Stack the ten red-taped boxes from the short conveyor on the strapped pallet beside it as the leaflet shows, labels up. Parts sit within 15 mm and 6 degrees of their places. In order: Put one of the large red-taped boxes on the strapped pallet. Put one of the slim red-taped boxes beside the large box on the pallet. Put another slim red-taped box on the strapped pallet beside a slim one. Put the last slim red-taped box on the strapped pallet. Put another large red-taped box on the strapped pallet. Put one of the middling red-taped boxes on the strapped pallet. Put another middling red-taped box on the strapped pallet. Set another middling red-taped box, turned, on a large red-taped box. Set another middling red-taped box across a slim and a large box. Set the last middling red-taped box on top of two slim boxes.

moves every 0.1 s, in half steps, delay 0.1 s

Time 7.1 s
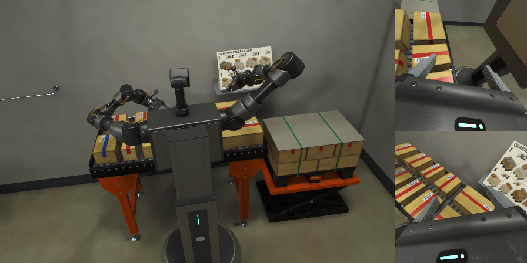C535 R527720679449549571560461570110e595654586 L437746640581554476472498404110e332736627

hold
R500494500 L500494500
R500482500e500482500 L500482500e500482500
R500464500e500464500 L500466500e500466500
R500450498e498454498 L500452498e500454500
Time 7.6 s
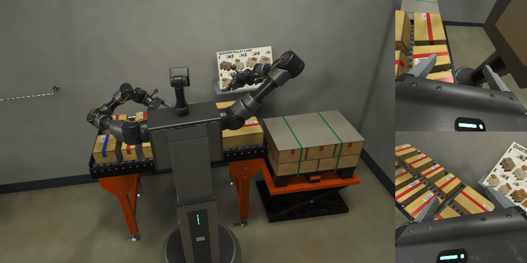C535 R527717679449549571560461570110e595652585 L437743640581554476472498404110e332734628

R500448498e497452494 L500448498e500452502
R500450500e498454496 L500448500e500452502
R500456500e500458500 L500456500e500456500
R500458500e500458502 L500460500e500458500
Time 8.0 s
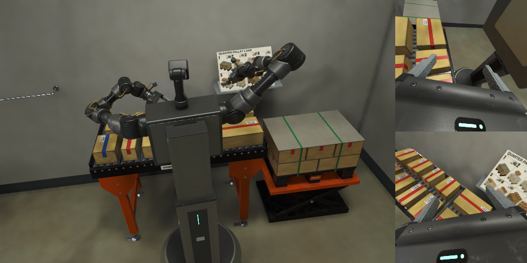C535 R527706679449549571560461570110e594642585 L437732640581554476473498404110e332724628

R500468500e505460507 L500468500e500462498
R500484500e505476509 L500482500e500478498
Re503492506
hold
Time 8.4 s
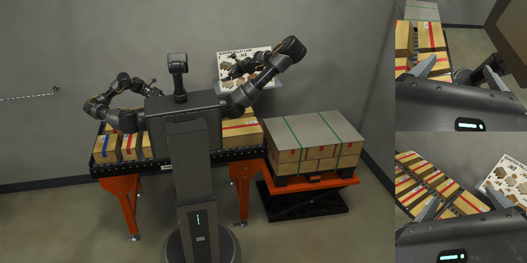C535 R527701679449549571560461570110e595635586 L437727640581554476472498404110e332717628

hold
hold
L495504509496494498460
L488510521492486497460
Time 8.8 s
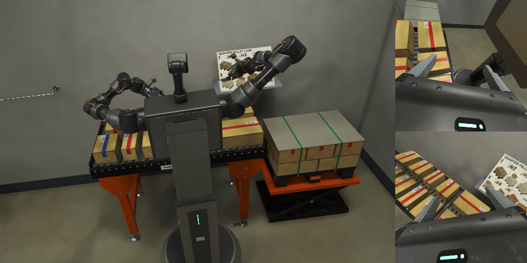C535 R527701679449549571560461570110e595635586 L437727640581554476472498404110e332717628

L480516535487476495460
R498498500 L473520545485470494470
L470522550483466492500
L470522550483466492500
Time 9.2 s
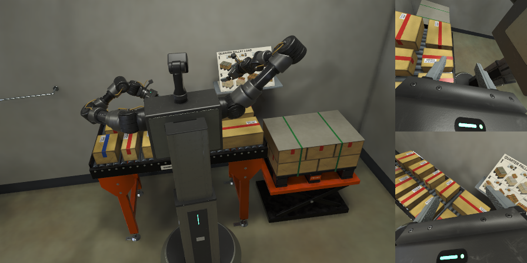C535 R527701679449549571560461570110e595635586 L432731648586549486490489401064e328721622

L472522550483466492500
L472524552481466492500
L470524552481466494500
L470524552483466494500
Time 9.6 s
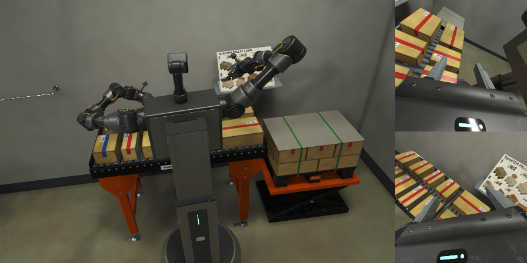C535 R527701679449549571560461570110e595635586 L426736659591542502513475404064e324727614

L470524552483464492500
L470524550483466492500
L468524550481466494500
L470524550483466494500
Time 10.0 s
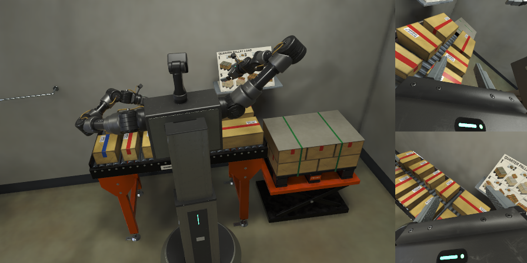C535 R527701679449549571560461570110e595635586 L419741669590539519535462414064e322732608

L470524550483466492500
L468524550483466492500
L468526550481466494500
L468526550483466494500
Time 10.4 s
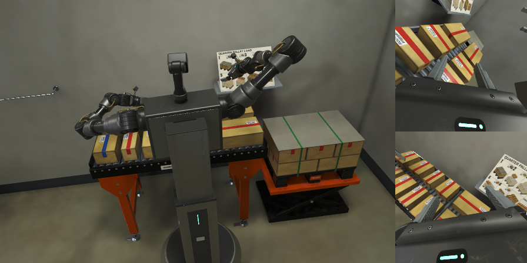C535 R527701679449549571560461570110e595635586 L414745679586538534549451428064e321735605

L468526550483466492500
L466526550483464492500
L466526550481466494500
L466524550481466494500
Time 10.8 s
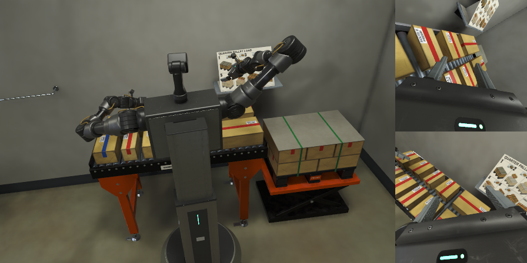C535 R527701679449549571560461570110e595635586 L406752691577539551563438453064e322738603

L465526548483466494500
L465528548483466494500
L465528548483466492500
L467526546483466492500
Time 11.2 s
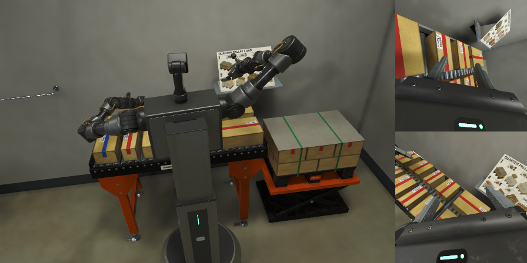C535 R527701679449549571560461570110e595635586 L398757701565543563568430478064e323741605

L465526546481466494500
L463526549481466494500
L465528548483466494500
L465528546483466494500
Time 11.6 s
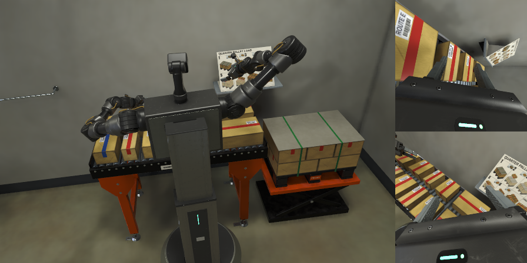C535 R527701679449549571560461570110e595634586 L392762710553548570567426501064e327742608

L465526546481466492500
L463526545481464492500
L465528544483466494500
L465528544483466494500
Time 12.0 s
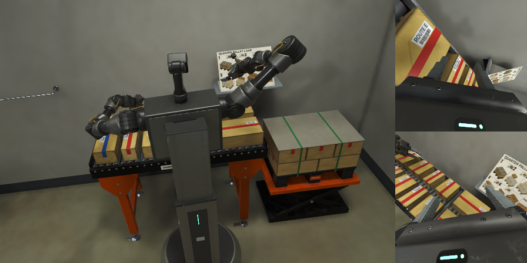C535 R527701679449549571560461570110e595634586 L383769721535556575558424530064e331743614

L465528544481466494500
L465528544481466494500
L465526544483466494500
L464528540481466494500
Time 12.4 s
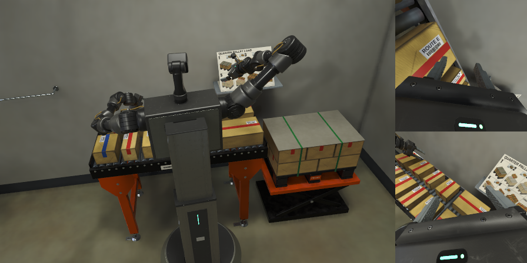C535 R527701679449549571560461570110e595634586 L375775731520565574544427552064e337742622

L464528540481466494500
L466526540483468494500
L474522533485472496500
L480516522490480497500
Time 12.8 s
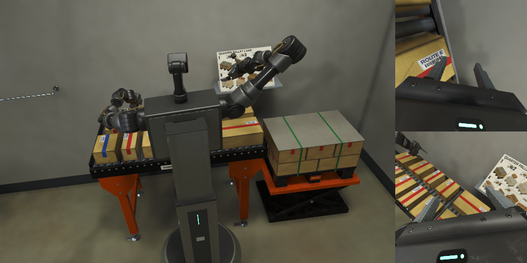C535 R527701679449549571560461570110e595634586 L368781739507573568526433570064e346739631

L489508511496490498500
hold
hold
hold
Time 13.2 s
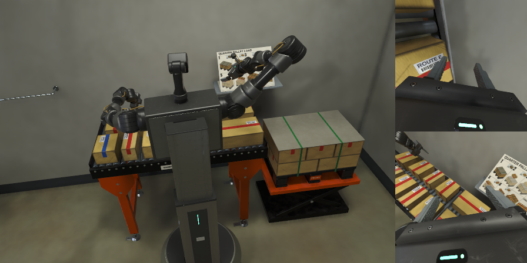C535 R527701679449549571560461570110e595634586 L366782741503575566520435573064e350737635

hold
hold
R504498504500502502500
R511496507499504506500
R519494512499508510500e522524495
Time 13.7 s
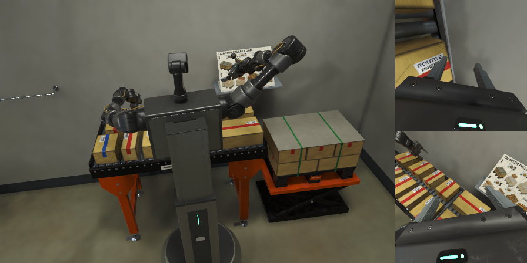C535 R527701679449549571560461570110e595635586 L366782741503575566520435573064e349737635

R530494519500512516500
R539494524498514520500
R546494529495516525500e538546494
R550496530495518529500e544558495
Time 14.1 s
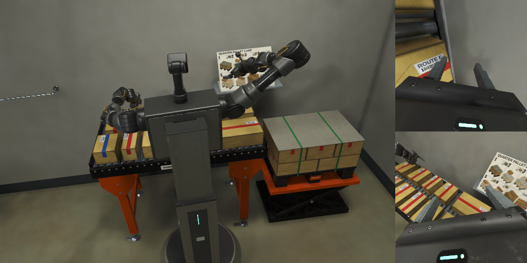C535 R533700683450544574570469565110e600641584 L366782741503575566520435573064e349737635

R554502534494520533500e548570496
R559510537492520537500e546578501
R559518543489522542500e547588507
R556528546487522544500e544596515
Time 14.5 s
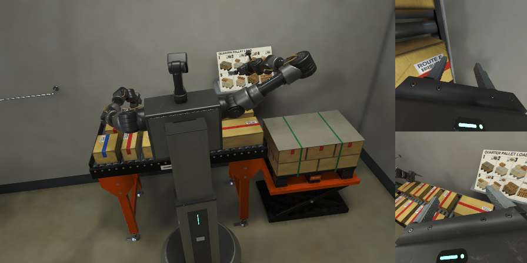C535 R542699689451537578581487557110e610655584 L366782741503575566520435573064e349737635

R548538549485518546500e539602524
R536548552481516548500e534608532
R523560556478514551500e525614545
R507570560476512551500e515616557
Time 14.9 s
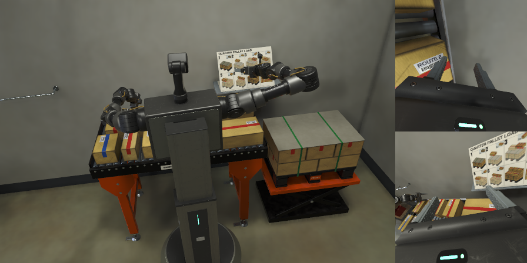C535 R554706699451530582587521545110e618677589 L366782741503575566520435573064e349737635

R487578564474508549500e504612568
R466584568472506550500e491612580
R444590569469502546500e480604589
R421594568467500542500e467596594
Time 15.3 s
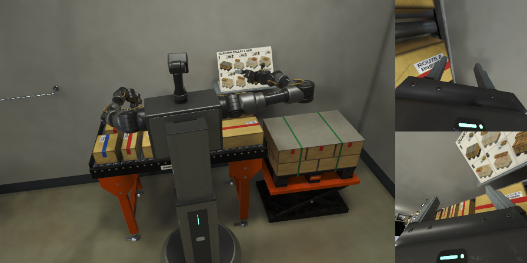C535 R554721712446526580574559531110e620701603 L366782741503575566520435573064e349737635

R401594566464496536500e452582606
R382598562463494530500e439570612
R368592556465494524500e427558613
R358586547466492518500e418546608
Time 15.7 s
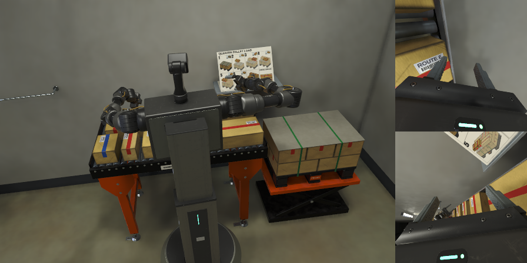C535 R532744728435529571550586511110e610719625 L366782741503575566520435573064e349737635

R349580536465490512500e408530609
R348568528468490506500e403516602
R351558519472490499500e398502596
R359550514475490495500e396488589
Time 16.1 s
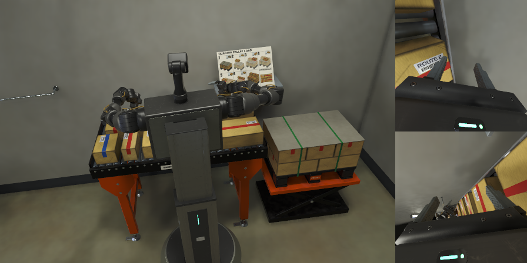C535 R505759736428537559541591494110e590726647 L366782742503575566520435573064e349737635

R366540510479492490500e394480579
R378532504482492488500e395474569
R389526501486494487500e400470558
R402518501490494485500e405464547
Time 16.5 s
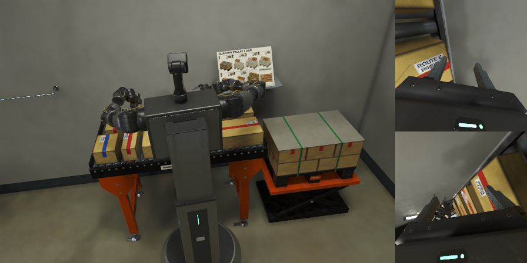C535 R472770739426550546547586481110e568723664 L366782742503575566520435573064e349737635

R416512502494496485500e412462538
R428504504496498484500e419462530
R440502503498498486500e424468525
R450498504499498488500e436466518
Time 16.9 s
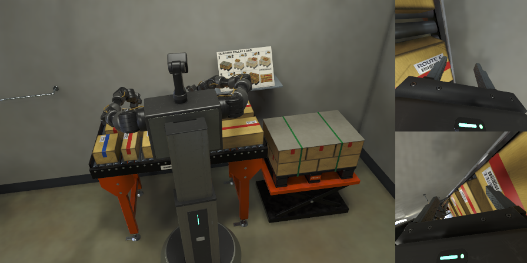C535 R455773739430559541555581478110e549716673 L366782741503575566520435573064e349737635

R458498503501500488500e443470513
R468496504501500490500e453476510
R476494503501500492500e464484506
R484496502e476484503
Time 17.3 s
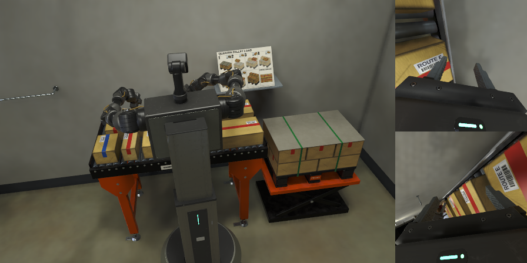C535 R444773740436566540563575478110e537710675 L366782741503575566520435573064e349737635

R492498501502500498500e488492501
hold
hold
hold
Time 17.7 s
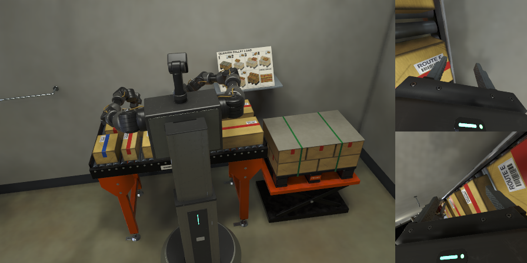C535 R442772740437567540565573479110e533708676 L366782741503575566520435573064e349737635

hold
hold
Le493482505
R500500500 L500498500e485466506
Le485458508
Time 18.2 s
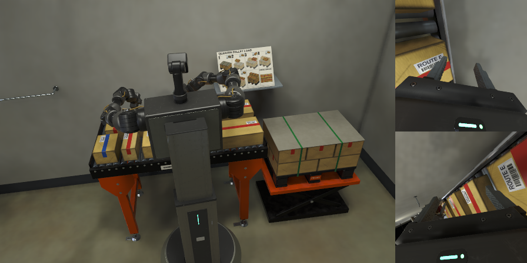C535 R442772740437567540565573479110e534708676 L366782741503575566520435573064e349736635

Le487460508
Le485454508
L498498500e489454509
Le493460509
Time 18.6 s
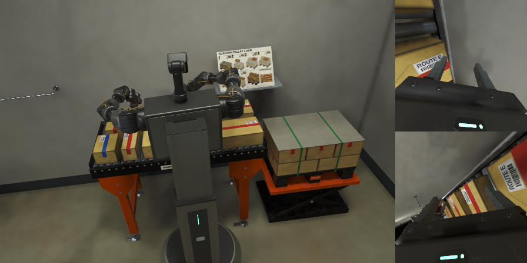C535 R442772740437567540565573479110e533708676 L366782742503575566520435573064e346727636

Le495460509
Le497458510
Le499460510
Le501460510
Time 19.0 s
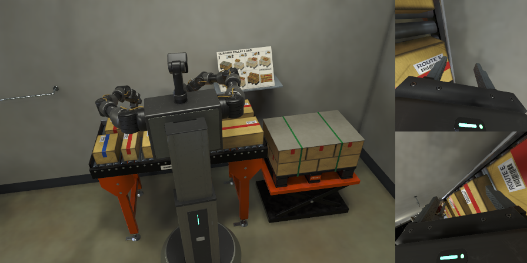C535 R442772740437567540565573479110e533708676 L366782742503575566520435573064e344719638

Le503460510
Le505466509
hold
hold
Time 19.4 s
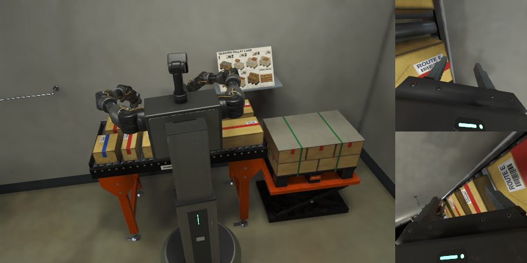C535 R442772740437567540565573479110e533708676 L366782742503575566520435573064e345711640

hold
hold
B500500504
B500500511
B500500519
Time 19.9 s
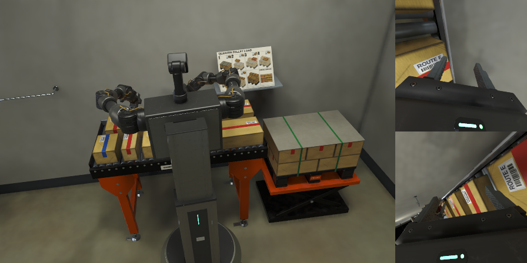C535 R442772740437567540565573479110e533708676 L366782742503575566520435573064e345710639

B500500528
R496500498 L496500496500498500500 B500500536
L496500496 B500500544
R496498498 B500500550
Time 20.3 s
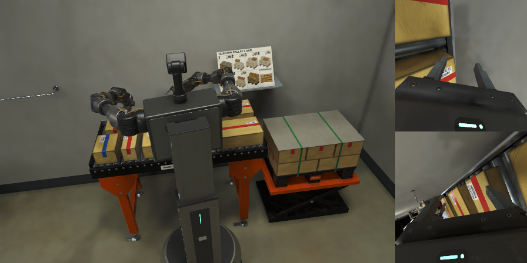C535 R427772738434567535566573485110e523708681 L351782733497575566514435575064e338710629

L498498498 B500500557
B500500563
L498500498 B500500567
R498500498 B500500571
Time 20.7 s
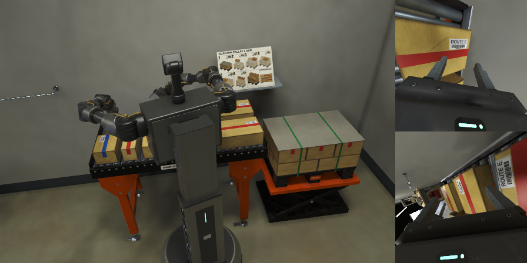C535 R395772728429567523568573496110e500708689 L322782710486575564500435576064e327710606

L500500498 B500500575
B500500579
R500498498 B500500580
B500500582
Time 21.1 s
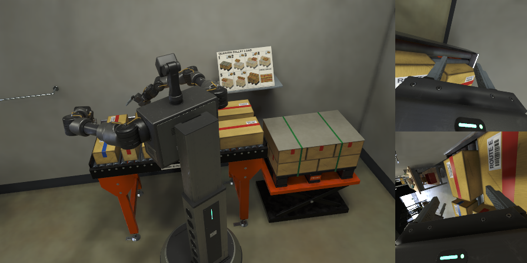C535 R358772708426567506567573511110e469708693 L290782673472575559483435574064e319710573

L500498498 B500500581
B500500580
B500500579
B500500577
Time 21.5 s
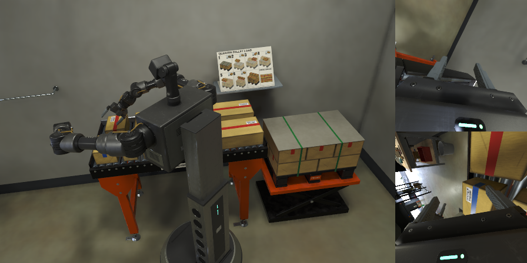C535 R323772676427567488562573528110e434708690 L266782626458575550465435568064e319710536

B500500575
B500500569
B500500563
L502498504 B500500558
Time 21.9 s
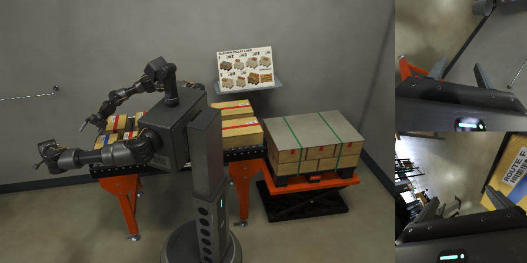C535 R299772641431567472554573541110e404708679 L255782579448575540451435558064e327710504

R502500504 B500500553
B500500546
R502500502 L500500502 B500500539
B500500531
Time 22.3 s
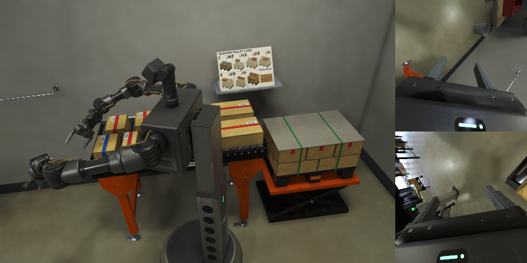C535 R287772613437567461547573549110e385708667 L254782545442575531442435549064e337710482

B500500522
R501498506 L500498504 B500500514
L501498506 B500500506
R500500504 B497500501
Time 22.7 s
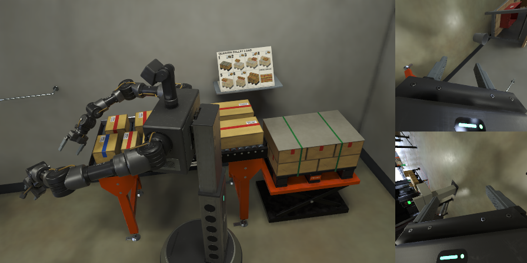C535 R283772599440567456543573553110e377708661 L255782529440575526438435545064e342711473

R502500502 B492500500
B486500499
B480500499
B474500500
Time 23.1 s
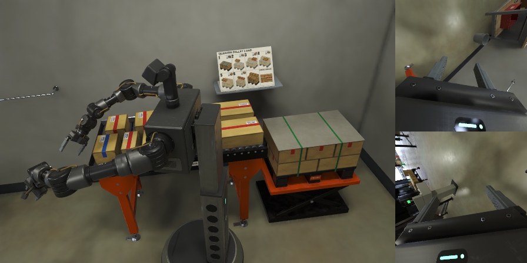C535 R286773599440567456543573553110e380708661 L258783529440576526438435545064e346710472

B468500500
B463500499
B458500499
B453500500
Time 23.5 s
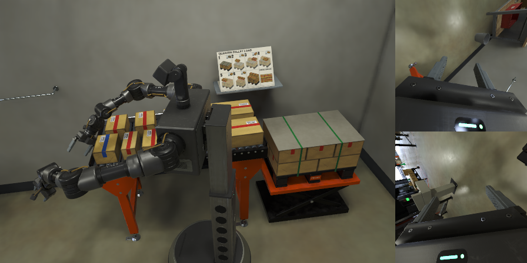C535 R300772596440567456543573553110e393708658 L271782526440575526438435545064e359710469

B448500500
B444500500
B441500500
B437500500
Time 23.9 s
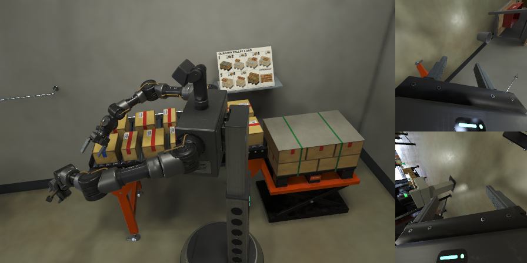C535 R322772591440567456543573553110e415708653 L293782521440575526438435545064e380710465

B435500499
B432500499
B430500500
B429500500
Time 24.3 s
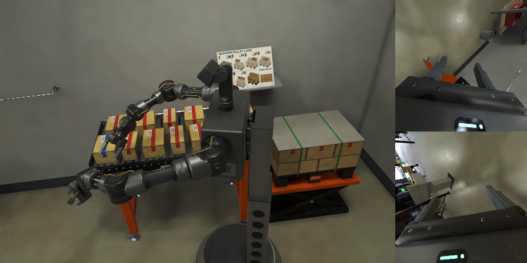C535 R350772585440567456543573553110e443708647 L321782515440575526438435545064e409710458

B428500500
B428500500
L500500500 B427500500
B428500499
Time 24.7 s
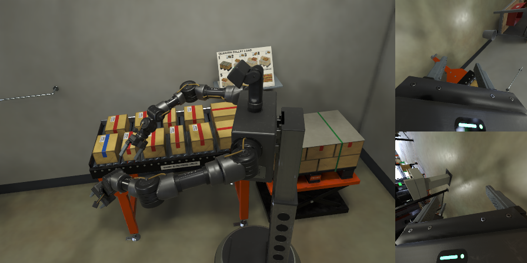C535 R381772578440567456543573553110e474708640 L352782508440575526438435545064e439710451

B428500499
B431500500
B433500500
B437500500
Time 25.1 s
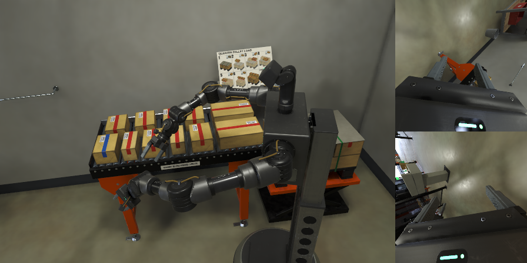C535 R412772572440567456543573553110e505708633 L383782501440575526439435545064e470711445

B440500499
B443500499
B446500500
B452500500
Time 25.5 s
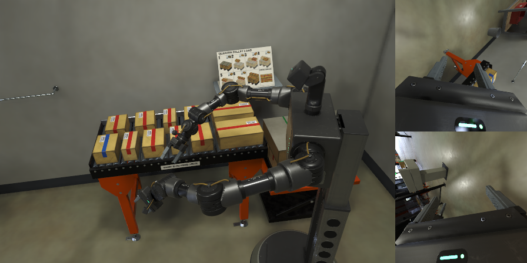C535 R438772566440567456543573553110e531708628 L409782496440575526439435545064e496711439

B456500500
B461500500
B467500500
B472500500
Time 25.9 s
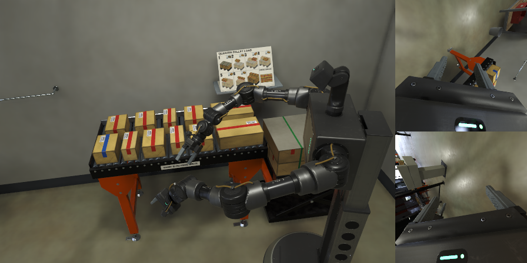C535 R458772562440567456543573553110e551708623 L429782491440575526439435545064e516711435

B477500500
B484500500
B490500500
hold
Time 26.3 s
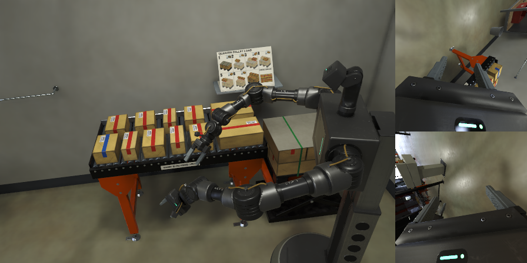C535 R468772559439567456543573553110e561708621 L439782489440575526439435545064e526711432

B501500496
B505500488
B510500479
R501500506 L500500504500502500500 B514500470
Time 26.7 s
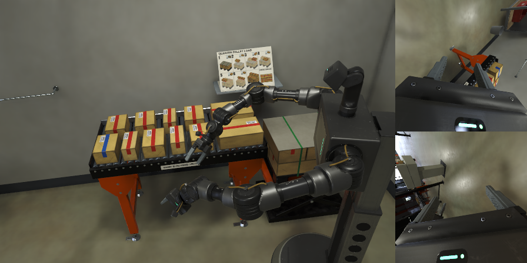C535 R468772562439567457544573552110e563708622 L438782492440575527439435546064e524711434

R499502506 L499502506 B517500462
B521499454
R500500502 L500500504 B525499446
R500502504500502500500 B528499441
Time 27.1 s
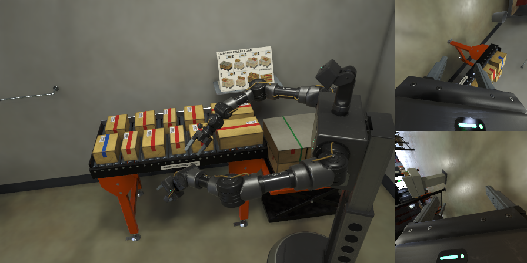C535 R468772585434567465549573547110e568708634 L430782519444575535446435553064e509711451

B531498435
R500500502 L500498502 B533498428
B534498426
L500498504 B536498424
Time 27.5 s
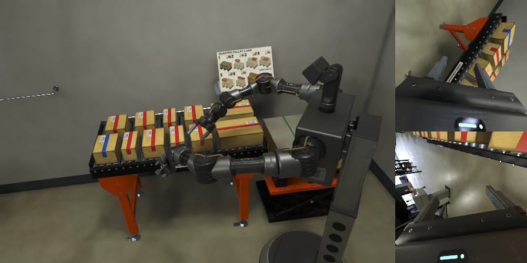C535 R473772623429567479558573536110e581708652 L423782566452575545457435563064e487711484

R504498500 L502498502 B537497419
B537497418
B537497421
B537497422
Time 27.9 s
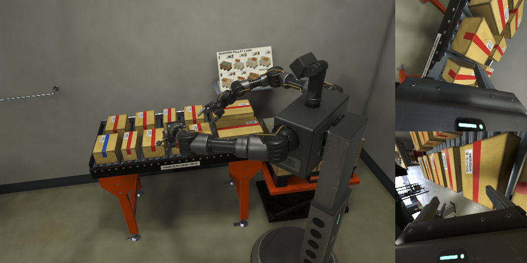C535 R490772669426567497565573520110e602708670 L427782625464575555473435571064e470711530

B537497423
B535498427
B533498430
B530498433
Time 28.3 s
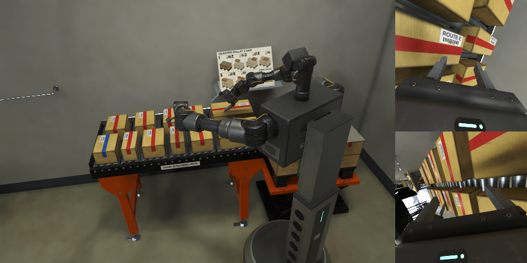C535 R516772707427567514568573505110e625708682 L445782680478575562491435576064e464711577

R502498500 L502498498 B528498440
B525498447
R498498498 B521499455
L497498494 B518499462
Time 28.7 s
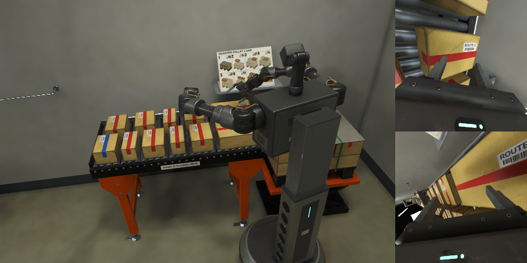C535 R543773733431567528567573492110e645708688 L468782720490575565505435576064e468711615

B514499471
R498498496 L498496496 B510499478
B506499488
R498498496500498500500 L498498496
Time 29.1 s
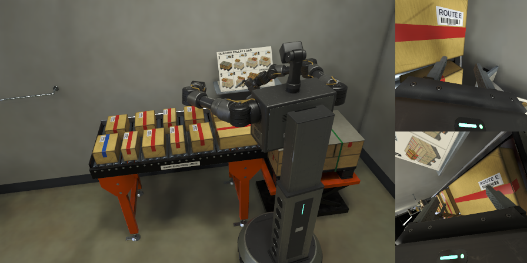C535 R558773744434567534566573485110e656708689 L482782737496575566512435575064e472711634

hold
R498498496
hold
hold
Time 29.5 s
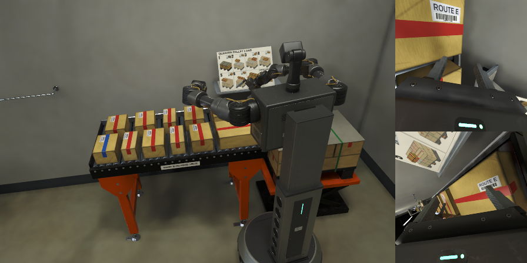C535 R559772744434567534567573486110e656708689 L483782738497575566513435575064e472711635

R534514494500504500495 L532504502500504500500 B500500500
R563528485500508500500 L561508503500506500500
R567538484500508500500 L565510503500506500500
R551544488500504500495 L553510504
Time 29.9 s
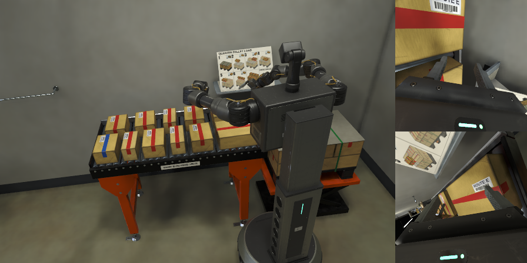C535 R565775743435567536566573484105e663709689 L489783739498575566514435575064e473711636

R531550492500502500500 L530516502500504500500
R513558494500502500495 L514524500
R504568498 L504548500
R502576500500500500495 L502568500
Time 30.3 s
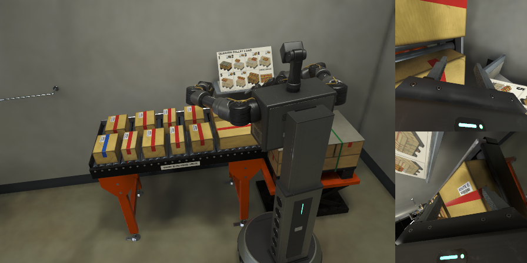C535 R573786741436567538566573482095e669716688 L497787739500575566517435574064e476714638

R502566500 L502564500
R498548500500500500495e481524496 L504548500
R486528498 L512528499
R475512497500500500495 L522514499
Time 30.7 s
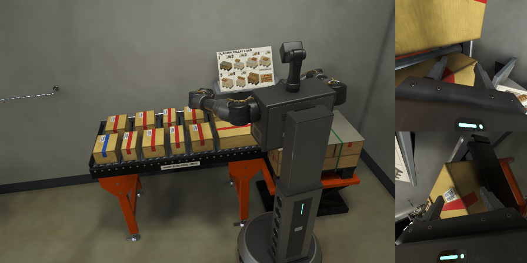C535 R573799741436567537566573482085e666725686 L497799740500575566516435574064e480722639

R467504496 L530504502
R470502498500502500495 L534502502
R473502497 L534502502
R471498497501498506495
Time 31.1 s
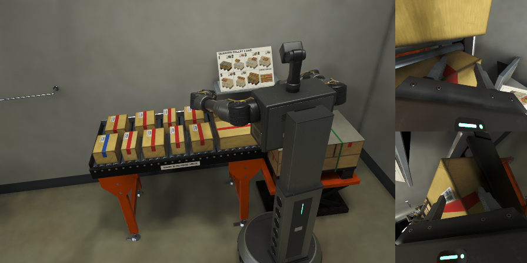C535 R569801741438568538567572481076e661726686 L500801739497575566517435574064e482723640

hold
R471494497499498510495
hold
R470492498501498510495
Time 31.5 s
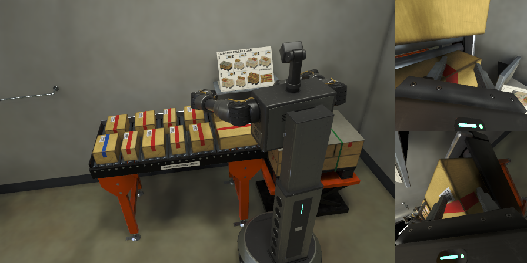C535 R570802741439570538569570481071e660725686 L500801739496575566519436574064e482723640

hold
R470490498501498512495
R468486498 L534498502
R467480496 L534490502e505490507
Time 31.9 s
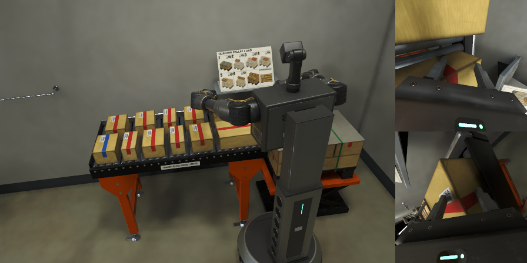C535 R570802741439570538569570481070e660725686 L500801739496575566519436575065e482723640

R467470496 L534482502e500486504
R467460496 L536470502
R467444494 L536452500
R469432490500498514495 L536436500
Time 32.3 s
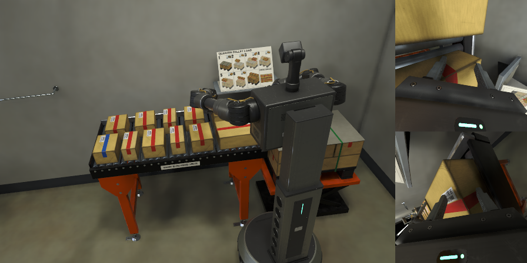C535 R569800742440570538569569481068e661723687 L500799740495576565519437575066e482721640

R469414490 L536420502
R469400492 L536408502
R467386492 L536392502
R471380491e511442507 L538388502
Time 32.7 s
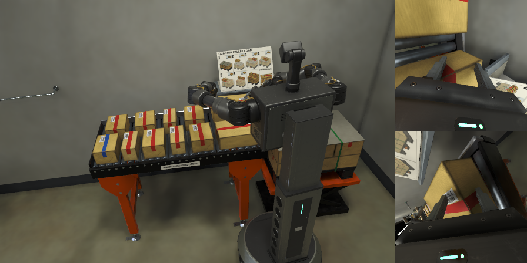C535 R570786742440571538570569481067e663716688 L500785740495576565519437575066e479714640

R485398492502496514495 L556406498503500488500
R507426493502494514500 L578434493503498488500
R534450496500490514500 L606456490503496488500e529476521
R552460500500486516500 L623464488503492488500
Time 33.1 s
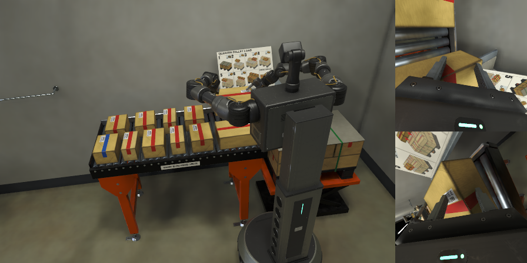C535 R573773742440571537570569482065e669705689 L503772739494576565518437576066e478705640

R561468501502486516495 L633474485503492488500
R562474497502486514500 L635478480503492488500
R558476495502486514500 L630484479502490486500
R556478496500486514500 L628484479502490486500
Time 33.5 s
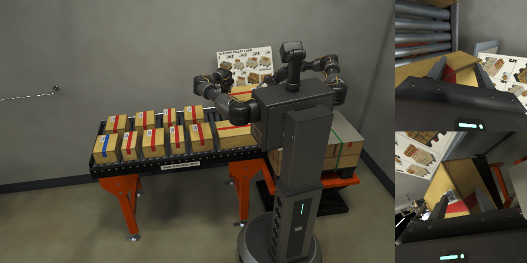C535 R594770744437571531572569487064e684702686 L524769735488575564512437576066e488702646

R556478496500484514495e554500482 L631486481502490486500
R558478497500484514500e550500482 L633484483503490488500
R556478496500486514500e546502481 L633484483505490487500
R552478494500486514500e540504481 L629484481504490485500
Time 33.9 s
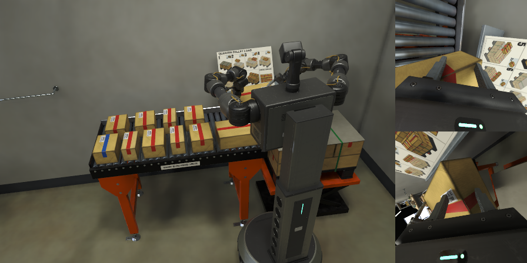C535 R613770746435571525572569493063e697701682 L544769732482576563506437577066e504703653

R533478492500486514495e529502487 L611484483504492485500
R513478490e519504490 L589484488504494485500e562494511
R488480487500492514500 L562486493
L542482497504498485500
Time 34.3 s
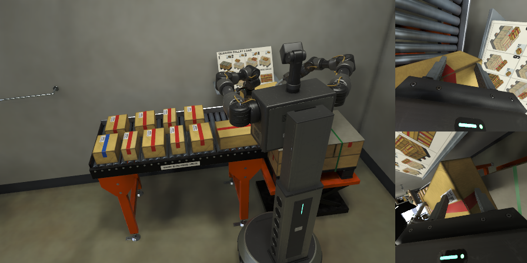C535 R627770747433571522573569497062e704700678 L559769729479575562502437577066e520704657

R460484485498496514505
R460480487
R462480486498496514505
hold
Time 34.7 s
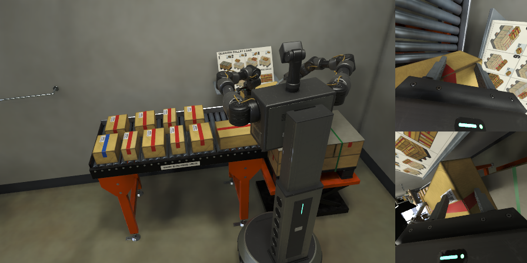C535 R627770747433571522573569498060e705700678 L559769729479576562501437578066e522703657

R462480484500496514505
hold
R460478485498496514505
R460478487
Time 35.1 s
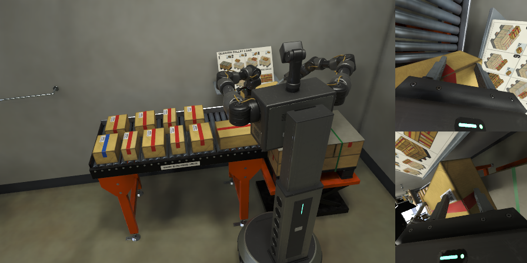C535 R627770747433571522573569498058e705700678 L559769729479576562502437578066e522703657

R460480487498496514505
hold
R460480485498496514505
hold
B500500495
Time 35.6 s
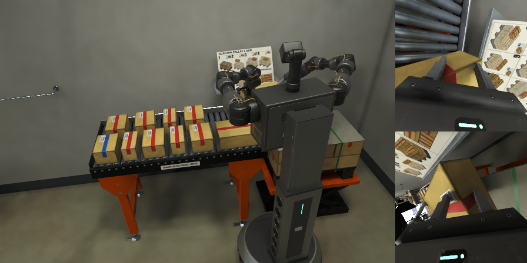C535 R627770747433571522573569498057e705700678 L559769729479576562502437578066e522703657

B500500482
R464480486 L538484502 B500500463
B500500449
R472480485 B500500442
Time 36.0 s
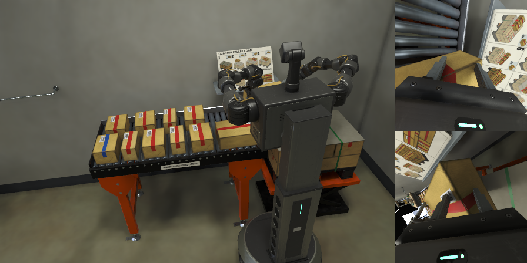C535 R637770745435571526573568494056e711700672 L567770731483576563506437577066e527703661

L542482495 B500500443
B500500453
B500500471
R447478496 B500500489
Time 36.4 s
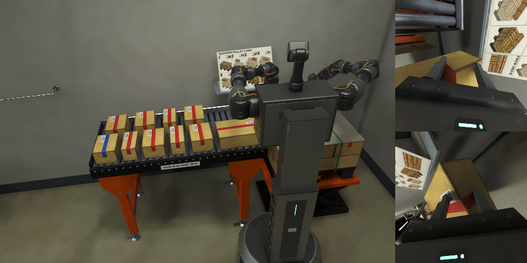C535 R667770737439571536570569483056e728700651 L596769734492576565518437576066e545703672

R445480498502494514500 L522486495
hold
hold
hold
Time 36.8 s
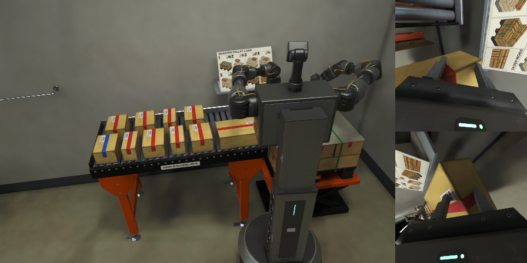C535 R671770735440571537570569481056e729700649 L600770734495576565520437575066e547703673

R461482492 L537486490
R457502493 L535506490
R455524495 L531530490
R455546495 L533550490
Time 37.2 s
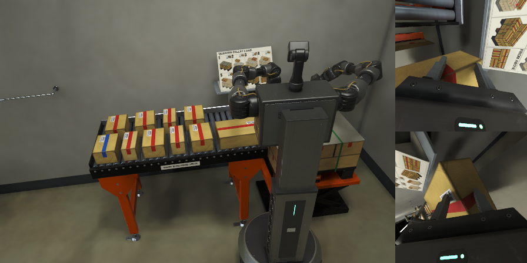C535 R671771735440571538570569481056e729701649 L600771734495575565520437575066e547704673

R459558497 L535562490
R461568494502496514505 L537572488
R461572492 L537576488500498486500
R459580493 L535582488
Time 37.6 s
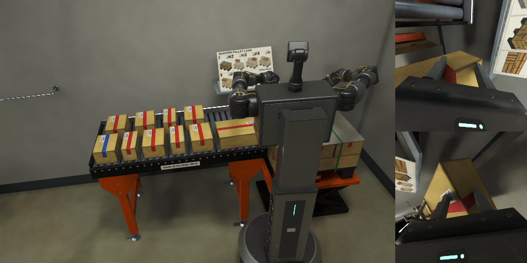C535 R671787735440571537570569481056e727710651 L600786733495575566520437575066e547714672

R457578493500494514500 L535580488e520552486
R457562495 L533564490500498486500e521540488
R457538495502496514505 L533540490
R457526495 L535528490
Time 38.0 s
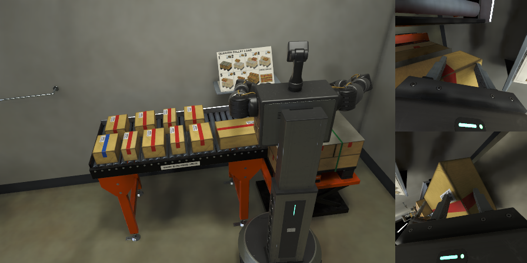C535 R672806735439571537570569482055e722722653 L601806733494575566520436575066e550725669

R457520495501496512505 L535524490
R455520495 L535522490
R455516497500496514500 L533516492
R455506495500496514505 L535508490
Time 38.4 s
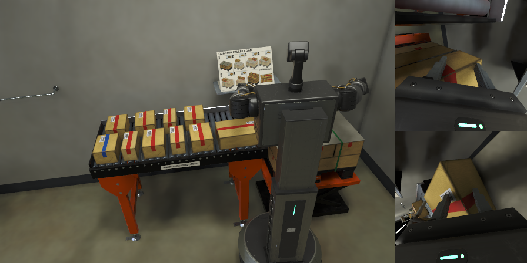C535 R672814735440571537570569482053e718728654 L600814733494575566519436575065e552730668

hold
hold
R480496498498496514510 L519500490
R500492500 L505498489
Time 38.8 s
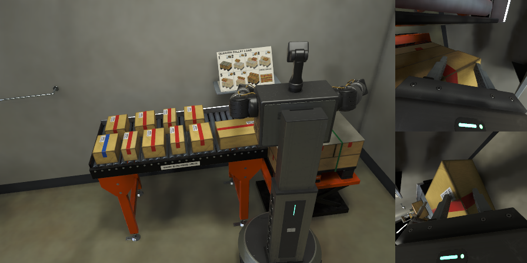C535 R672815735440570538570569482053e717729654 L600815733494575566519436575064e552731667

R508480501 L501488490
R514464500 L501468492
R510434499 L500434498e482460514
R504408500 L502408500e482442518
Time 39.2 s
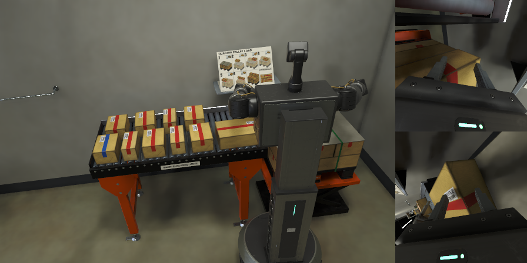C535 R673813735436567536566573483063e718729653 L600814731498575566516435575064e548730668

R500394500 L502394500e484440516
R502400498500500498540 L498396498e485442514
R514426496499504494540e527442489 L497414488e491452509
R529460493497512490540e526456483 L499436474e493464507
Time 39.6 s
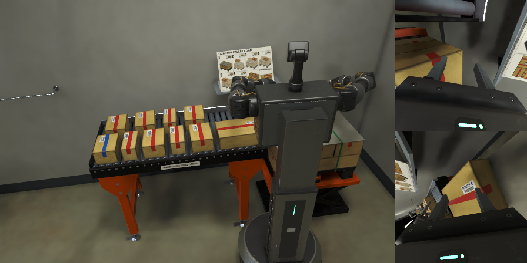C535 R674791735436567537566573483063e726715651 L601792731499575566515435574064e544718672

R549482488494520487540e529466476 L499450460e496466504
R563494485494526481500e531470472 L500456450e503454506
R570498482495530478500e529472472 L498472452e512454503
R570500480495530478500 L498490464e514466500
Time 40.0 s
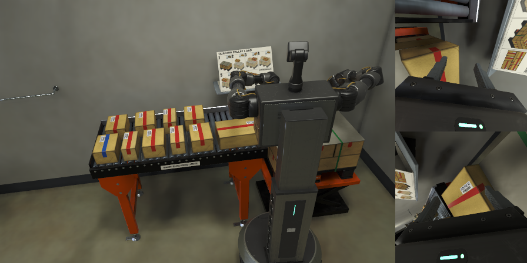C535 R683786733448574543570565471110e732707646 L601781723499575566515435574064e543710673

R570502482493530479500 L498500482e510484499
R568504482493530477500 Le504492502
R570504482493530477500 L498500500
R570500480493530479500
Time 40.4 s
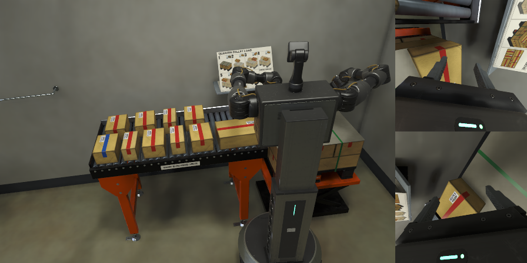C535 R698786729471583549571552453110e737703641 L601779719499575566515435574064e545705673

R572500478493532477500
R570500478493530477500 L500500498
R570502480493530477500
R570500480493530477500
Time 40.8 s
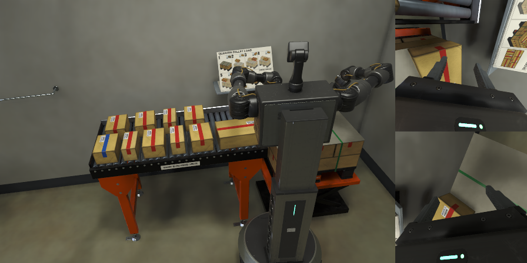C535 R713786724496587549566539436110e739700639 L601779718499575566515435575064e545705673

R568500478493530477500
R568500478495530478500e491488509
R570498476493530479500
R570498476493532477500
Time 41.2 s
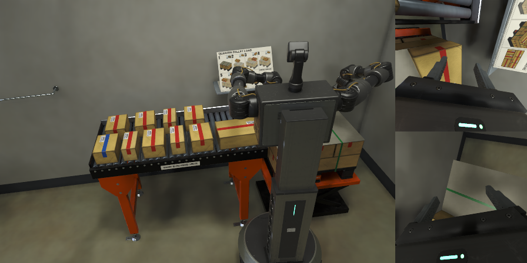C535 R728787720521588543555526421110e738698640 L601779719498575566515435575064e545705673

R570498476493532477500
R570500476493530477500
R569498474493530477500
R569498474493530477500
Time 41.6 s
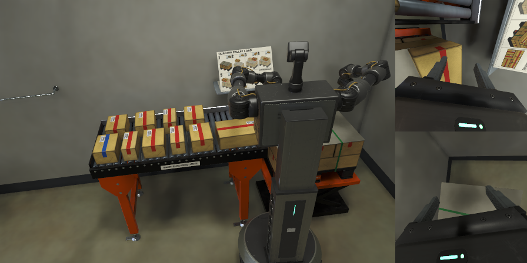C535 R742786715541585534541516410110e735698643 L600779719498575566515435575064e545705673

R569496472493532477500
R567498472493532477500
R565496474493530477500
R563496474493528477500
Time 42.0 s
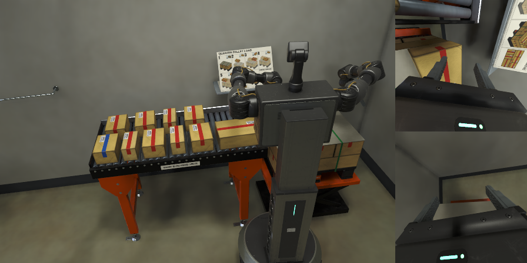C535 R758786709562577516519505402110e730701649 L601779718498575566515435575064e545705673

R552496478496524480500
R536498484496518486500
R519498492499510492500
hold
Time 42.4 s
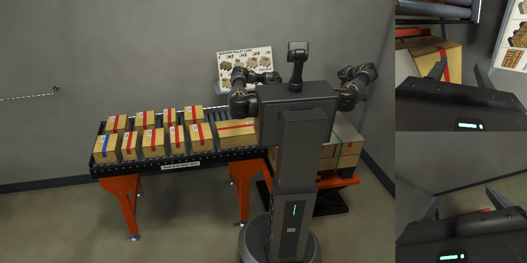C535 R770785705573568502502500400110e725705653 L601779719498575566515435575064e545705673

hold
hold
B499500502
B497500508
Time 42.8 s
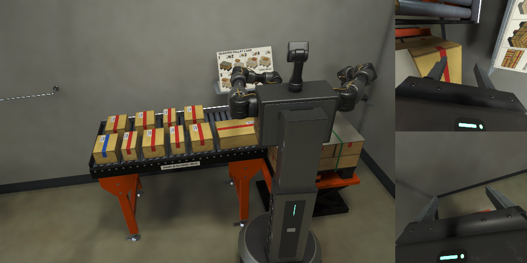C535 R770785704574567501501500400110e724706654 L600779718498575566515435575064e545705673

B494500516
B490500524
R496496498 L496498498 B486500532
B483499541
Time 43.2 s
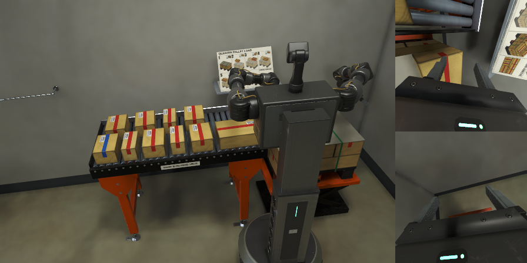C535 R763785710574567505506500400110e720706657 L592780715495575565511435575064e541705668

R496498500 B480499548
L496498498 B478499553
B475499558
L500498498500498500500 B472498565
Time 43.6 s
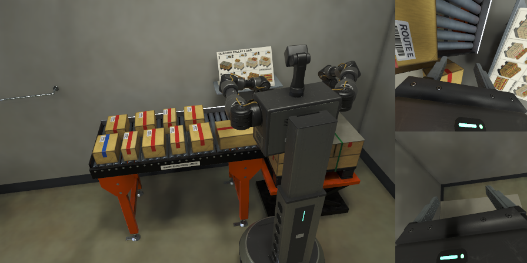C535 R738785725573567516521500402110e705706664 L569779703485575564500435576064e526705650

L500498496 B471498570
R498496498 B469498574
L498500498 B468498575
R498500500 B466497580
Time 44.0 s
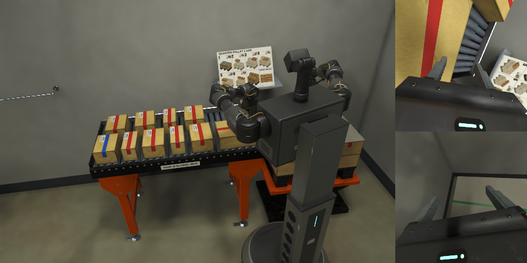C535 R706785736568567529539500408110e683706672 L544779683473575560485435575064e511705620

B466497582
B466497580
B466497579
B466497579
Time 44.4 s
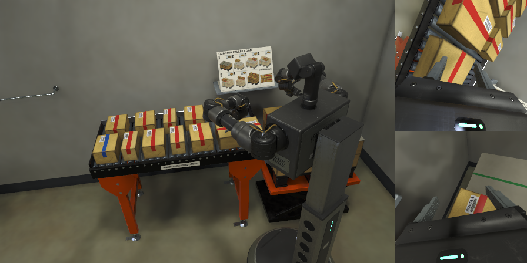C535 R655785742558567547563500423110e654706674 L515779646457575550464435567064e501705581

B466497578
B468498574
B470498571
B472498568
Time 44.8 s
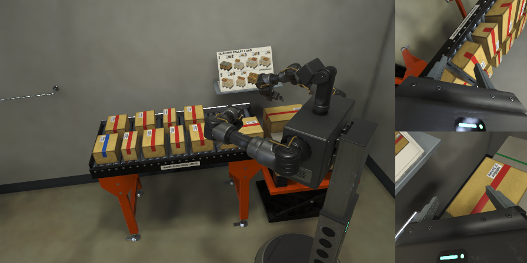C535 R614785736545567560580500440110e628706669 L499779609447575538450435557064e501705542

B474498563
R502502502 B475498557
B478498550
L502498502 B482499543
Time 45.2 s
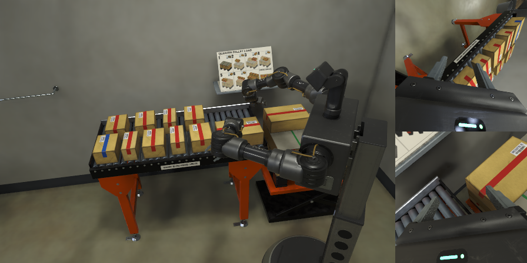C535 R584785725534567566589500454110e608706660 L493779581441575529440435548064e508705511

R502500502 B485499536
B488499529
R500502504 B491499523
L500500502 B494499514
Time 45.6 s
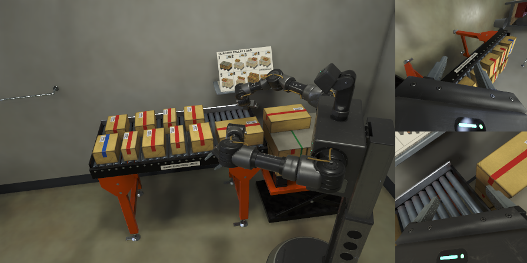C535 R566785715525567570594500465110e597706654 L493779561438575521435435540064e516705494

R504500502 L500500502500502500500 B498499507
B506499510
R500502502 L500502502500500500500 B517500524
R490502499 L494504501 B527500542
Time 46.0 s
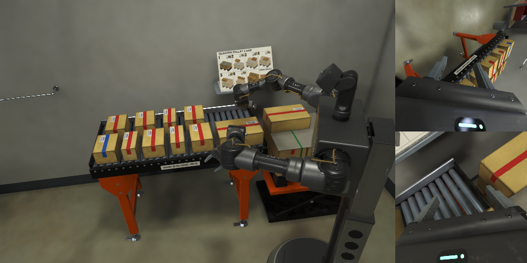C535 R561785713523567571595501468110e594706653 L492779557437575520435435539064e516705491

R483502496 L487508495 B537501557
R485500494500500498500 L489506491 B544502567
B548503574
B549504574
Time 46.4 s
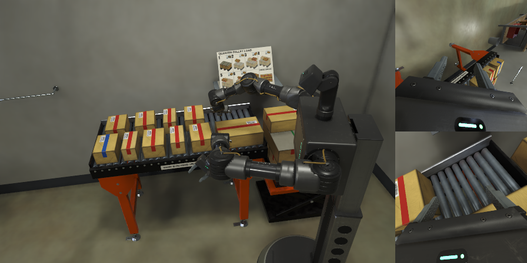C535 R510785702512567573599500484110e559706649 L468780537435575510429435528064e505705477

B549504573
B544503565
B537503555
B529502543
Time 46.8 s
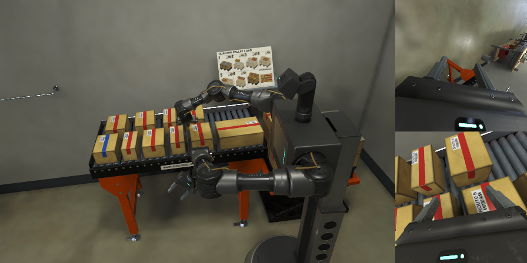C535 R459785680499567574600500502110e511706633 L447780509434576498425435514064e494705454

R508496501 L506496501 B518501525
R511496505e500490502 L509494505 B508501510
R511496509 L507494509
hold
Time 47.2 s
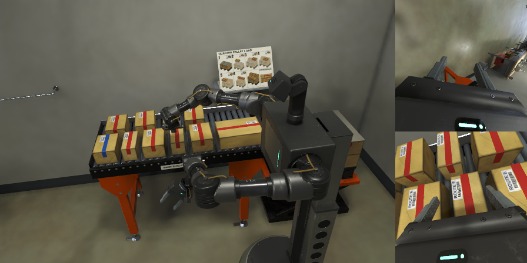C535 R436785665492567574599500511110e491705624 L439780495435576492424435507064e491705444

R502500502
hold
hold
hold
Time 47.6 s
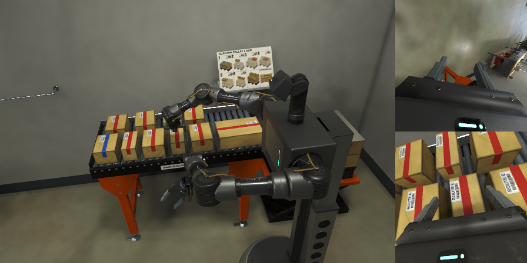C535 R437785666492567574599500511110e492705624 L440780496435575492424435508064e491705445

hold
R508506499 B500500500
R510514499500502500500
R508522499
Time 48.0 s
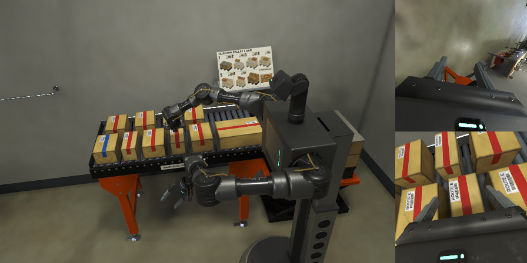C535 R438786666492567574599500510110e492705625 L440779496435575492424435508064e491705445

R504528498
R504550498
R502572500500500500494
R500572500
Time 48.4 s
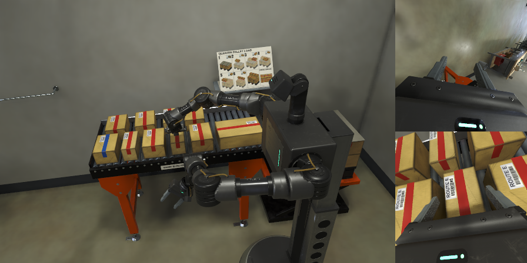C535 R439792666493567574600500510110e491710623 L440779496435575492424435508064e490705445

R498552498
R500526498
R502508500
R502506500502500500460
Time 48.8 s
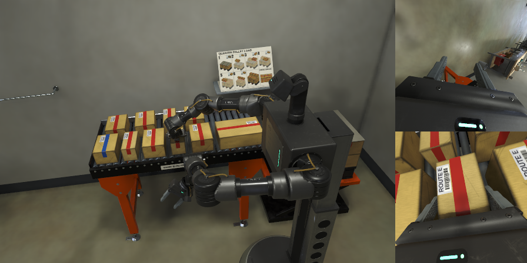C535 R439803666493567574600500510104e491718620 L440779496435575492424435508064e490705445

R500506500502500500460
R498506498502500500490
R498506500502500500490
R500506500502500500490
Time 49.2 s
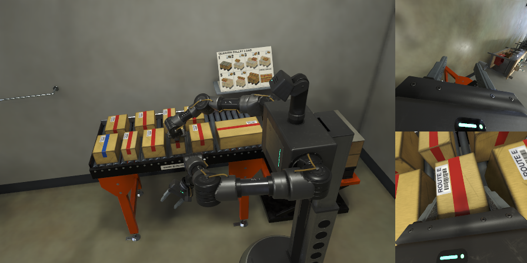C535 R439803666493568573600500509096e491718620 L440779496435575492424435508064e491705445

hold
hold
hold
hold
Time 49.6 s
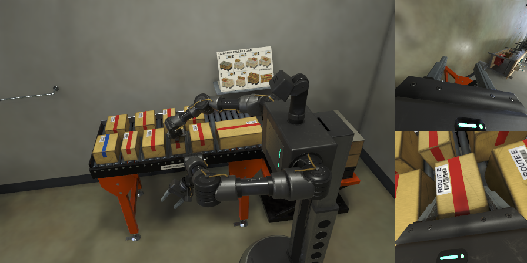C535 R439803666493568573600500509096e491718620 L440779496435575492424435508064e491705445

hold
hold
hold
hold
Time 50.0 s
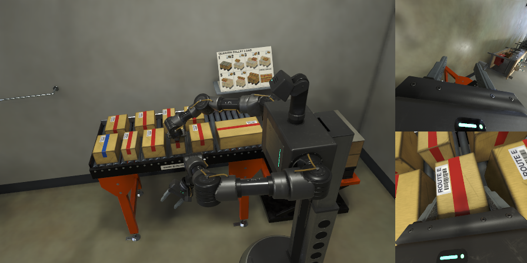C535 R439803666493568573600500509096e491718620 L440779496435575492424435508064e491705445

hold
hold
hold
hold
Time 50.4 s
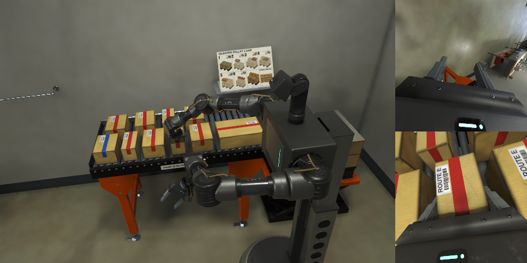C535 R439803666493568573600500509096e491718620 L440779496435575492424435508064e491705445

hold
hold
hold
hold
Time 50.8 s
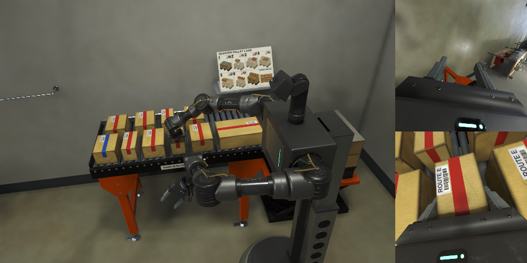C535 R439803666493568573600500509096e491718620 L440779496435575492424435508064e491705445

hold
hold
hold
hold
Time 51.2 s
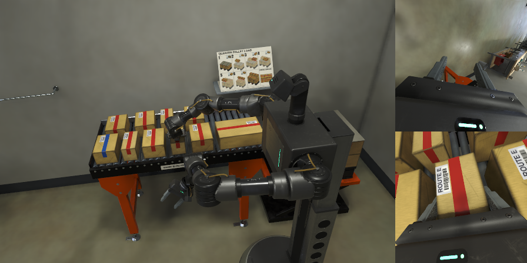C535 R439803666493568573600500509096e491718620 L440779496435575492424435508064e491705445

hold
hold
hold
R498492498
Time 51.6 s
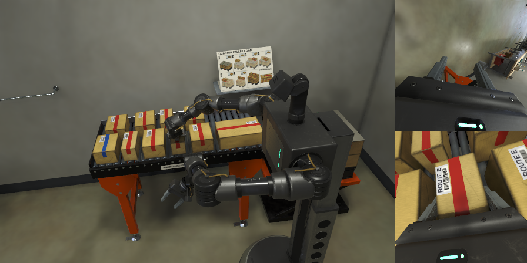C535 R439803666493568573600500509096e491718620 L440779496435575492424435508064e491705445

R498474498
R498436500
R502404500
R504388498
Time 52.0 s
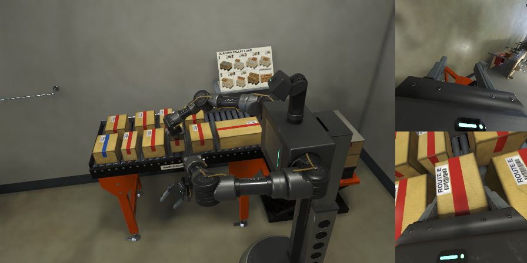C535 R439795666493567574600500510096e491714622 L439780496435575492424435508064e491705445

R504392502e511428523
R510416517502494500500
R519442538502486500500
R531460563500478500500
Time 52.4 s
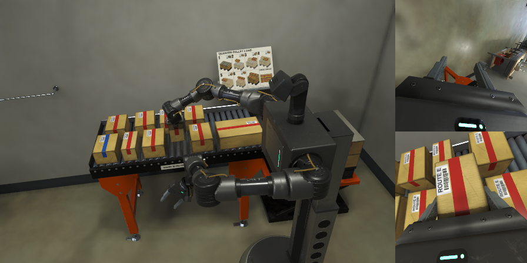C535 R440776668490567574599500513096e495699629 L440779496435575492424435508064e491705445

R541468580500472500500
R548480587500468500500e619496605
R546490585500468500500e630522598
R546494585500470502500e633522583
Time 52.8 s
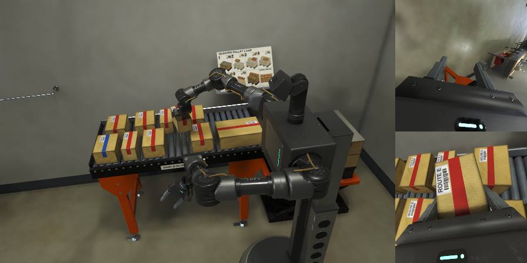C535 R448771685476567570594500533096e514695648 L440779496435575492424435508064e490705445

R544496587500470502500e631520567
R544496583500468502500e629524551
R544494581500470500500e615528539
R538494568500474502500
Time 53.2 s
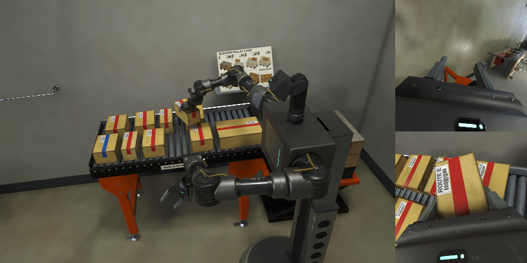C535 R456771701462567563586500551096e541699663 L440779496435575492424435508064e491705445

R528492551502482502500
R513494525502490502500
hold
hold
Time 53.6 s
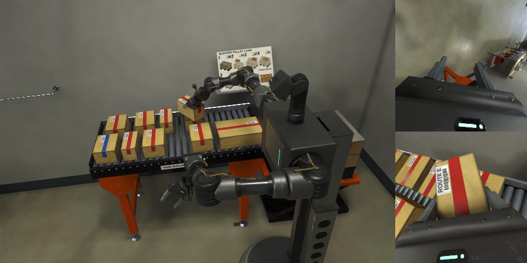C535 R462771713453567558578500563096e555703667 L440779496435575492424435508064e491705445

hold
hold
hold
hold
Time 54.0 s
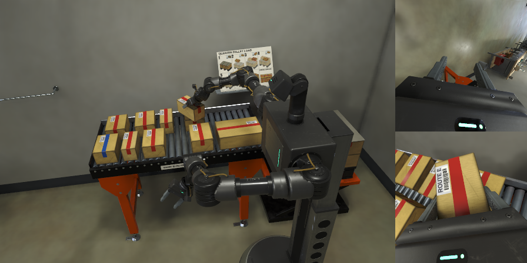C535 R462771712453567558578500563096e555703667 L440779496435575492424435508064e491705445

R502494498
hold
hold
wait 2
B495500496
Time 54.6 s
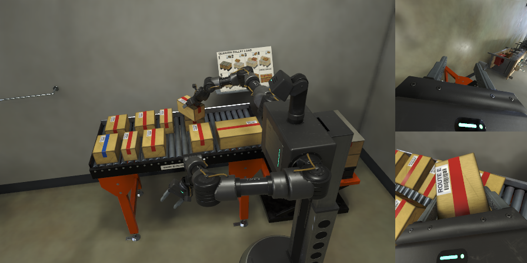C535 R462771712453567558578500563096e555703667 L440779496435575492424435508064e491705445

B486500488
B476500478
R514494500 L510492503 B466501470
B458501462
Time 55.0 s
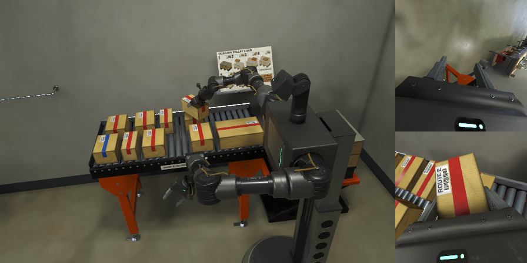C535 R473771717455567559580500560096e566703669 L444780501435576494424436510064e494705449

R510494501 B450502456
R504492498 B444503451
R506492497 L504498498 B439503447
B436503446
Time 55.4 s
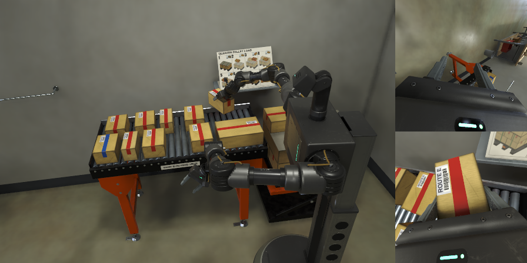C535 R525771733464567565587500549096e609704672 L466780524435576503426435520064e508705465

B433503443
B433504441
R504494496 B434504442
B436503445
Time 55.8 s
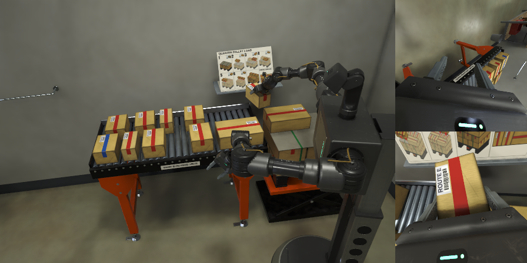C535 R585771742474567569594500535096e666704668 L495779544436575513430435531064e530705481

R497494494 B441503450
B446503453
B454502460
R492496499 B460502467
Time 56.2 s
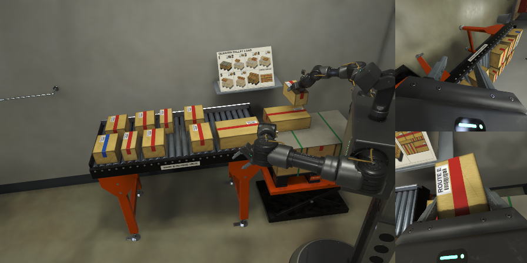C535 R659771740487567573599501517096e717704655 L534779562439575525438435544064e553705493

B469501473
L496502496 B479501483
R490498499 L492504497 B489501491
R488498499
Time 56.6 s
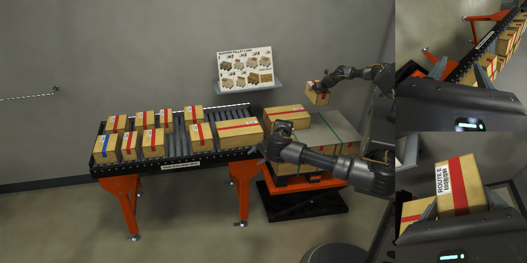C535 R692771735493567574600501509096e743704645 L553779568441575530442435549064e566705497

hold
hold
hold
R505494495
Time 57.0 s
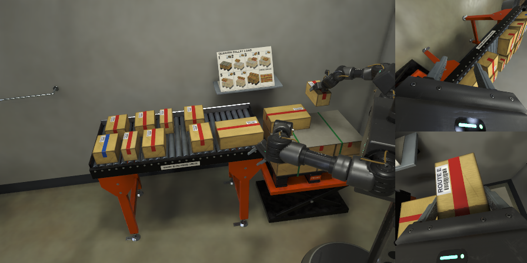C535 R691771735493567574600500509096e743703645 L552780568442576530441435549064e566705497

hold
hold
hold
hold
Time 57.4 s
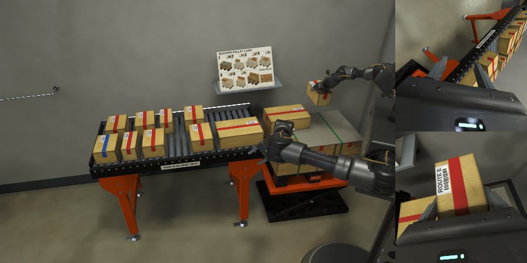C535 R693771734494567574600500508096e744703645 L553779568441575530442435549064e566705497

hold
R502524498 B500500500
R500552500
R498578500
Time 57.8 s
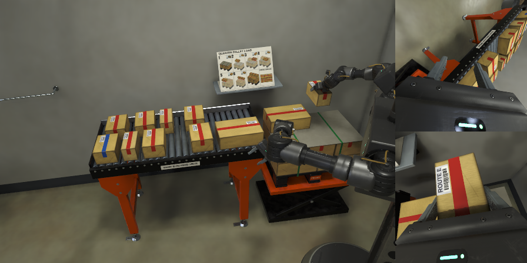C535 R693773734493567574600501508096e743703645 L553779568441575530442435549064e566705498

R498590500
R500588496e457522513
R502578496e459528511
R502572496e463536508
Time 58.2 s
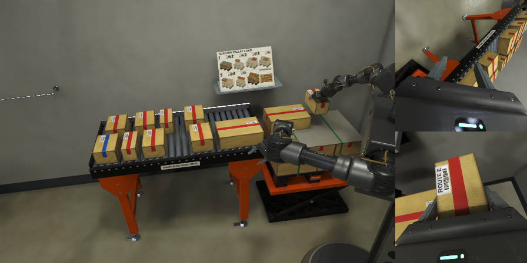C535 R692791735493567574600500508096e734706648 L552780568442575530442435549064e566705497

R502572496e460536507
R499574494e455540507
R498568496
R496552496
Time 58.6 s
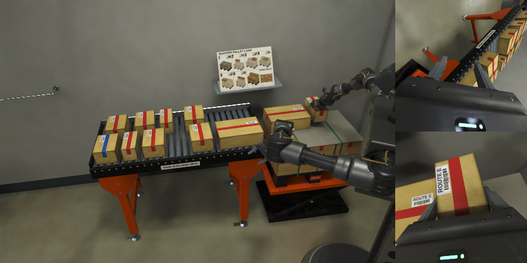C535 R692805735493567574600501508096e725714650 L553779568441575530442435549064e566705497

R498536496
R500518496
R502508498500500500514
hold
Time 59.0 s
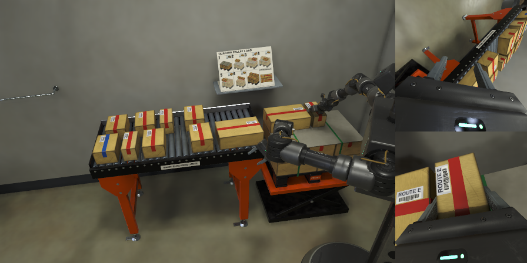C535 R692816735494567574600500508096e719720650 L552780568442575530442435549064e566705497

R504498498
R506498497
R500496496
R499480492
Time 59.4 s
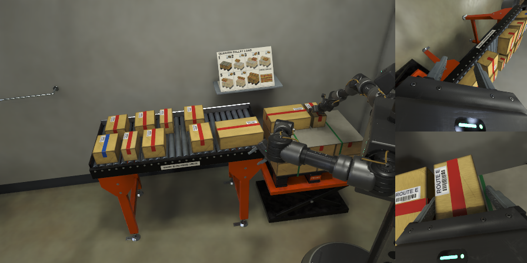C535 R693817735493567574600500508109e719720650 L553779568441575530442435549064e566705498

R499464490500500502500
R497464492500500514500
R496472496497500527500
R496482498496500533500
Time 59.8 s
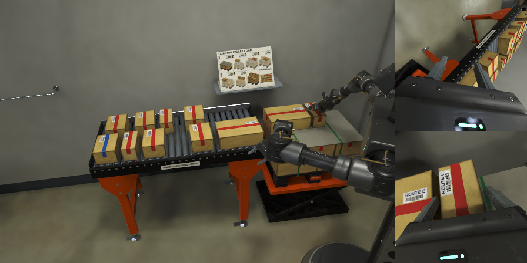C535 R692811734491566574600504508110e725716650 L552780568442575530442435549064e566705497

R492486499498500532500
R486490498499500522500
R484494498499500510500
R477498497
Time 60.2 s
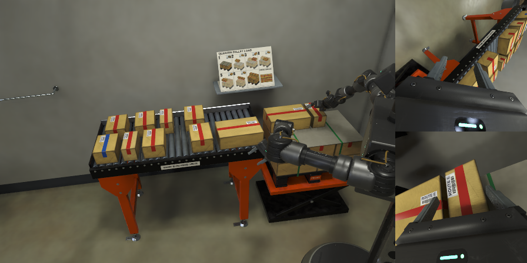C535 R691808733478565573597525508110e730715649 L553779568441575530442435549064e566705497

R477498497
R486498498
R494500501
R500500500
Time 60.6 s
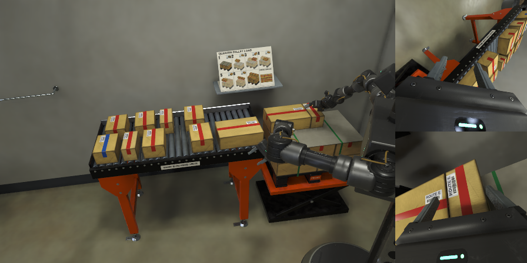C535 R687808733477565573596526508110e729715649 L552780568442575530442435549064e566705497

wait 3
R500500500
hold
hold
R504488502
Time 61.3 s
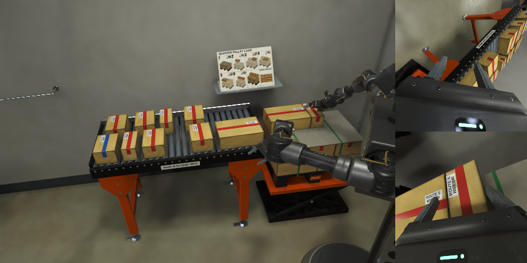C535 R687808733477565573596526508110e729715649 L553779568442575530442435549064e566705497

R508470501
R508440501
R502414500
R500404498
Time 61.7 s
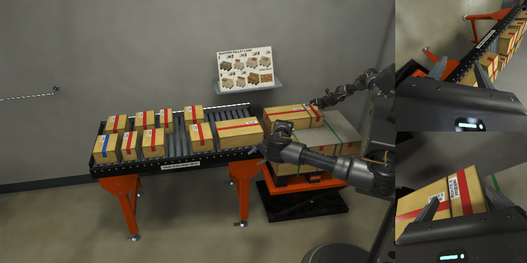C535 R688802733477565573596526508110e733712648 L552780568442575530442435549064e566705497

R498410496
R487442491500506498500
R472480481497514494500
R450500468497524490500
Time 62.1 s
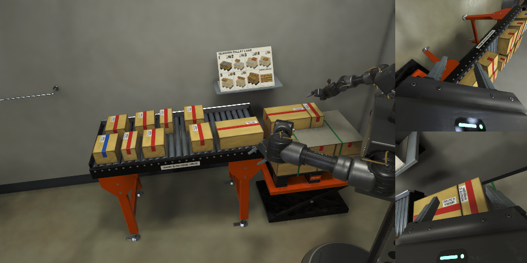C535 R687785732478565573597525506110e742706645 L553779568441575530442435549064e566705497

R436504455497530488500
R432502450496532486500e397500528
R431500448498532484500
R429498448498534484500
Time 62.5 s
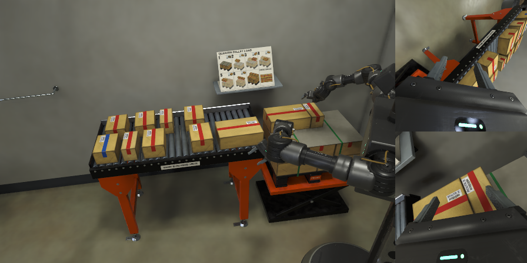C535 R676785724497568573598518487110e729706650 L552779568441575530442435549064e566705497

R431502446496536484500
R433502445496536484500
R433502445496534484500e331508485
R444502454498528486500e355496479
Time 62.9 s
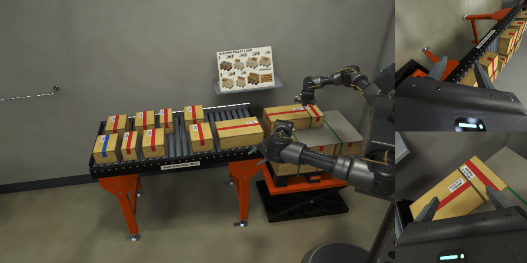C535 R664785714519568571594509467110e699708652 L553779568441575530442435549064e566705497

R460498466499520490500e386486475
R480498480499512494500e431488482
hold
R502500500500502500500
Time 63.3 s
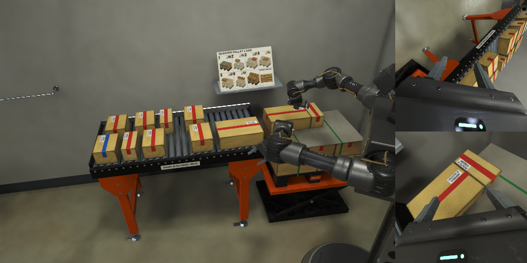C535 R653785705537567565587500451110e676706648 L552780568442575530441435549064e566705497

hold
B501500501
B507500508
B518500521
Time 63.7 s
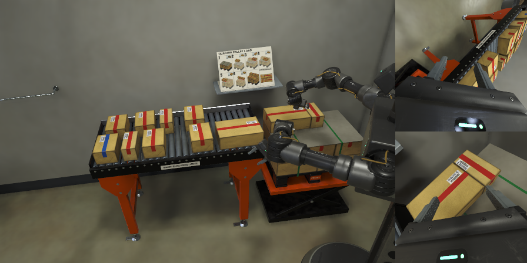C535 R653785706537567565587501450110e675706648 L552779568441575530442435549064e566705497

R492500499 L494502499 B530501535
B541502546
R486502500 B551502556
L492506497 B557503562
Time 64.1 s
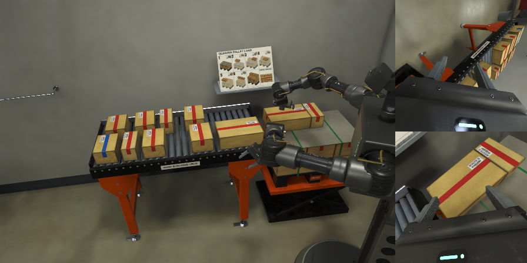C535 R620784706530567568591501459110e648706651 L535779558438575524437435542064e555705490

R498500498 L498502496 B560504569
B560504570
L502498496 B558504566
B553503560
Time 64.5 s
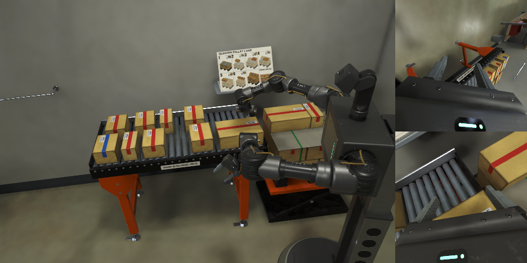C535 R553785697516567573598500479110e592707648 L500780535435575511429435529064e534705471

B546502552
L506496501 B536502541
R508496501 B523501528
L508494503 B511501512
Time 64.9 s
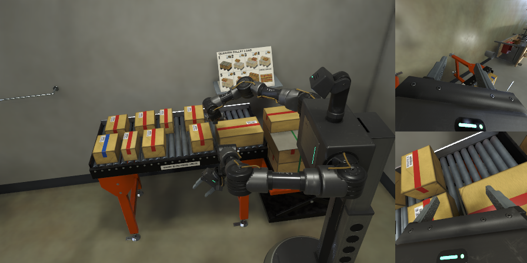C535 R506785681505567574600500493110e549707638 L478780513435576501426435518064e521705455

R513496505 B505501503
B509501502
B517501503
B526501502
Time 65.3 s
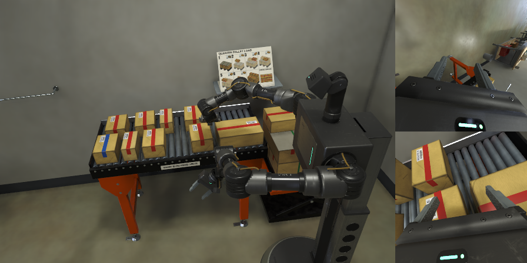C535 R496784677502567575600501497110e542707637 L474779508434575499426435515064e518705452

B534500501
B541500500
L500500504 B546500502
B552500504
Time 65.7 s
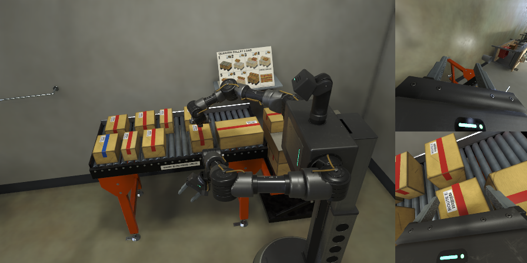C535 R478785674501567575600500498110e526707636 L458780505434575498425435514064e504705451

B557500505
B562500505
B565500506
B566500507
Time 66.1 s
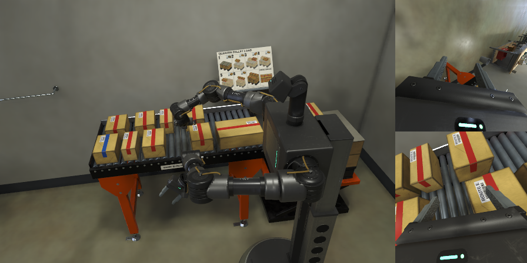C535 R451785672500567575600501500110e499706634 L433779503434575497425435513064e480705449

B567500507
B567500507
B567501508
B564501508
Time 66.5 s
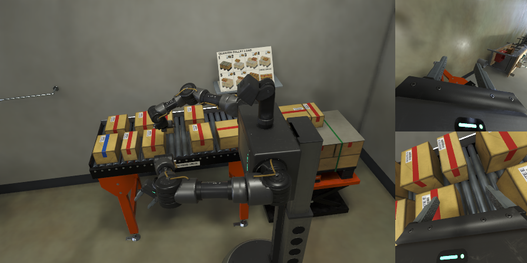C535 R423785668498567575600500502110e467707630 L408779499434575496425435512064e452705445

B561500505
B558500504
B552500506
B546500506
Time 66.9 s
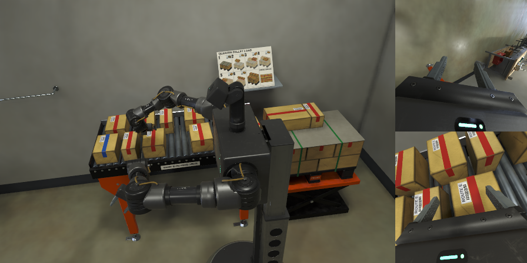C535 R387785663497567575600500504110e438707627 L376780493435575494424435510064e426705441

R504496500 B541500505
B534500504
B526500503
B518500502
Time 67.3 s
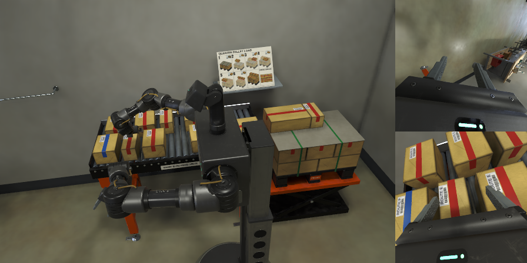C535 R367785659496567574600500505110e417706624 L358780489435576493424435509064e409705438

B509500502
hold
hold
hold
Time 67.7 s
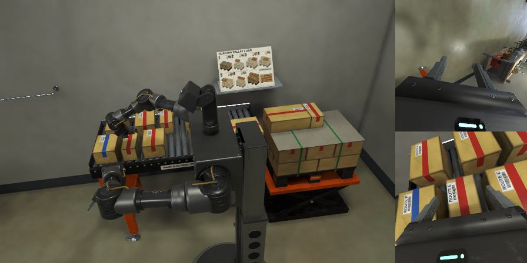C535 R361785659496567574600500506110e412706623 L353780489435575493424435509064e404705437

hold
hold
hold
hold
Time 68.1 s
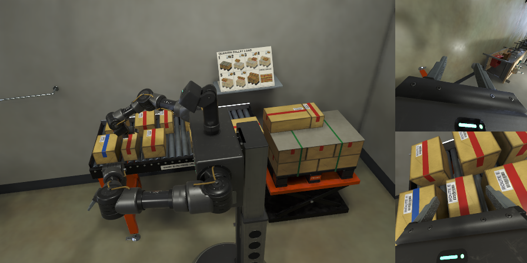C535 R361785658495567574600500506110e412706623 L354780488435575493424435508064e404705437

hold
R498518496
R493540493e483518476
R493566495e480528470
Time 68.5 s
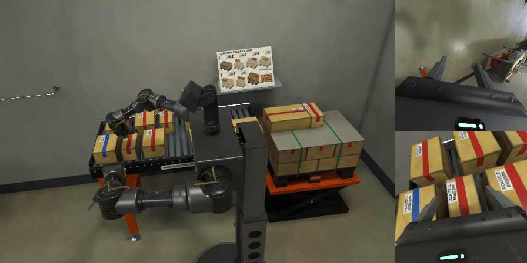C535 R361786658495567574600501506110e412707622 L354779488435575493424435508064e404705437

R496576496500500500494e487544473
R500570498e493548479
R502552500e498534486
R502528500
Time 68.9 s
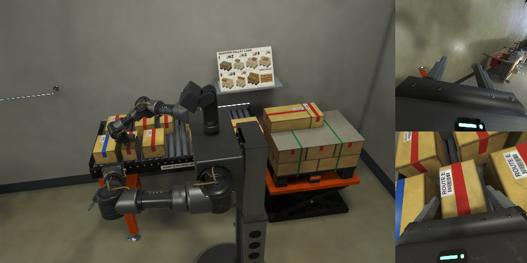C535 R360800657496566575600500506104e408716616 L354780488435575493424435508064e404705437

hold
R500508500500500500460
R498508500502500500460
R498506500502500500490
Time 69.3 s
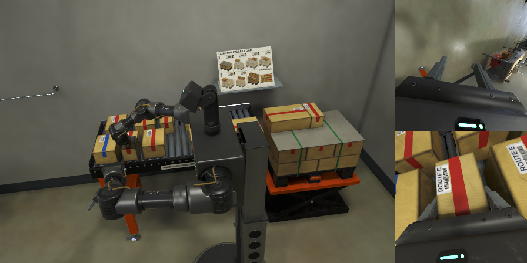C535 R361803657496568574600500505096e409717616 L354779488435575493424435508064e404705437

R500506500502500500490
R500506500502500500490
hold
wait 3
R500494500
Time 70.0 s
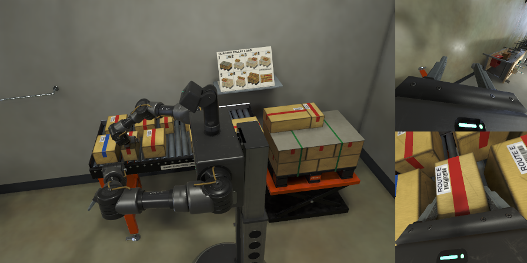C535 R361803657496567574600500505096e408717616 L354779488435575493424435508064e404705437

R500474500
R498436500
R500404498
R502388496
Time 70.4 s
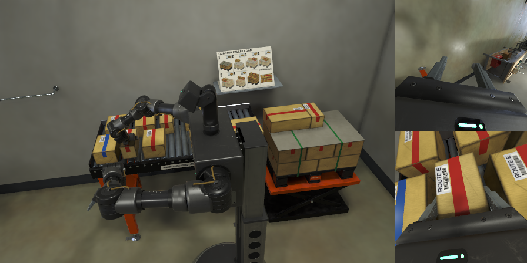C535 R360796658496567574600500506096e409714618 L353780489435575493424435509064e404705437

R504390500500498500500e511422523
R507418505500494500500e517436524
R512446513502486500500e528454535
R520462520502478500500e548466553
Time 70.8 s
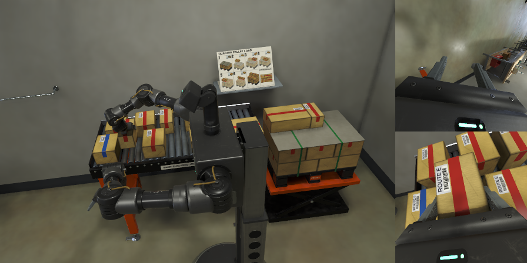C535 R361776658493567574600500509096e412699623 L354780488435575493424435508064e404705437

R525466523500472500500
R529478525500468500500
R529488525500468500500
R527494523500468500500
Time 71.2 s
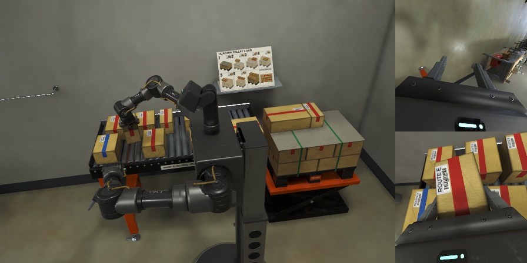C535 R366771663478567571595500530096e425693636 L354779488435575493424435509064e404705437

R527498523500468500500
R529498523500466500500e610526562
R529496523500468502500e613536557
R531496525500468502500
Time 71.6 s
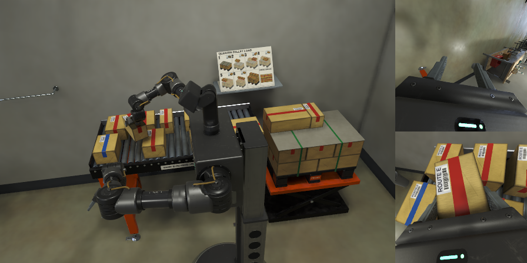C535 R372771668461567563585500552096e445696649 L353780488435575493424435508064e404705437

R529494523500468502500
R522496518500474500500
R516494512500482500500
R507496505500490502500
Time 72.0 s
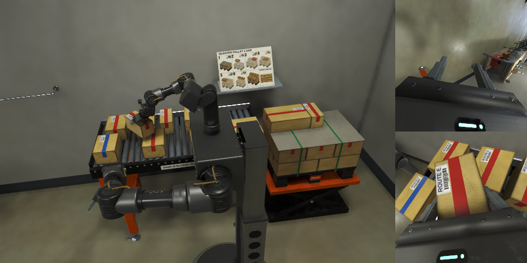C535 R377771673449567554573500569096e467702657 L354779489435575493424435509064e404705437

hold
hold
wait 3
R502494498
hold
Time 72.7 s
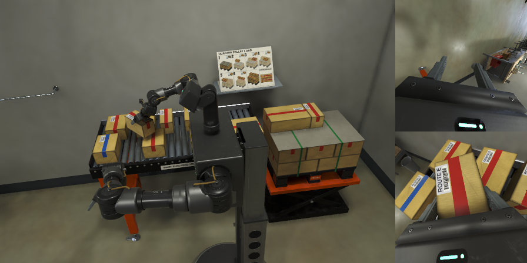C535 R377771674447567552571500571096e471703658 L354780488435575493424435508064e404705437

hold
hold
B497500502
B490500509
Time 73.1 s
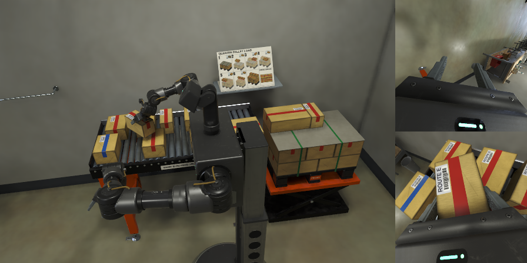C535 R377771673447567552571500571096e471703658 L354780488435575493424435508064e404705437

B478500518
B467499528
R509490495 L509494495 B457499536
R505490493 B448498542
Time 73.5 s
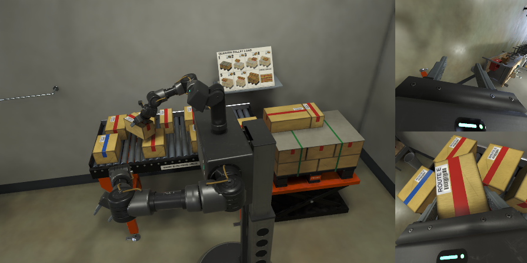C535 R377772666444567549566500575096e472703657 L365780480436576488424435504064e416705433

R504494496 B442497547
L504498500 B437497551
B436497550
B436497551
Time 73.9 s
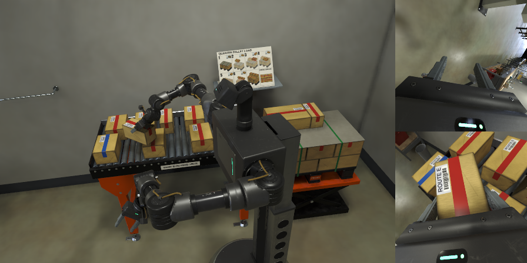C535 R381771649438567541555500584096e475703654 L396780463438575479424435493064e451705424

L502498500 B437497551
R502496498 B443497545
B448498541
B457498533
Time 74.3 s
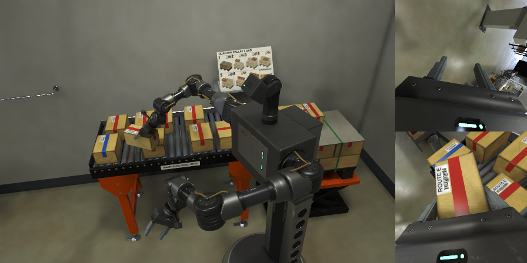C535 R386771634432567532543500590096e479703651 L426779451441575471426435482064e491705420

R498500502 L496502500 B466499526
L496502500 B478499518
R500500502 L496502502 B490499508
B495499499
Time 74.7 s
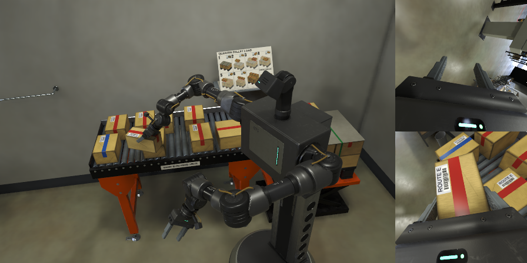C535 R390770625430567526535501594096e481703650 L446779447443575466428435476064e513705421

B493500490
B486500482
B478500473
R513490507 L509492505 B471500463
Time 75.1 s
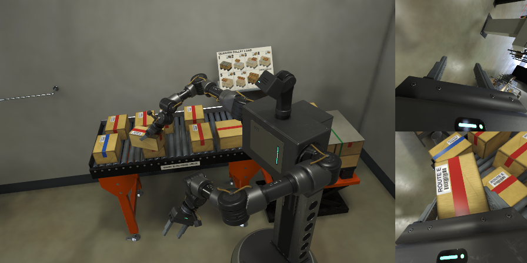C535 R397772633431567528538500593096e488703655 L446780454443576468427436478064e514705425

B465501454
B459502446
R502498502 B454502440
L504498502 B449503436
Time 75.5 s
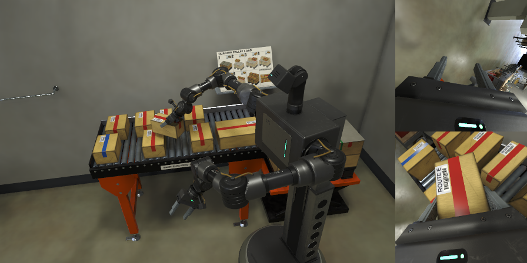C535 R424771662435567536549500587096e519704673 L452780477439576475425435487064e515705442

B445503431
R508492497 L506496499 B441504425
L504496498 B438505421
B435505419
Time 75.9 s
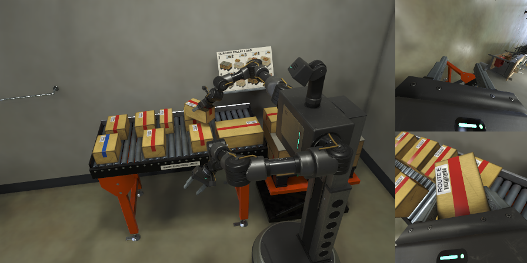C535 R478771702444567548565500576096e573704693 L467780515436575488424435503064e521705468

B435505421
R504492496 B434505419
B434506418
B436505422
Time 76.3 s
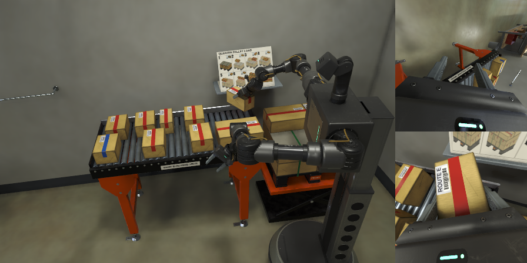C535 R562771737460567562584500554096e642704701 L499780561435575506428435524064e536705497

B437505425
R497494494 B440505428
B442505430
B447504437
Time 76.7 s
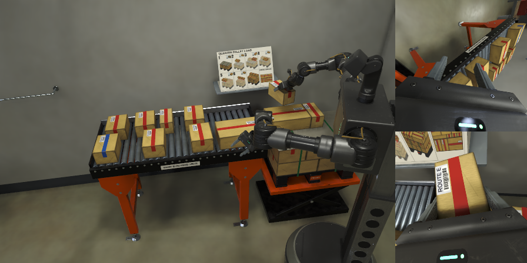C535 R638771747475567570594500533096e708704693 L535780591438575522436435541064e556705520

R497494494 B452503444
B456503449
L494502497 B462503455
L496502496 B468502462
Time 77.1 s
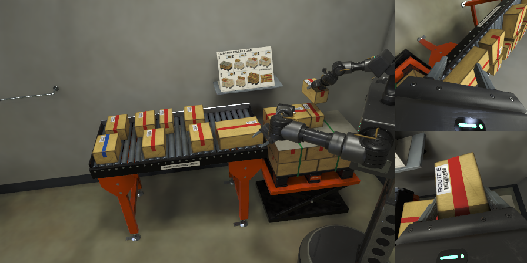C535 R695771742488567573599501516096e757704676 L567779607443575532444435551064e575705534

R496498498 L498500496 B475502472
B482501480
B489501487
R490496501 L492504499
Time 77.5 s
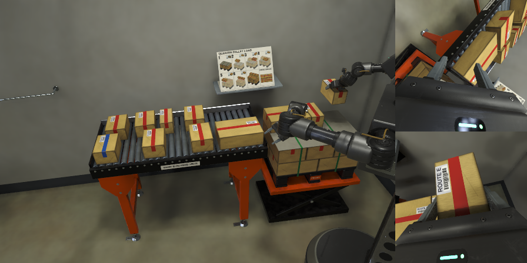C535 R721771736494567574600501508096e781704664 L583779611445575537448435556064e586705540

hold
hold
L500500498
hold
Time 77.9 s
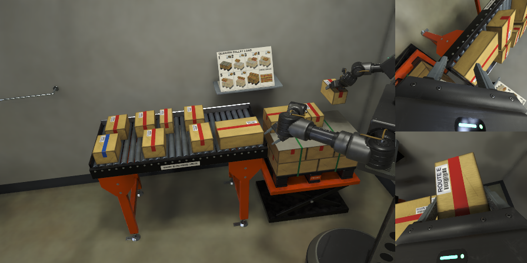C535 R720771736494567574600500507096e782703663 L582780611446575537448435556064e587705539

hold
hold
hold
hold
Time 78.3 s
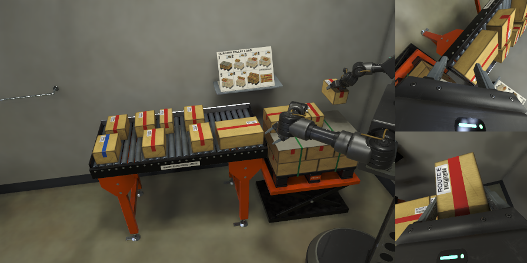C535 R722771736494567574600500507096e782703663 L583780612446575537448435556064e587705540

hold
hold
R486524500
R474552501
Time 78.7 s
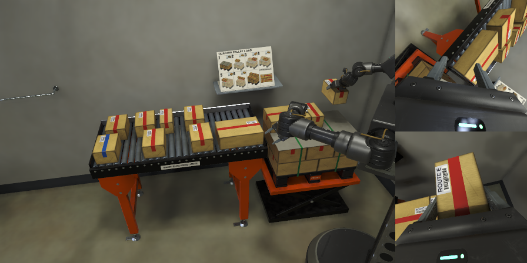C535 R721771736494567574600501507096e782703663 L583779612446575537448435556064e587705540

R474576503500498500500
R484586502
R496584498e464520516 Le500500498
R501578494e469526512
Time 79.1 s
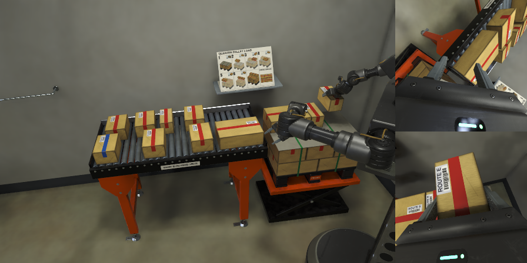C535 R717788737494567574600500508096e774704668 L582780612446575537448435556064e587705540

R501574494
R500572496
R498572498
R498570496
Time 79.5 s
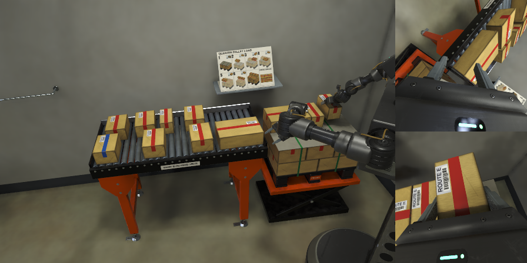C535 R717803737494567574600501508096e766709671 L583779612446575537448435556064e587705540

R496554496
R496536496
R498520496
R500510496500500500514
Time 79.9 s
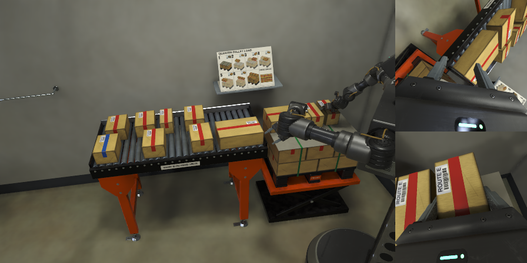C535 R716816737494567574600501508096e758715672 L582780612446575537448435556064e587705540

R502502498
R504498500
R502500498
R502496498
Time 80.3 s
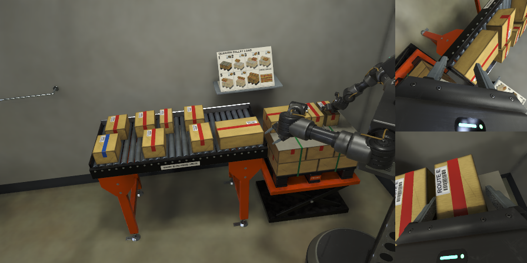C535 R717817737494567574600501508110e758716672 L583779612446575537448435556064e587705540

R503480494
R503464490500500502500
R501466492499500512500
R498478496499500524500
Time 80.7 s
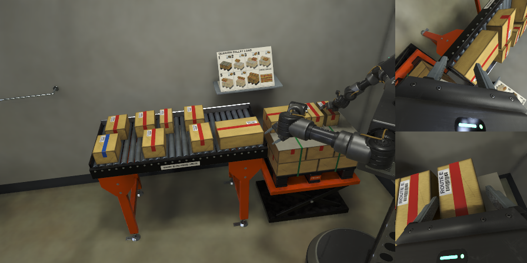C535 R717812736492567574600502508110e761714672 L582780612446575537448435556064e587705540

R492484499498500532500
R490486499498500532500
R488488499499500522500
R486494500499500510500
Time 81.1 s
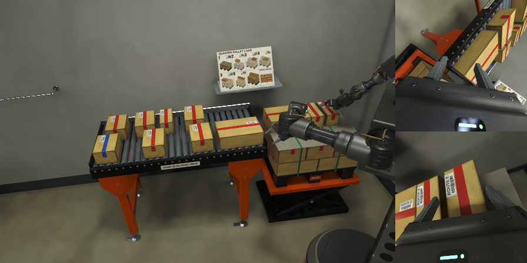C535 R715809735479565573597523507110e768713669 L582780612446575537448435556064e587705540

R484498498
R482500498
hold
hold
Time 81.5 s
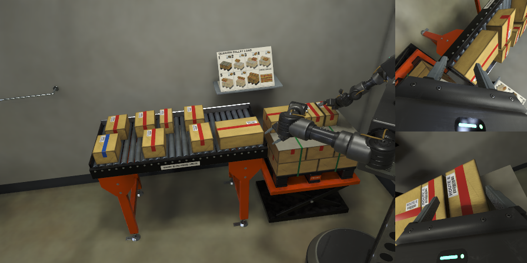C535 R712808735477565573596526507110e768713670 L582780612446575537448435556064e587705540

hold
R504486500
R508470499
R508452499
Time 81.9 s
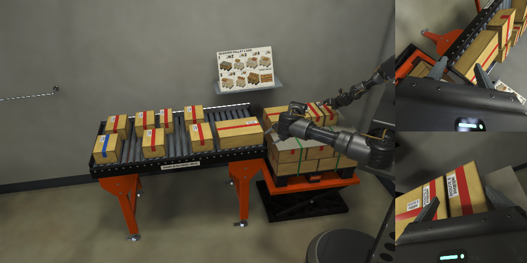C535 R712807735477565573596526507110e768712669 L582780612446575537448435556064e587705540

R504440500
R500436500
R498438500
R490448499498506498500
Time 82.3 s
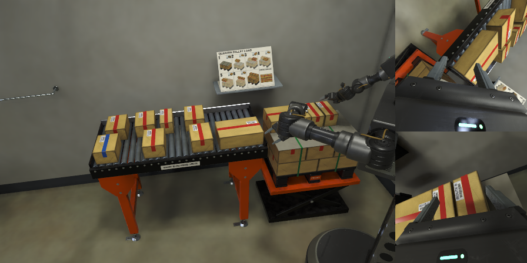C535 R713794735477565573596526507110e776708666 L582779612446575537448435556064e587705540

R479458496497512494500
R463468492499520490500
R455478491498526486500
R448488490498528486500
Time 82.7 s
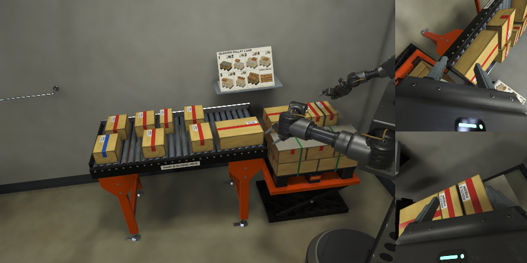C535 R708786734488566574598521497110e774706667 L583779612446575537448435556064e587705540

R448494490498530486500
R450498490498530484500
R450500488496530484500e350504524
R450502488496530484500e346502512
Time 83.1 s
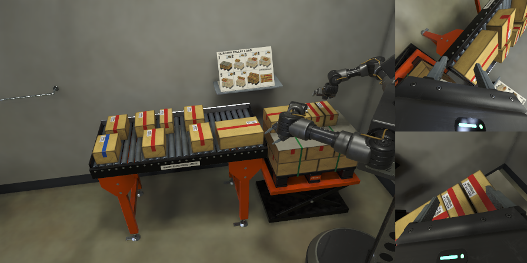C535 R698785732510568573597511477110e750707675 L582780612446575537448435556064e587705540

R454500487498530484500e353502501
R460500487498524486500e374498492
R471498489499518490500e406490491
Re443488493
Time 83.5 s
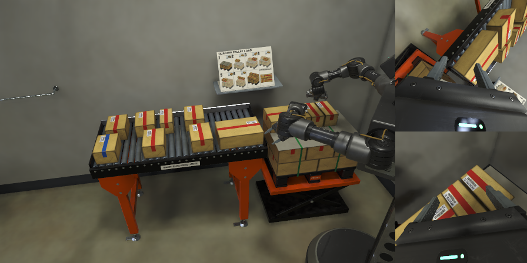C535 R689785729529567568591502460110e722707676 L582780612446575537448435556064e587705540

R498498498500504498500
hold
R500500500
hold
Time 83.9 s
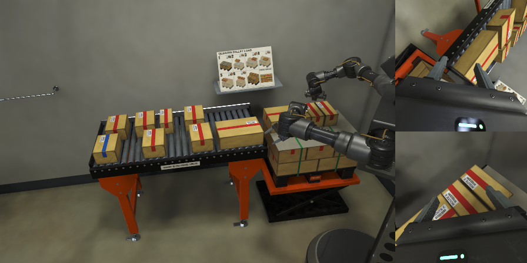C535 R688784729532567567590500457110e715705675 L582779612446575537448435556064e587705540

hold
hold
R500502500
hold
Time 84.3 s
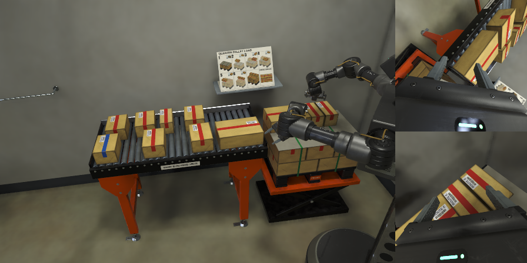C535 R688785729532567567590500457110e715705675 L582780612446575537448435556064e587705540

hold
hold
B503500503
B511500512
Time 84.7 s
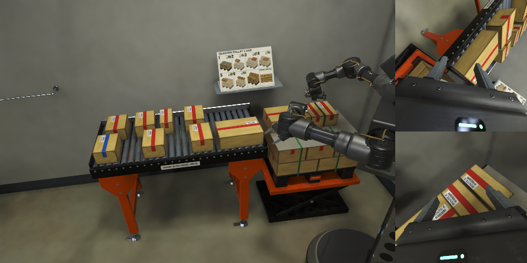C535 R688785729532567567590500457110e715706675 L582780611446575537448435556064e587705540

B524500522
R488500499 L490506499 B536501529
R486504502 B546501535
B554501543
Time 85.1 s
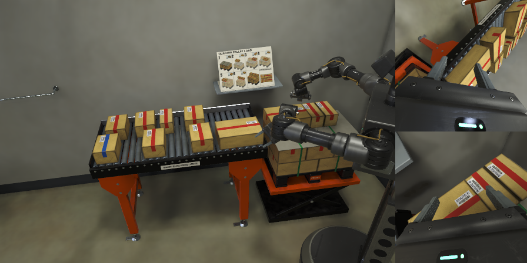C535 R655784732524567570594501467110e693706680 L563779603442575531443435550064e577705534

R498500500 L498500500 B558501548
B560501553
R500496496 B561501557
B557501555
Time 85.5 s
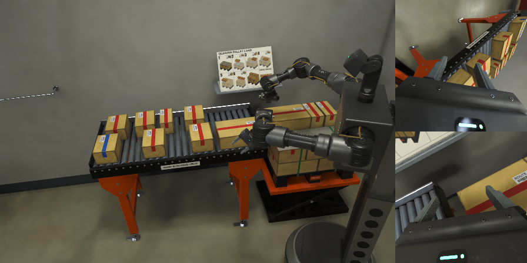C535 R605785733514567573598500481110e644706688 L532779593438575522436435541064e554705524

L498502496 B550500550
B541500542
B531499533
R510494499 L510492501 B519499520
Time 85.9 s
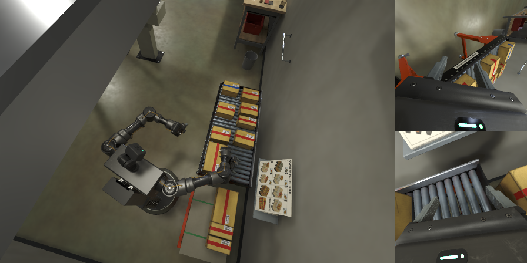C565 R616876333568567471461500408110e562796299 L492871432534576556553436555064e421796421

R497496490 B508499510
R500498491 L501496493 B505499505
B512499504
B522499505
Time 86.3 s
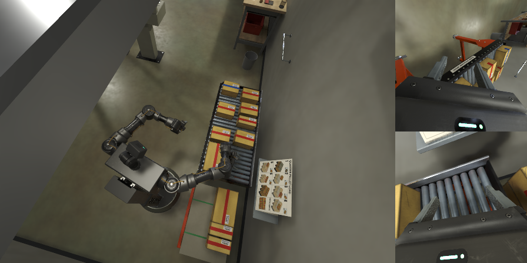C565 R617875340569567473463500407110e565796309 L492869436533575557552435556064e420796426

B530499505
B538499506
B546499507
B551499508
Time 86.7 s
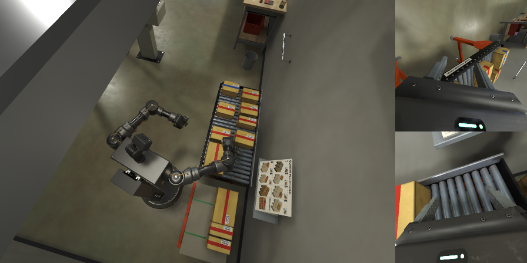C565 R624875355570567474465500406110e572796321 L498870450532575557551435556064e426796437

B555500509
B560500510
B564500508
B567500508
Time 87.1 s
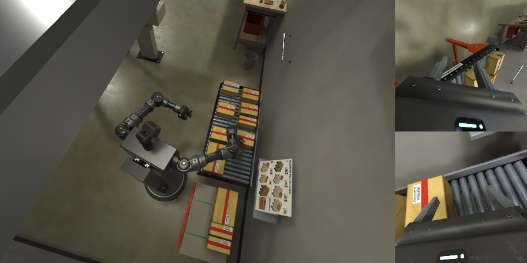C565 R636875381570567475467500406110e583796346 L507870474531575558550435557064e435796459

B568500509
B567500509
B565500509
R497498499 B562500509
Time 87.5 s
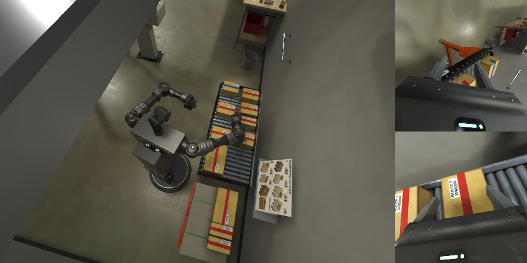C565 R649876412571567477469500405110e598796375 L519870502530575558549435559064e447796485

B559500509
B554500509
B549500508
B541500507
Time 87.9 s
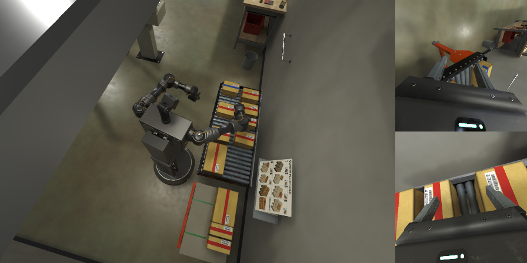C565 R659875436571567478470500404110e609796401 L527870523529575559548435559064e456796508

B534500506
B526500505
B517500504
B509500502
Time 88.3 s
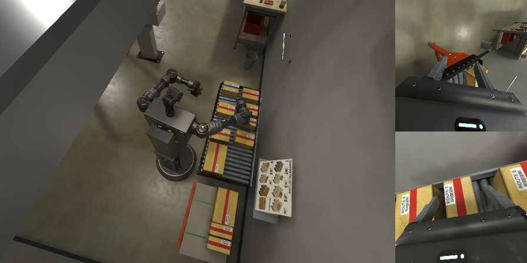C565 R665876453571567479472500404110e616796417 L532870538528576559547435560064e462796522

hold
hold
hold
hold
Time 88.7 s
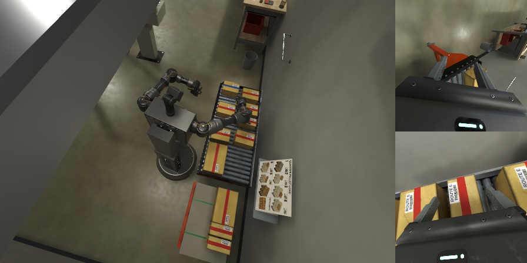C565 R665875456572567480472500404110e617796421 L532870540528575560546435560064e462796524

hold
hold
hold
R497502499
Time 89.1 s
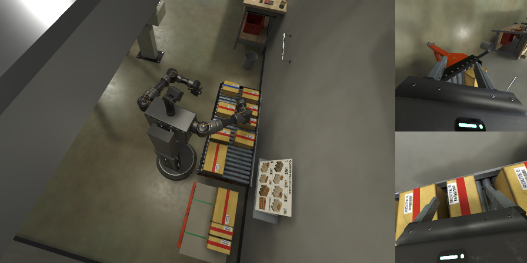C565 R666875455571567479472500404110e617796420 L532870540528575560547435560064e462796524

R494518501e495504512
R489538506e492508523
R492562506e490526523
R496576502500500500494
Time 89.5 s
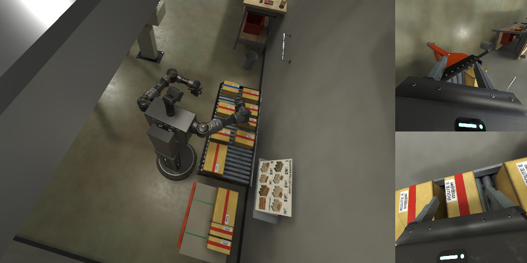C565 R664881456572567479472500404110e616797422 L532870540528575560547435560064e462796524

R499570498
R499552498
R499528498
hold
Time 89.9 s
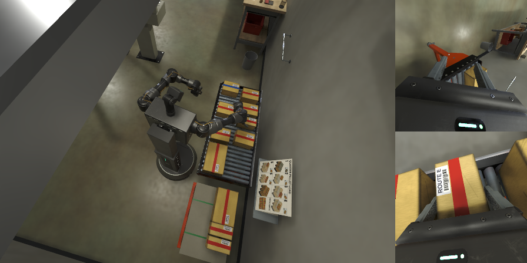C565 R664893456571567479472500404104e614806426 L532870540528575560547435560064e462796524

R498508501499498498460
R499506503499498498460
R498506501499500498490
R499506503499500498490
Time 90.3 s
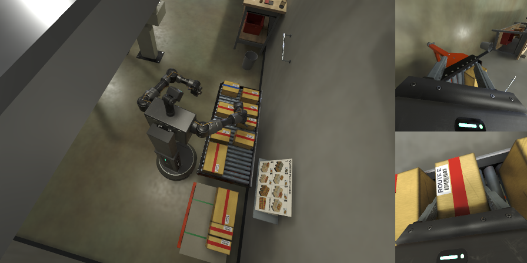C565 R664894456571568480472500404095e614806425 L532870540528575560547435560064e462796524

R499506503499500498490
hold
L501500502
R499506498
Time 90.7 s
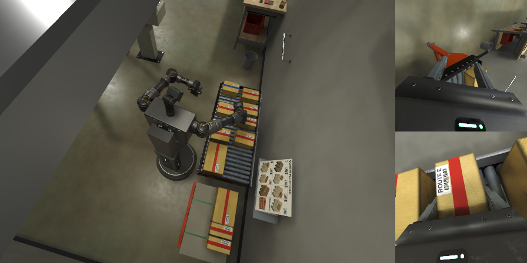C565 R664894456571568480472500404096e614806425 L532870540528575560547435560064e462796524

hold
hold
hold
R498494501
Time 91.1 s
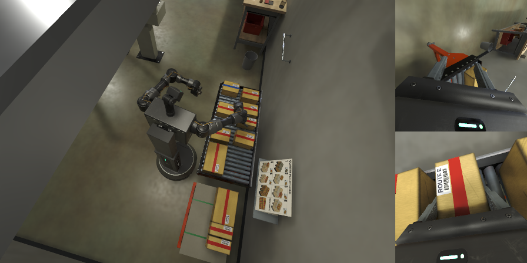C565 R664894456571568480472500404096e614806425 L532870540528575560547435560064e462796524

R498474501
R501436502
R500404500e512438485
R497388499e511422487
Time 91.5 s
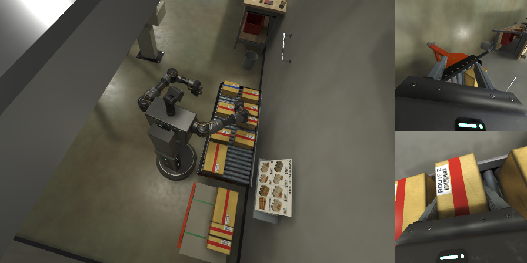C565 R664886456571567479472500404096e615802424 L533870540528575559547435560064e462796524

R496390502499498498500e505420493
R498418510499494498500e499430498
R501450520500488500500e500454496
R502468533500478500500e502472487
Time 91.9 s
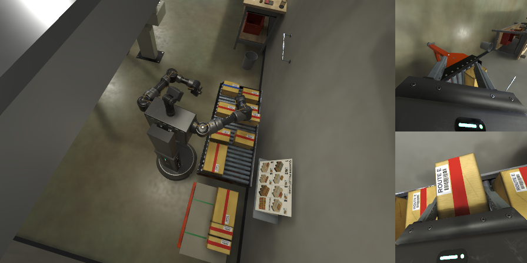C565 R664867457572567482476500403096e616787422 L532870540528575560547435560064e462796524

R500476543500472500500
R500476547499468498500
R498478548502468499500
R497484547502468499500
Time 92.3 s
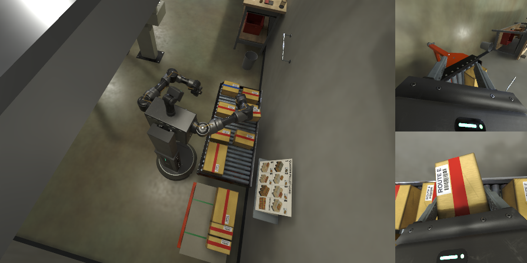C565 R664863466574567497496499400096e617782419 L532870540528575560547435560064e462796524

R499492546500470500500
R499496546500470500500e509512475 L499500498
R498496548502468499500e513520468
R499498546502468499500
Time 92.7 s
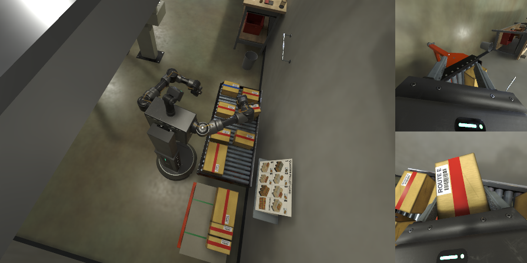C565 R664862476573567514519500402096e618782415 L532870540528575560547435560064e462796524

R499498546500468500500
R496498548500468500500
R496496548500468500500
R497496547501468502500
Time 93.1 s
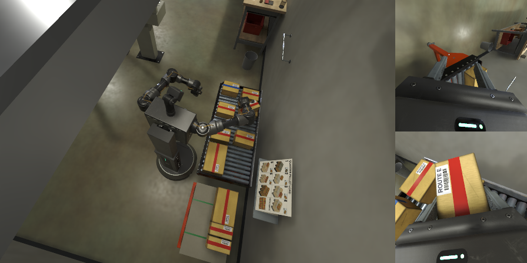C565 R664862486568567530541499409096e620784411 L532870540528575560547435560064e462796524

R497496547503468501500
R496496545502468499500
R496496543502470499500
R496494536500474500500e503512496
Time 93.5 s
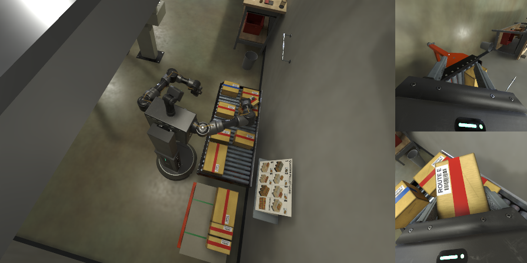C565 R664862496559567545561500421096e620785409 L532870540528575560547435560064e462796524

R496494527500482500500
R498496513502490499500
hold
hold
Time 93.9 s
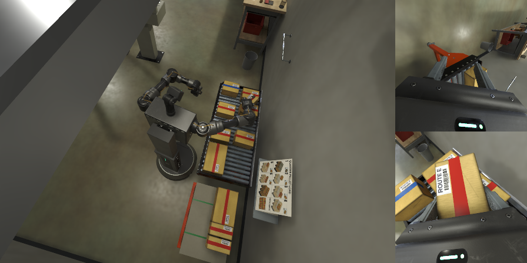C565 R664862501553567552570500428096e620787409 L532870540528575560547435560064e462796524

R497494499
hold
R498496501 B496500500
B490500498
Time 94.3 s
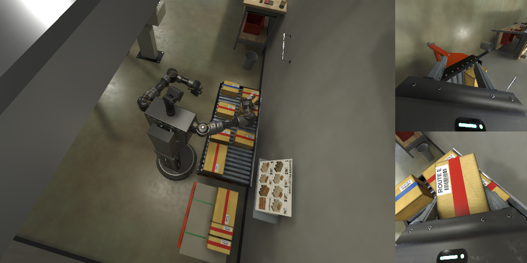C565 R664862501553567552570500428096e620787408 L532870540528575560547435560064e462796524

B482500495
B475500493
B469500491
B462501489
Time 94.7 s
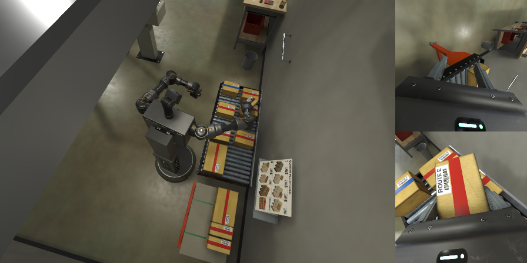C565 R661862491554567551569500428096e617787401 L530870532528575559547435560064e460796517

B455501488
B450501489
B446501488
B441501486
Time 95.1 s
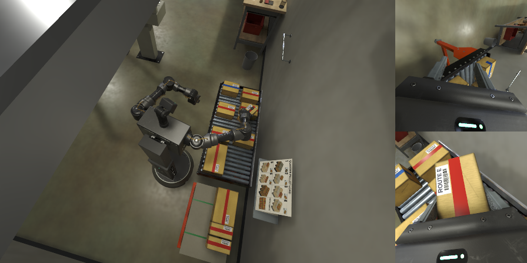C565 R655862465556567549566500425096e608787378 L526870510531575558550435558064e456796500

B437501486
B434501485
B432501484
B430501483
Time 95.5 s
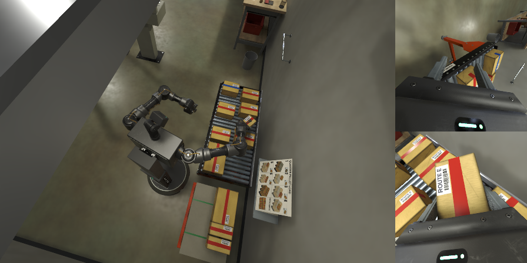C565 R645862431558567547563500422096e595787347 L518870482533575557552435555064e448796476

B429501483
B429501483
B430501483
B432501484
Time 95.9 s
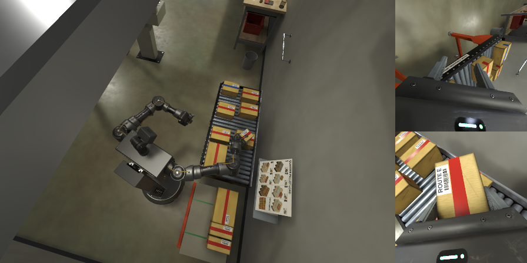C565 R632862393560567544558500419096e577787312 L508870451536575555555435553064e437796449

B434501484
B436501485
B440501486
B444501487
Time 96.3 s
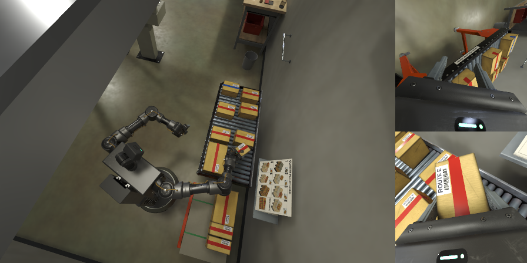C565 R618862359562567541555500416096e560787281 L497870423539575553558435550064e426796424

B450501488
B456501490
B462501492
B468500494
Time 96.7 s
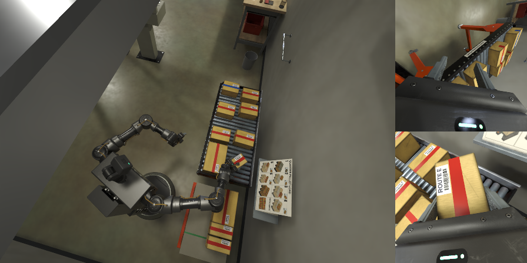C565 R607861334564567538551500414096e545787257 L488870403541575552559435548064e417796405

B475500495
B482500496
B489500497
B496500497
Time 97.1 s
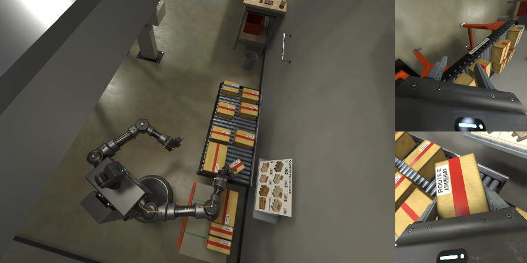C565 R602861324565566538550500414096e537787246 L484870394542575551560435547064e412796396

B499500491
B499500481
B497500470
R497494490 L499496494 B495500460
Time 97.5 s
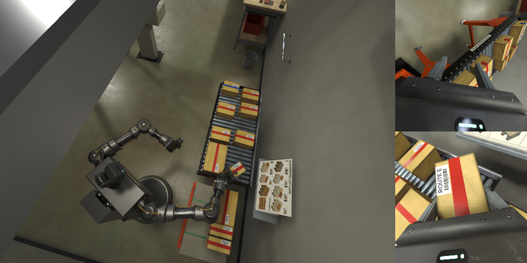C565 R603862316566567535547500412096e535787240 L487870390543576549562435545064e414796394

B494501449
R498494492 L499498494 B494501441
B493501436
L500500500 B492501431
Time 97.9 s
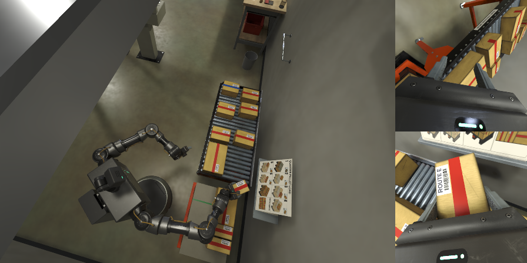C565 R604861275571567524532500405096e526787215 L503870368551575542568435534064e430796386

R496496500 B492501425
L496496497 B492501424
R496496497500502500500 B491501424
B491501425
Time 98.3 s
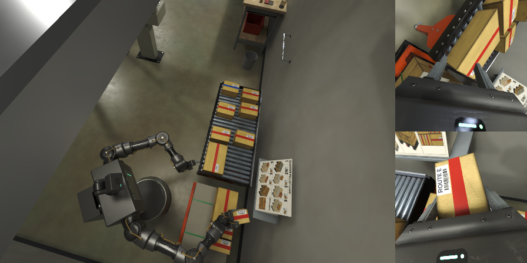C565 R596862222574567507509500400096e507787181 L518870335559575529574435517064e451796369

B492501428
B493501433
B493501440
B494501445
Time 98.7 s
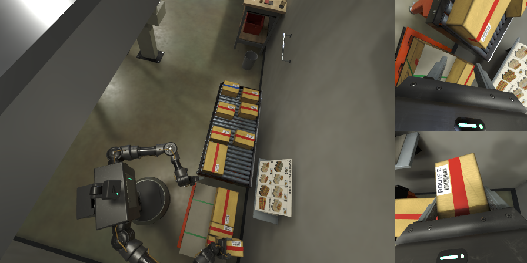C565 R579862179574567492489500401096e481787154 L525870305563575517576435503064e467796349

R497494504 B495501456
B496501466
R501496506 L499500507 B497500475
R501496506 B499500487
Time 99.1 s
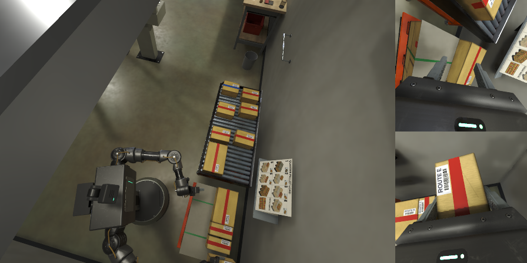C565 R561862149572567481474500403096e461787139 L526870281565575507576435491064e475796334

R502496508 L501500506
hold
hold
hold
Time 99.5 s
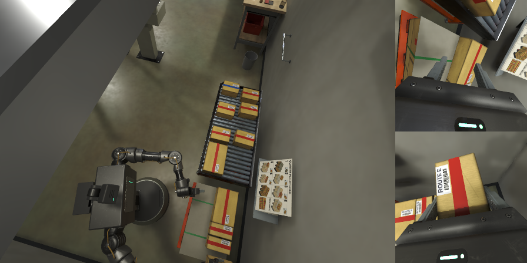C565 R560862147572567480473500404096e458787138 L526870280565575506576435491064e476796332

hold
R497496499499498498500
hold
R499496503500500500500
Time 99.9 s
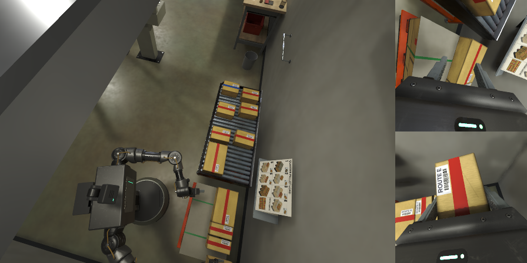C565 R559862147572566480474500403096e458787137 L526870280565575506576435490064e476796332

hold
hold
R497524499
R499556498500502500500
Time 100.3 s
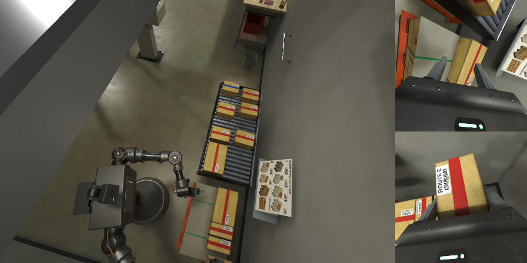C565 R560862147572567480474500404096e458787137 L526870280565575506576435491064e476796332

R499582498
R501590502
R498588501
R496576502
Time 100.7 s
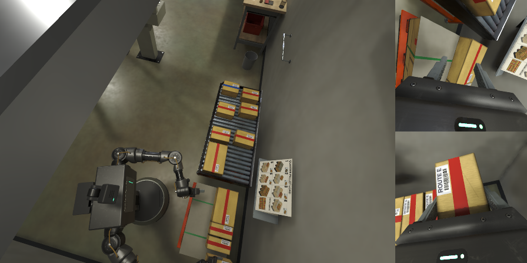C565 R560880147571567480473500404096e461796140 L526870280565575506576435491064e476796332

R495572503e506556515
R496572502e508556520
R496572502
R500568504
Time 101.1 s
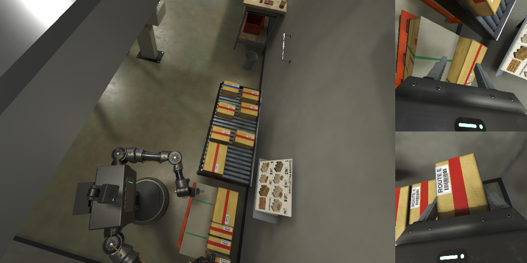C565 R560896147572567480473500404096e463807145 L526870280565575506576435491064e476796332

R499554507
R499534507
R497516504
R496510502500500500514
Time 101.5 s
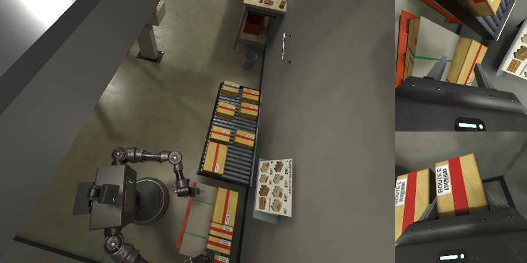C565 R560907148571567480473500404096e465816150 L526870280565575506576435491064e476796332

hold
R498500496
R496500497
R495498496
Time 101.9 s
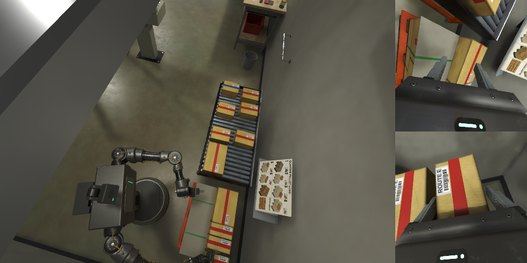C565 R560907147572567480473500404110e465817151 L526870280565575506576435491064e476796332

R495480498
R492464502502500499500
R493464504513502495500
R497478504526500493500
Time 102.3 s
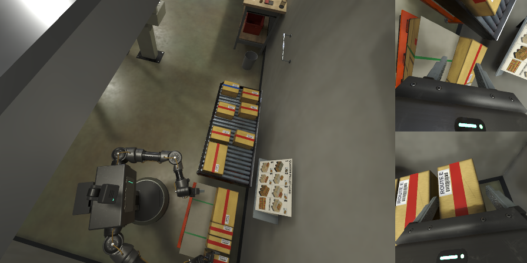C565 R559903147572567481473502404110e464814148 L526870280565575506576435491064e476796332

R501484506531500490500
R505484509529500491500
R504490512520500494500
R503494514510500497500
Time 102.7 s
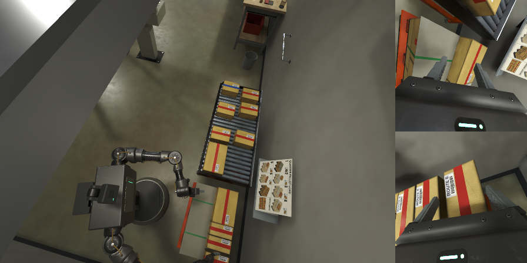C565 R559899149576565494473523406110e459813142 L526870280565575506576435490064e476796332

R504498516
R505498518
hold
hold
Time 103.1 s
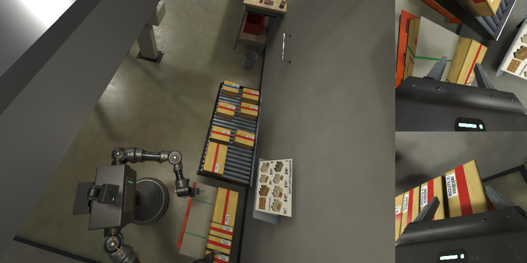C565 R560899151576565495473525407110e459814142 L526870280565575506576435491064e476796332

R502500504502498499500
hold
hold
hold
R498486496
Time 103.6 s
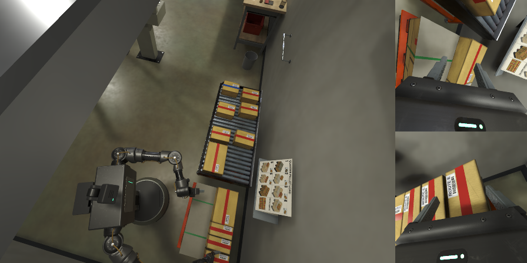C565 R560899152576564496473526407110e459814142 L526870280565575506576435491064e476796332

R496470493 L501500502
R498452492 L505500509500504500500
R498442496e492458481 L510500515500506500500
R500434500 L514500518500508500500
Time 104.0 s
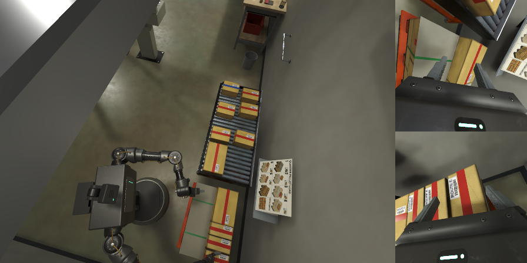C565 R560895151576564496474526407110e458810140 L526870280565575506576435490064e476796333

R498436505500500500460 L518500522500510500500
R492448523504502503460 L531502538500520500500
R482460543508504503460 L548504556500528500500
R474470575515506503462 L557504570497534499500
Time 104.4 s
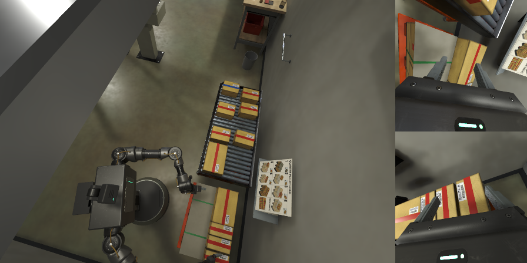C565 R559881152576565497473527407100e456802136 L531870286566576500574435483064e476795343

R467476596518506504500 L556504572497534499500
R461478606521506505500e506484503 L556502572499536498500
R458480606521508505500 L557502570500536500500
R462484604521508505500 L556502568499534498500
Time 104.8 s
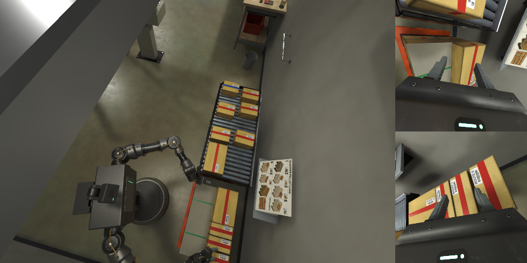C565 R552875171574567501468537413062e455799135 L543872300564576484568435466064e472795363

R463492605521506505500 L556502568499534498500e484496542
R461498606522506504500 L555504570500534500500
R460500605521508505500 L553502567500534500500
R461500606521508505500e535508536 L542504555499528498500
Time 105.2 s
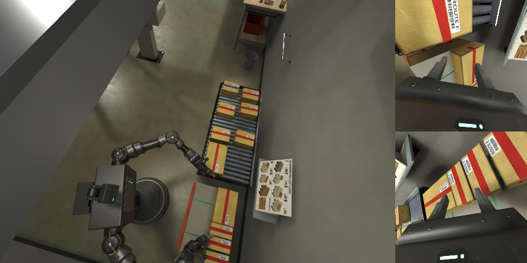C565 R543873193573568508462549421062e459798139 L554872315558576469558436450064e469795372

R461500606520506503500e538506541 L530500541499520498500
R461500606520506503500e538510543 L517502523500510500500
R460500605521508505500e540512554
R461500606521508505500e542512559
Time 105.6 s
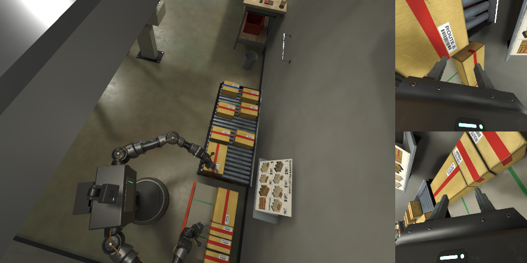C565 R535873215571569514457559431062e467801147 L561873324552575460549435442064e469797371

R460500605521506505500e540512563
R461498606521506505500
R459500607521508505500
R461500606520508503500
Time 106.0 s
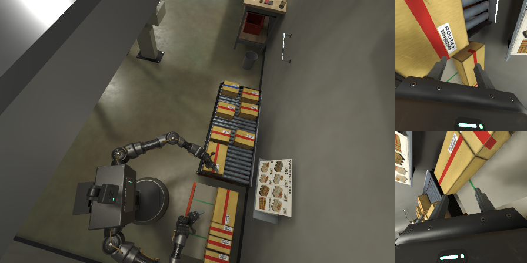C565 R526873238570569521451567444062e475803161 L561873323552575461549435442064e469797371

R463500601520506503500
R468498585517506502500e526514570
R475498560513504502500e517504554
R488498533e510502531
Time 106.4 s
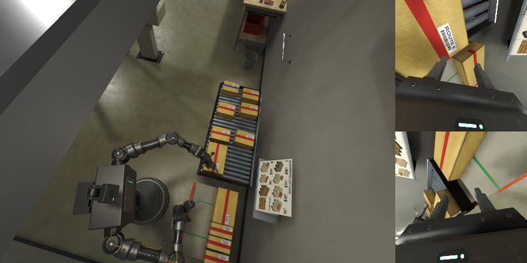C565 R519873256569567526447572455062e481808177 L561873324553575461549435442064e469797371

hold
hold
hold
hold
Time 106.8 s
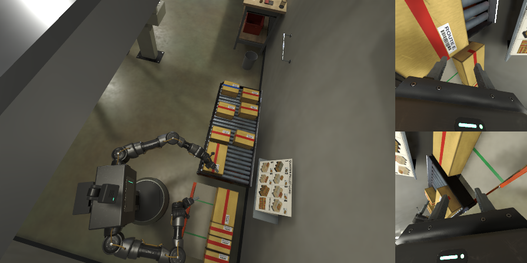C565 R517873262569567528446573458062e482808181 L561873324553575461549435442064e469797371

hold
B503500503
B512500511
B525500522
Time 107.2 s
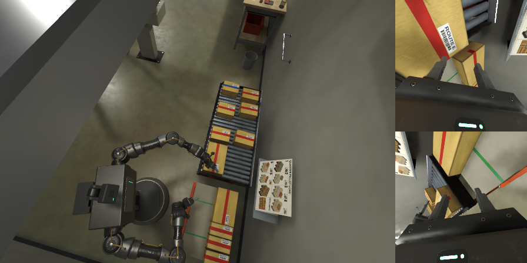C565 R517872263569566528447573458062e483808182 L561873324553575461549435442064e470797371

R506504503 L505506506 B538501533
B548502542
R506506508 B554502547
L502502504498500501500 B557502549
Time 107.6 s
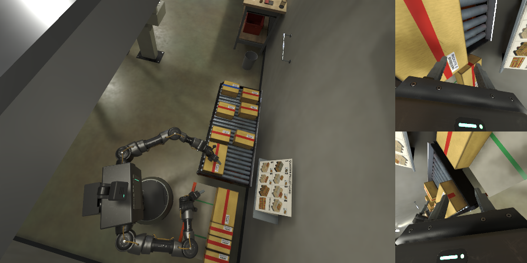C565 R532872279566566535451574453062e506808195 L570873345556575467555435447064e474797383

L496496500 B558503551
B554502548
B546502540
L498498496 B537501533
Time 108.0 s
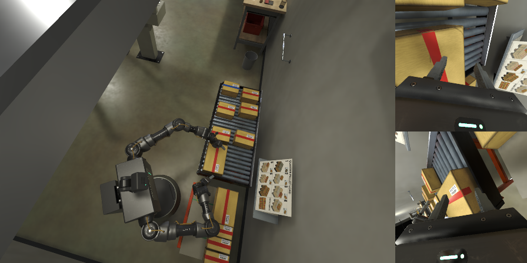C565 R554873308560567544458573446062e540808220 L581873378561575475562435456064e480797401

R495496496 B525501522
B512500510
R494494492 L496492493
hold
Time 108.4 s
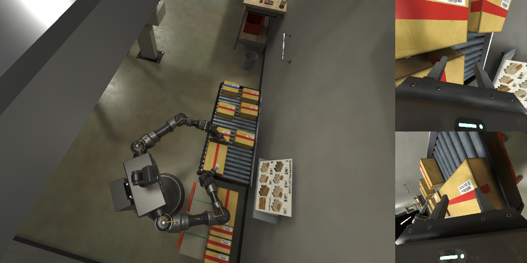C565 R563873322557567548462573443062e555808234 L585874394562576479565435461064e482797410

hold
hold
hold
hold
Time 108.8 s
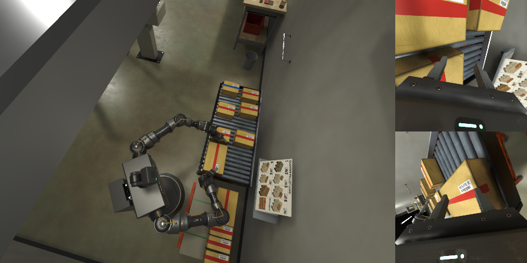C565 R562873321557566549462573444062e554808233 L585873393562575479565435461064e483797410

hold
hold
hold
hold
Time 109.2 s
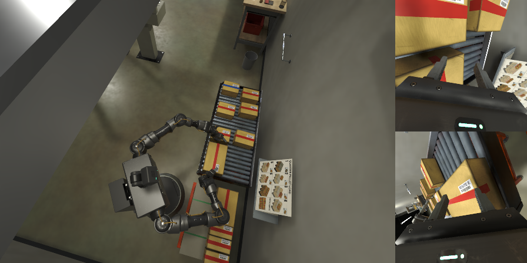C565 R562873321557566549462573444062e554808233 L585873393562575479565435461064e482797410

R505518497 L504518495
R506538495501502502500 L506538490500502500500
R505562493 L504560491
R503574496 L504572498
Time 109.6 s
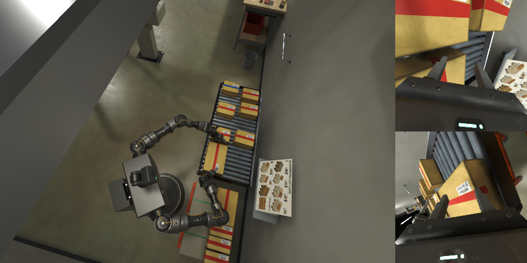C565 R562875321557567548462573443062e554811232 L585876393562575479565435461064e484800408

R500566500e492532493 L500568500
R499548503 L498548501
R500528513 L495526491
R503514523500500500495 L492514481
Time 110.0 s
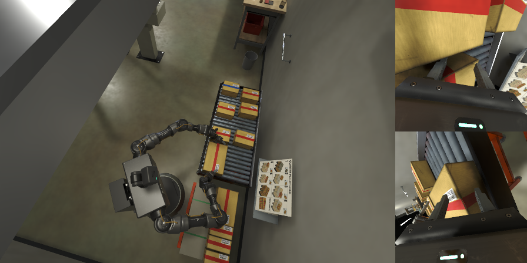C565 R563890321557567548461573444062e552818230 L586890392562576478565435460064e485810404

R507506530 L492504472
R509502529 L492504468
R510498531503500501495 L491504462
hold
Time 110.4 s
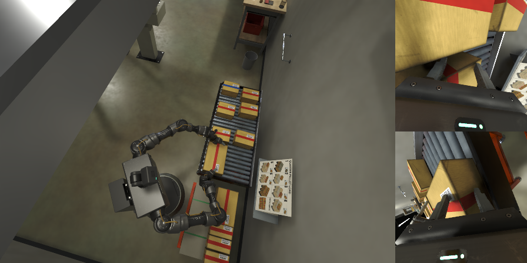C565 R564892324557568547461572442060e552820234 L585891391564575482564435459065e485810404

R508500528
hold
hold
hold
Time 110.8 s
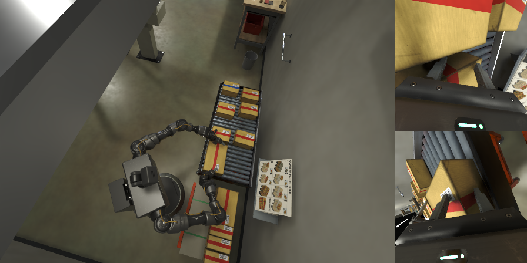C565 R564892324556569546461571441059e551820234 L585891391564575483564436457065e484810405

R507494526 L492500459
R507488526 L492494459
R507478526 L493484461
R507468526 L495472460
R505452527 L495456460
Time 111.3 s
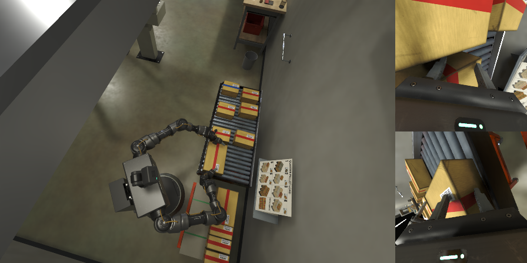C565 R564892324556570545461570440058e552820235 L585891391563576483564437457066e484809405

R502432526 L495444460
R501414527514502497495e509464509 L494426458
R501400527e511452512 L492412459
R500386530e511442517 L493396461
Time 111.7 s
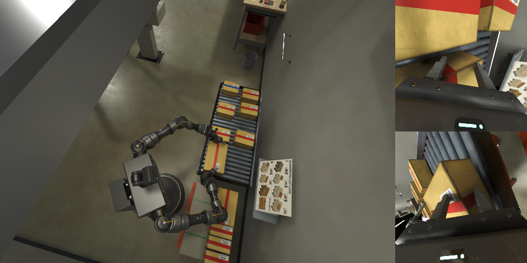C565 R565884324555571544460569439058e553816236 L585882391563576484565437457066e483803408

R501384527515500494505e513438511 L495394460486502503500
R509402518515494494500 L495410451486498503500
R522432502516488496505 L491440439486492503500e498462501
R539452484515480499500 L490460424486484503500e503472494
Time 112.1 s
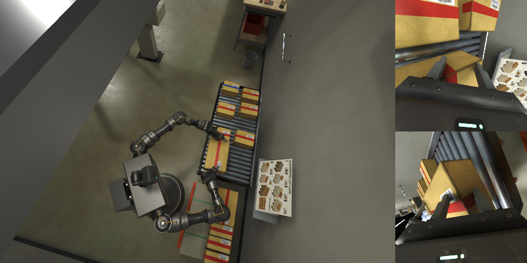C565 R565865323555571544461569438056e555803237 L585864391563576485566437459066e482791411

R550460471515474499500 L488468413487478500500
R553466468517472498500 L487476407487474500500
R551472469517472498505 L485482406485474501500
R548474475517470498500 L484484409484474499500
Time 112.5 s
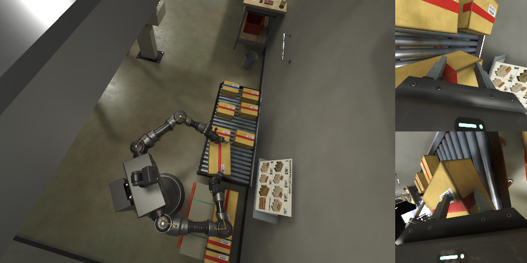C565 R573862315547571552470568433055e554801214 L583860385565576495571437468066e483787409

R547476478515470499505 L484486409486474499500
R546476480515470499500 L486486405486474499500
R546476480515470499500 L487484403485474497500
R543476482514470501505 L488484400485472497500
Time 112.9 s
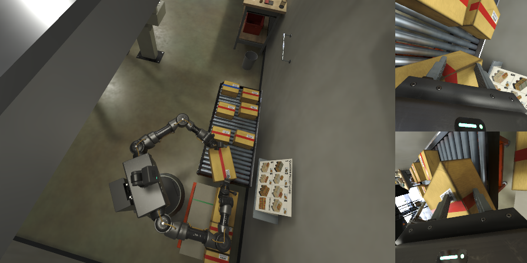C565 R586861302533571562486569429054e550802198 L580860373565576510576437485066e488786402

R542476485514470501500 L488484400485472497500e541496427
R537478489514468501500 L491484401486472496500e542498417
R533480494514470501505 L490484404486472494500e538502417
R523478501513474502500 L492486412486476494500e527504427
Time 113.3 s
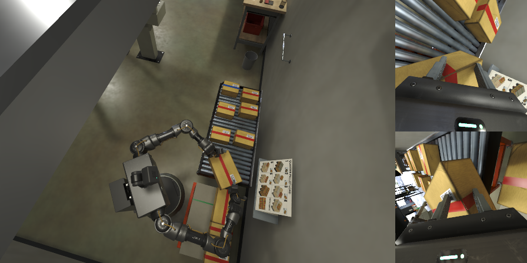C565 R596861293521571567499569428053e549800194 L577860362562576522577437499066e497786388

R510480511513480502500 L495486426486482494500e521504441
R497478524513488502505 L502484447e512496467
Le505500488
hold
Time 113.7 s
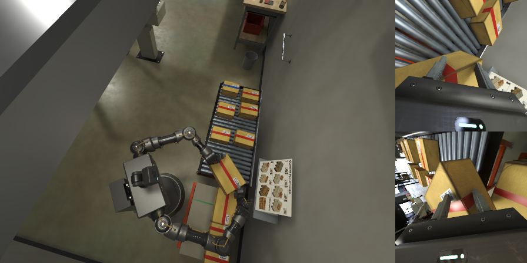C565 R605860286511571570510569428052e550798196 L575860351558576531577437511066e501786376

L504484469
L505484466
L506484465487498493500 B498500494
L506484465 B494500484
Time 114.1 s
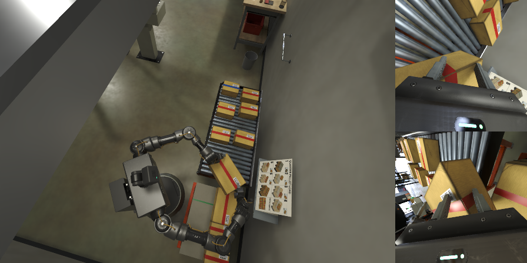C565 R605860287511571570510569428052e550798196 L575860351558576531577437511066e501787376

B489500472
R476480528 L501482459 B484501461
R475478526 B480501450
L501482459 B476501442
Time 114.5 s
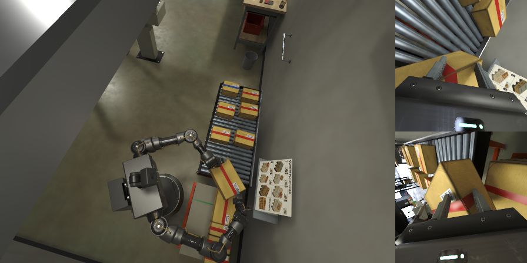C565 R601861272516571569504569428052e539798185 L576861339559576526578437506066e504787368

L500482462 B474502435
L499482464 B472502429
L497484465486500494500 B470502427
R486482539 L496484466 B468502424
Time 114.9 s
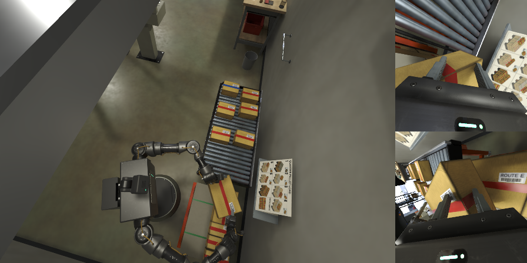C565 R587860237528571565492569428052e507798160 L574860307563576516578437493066e508787346

B469502423
R490480541 B469502423
B470502426
B471502430
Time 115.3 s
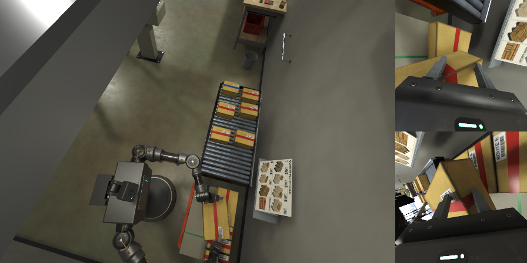C565 R555860191544571556474569433052e463798139 L560860262565576499573437473066e508787320

B474502437
B478502445
R508482545 B481501454
L489486474 B485501465
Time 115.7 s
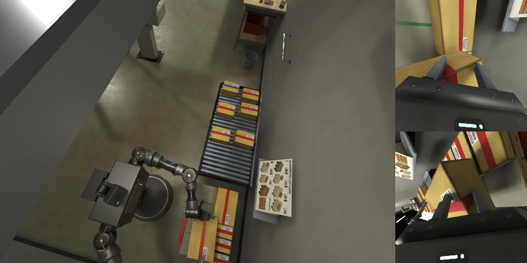C565 R523860162554571546461569439052e423798129 L542860231564576486566437459066e503787298

L488486477 B489501475
R514484544 B494501485
R516484544 L485486476
R516484544
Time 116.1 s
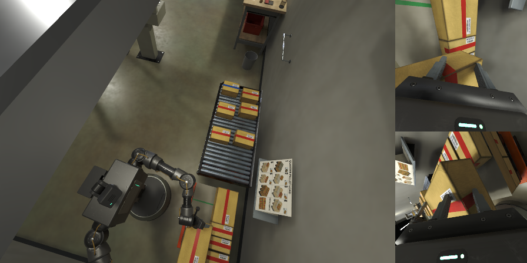C565 R508860153558570542456569443052e406798128 L533860220563576481562437453066e499787290

hold
hold
hold
R506506546512494493500 L472508481486496503500 B500500500
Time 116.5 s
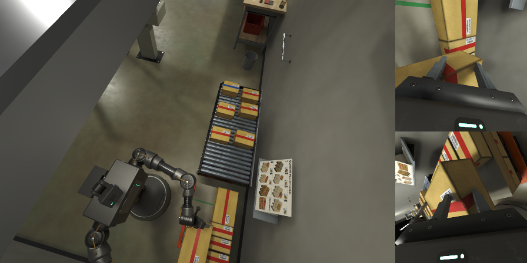C565 R509860153557571541456569443052e406798128 L534860220562576481562437453066e499787290

R506534554512492493500 L469538489
R508562554512492496500 L471564488487496505500
R512568548 L479570482485496506500
R509570543 L479570477
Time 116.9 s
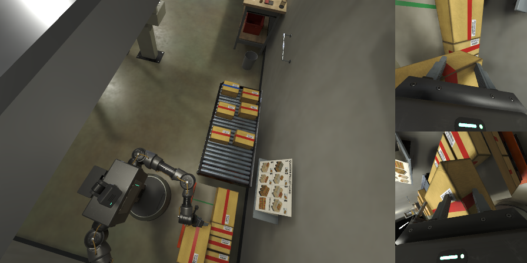C565 R508869155557570543458569442052e407803129 L532869222563575482562437454066e499793290

R506562542 L479562473
R507556539512496493505 L479558473e487542489
R510558540 L479560473
R514558540 L485560472
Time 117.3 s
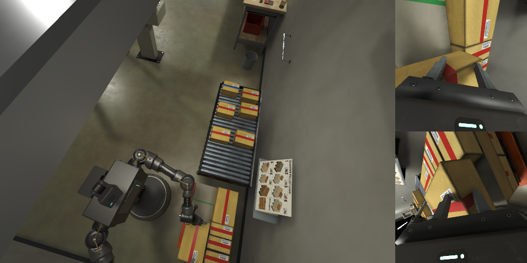C565 R508887156557570543458569442051e409813132 L532886223563575482563436455066e498804290

R519558540 L490558472
R520544539512496496505 L493544470
R520530539 L490530469
R518518538512496493505 L486518469
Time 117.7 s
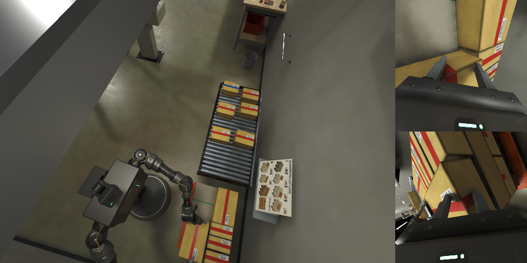C565 R509902155556571543458569441050e414821137 L534902223563575482563437455066e495814288

R512516539 L480514470
R508510541512496496505 L479502468
hold
R511510542513496500505 L481502467
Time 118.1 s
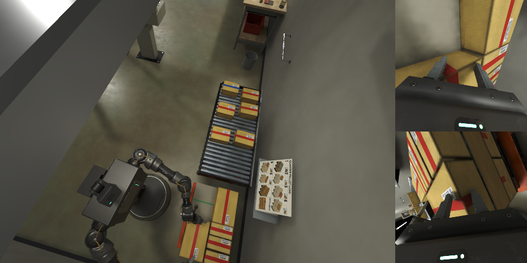C565 R510904155558569543459570441044e416824140 L534905223564575482563436456064e494817288

hold
R512508544512496498505
R510508540511496499510 L482502471
R505504522 L486502487
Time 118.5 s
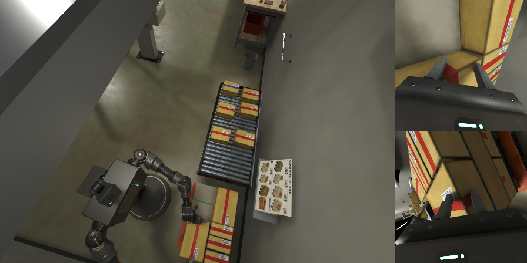C565 R510905155558569543459570442042e416824140 L534905223564575482563436456064e494817288

R501500502 L492500502e516490521
R498490488 L494488505
R494468485 L497468506
R495434491 L499436503
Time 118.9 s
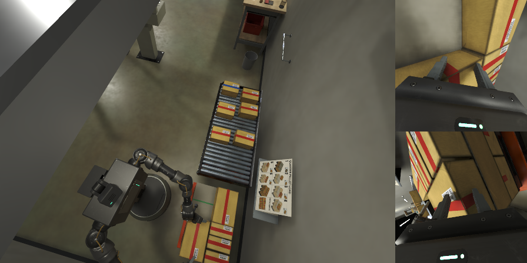C565 R511904154557568546460572443052e417824140 L533905224562575478564435458064e496816290

R498408496 L500410500
R500394500 L503396501
R500398504500500500512 L501398502500500500495e515430508
R508424511501506502500 L508422503500506500500
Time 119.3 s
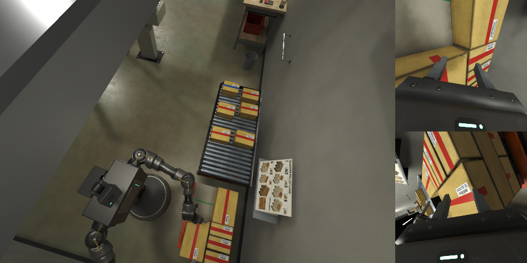C565 R510887153557567547460573444052e412815134 L533888224562575477564435459064e500806294

R517452520501514502500 L514448501500516500500
R532472535502526504500e504490500 L525470505500526500496
R542478546500534504500 L533476507499534498500
R546482553500536504500 L534480509499538498500
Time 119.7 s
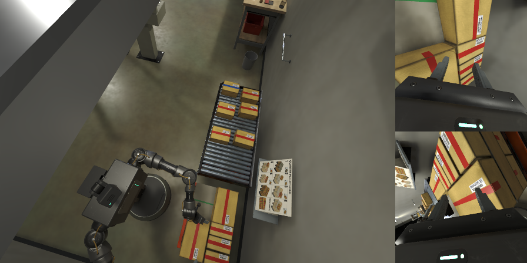C565 R513875157561568541454573449064e410809132 L536876224559575471559435453056e504796300

R543488552499536503500 L531482508497538499500
R541494548499538503500 L531490507497538499500
R541498548500538504500 L531494507497538499500
R542500550500538504500 L531498508499538498500
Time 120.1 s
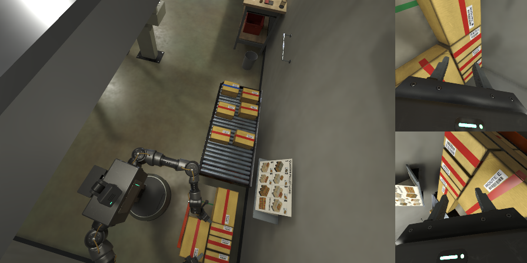C565 R523873168568570523440571464064e417810136 L543873226550574455544434439056e508792313

R540502551498538505500 L531498508497538499500
R540500551497538504500 L532500510497538499500
R541500548497538504500 L530500509497538499500e503502523
R539500548500536504500e569498570 L527498508498538496500e502500512
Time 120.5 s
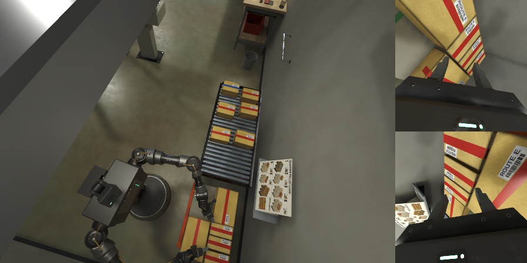C565 R531873178569572504430569482064e429812146 L549872227536574443525433430056e510793321

R539500548500536504500 L530498509498538496500e501506506
R539500549498538505500 L531500511497538499500e499510498
R537502548498536505500 L528500510498536501500
R530498541499530503500 L523498508499530498500
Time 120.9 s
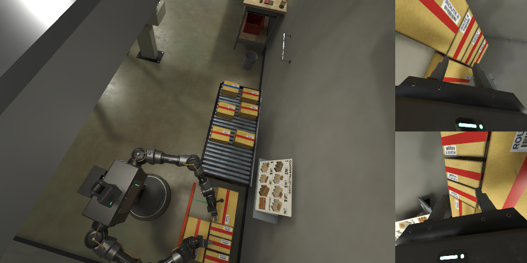C565 R540873188565574485425566501064e443812162 L555872229520572434504432427056e510794323

R519500528499522503500 L514498506499522498500
R507500514499512503500
hold
L499500498500500500500
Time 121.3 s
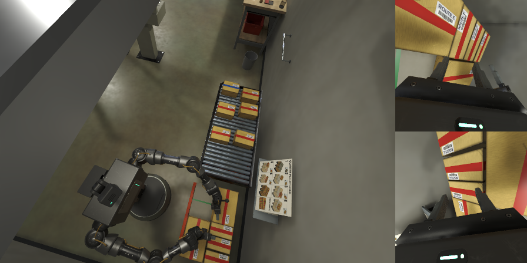C565 R544873195560576475425564514064e451812176 L559872231509572431492432428056e509796320

R500500500 L500500500
hold
hold
B500500503
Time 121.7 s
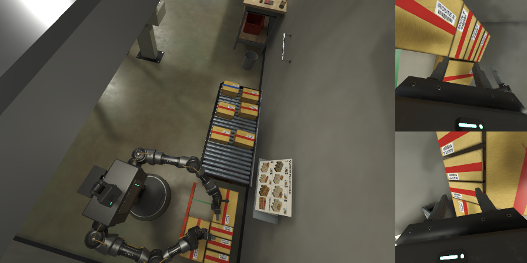C565 R544873195560576474425564514064e451812176 L559872231509572431491432427056e509796320

B500500509
B500500516
B500500522
L502500504 B500500529
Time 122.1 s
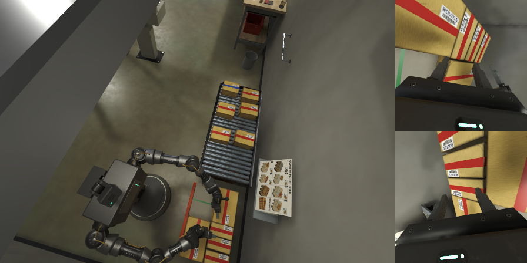C565 R546873199561576476424564512064e454812178 L560872235511572431493432427056e508796323

R502500504 B500500535
L499500503 B500500540
R499498503 B500500545
L499498503 B500500551
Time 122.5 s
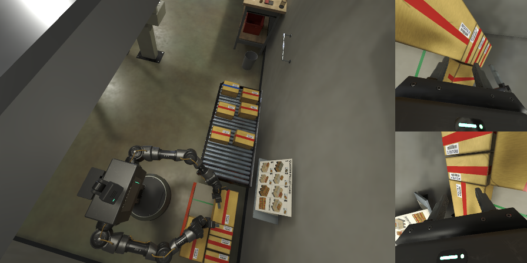C565 R554873217563576482424564504064e464812187 L564872255518572433501432427056e503796337

B500500556
B500500561
R499500503 L499500503 B500500565
B500500568
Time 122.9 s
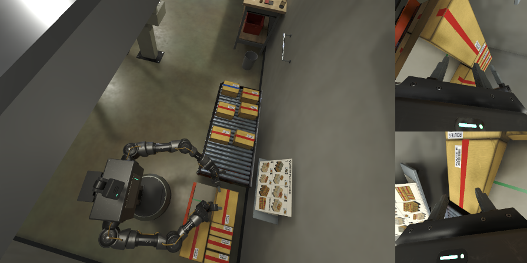C565 R562873249565576493424564491064e479812204 L566872287529572437513432428056e492796358

B500500572
B500500575
B500500578
R500498500 B500500581
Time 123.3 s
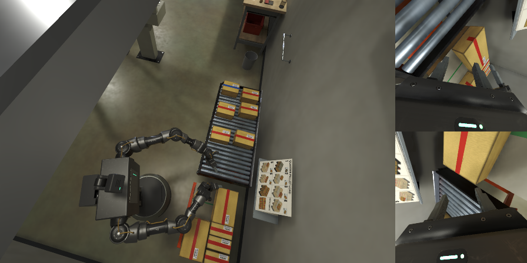C565 R565873290565576507428564475064e493812228 L560872329542572444529432433056e472796382

R499498503 B500500581
L498498501 B500500584
B499500583
B499500584
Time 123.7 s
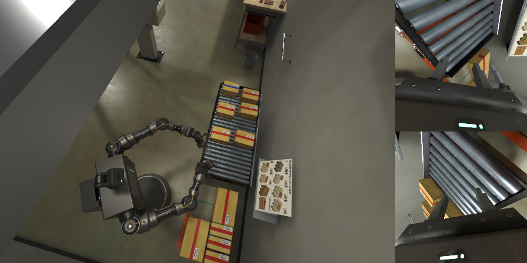C565 R557873338561576523436564457064e502812260 L542872374554572457544432442056e444796403

B500500584
B500500584
L500500500 B500500581
B500500580
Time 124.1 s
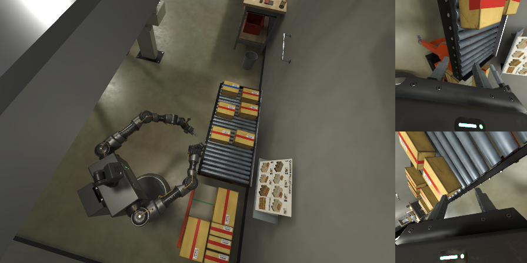C565 R536873382553576538449564443064e503812293 L512872413564572472558432455056e411796417

B500500577
B500500575
B500500570
B500500568
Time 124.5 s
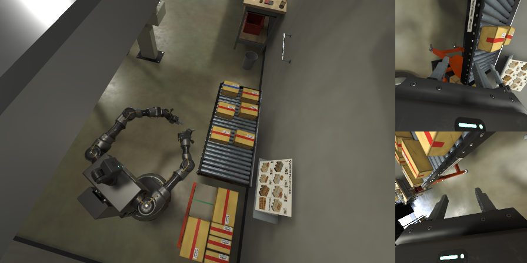C565 R507873418543576550464564432064e497812323 L477872442568572488567432470056e378796421

R501500497 L502500499 B500500564
B500500559
B500500553
B500500549
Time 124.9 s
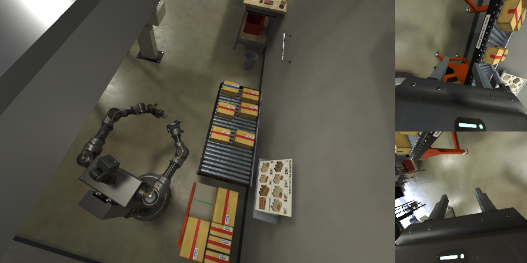C565 R478873441532576557479564427064e486812346 L444872459570572501571432484056e350796419

R504498498 B500500544
L502498499 B500500538
B500500533
R502500499 L504500498 B500500526
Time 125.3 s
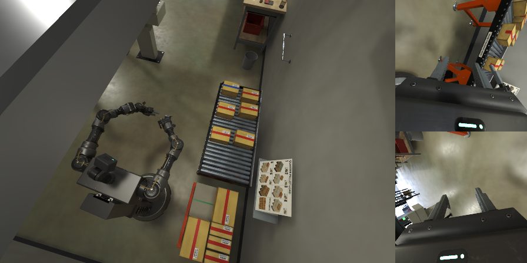C565 R455873453524576561489564424064e477812361 L419872467569572511573432494056e331796414

B500500520
L504500498 B500500514
R504500498 B500500507
B501500502
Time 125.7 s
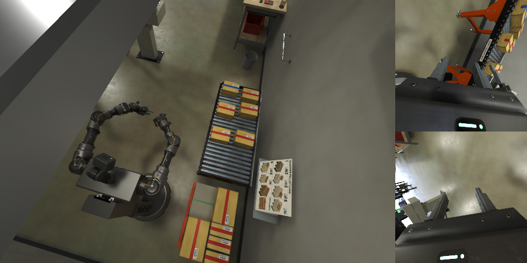C565 R444873458520576562494564424064e471812367 L407872469568572515573432499056e323796411

B504500500
B507500499
L501502502 B511500499
B516500499
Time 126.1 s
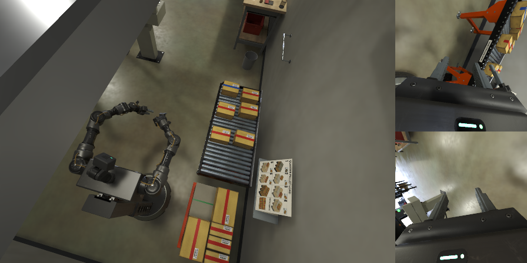C565 R444873459519576563494565424064e472812369 L406872470568572516573432499056e323796412

B520500500
B524500500
B528500499
B531500499
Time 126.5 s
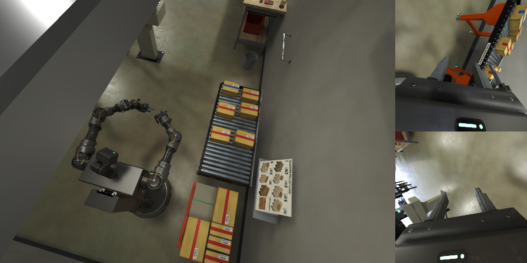C565 R446873468519576562494564424064e474812377 L409872479568572516573432499056e326796421

B535500500
B539500500
B542500500
B544500500
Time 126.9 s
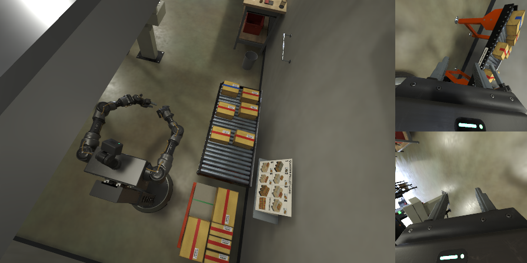C565 R451873482519576563494565424064e478812392 L414872493568572516573432499056e330796435

B548500500
B551500500
B554500500
B556500500
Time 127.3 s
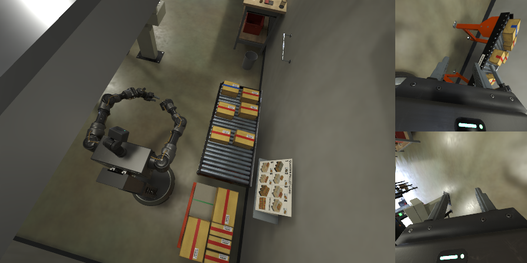C565 R456873500519576562494564424064e484812412 L419872511568572516573432499056e336796455

B558500500
B560500500
B562500500
B564500500
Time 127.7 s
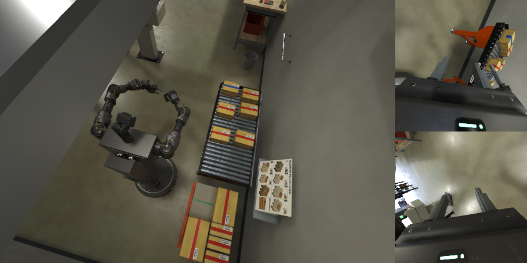C565 R464873527519576562494564424064e492812437 L427872538568572516573432499056e343796480

B566500500
B567500500
B568500500
B569500500
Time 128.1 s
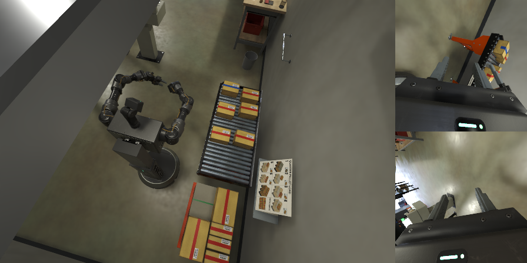C565 R472873555519576562494564424064e500812464 L435872566568572516573432499056e351796508

B568500500
B569500500
B570500500
B570500500
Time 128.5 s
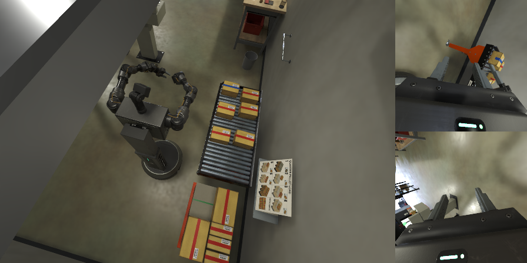C565 R480873581519576562494564424064e508812494 L443872592568572516573432499056e360796537

B569500500
B569500500
B567500500
B567500500
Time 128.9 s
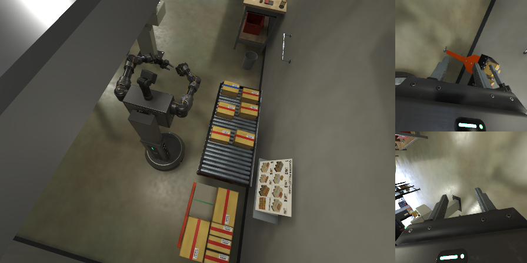C565 R489873610519576562494564424064e517812523 L451872621568572516573432499056e369796566

B565500500
B564500500
B562500500
B560500500
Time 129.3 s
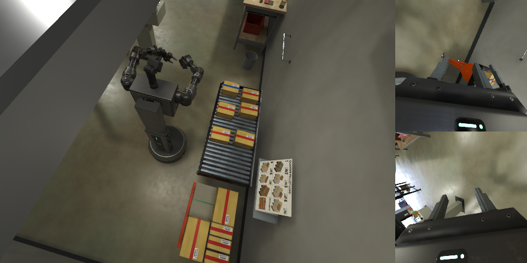C565 R497873638519576562494564424064e525812551 L460872649568572516573432499056e377796594

B557500500
B555500500
B552500500
B550500500
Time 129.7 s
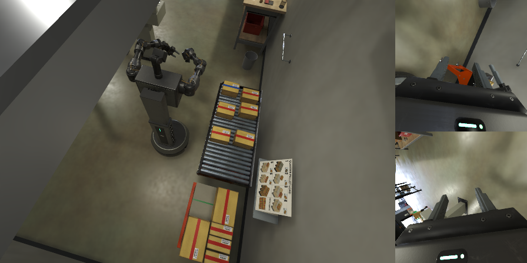C565 R505873666519576562494564424064e533812575 L468872677568572516573432499056e384796619

B547500500
B543500500
B541500500
B537500500
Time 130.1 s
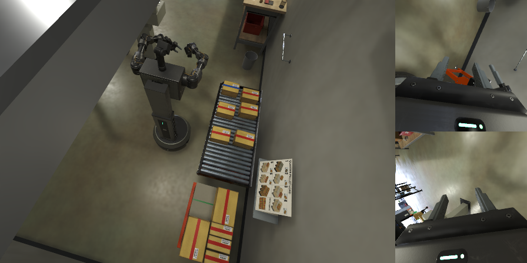C565 R511873686519576562494564424064e538812595 L474873697568572516573432499056e390796638

B533500500
B530500500
B526500500
B522500500
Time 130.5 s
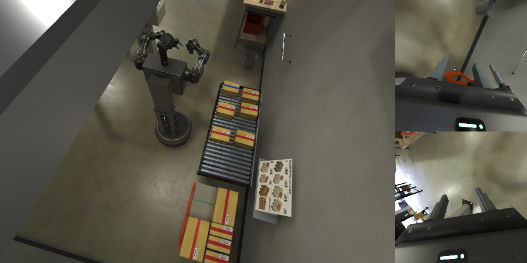C565 R515873701519576562494564424064e543812610 L478873712568572516573432499056e394796653

B518500500
B515500500
B510500500
B506500500
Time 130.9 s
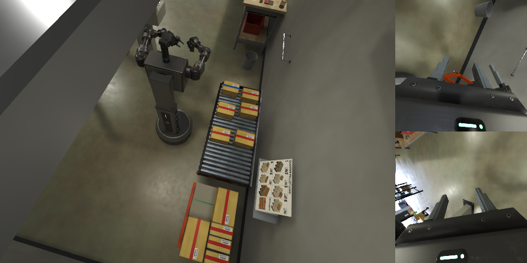C565 R518873709519576562494564424064e545812618 L480872720568572516573432499056e397796661

hold
B502500496
B503500489
B506500482
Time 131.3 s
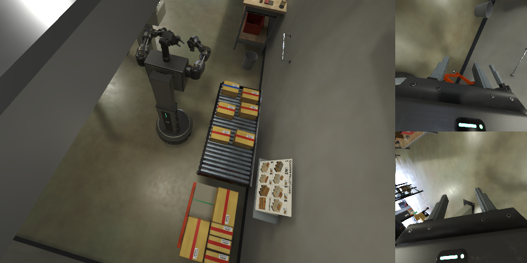C565 R519873710520576562494564424064e546812619 L481872721568572515573432499056e398796663

B509500475
R504502500 L505502502 B511499468
L504500500 B513499461
R504500498 B515499457
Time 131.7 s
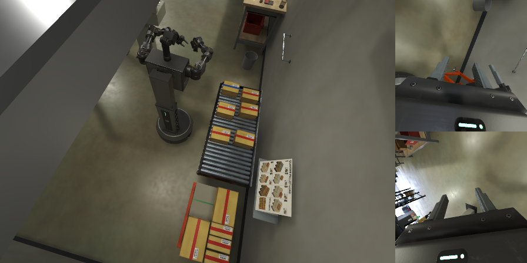C565 R530873708523576561489564424064e553812615 L493872722569572511573432494056e409796670

B517499450
R502500499500502500500 L502500499 B519499445
B521499439
R504502500 B523498436
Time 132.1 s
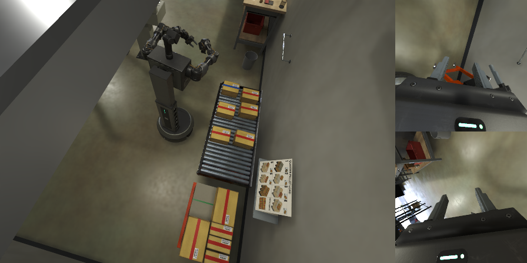C565 R557873701532576557478564427064e567812605 L523872720570572501571432484056e433796681

L504500498 B524498431
B526498428
B527498425
B527498423
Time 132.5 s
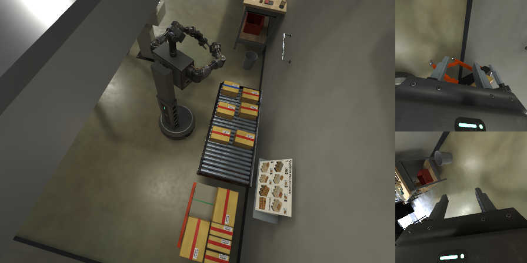C565 R598873682545576548461564434064e584812588 L569872708568572485565432468056e469796691

B527498420
B529497417
B529497418
B528497420
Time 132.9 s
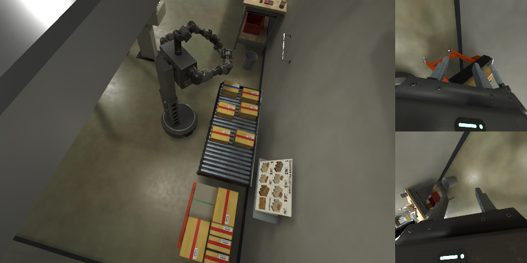C565 R635873652555576535446564446064e599812565 L614872684562572469555432453056e512796693

B528497420
B528497421
B528498423
B527498425
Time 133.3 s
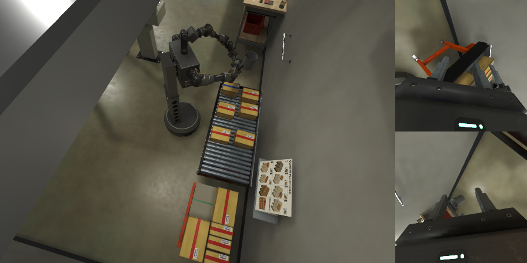C565 R662873618561576522435564459064e607812538 L648872654554572456544432441056e556796683

B525498427
B524498429
B523498433
B522498437
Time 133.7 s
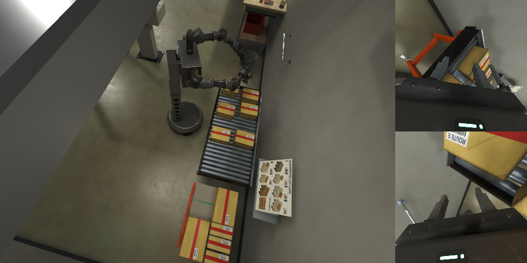C565 R682873573565576506427564477064e609812512 L678872611540572444527432432056e591796666

B520498442
B518498448
L499498503 B516498453
R497496504 L497498504 B514498459
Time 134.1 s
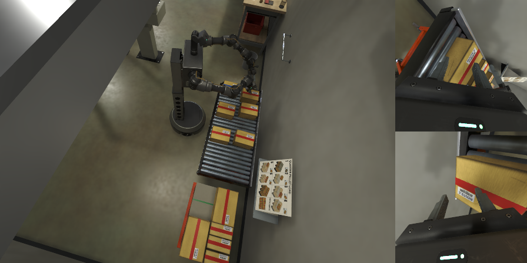C565 R689873538565576494424564490064e606812492 L692873577530572437515432428056e616796646

B511499466
B509499472
L497498504 B507499477
R498500501 L499498503 B505499485
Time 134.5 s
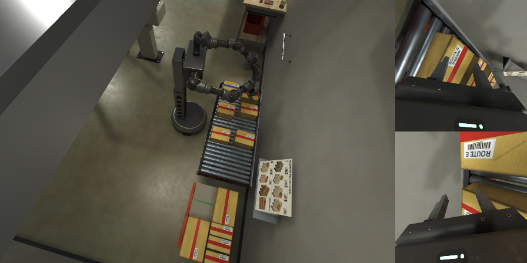C565 R690873518564576487424564499064e602812481 L697872556523572434507432427056e630796633

R499500503 L500498504 B503499492
hold
hold
hold
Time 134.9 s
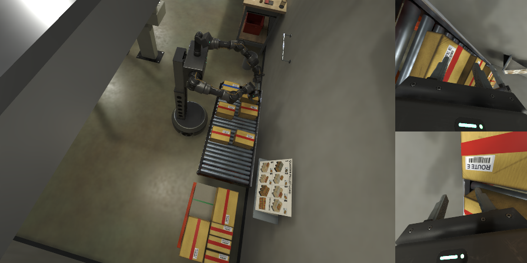C565 R690873513564576485423564500064e602812479 L698872551521572434505432427056e633796630

hold
hold
hold
hold
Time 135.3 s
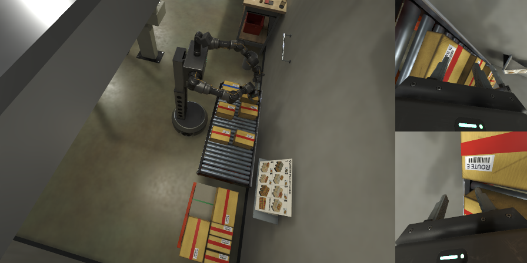C565 R690873513564576485424564501064e601812479 L698872551521572434505432427056e633796630

hold
R492504520500496500500 L489504522500498500500 B500500500
R486508539500494500500 L478508541500494500500
R487512543500494500500 L478510543500494500500
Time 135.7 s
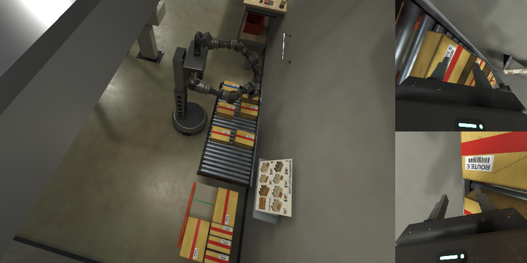C565 R689873514564576486424564500064e601813479 L697873552521572434505432427056e633796632

R489512535 L484512533500496500500
R492516520500496500500 L490514519
R496522509 L493522508
R498544501 L496546502500500500500
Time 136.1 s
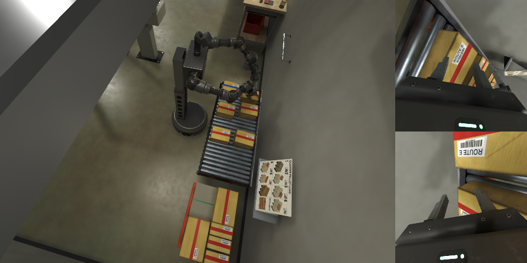C565 R687876522564576488424564497064e601815482 L693875560524572435507432427056e632795640

R498566501 L498568501
R501566502 L500566500
R502550504 L502548499
R502528512 L496528488
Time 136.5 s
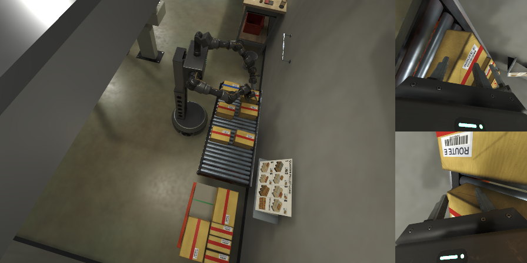C565 R687888522564576488423564497064e600821483 L693887560523572435508432427056e632804638

R503512523 L491514475500500500496
R505502527 L490504472
R505502527 L491502475
R506502529 L491500473
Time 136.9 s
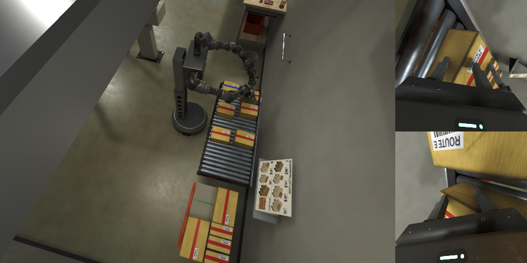C565 R688892524564576487423564497064e600823488 L692891557524572435508432427057e631807635

L491500473495502503496
hold
hold
hold
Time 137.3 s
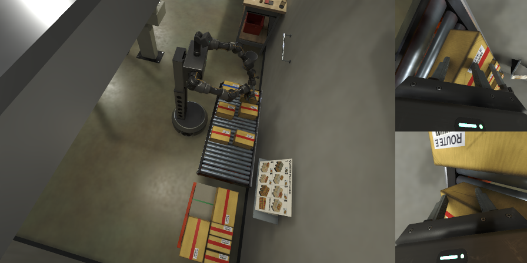C565 R688892524563576485423563495064e601822490 L692891558525574437508434426053e632807635

L491498471492502502496
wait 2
R504498525 L490494472
R505492522 L491488473
R503480523 L491476473
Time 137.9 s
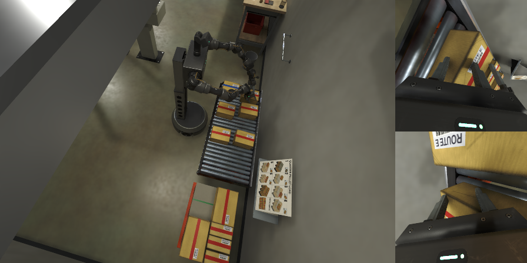C565 R688892524563576484423563495065e601822490 L692891558525574437508434426053e632807635

R504464525 L491462473
R502442526509500495500 L491442475
R500428525e510466493 L489428474e504456503
R500422525 L489422474e502450508
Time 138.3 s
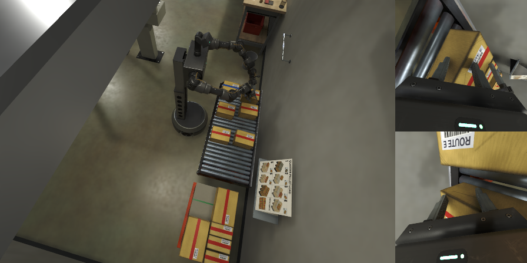C565 R688887524563576485423563495065e601820488 L693886558525574437508434425052e632802637

R501426524 L489426474
R502428526 L491428473
R501430524510498497500 L491430473
R500436518510494497500 L483438468492496502500
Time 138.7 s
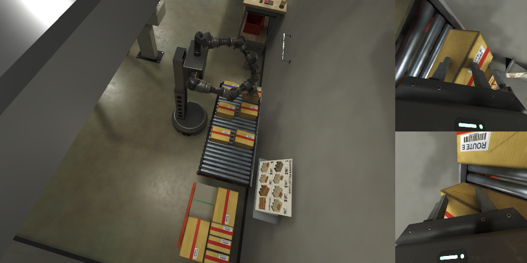C565 R688873524564576485423564495065e603812487 L693872558525574437508434425052e632791639

R499446512510488497500 L475448461492490502506
R499454503510478497500 L466456452492482502500
R498458496510472497500 L460462446492476502500
R496466497510470497500 L457470444492472502500
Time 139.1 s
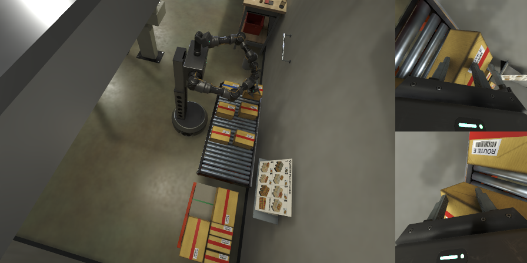C565 R688863522565576491424563488065e603807480 L690862555531574440515434426052e632784641

R496472497510468497500 L457476444491472500500
R496480500511468499500 L457482444491472500500e502488465
R494486501511468499500 L459488443491472500500
R490488503511466499500 L459492440491472500500
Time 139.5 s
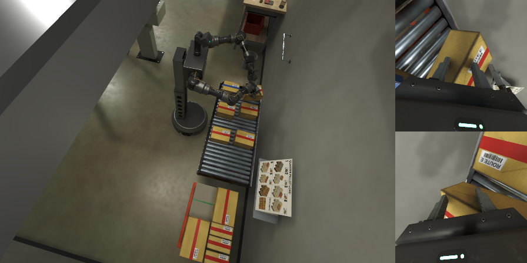C565 R688860516565576503427563474065e599805467 L683859550542574447529434431052e632780638

R488488504511466499500 L459492440493472499500
R488488507511466499500 L459492440493472499500
R486488507512468501500 L462492441493472499500
R485488510512468501500 L464492440492470497500
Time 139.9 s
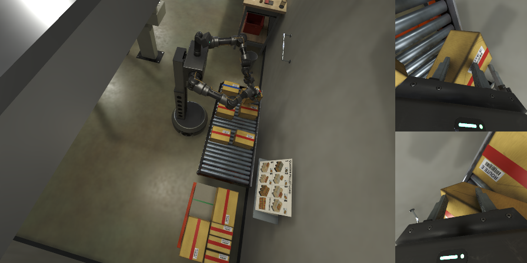C565 R687860511563576517435563458065e595805458 L676858543553574458543434438051e632779626

R483488511512468501500 L465494442492472497500
R483490516513472502500 L472494447492476497500
R485490519511478503500 L481494456492482497500
R486490525 L492494468
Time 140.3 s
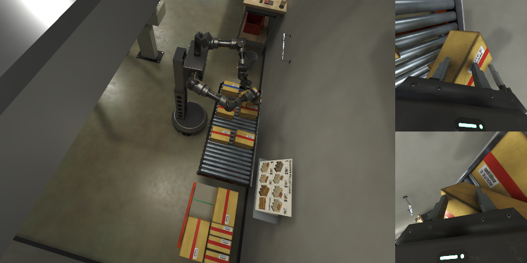C565 R685859506557576531446563444066e592805453 L667858534561574471556434450051e630779610

R487490532511494503500
hold
hold
R489490531
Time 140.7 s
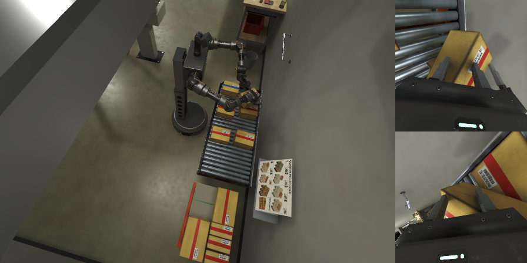C565 R685859505556576533449563442066e592804452 L665858533562574474558434452051e630779606

B500500498
B499500493
B499500488
B499500483
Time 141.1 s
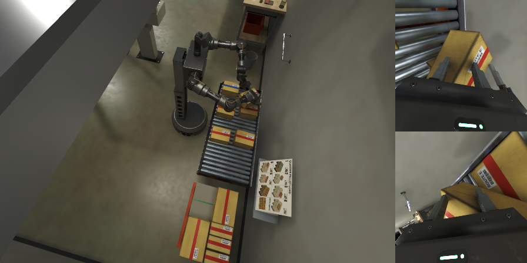C565 R684859504556576533448563442066e591804451 L665858532562574473557434451051e630779605

L505494479492500497500 B498500479
L506494477 B497500474
R488490529 B497500470
B497500465
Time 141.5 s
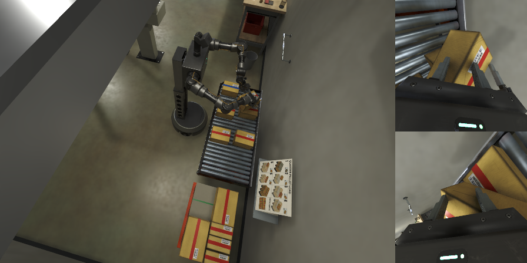C565 R680859495558576530446563445066e583804446 L662858524560574470555434449051e631779598

B496500461
B495500457
B495500453
B495500448
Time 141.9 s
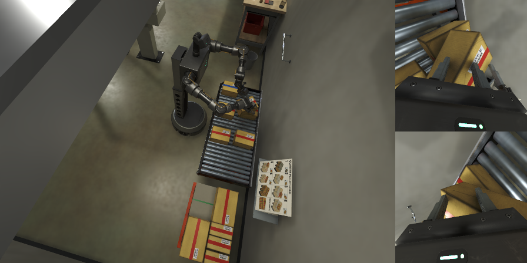C565 R668859474561576522439563452066e566804439 L654858504556574462548434442051e632779583

R494490532 L500494479 B494500445
B494500441
B494500437
R497490533 L498492479 B493500434
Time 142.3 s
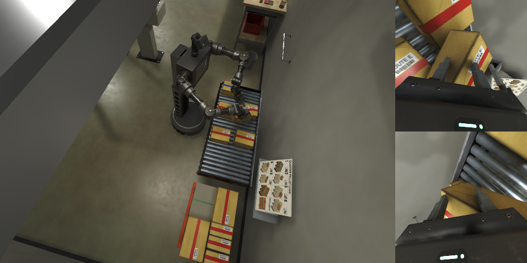C565 R651859452564576514433563462066e542804431 L641858485550574455539434436051e631779563

R499490532 Le496496497 B493500432
B493500429
B493500426
L494494480 B492500424
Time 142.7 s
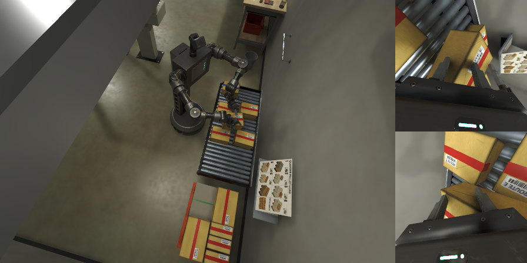C565 R617859423565576499426564478066e510804428 L615858457538574445523434428051e624778538

B492501420
R508490532 B492501418
B491501417
B491501417
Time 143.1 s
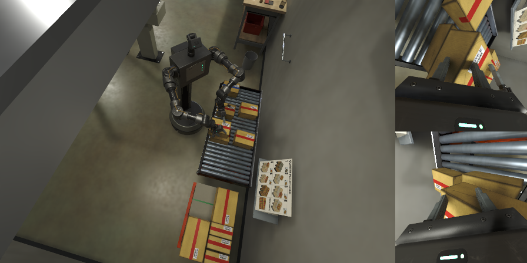C565 R577859402563576483423564496066e474804432 L583858436524574437506434425051e610778512

B491501414
B491501413
B491501414
B492501413
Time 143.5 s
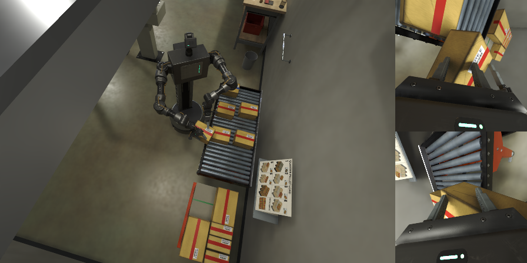C565 R529859392557576468425564516066e437804447 L543858422507574433486434426051e589778489

B492501413
B491501415
B491501414
B491501413
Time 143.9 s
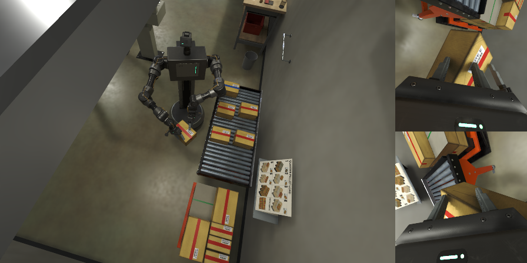C565 R479860393547576454431564535066e404804471 L501858419490574434467434432051e563778472

B491501415
B492501417
B492501420
B492501422
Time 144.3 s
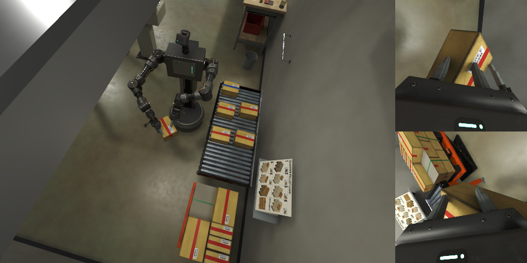C565 R431859408533575443443564552066e379804502 L459858427473574438451434443051e532778462

B492501423
B493501425
B493500429
B493500432
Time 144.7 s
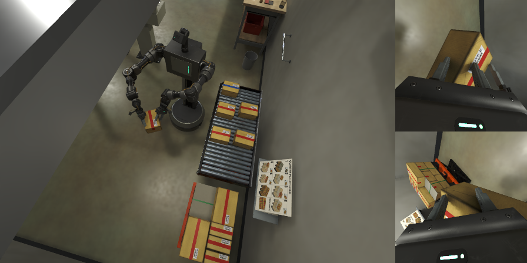C565 R392859432519576437457564564066e364804535 L424858444459574447439434456051e504778460

B493500434
B494500436
R536490499 B494500439
B494500442
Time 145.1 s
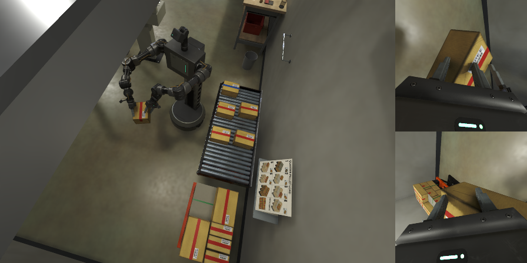C565 R364859459505576435471564571066e358804566 L398858464449574456431434469051e479778464

L481494503 B495500447
B496500450
B496500455
R533490489 L481494503 B496500460
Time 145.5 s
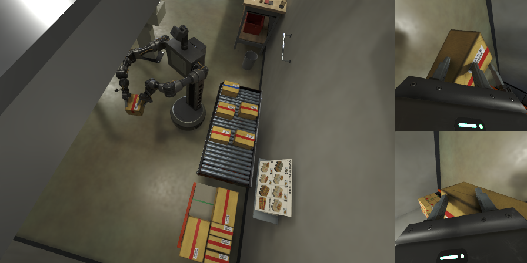C565 R346859485494576435483564575066e357804592 L380858485442574465427434481051e460778471

R534490487 B496500464
R534490487 B496500467
L483494507 B497500471
B498500476
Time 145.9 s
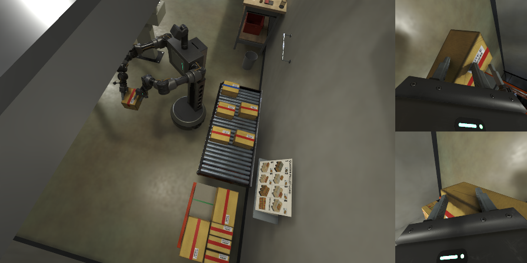C565 R336859505487576436492564577066e360804609 L370858500439574472425434490051e448778478

B498500482
R532492483 B498500486
R533490481 L484494504 B499500491
B500500495
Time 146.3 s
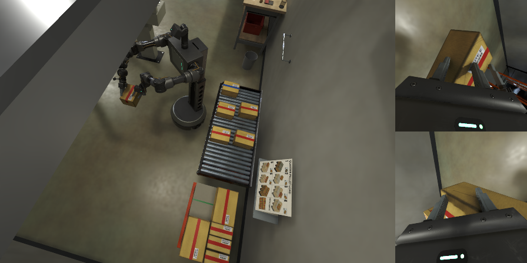C565 R332859515483576437496564577066e362804618 L365858509437574476425434494051e442778482

B501500500
R530492484 B504500505
B509500511
B515500516
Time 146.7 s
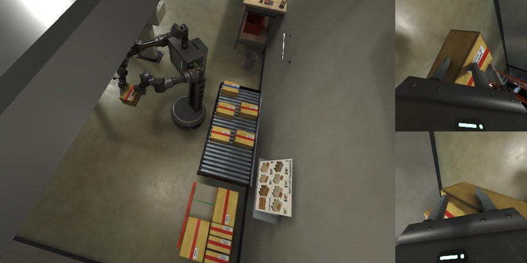C565 R331859516483576437497563577066e361804618 L364858509437574476425434495051e441778481

B519501521
R528494481 B524501527
B528501530
L482494505 B533501533
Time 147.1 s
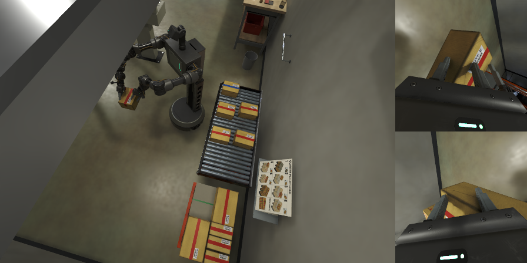C565 R330859503486576436493563577066e353804605 L363858498438574473425434491051e441778473

B537501538
R531492486 B540502543
B544502548
B549503551
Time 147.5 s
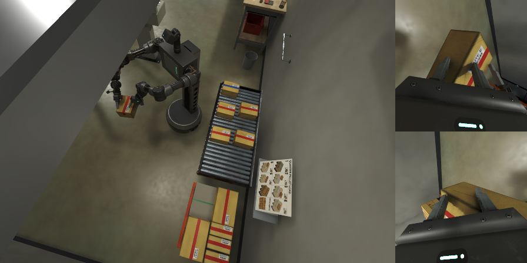C565 R329859472494576435483563575066e340804578 L362858472442574465427434481051e443778458

R534492487 L482496500 B552503553
R535492489499496489500 B554503555
B557503558
B559504562
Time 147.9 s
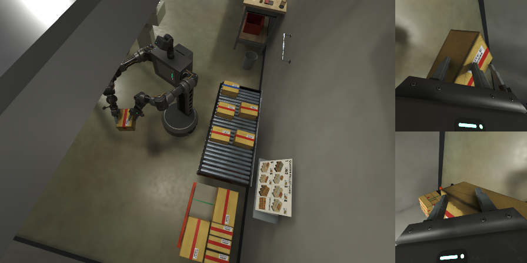C565 R333859431505576435470563572066e327804537 L367858436449574456431434469051e448778436

B563504566
B565504566
B566504568
B566505570
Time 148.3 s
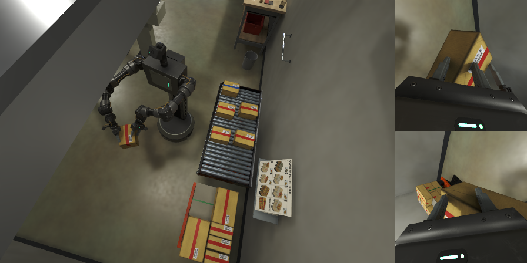C565 R347859384518576438456563564066e320804486 L379858395459574447439434456051e459778411

B569505572
B569505570
B569505571
L483494493 B569505572
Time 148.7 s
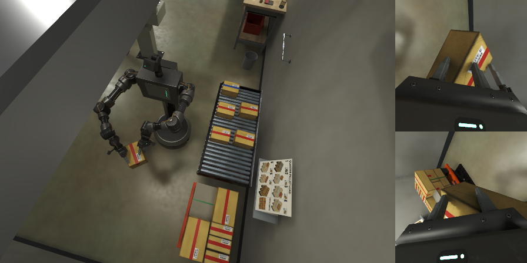C565 R374859336531576443443563553066e324804430 L402858354471574439450434444051e477778387

B570505572
B570505572
R534492514 B567505569
B567505570
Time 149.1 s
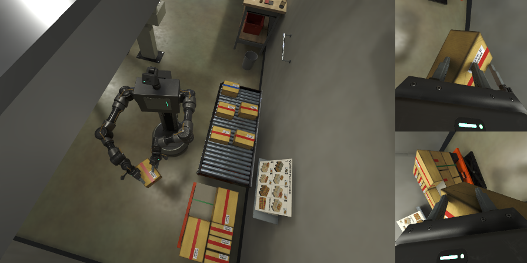C565 R411859294543576452433563539066e341804375 L434858318486574434464434434051e499778368

B566505568
B562505564
B561505563
B560504560
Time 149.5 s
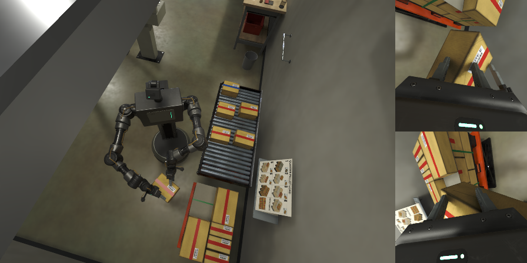C565 R454860263553576462426563524066e369804328 L472858292500574433479434428051e524778355

B556504555
R520490526 B553504553
B550503550
L486492487 B547503544
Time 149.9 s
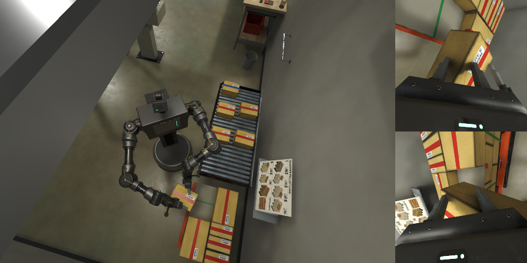C565 R496860245559576473423563509066e400804292 L508858277513574434493434425051e548778348

B543502541
B539502536
B534501532
R512488532 B530501527
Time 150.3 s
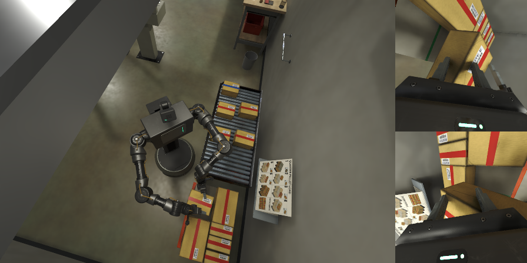C565 R530860236562576481422563498066e429804269 L538858269522574437504434425051e567778345

B526501523
R510488531511498494500 B522501519
L489492483 B518500514
L488492481 B512500509
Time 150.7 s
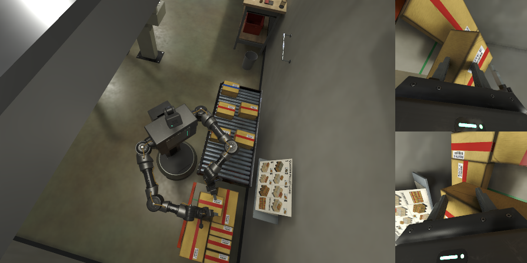C565 R550859234563576486423563492066e447804257 L554858267527574438509434425051e579778345

B508500507
hold
hold
hold
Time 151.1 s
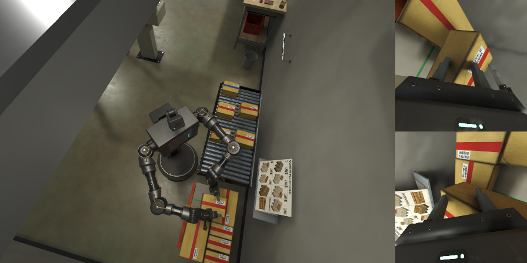C565 R556859231564576488423563490066e452804254 L560858265529574439511434425051e582778344

L492494481
hold
hold
hold
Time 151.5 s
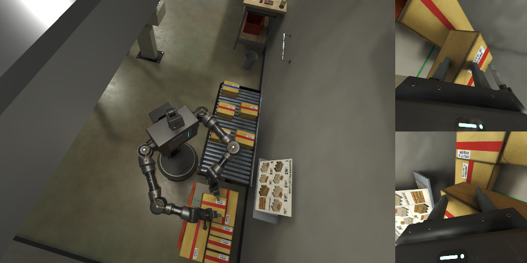C565 R556859232564576488423563490066e452804254 L560858265529574439511434426051e582778344

hold
R501502531 L482506482
R486516530512500496500 L469518480490502503500
R465528528512502496500 L448530478490504503500
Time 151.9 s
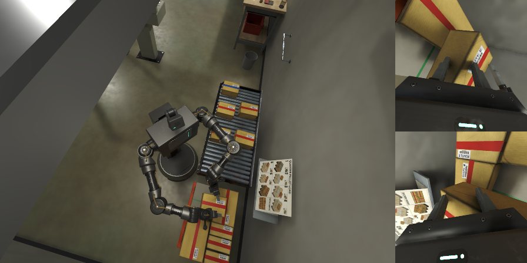C565 R556860232564576488423563490066e451805254 L560859266529574439511434426051e581779344

R446532526512502496500 L431534475493504504500
R435538527512502496500 L420540477493506504500
R437540526511502494500 L423542477
R456544528512502496500 L439548478490504503500
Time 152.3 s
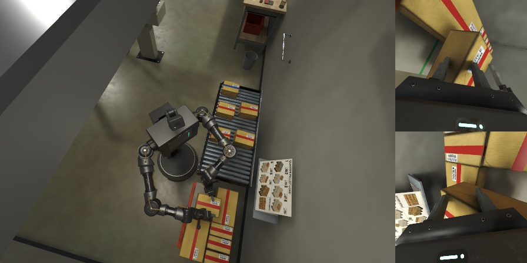C565 R544868231564576486423563492066e439811252 L549867265527574438509434425051e575786339

R479548529 L458552481e468542483
R500558530 L477560483
R510566531 L488566481
R512568532 L492570481
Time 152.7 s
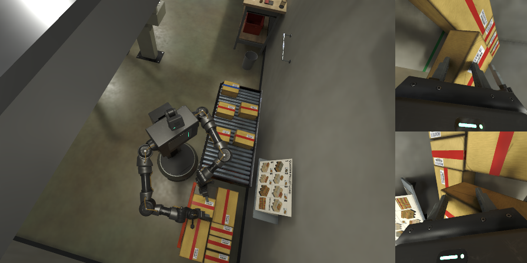C565 R535880231563576485423563494066e431818252 L541879264526574437508434425052e568795335

R512568532 L492570481
R516570530 L494570480
R518566526511498494500 L500566478e496562509
R522552525 L503552476e498550510
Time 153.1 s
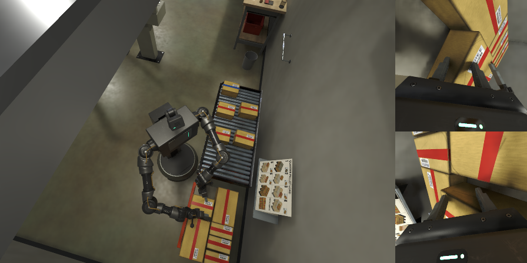C565 R535896231563576485423563494066e433827256 L541895264526574437508434425052e567807336

R525538525 L505538475493500504510e494534505
R518522526 L501522477e492522502
R514512527 L495512482
R507506512 L497502490
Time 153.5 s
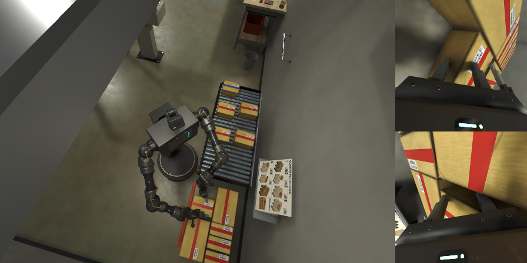C565 R537906229564575484423564494065e437832258 L542905263525573437507434426055e566814337

R502502495 L500502500
R500482491 L502500499
R501452493
R499422498
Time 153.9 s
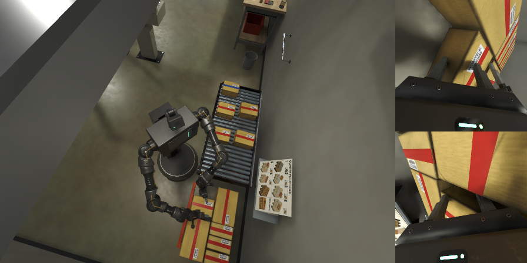C565 R537905229565575488424565495064e437831258 L542905262525573436508432427062e567815338

R498414501e484450479 L499498498
R500432500 L495498487
R500460500 L492498472e485512497
R500484500 L491498466e487520500
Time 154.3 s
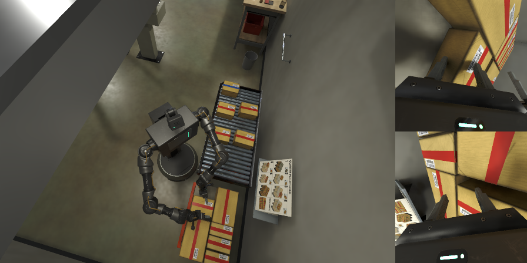C565 R537889229565575488424565496064e434822254 L542905261525572435508432427062e566815337

L493500470
R500500500 L495500482
L496500493
hold
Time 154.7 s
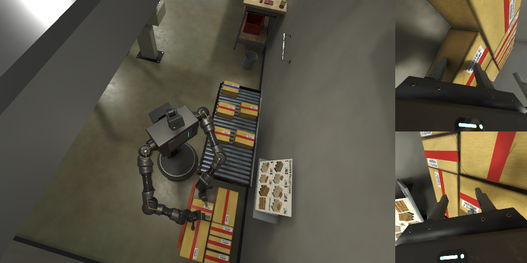C565 R537887228565575489424565496064e434821254 L541905256525572435508432427062e563818337

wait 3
R499500498
hold
R499500498
hold
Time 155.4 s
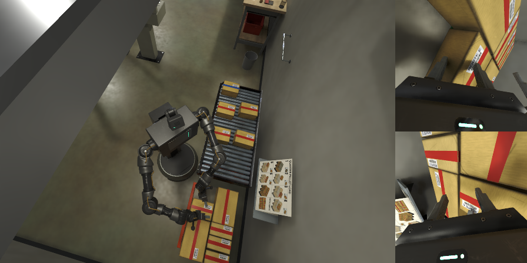C565 R537887228565575489424565496064e434821254 L541905256525572435508432427062e563818337

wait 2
R500486500 L500486504
R500468500 L502468508
R500436500 L504438507
R501420502 L502412504
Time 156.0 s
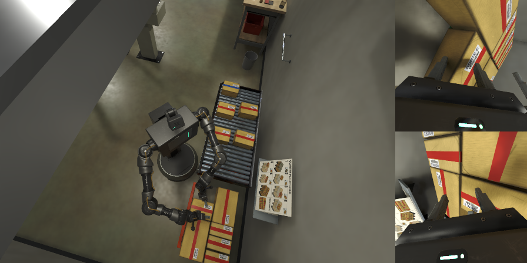C565 R537885228565575489424565496064e434820253 L541903256525572435508432427062e565816337

R510440506500506500500 L501396502e520436496
R522478511501516502500 L503398501500500500496e520432496
R537498514500526500500 L521424500500506500500e536444508
R550500517500532500500 L542450503500516500500e557456527
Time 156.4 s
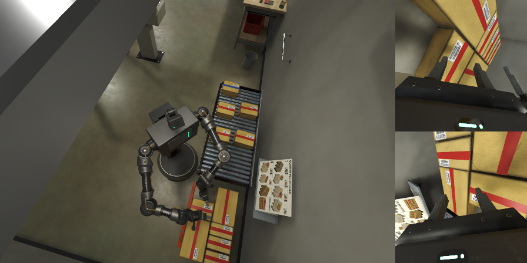C565 R539873229564575485424565501064e434814252 L541882257524572435508431428062e570804337

R554502521500536500500 L569464507500526500497e581456546
R555498523500538500500 L589470510500532500500
R552500525500538500500 L597482512500536500500
R550498521498538501500 L597492512500538500500
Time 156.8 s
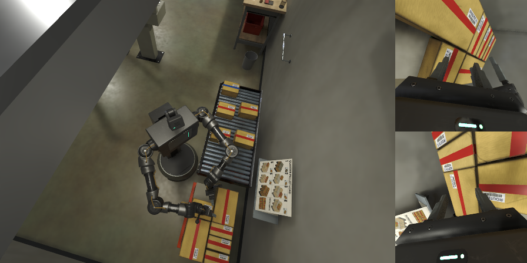C565 R550873233559575470427565520064e446817255 L554873258514572432496431427056e585795345

R550500521498536501500 L596498511500538500500
R550500521500536500500 L596498511498538501500
R548500522500538500500 L597498512498538501500
R548500522500536500500 L598498514500538500500e533498537
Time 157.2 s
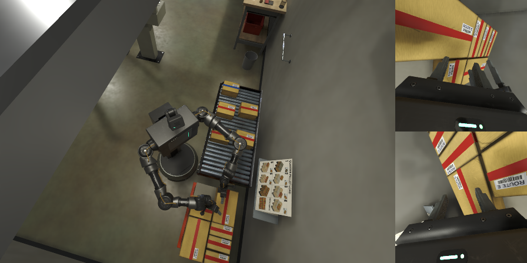C565 R560873238548575455435565539064e464818261 L574872260495572431476432431056e600793360

R540498520500530500500 L595500513500538500500e518498522
R525498514500522500500 L590498512500536500500
R512500505 L574500511500528500500
R503500501 L551500507501520502500
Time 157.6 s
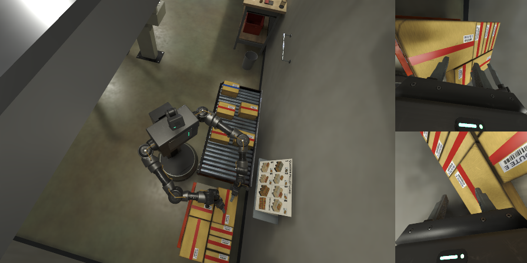C565 R569873242537575446445565552064e479818271 L594872263476572435458432440056e605794366

R500500500498500501500 L527502504501512502500
L507498501500504500500
hold
hold
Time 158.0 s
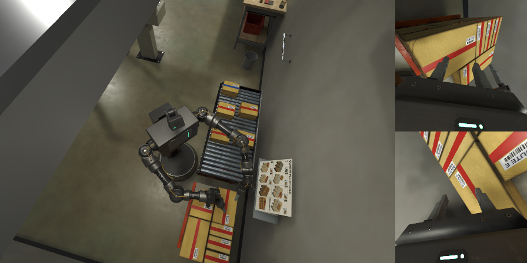C565 R569873242536575445445565553064e480818272 L601872264469572438453431444056e604796365

L500500500
B494500505
B483500513
B471499523
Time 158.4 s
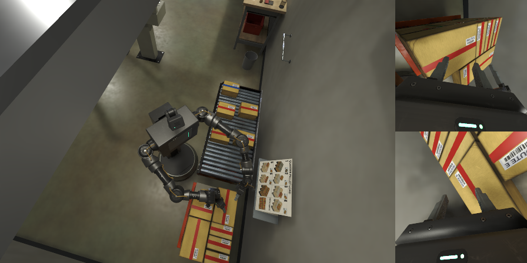C565 R569873242536575445445565552064e480818273 L602872264469572437453431444056e604795366

L498490513 B460499533
L497490515 B451498539
R495492512 B443498545
L493492508 B439497548
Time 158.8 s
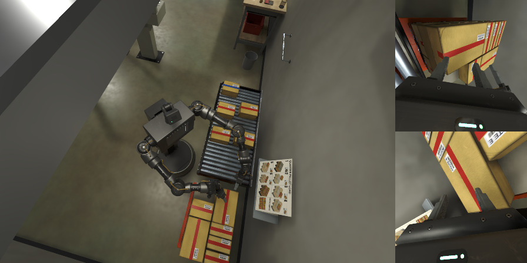C565 R573874261540575448441565548064e481818287 L603873286474572436458432440056e596795393

B436497550
R500502496 L503504496 B436497549
B439498545
B444498542
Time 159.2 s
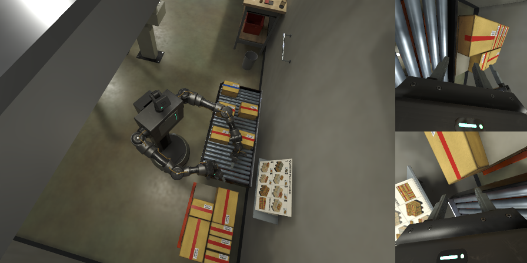C565 R573873306549575455434565537064e480818312 L599872335486572432468431434056e577795433

B451498539
B460498532
L503502496 B471499522
R503506494 B482499512
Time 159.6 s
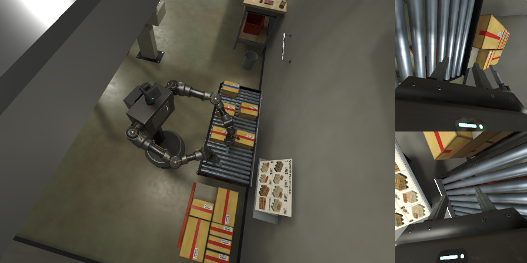C565 R569872334554575461430565530064e476818331 L592872366494572431476431431056e558795463

R502506490 L502506490 B495500505
B508500507
B520500516
B532500528
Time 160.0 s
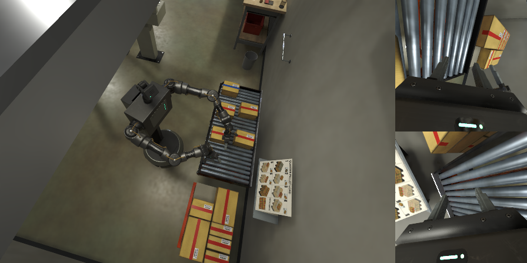C565 R568872341555575463430565527064e476818334 L590872374496572430478431431056e554795468

R509504504 L509504504 B542501539
B550502547
B556502550
L501502502 B559503551
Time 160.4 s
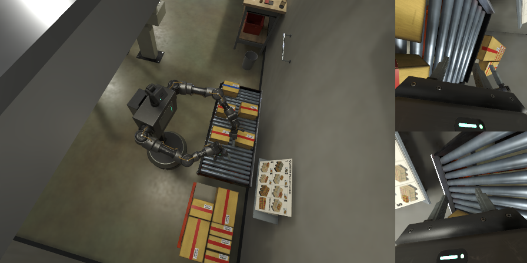C565 R595873351559575469427565520064e503818334 L612872386504572431486432428056e566795475

R500500500 B560503553
B558503550
B551502543
B545502538
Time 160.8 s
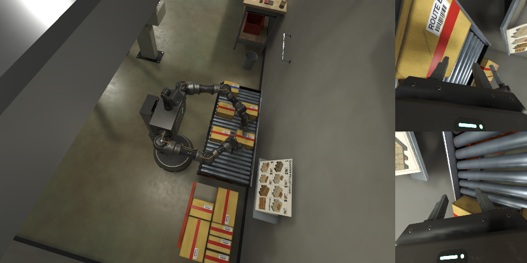C565 R631873369562575479424565508064e542818338 L642873406514572432498432427056e582795488

R495496498 L495494498 B535501530
L494494497 B524501521
R494496497 B511500510
R494494497 L494494497
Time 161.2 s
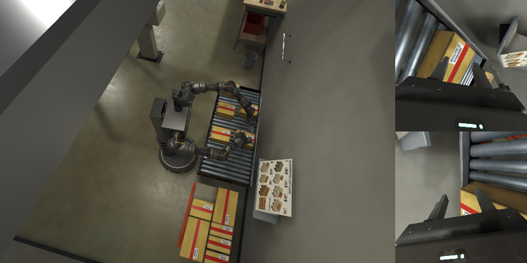C565 R651874383564575485424565501064e565818343 L659873421520572434505431427056e591795496

hold
hold
hold
R503504501
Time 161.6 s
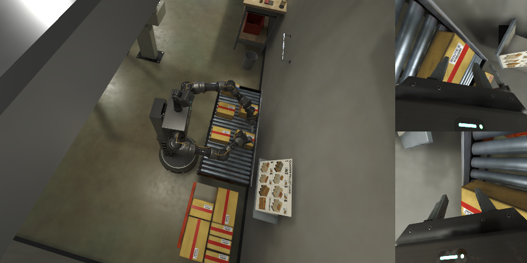C565 R651872383565575485424565500064e566818343 L659872421521572434505431427056e592795496

hold
hold
hold
hold
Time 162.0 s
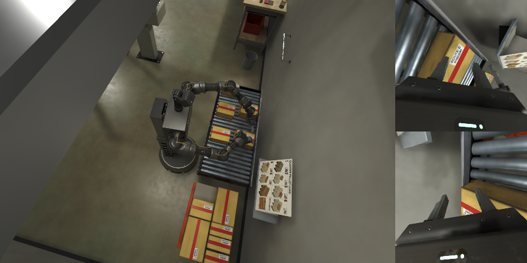C565 R651873383564575485424565500064e566818343 L659872421521572434505431427056e592795496

hold
R496508505 L495508503
R490514507 L489514506
R489518506500502500500 L488518504
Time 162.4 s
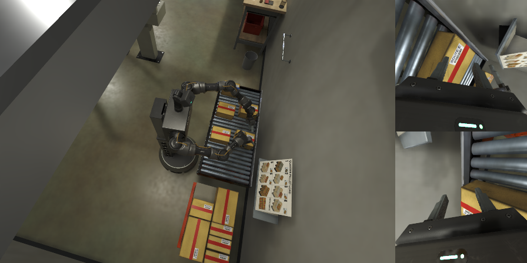C565 R651874383564575485424565500064e566818343 L659873421521572434505431427056e592796497

R493524504 L494524501500502500500
R496550502 L497548499
R500570500 L500570500
R500568500 L500570500
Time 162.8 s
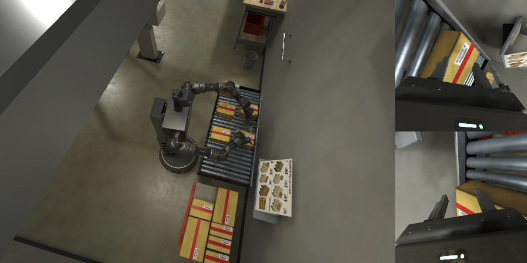C565 R649878384564575485424565501064e565822344 L657877422520572433504431427056e592800496

R499550503 L499550498
R502526512 L493526488
R505514522 L491512478500500500496
R508504528 L491504473
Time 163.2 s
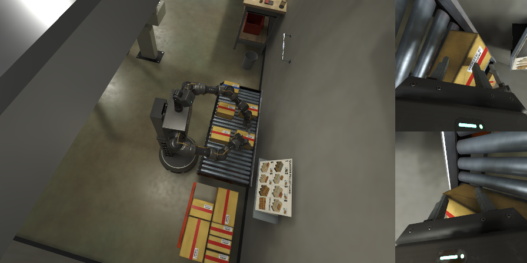C565 R650891385564575484424565501064e564826346 L657890421520572433504431427056e591808493

R507502526 L491502475
R508502528 L491500471498502501496
R507502526506498499500
L490500469494502501496
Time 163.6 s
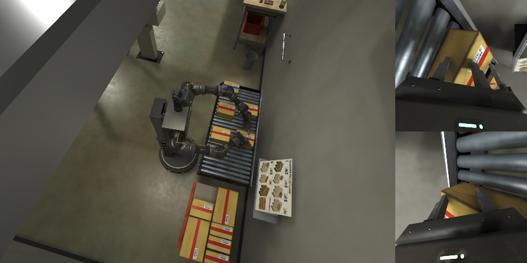C565 R650891387563575481423564499065e564826351 L656891420522574436504434425052e591808491

L490500469492502502500
hold
hold
R506496524 L491494471493504504496
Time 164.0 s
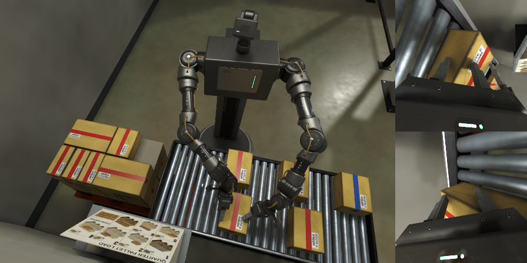C560 R524816306484575436495564577064e485750391 L558816302438574475425434492050e626733370

R522490496 L470488507
R522480496 L473478508502502510500
R523464498 L474464510
R525442501 L475444512
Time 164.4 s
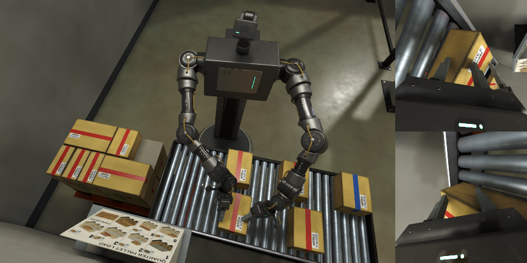C560 R524816306485576436495564577065e484750391 L558815301438574475425434492050e627731370

R525426501 L473428513502504508506
R523420498 L472424511
R523424498 L472428511
R523426498e506462488 L472432511e504460500
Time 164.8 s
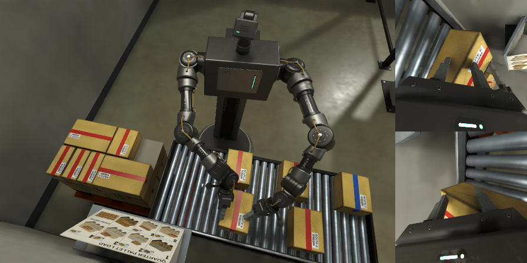C560 R524802306485576436495564577065e483746389 L558801301438574475425434492049e630723369

R523428498e504464489 L473432513502502508500
R519436502498494490500 L467440520502496508500
R512446506498486492500 L461450530502490508500
R503454505498478492500 L453458540502482510500
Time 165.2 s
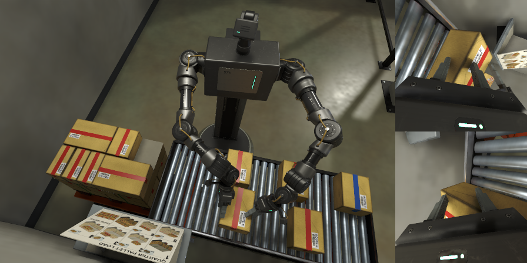C560 R524791306487576436492563577065e481739387 L557789302439574473425434490049e633713370

R499460507498472490500 L448464549502474510500
R499466512498468490500 L444470555502470508500
R500472513498468490500 L444476555502470508500
R502478514498466490500 L443484553502472508506
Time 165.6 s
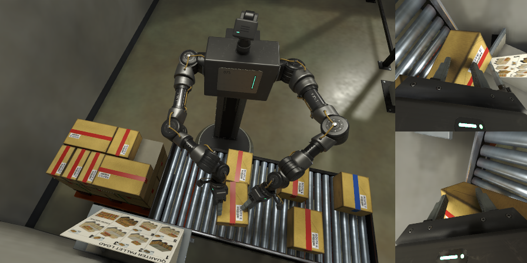C560 R518785308500576435477563574065e469737388 L552784310446574460429434474049e637707371

R503486516499466489500 L442490551502472508500e466492494
R506488517499466489500 L442492550500472509500e455490493
R507488519499466489500 L442492550500470509500
R510488522499466489500 L442492550499470507500
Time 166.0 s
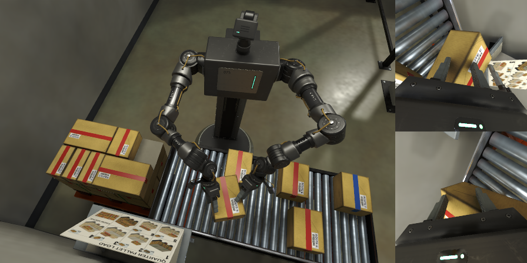C560 R513784310515576437460563567065e456737392 L546783320456574449437434459048e632704371

R511488524501466488500 L443492547497470508500
R511490524501466488500 L440494546497470508500
R512490525501466488500 L441494543499470507500
R514488524503472488500 L447494534498474510500
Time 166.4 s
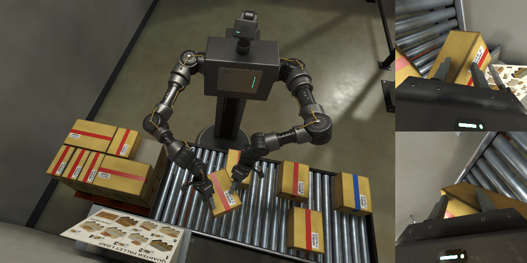C560 R510784313527576441447563557066e446738396 L540783329468574441447434447048e618702369

R519488522503478488500 L456494523497482508500
L468494508497490508500
R531488514504494489500 L477494498
hold
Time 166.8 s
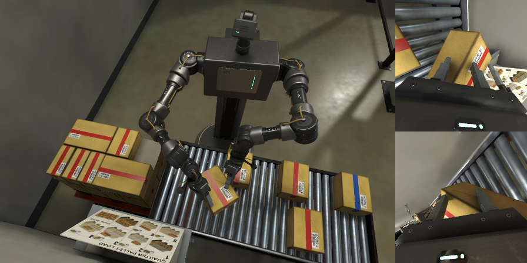C560 R507784315536576446440563549066e442738398 L534783336477574437454434440048e604701370

hold
R530490512504498489500
B500500494
B499500484
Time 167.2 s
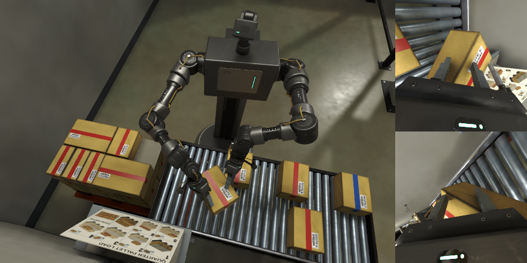C560 R507784315536576446439563548066e442738398 L534783335477574437455434440048e604701370

B498500472
R527488514 L476494496 B497500461
R525488515 L474494497 B497500451
L474494497 B497500443
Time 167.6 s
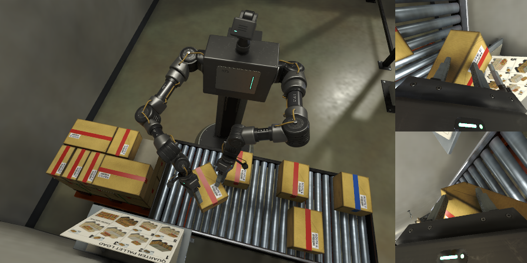C560 R494784319532576443443563553066e435738408 L523783338472574439450434443048e595701367

R527490511 B496500436
B495500430
R531488510 L478494499 B495500427
B495500424
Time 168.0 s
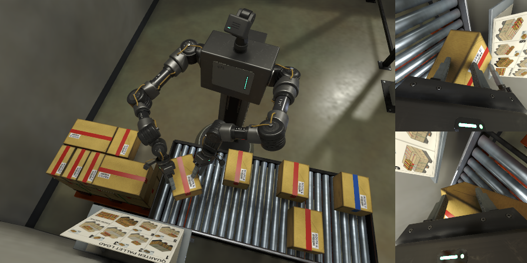C560 R459784338519576438456563564066e422738434 L490783350459574447439434456048e571701363

B495500422
B495500423
B495500426
B495500428
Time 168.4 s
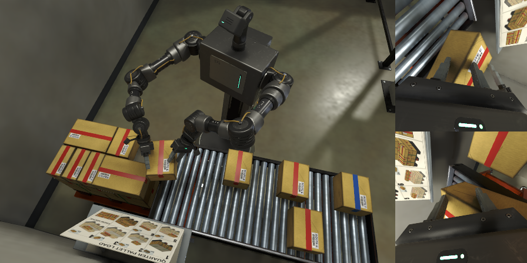C560 R430784363505576435470563571066e413738468 L464783368449574456431434469048e542701365

B495500434
B496500442
B497500452
R533490486 B497500461
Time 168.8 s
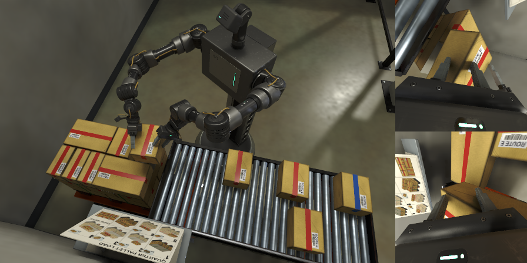C560 R406784395491576435486563576066e412738498 L440782393441574468426434485048e517701371

L484496503 B498500472
R534488484 B499500483
R534488482 L484494503
hold
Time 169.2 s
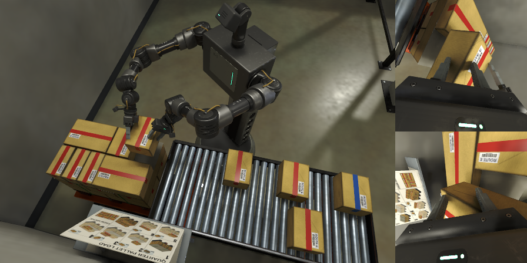C560 R400784407486576436492563577066e414738512 L433783402438574473425434491048e507701376

hold
hold
hold
R530494488 L481500511
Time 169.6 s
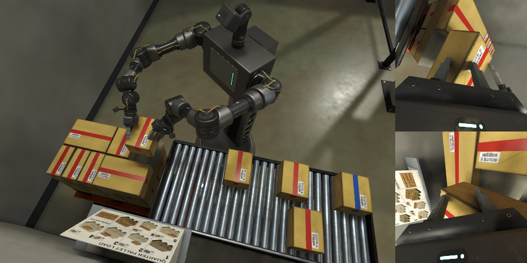C560 R400784406486576436492563577066e414738512 L434783401438574473425434491048e507701376

R533518486495494489500 L484524512504498509500
R534548484495492489500 L486552513504494509500
R534574484497492488500 L485580511
R532586487 L481590511503496507500e485574511
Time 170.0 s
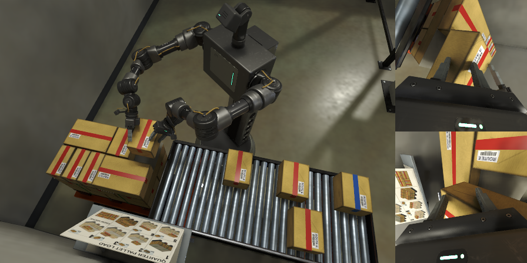C560 R401792406488576436490563577066e415741512 L434790402439574471426434488048e506706376

R534584488 L482588509e489570510
R532572489 L482576509e495564509
R534566488 L484570508e496556506
R534566488 L483570506
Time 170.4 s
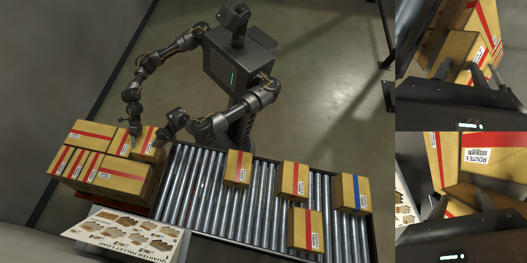C560 R400811406489576436490563577066e418751511 L434809402439574471426434488048e504720378

R530566484 L478568501
R526566481 L476568500
R526552479 L475554499
R526536479 L474538497502500508510
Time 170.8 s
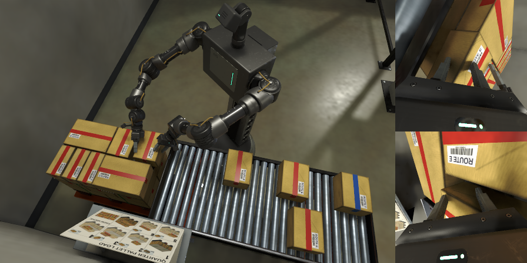C560 R400824405489576436490563577066e422758509 L434823402439574471426434488048e504731379

R529522482 L476524500
R527514487 L482516504
R509510496498498490500 L490506502e509516491
R494504501 L497502499e515516484
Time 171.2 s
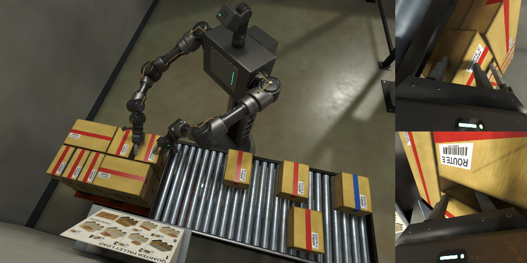C560 R399830403489575435490564576064e425761506 L433829401439573471426434488059e504736381

R491482500 L499502498e513510485
R493452499
R500424500
R499414503 L498498501
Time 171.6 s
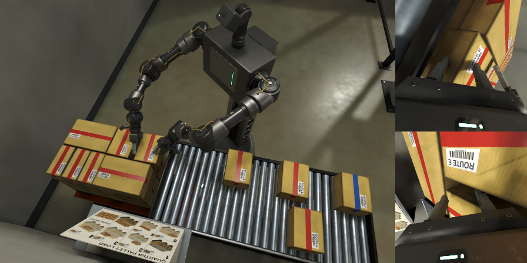C560 R398827403492575435491565576064e424758506 L433830400437572471428432487058e506738378

R499430503 L486498502501500502500
R500460500 L472498507
R500484500 L464500508
L467500509
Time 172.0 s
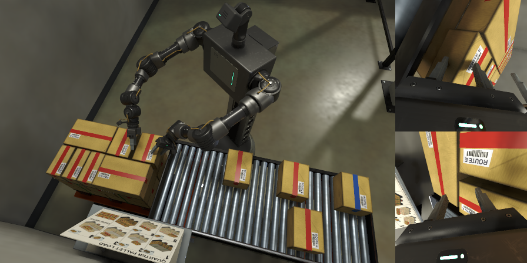C560 R398813404492575435492565576064e420752508 L430830401437572472428432487058e505738380

R498498501 L480500505
hold
hold
R502500499
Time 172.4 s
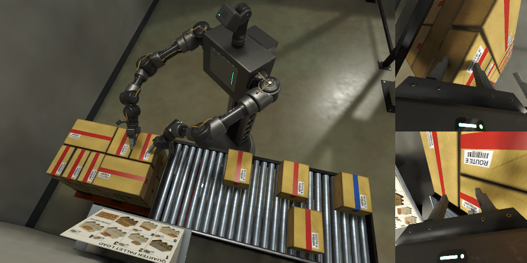C560 R398812404493575435492565576064e420752508 L426830402437572472428432487058e504739383

R500498500 L500496500
R500486500 L504486500
R500470500 L508468498
R502442499 L508438498e500456482
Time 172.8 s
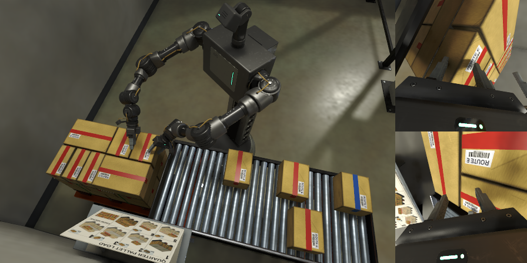C560 R398810404493575435492565576064e419751508 L426828402437572472428432487058e504739382

R502426499500498500496 L504410498e500438480
R500442500497494499500 L502396499e501432479
R501478497494488496500 L499400498500500500506e502434486
R503498492491480495500 L491422482
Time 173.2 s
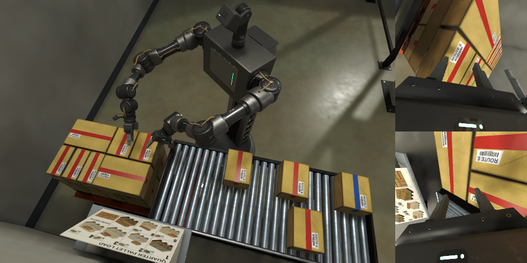C560 R398798403495574433490566575060e417745509 L427809402436572472429431487058e504727378

R501500488490476494500 L481446460501500497500
R501500488489474492500 L473466438
R504500489489474492500 L469478420501500497500
R505498491490478494500 L467488412501502497500
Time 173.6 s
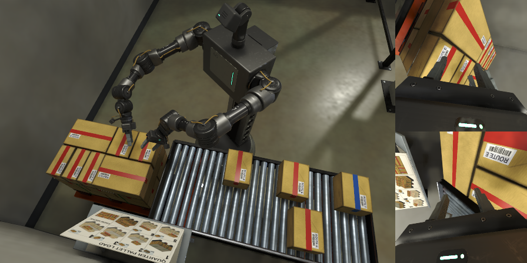C560 R399798401511569429481572567060e417744507 L423799392437573472428432487064e507718374

R502496495491484495500 L464494411503502496500e513494481
R499498498495492498500 L463500411503502496500e506500490
Re502498499 L464498415e503504496
L474500431
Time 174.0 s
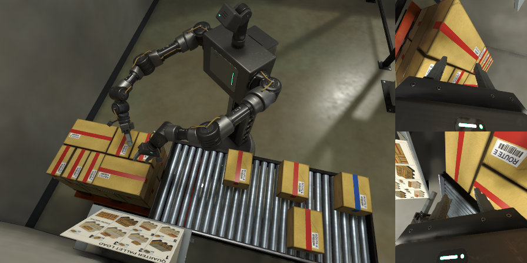C560 R399798400520565427477576561060e418743503 L416798375439575474426434487064e510717370

L481500451499500498500
L490500474
L497498493500500500500
hold
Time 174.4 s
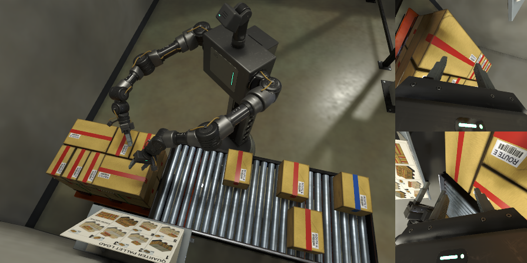C560 R399798400520565427477576561060e418743503 L412798364440575474425435487064e509719371

hold
hold
Le505512496
L500500500e512528488
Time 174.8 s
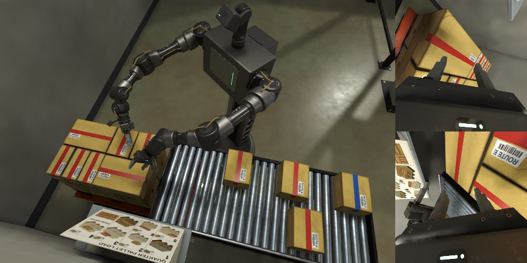C560 R399798400520565427477576561060e418743503 L412798364439575474425435487064e509719371

Le514536487
Le513536490
Le512534492
hold
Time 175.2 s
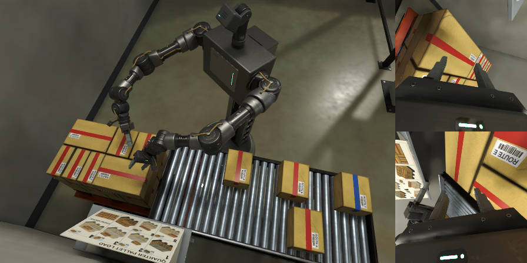C560 R399798400519565427477576561060e418743503 L412797364439575474425435487064e511725369

hold
hold
hold
Re493484503 L500500500
Re488472508
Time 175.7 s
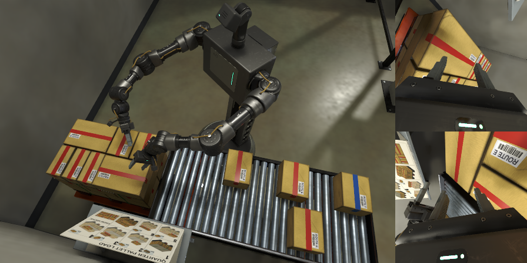C560 R399798400519565427477576561060e418743503 L412798364439575474425435487064e512728368

Re488468508
Re489470505
Re491468504
Re492468502
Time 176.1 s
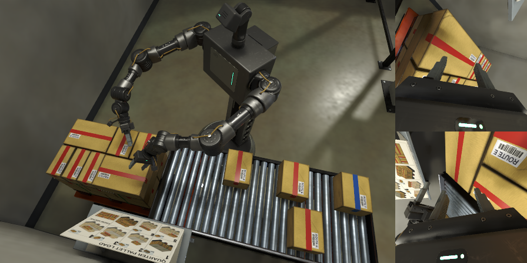C560 R399798400519565427477576561060e416737505 L412798364439575474425435487064e512728368

R502498499e495470498
Re495472494
Re497474495
R501500502
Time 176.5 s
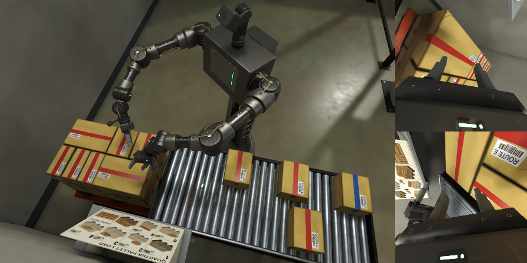C560 R399798400519565427477576561060e415730505 L412798364439575474425435487064e512728368

hold
hold
hold
B499500499
B495500496
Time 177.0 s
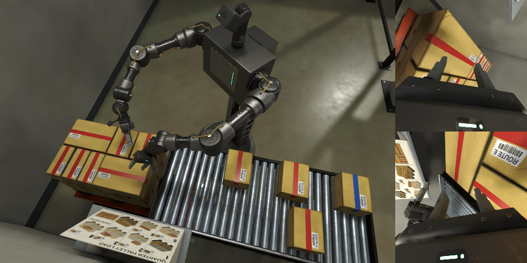C560 R399798400519565427477576561060e415728505 L412798364439575474425435487064e512728368

B488500492
B481500487
B474500482
B468501477
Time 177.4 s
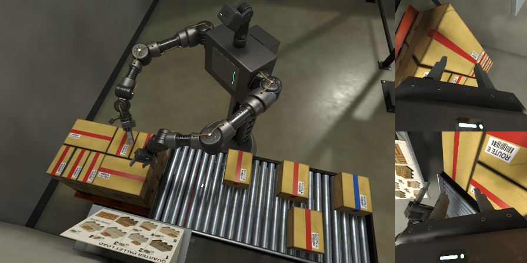C560 R401798406518565427478575562060e419728510 L412798370439575476425435488064e514728372

R502498504 L502496504 B462501473
B456501471
L501498502 B451501468
B447502464
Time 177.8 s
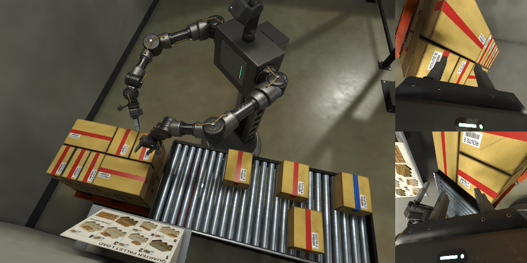C560 R406798425513565425482576563060e434728530 L416798388437575480424435493064e518728385

R503496501 B442502460
R502496504 L502496504 B438503459
B435503458
B433503457
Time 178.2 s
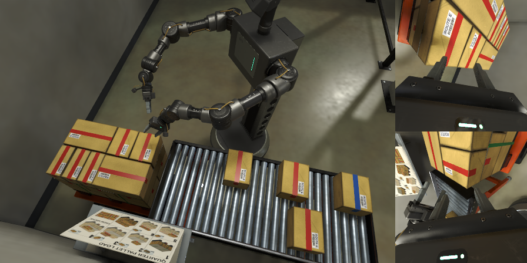C560 R422798461503565424491576565060e460728559 L426798423435575488424435503064e525728405

B432503456
B430503454
R500500500 B428503453
B428503453
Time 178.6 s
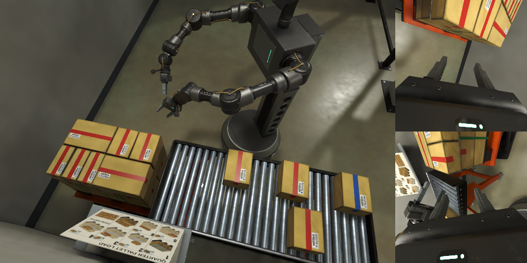C560 R444798496493565425500576565060e495728588 L443798458434575497425435514064e539728426

B429503453
B431503454
B431503455
B434503457
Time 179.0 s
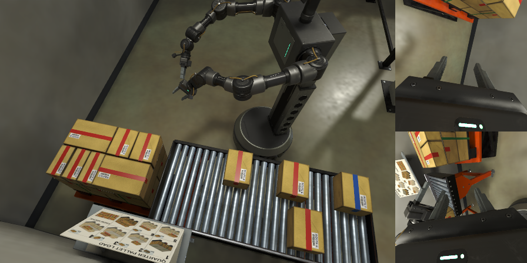C560 R472798530481565426509576565060e536728613 L465797492434575507428435525064e555728447

B437503459
B441503461
B445502465
R498502496 B449502468
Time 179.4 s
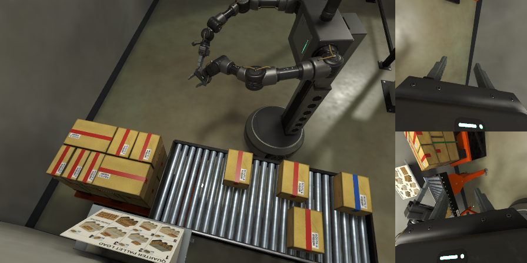C560 R501797556472565429518576563060e575728630 L489797520436575515432435534064e572728463

B455502471
B460502474
B467501480
L497504499 B473501484
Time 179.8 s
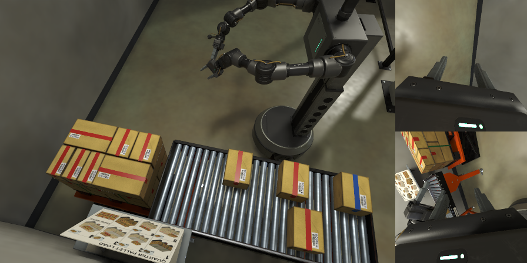C560 R524797572465565432523576561060e604728639 L509797537437575521436435540064e586728473

R496502495 L497504495 B479501487
B486501491
B493501495
B499501499
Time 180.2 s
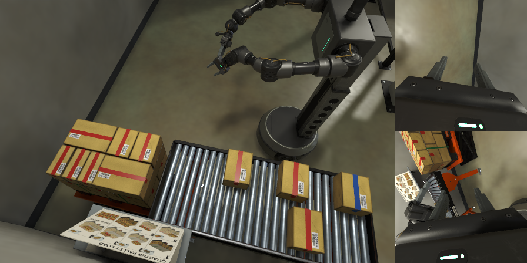C560 R534797578463565434526576560060e618728642 L518798543438575524437435543064e593728476

B503501504
B506501509
B509501515
B512501522
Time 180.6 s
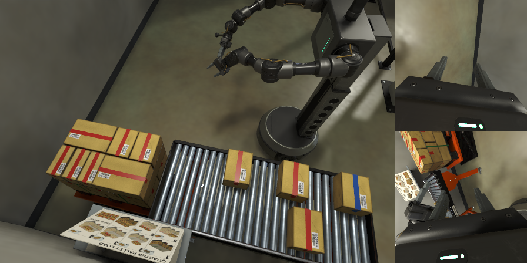C560 R533798575464565433525576561060e615728640 L517798540438575523436435542064e594728474

L498500496 B514501528
R498502496 B517501534
R498502496502498499500 B520501540
L499500498 B523501545
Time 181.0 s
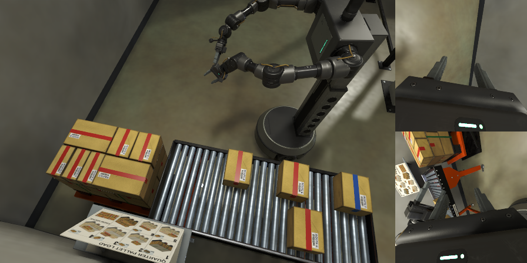C560 R524798558470565430519576563060e600728631 L512798522436575517433435535064e594728463

R499500498500500500500 B525502550
L501500497 B527502556
R501500497 B529502559
B530502561
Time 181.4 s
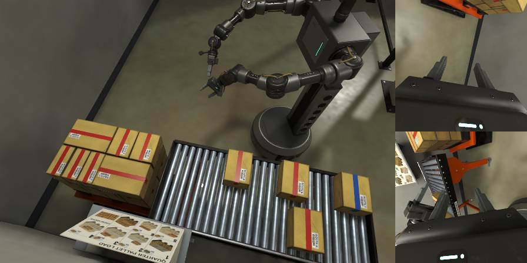C560 R512798526483565426508576565060e575728611 L506798489434575506428435524064e597728444

R501500497 B533502568
L501500497 B534502571
B536503574
B536503576
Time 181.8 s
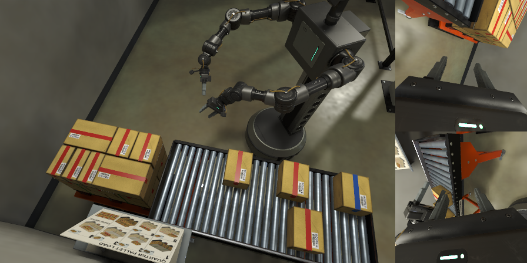C560 R504798484499565424494576565060e548728580 L506798446435575492424435508064e604728422

B537503578
R502498499 B538503579
B538503580
B538503580
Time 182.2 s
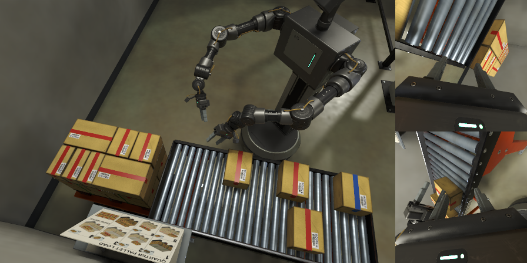C560 R507798434518565426478576562060e525728537 L518798398439575476425435489064e619728399

B539503582
B538503581
B537503580
B537503577
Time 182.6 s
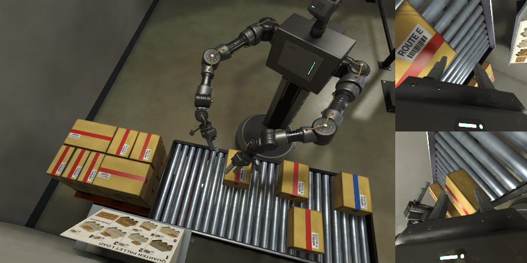C560 R519798391534565432465575555060e514728489 L539798358446575463429435473064e640728379

B536503576
B534503573
B534503571
B532503566
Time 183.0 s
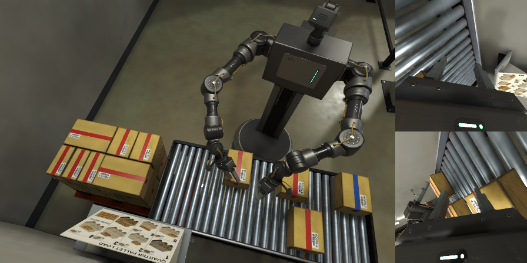C560 R548798343551565444451575544060e515728443 L576798317458575450439435454064e664728366

B529502561
B528502556
R498496505 B526502553
B524502549
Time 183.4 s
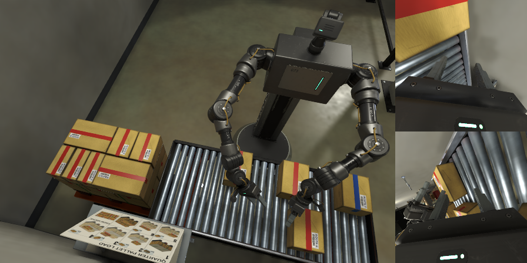C560 R577798314561566456443575533060e524728405 L610798294469575442450435443064e686728360

L500500500 B521501542
L498498501 B518501536
R496498502 B516501531
B514501528
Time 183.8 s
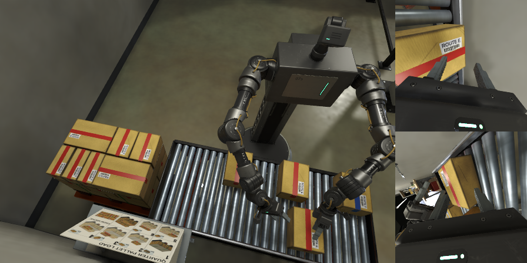C560 R601798297567566465439575525060e535728380 L636798282477575438459435436064e701728358

B510501522
L500500500 B507501516
R497498504 L496498502 B504501511
hold
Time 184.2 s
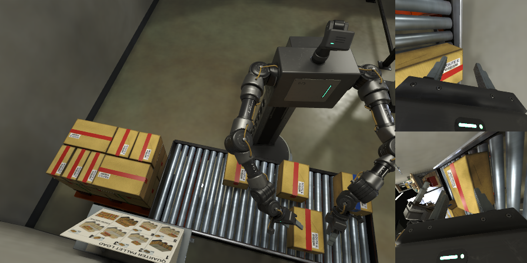C560 R613798290569566470437575520060e542728368 L649798277482575437463435433064e709728358

hold
L499498503
hold
hold
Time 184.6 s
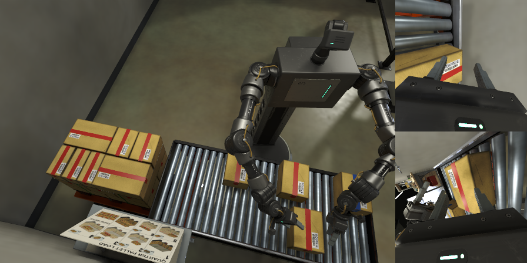C560 R613798290569565470438575520060e542728367 L649797277482575437463435433064e709728358

hold
hold
hold
R507506497 L508506498 B500500500
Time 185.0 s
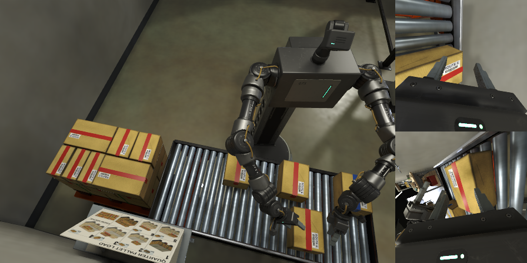C560 R614798290569565470437575520060e542728367 L650798277482575436464435433064e710728358

R513514494 L514514496
R513522494 L515522495
R509528496 L507530497
R504548498 L502550499
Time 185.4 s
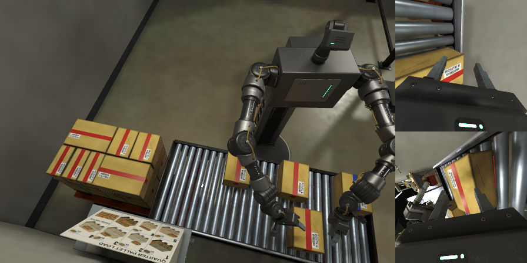C560 R616800289569566470437575520060e545730366 L652800276482575436464435433064e711730359

R498568501 L498568501
R498568501 L500566500
R502550499 L500550500
R514528498 L488528503
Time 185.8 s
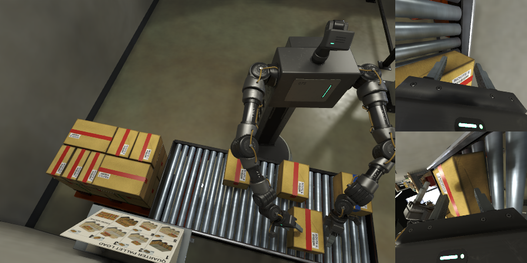C560 R616813289570565470437575520060e550739366 L652812276482575437464435433064e708738360

R525514497498500501496 L477514508
R527504496 L472504507
R527500496500500500496 L474502506
R527500496 L470502507
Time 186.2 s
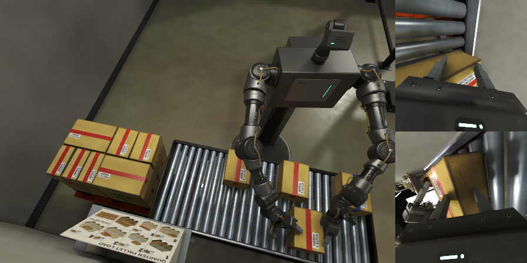C560 R619817288569566470437575519057e555742366 L650816277484575436463435433064e705740360

hold
hold
R525500497497498495496 L470502507
hold
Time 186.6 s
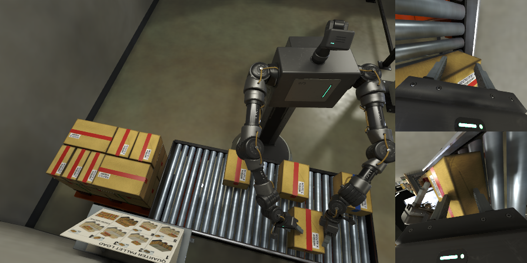C560 R619817288568567470435574520056e556742366 L650816277486575435462436433065e703740360

hold
R525496497 L472498507
R523490498 L472492507
R523478498 L472480507
R524464500498500492496 L472464507
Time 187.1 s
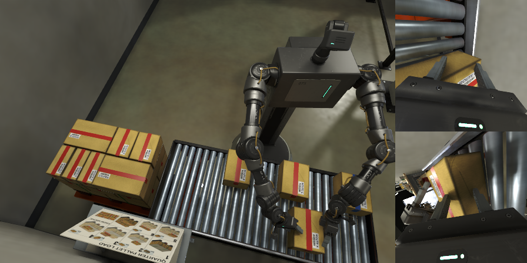C560 R619816288567568471435573520054e556741366 L650816276486575436461436433065e703740360

R525442501 L474444510
R525426501 L475428512e514454491
R526420499497498493496 L474422510
R526424499 L473428508
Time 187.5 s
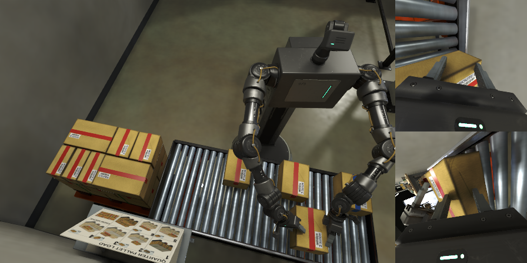C560 R619806288567568470435573521052e552735365 L650805276486575435461436434065e706734359

R526424499 L472430507
R528428502498500492496 L475432507
R537434504498504490500 L482436509502508510500
R553444508498512490500e494478501 L494444507502516510500
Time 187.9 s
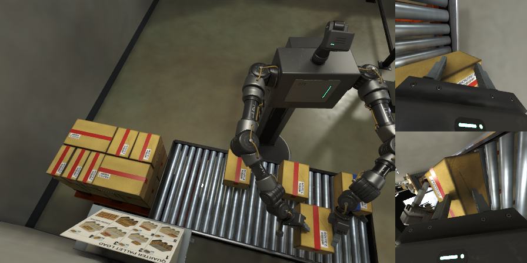C560 R619795287566569470434573521051e548726365 L650794276486575436461436434065e708726358

R573450514497520493500e503480496 L509452505503524512500
R585454517497526493496e511486495 L520458504503530512500
R593466520496528491500e520500495 L523470507502532510500
R593476518496528491500e537506489 L521480508502532510500
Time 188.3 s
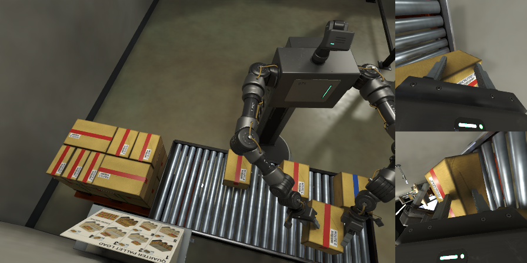C560 R629785291560569459439573531050e547720365 L658785275476576439451436440065e718720359

R590484517496528491496 L519488509502534510500
R589486515496530491500 L518490509504534509500
R592488516496530491500 L519492511504534509500
R594486516494530492500 L519490513505534511500
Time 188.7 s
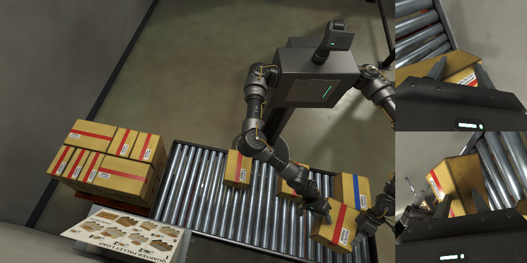C560 R643785295550568447447573544049e554720363 L669784274464576446439437453066e729718361

R593488514495530494500 L519492517507534510500
R589488511495528494500 L517494516506532508500
R575490504494524492500e583504498 L509494518506526508500
R557490500494518492500e565504502 L498496519507520510500
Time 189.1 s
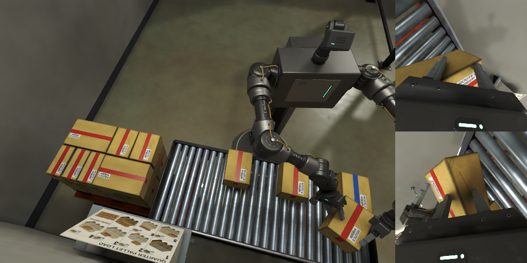C560 R658784300538568438457573553049e571722361 L678784274453576455430437467066e733718363

R535490495495512494500 L483494521509512509500
hold
R514490487492502493500 L472494520
hold
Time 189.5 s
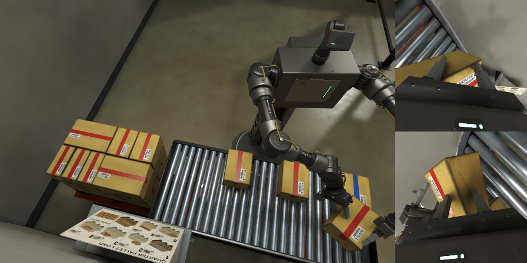C560 R662784302534569436460572556049e579721362 L680784274450575458428436472066e734718363

R513492485
hold
B499500497
B497500492
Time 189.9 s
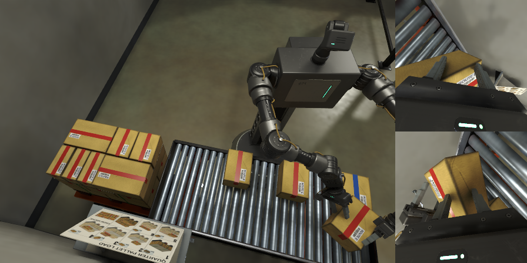C560 R662784301535569436460573556049e579721362 L680784274450575457428436472066e734718363

B494500486
B491500480
R507488488 B489500475
L472494524 B487500470
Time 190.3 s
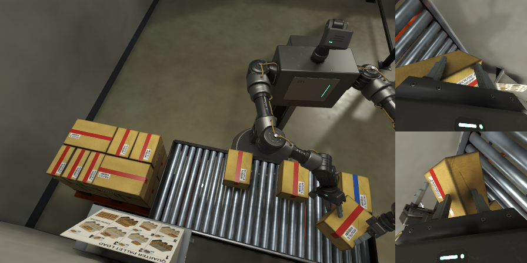C560 R654784303531569434463573558049e574721367 L670784275448575460427436475066e730718362

B485500464
L475496523510504506500 B483501459
B481501454
L474494525 B478501450
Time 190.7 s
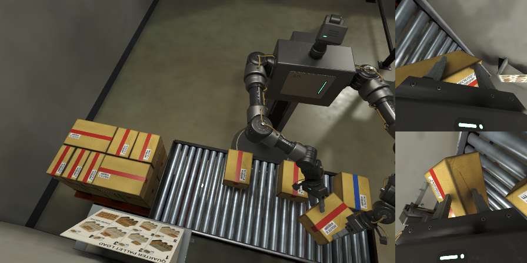C560 R637784309525569432469572562049e563721381 L650784278444575466425436483066e717718358

B476501446
R508488485 B475501441
B474501437
R505490482 L480496527 B472502432
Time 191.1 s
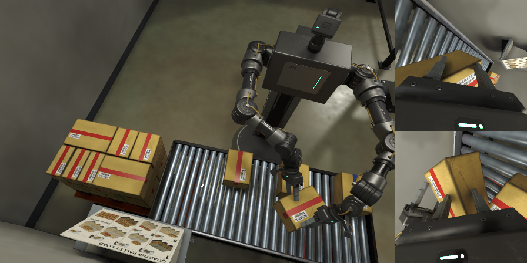C560 R607784324511568428481573566049e550721405 L615783291438575477423436498066e698718357

B470502429
B469502428
B468502424
B467503420
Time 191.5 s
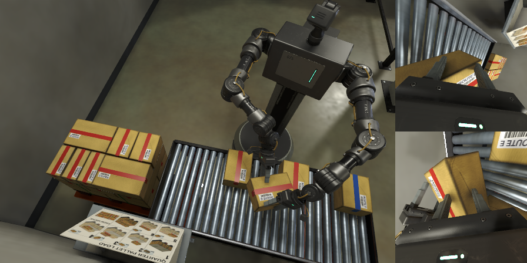C560 R576784347495568427497573569049e539721438 L577784314435576491424436515066e673718360

R503490483 L491496533 B466503419
B465503418
B465503417
B465503416
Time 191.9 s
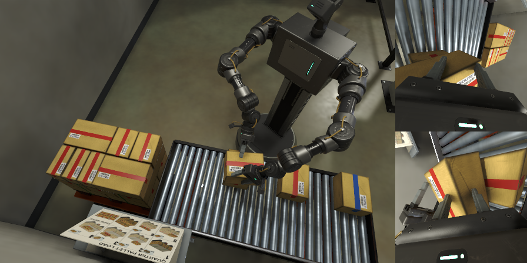C560 R552784377479568430512573568049e536721479 L545784345435576506429437531066e647718369

B465503417
B464503416
B465503416
B466503417
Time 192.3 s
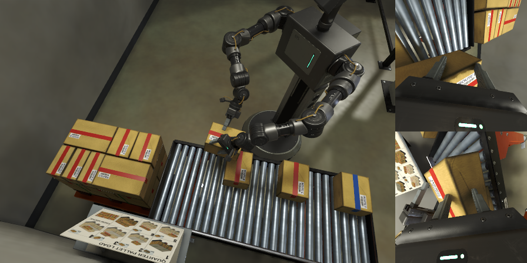C560 R532784423460568439531573562049e544721520 L516784394439576524441436550066e623718386

B466503419
B466503422
B467503423
B469503426
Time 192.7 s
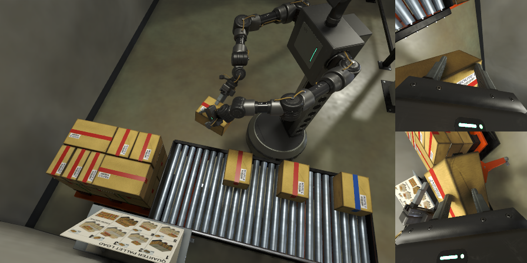C560 R525784461447568450544573553049e562722558 L503784437446576537454437562066e604718408

R490490483 B471503430
B472503433
B473503437
L520496524 B474502441
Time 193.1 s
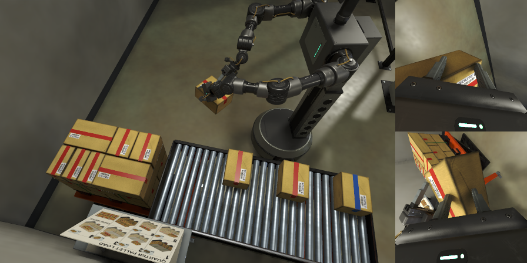C560 R529784505436568464556573541049e585721586 L501784487457576550471436572066e592718431

B476502447
R485490483 B478502449
L523496520 B480502455
B482502460
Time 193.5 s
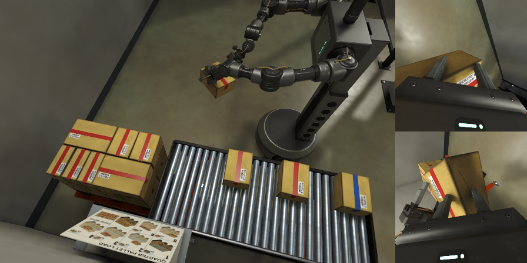C560 R538784533431568476562573530049e608722605 L507783520466575556484436575066e587718450

B485501465
B487501470
B489501474
L526498517 B491501479
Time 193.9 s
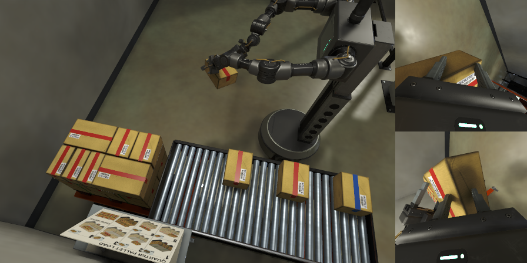C560 R545784550429568484565573523049e624722614 L514783540472575560492436577066e585718463

B494501485
R481490489 L525496515 B496501489
hold
B502501498
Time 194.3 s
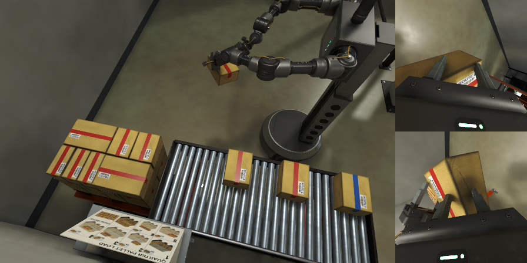C560 R549784556428568486565573521049e631722617 L517783547475575561495436577066e585718468

R481492491 B506501502
L526498517 B511501504
B517501506
B522501507
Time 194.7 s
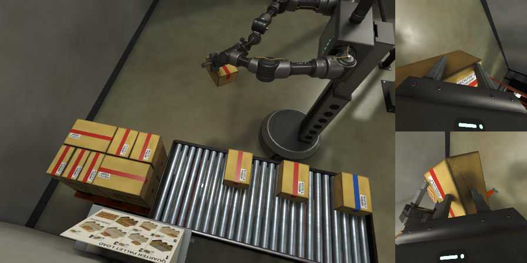C560 R545784552429568484565573523049e627722616 L514783543473575560493436577066e584718466

B526501508
B530501510
B535501512
B540500515
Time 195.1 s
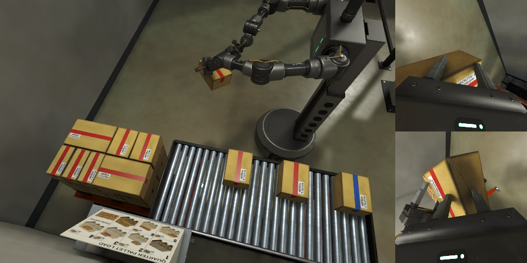C560 R534784546430568481564573526049e612722614 L503783535470575559489436576066e577718462

B543500517
B547500522
R481492489 L522498518506502488500 B551500527
L524496518 B554501530
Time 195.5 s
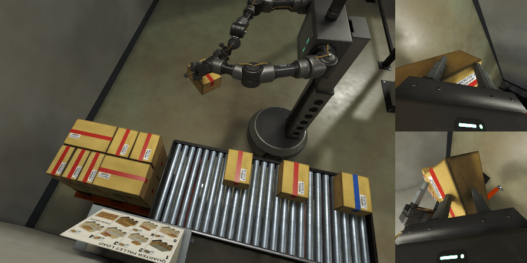C560 R512784536432568475561573531049e587722611 L482783523465575556483436575066e564718457

B556501533
B559501534
B563501536
B564501539
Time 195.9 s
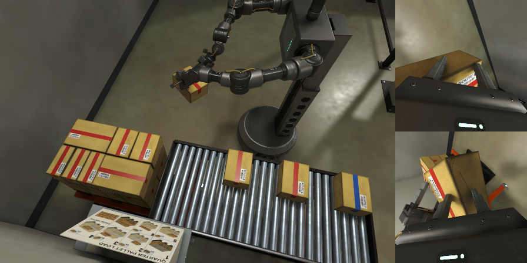C560 R491784522434568468558573537049e555722603 L462783505460575552476436573066e549718447

B566501541
B567501544
R486490484 B569502546
L519498522 B568502546
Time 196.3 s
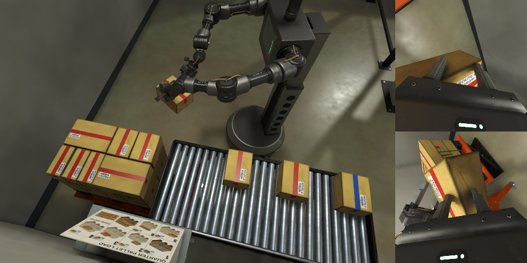C560 R462784498440568459552573545049e518722590 L436783478453575546465436569066e532718434

B568502544
B568502545
B568502545
B568502545
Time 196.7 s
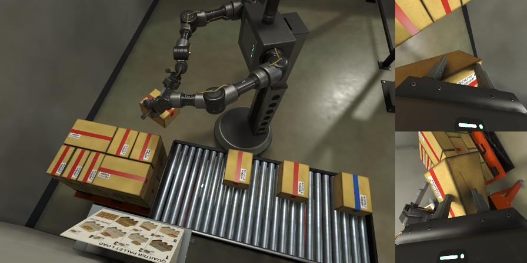C560 R442784475445569452546573551049e483722570 L418783452447575540457436564066e517718418

R487492482 B565502544
B563502543
B562502541
B560502539
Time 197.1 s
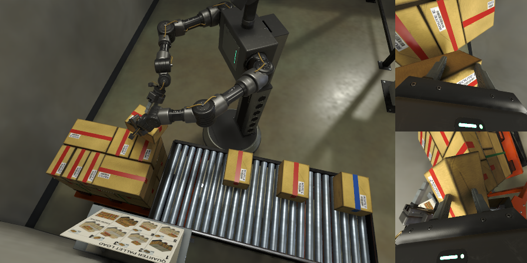C560 R421784444453569445538573557049e451722546 L401784417442575532448436557066e505718400

B556502537
B554502535
B551502532
L509494533 B547501530
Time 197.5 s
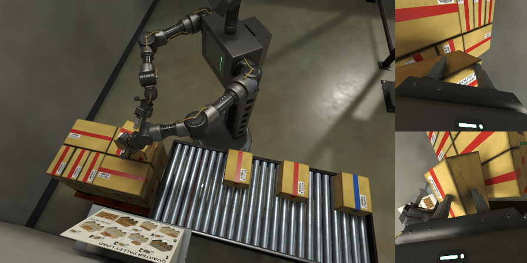C560 R409784421458569440532572561049e426722523 L393784392439575526443436552066e497718384

R492490484 B543501527
B539501525
B535501523
B529501519
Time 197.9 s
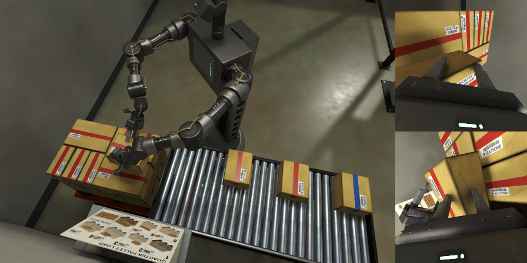C560 R400784398464569437526573564049e409722503 L386784368437575520438436546066e491718371

B525501516
R495488485 L505492535 B521501512
B516501509
B511500506
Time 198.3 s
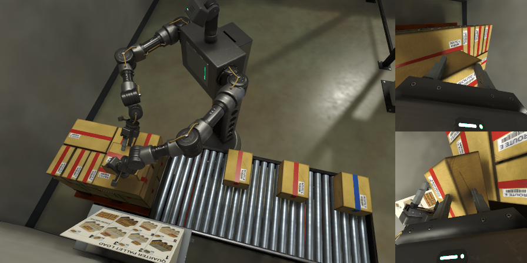C560 R397784386467569435523573565049e399722491 L384784356436575517436436543066e489718363

B506500504
R497488484
hold
hold
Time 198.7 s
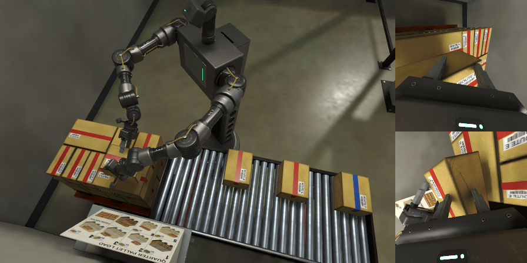C560 R396784384468568435523573565049e397722488 L383784354436575516436436542066e488718361

hold
hold
hold
hold
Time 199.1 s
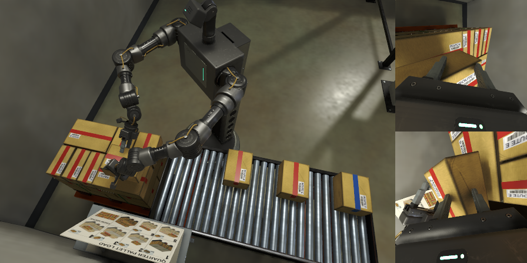C560 R396784384468569435523573565049e397722487 L384784354436575516436436542066e488718361

hold
R488508466 L496514515
R482528449490500502500 L491534500512500497500
R481546451 L492552502
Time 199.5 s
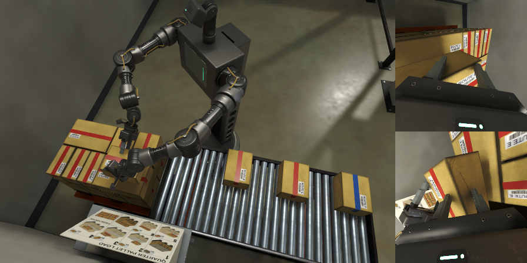C560 R396786382468568434522573565049e398722486 L383785351436575516436436542066e487719362

R487552462 L495558513
R493548475 L499554527
R496538482 L502546532
R497532484 L503540534
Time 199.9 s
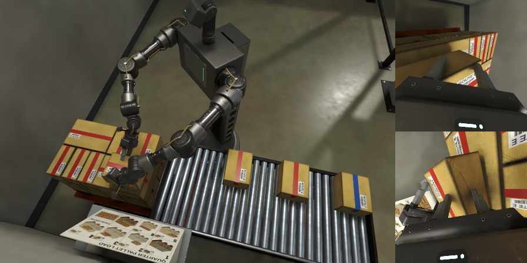C560 R394798378468568434521573565049e401731484 L382797348436575516435436542066e482726366

R496528482492502502510 L503538534
R495522480 L502530532
R494512483 L501522530
R498502492 L498512510
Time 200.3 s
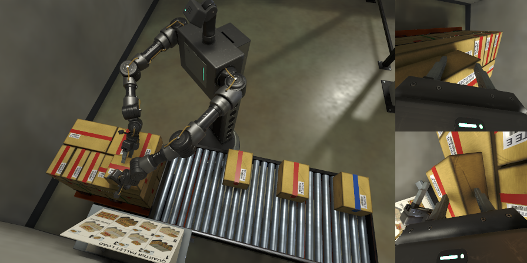C560 R394805378468568434522573565061e403736483 L382804348436575516436436542065e481732368

R500494500 L496502497
R499494503 L496472495
L498446496
L501424497
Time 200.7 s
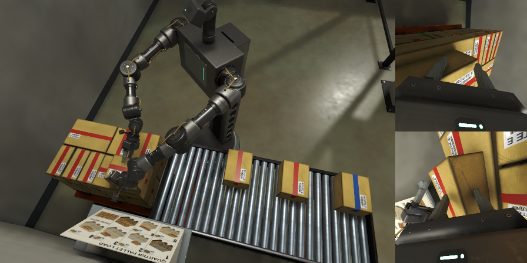C560 R394805378468566432522575563059e403737484 L381802348437575520435435540064e476733373

R502498499 L504416498
R499498487 L503430501
R493498475 L501458502
R491500467 L498482501
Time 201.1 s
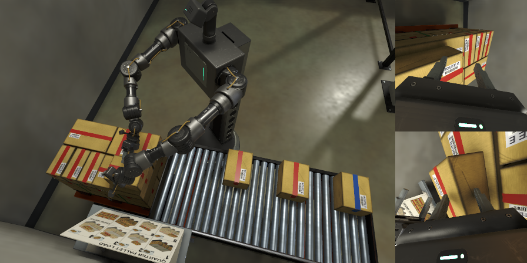C560 R394805377467566432522575562059e403737483 L381787348437575520435435539064e479723368

R493500466
L501500497
R498498492
hold
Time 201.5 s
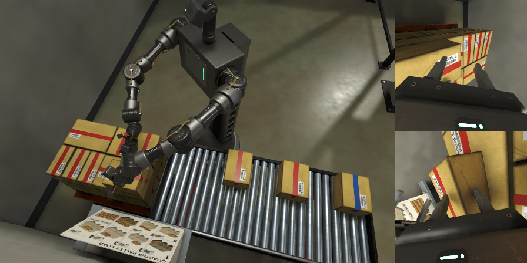C560 R392805372467566432522575562059e408737479 L381786347437575520435435539064e479721368

hold
R502486504e493484503 L500486500
R502468508 L499478503
R502436508 L497486512500492500500
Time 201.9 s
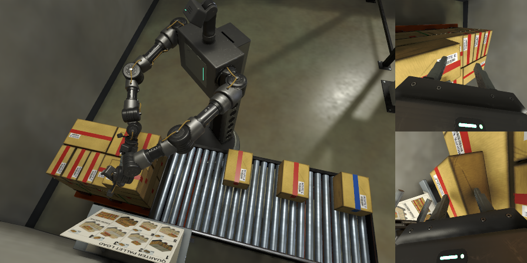C560 R392803372467565432521575562059e408736479 L381784347437575520435435539064e479721368

R501416506 L492508526501486497500
R497424512500494500500 L490518531502482499500
R495454522502488499500 L489518529500482500500
R489480538502480499500 L492510517
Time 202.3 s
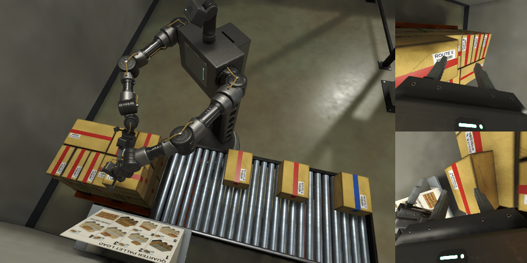C560 R392788374469565431520576563059e403727481 L380786352436575514431435532064e482720366

R487494548500474500500 L495504509
R484500556499472498500e449488566
R488500554499474498500
R491498546500478500500
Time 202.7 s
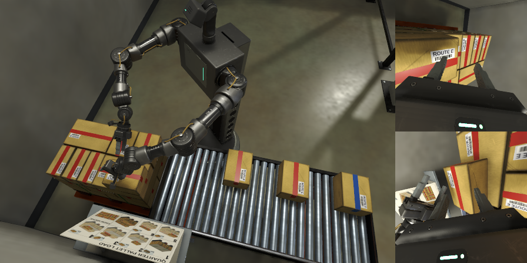C560 R390787384482566427509575565059e393724493 L379787354436576512430435530064e483722365

R495498531500482500500 L502498499
R498500514
R500502504
hold
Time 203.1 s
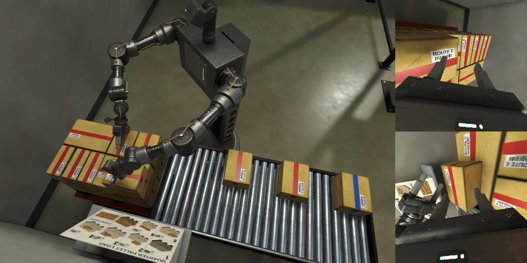C560 R388786390489566425502575566059e387723502 L379787354436576512430435530064e483722365

hold
B500500501
B500500511
B500500529
L505500496500498500500 B500500543
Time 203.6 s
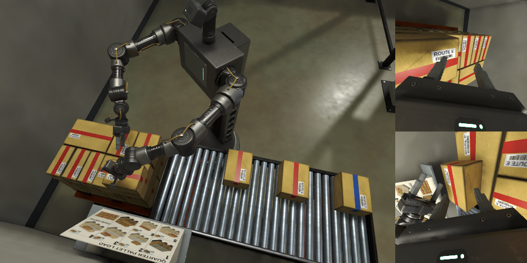C560 R390787389490566425502575566059e387723500 L380787353436576511430435529064e484722365

R506500493 L507500492 B500500546
B500500537
R501498502 B500500520
R494498507 L493498508 B500500508
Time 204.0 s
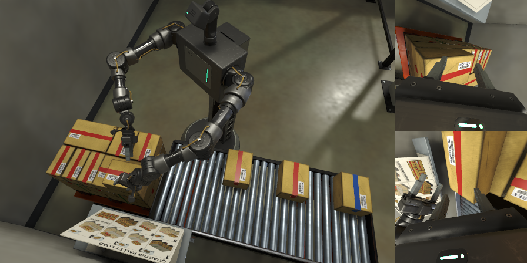C560 R406787372499566425493575566059e389723483 L402787335434575503426435519064e502722361

R491498509 L491498509 B500500508
L495500504 B500500516
B500500526
R510500493 L510500493 B500500534
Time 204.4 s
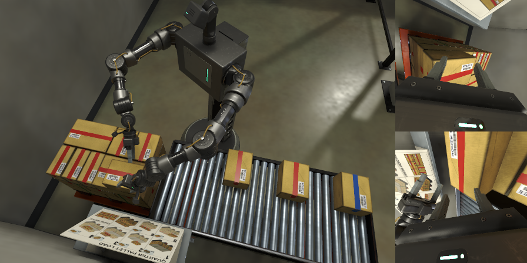C560 R409786370502565424491575565059e389723479 L406786332435576500425436517064e507722361

B500500541
B500500547
L499498503 B500500552
B500500559
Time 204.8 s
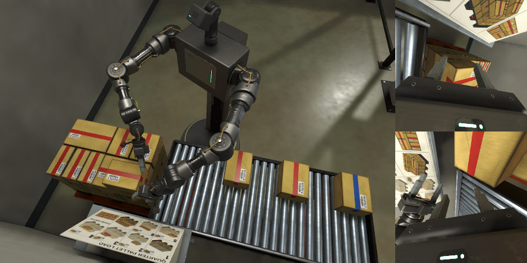C560 R427787356511566425483575564059e394723463 L429787319435576492424435508064e525722360

R504500498500498500500 L504500498 B500500565
B500500569
B500500573
R501498502 B500500576
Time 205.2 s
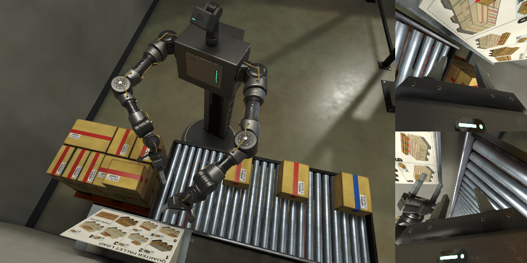C560 R458787341527566429471575559059e404723439 L466787304438576480424436493064e553722363

L501498502 B500500579
B500500580
B500500582
B500500582
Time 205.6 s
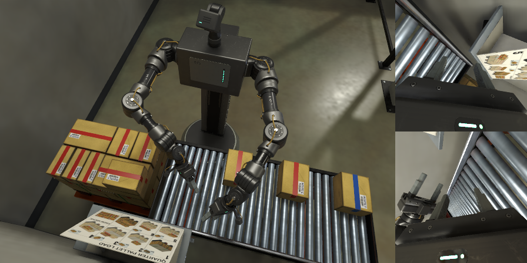C560 R498787330543566438457575550059e422723413 L515787297444576466428436475064e585722375

R503498501 B500500581
B500500580
B500500577
B500500574
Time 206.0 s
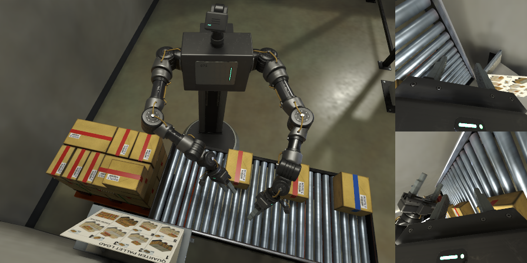C560 R542787330557566450446575538059e448723391 L567787302455576453436435458064e615722395

R498500501 B500500572
R498500501 L498500501 B500500567
B500500561
B500500556
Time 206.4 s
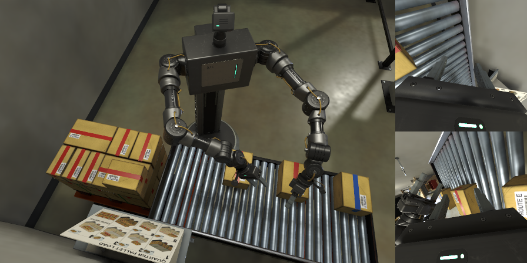C560 R579787339566566464439575525059e474723378 L610787317466576444447435445064e636722418

R496498500 L496498500 B500500550
B500500542
B500500535
R497500499 B500500528
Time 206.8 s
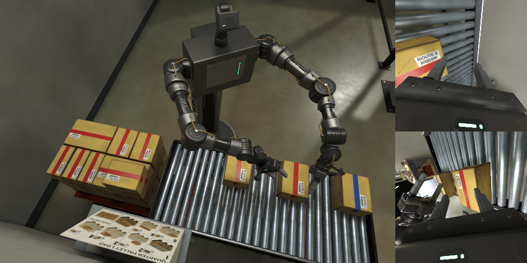C560 R604786350571566474436575516059e494723372 L637787333475576439456435437064e648722436

L496500497 B500500521
R497500499 B500500513
R496500497500502500500 L496500497
hold
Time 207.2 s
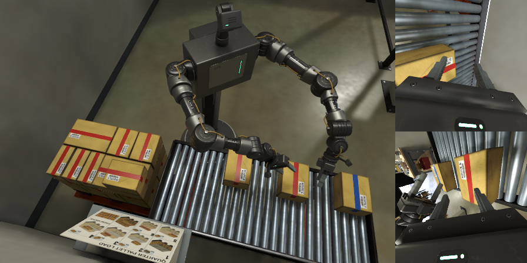C560 R613786355572566479435575511059e503723370 L648787340479576438460435435064e652722445

hold
hold
hold
hold
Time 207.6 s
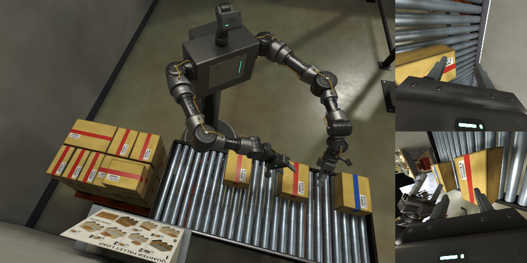C560 R613787355572566479435575512059e503723370 L648787340479576438461436435064e652722445

R502524499 L502524499
R504552498 L503550496
R504574498 L503574496
R503582496 L505582496
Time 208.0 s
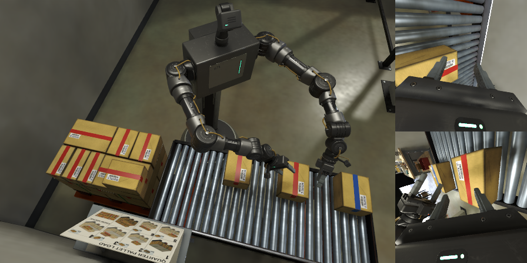C560 R614790355572566479435575512059e504727371 L648790341479576438460436435064e650725444

R501586497 L502584499
R498582501 L500580500
R499566503 L498566501
R500550500e510528513 L496550502
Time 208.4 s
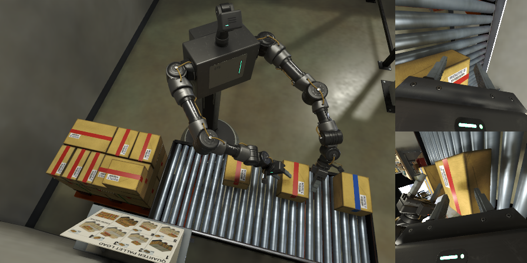C560 R614809355572566479435575512059e506739374 L649809340479576438461435435064e644736441

R512528497 L488528503
R522512494500500500496 L478514506
R529504495 L475504507
R524500495500500500496 L475502507
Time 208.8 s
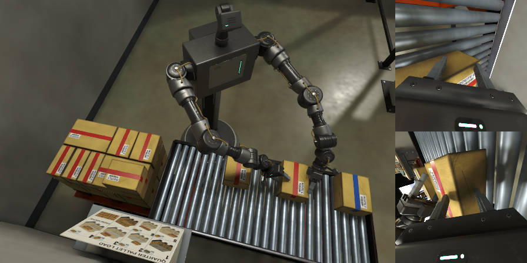C560 R616816354572566479435575512059e510743377 L647816340479576438460436435064e642741440

R522498496 L468502506
R521500497498500496496
hold
hold
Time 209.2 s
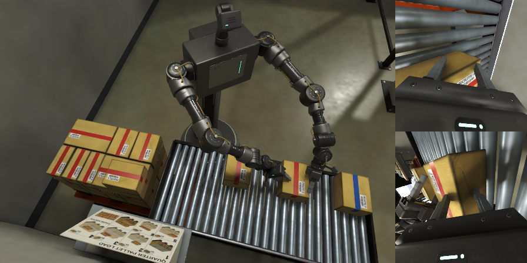C560 R617817354571568480433573512056e512743378 L647816341484575436458436435065e645741443

L467502505503504512500
hold
hold
hold
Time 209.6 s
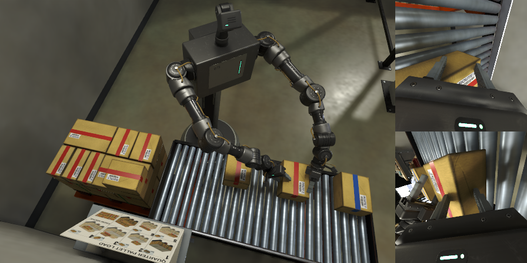C560 R617817354571568480433573512056e512743378 L647816341484575436458436436065e645741443

hold
hold
hold
hold
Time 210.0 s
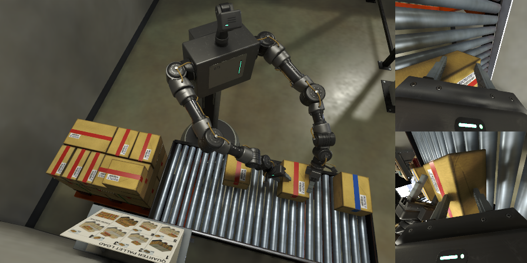C560 R617817354571568480433573512056e512743378 L647816341484575436458436436065e645741443

hold
hold
hold
hold
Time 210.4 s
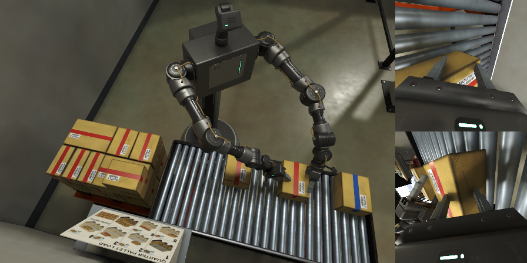C560 R617817354571568480433573512056e512743378 L647816341484575436458436436065e645741443

hold
hold
hold
hold
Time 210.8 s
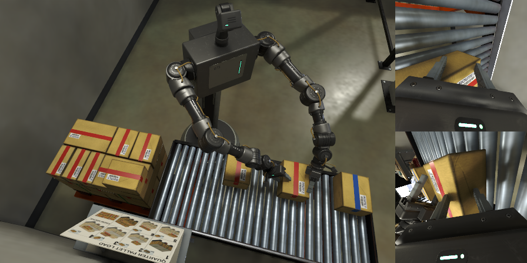C560 R617817354571568480433573512056e512743378 L647816341484575436458436436065e645741443

L468502502
R521496497 L468498502
R521490497 L469492504
R521478497 L469480504
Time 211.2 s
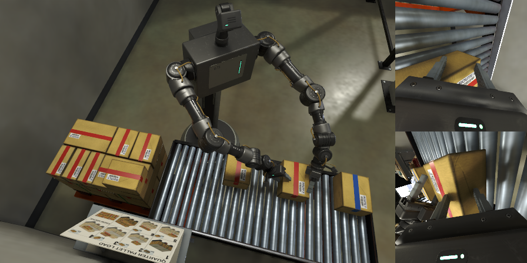C560 R617817354571568480433573512056e512743378 L647816341484575436458436436065e645741443

R521464497 L468466502
R521440497498502492496 L468448502
R519418498 L467430505
R522396499 L469406504
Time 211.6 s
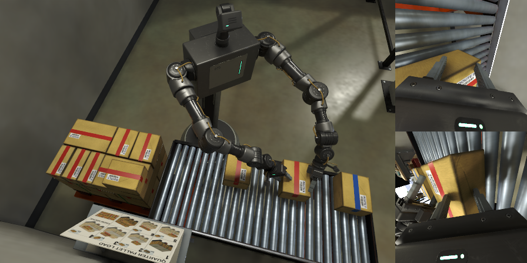C560 R617812353569569480432572512055e512739376 L647811341483575437458436435065e648737444

R522380499e493434486 L469392504
R522374499499500487506e494428487 L469384504
R522374501499500487500 L469386506
R529396515497504488500 L472406515503508512500
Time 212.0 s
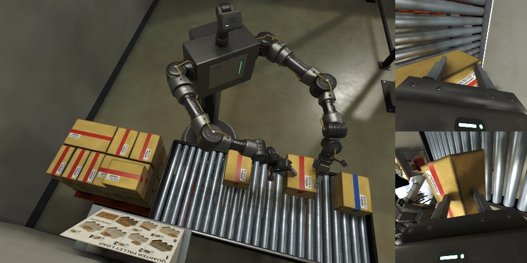C560 R617791353569569480431572512054e509725373 L647790341484575436458436435065e653724446

R535420532498510490500 L478430528503514512500
R547442553497518488500 L484452545503520512500
R553456566497520488500 L489466556503522512500
R550470560497518488500 L487480552503520512500
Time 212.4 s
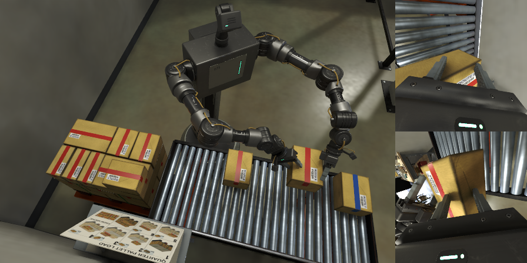C560 R619777358568569477432572515054e512715374 L648776344480576438455437437065e658715451

R543480544498514490500 L482490542505516511500e519490522
R530486521497510488500 L474498524505512511500e509494509
R521488501497504488500 L468498511e501494502
Le498502496
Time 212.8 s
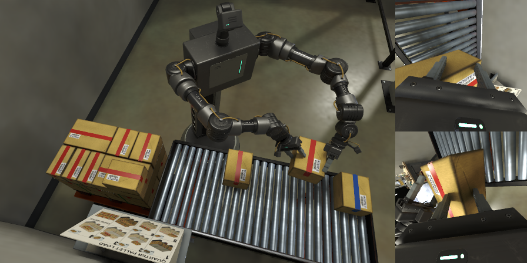C560 R624774371565569468434572523053e519713378 L652772353473575440448436443066e663712457

hold
hold
hold
B498500496
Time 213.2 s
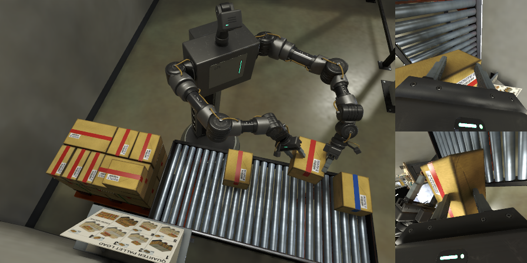C560 R624774370565569469434572523053e519713378 L651772353473575440448436443066e663712457

B495500489
B491500480
B488500472
R514486493 L464496508 B485500465
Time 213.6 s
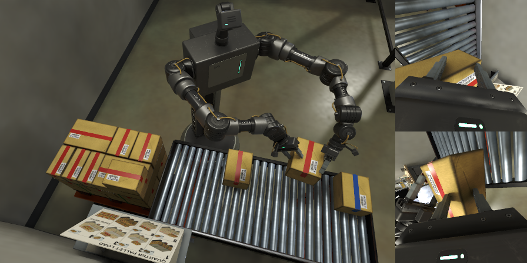C560 R620774369564570467435572525053e515713380 L646773351471575441446436445066e661712455

R514486491 L464496508 B481501457
L466498507 B478501449
B475501444
R515486491 B473501440
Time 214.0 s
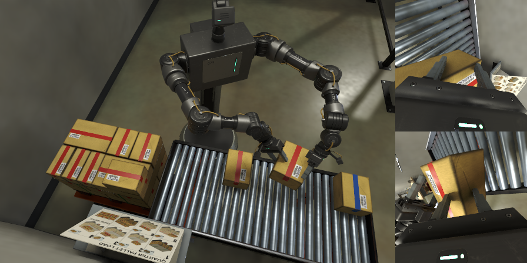C560 R598774365559569459439572533053e496713389 L622773343464576445439436452066e650712444

B471502434
L470496516 B469502429
B466502425
B466503423
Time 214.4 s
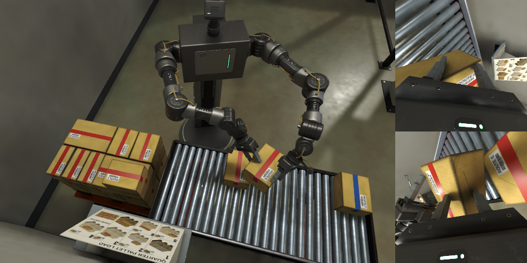C560 R564774364549569448447572545053e469713409 L584773338454576454431437466066e631712432

R515486489 L473496522 B465503420
B464503421
R515488484 B463503420
R515486484490502494500 B464503419
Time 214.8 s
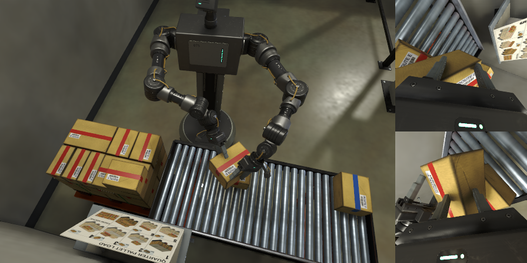C560 R524774373535569437459572557053e443713439 L536773343444576466424437483066e606712422

B464503419
R509488482 B465503422
B466503426
B468503429
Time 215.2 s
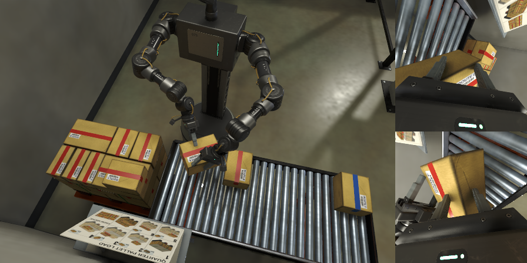C560 R487774391519569430475572565053e424713475 L492772359437576481423437503066e578712418

R510488480 B470502433
B472502438
L493500528 B475502443
R505488478 B478502449
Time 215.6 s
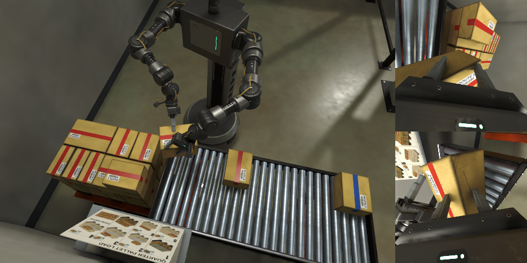C560 R460774414504569428489572569053e417713509 L458772381435576495425437519066e555712421

B480501456
L496500529 B483501463
B487501470
R504488476 L499498527 B490501476
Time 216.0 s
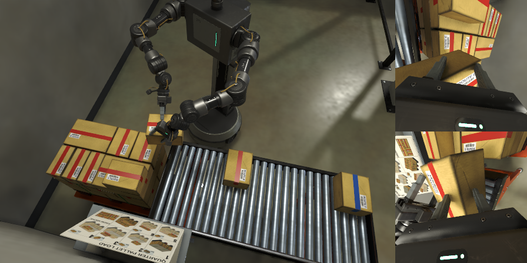C560 R445774431494569428499572570053e415713532 L439772400435576504428437529066e540712425

L498500528 B493501484
R501490475 L499500527
B503501497
B511501497
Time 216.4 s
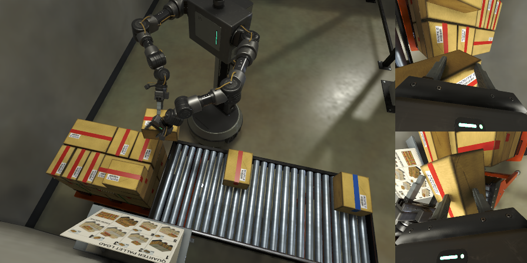C560 R441774438490569429502572570053e416713539 L433772407435576507430437533066e536712427

B520501494
B529500490
R491492476 B536500486
B543500487
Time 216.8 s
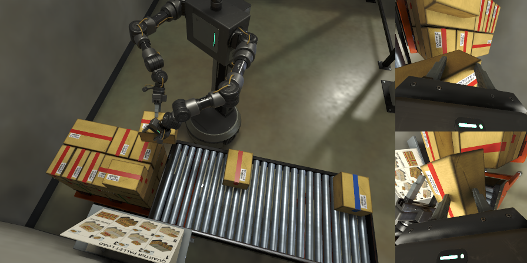C560 R436774432490569429502572569053e410713534 L428772401435575507430436532066e530712422

B550500487
B556499485
B560499484
B563499486
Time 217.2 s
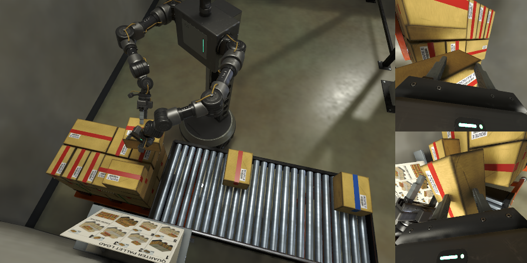C560 R416774420488569429504572569053e394713523 L407772389435575509431436534066e510712407

B564499486
B564498485
B565498486
B561498489
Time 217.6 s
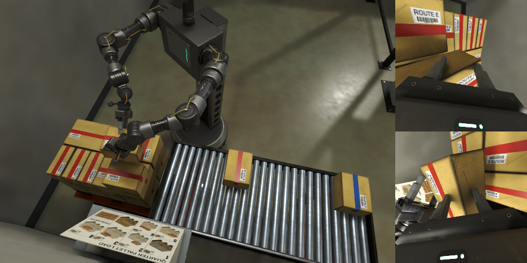C560 R393774407486569429506572569053e371713509 L383773376435576511432436536066e482712389

B559498490
B554499492
B548499494
B542499494
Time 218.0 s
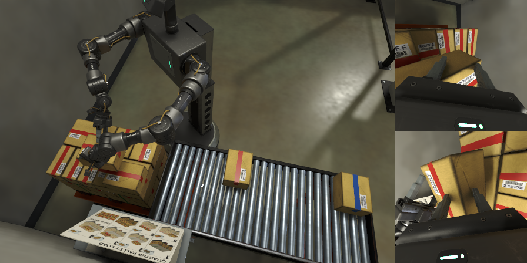C560 R364774393483570430509572569053e350713497 L353773363436576514433437539066e458712374

B533499495
B525499497
B517499499
B509499500
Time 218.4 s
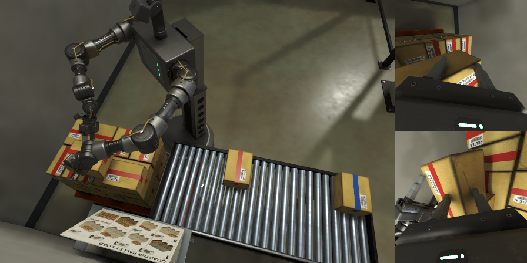C560 R349774386482570431510572569053e337713490 L337773356436576515434437540066e442712365

hold
hold
hold
hold
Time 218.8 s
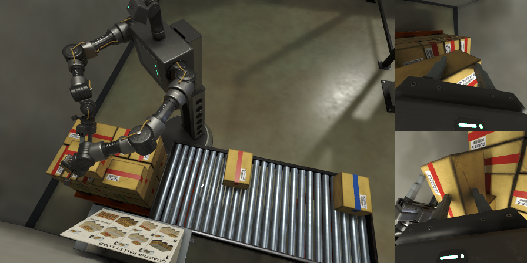C560 R348774384482569430510572569053e335713489 L336773354436575515434436541066e441712363

hold
L499500531
hold
hold
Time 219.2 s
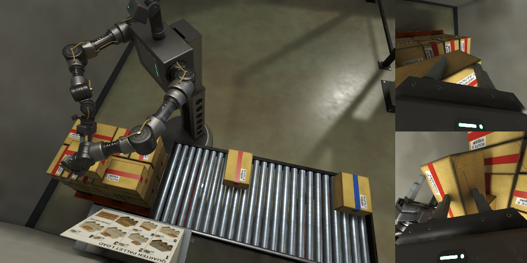C560 R348774385482569430510572569053e335713489 L336773355436575515434436541066e441712363

R476490478487504501500 L480502532512506497500
R458496476487506501500 L458508529512508497500
R458502476487506501500 L458512529
R471508476 L472518531512506497500
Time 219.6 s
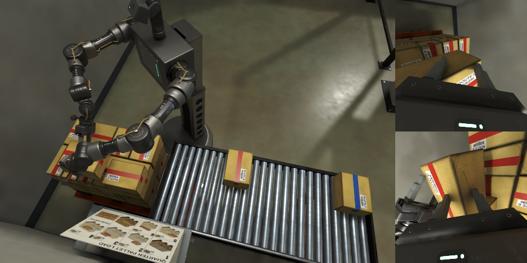C560 R345775384480569431511572569053e335714489 L332773354436575516435436542065e435713366

R487528477 L490538531
R497548479 L502560532
R500562480 L504574531
R495564480 L501576530
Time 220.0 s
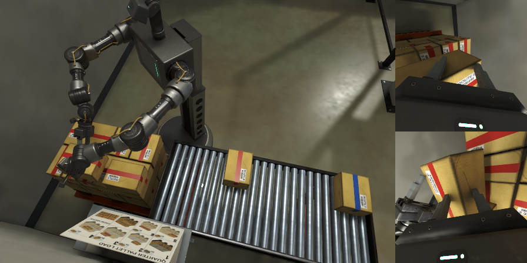C560 R341783384480569430512572568053e335720490 L329781354437575517436436543066e430718369

R497566479e514548491 L504578531
R501560479490502502506e517544490 L508572532
R508548479 L513560532
R509534478 L514546531
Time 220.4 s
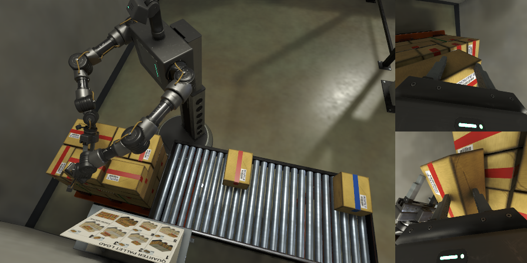C560 R342799384480569430512572568053e337730489 L329797354437575517436436543066e429727371

R503520479 L510532531
R500510480 L505522533
L501512535
R498500481492502502506
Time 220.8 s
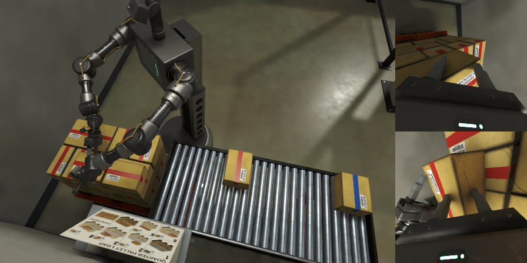C560 R343805383479568430512573568052e338735488 L331804353436575517436436543065e429732371

L501506535
hold
R497500484492500502510 L500506533
R499496494 L497506517
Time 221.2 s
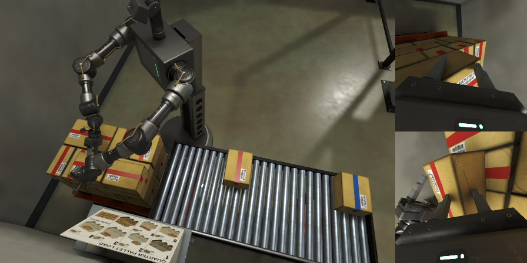C560 R343805383479568430512573568052e339735488 L331805353436575516436436543065e429732371

R502490504 L494502501
R502482510 L494484492
R501466513 L499464494
R503436507 L502436499
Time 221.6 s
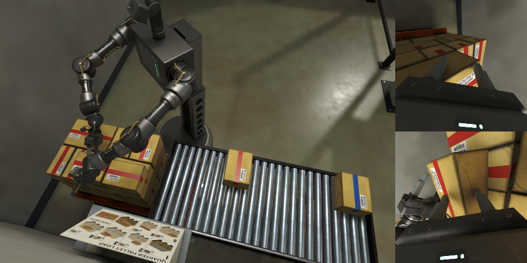C560 R344803384479567429512574566062e337734489 L330804353438575521436435541064e424733375

R504414503 L503414501502498499500
R497424508498494501500e482446513 L507424506502494499500
R493452519499488498500 L510448511500488500500
R487478528500480500500 L512474516500480500500
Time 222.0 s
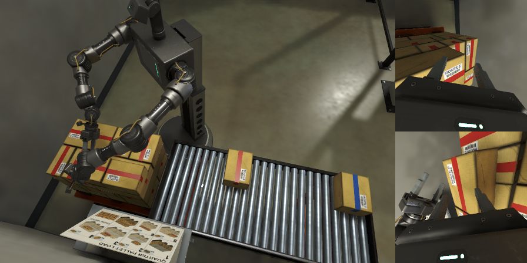C560 R344789385479565427510575565062e333725492 L330790353437575521435435539064e428723371

R486494535500474500500 L516490519500474500500
R485500538500470500500 L518498520502470499500
R485498538499470498500 L519498522502472499500
R489498532499476498500 L517500518500476500500
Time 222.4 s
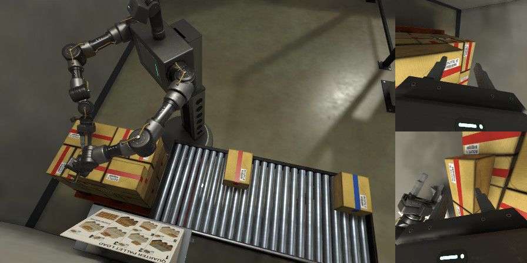C560 R341786392492566425499575566062e326722501 L333786357435575509429435527064e439723364

R491500524500482500500 L512500512500484500500
R497502512 L505500506500492500500
hold
hold
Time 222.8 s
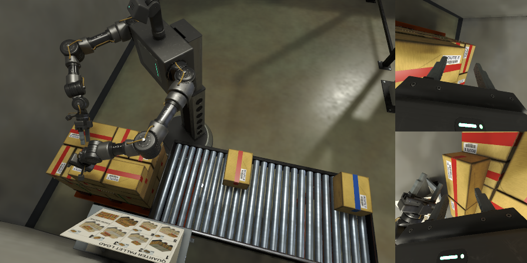C560 R339786397502566425490575565062e322722508 L336786360434575501426435517064e443724363

hold
hold
B500500504
B500500511
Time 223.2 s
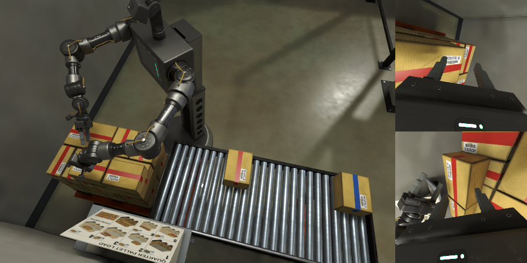C560 R339786397503566425491575565062e322722508 L336786360434575501426435517064e443724363

B500500520
B499500528
L505500497 B499500535
R504498498 B499500541
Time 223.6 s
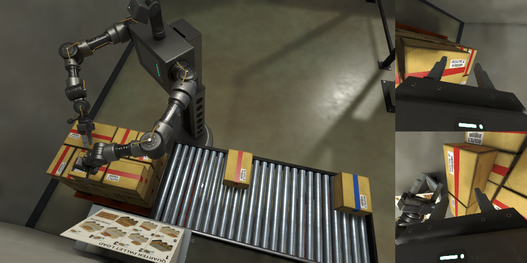C560 R346786391507566425487575564062e323722500 L345786353435576497425435513064e451724362

R502498499500498500500 L502498499 B498500548
B498500555
B498500560
R502500499 L504500500 B498500564
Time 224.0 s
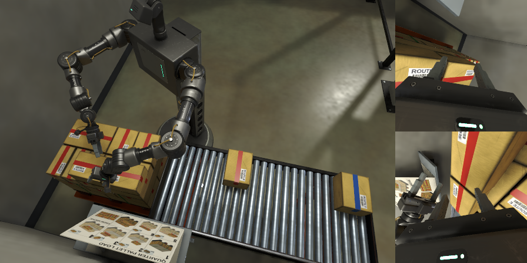C560 R363786378517566426479575562062e327722481 L366786341436576489424435504064e475724363

L504500500500498500500 B498500570
R503498501 B498500574
R503498501 B498500577
B498499580
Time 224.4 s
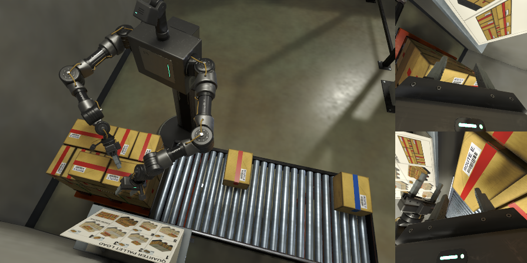C560 R397786361534566432465575556062e337722455 L410786325440576474425435485064e507724371

B498499582
B498499581
B498499581
B498499581
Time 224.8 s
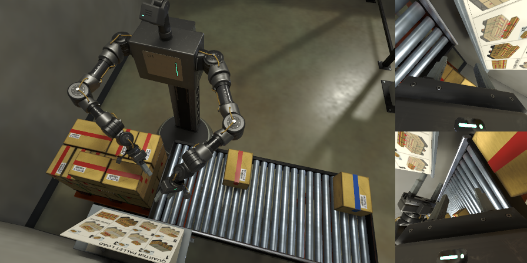C560 R438786352549566443452575545062e356722428 L459786320448576460431435467064e541724388

B498499578
B498499576
B498499574
B498499570
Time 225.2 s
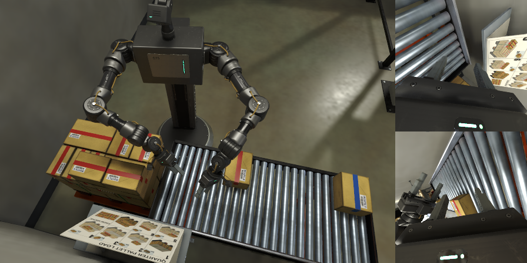C560 R478786353561566456443575532062e380722407 L506786327459576449441435452064e569724413

B498499564
B499499560
L497498499 B499499554
R497500499 B499499547
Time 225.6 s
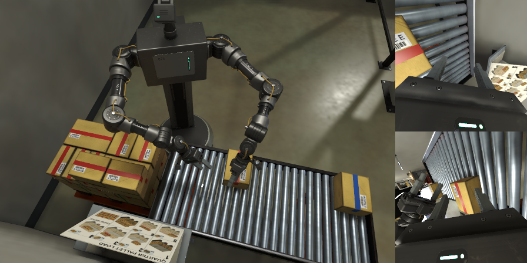C560 R511786361569566470437575520062e404722394 L543786341471575441452435441064e587724438

L497500499 B499499541
B500499534
R497500499 B500499526
L497500499 B500499519
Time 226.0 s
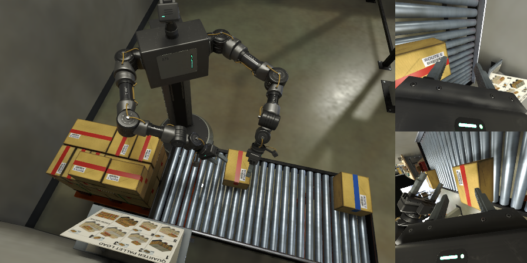C560 R530786369572566478435575512062e419722389 L564786354478575438460435435064e596724456

R497500499 L496500497 B500499510
R496498500
hold
R497500499
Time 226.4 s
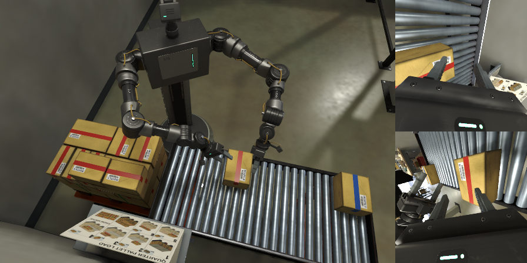C560 R535786372573566481435575510062e424722387 L570786358481575437462435434064e598724460

hold
hold
R501500502500502500500
hold
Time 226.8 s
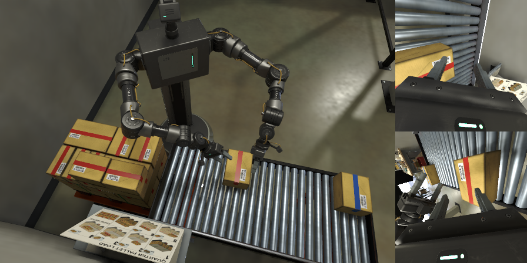C560 R534786371573566481435575510062e423722387 L569786357481576437462435434064e598724460

hold
hold
R509524505500498500500 L509524505 B500500500
R519552507 L518552509500498500500
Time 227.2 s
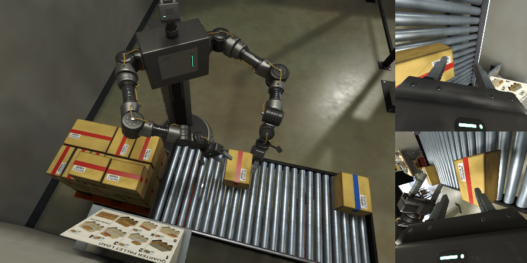C560 R534786371573565480435575510062e424722387 L569786357481575437462435434064e598724460

R518576505500498500500 L518578509
R510584502 L511584504
R503590501 L504588503
R498584501e516556515 L498580501
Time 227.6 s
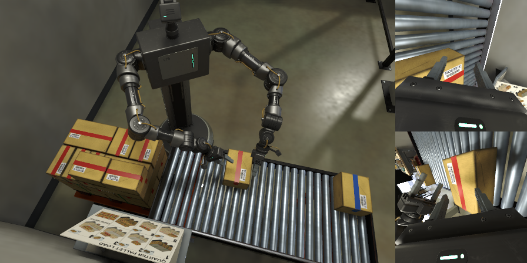C560 R538803372573566482435575509062e428732389 L573803359481576437463435433064e598732461

R498566501e510538513 L498566501
R500548500 L499550503
R513528499 L489530505
R523512498500500500496 L477512507
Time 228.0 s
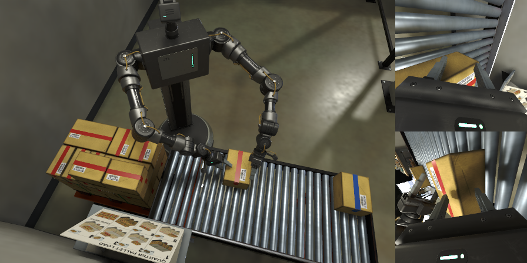C560 R538816372573566482435575509062e430742392 L572816359481576437463435433064e595741460

R527504496 L472504507
R522502496 L474500506
R523496498 L469502506
hold
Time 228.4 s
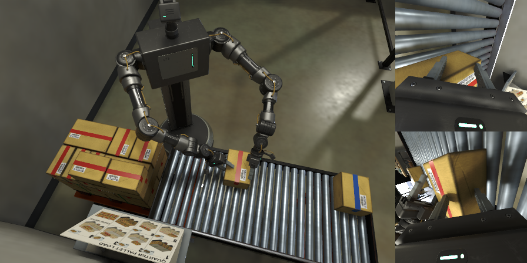C560 R541817371572567482433574510060e435743394 L571816360485576436462436433065e594742461

R522496499499500494496 L469502504
hold
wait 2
R522492499 L470498503
R522486499 L470492503
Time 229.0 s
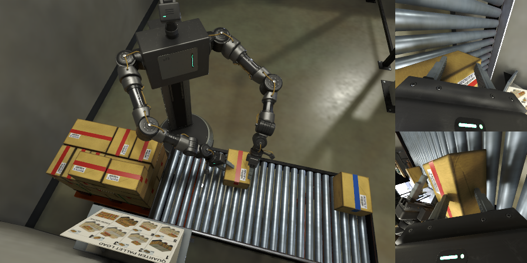C560 R540817371571568482433573510060e435742394 L570816360486576436460436434065e595742461

R522474499 L470480503
R522462501 L469466504
R522438501 L470444503
R522420501498500490496 L469428504e511460499
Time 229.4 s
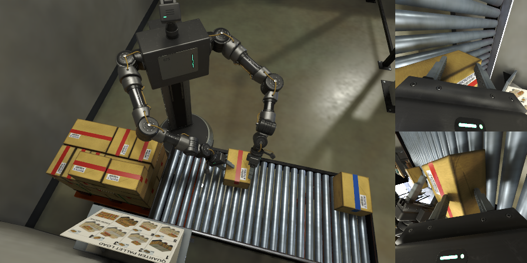C560 R541815371570569482432572510059e435740393 L571814360486576436461437433065e596740461

R522398499 L470406501e513444499
R522382501 L469392504
R522374501e495426489 L470382503
R522374501499500489506e499430494 L470384503
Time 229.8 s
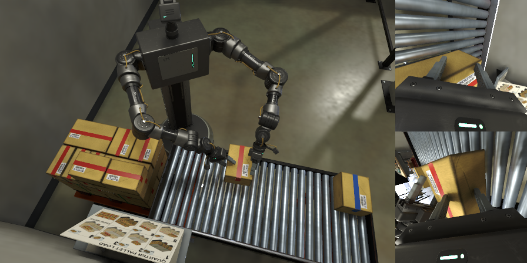C560 R540800371570569481432572510059e433729390 L570799360486576436461437434065e599730462

R528394502499504487500e502448499 L473404499501508511500e502464499
R533420504497510488500 L477430498501514511500
R541444507497518488500 L480454494503522512500e493470490
R550454507497524488506 L482462491503528512500
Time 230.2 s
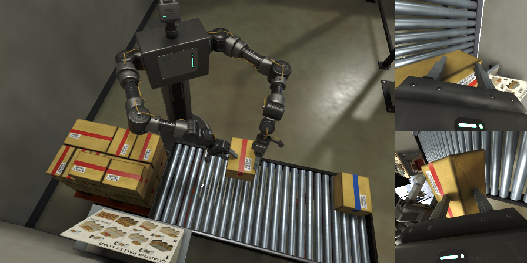C560 R541779372569569479432572513058e433715389 L571777360483576437458436435065e600721462

R551468509497526488500 L483478492502530510500
R548480508498526490500 L480490496502530510500
R542484505497522488500 L478496499504524509500
R538486500497516488500 L476496500505518511500
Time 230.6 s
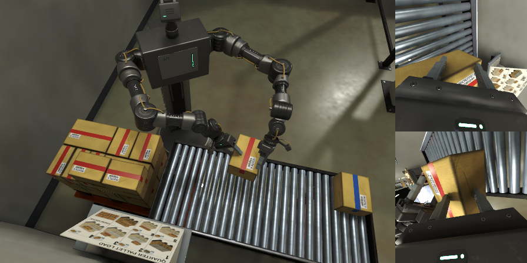C560 R547774374564569467435572525057e441713393 L574773357472576441447436444066e598715460

L473498504505512511500
R522488494495504489500
L468496508
R519486493
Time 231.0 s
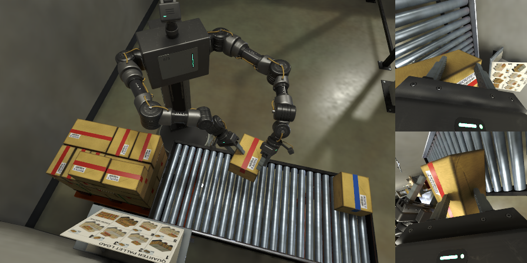C560 R549774375562569462437572529057e445713394 L574773356467575443442436449066e596715458

hold
B495500493
B486500482
B475501467
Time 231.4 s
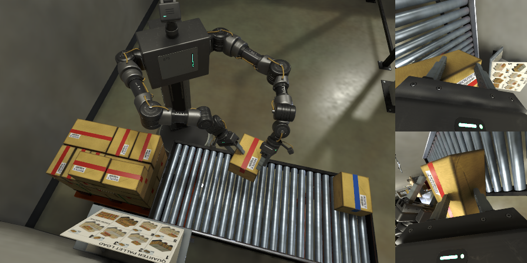C560 R549774375561569462437572530057e445713395 L574773356467575443442436449066e596714458

R510482498 L460490514 B466502453
R505480497 B459502442
R508482494 L460492514 B451503435
B446504428
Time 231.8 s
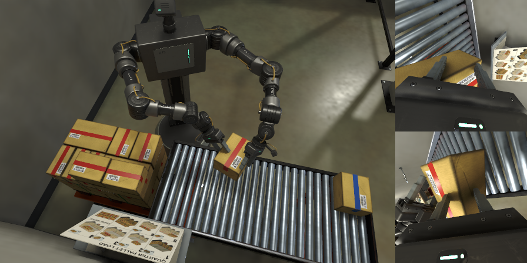C560 R527774379556569455441572537057e426713411 L549773357460575448437436456066e584714456

L474498515 B442505423
R517486490 L473496517 B440505422
B440505423
B441505426
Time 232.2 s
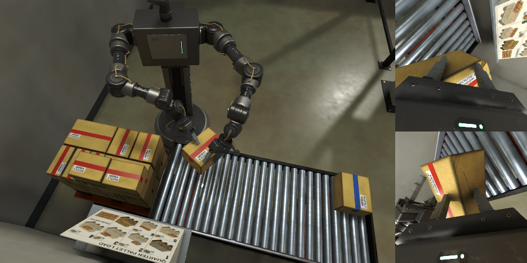C560 R488774392545569444451572549057e397713445 L505773365450576458428436471066e561714454

B445505431
R518488483 B450504438
R518488483 B458503450
L484502518 B465503460
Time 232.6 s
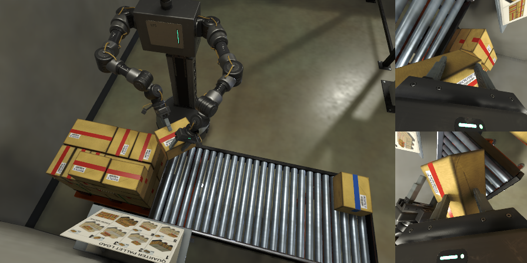C560 R453774413532569435463572558057e377713485 L464772383442576469424437488066e538714457

L487502519 B475502470
R514490478 B484502483
R516490477 L487502519 B495501494
R515490475 B505501493
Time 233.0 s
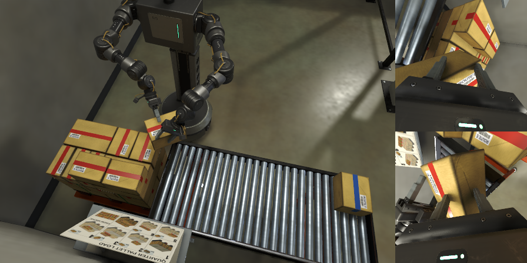C560 R441774426525569432469572562057e371713504 L448772395439575475423436495066e529715461

B516501483
L478502519 B526501469
R498490477 B535500456
L469500523 B542499445
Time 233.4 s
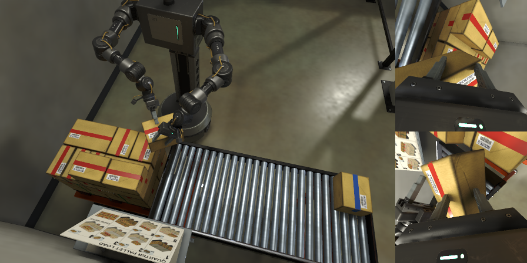C560 R438774422523569432469572562057e367713501 L445772391438575476423436497066e523715453

B549498440
L480498527 B556497434
R506488480 B560496430
B562496428
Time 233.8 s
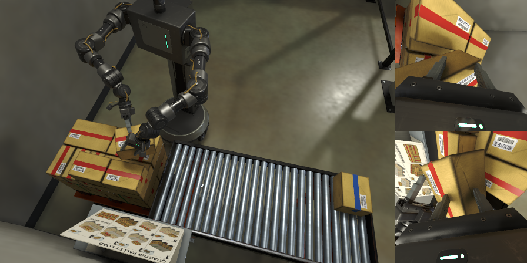C560 R403774409513569429479572566057e345713498 L406772377436575486423436508066e491714425

B563495429
B563495428
L490494536 B561495431
B555496439
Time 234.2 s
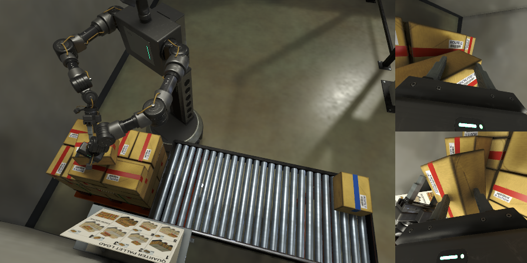C560 R348774399496569428496572569057e316713500 L343773367434576502427436526066e443714397

B550496446
B544497453
L503494534 B536497463
B528498472
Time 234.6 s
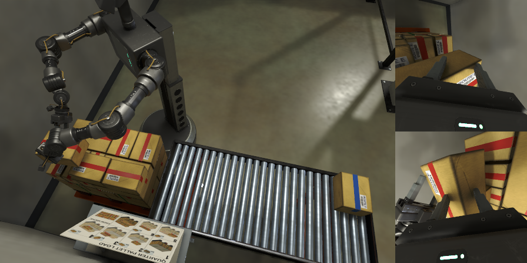C560 R307775401484569430508572569057e294713505 L297773370436576513433437538066e401714382

R502484481 L505494533 B517498484
R508482479 L512494530 B508499494
L514492529
hold
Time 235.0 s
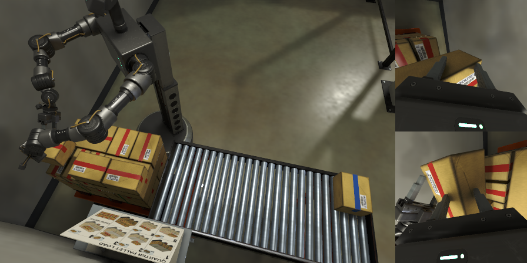C560 R293775403479569431513572568057e285713508 L280773373437576517435437542066e385715378

hold
hold
hold
hold
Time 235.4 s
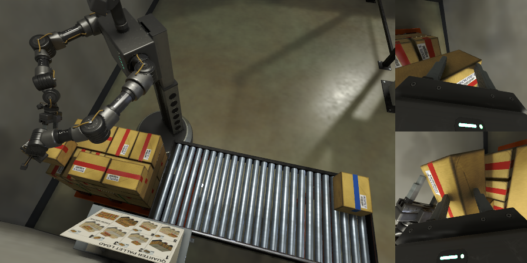C560 R295774402479569431512572569057e286713507 L282772373436575517436436542066e386715378

hold
hold
hold
R495488480487500501500
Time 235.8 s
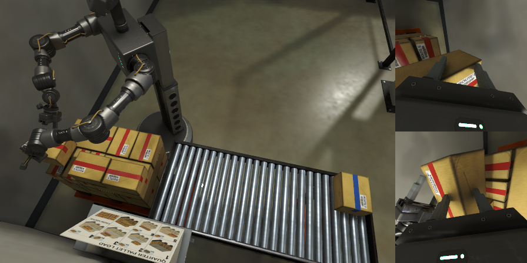C560 R294774402479569431512572569057e286713507 L282773373436575517436436542066e386715378

R493490470 L497500521
R491494449 L496504500
R491498438 L493510490
R492502446 L495514498
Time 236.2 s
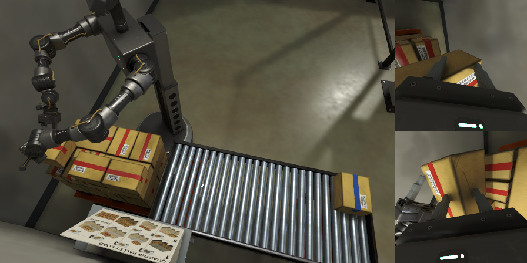C560 R293775400480569431512572568057e287714505 L281773370437575517436436542066e384715379

R493516461 L497528512
R495538476 L499548527
R496556482 L500568533
R496564482 L500576533
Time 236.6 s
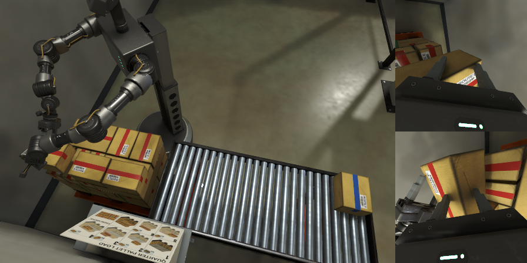C560 R293781395480569431512572568057e290719502 L280779365436575517436436542066e381718380

R499562478 L501576530
R503564479490500502506 L507576530
R507556477e523546487 L512570530
R509542478e520536491 L512554530
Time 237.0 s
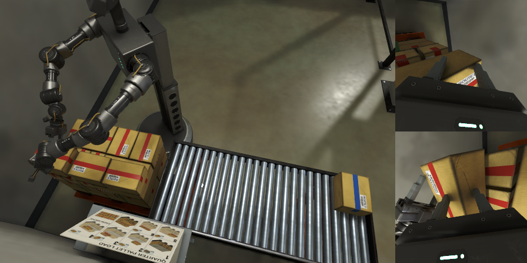C560 R293797395480569430512572568057e292730502 L280795365437575517436436542066e380727382

R508524479e516530492 L510538531
R504516480e513526494 L506530532
R500508480489500501506e511518495 L502520532
R498504481
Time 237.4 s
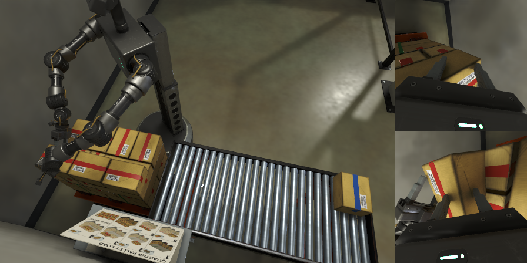C560 R295806394479569430512572568055e295735500 L282805365436575517436436543065e380733383

R498504481491500500506 L499508536514502496500
hold
R499502483492502502506
hold
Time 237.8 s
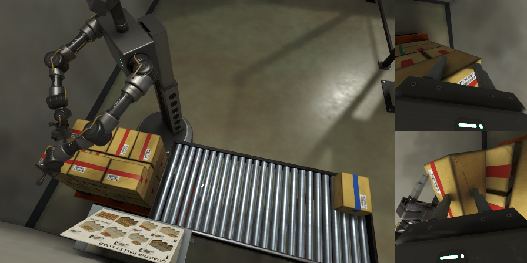C560 R295806394480568429512573567053e295735501 L282806364436575516435437543065e380734383

R499502483494500501500
hold
hold
R500498491494500501510 L495504518
R503494501 L491500500
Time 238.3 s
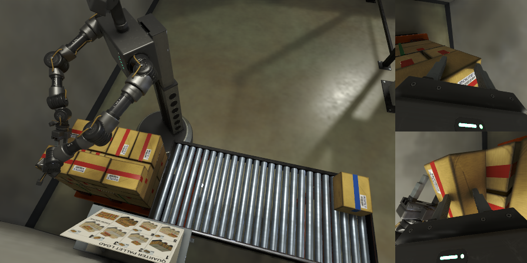C560 R295806394479568429511574567053e294735501 L282806364436575516435437543065e380734383

R503482505 L491488495
R501472511 L495472494
R501454506 L500454500
R504440503 L504440500
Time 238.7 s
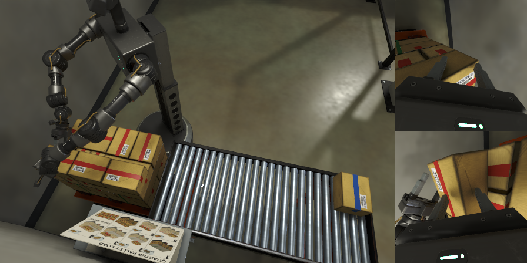C560 R295803395479566428512575565063e292734503 L281804364438576521435435540064e374732387

R503436501 L504434500
R503438501500500500540 L504436503500500500540
R511444510500500500540e489458505 L511444510500500500540
R526446519500500500540e488460508 L525446519500500500540
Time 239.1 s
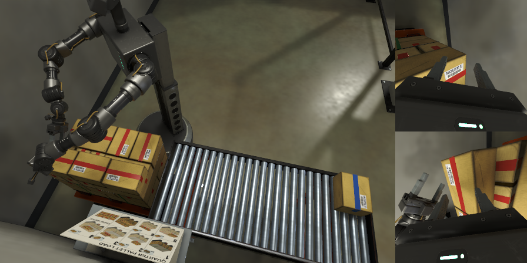C560 R296790396479565427511575565063e290727504 L282791364438575521435435540064e378725383

R545446530500500500536e491460509 L545446530500500500540
R560448538 L561446540500500500529
R564454543 L566454542
R564460543 L564460543
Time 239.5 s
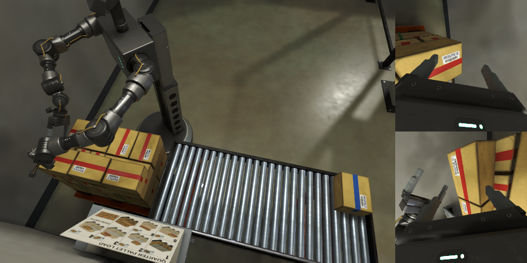C560 R302780400479565427511576564109e287718506 L288781368438576520435435540103e392719375

R563478543 L563478545502502499500
R562494542 L561494544
R551500533e511490486 L549502534
R537502522 L536502525
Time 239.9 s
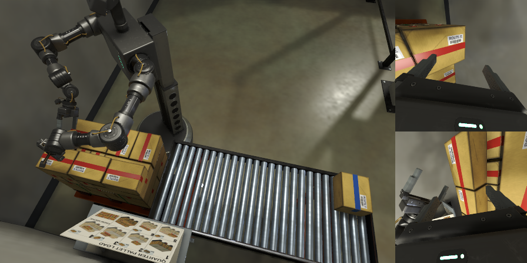C560 R317773411479565427511576564110e288715505 L303774379438575520435435540110e408718369

R519502511 L519500513e521492497
Le505494497
L498500501
hold
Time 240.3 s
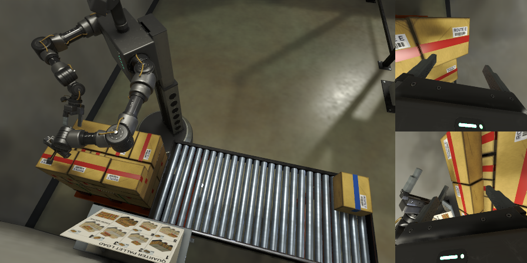C560 R322773414479565427511576564110e289714504 L308774382438575521435435540110e413718368

hold
R503500501
hold
hold
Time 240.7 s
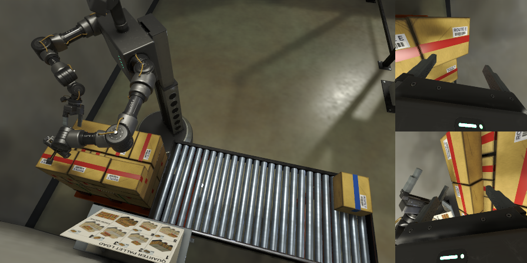C560 R322773414479565427511576565110e289714503 L308774382438575521435435540110e413718368

hold
hold
hold
hold
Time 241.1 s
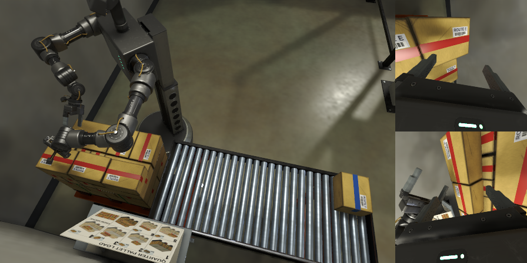C560 R322774414479565427511576565110e289714503 L308774382438575521435435540110e413718368

hold
hold
hold
hold
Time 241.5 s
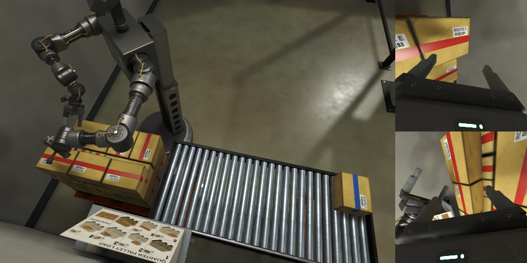C560 R322774414479565427511576565110e289714503 L308774382438575521435435540110e413718368

hold
hold
hold
hold
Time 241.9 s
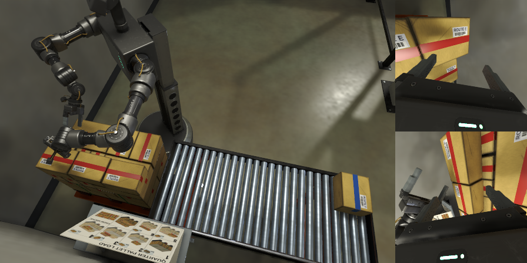C560 R322774414479565427511576565110e289714503 L308774382438575521435435540110e413718368

done
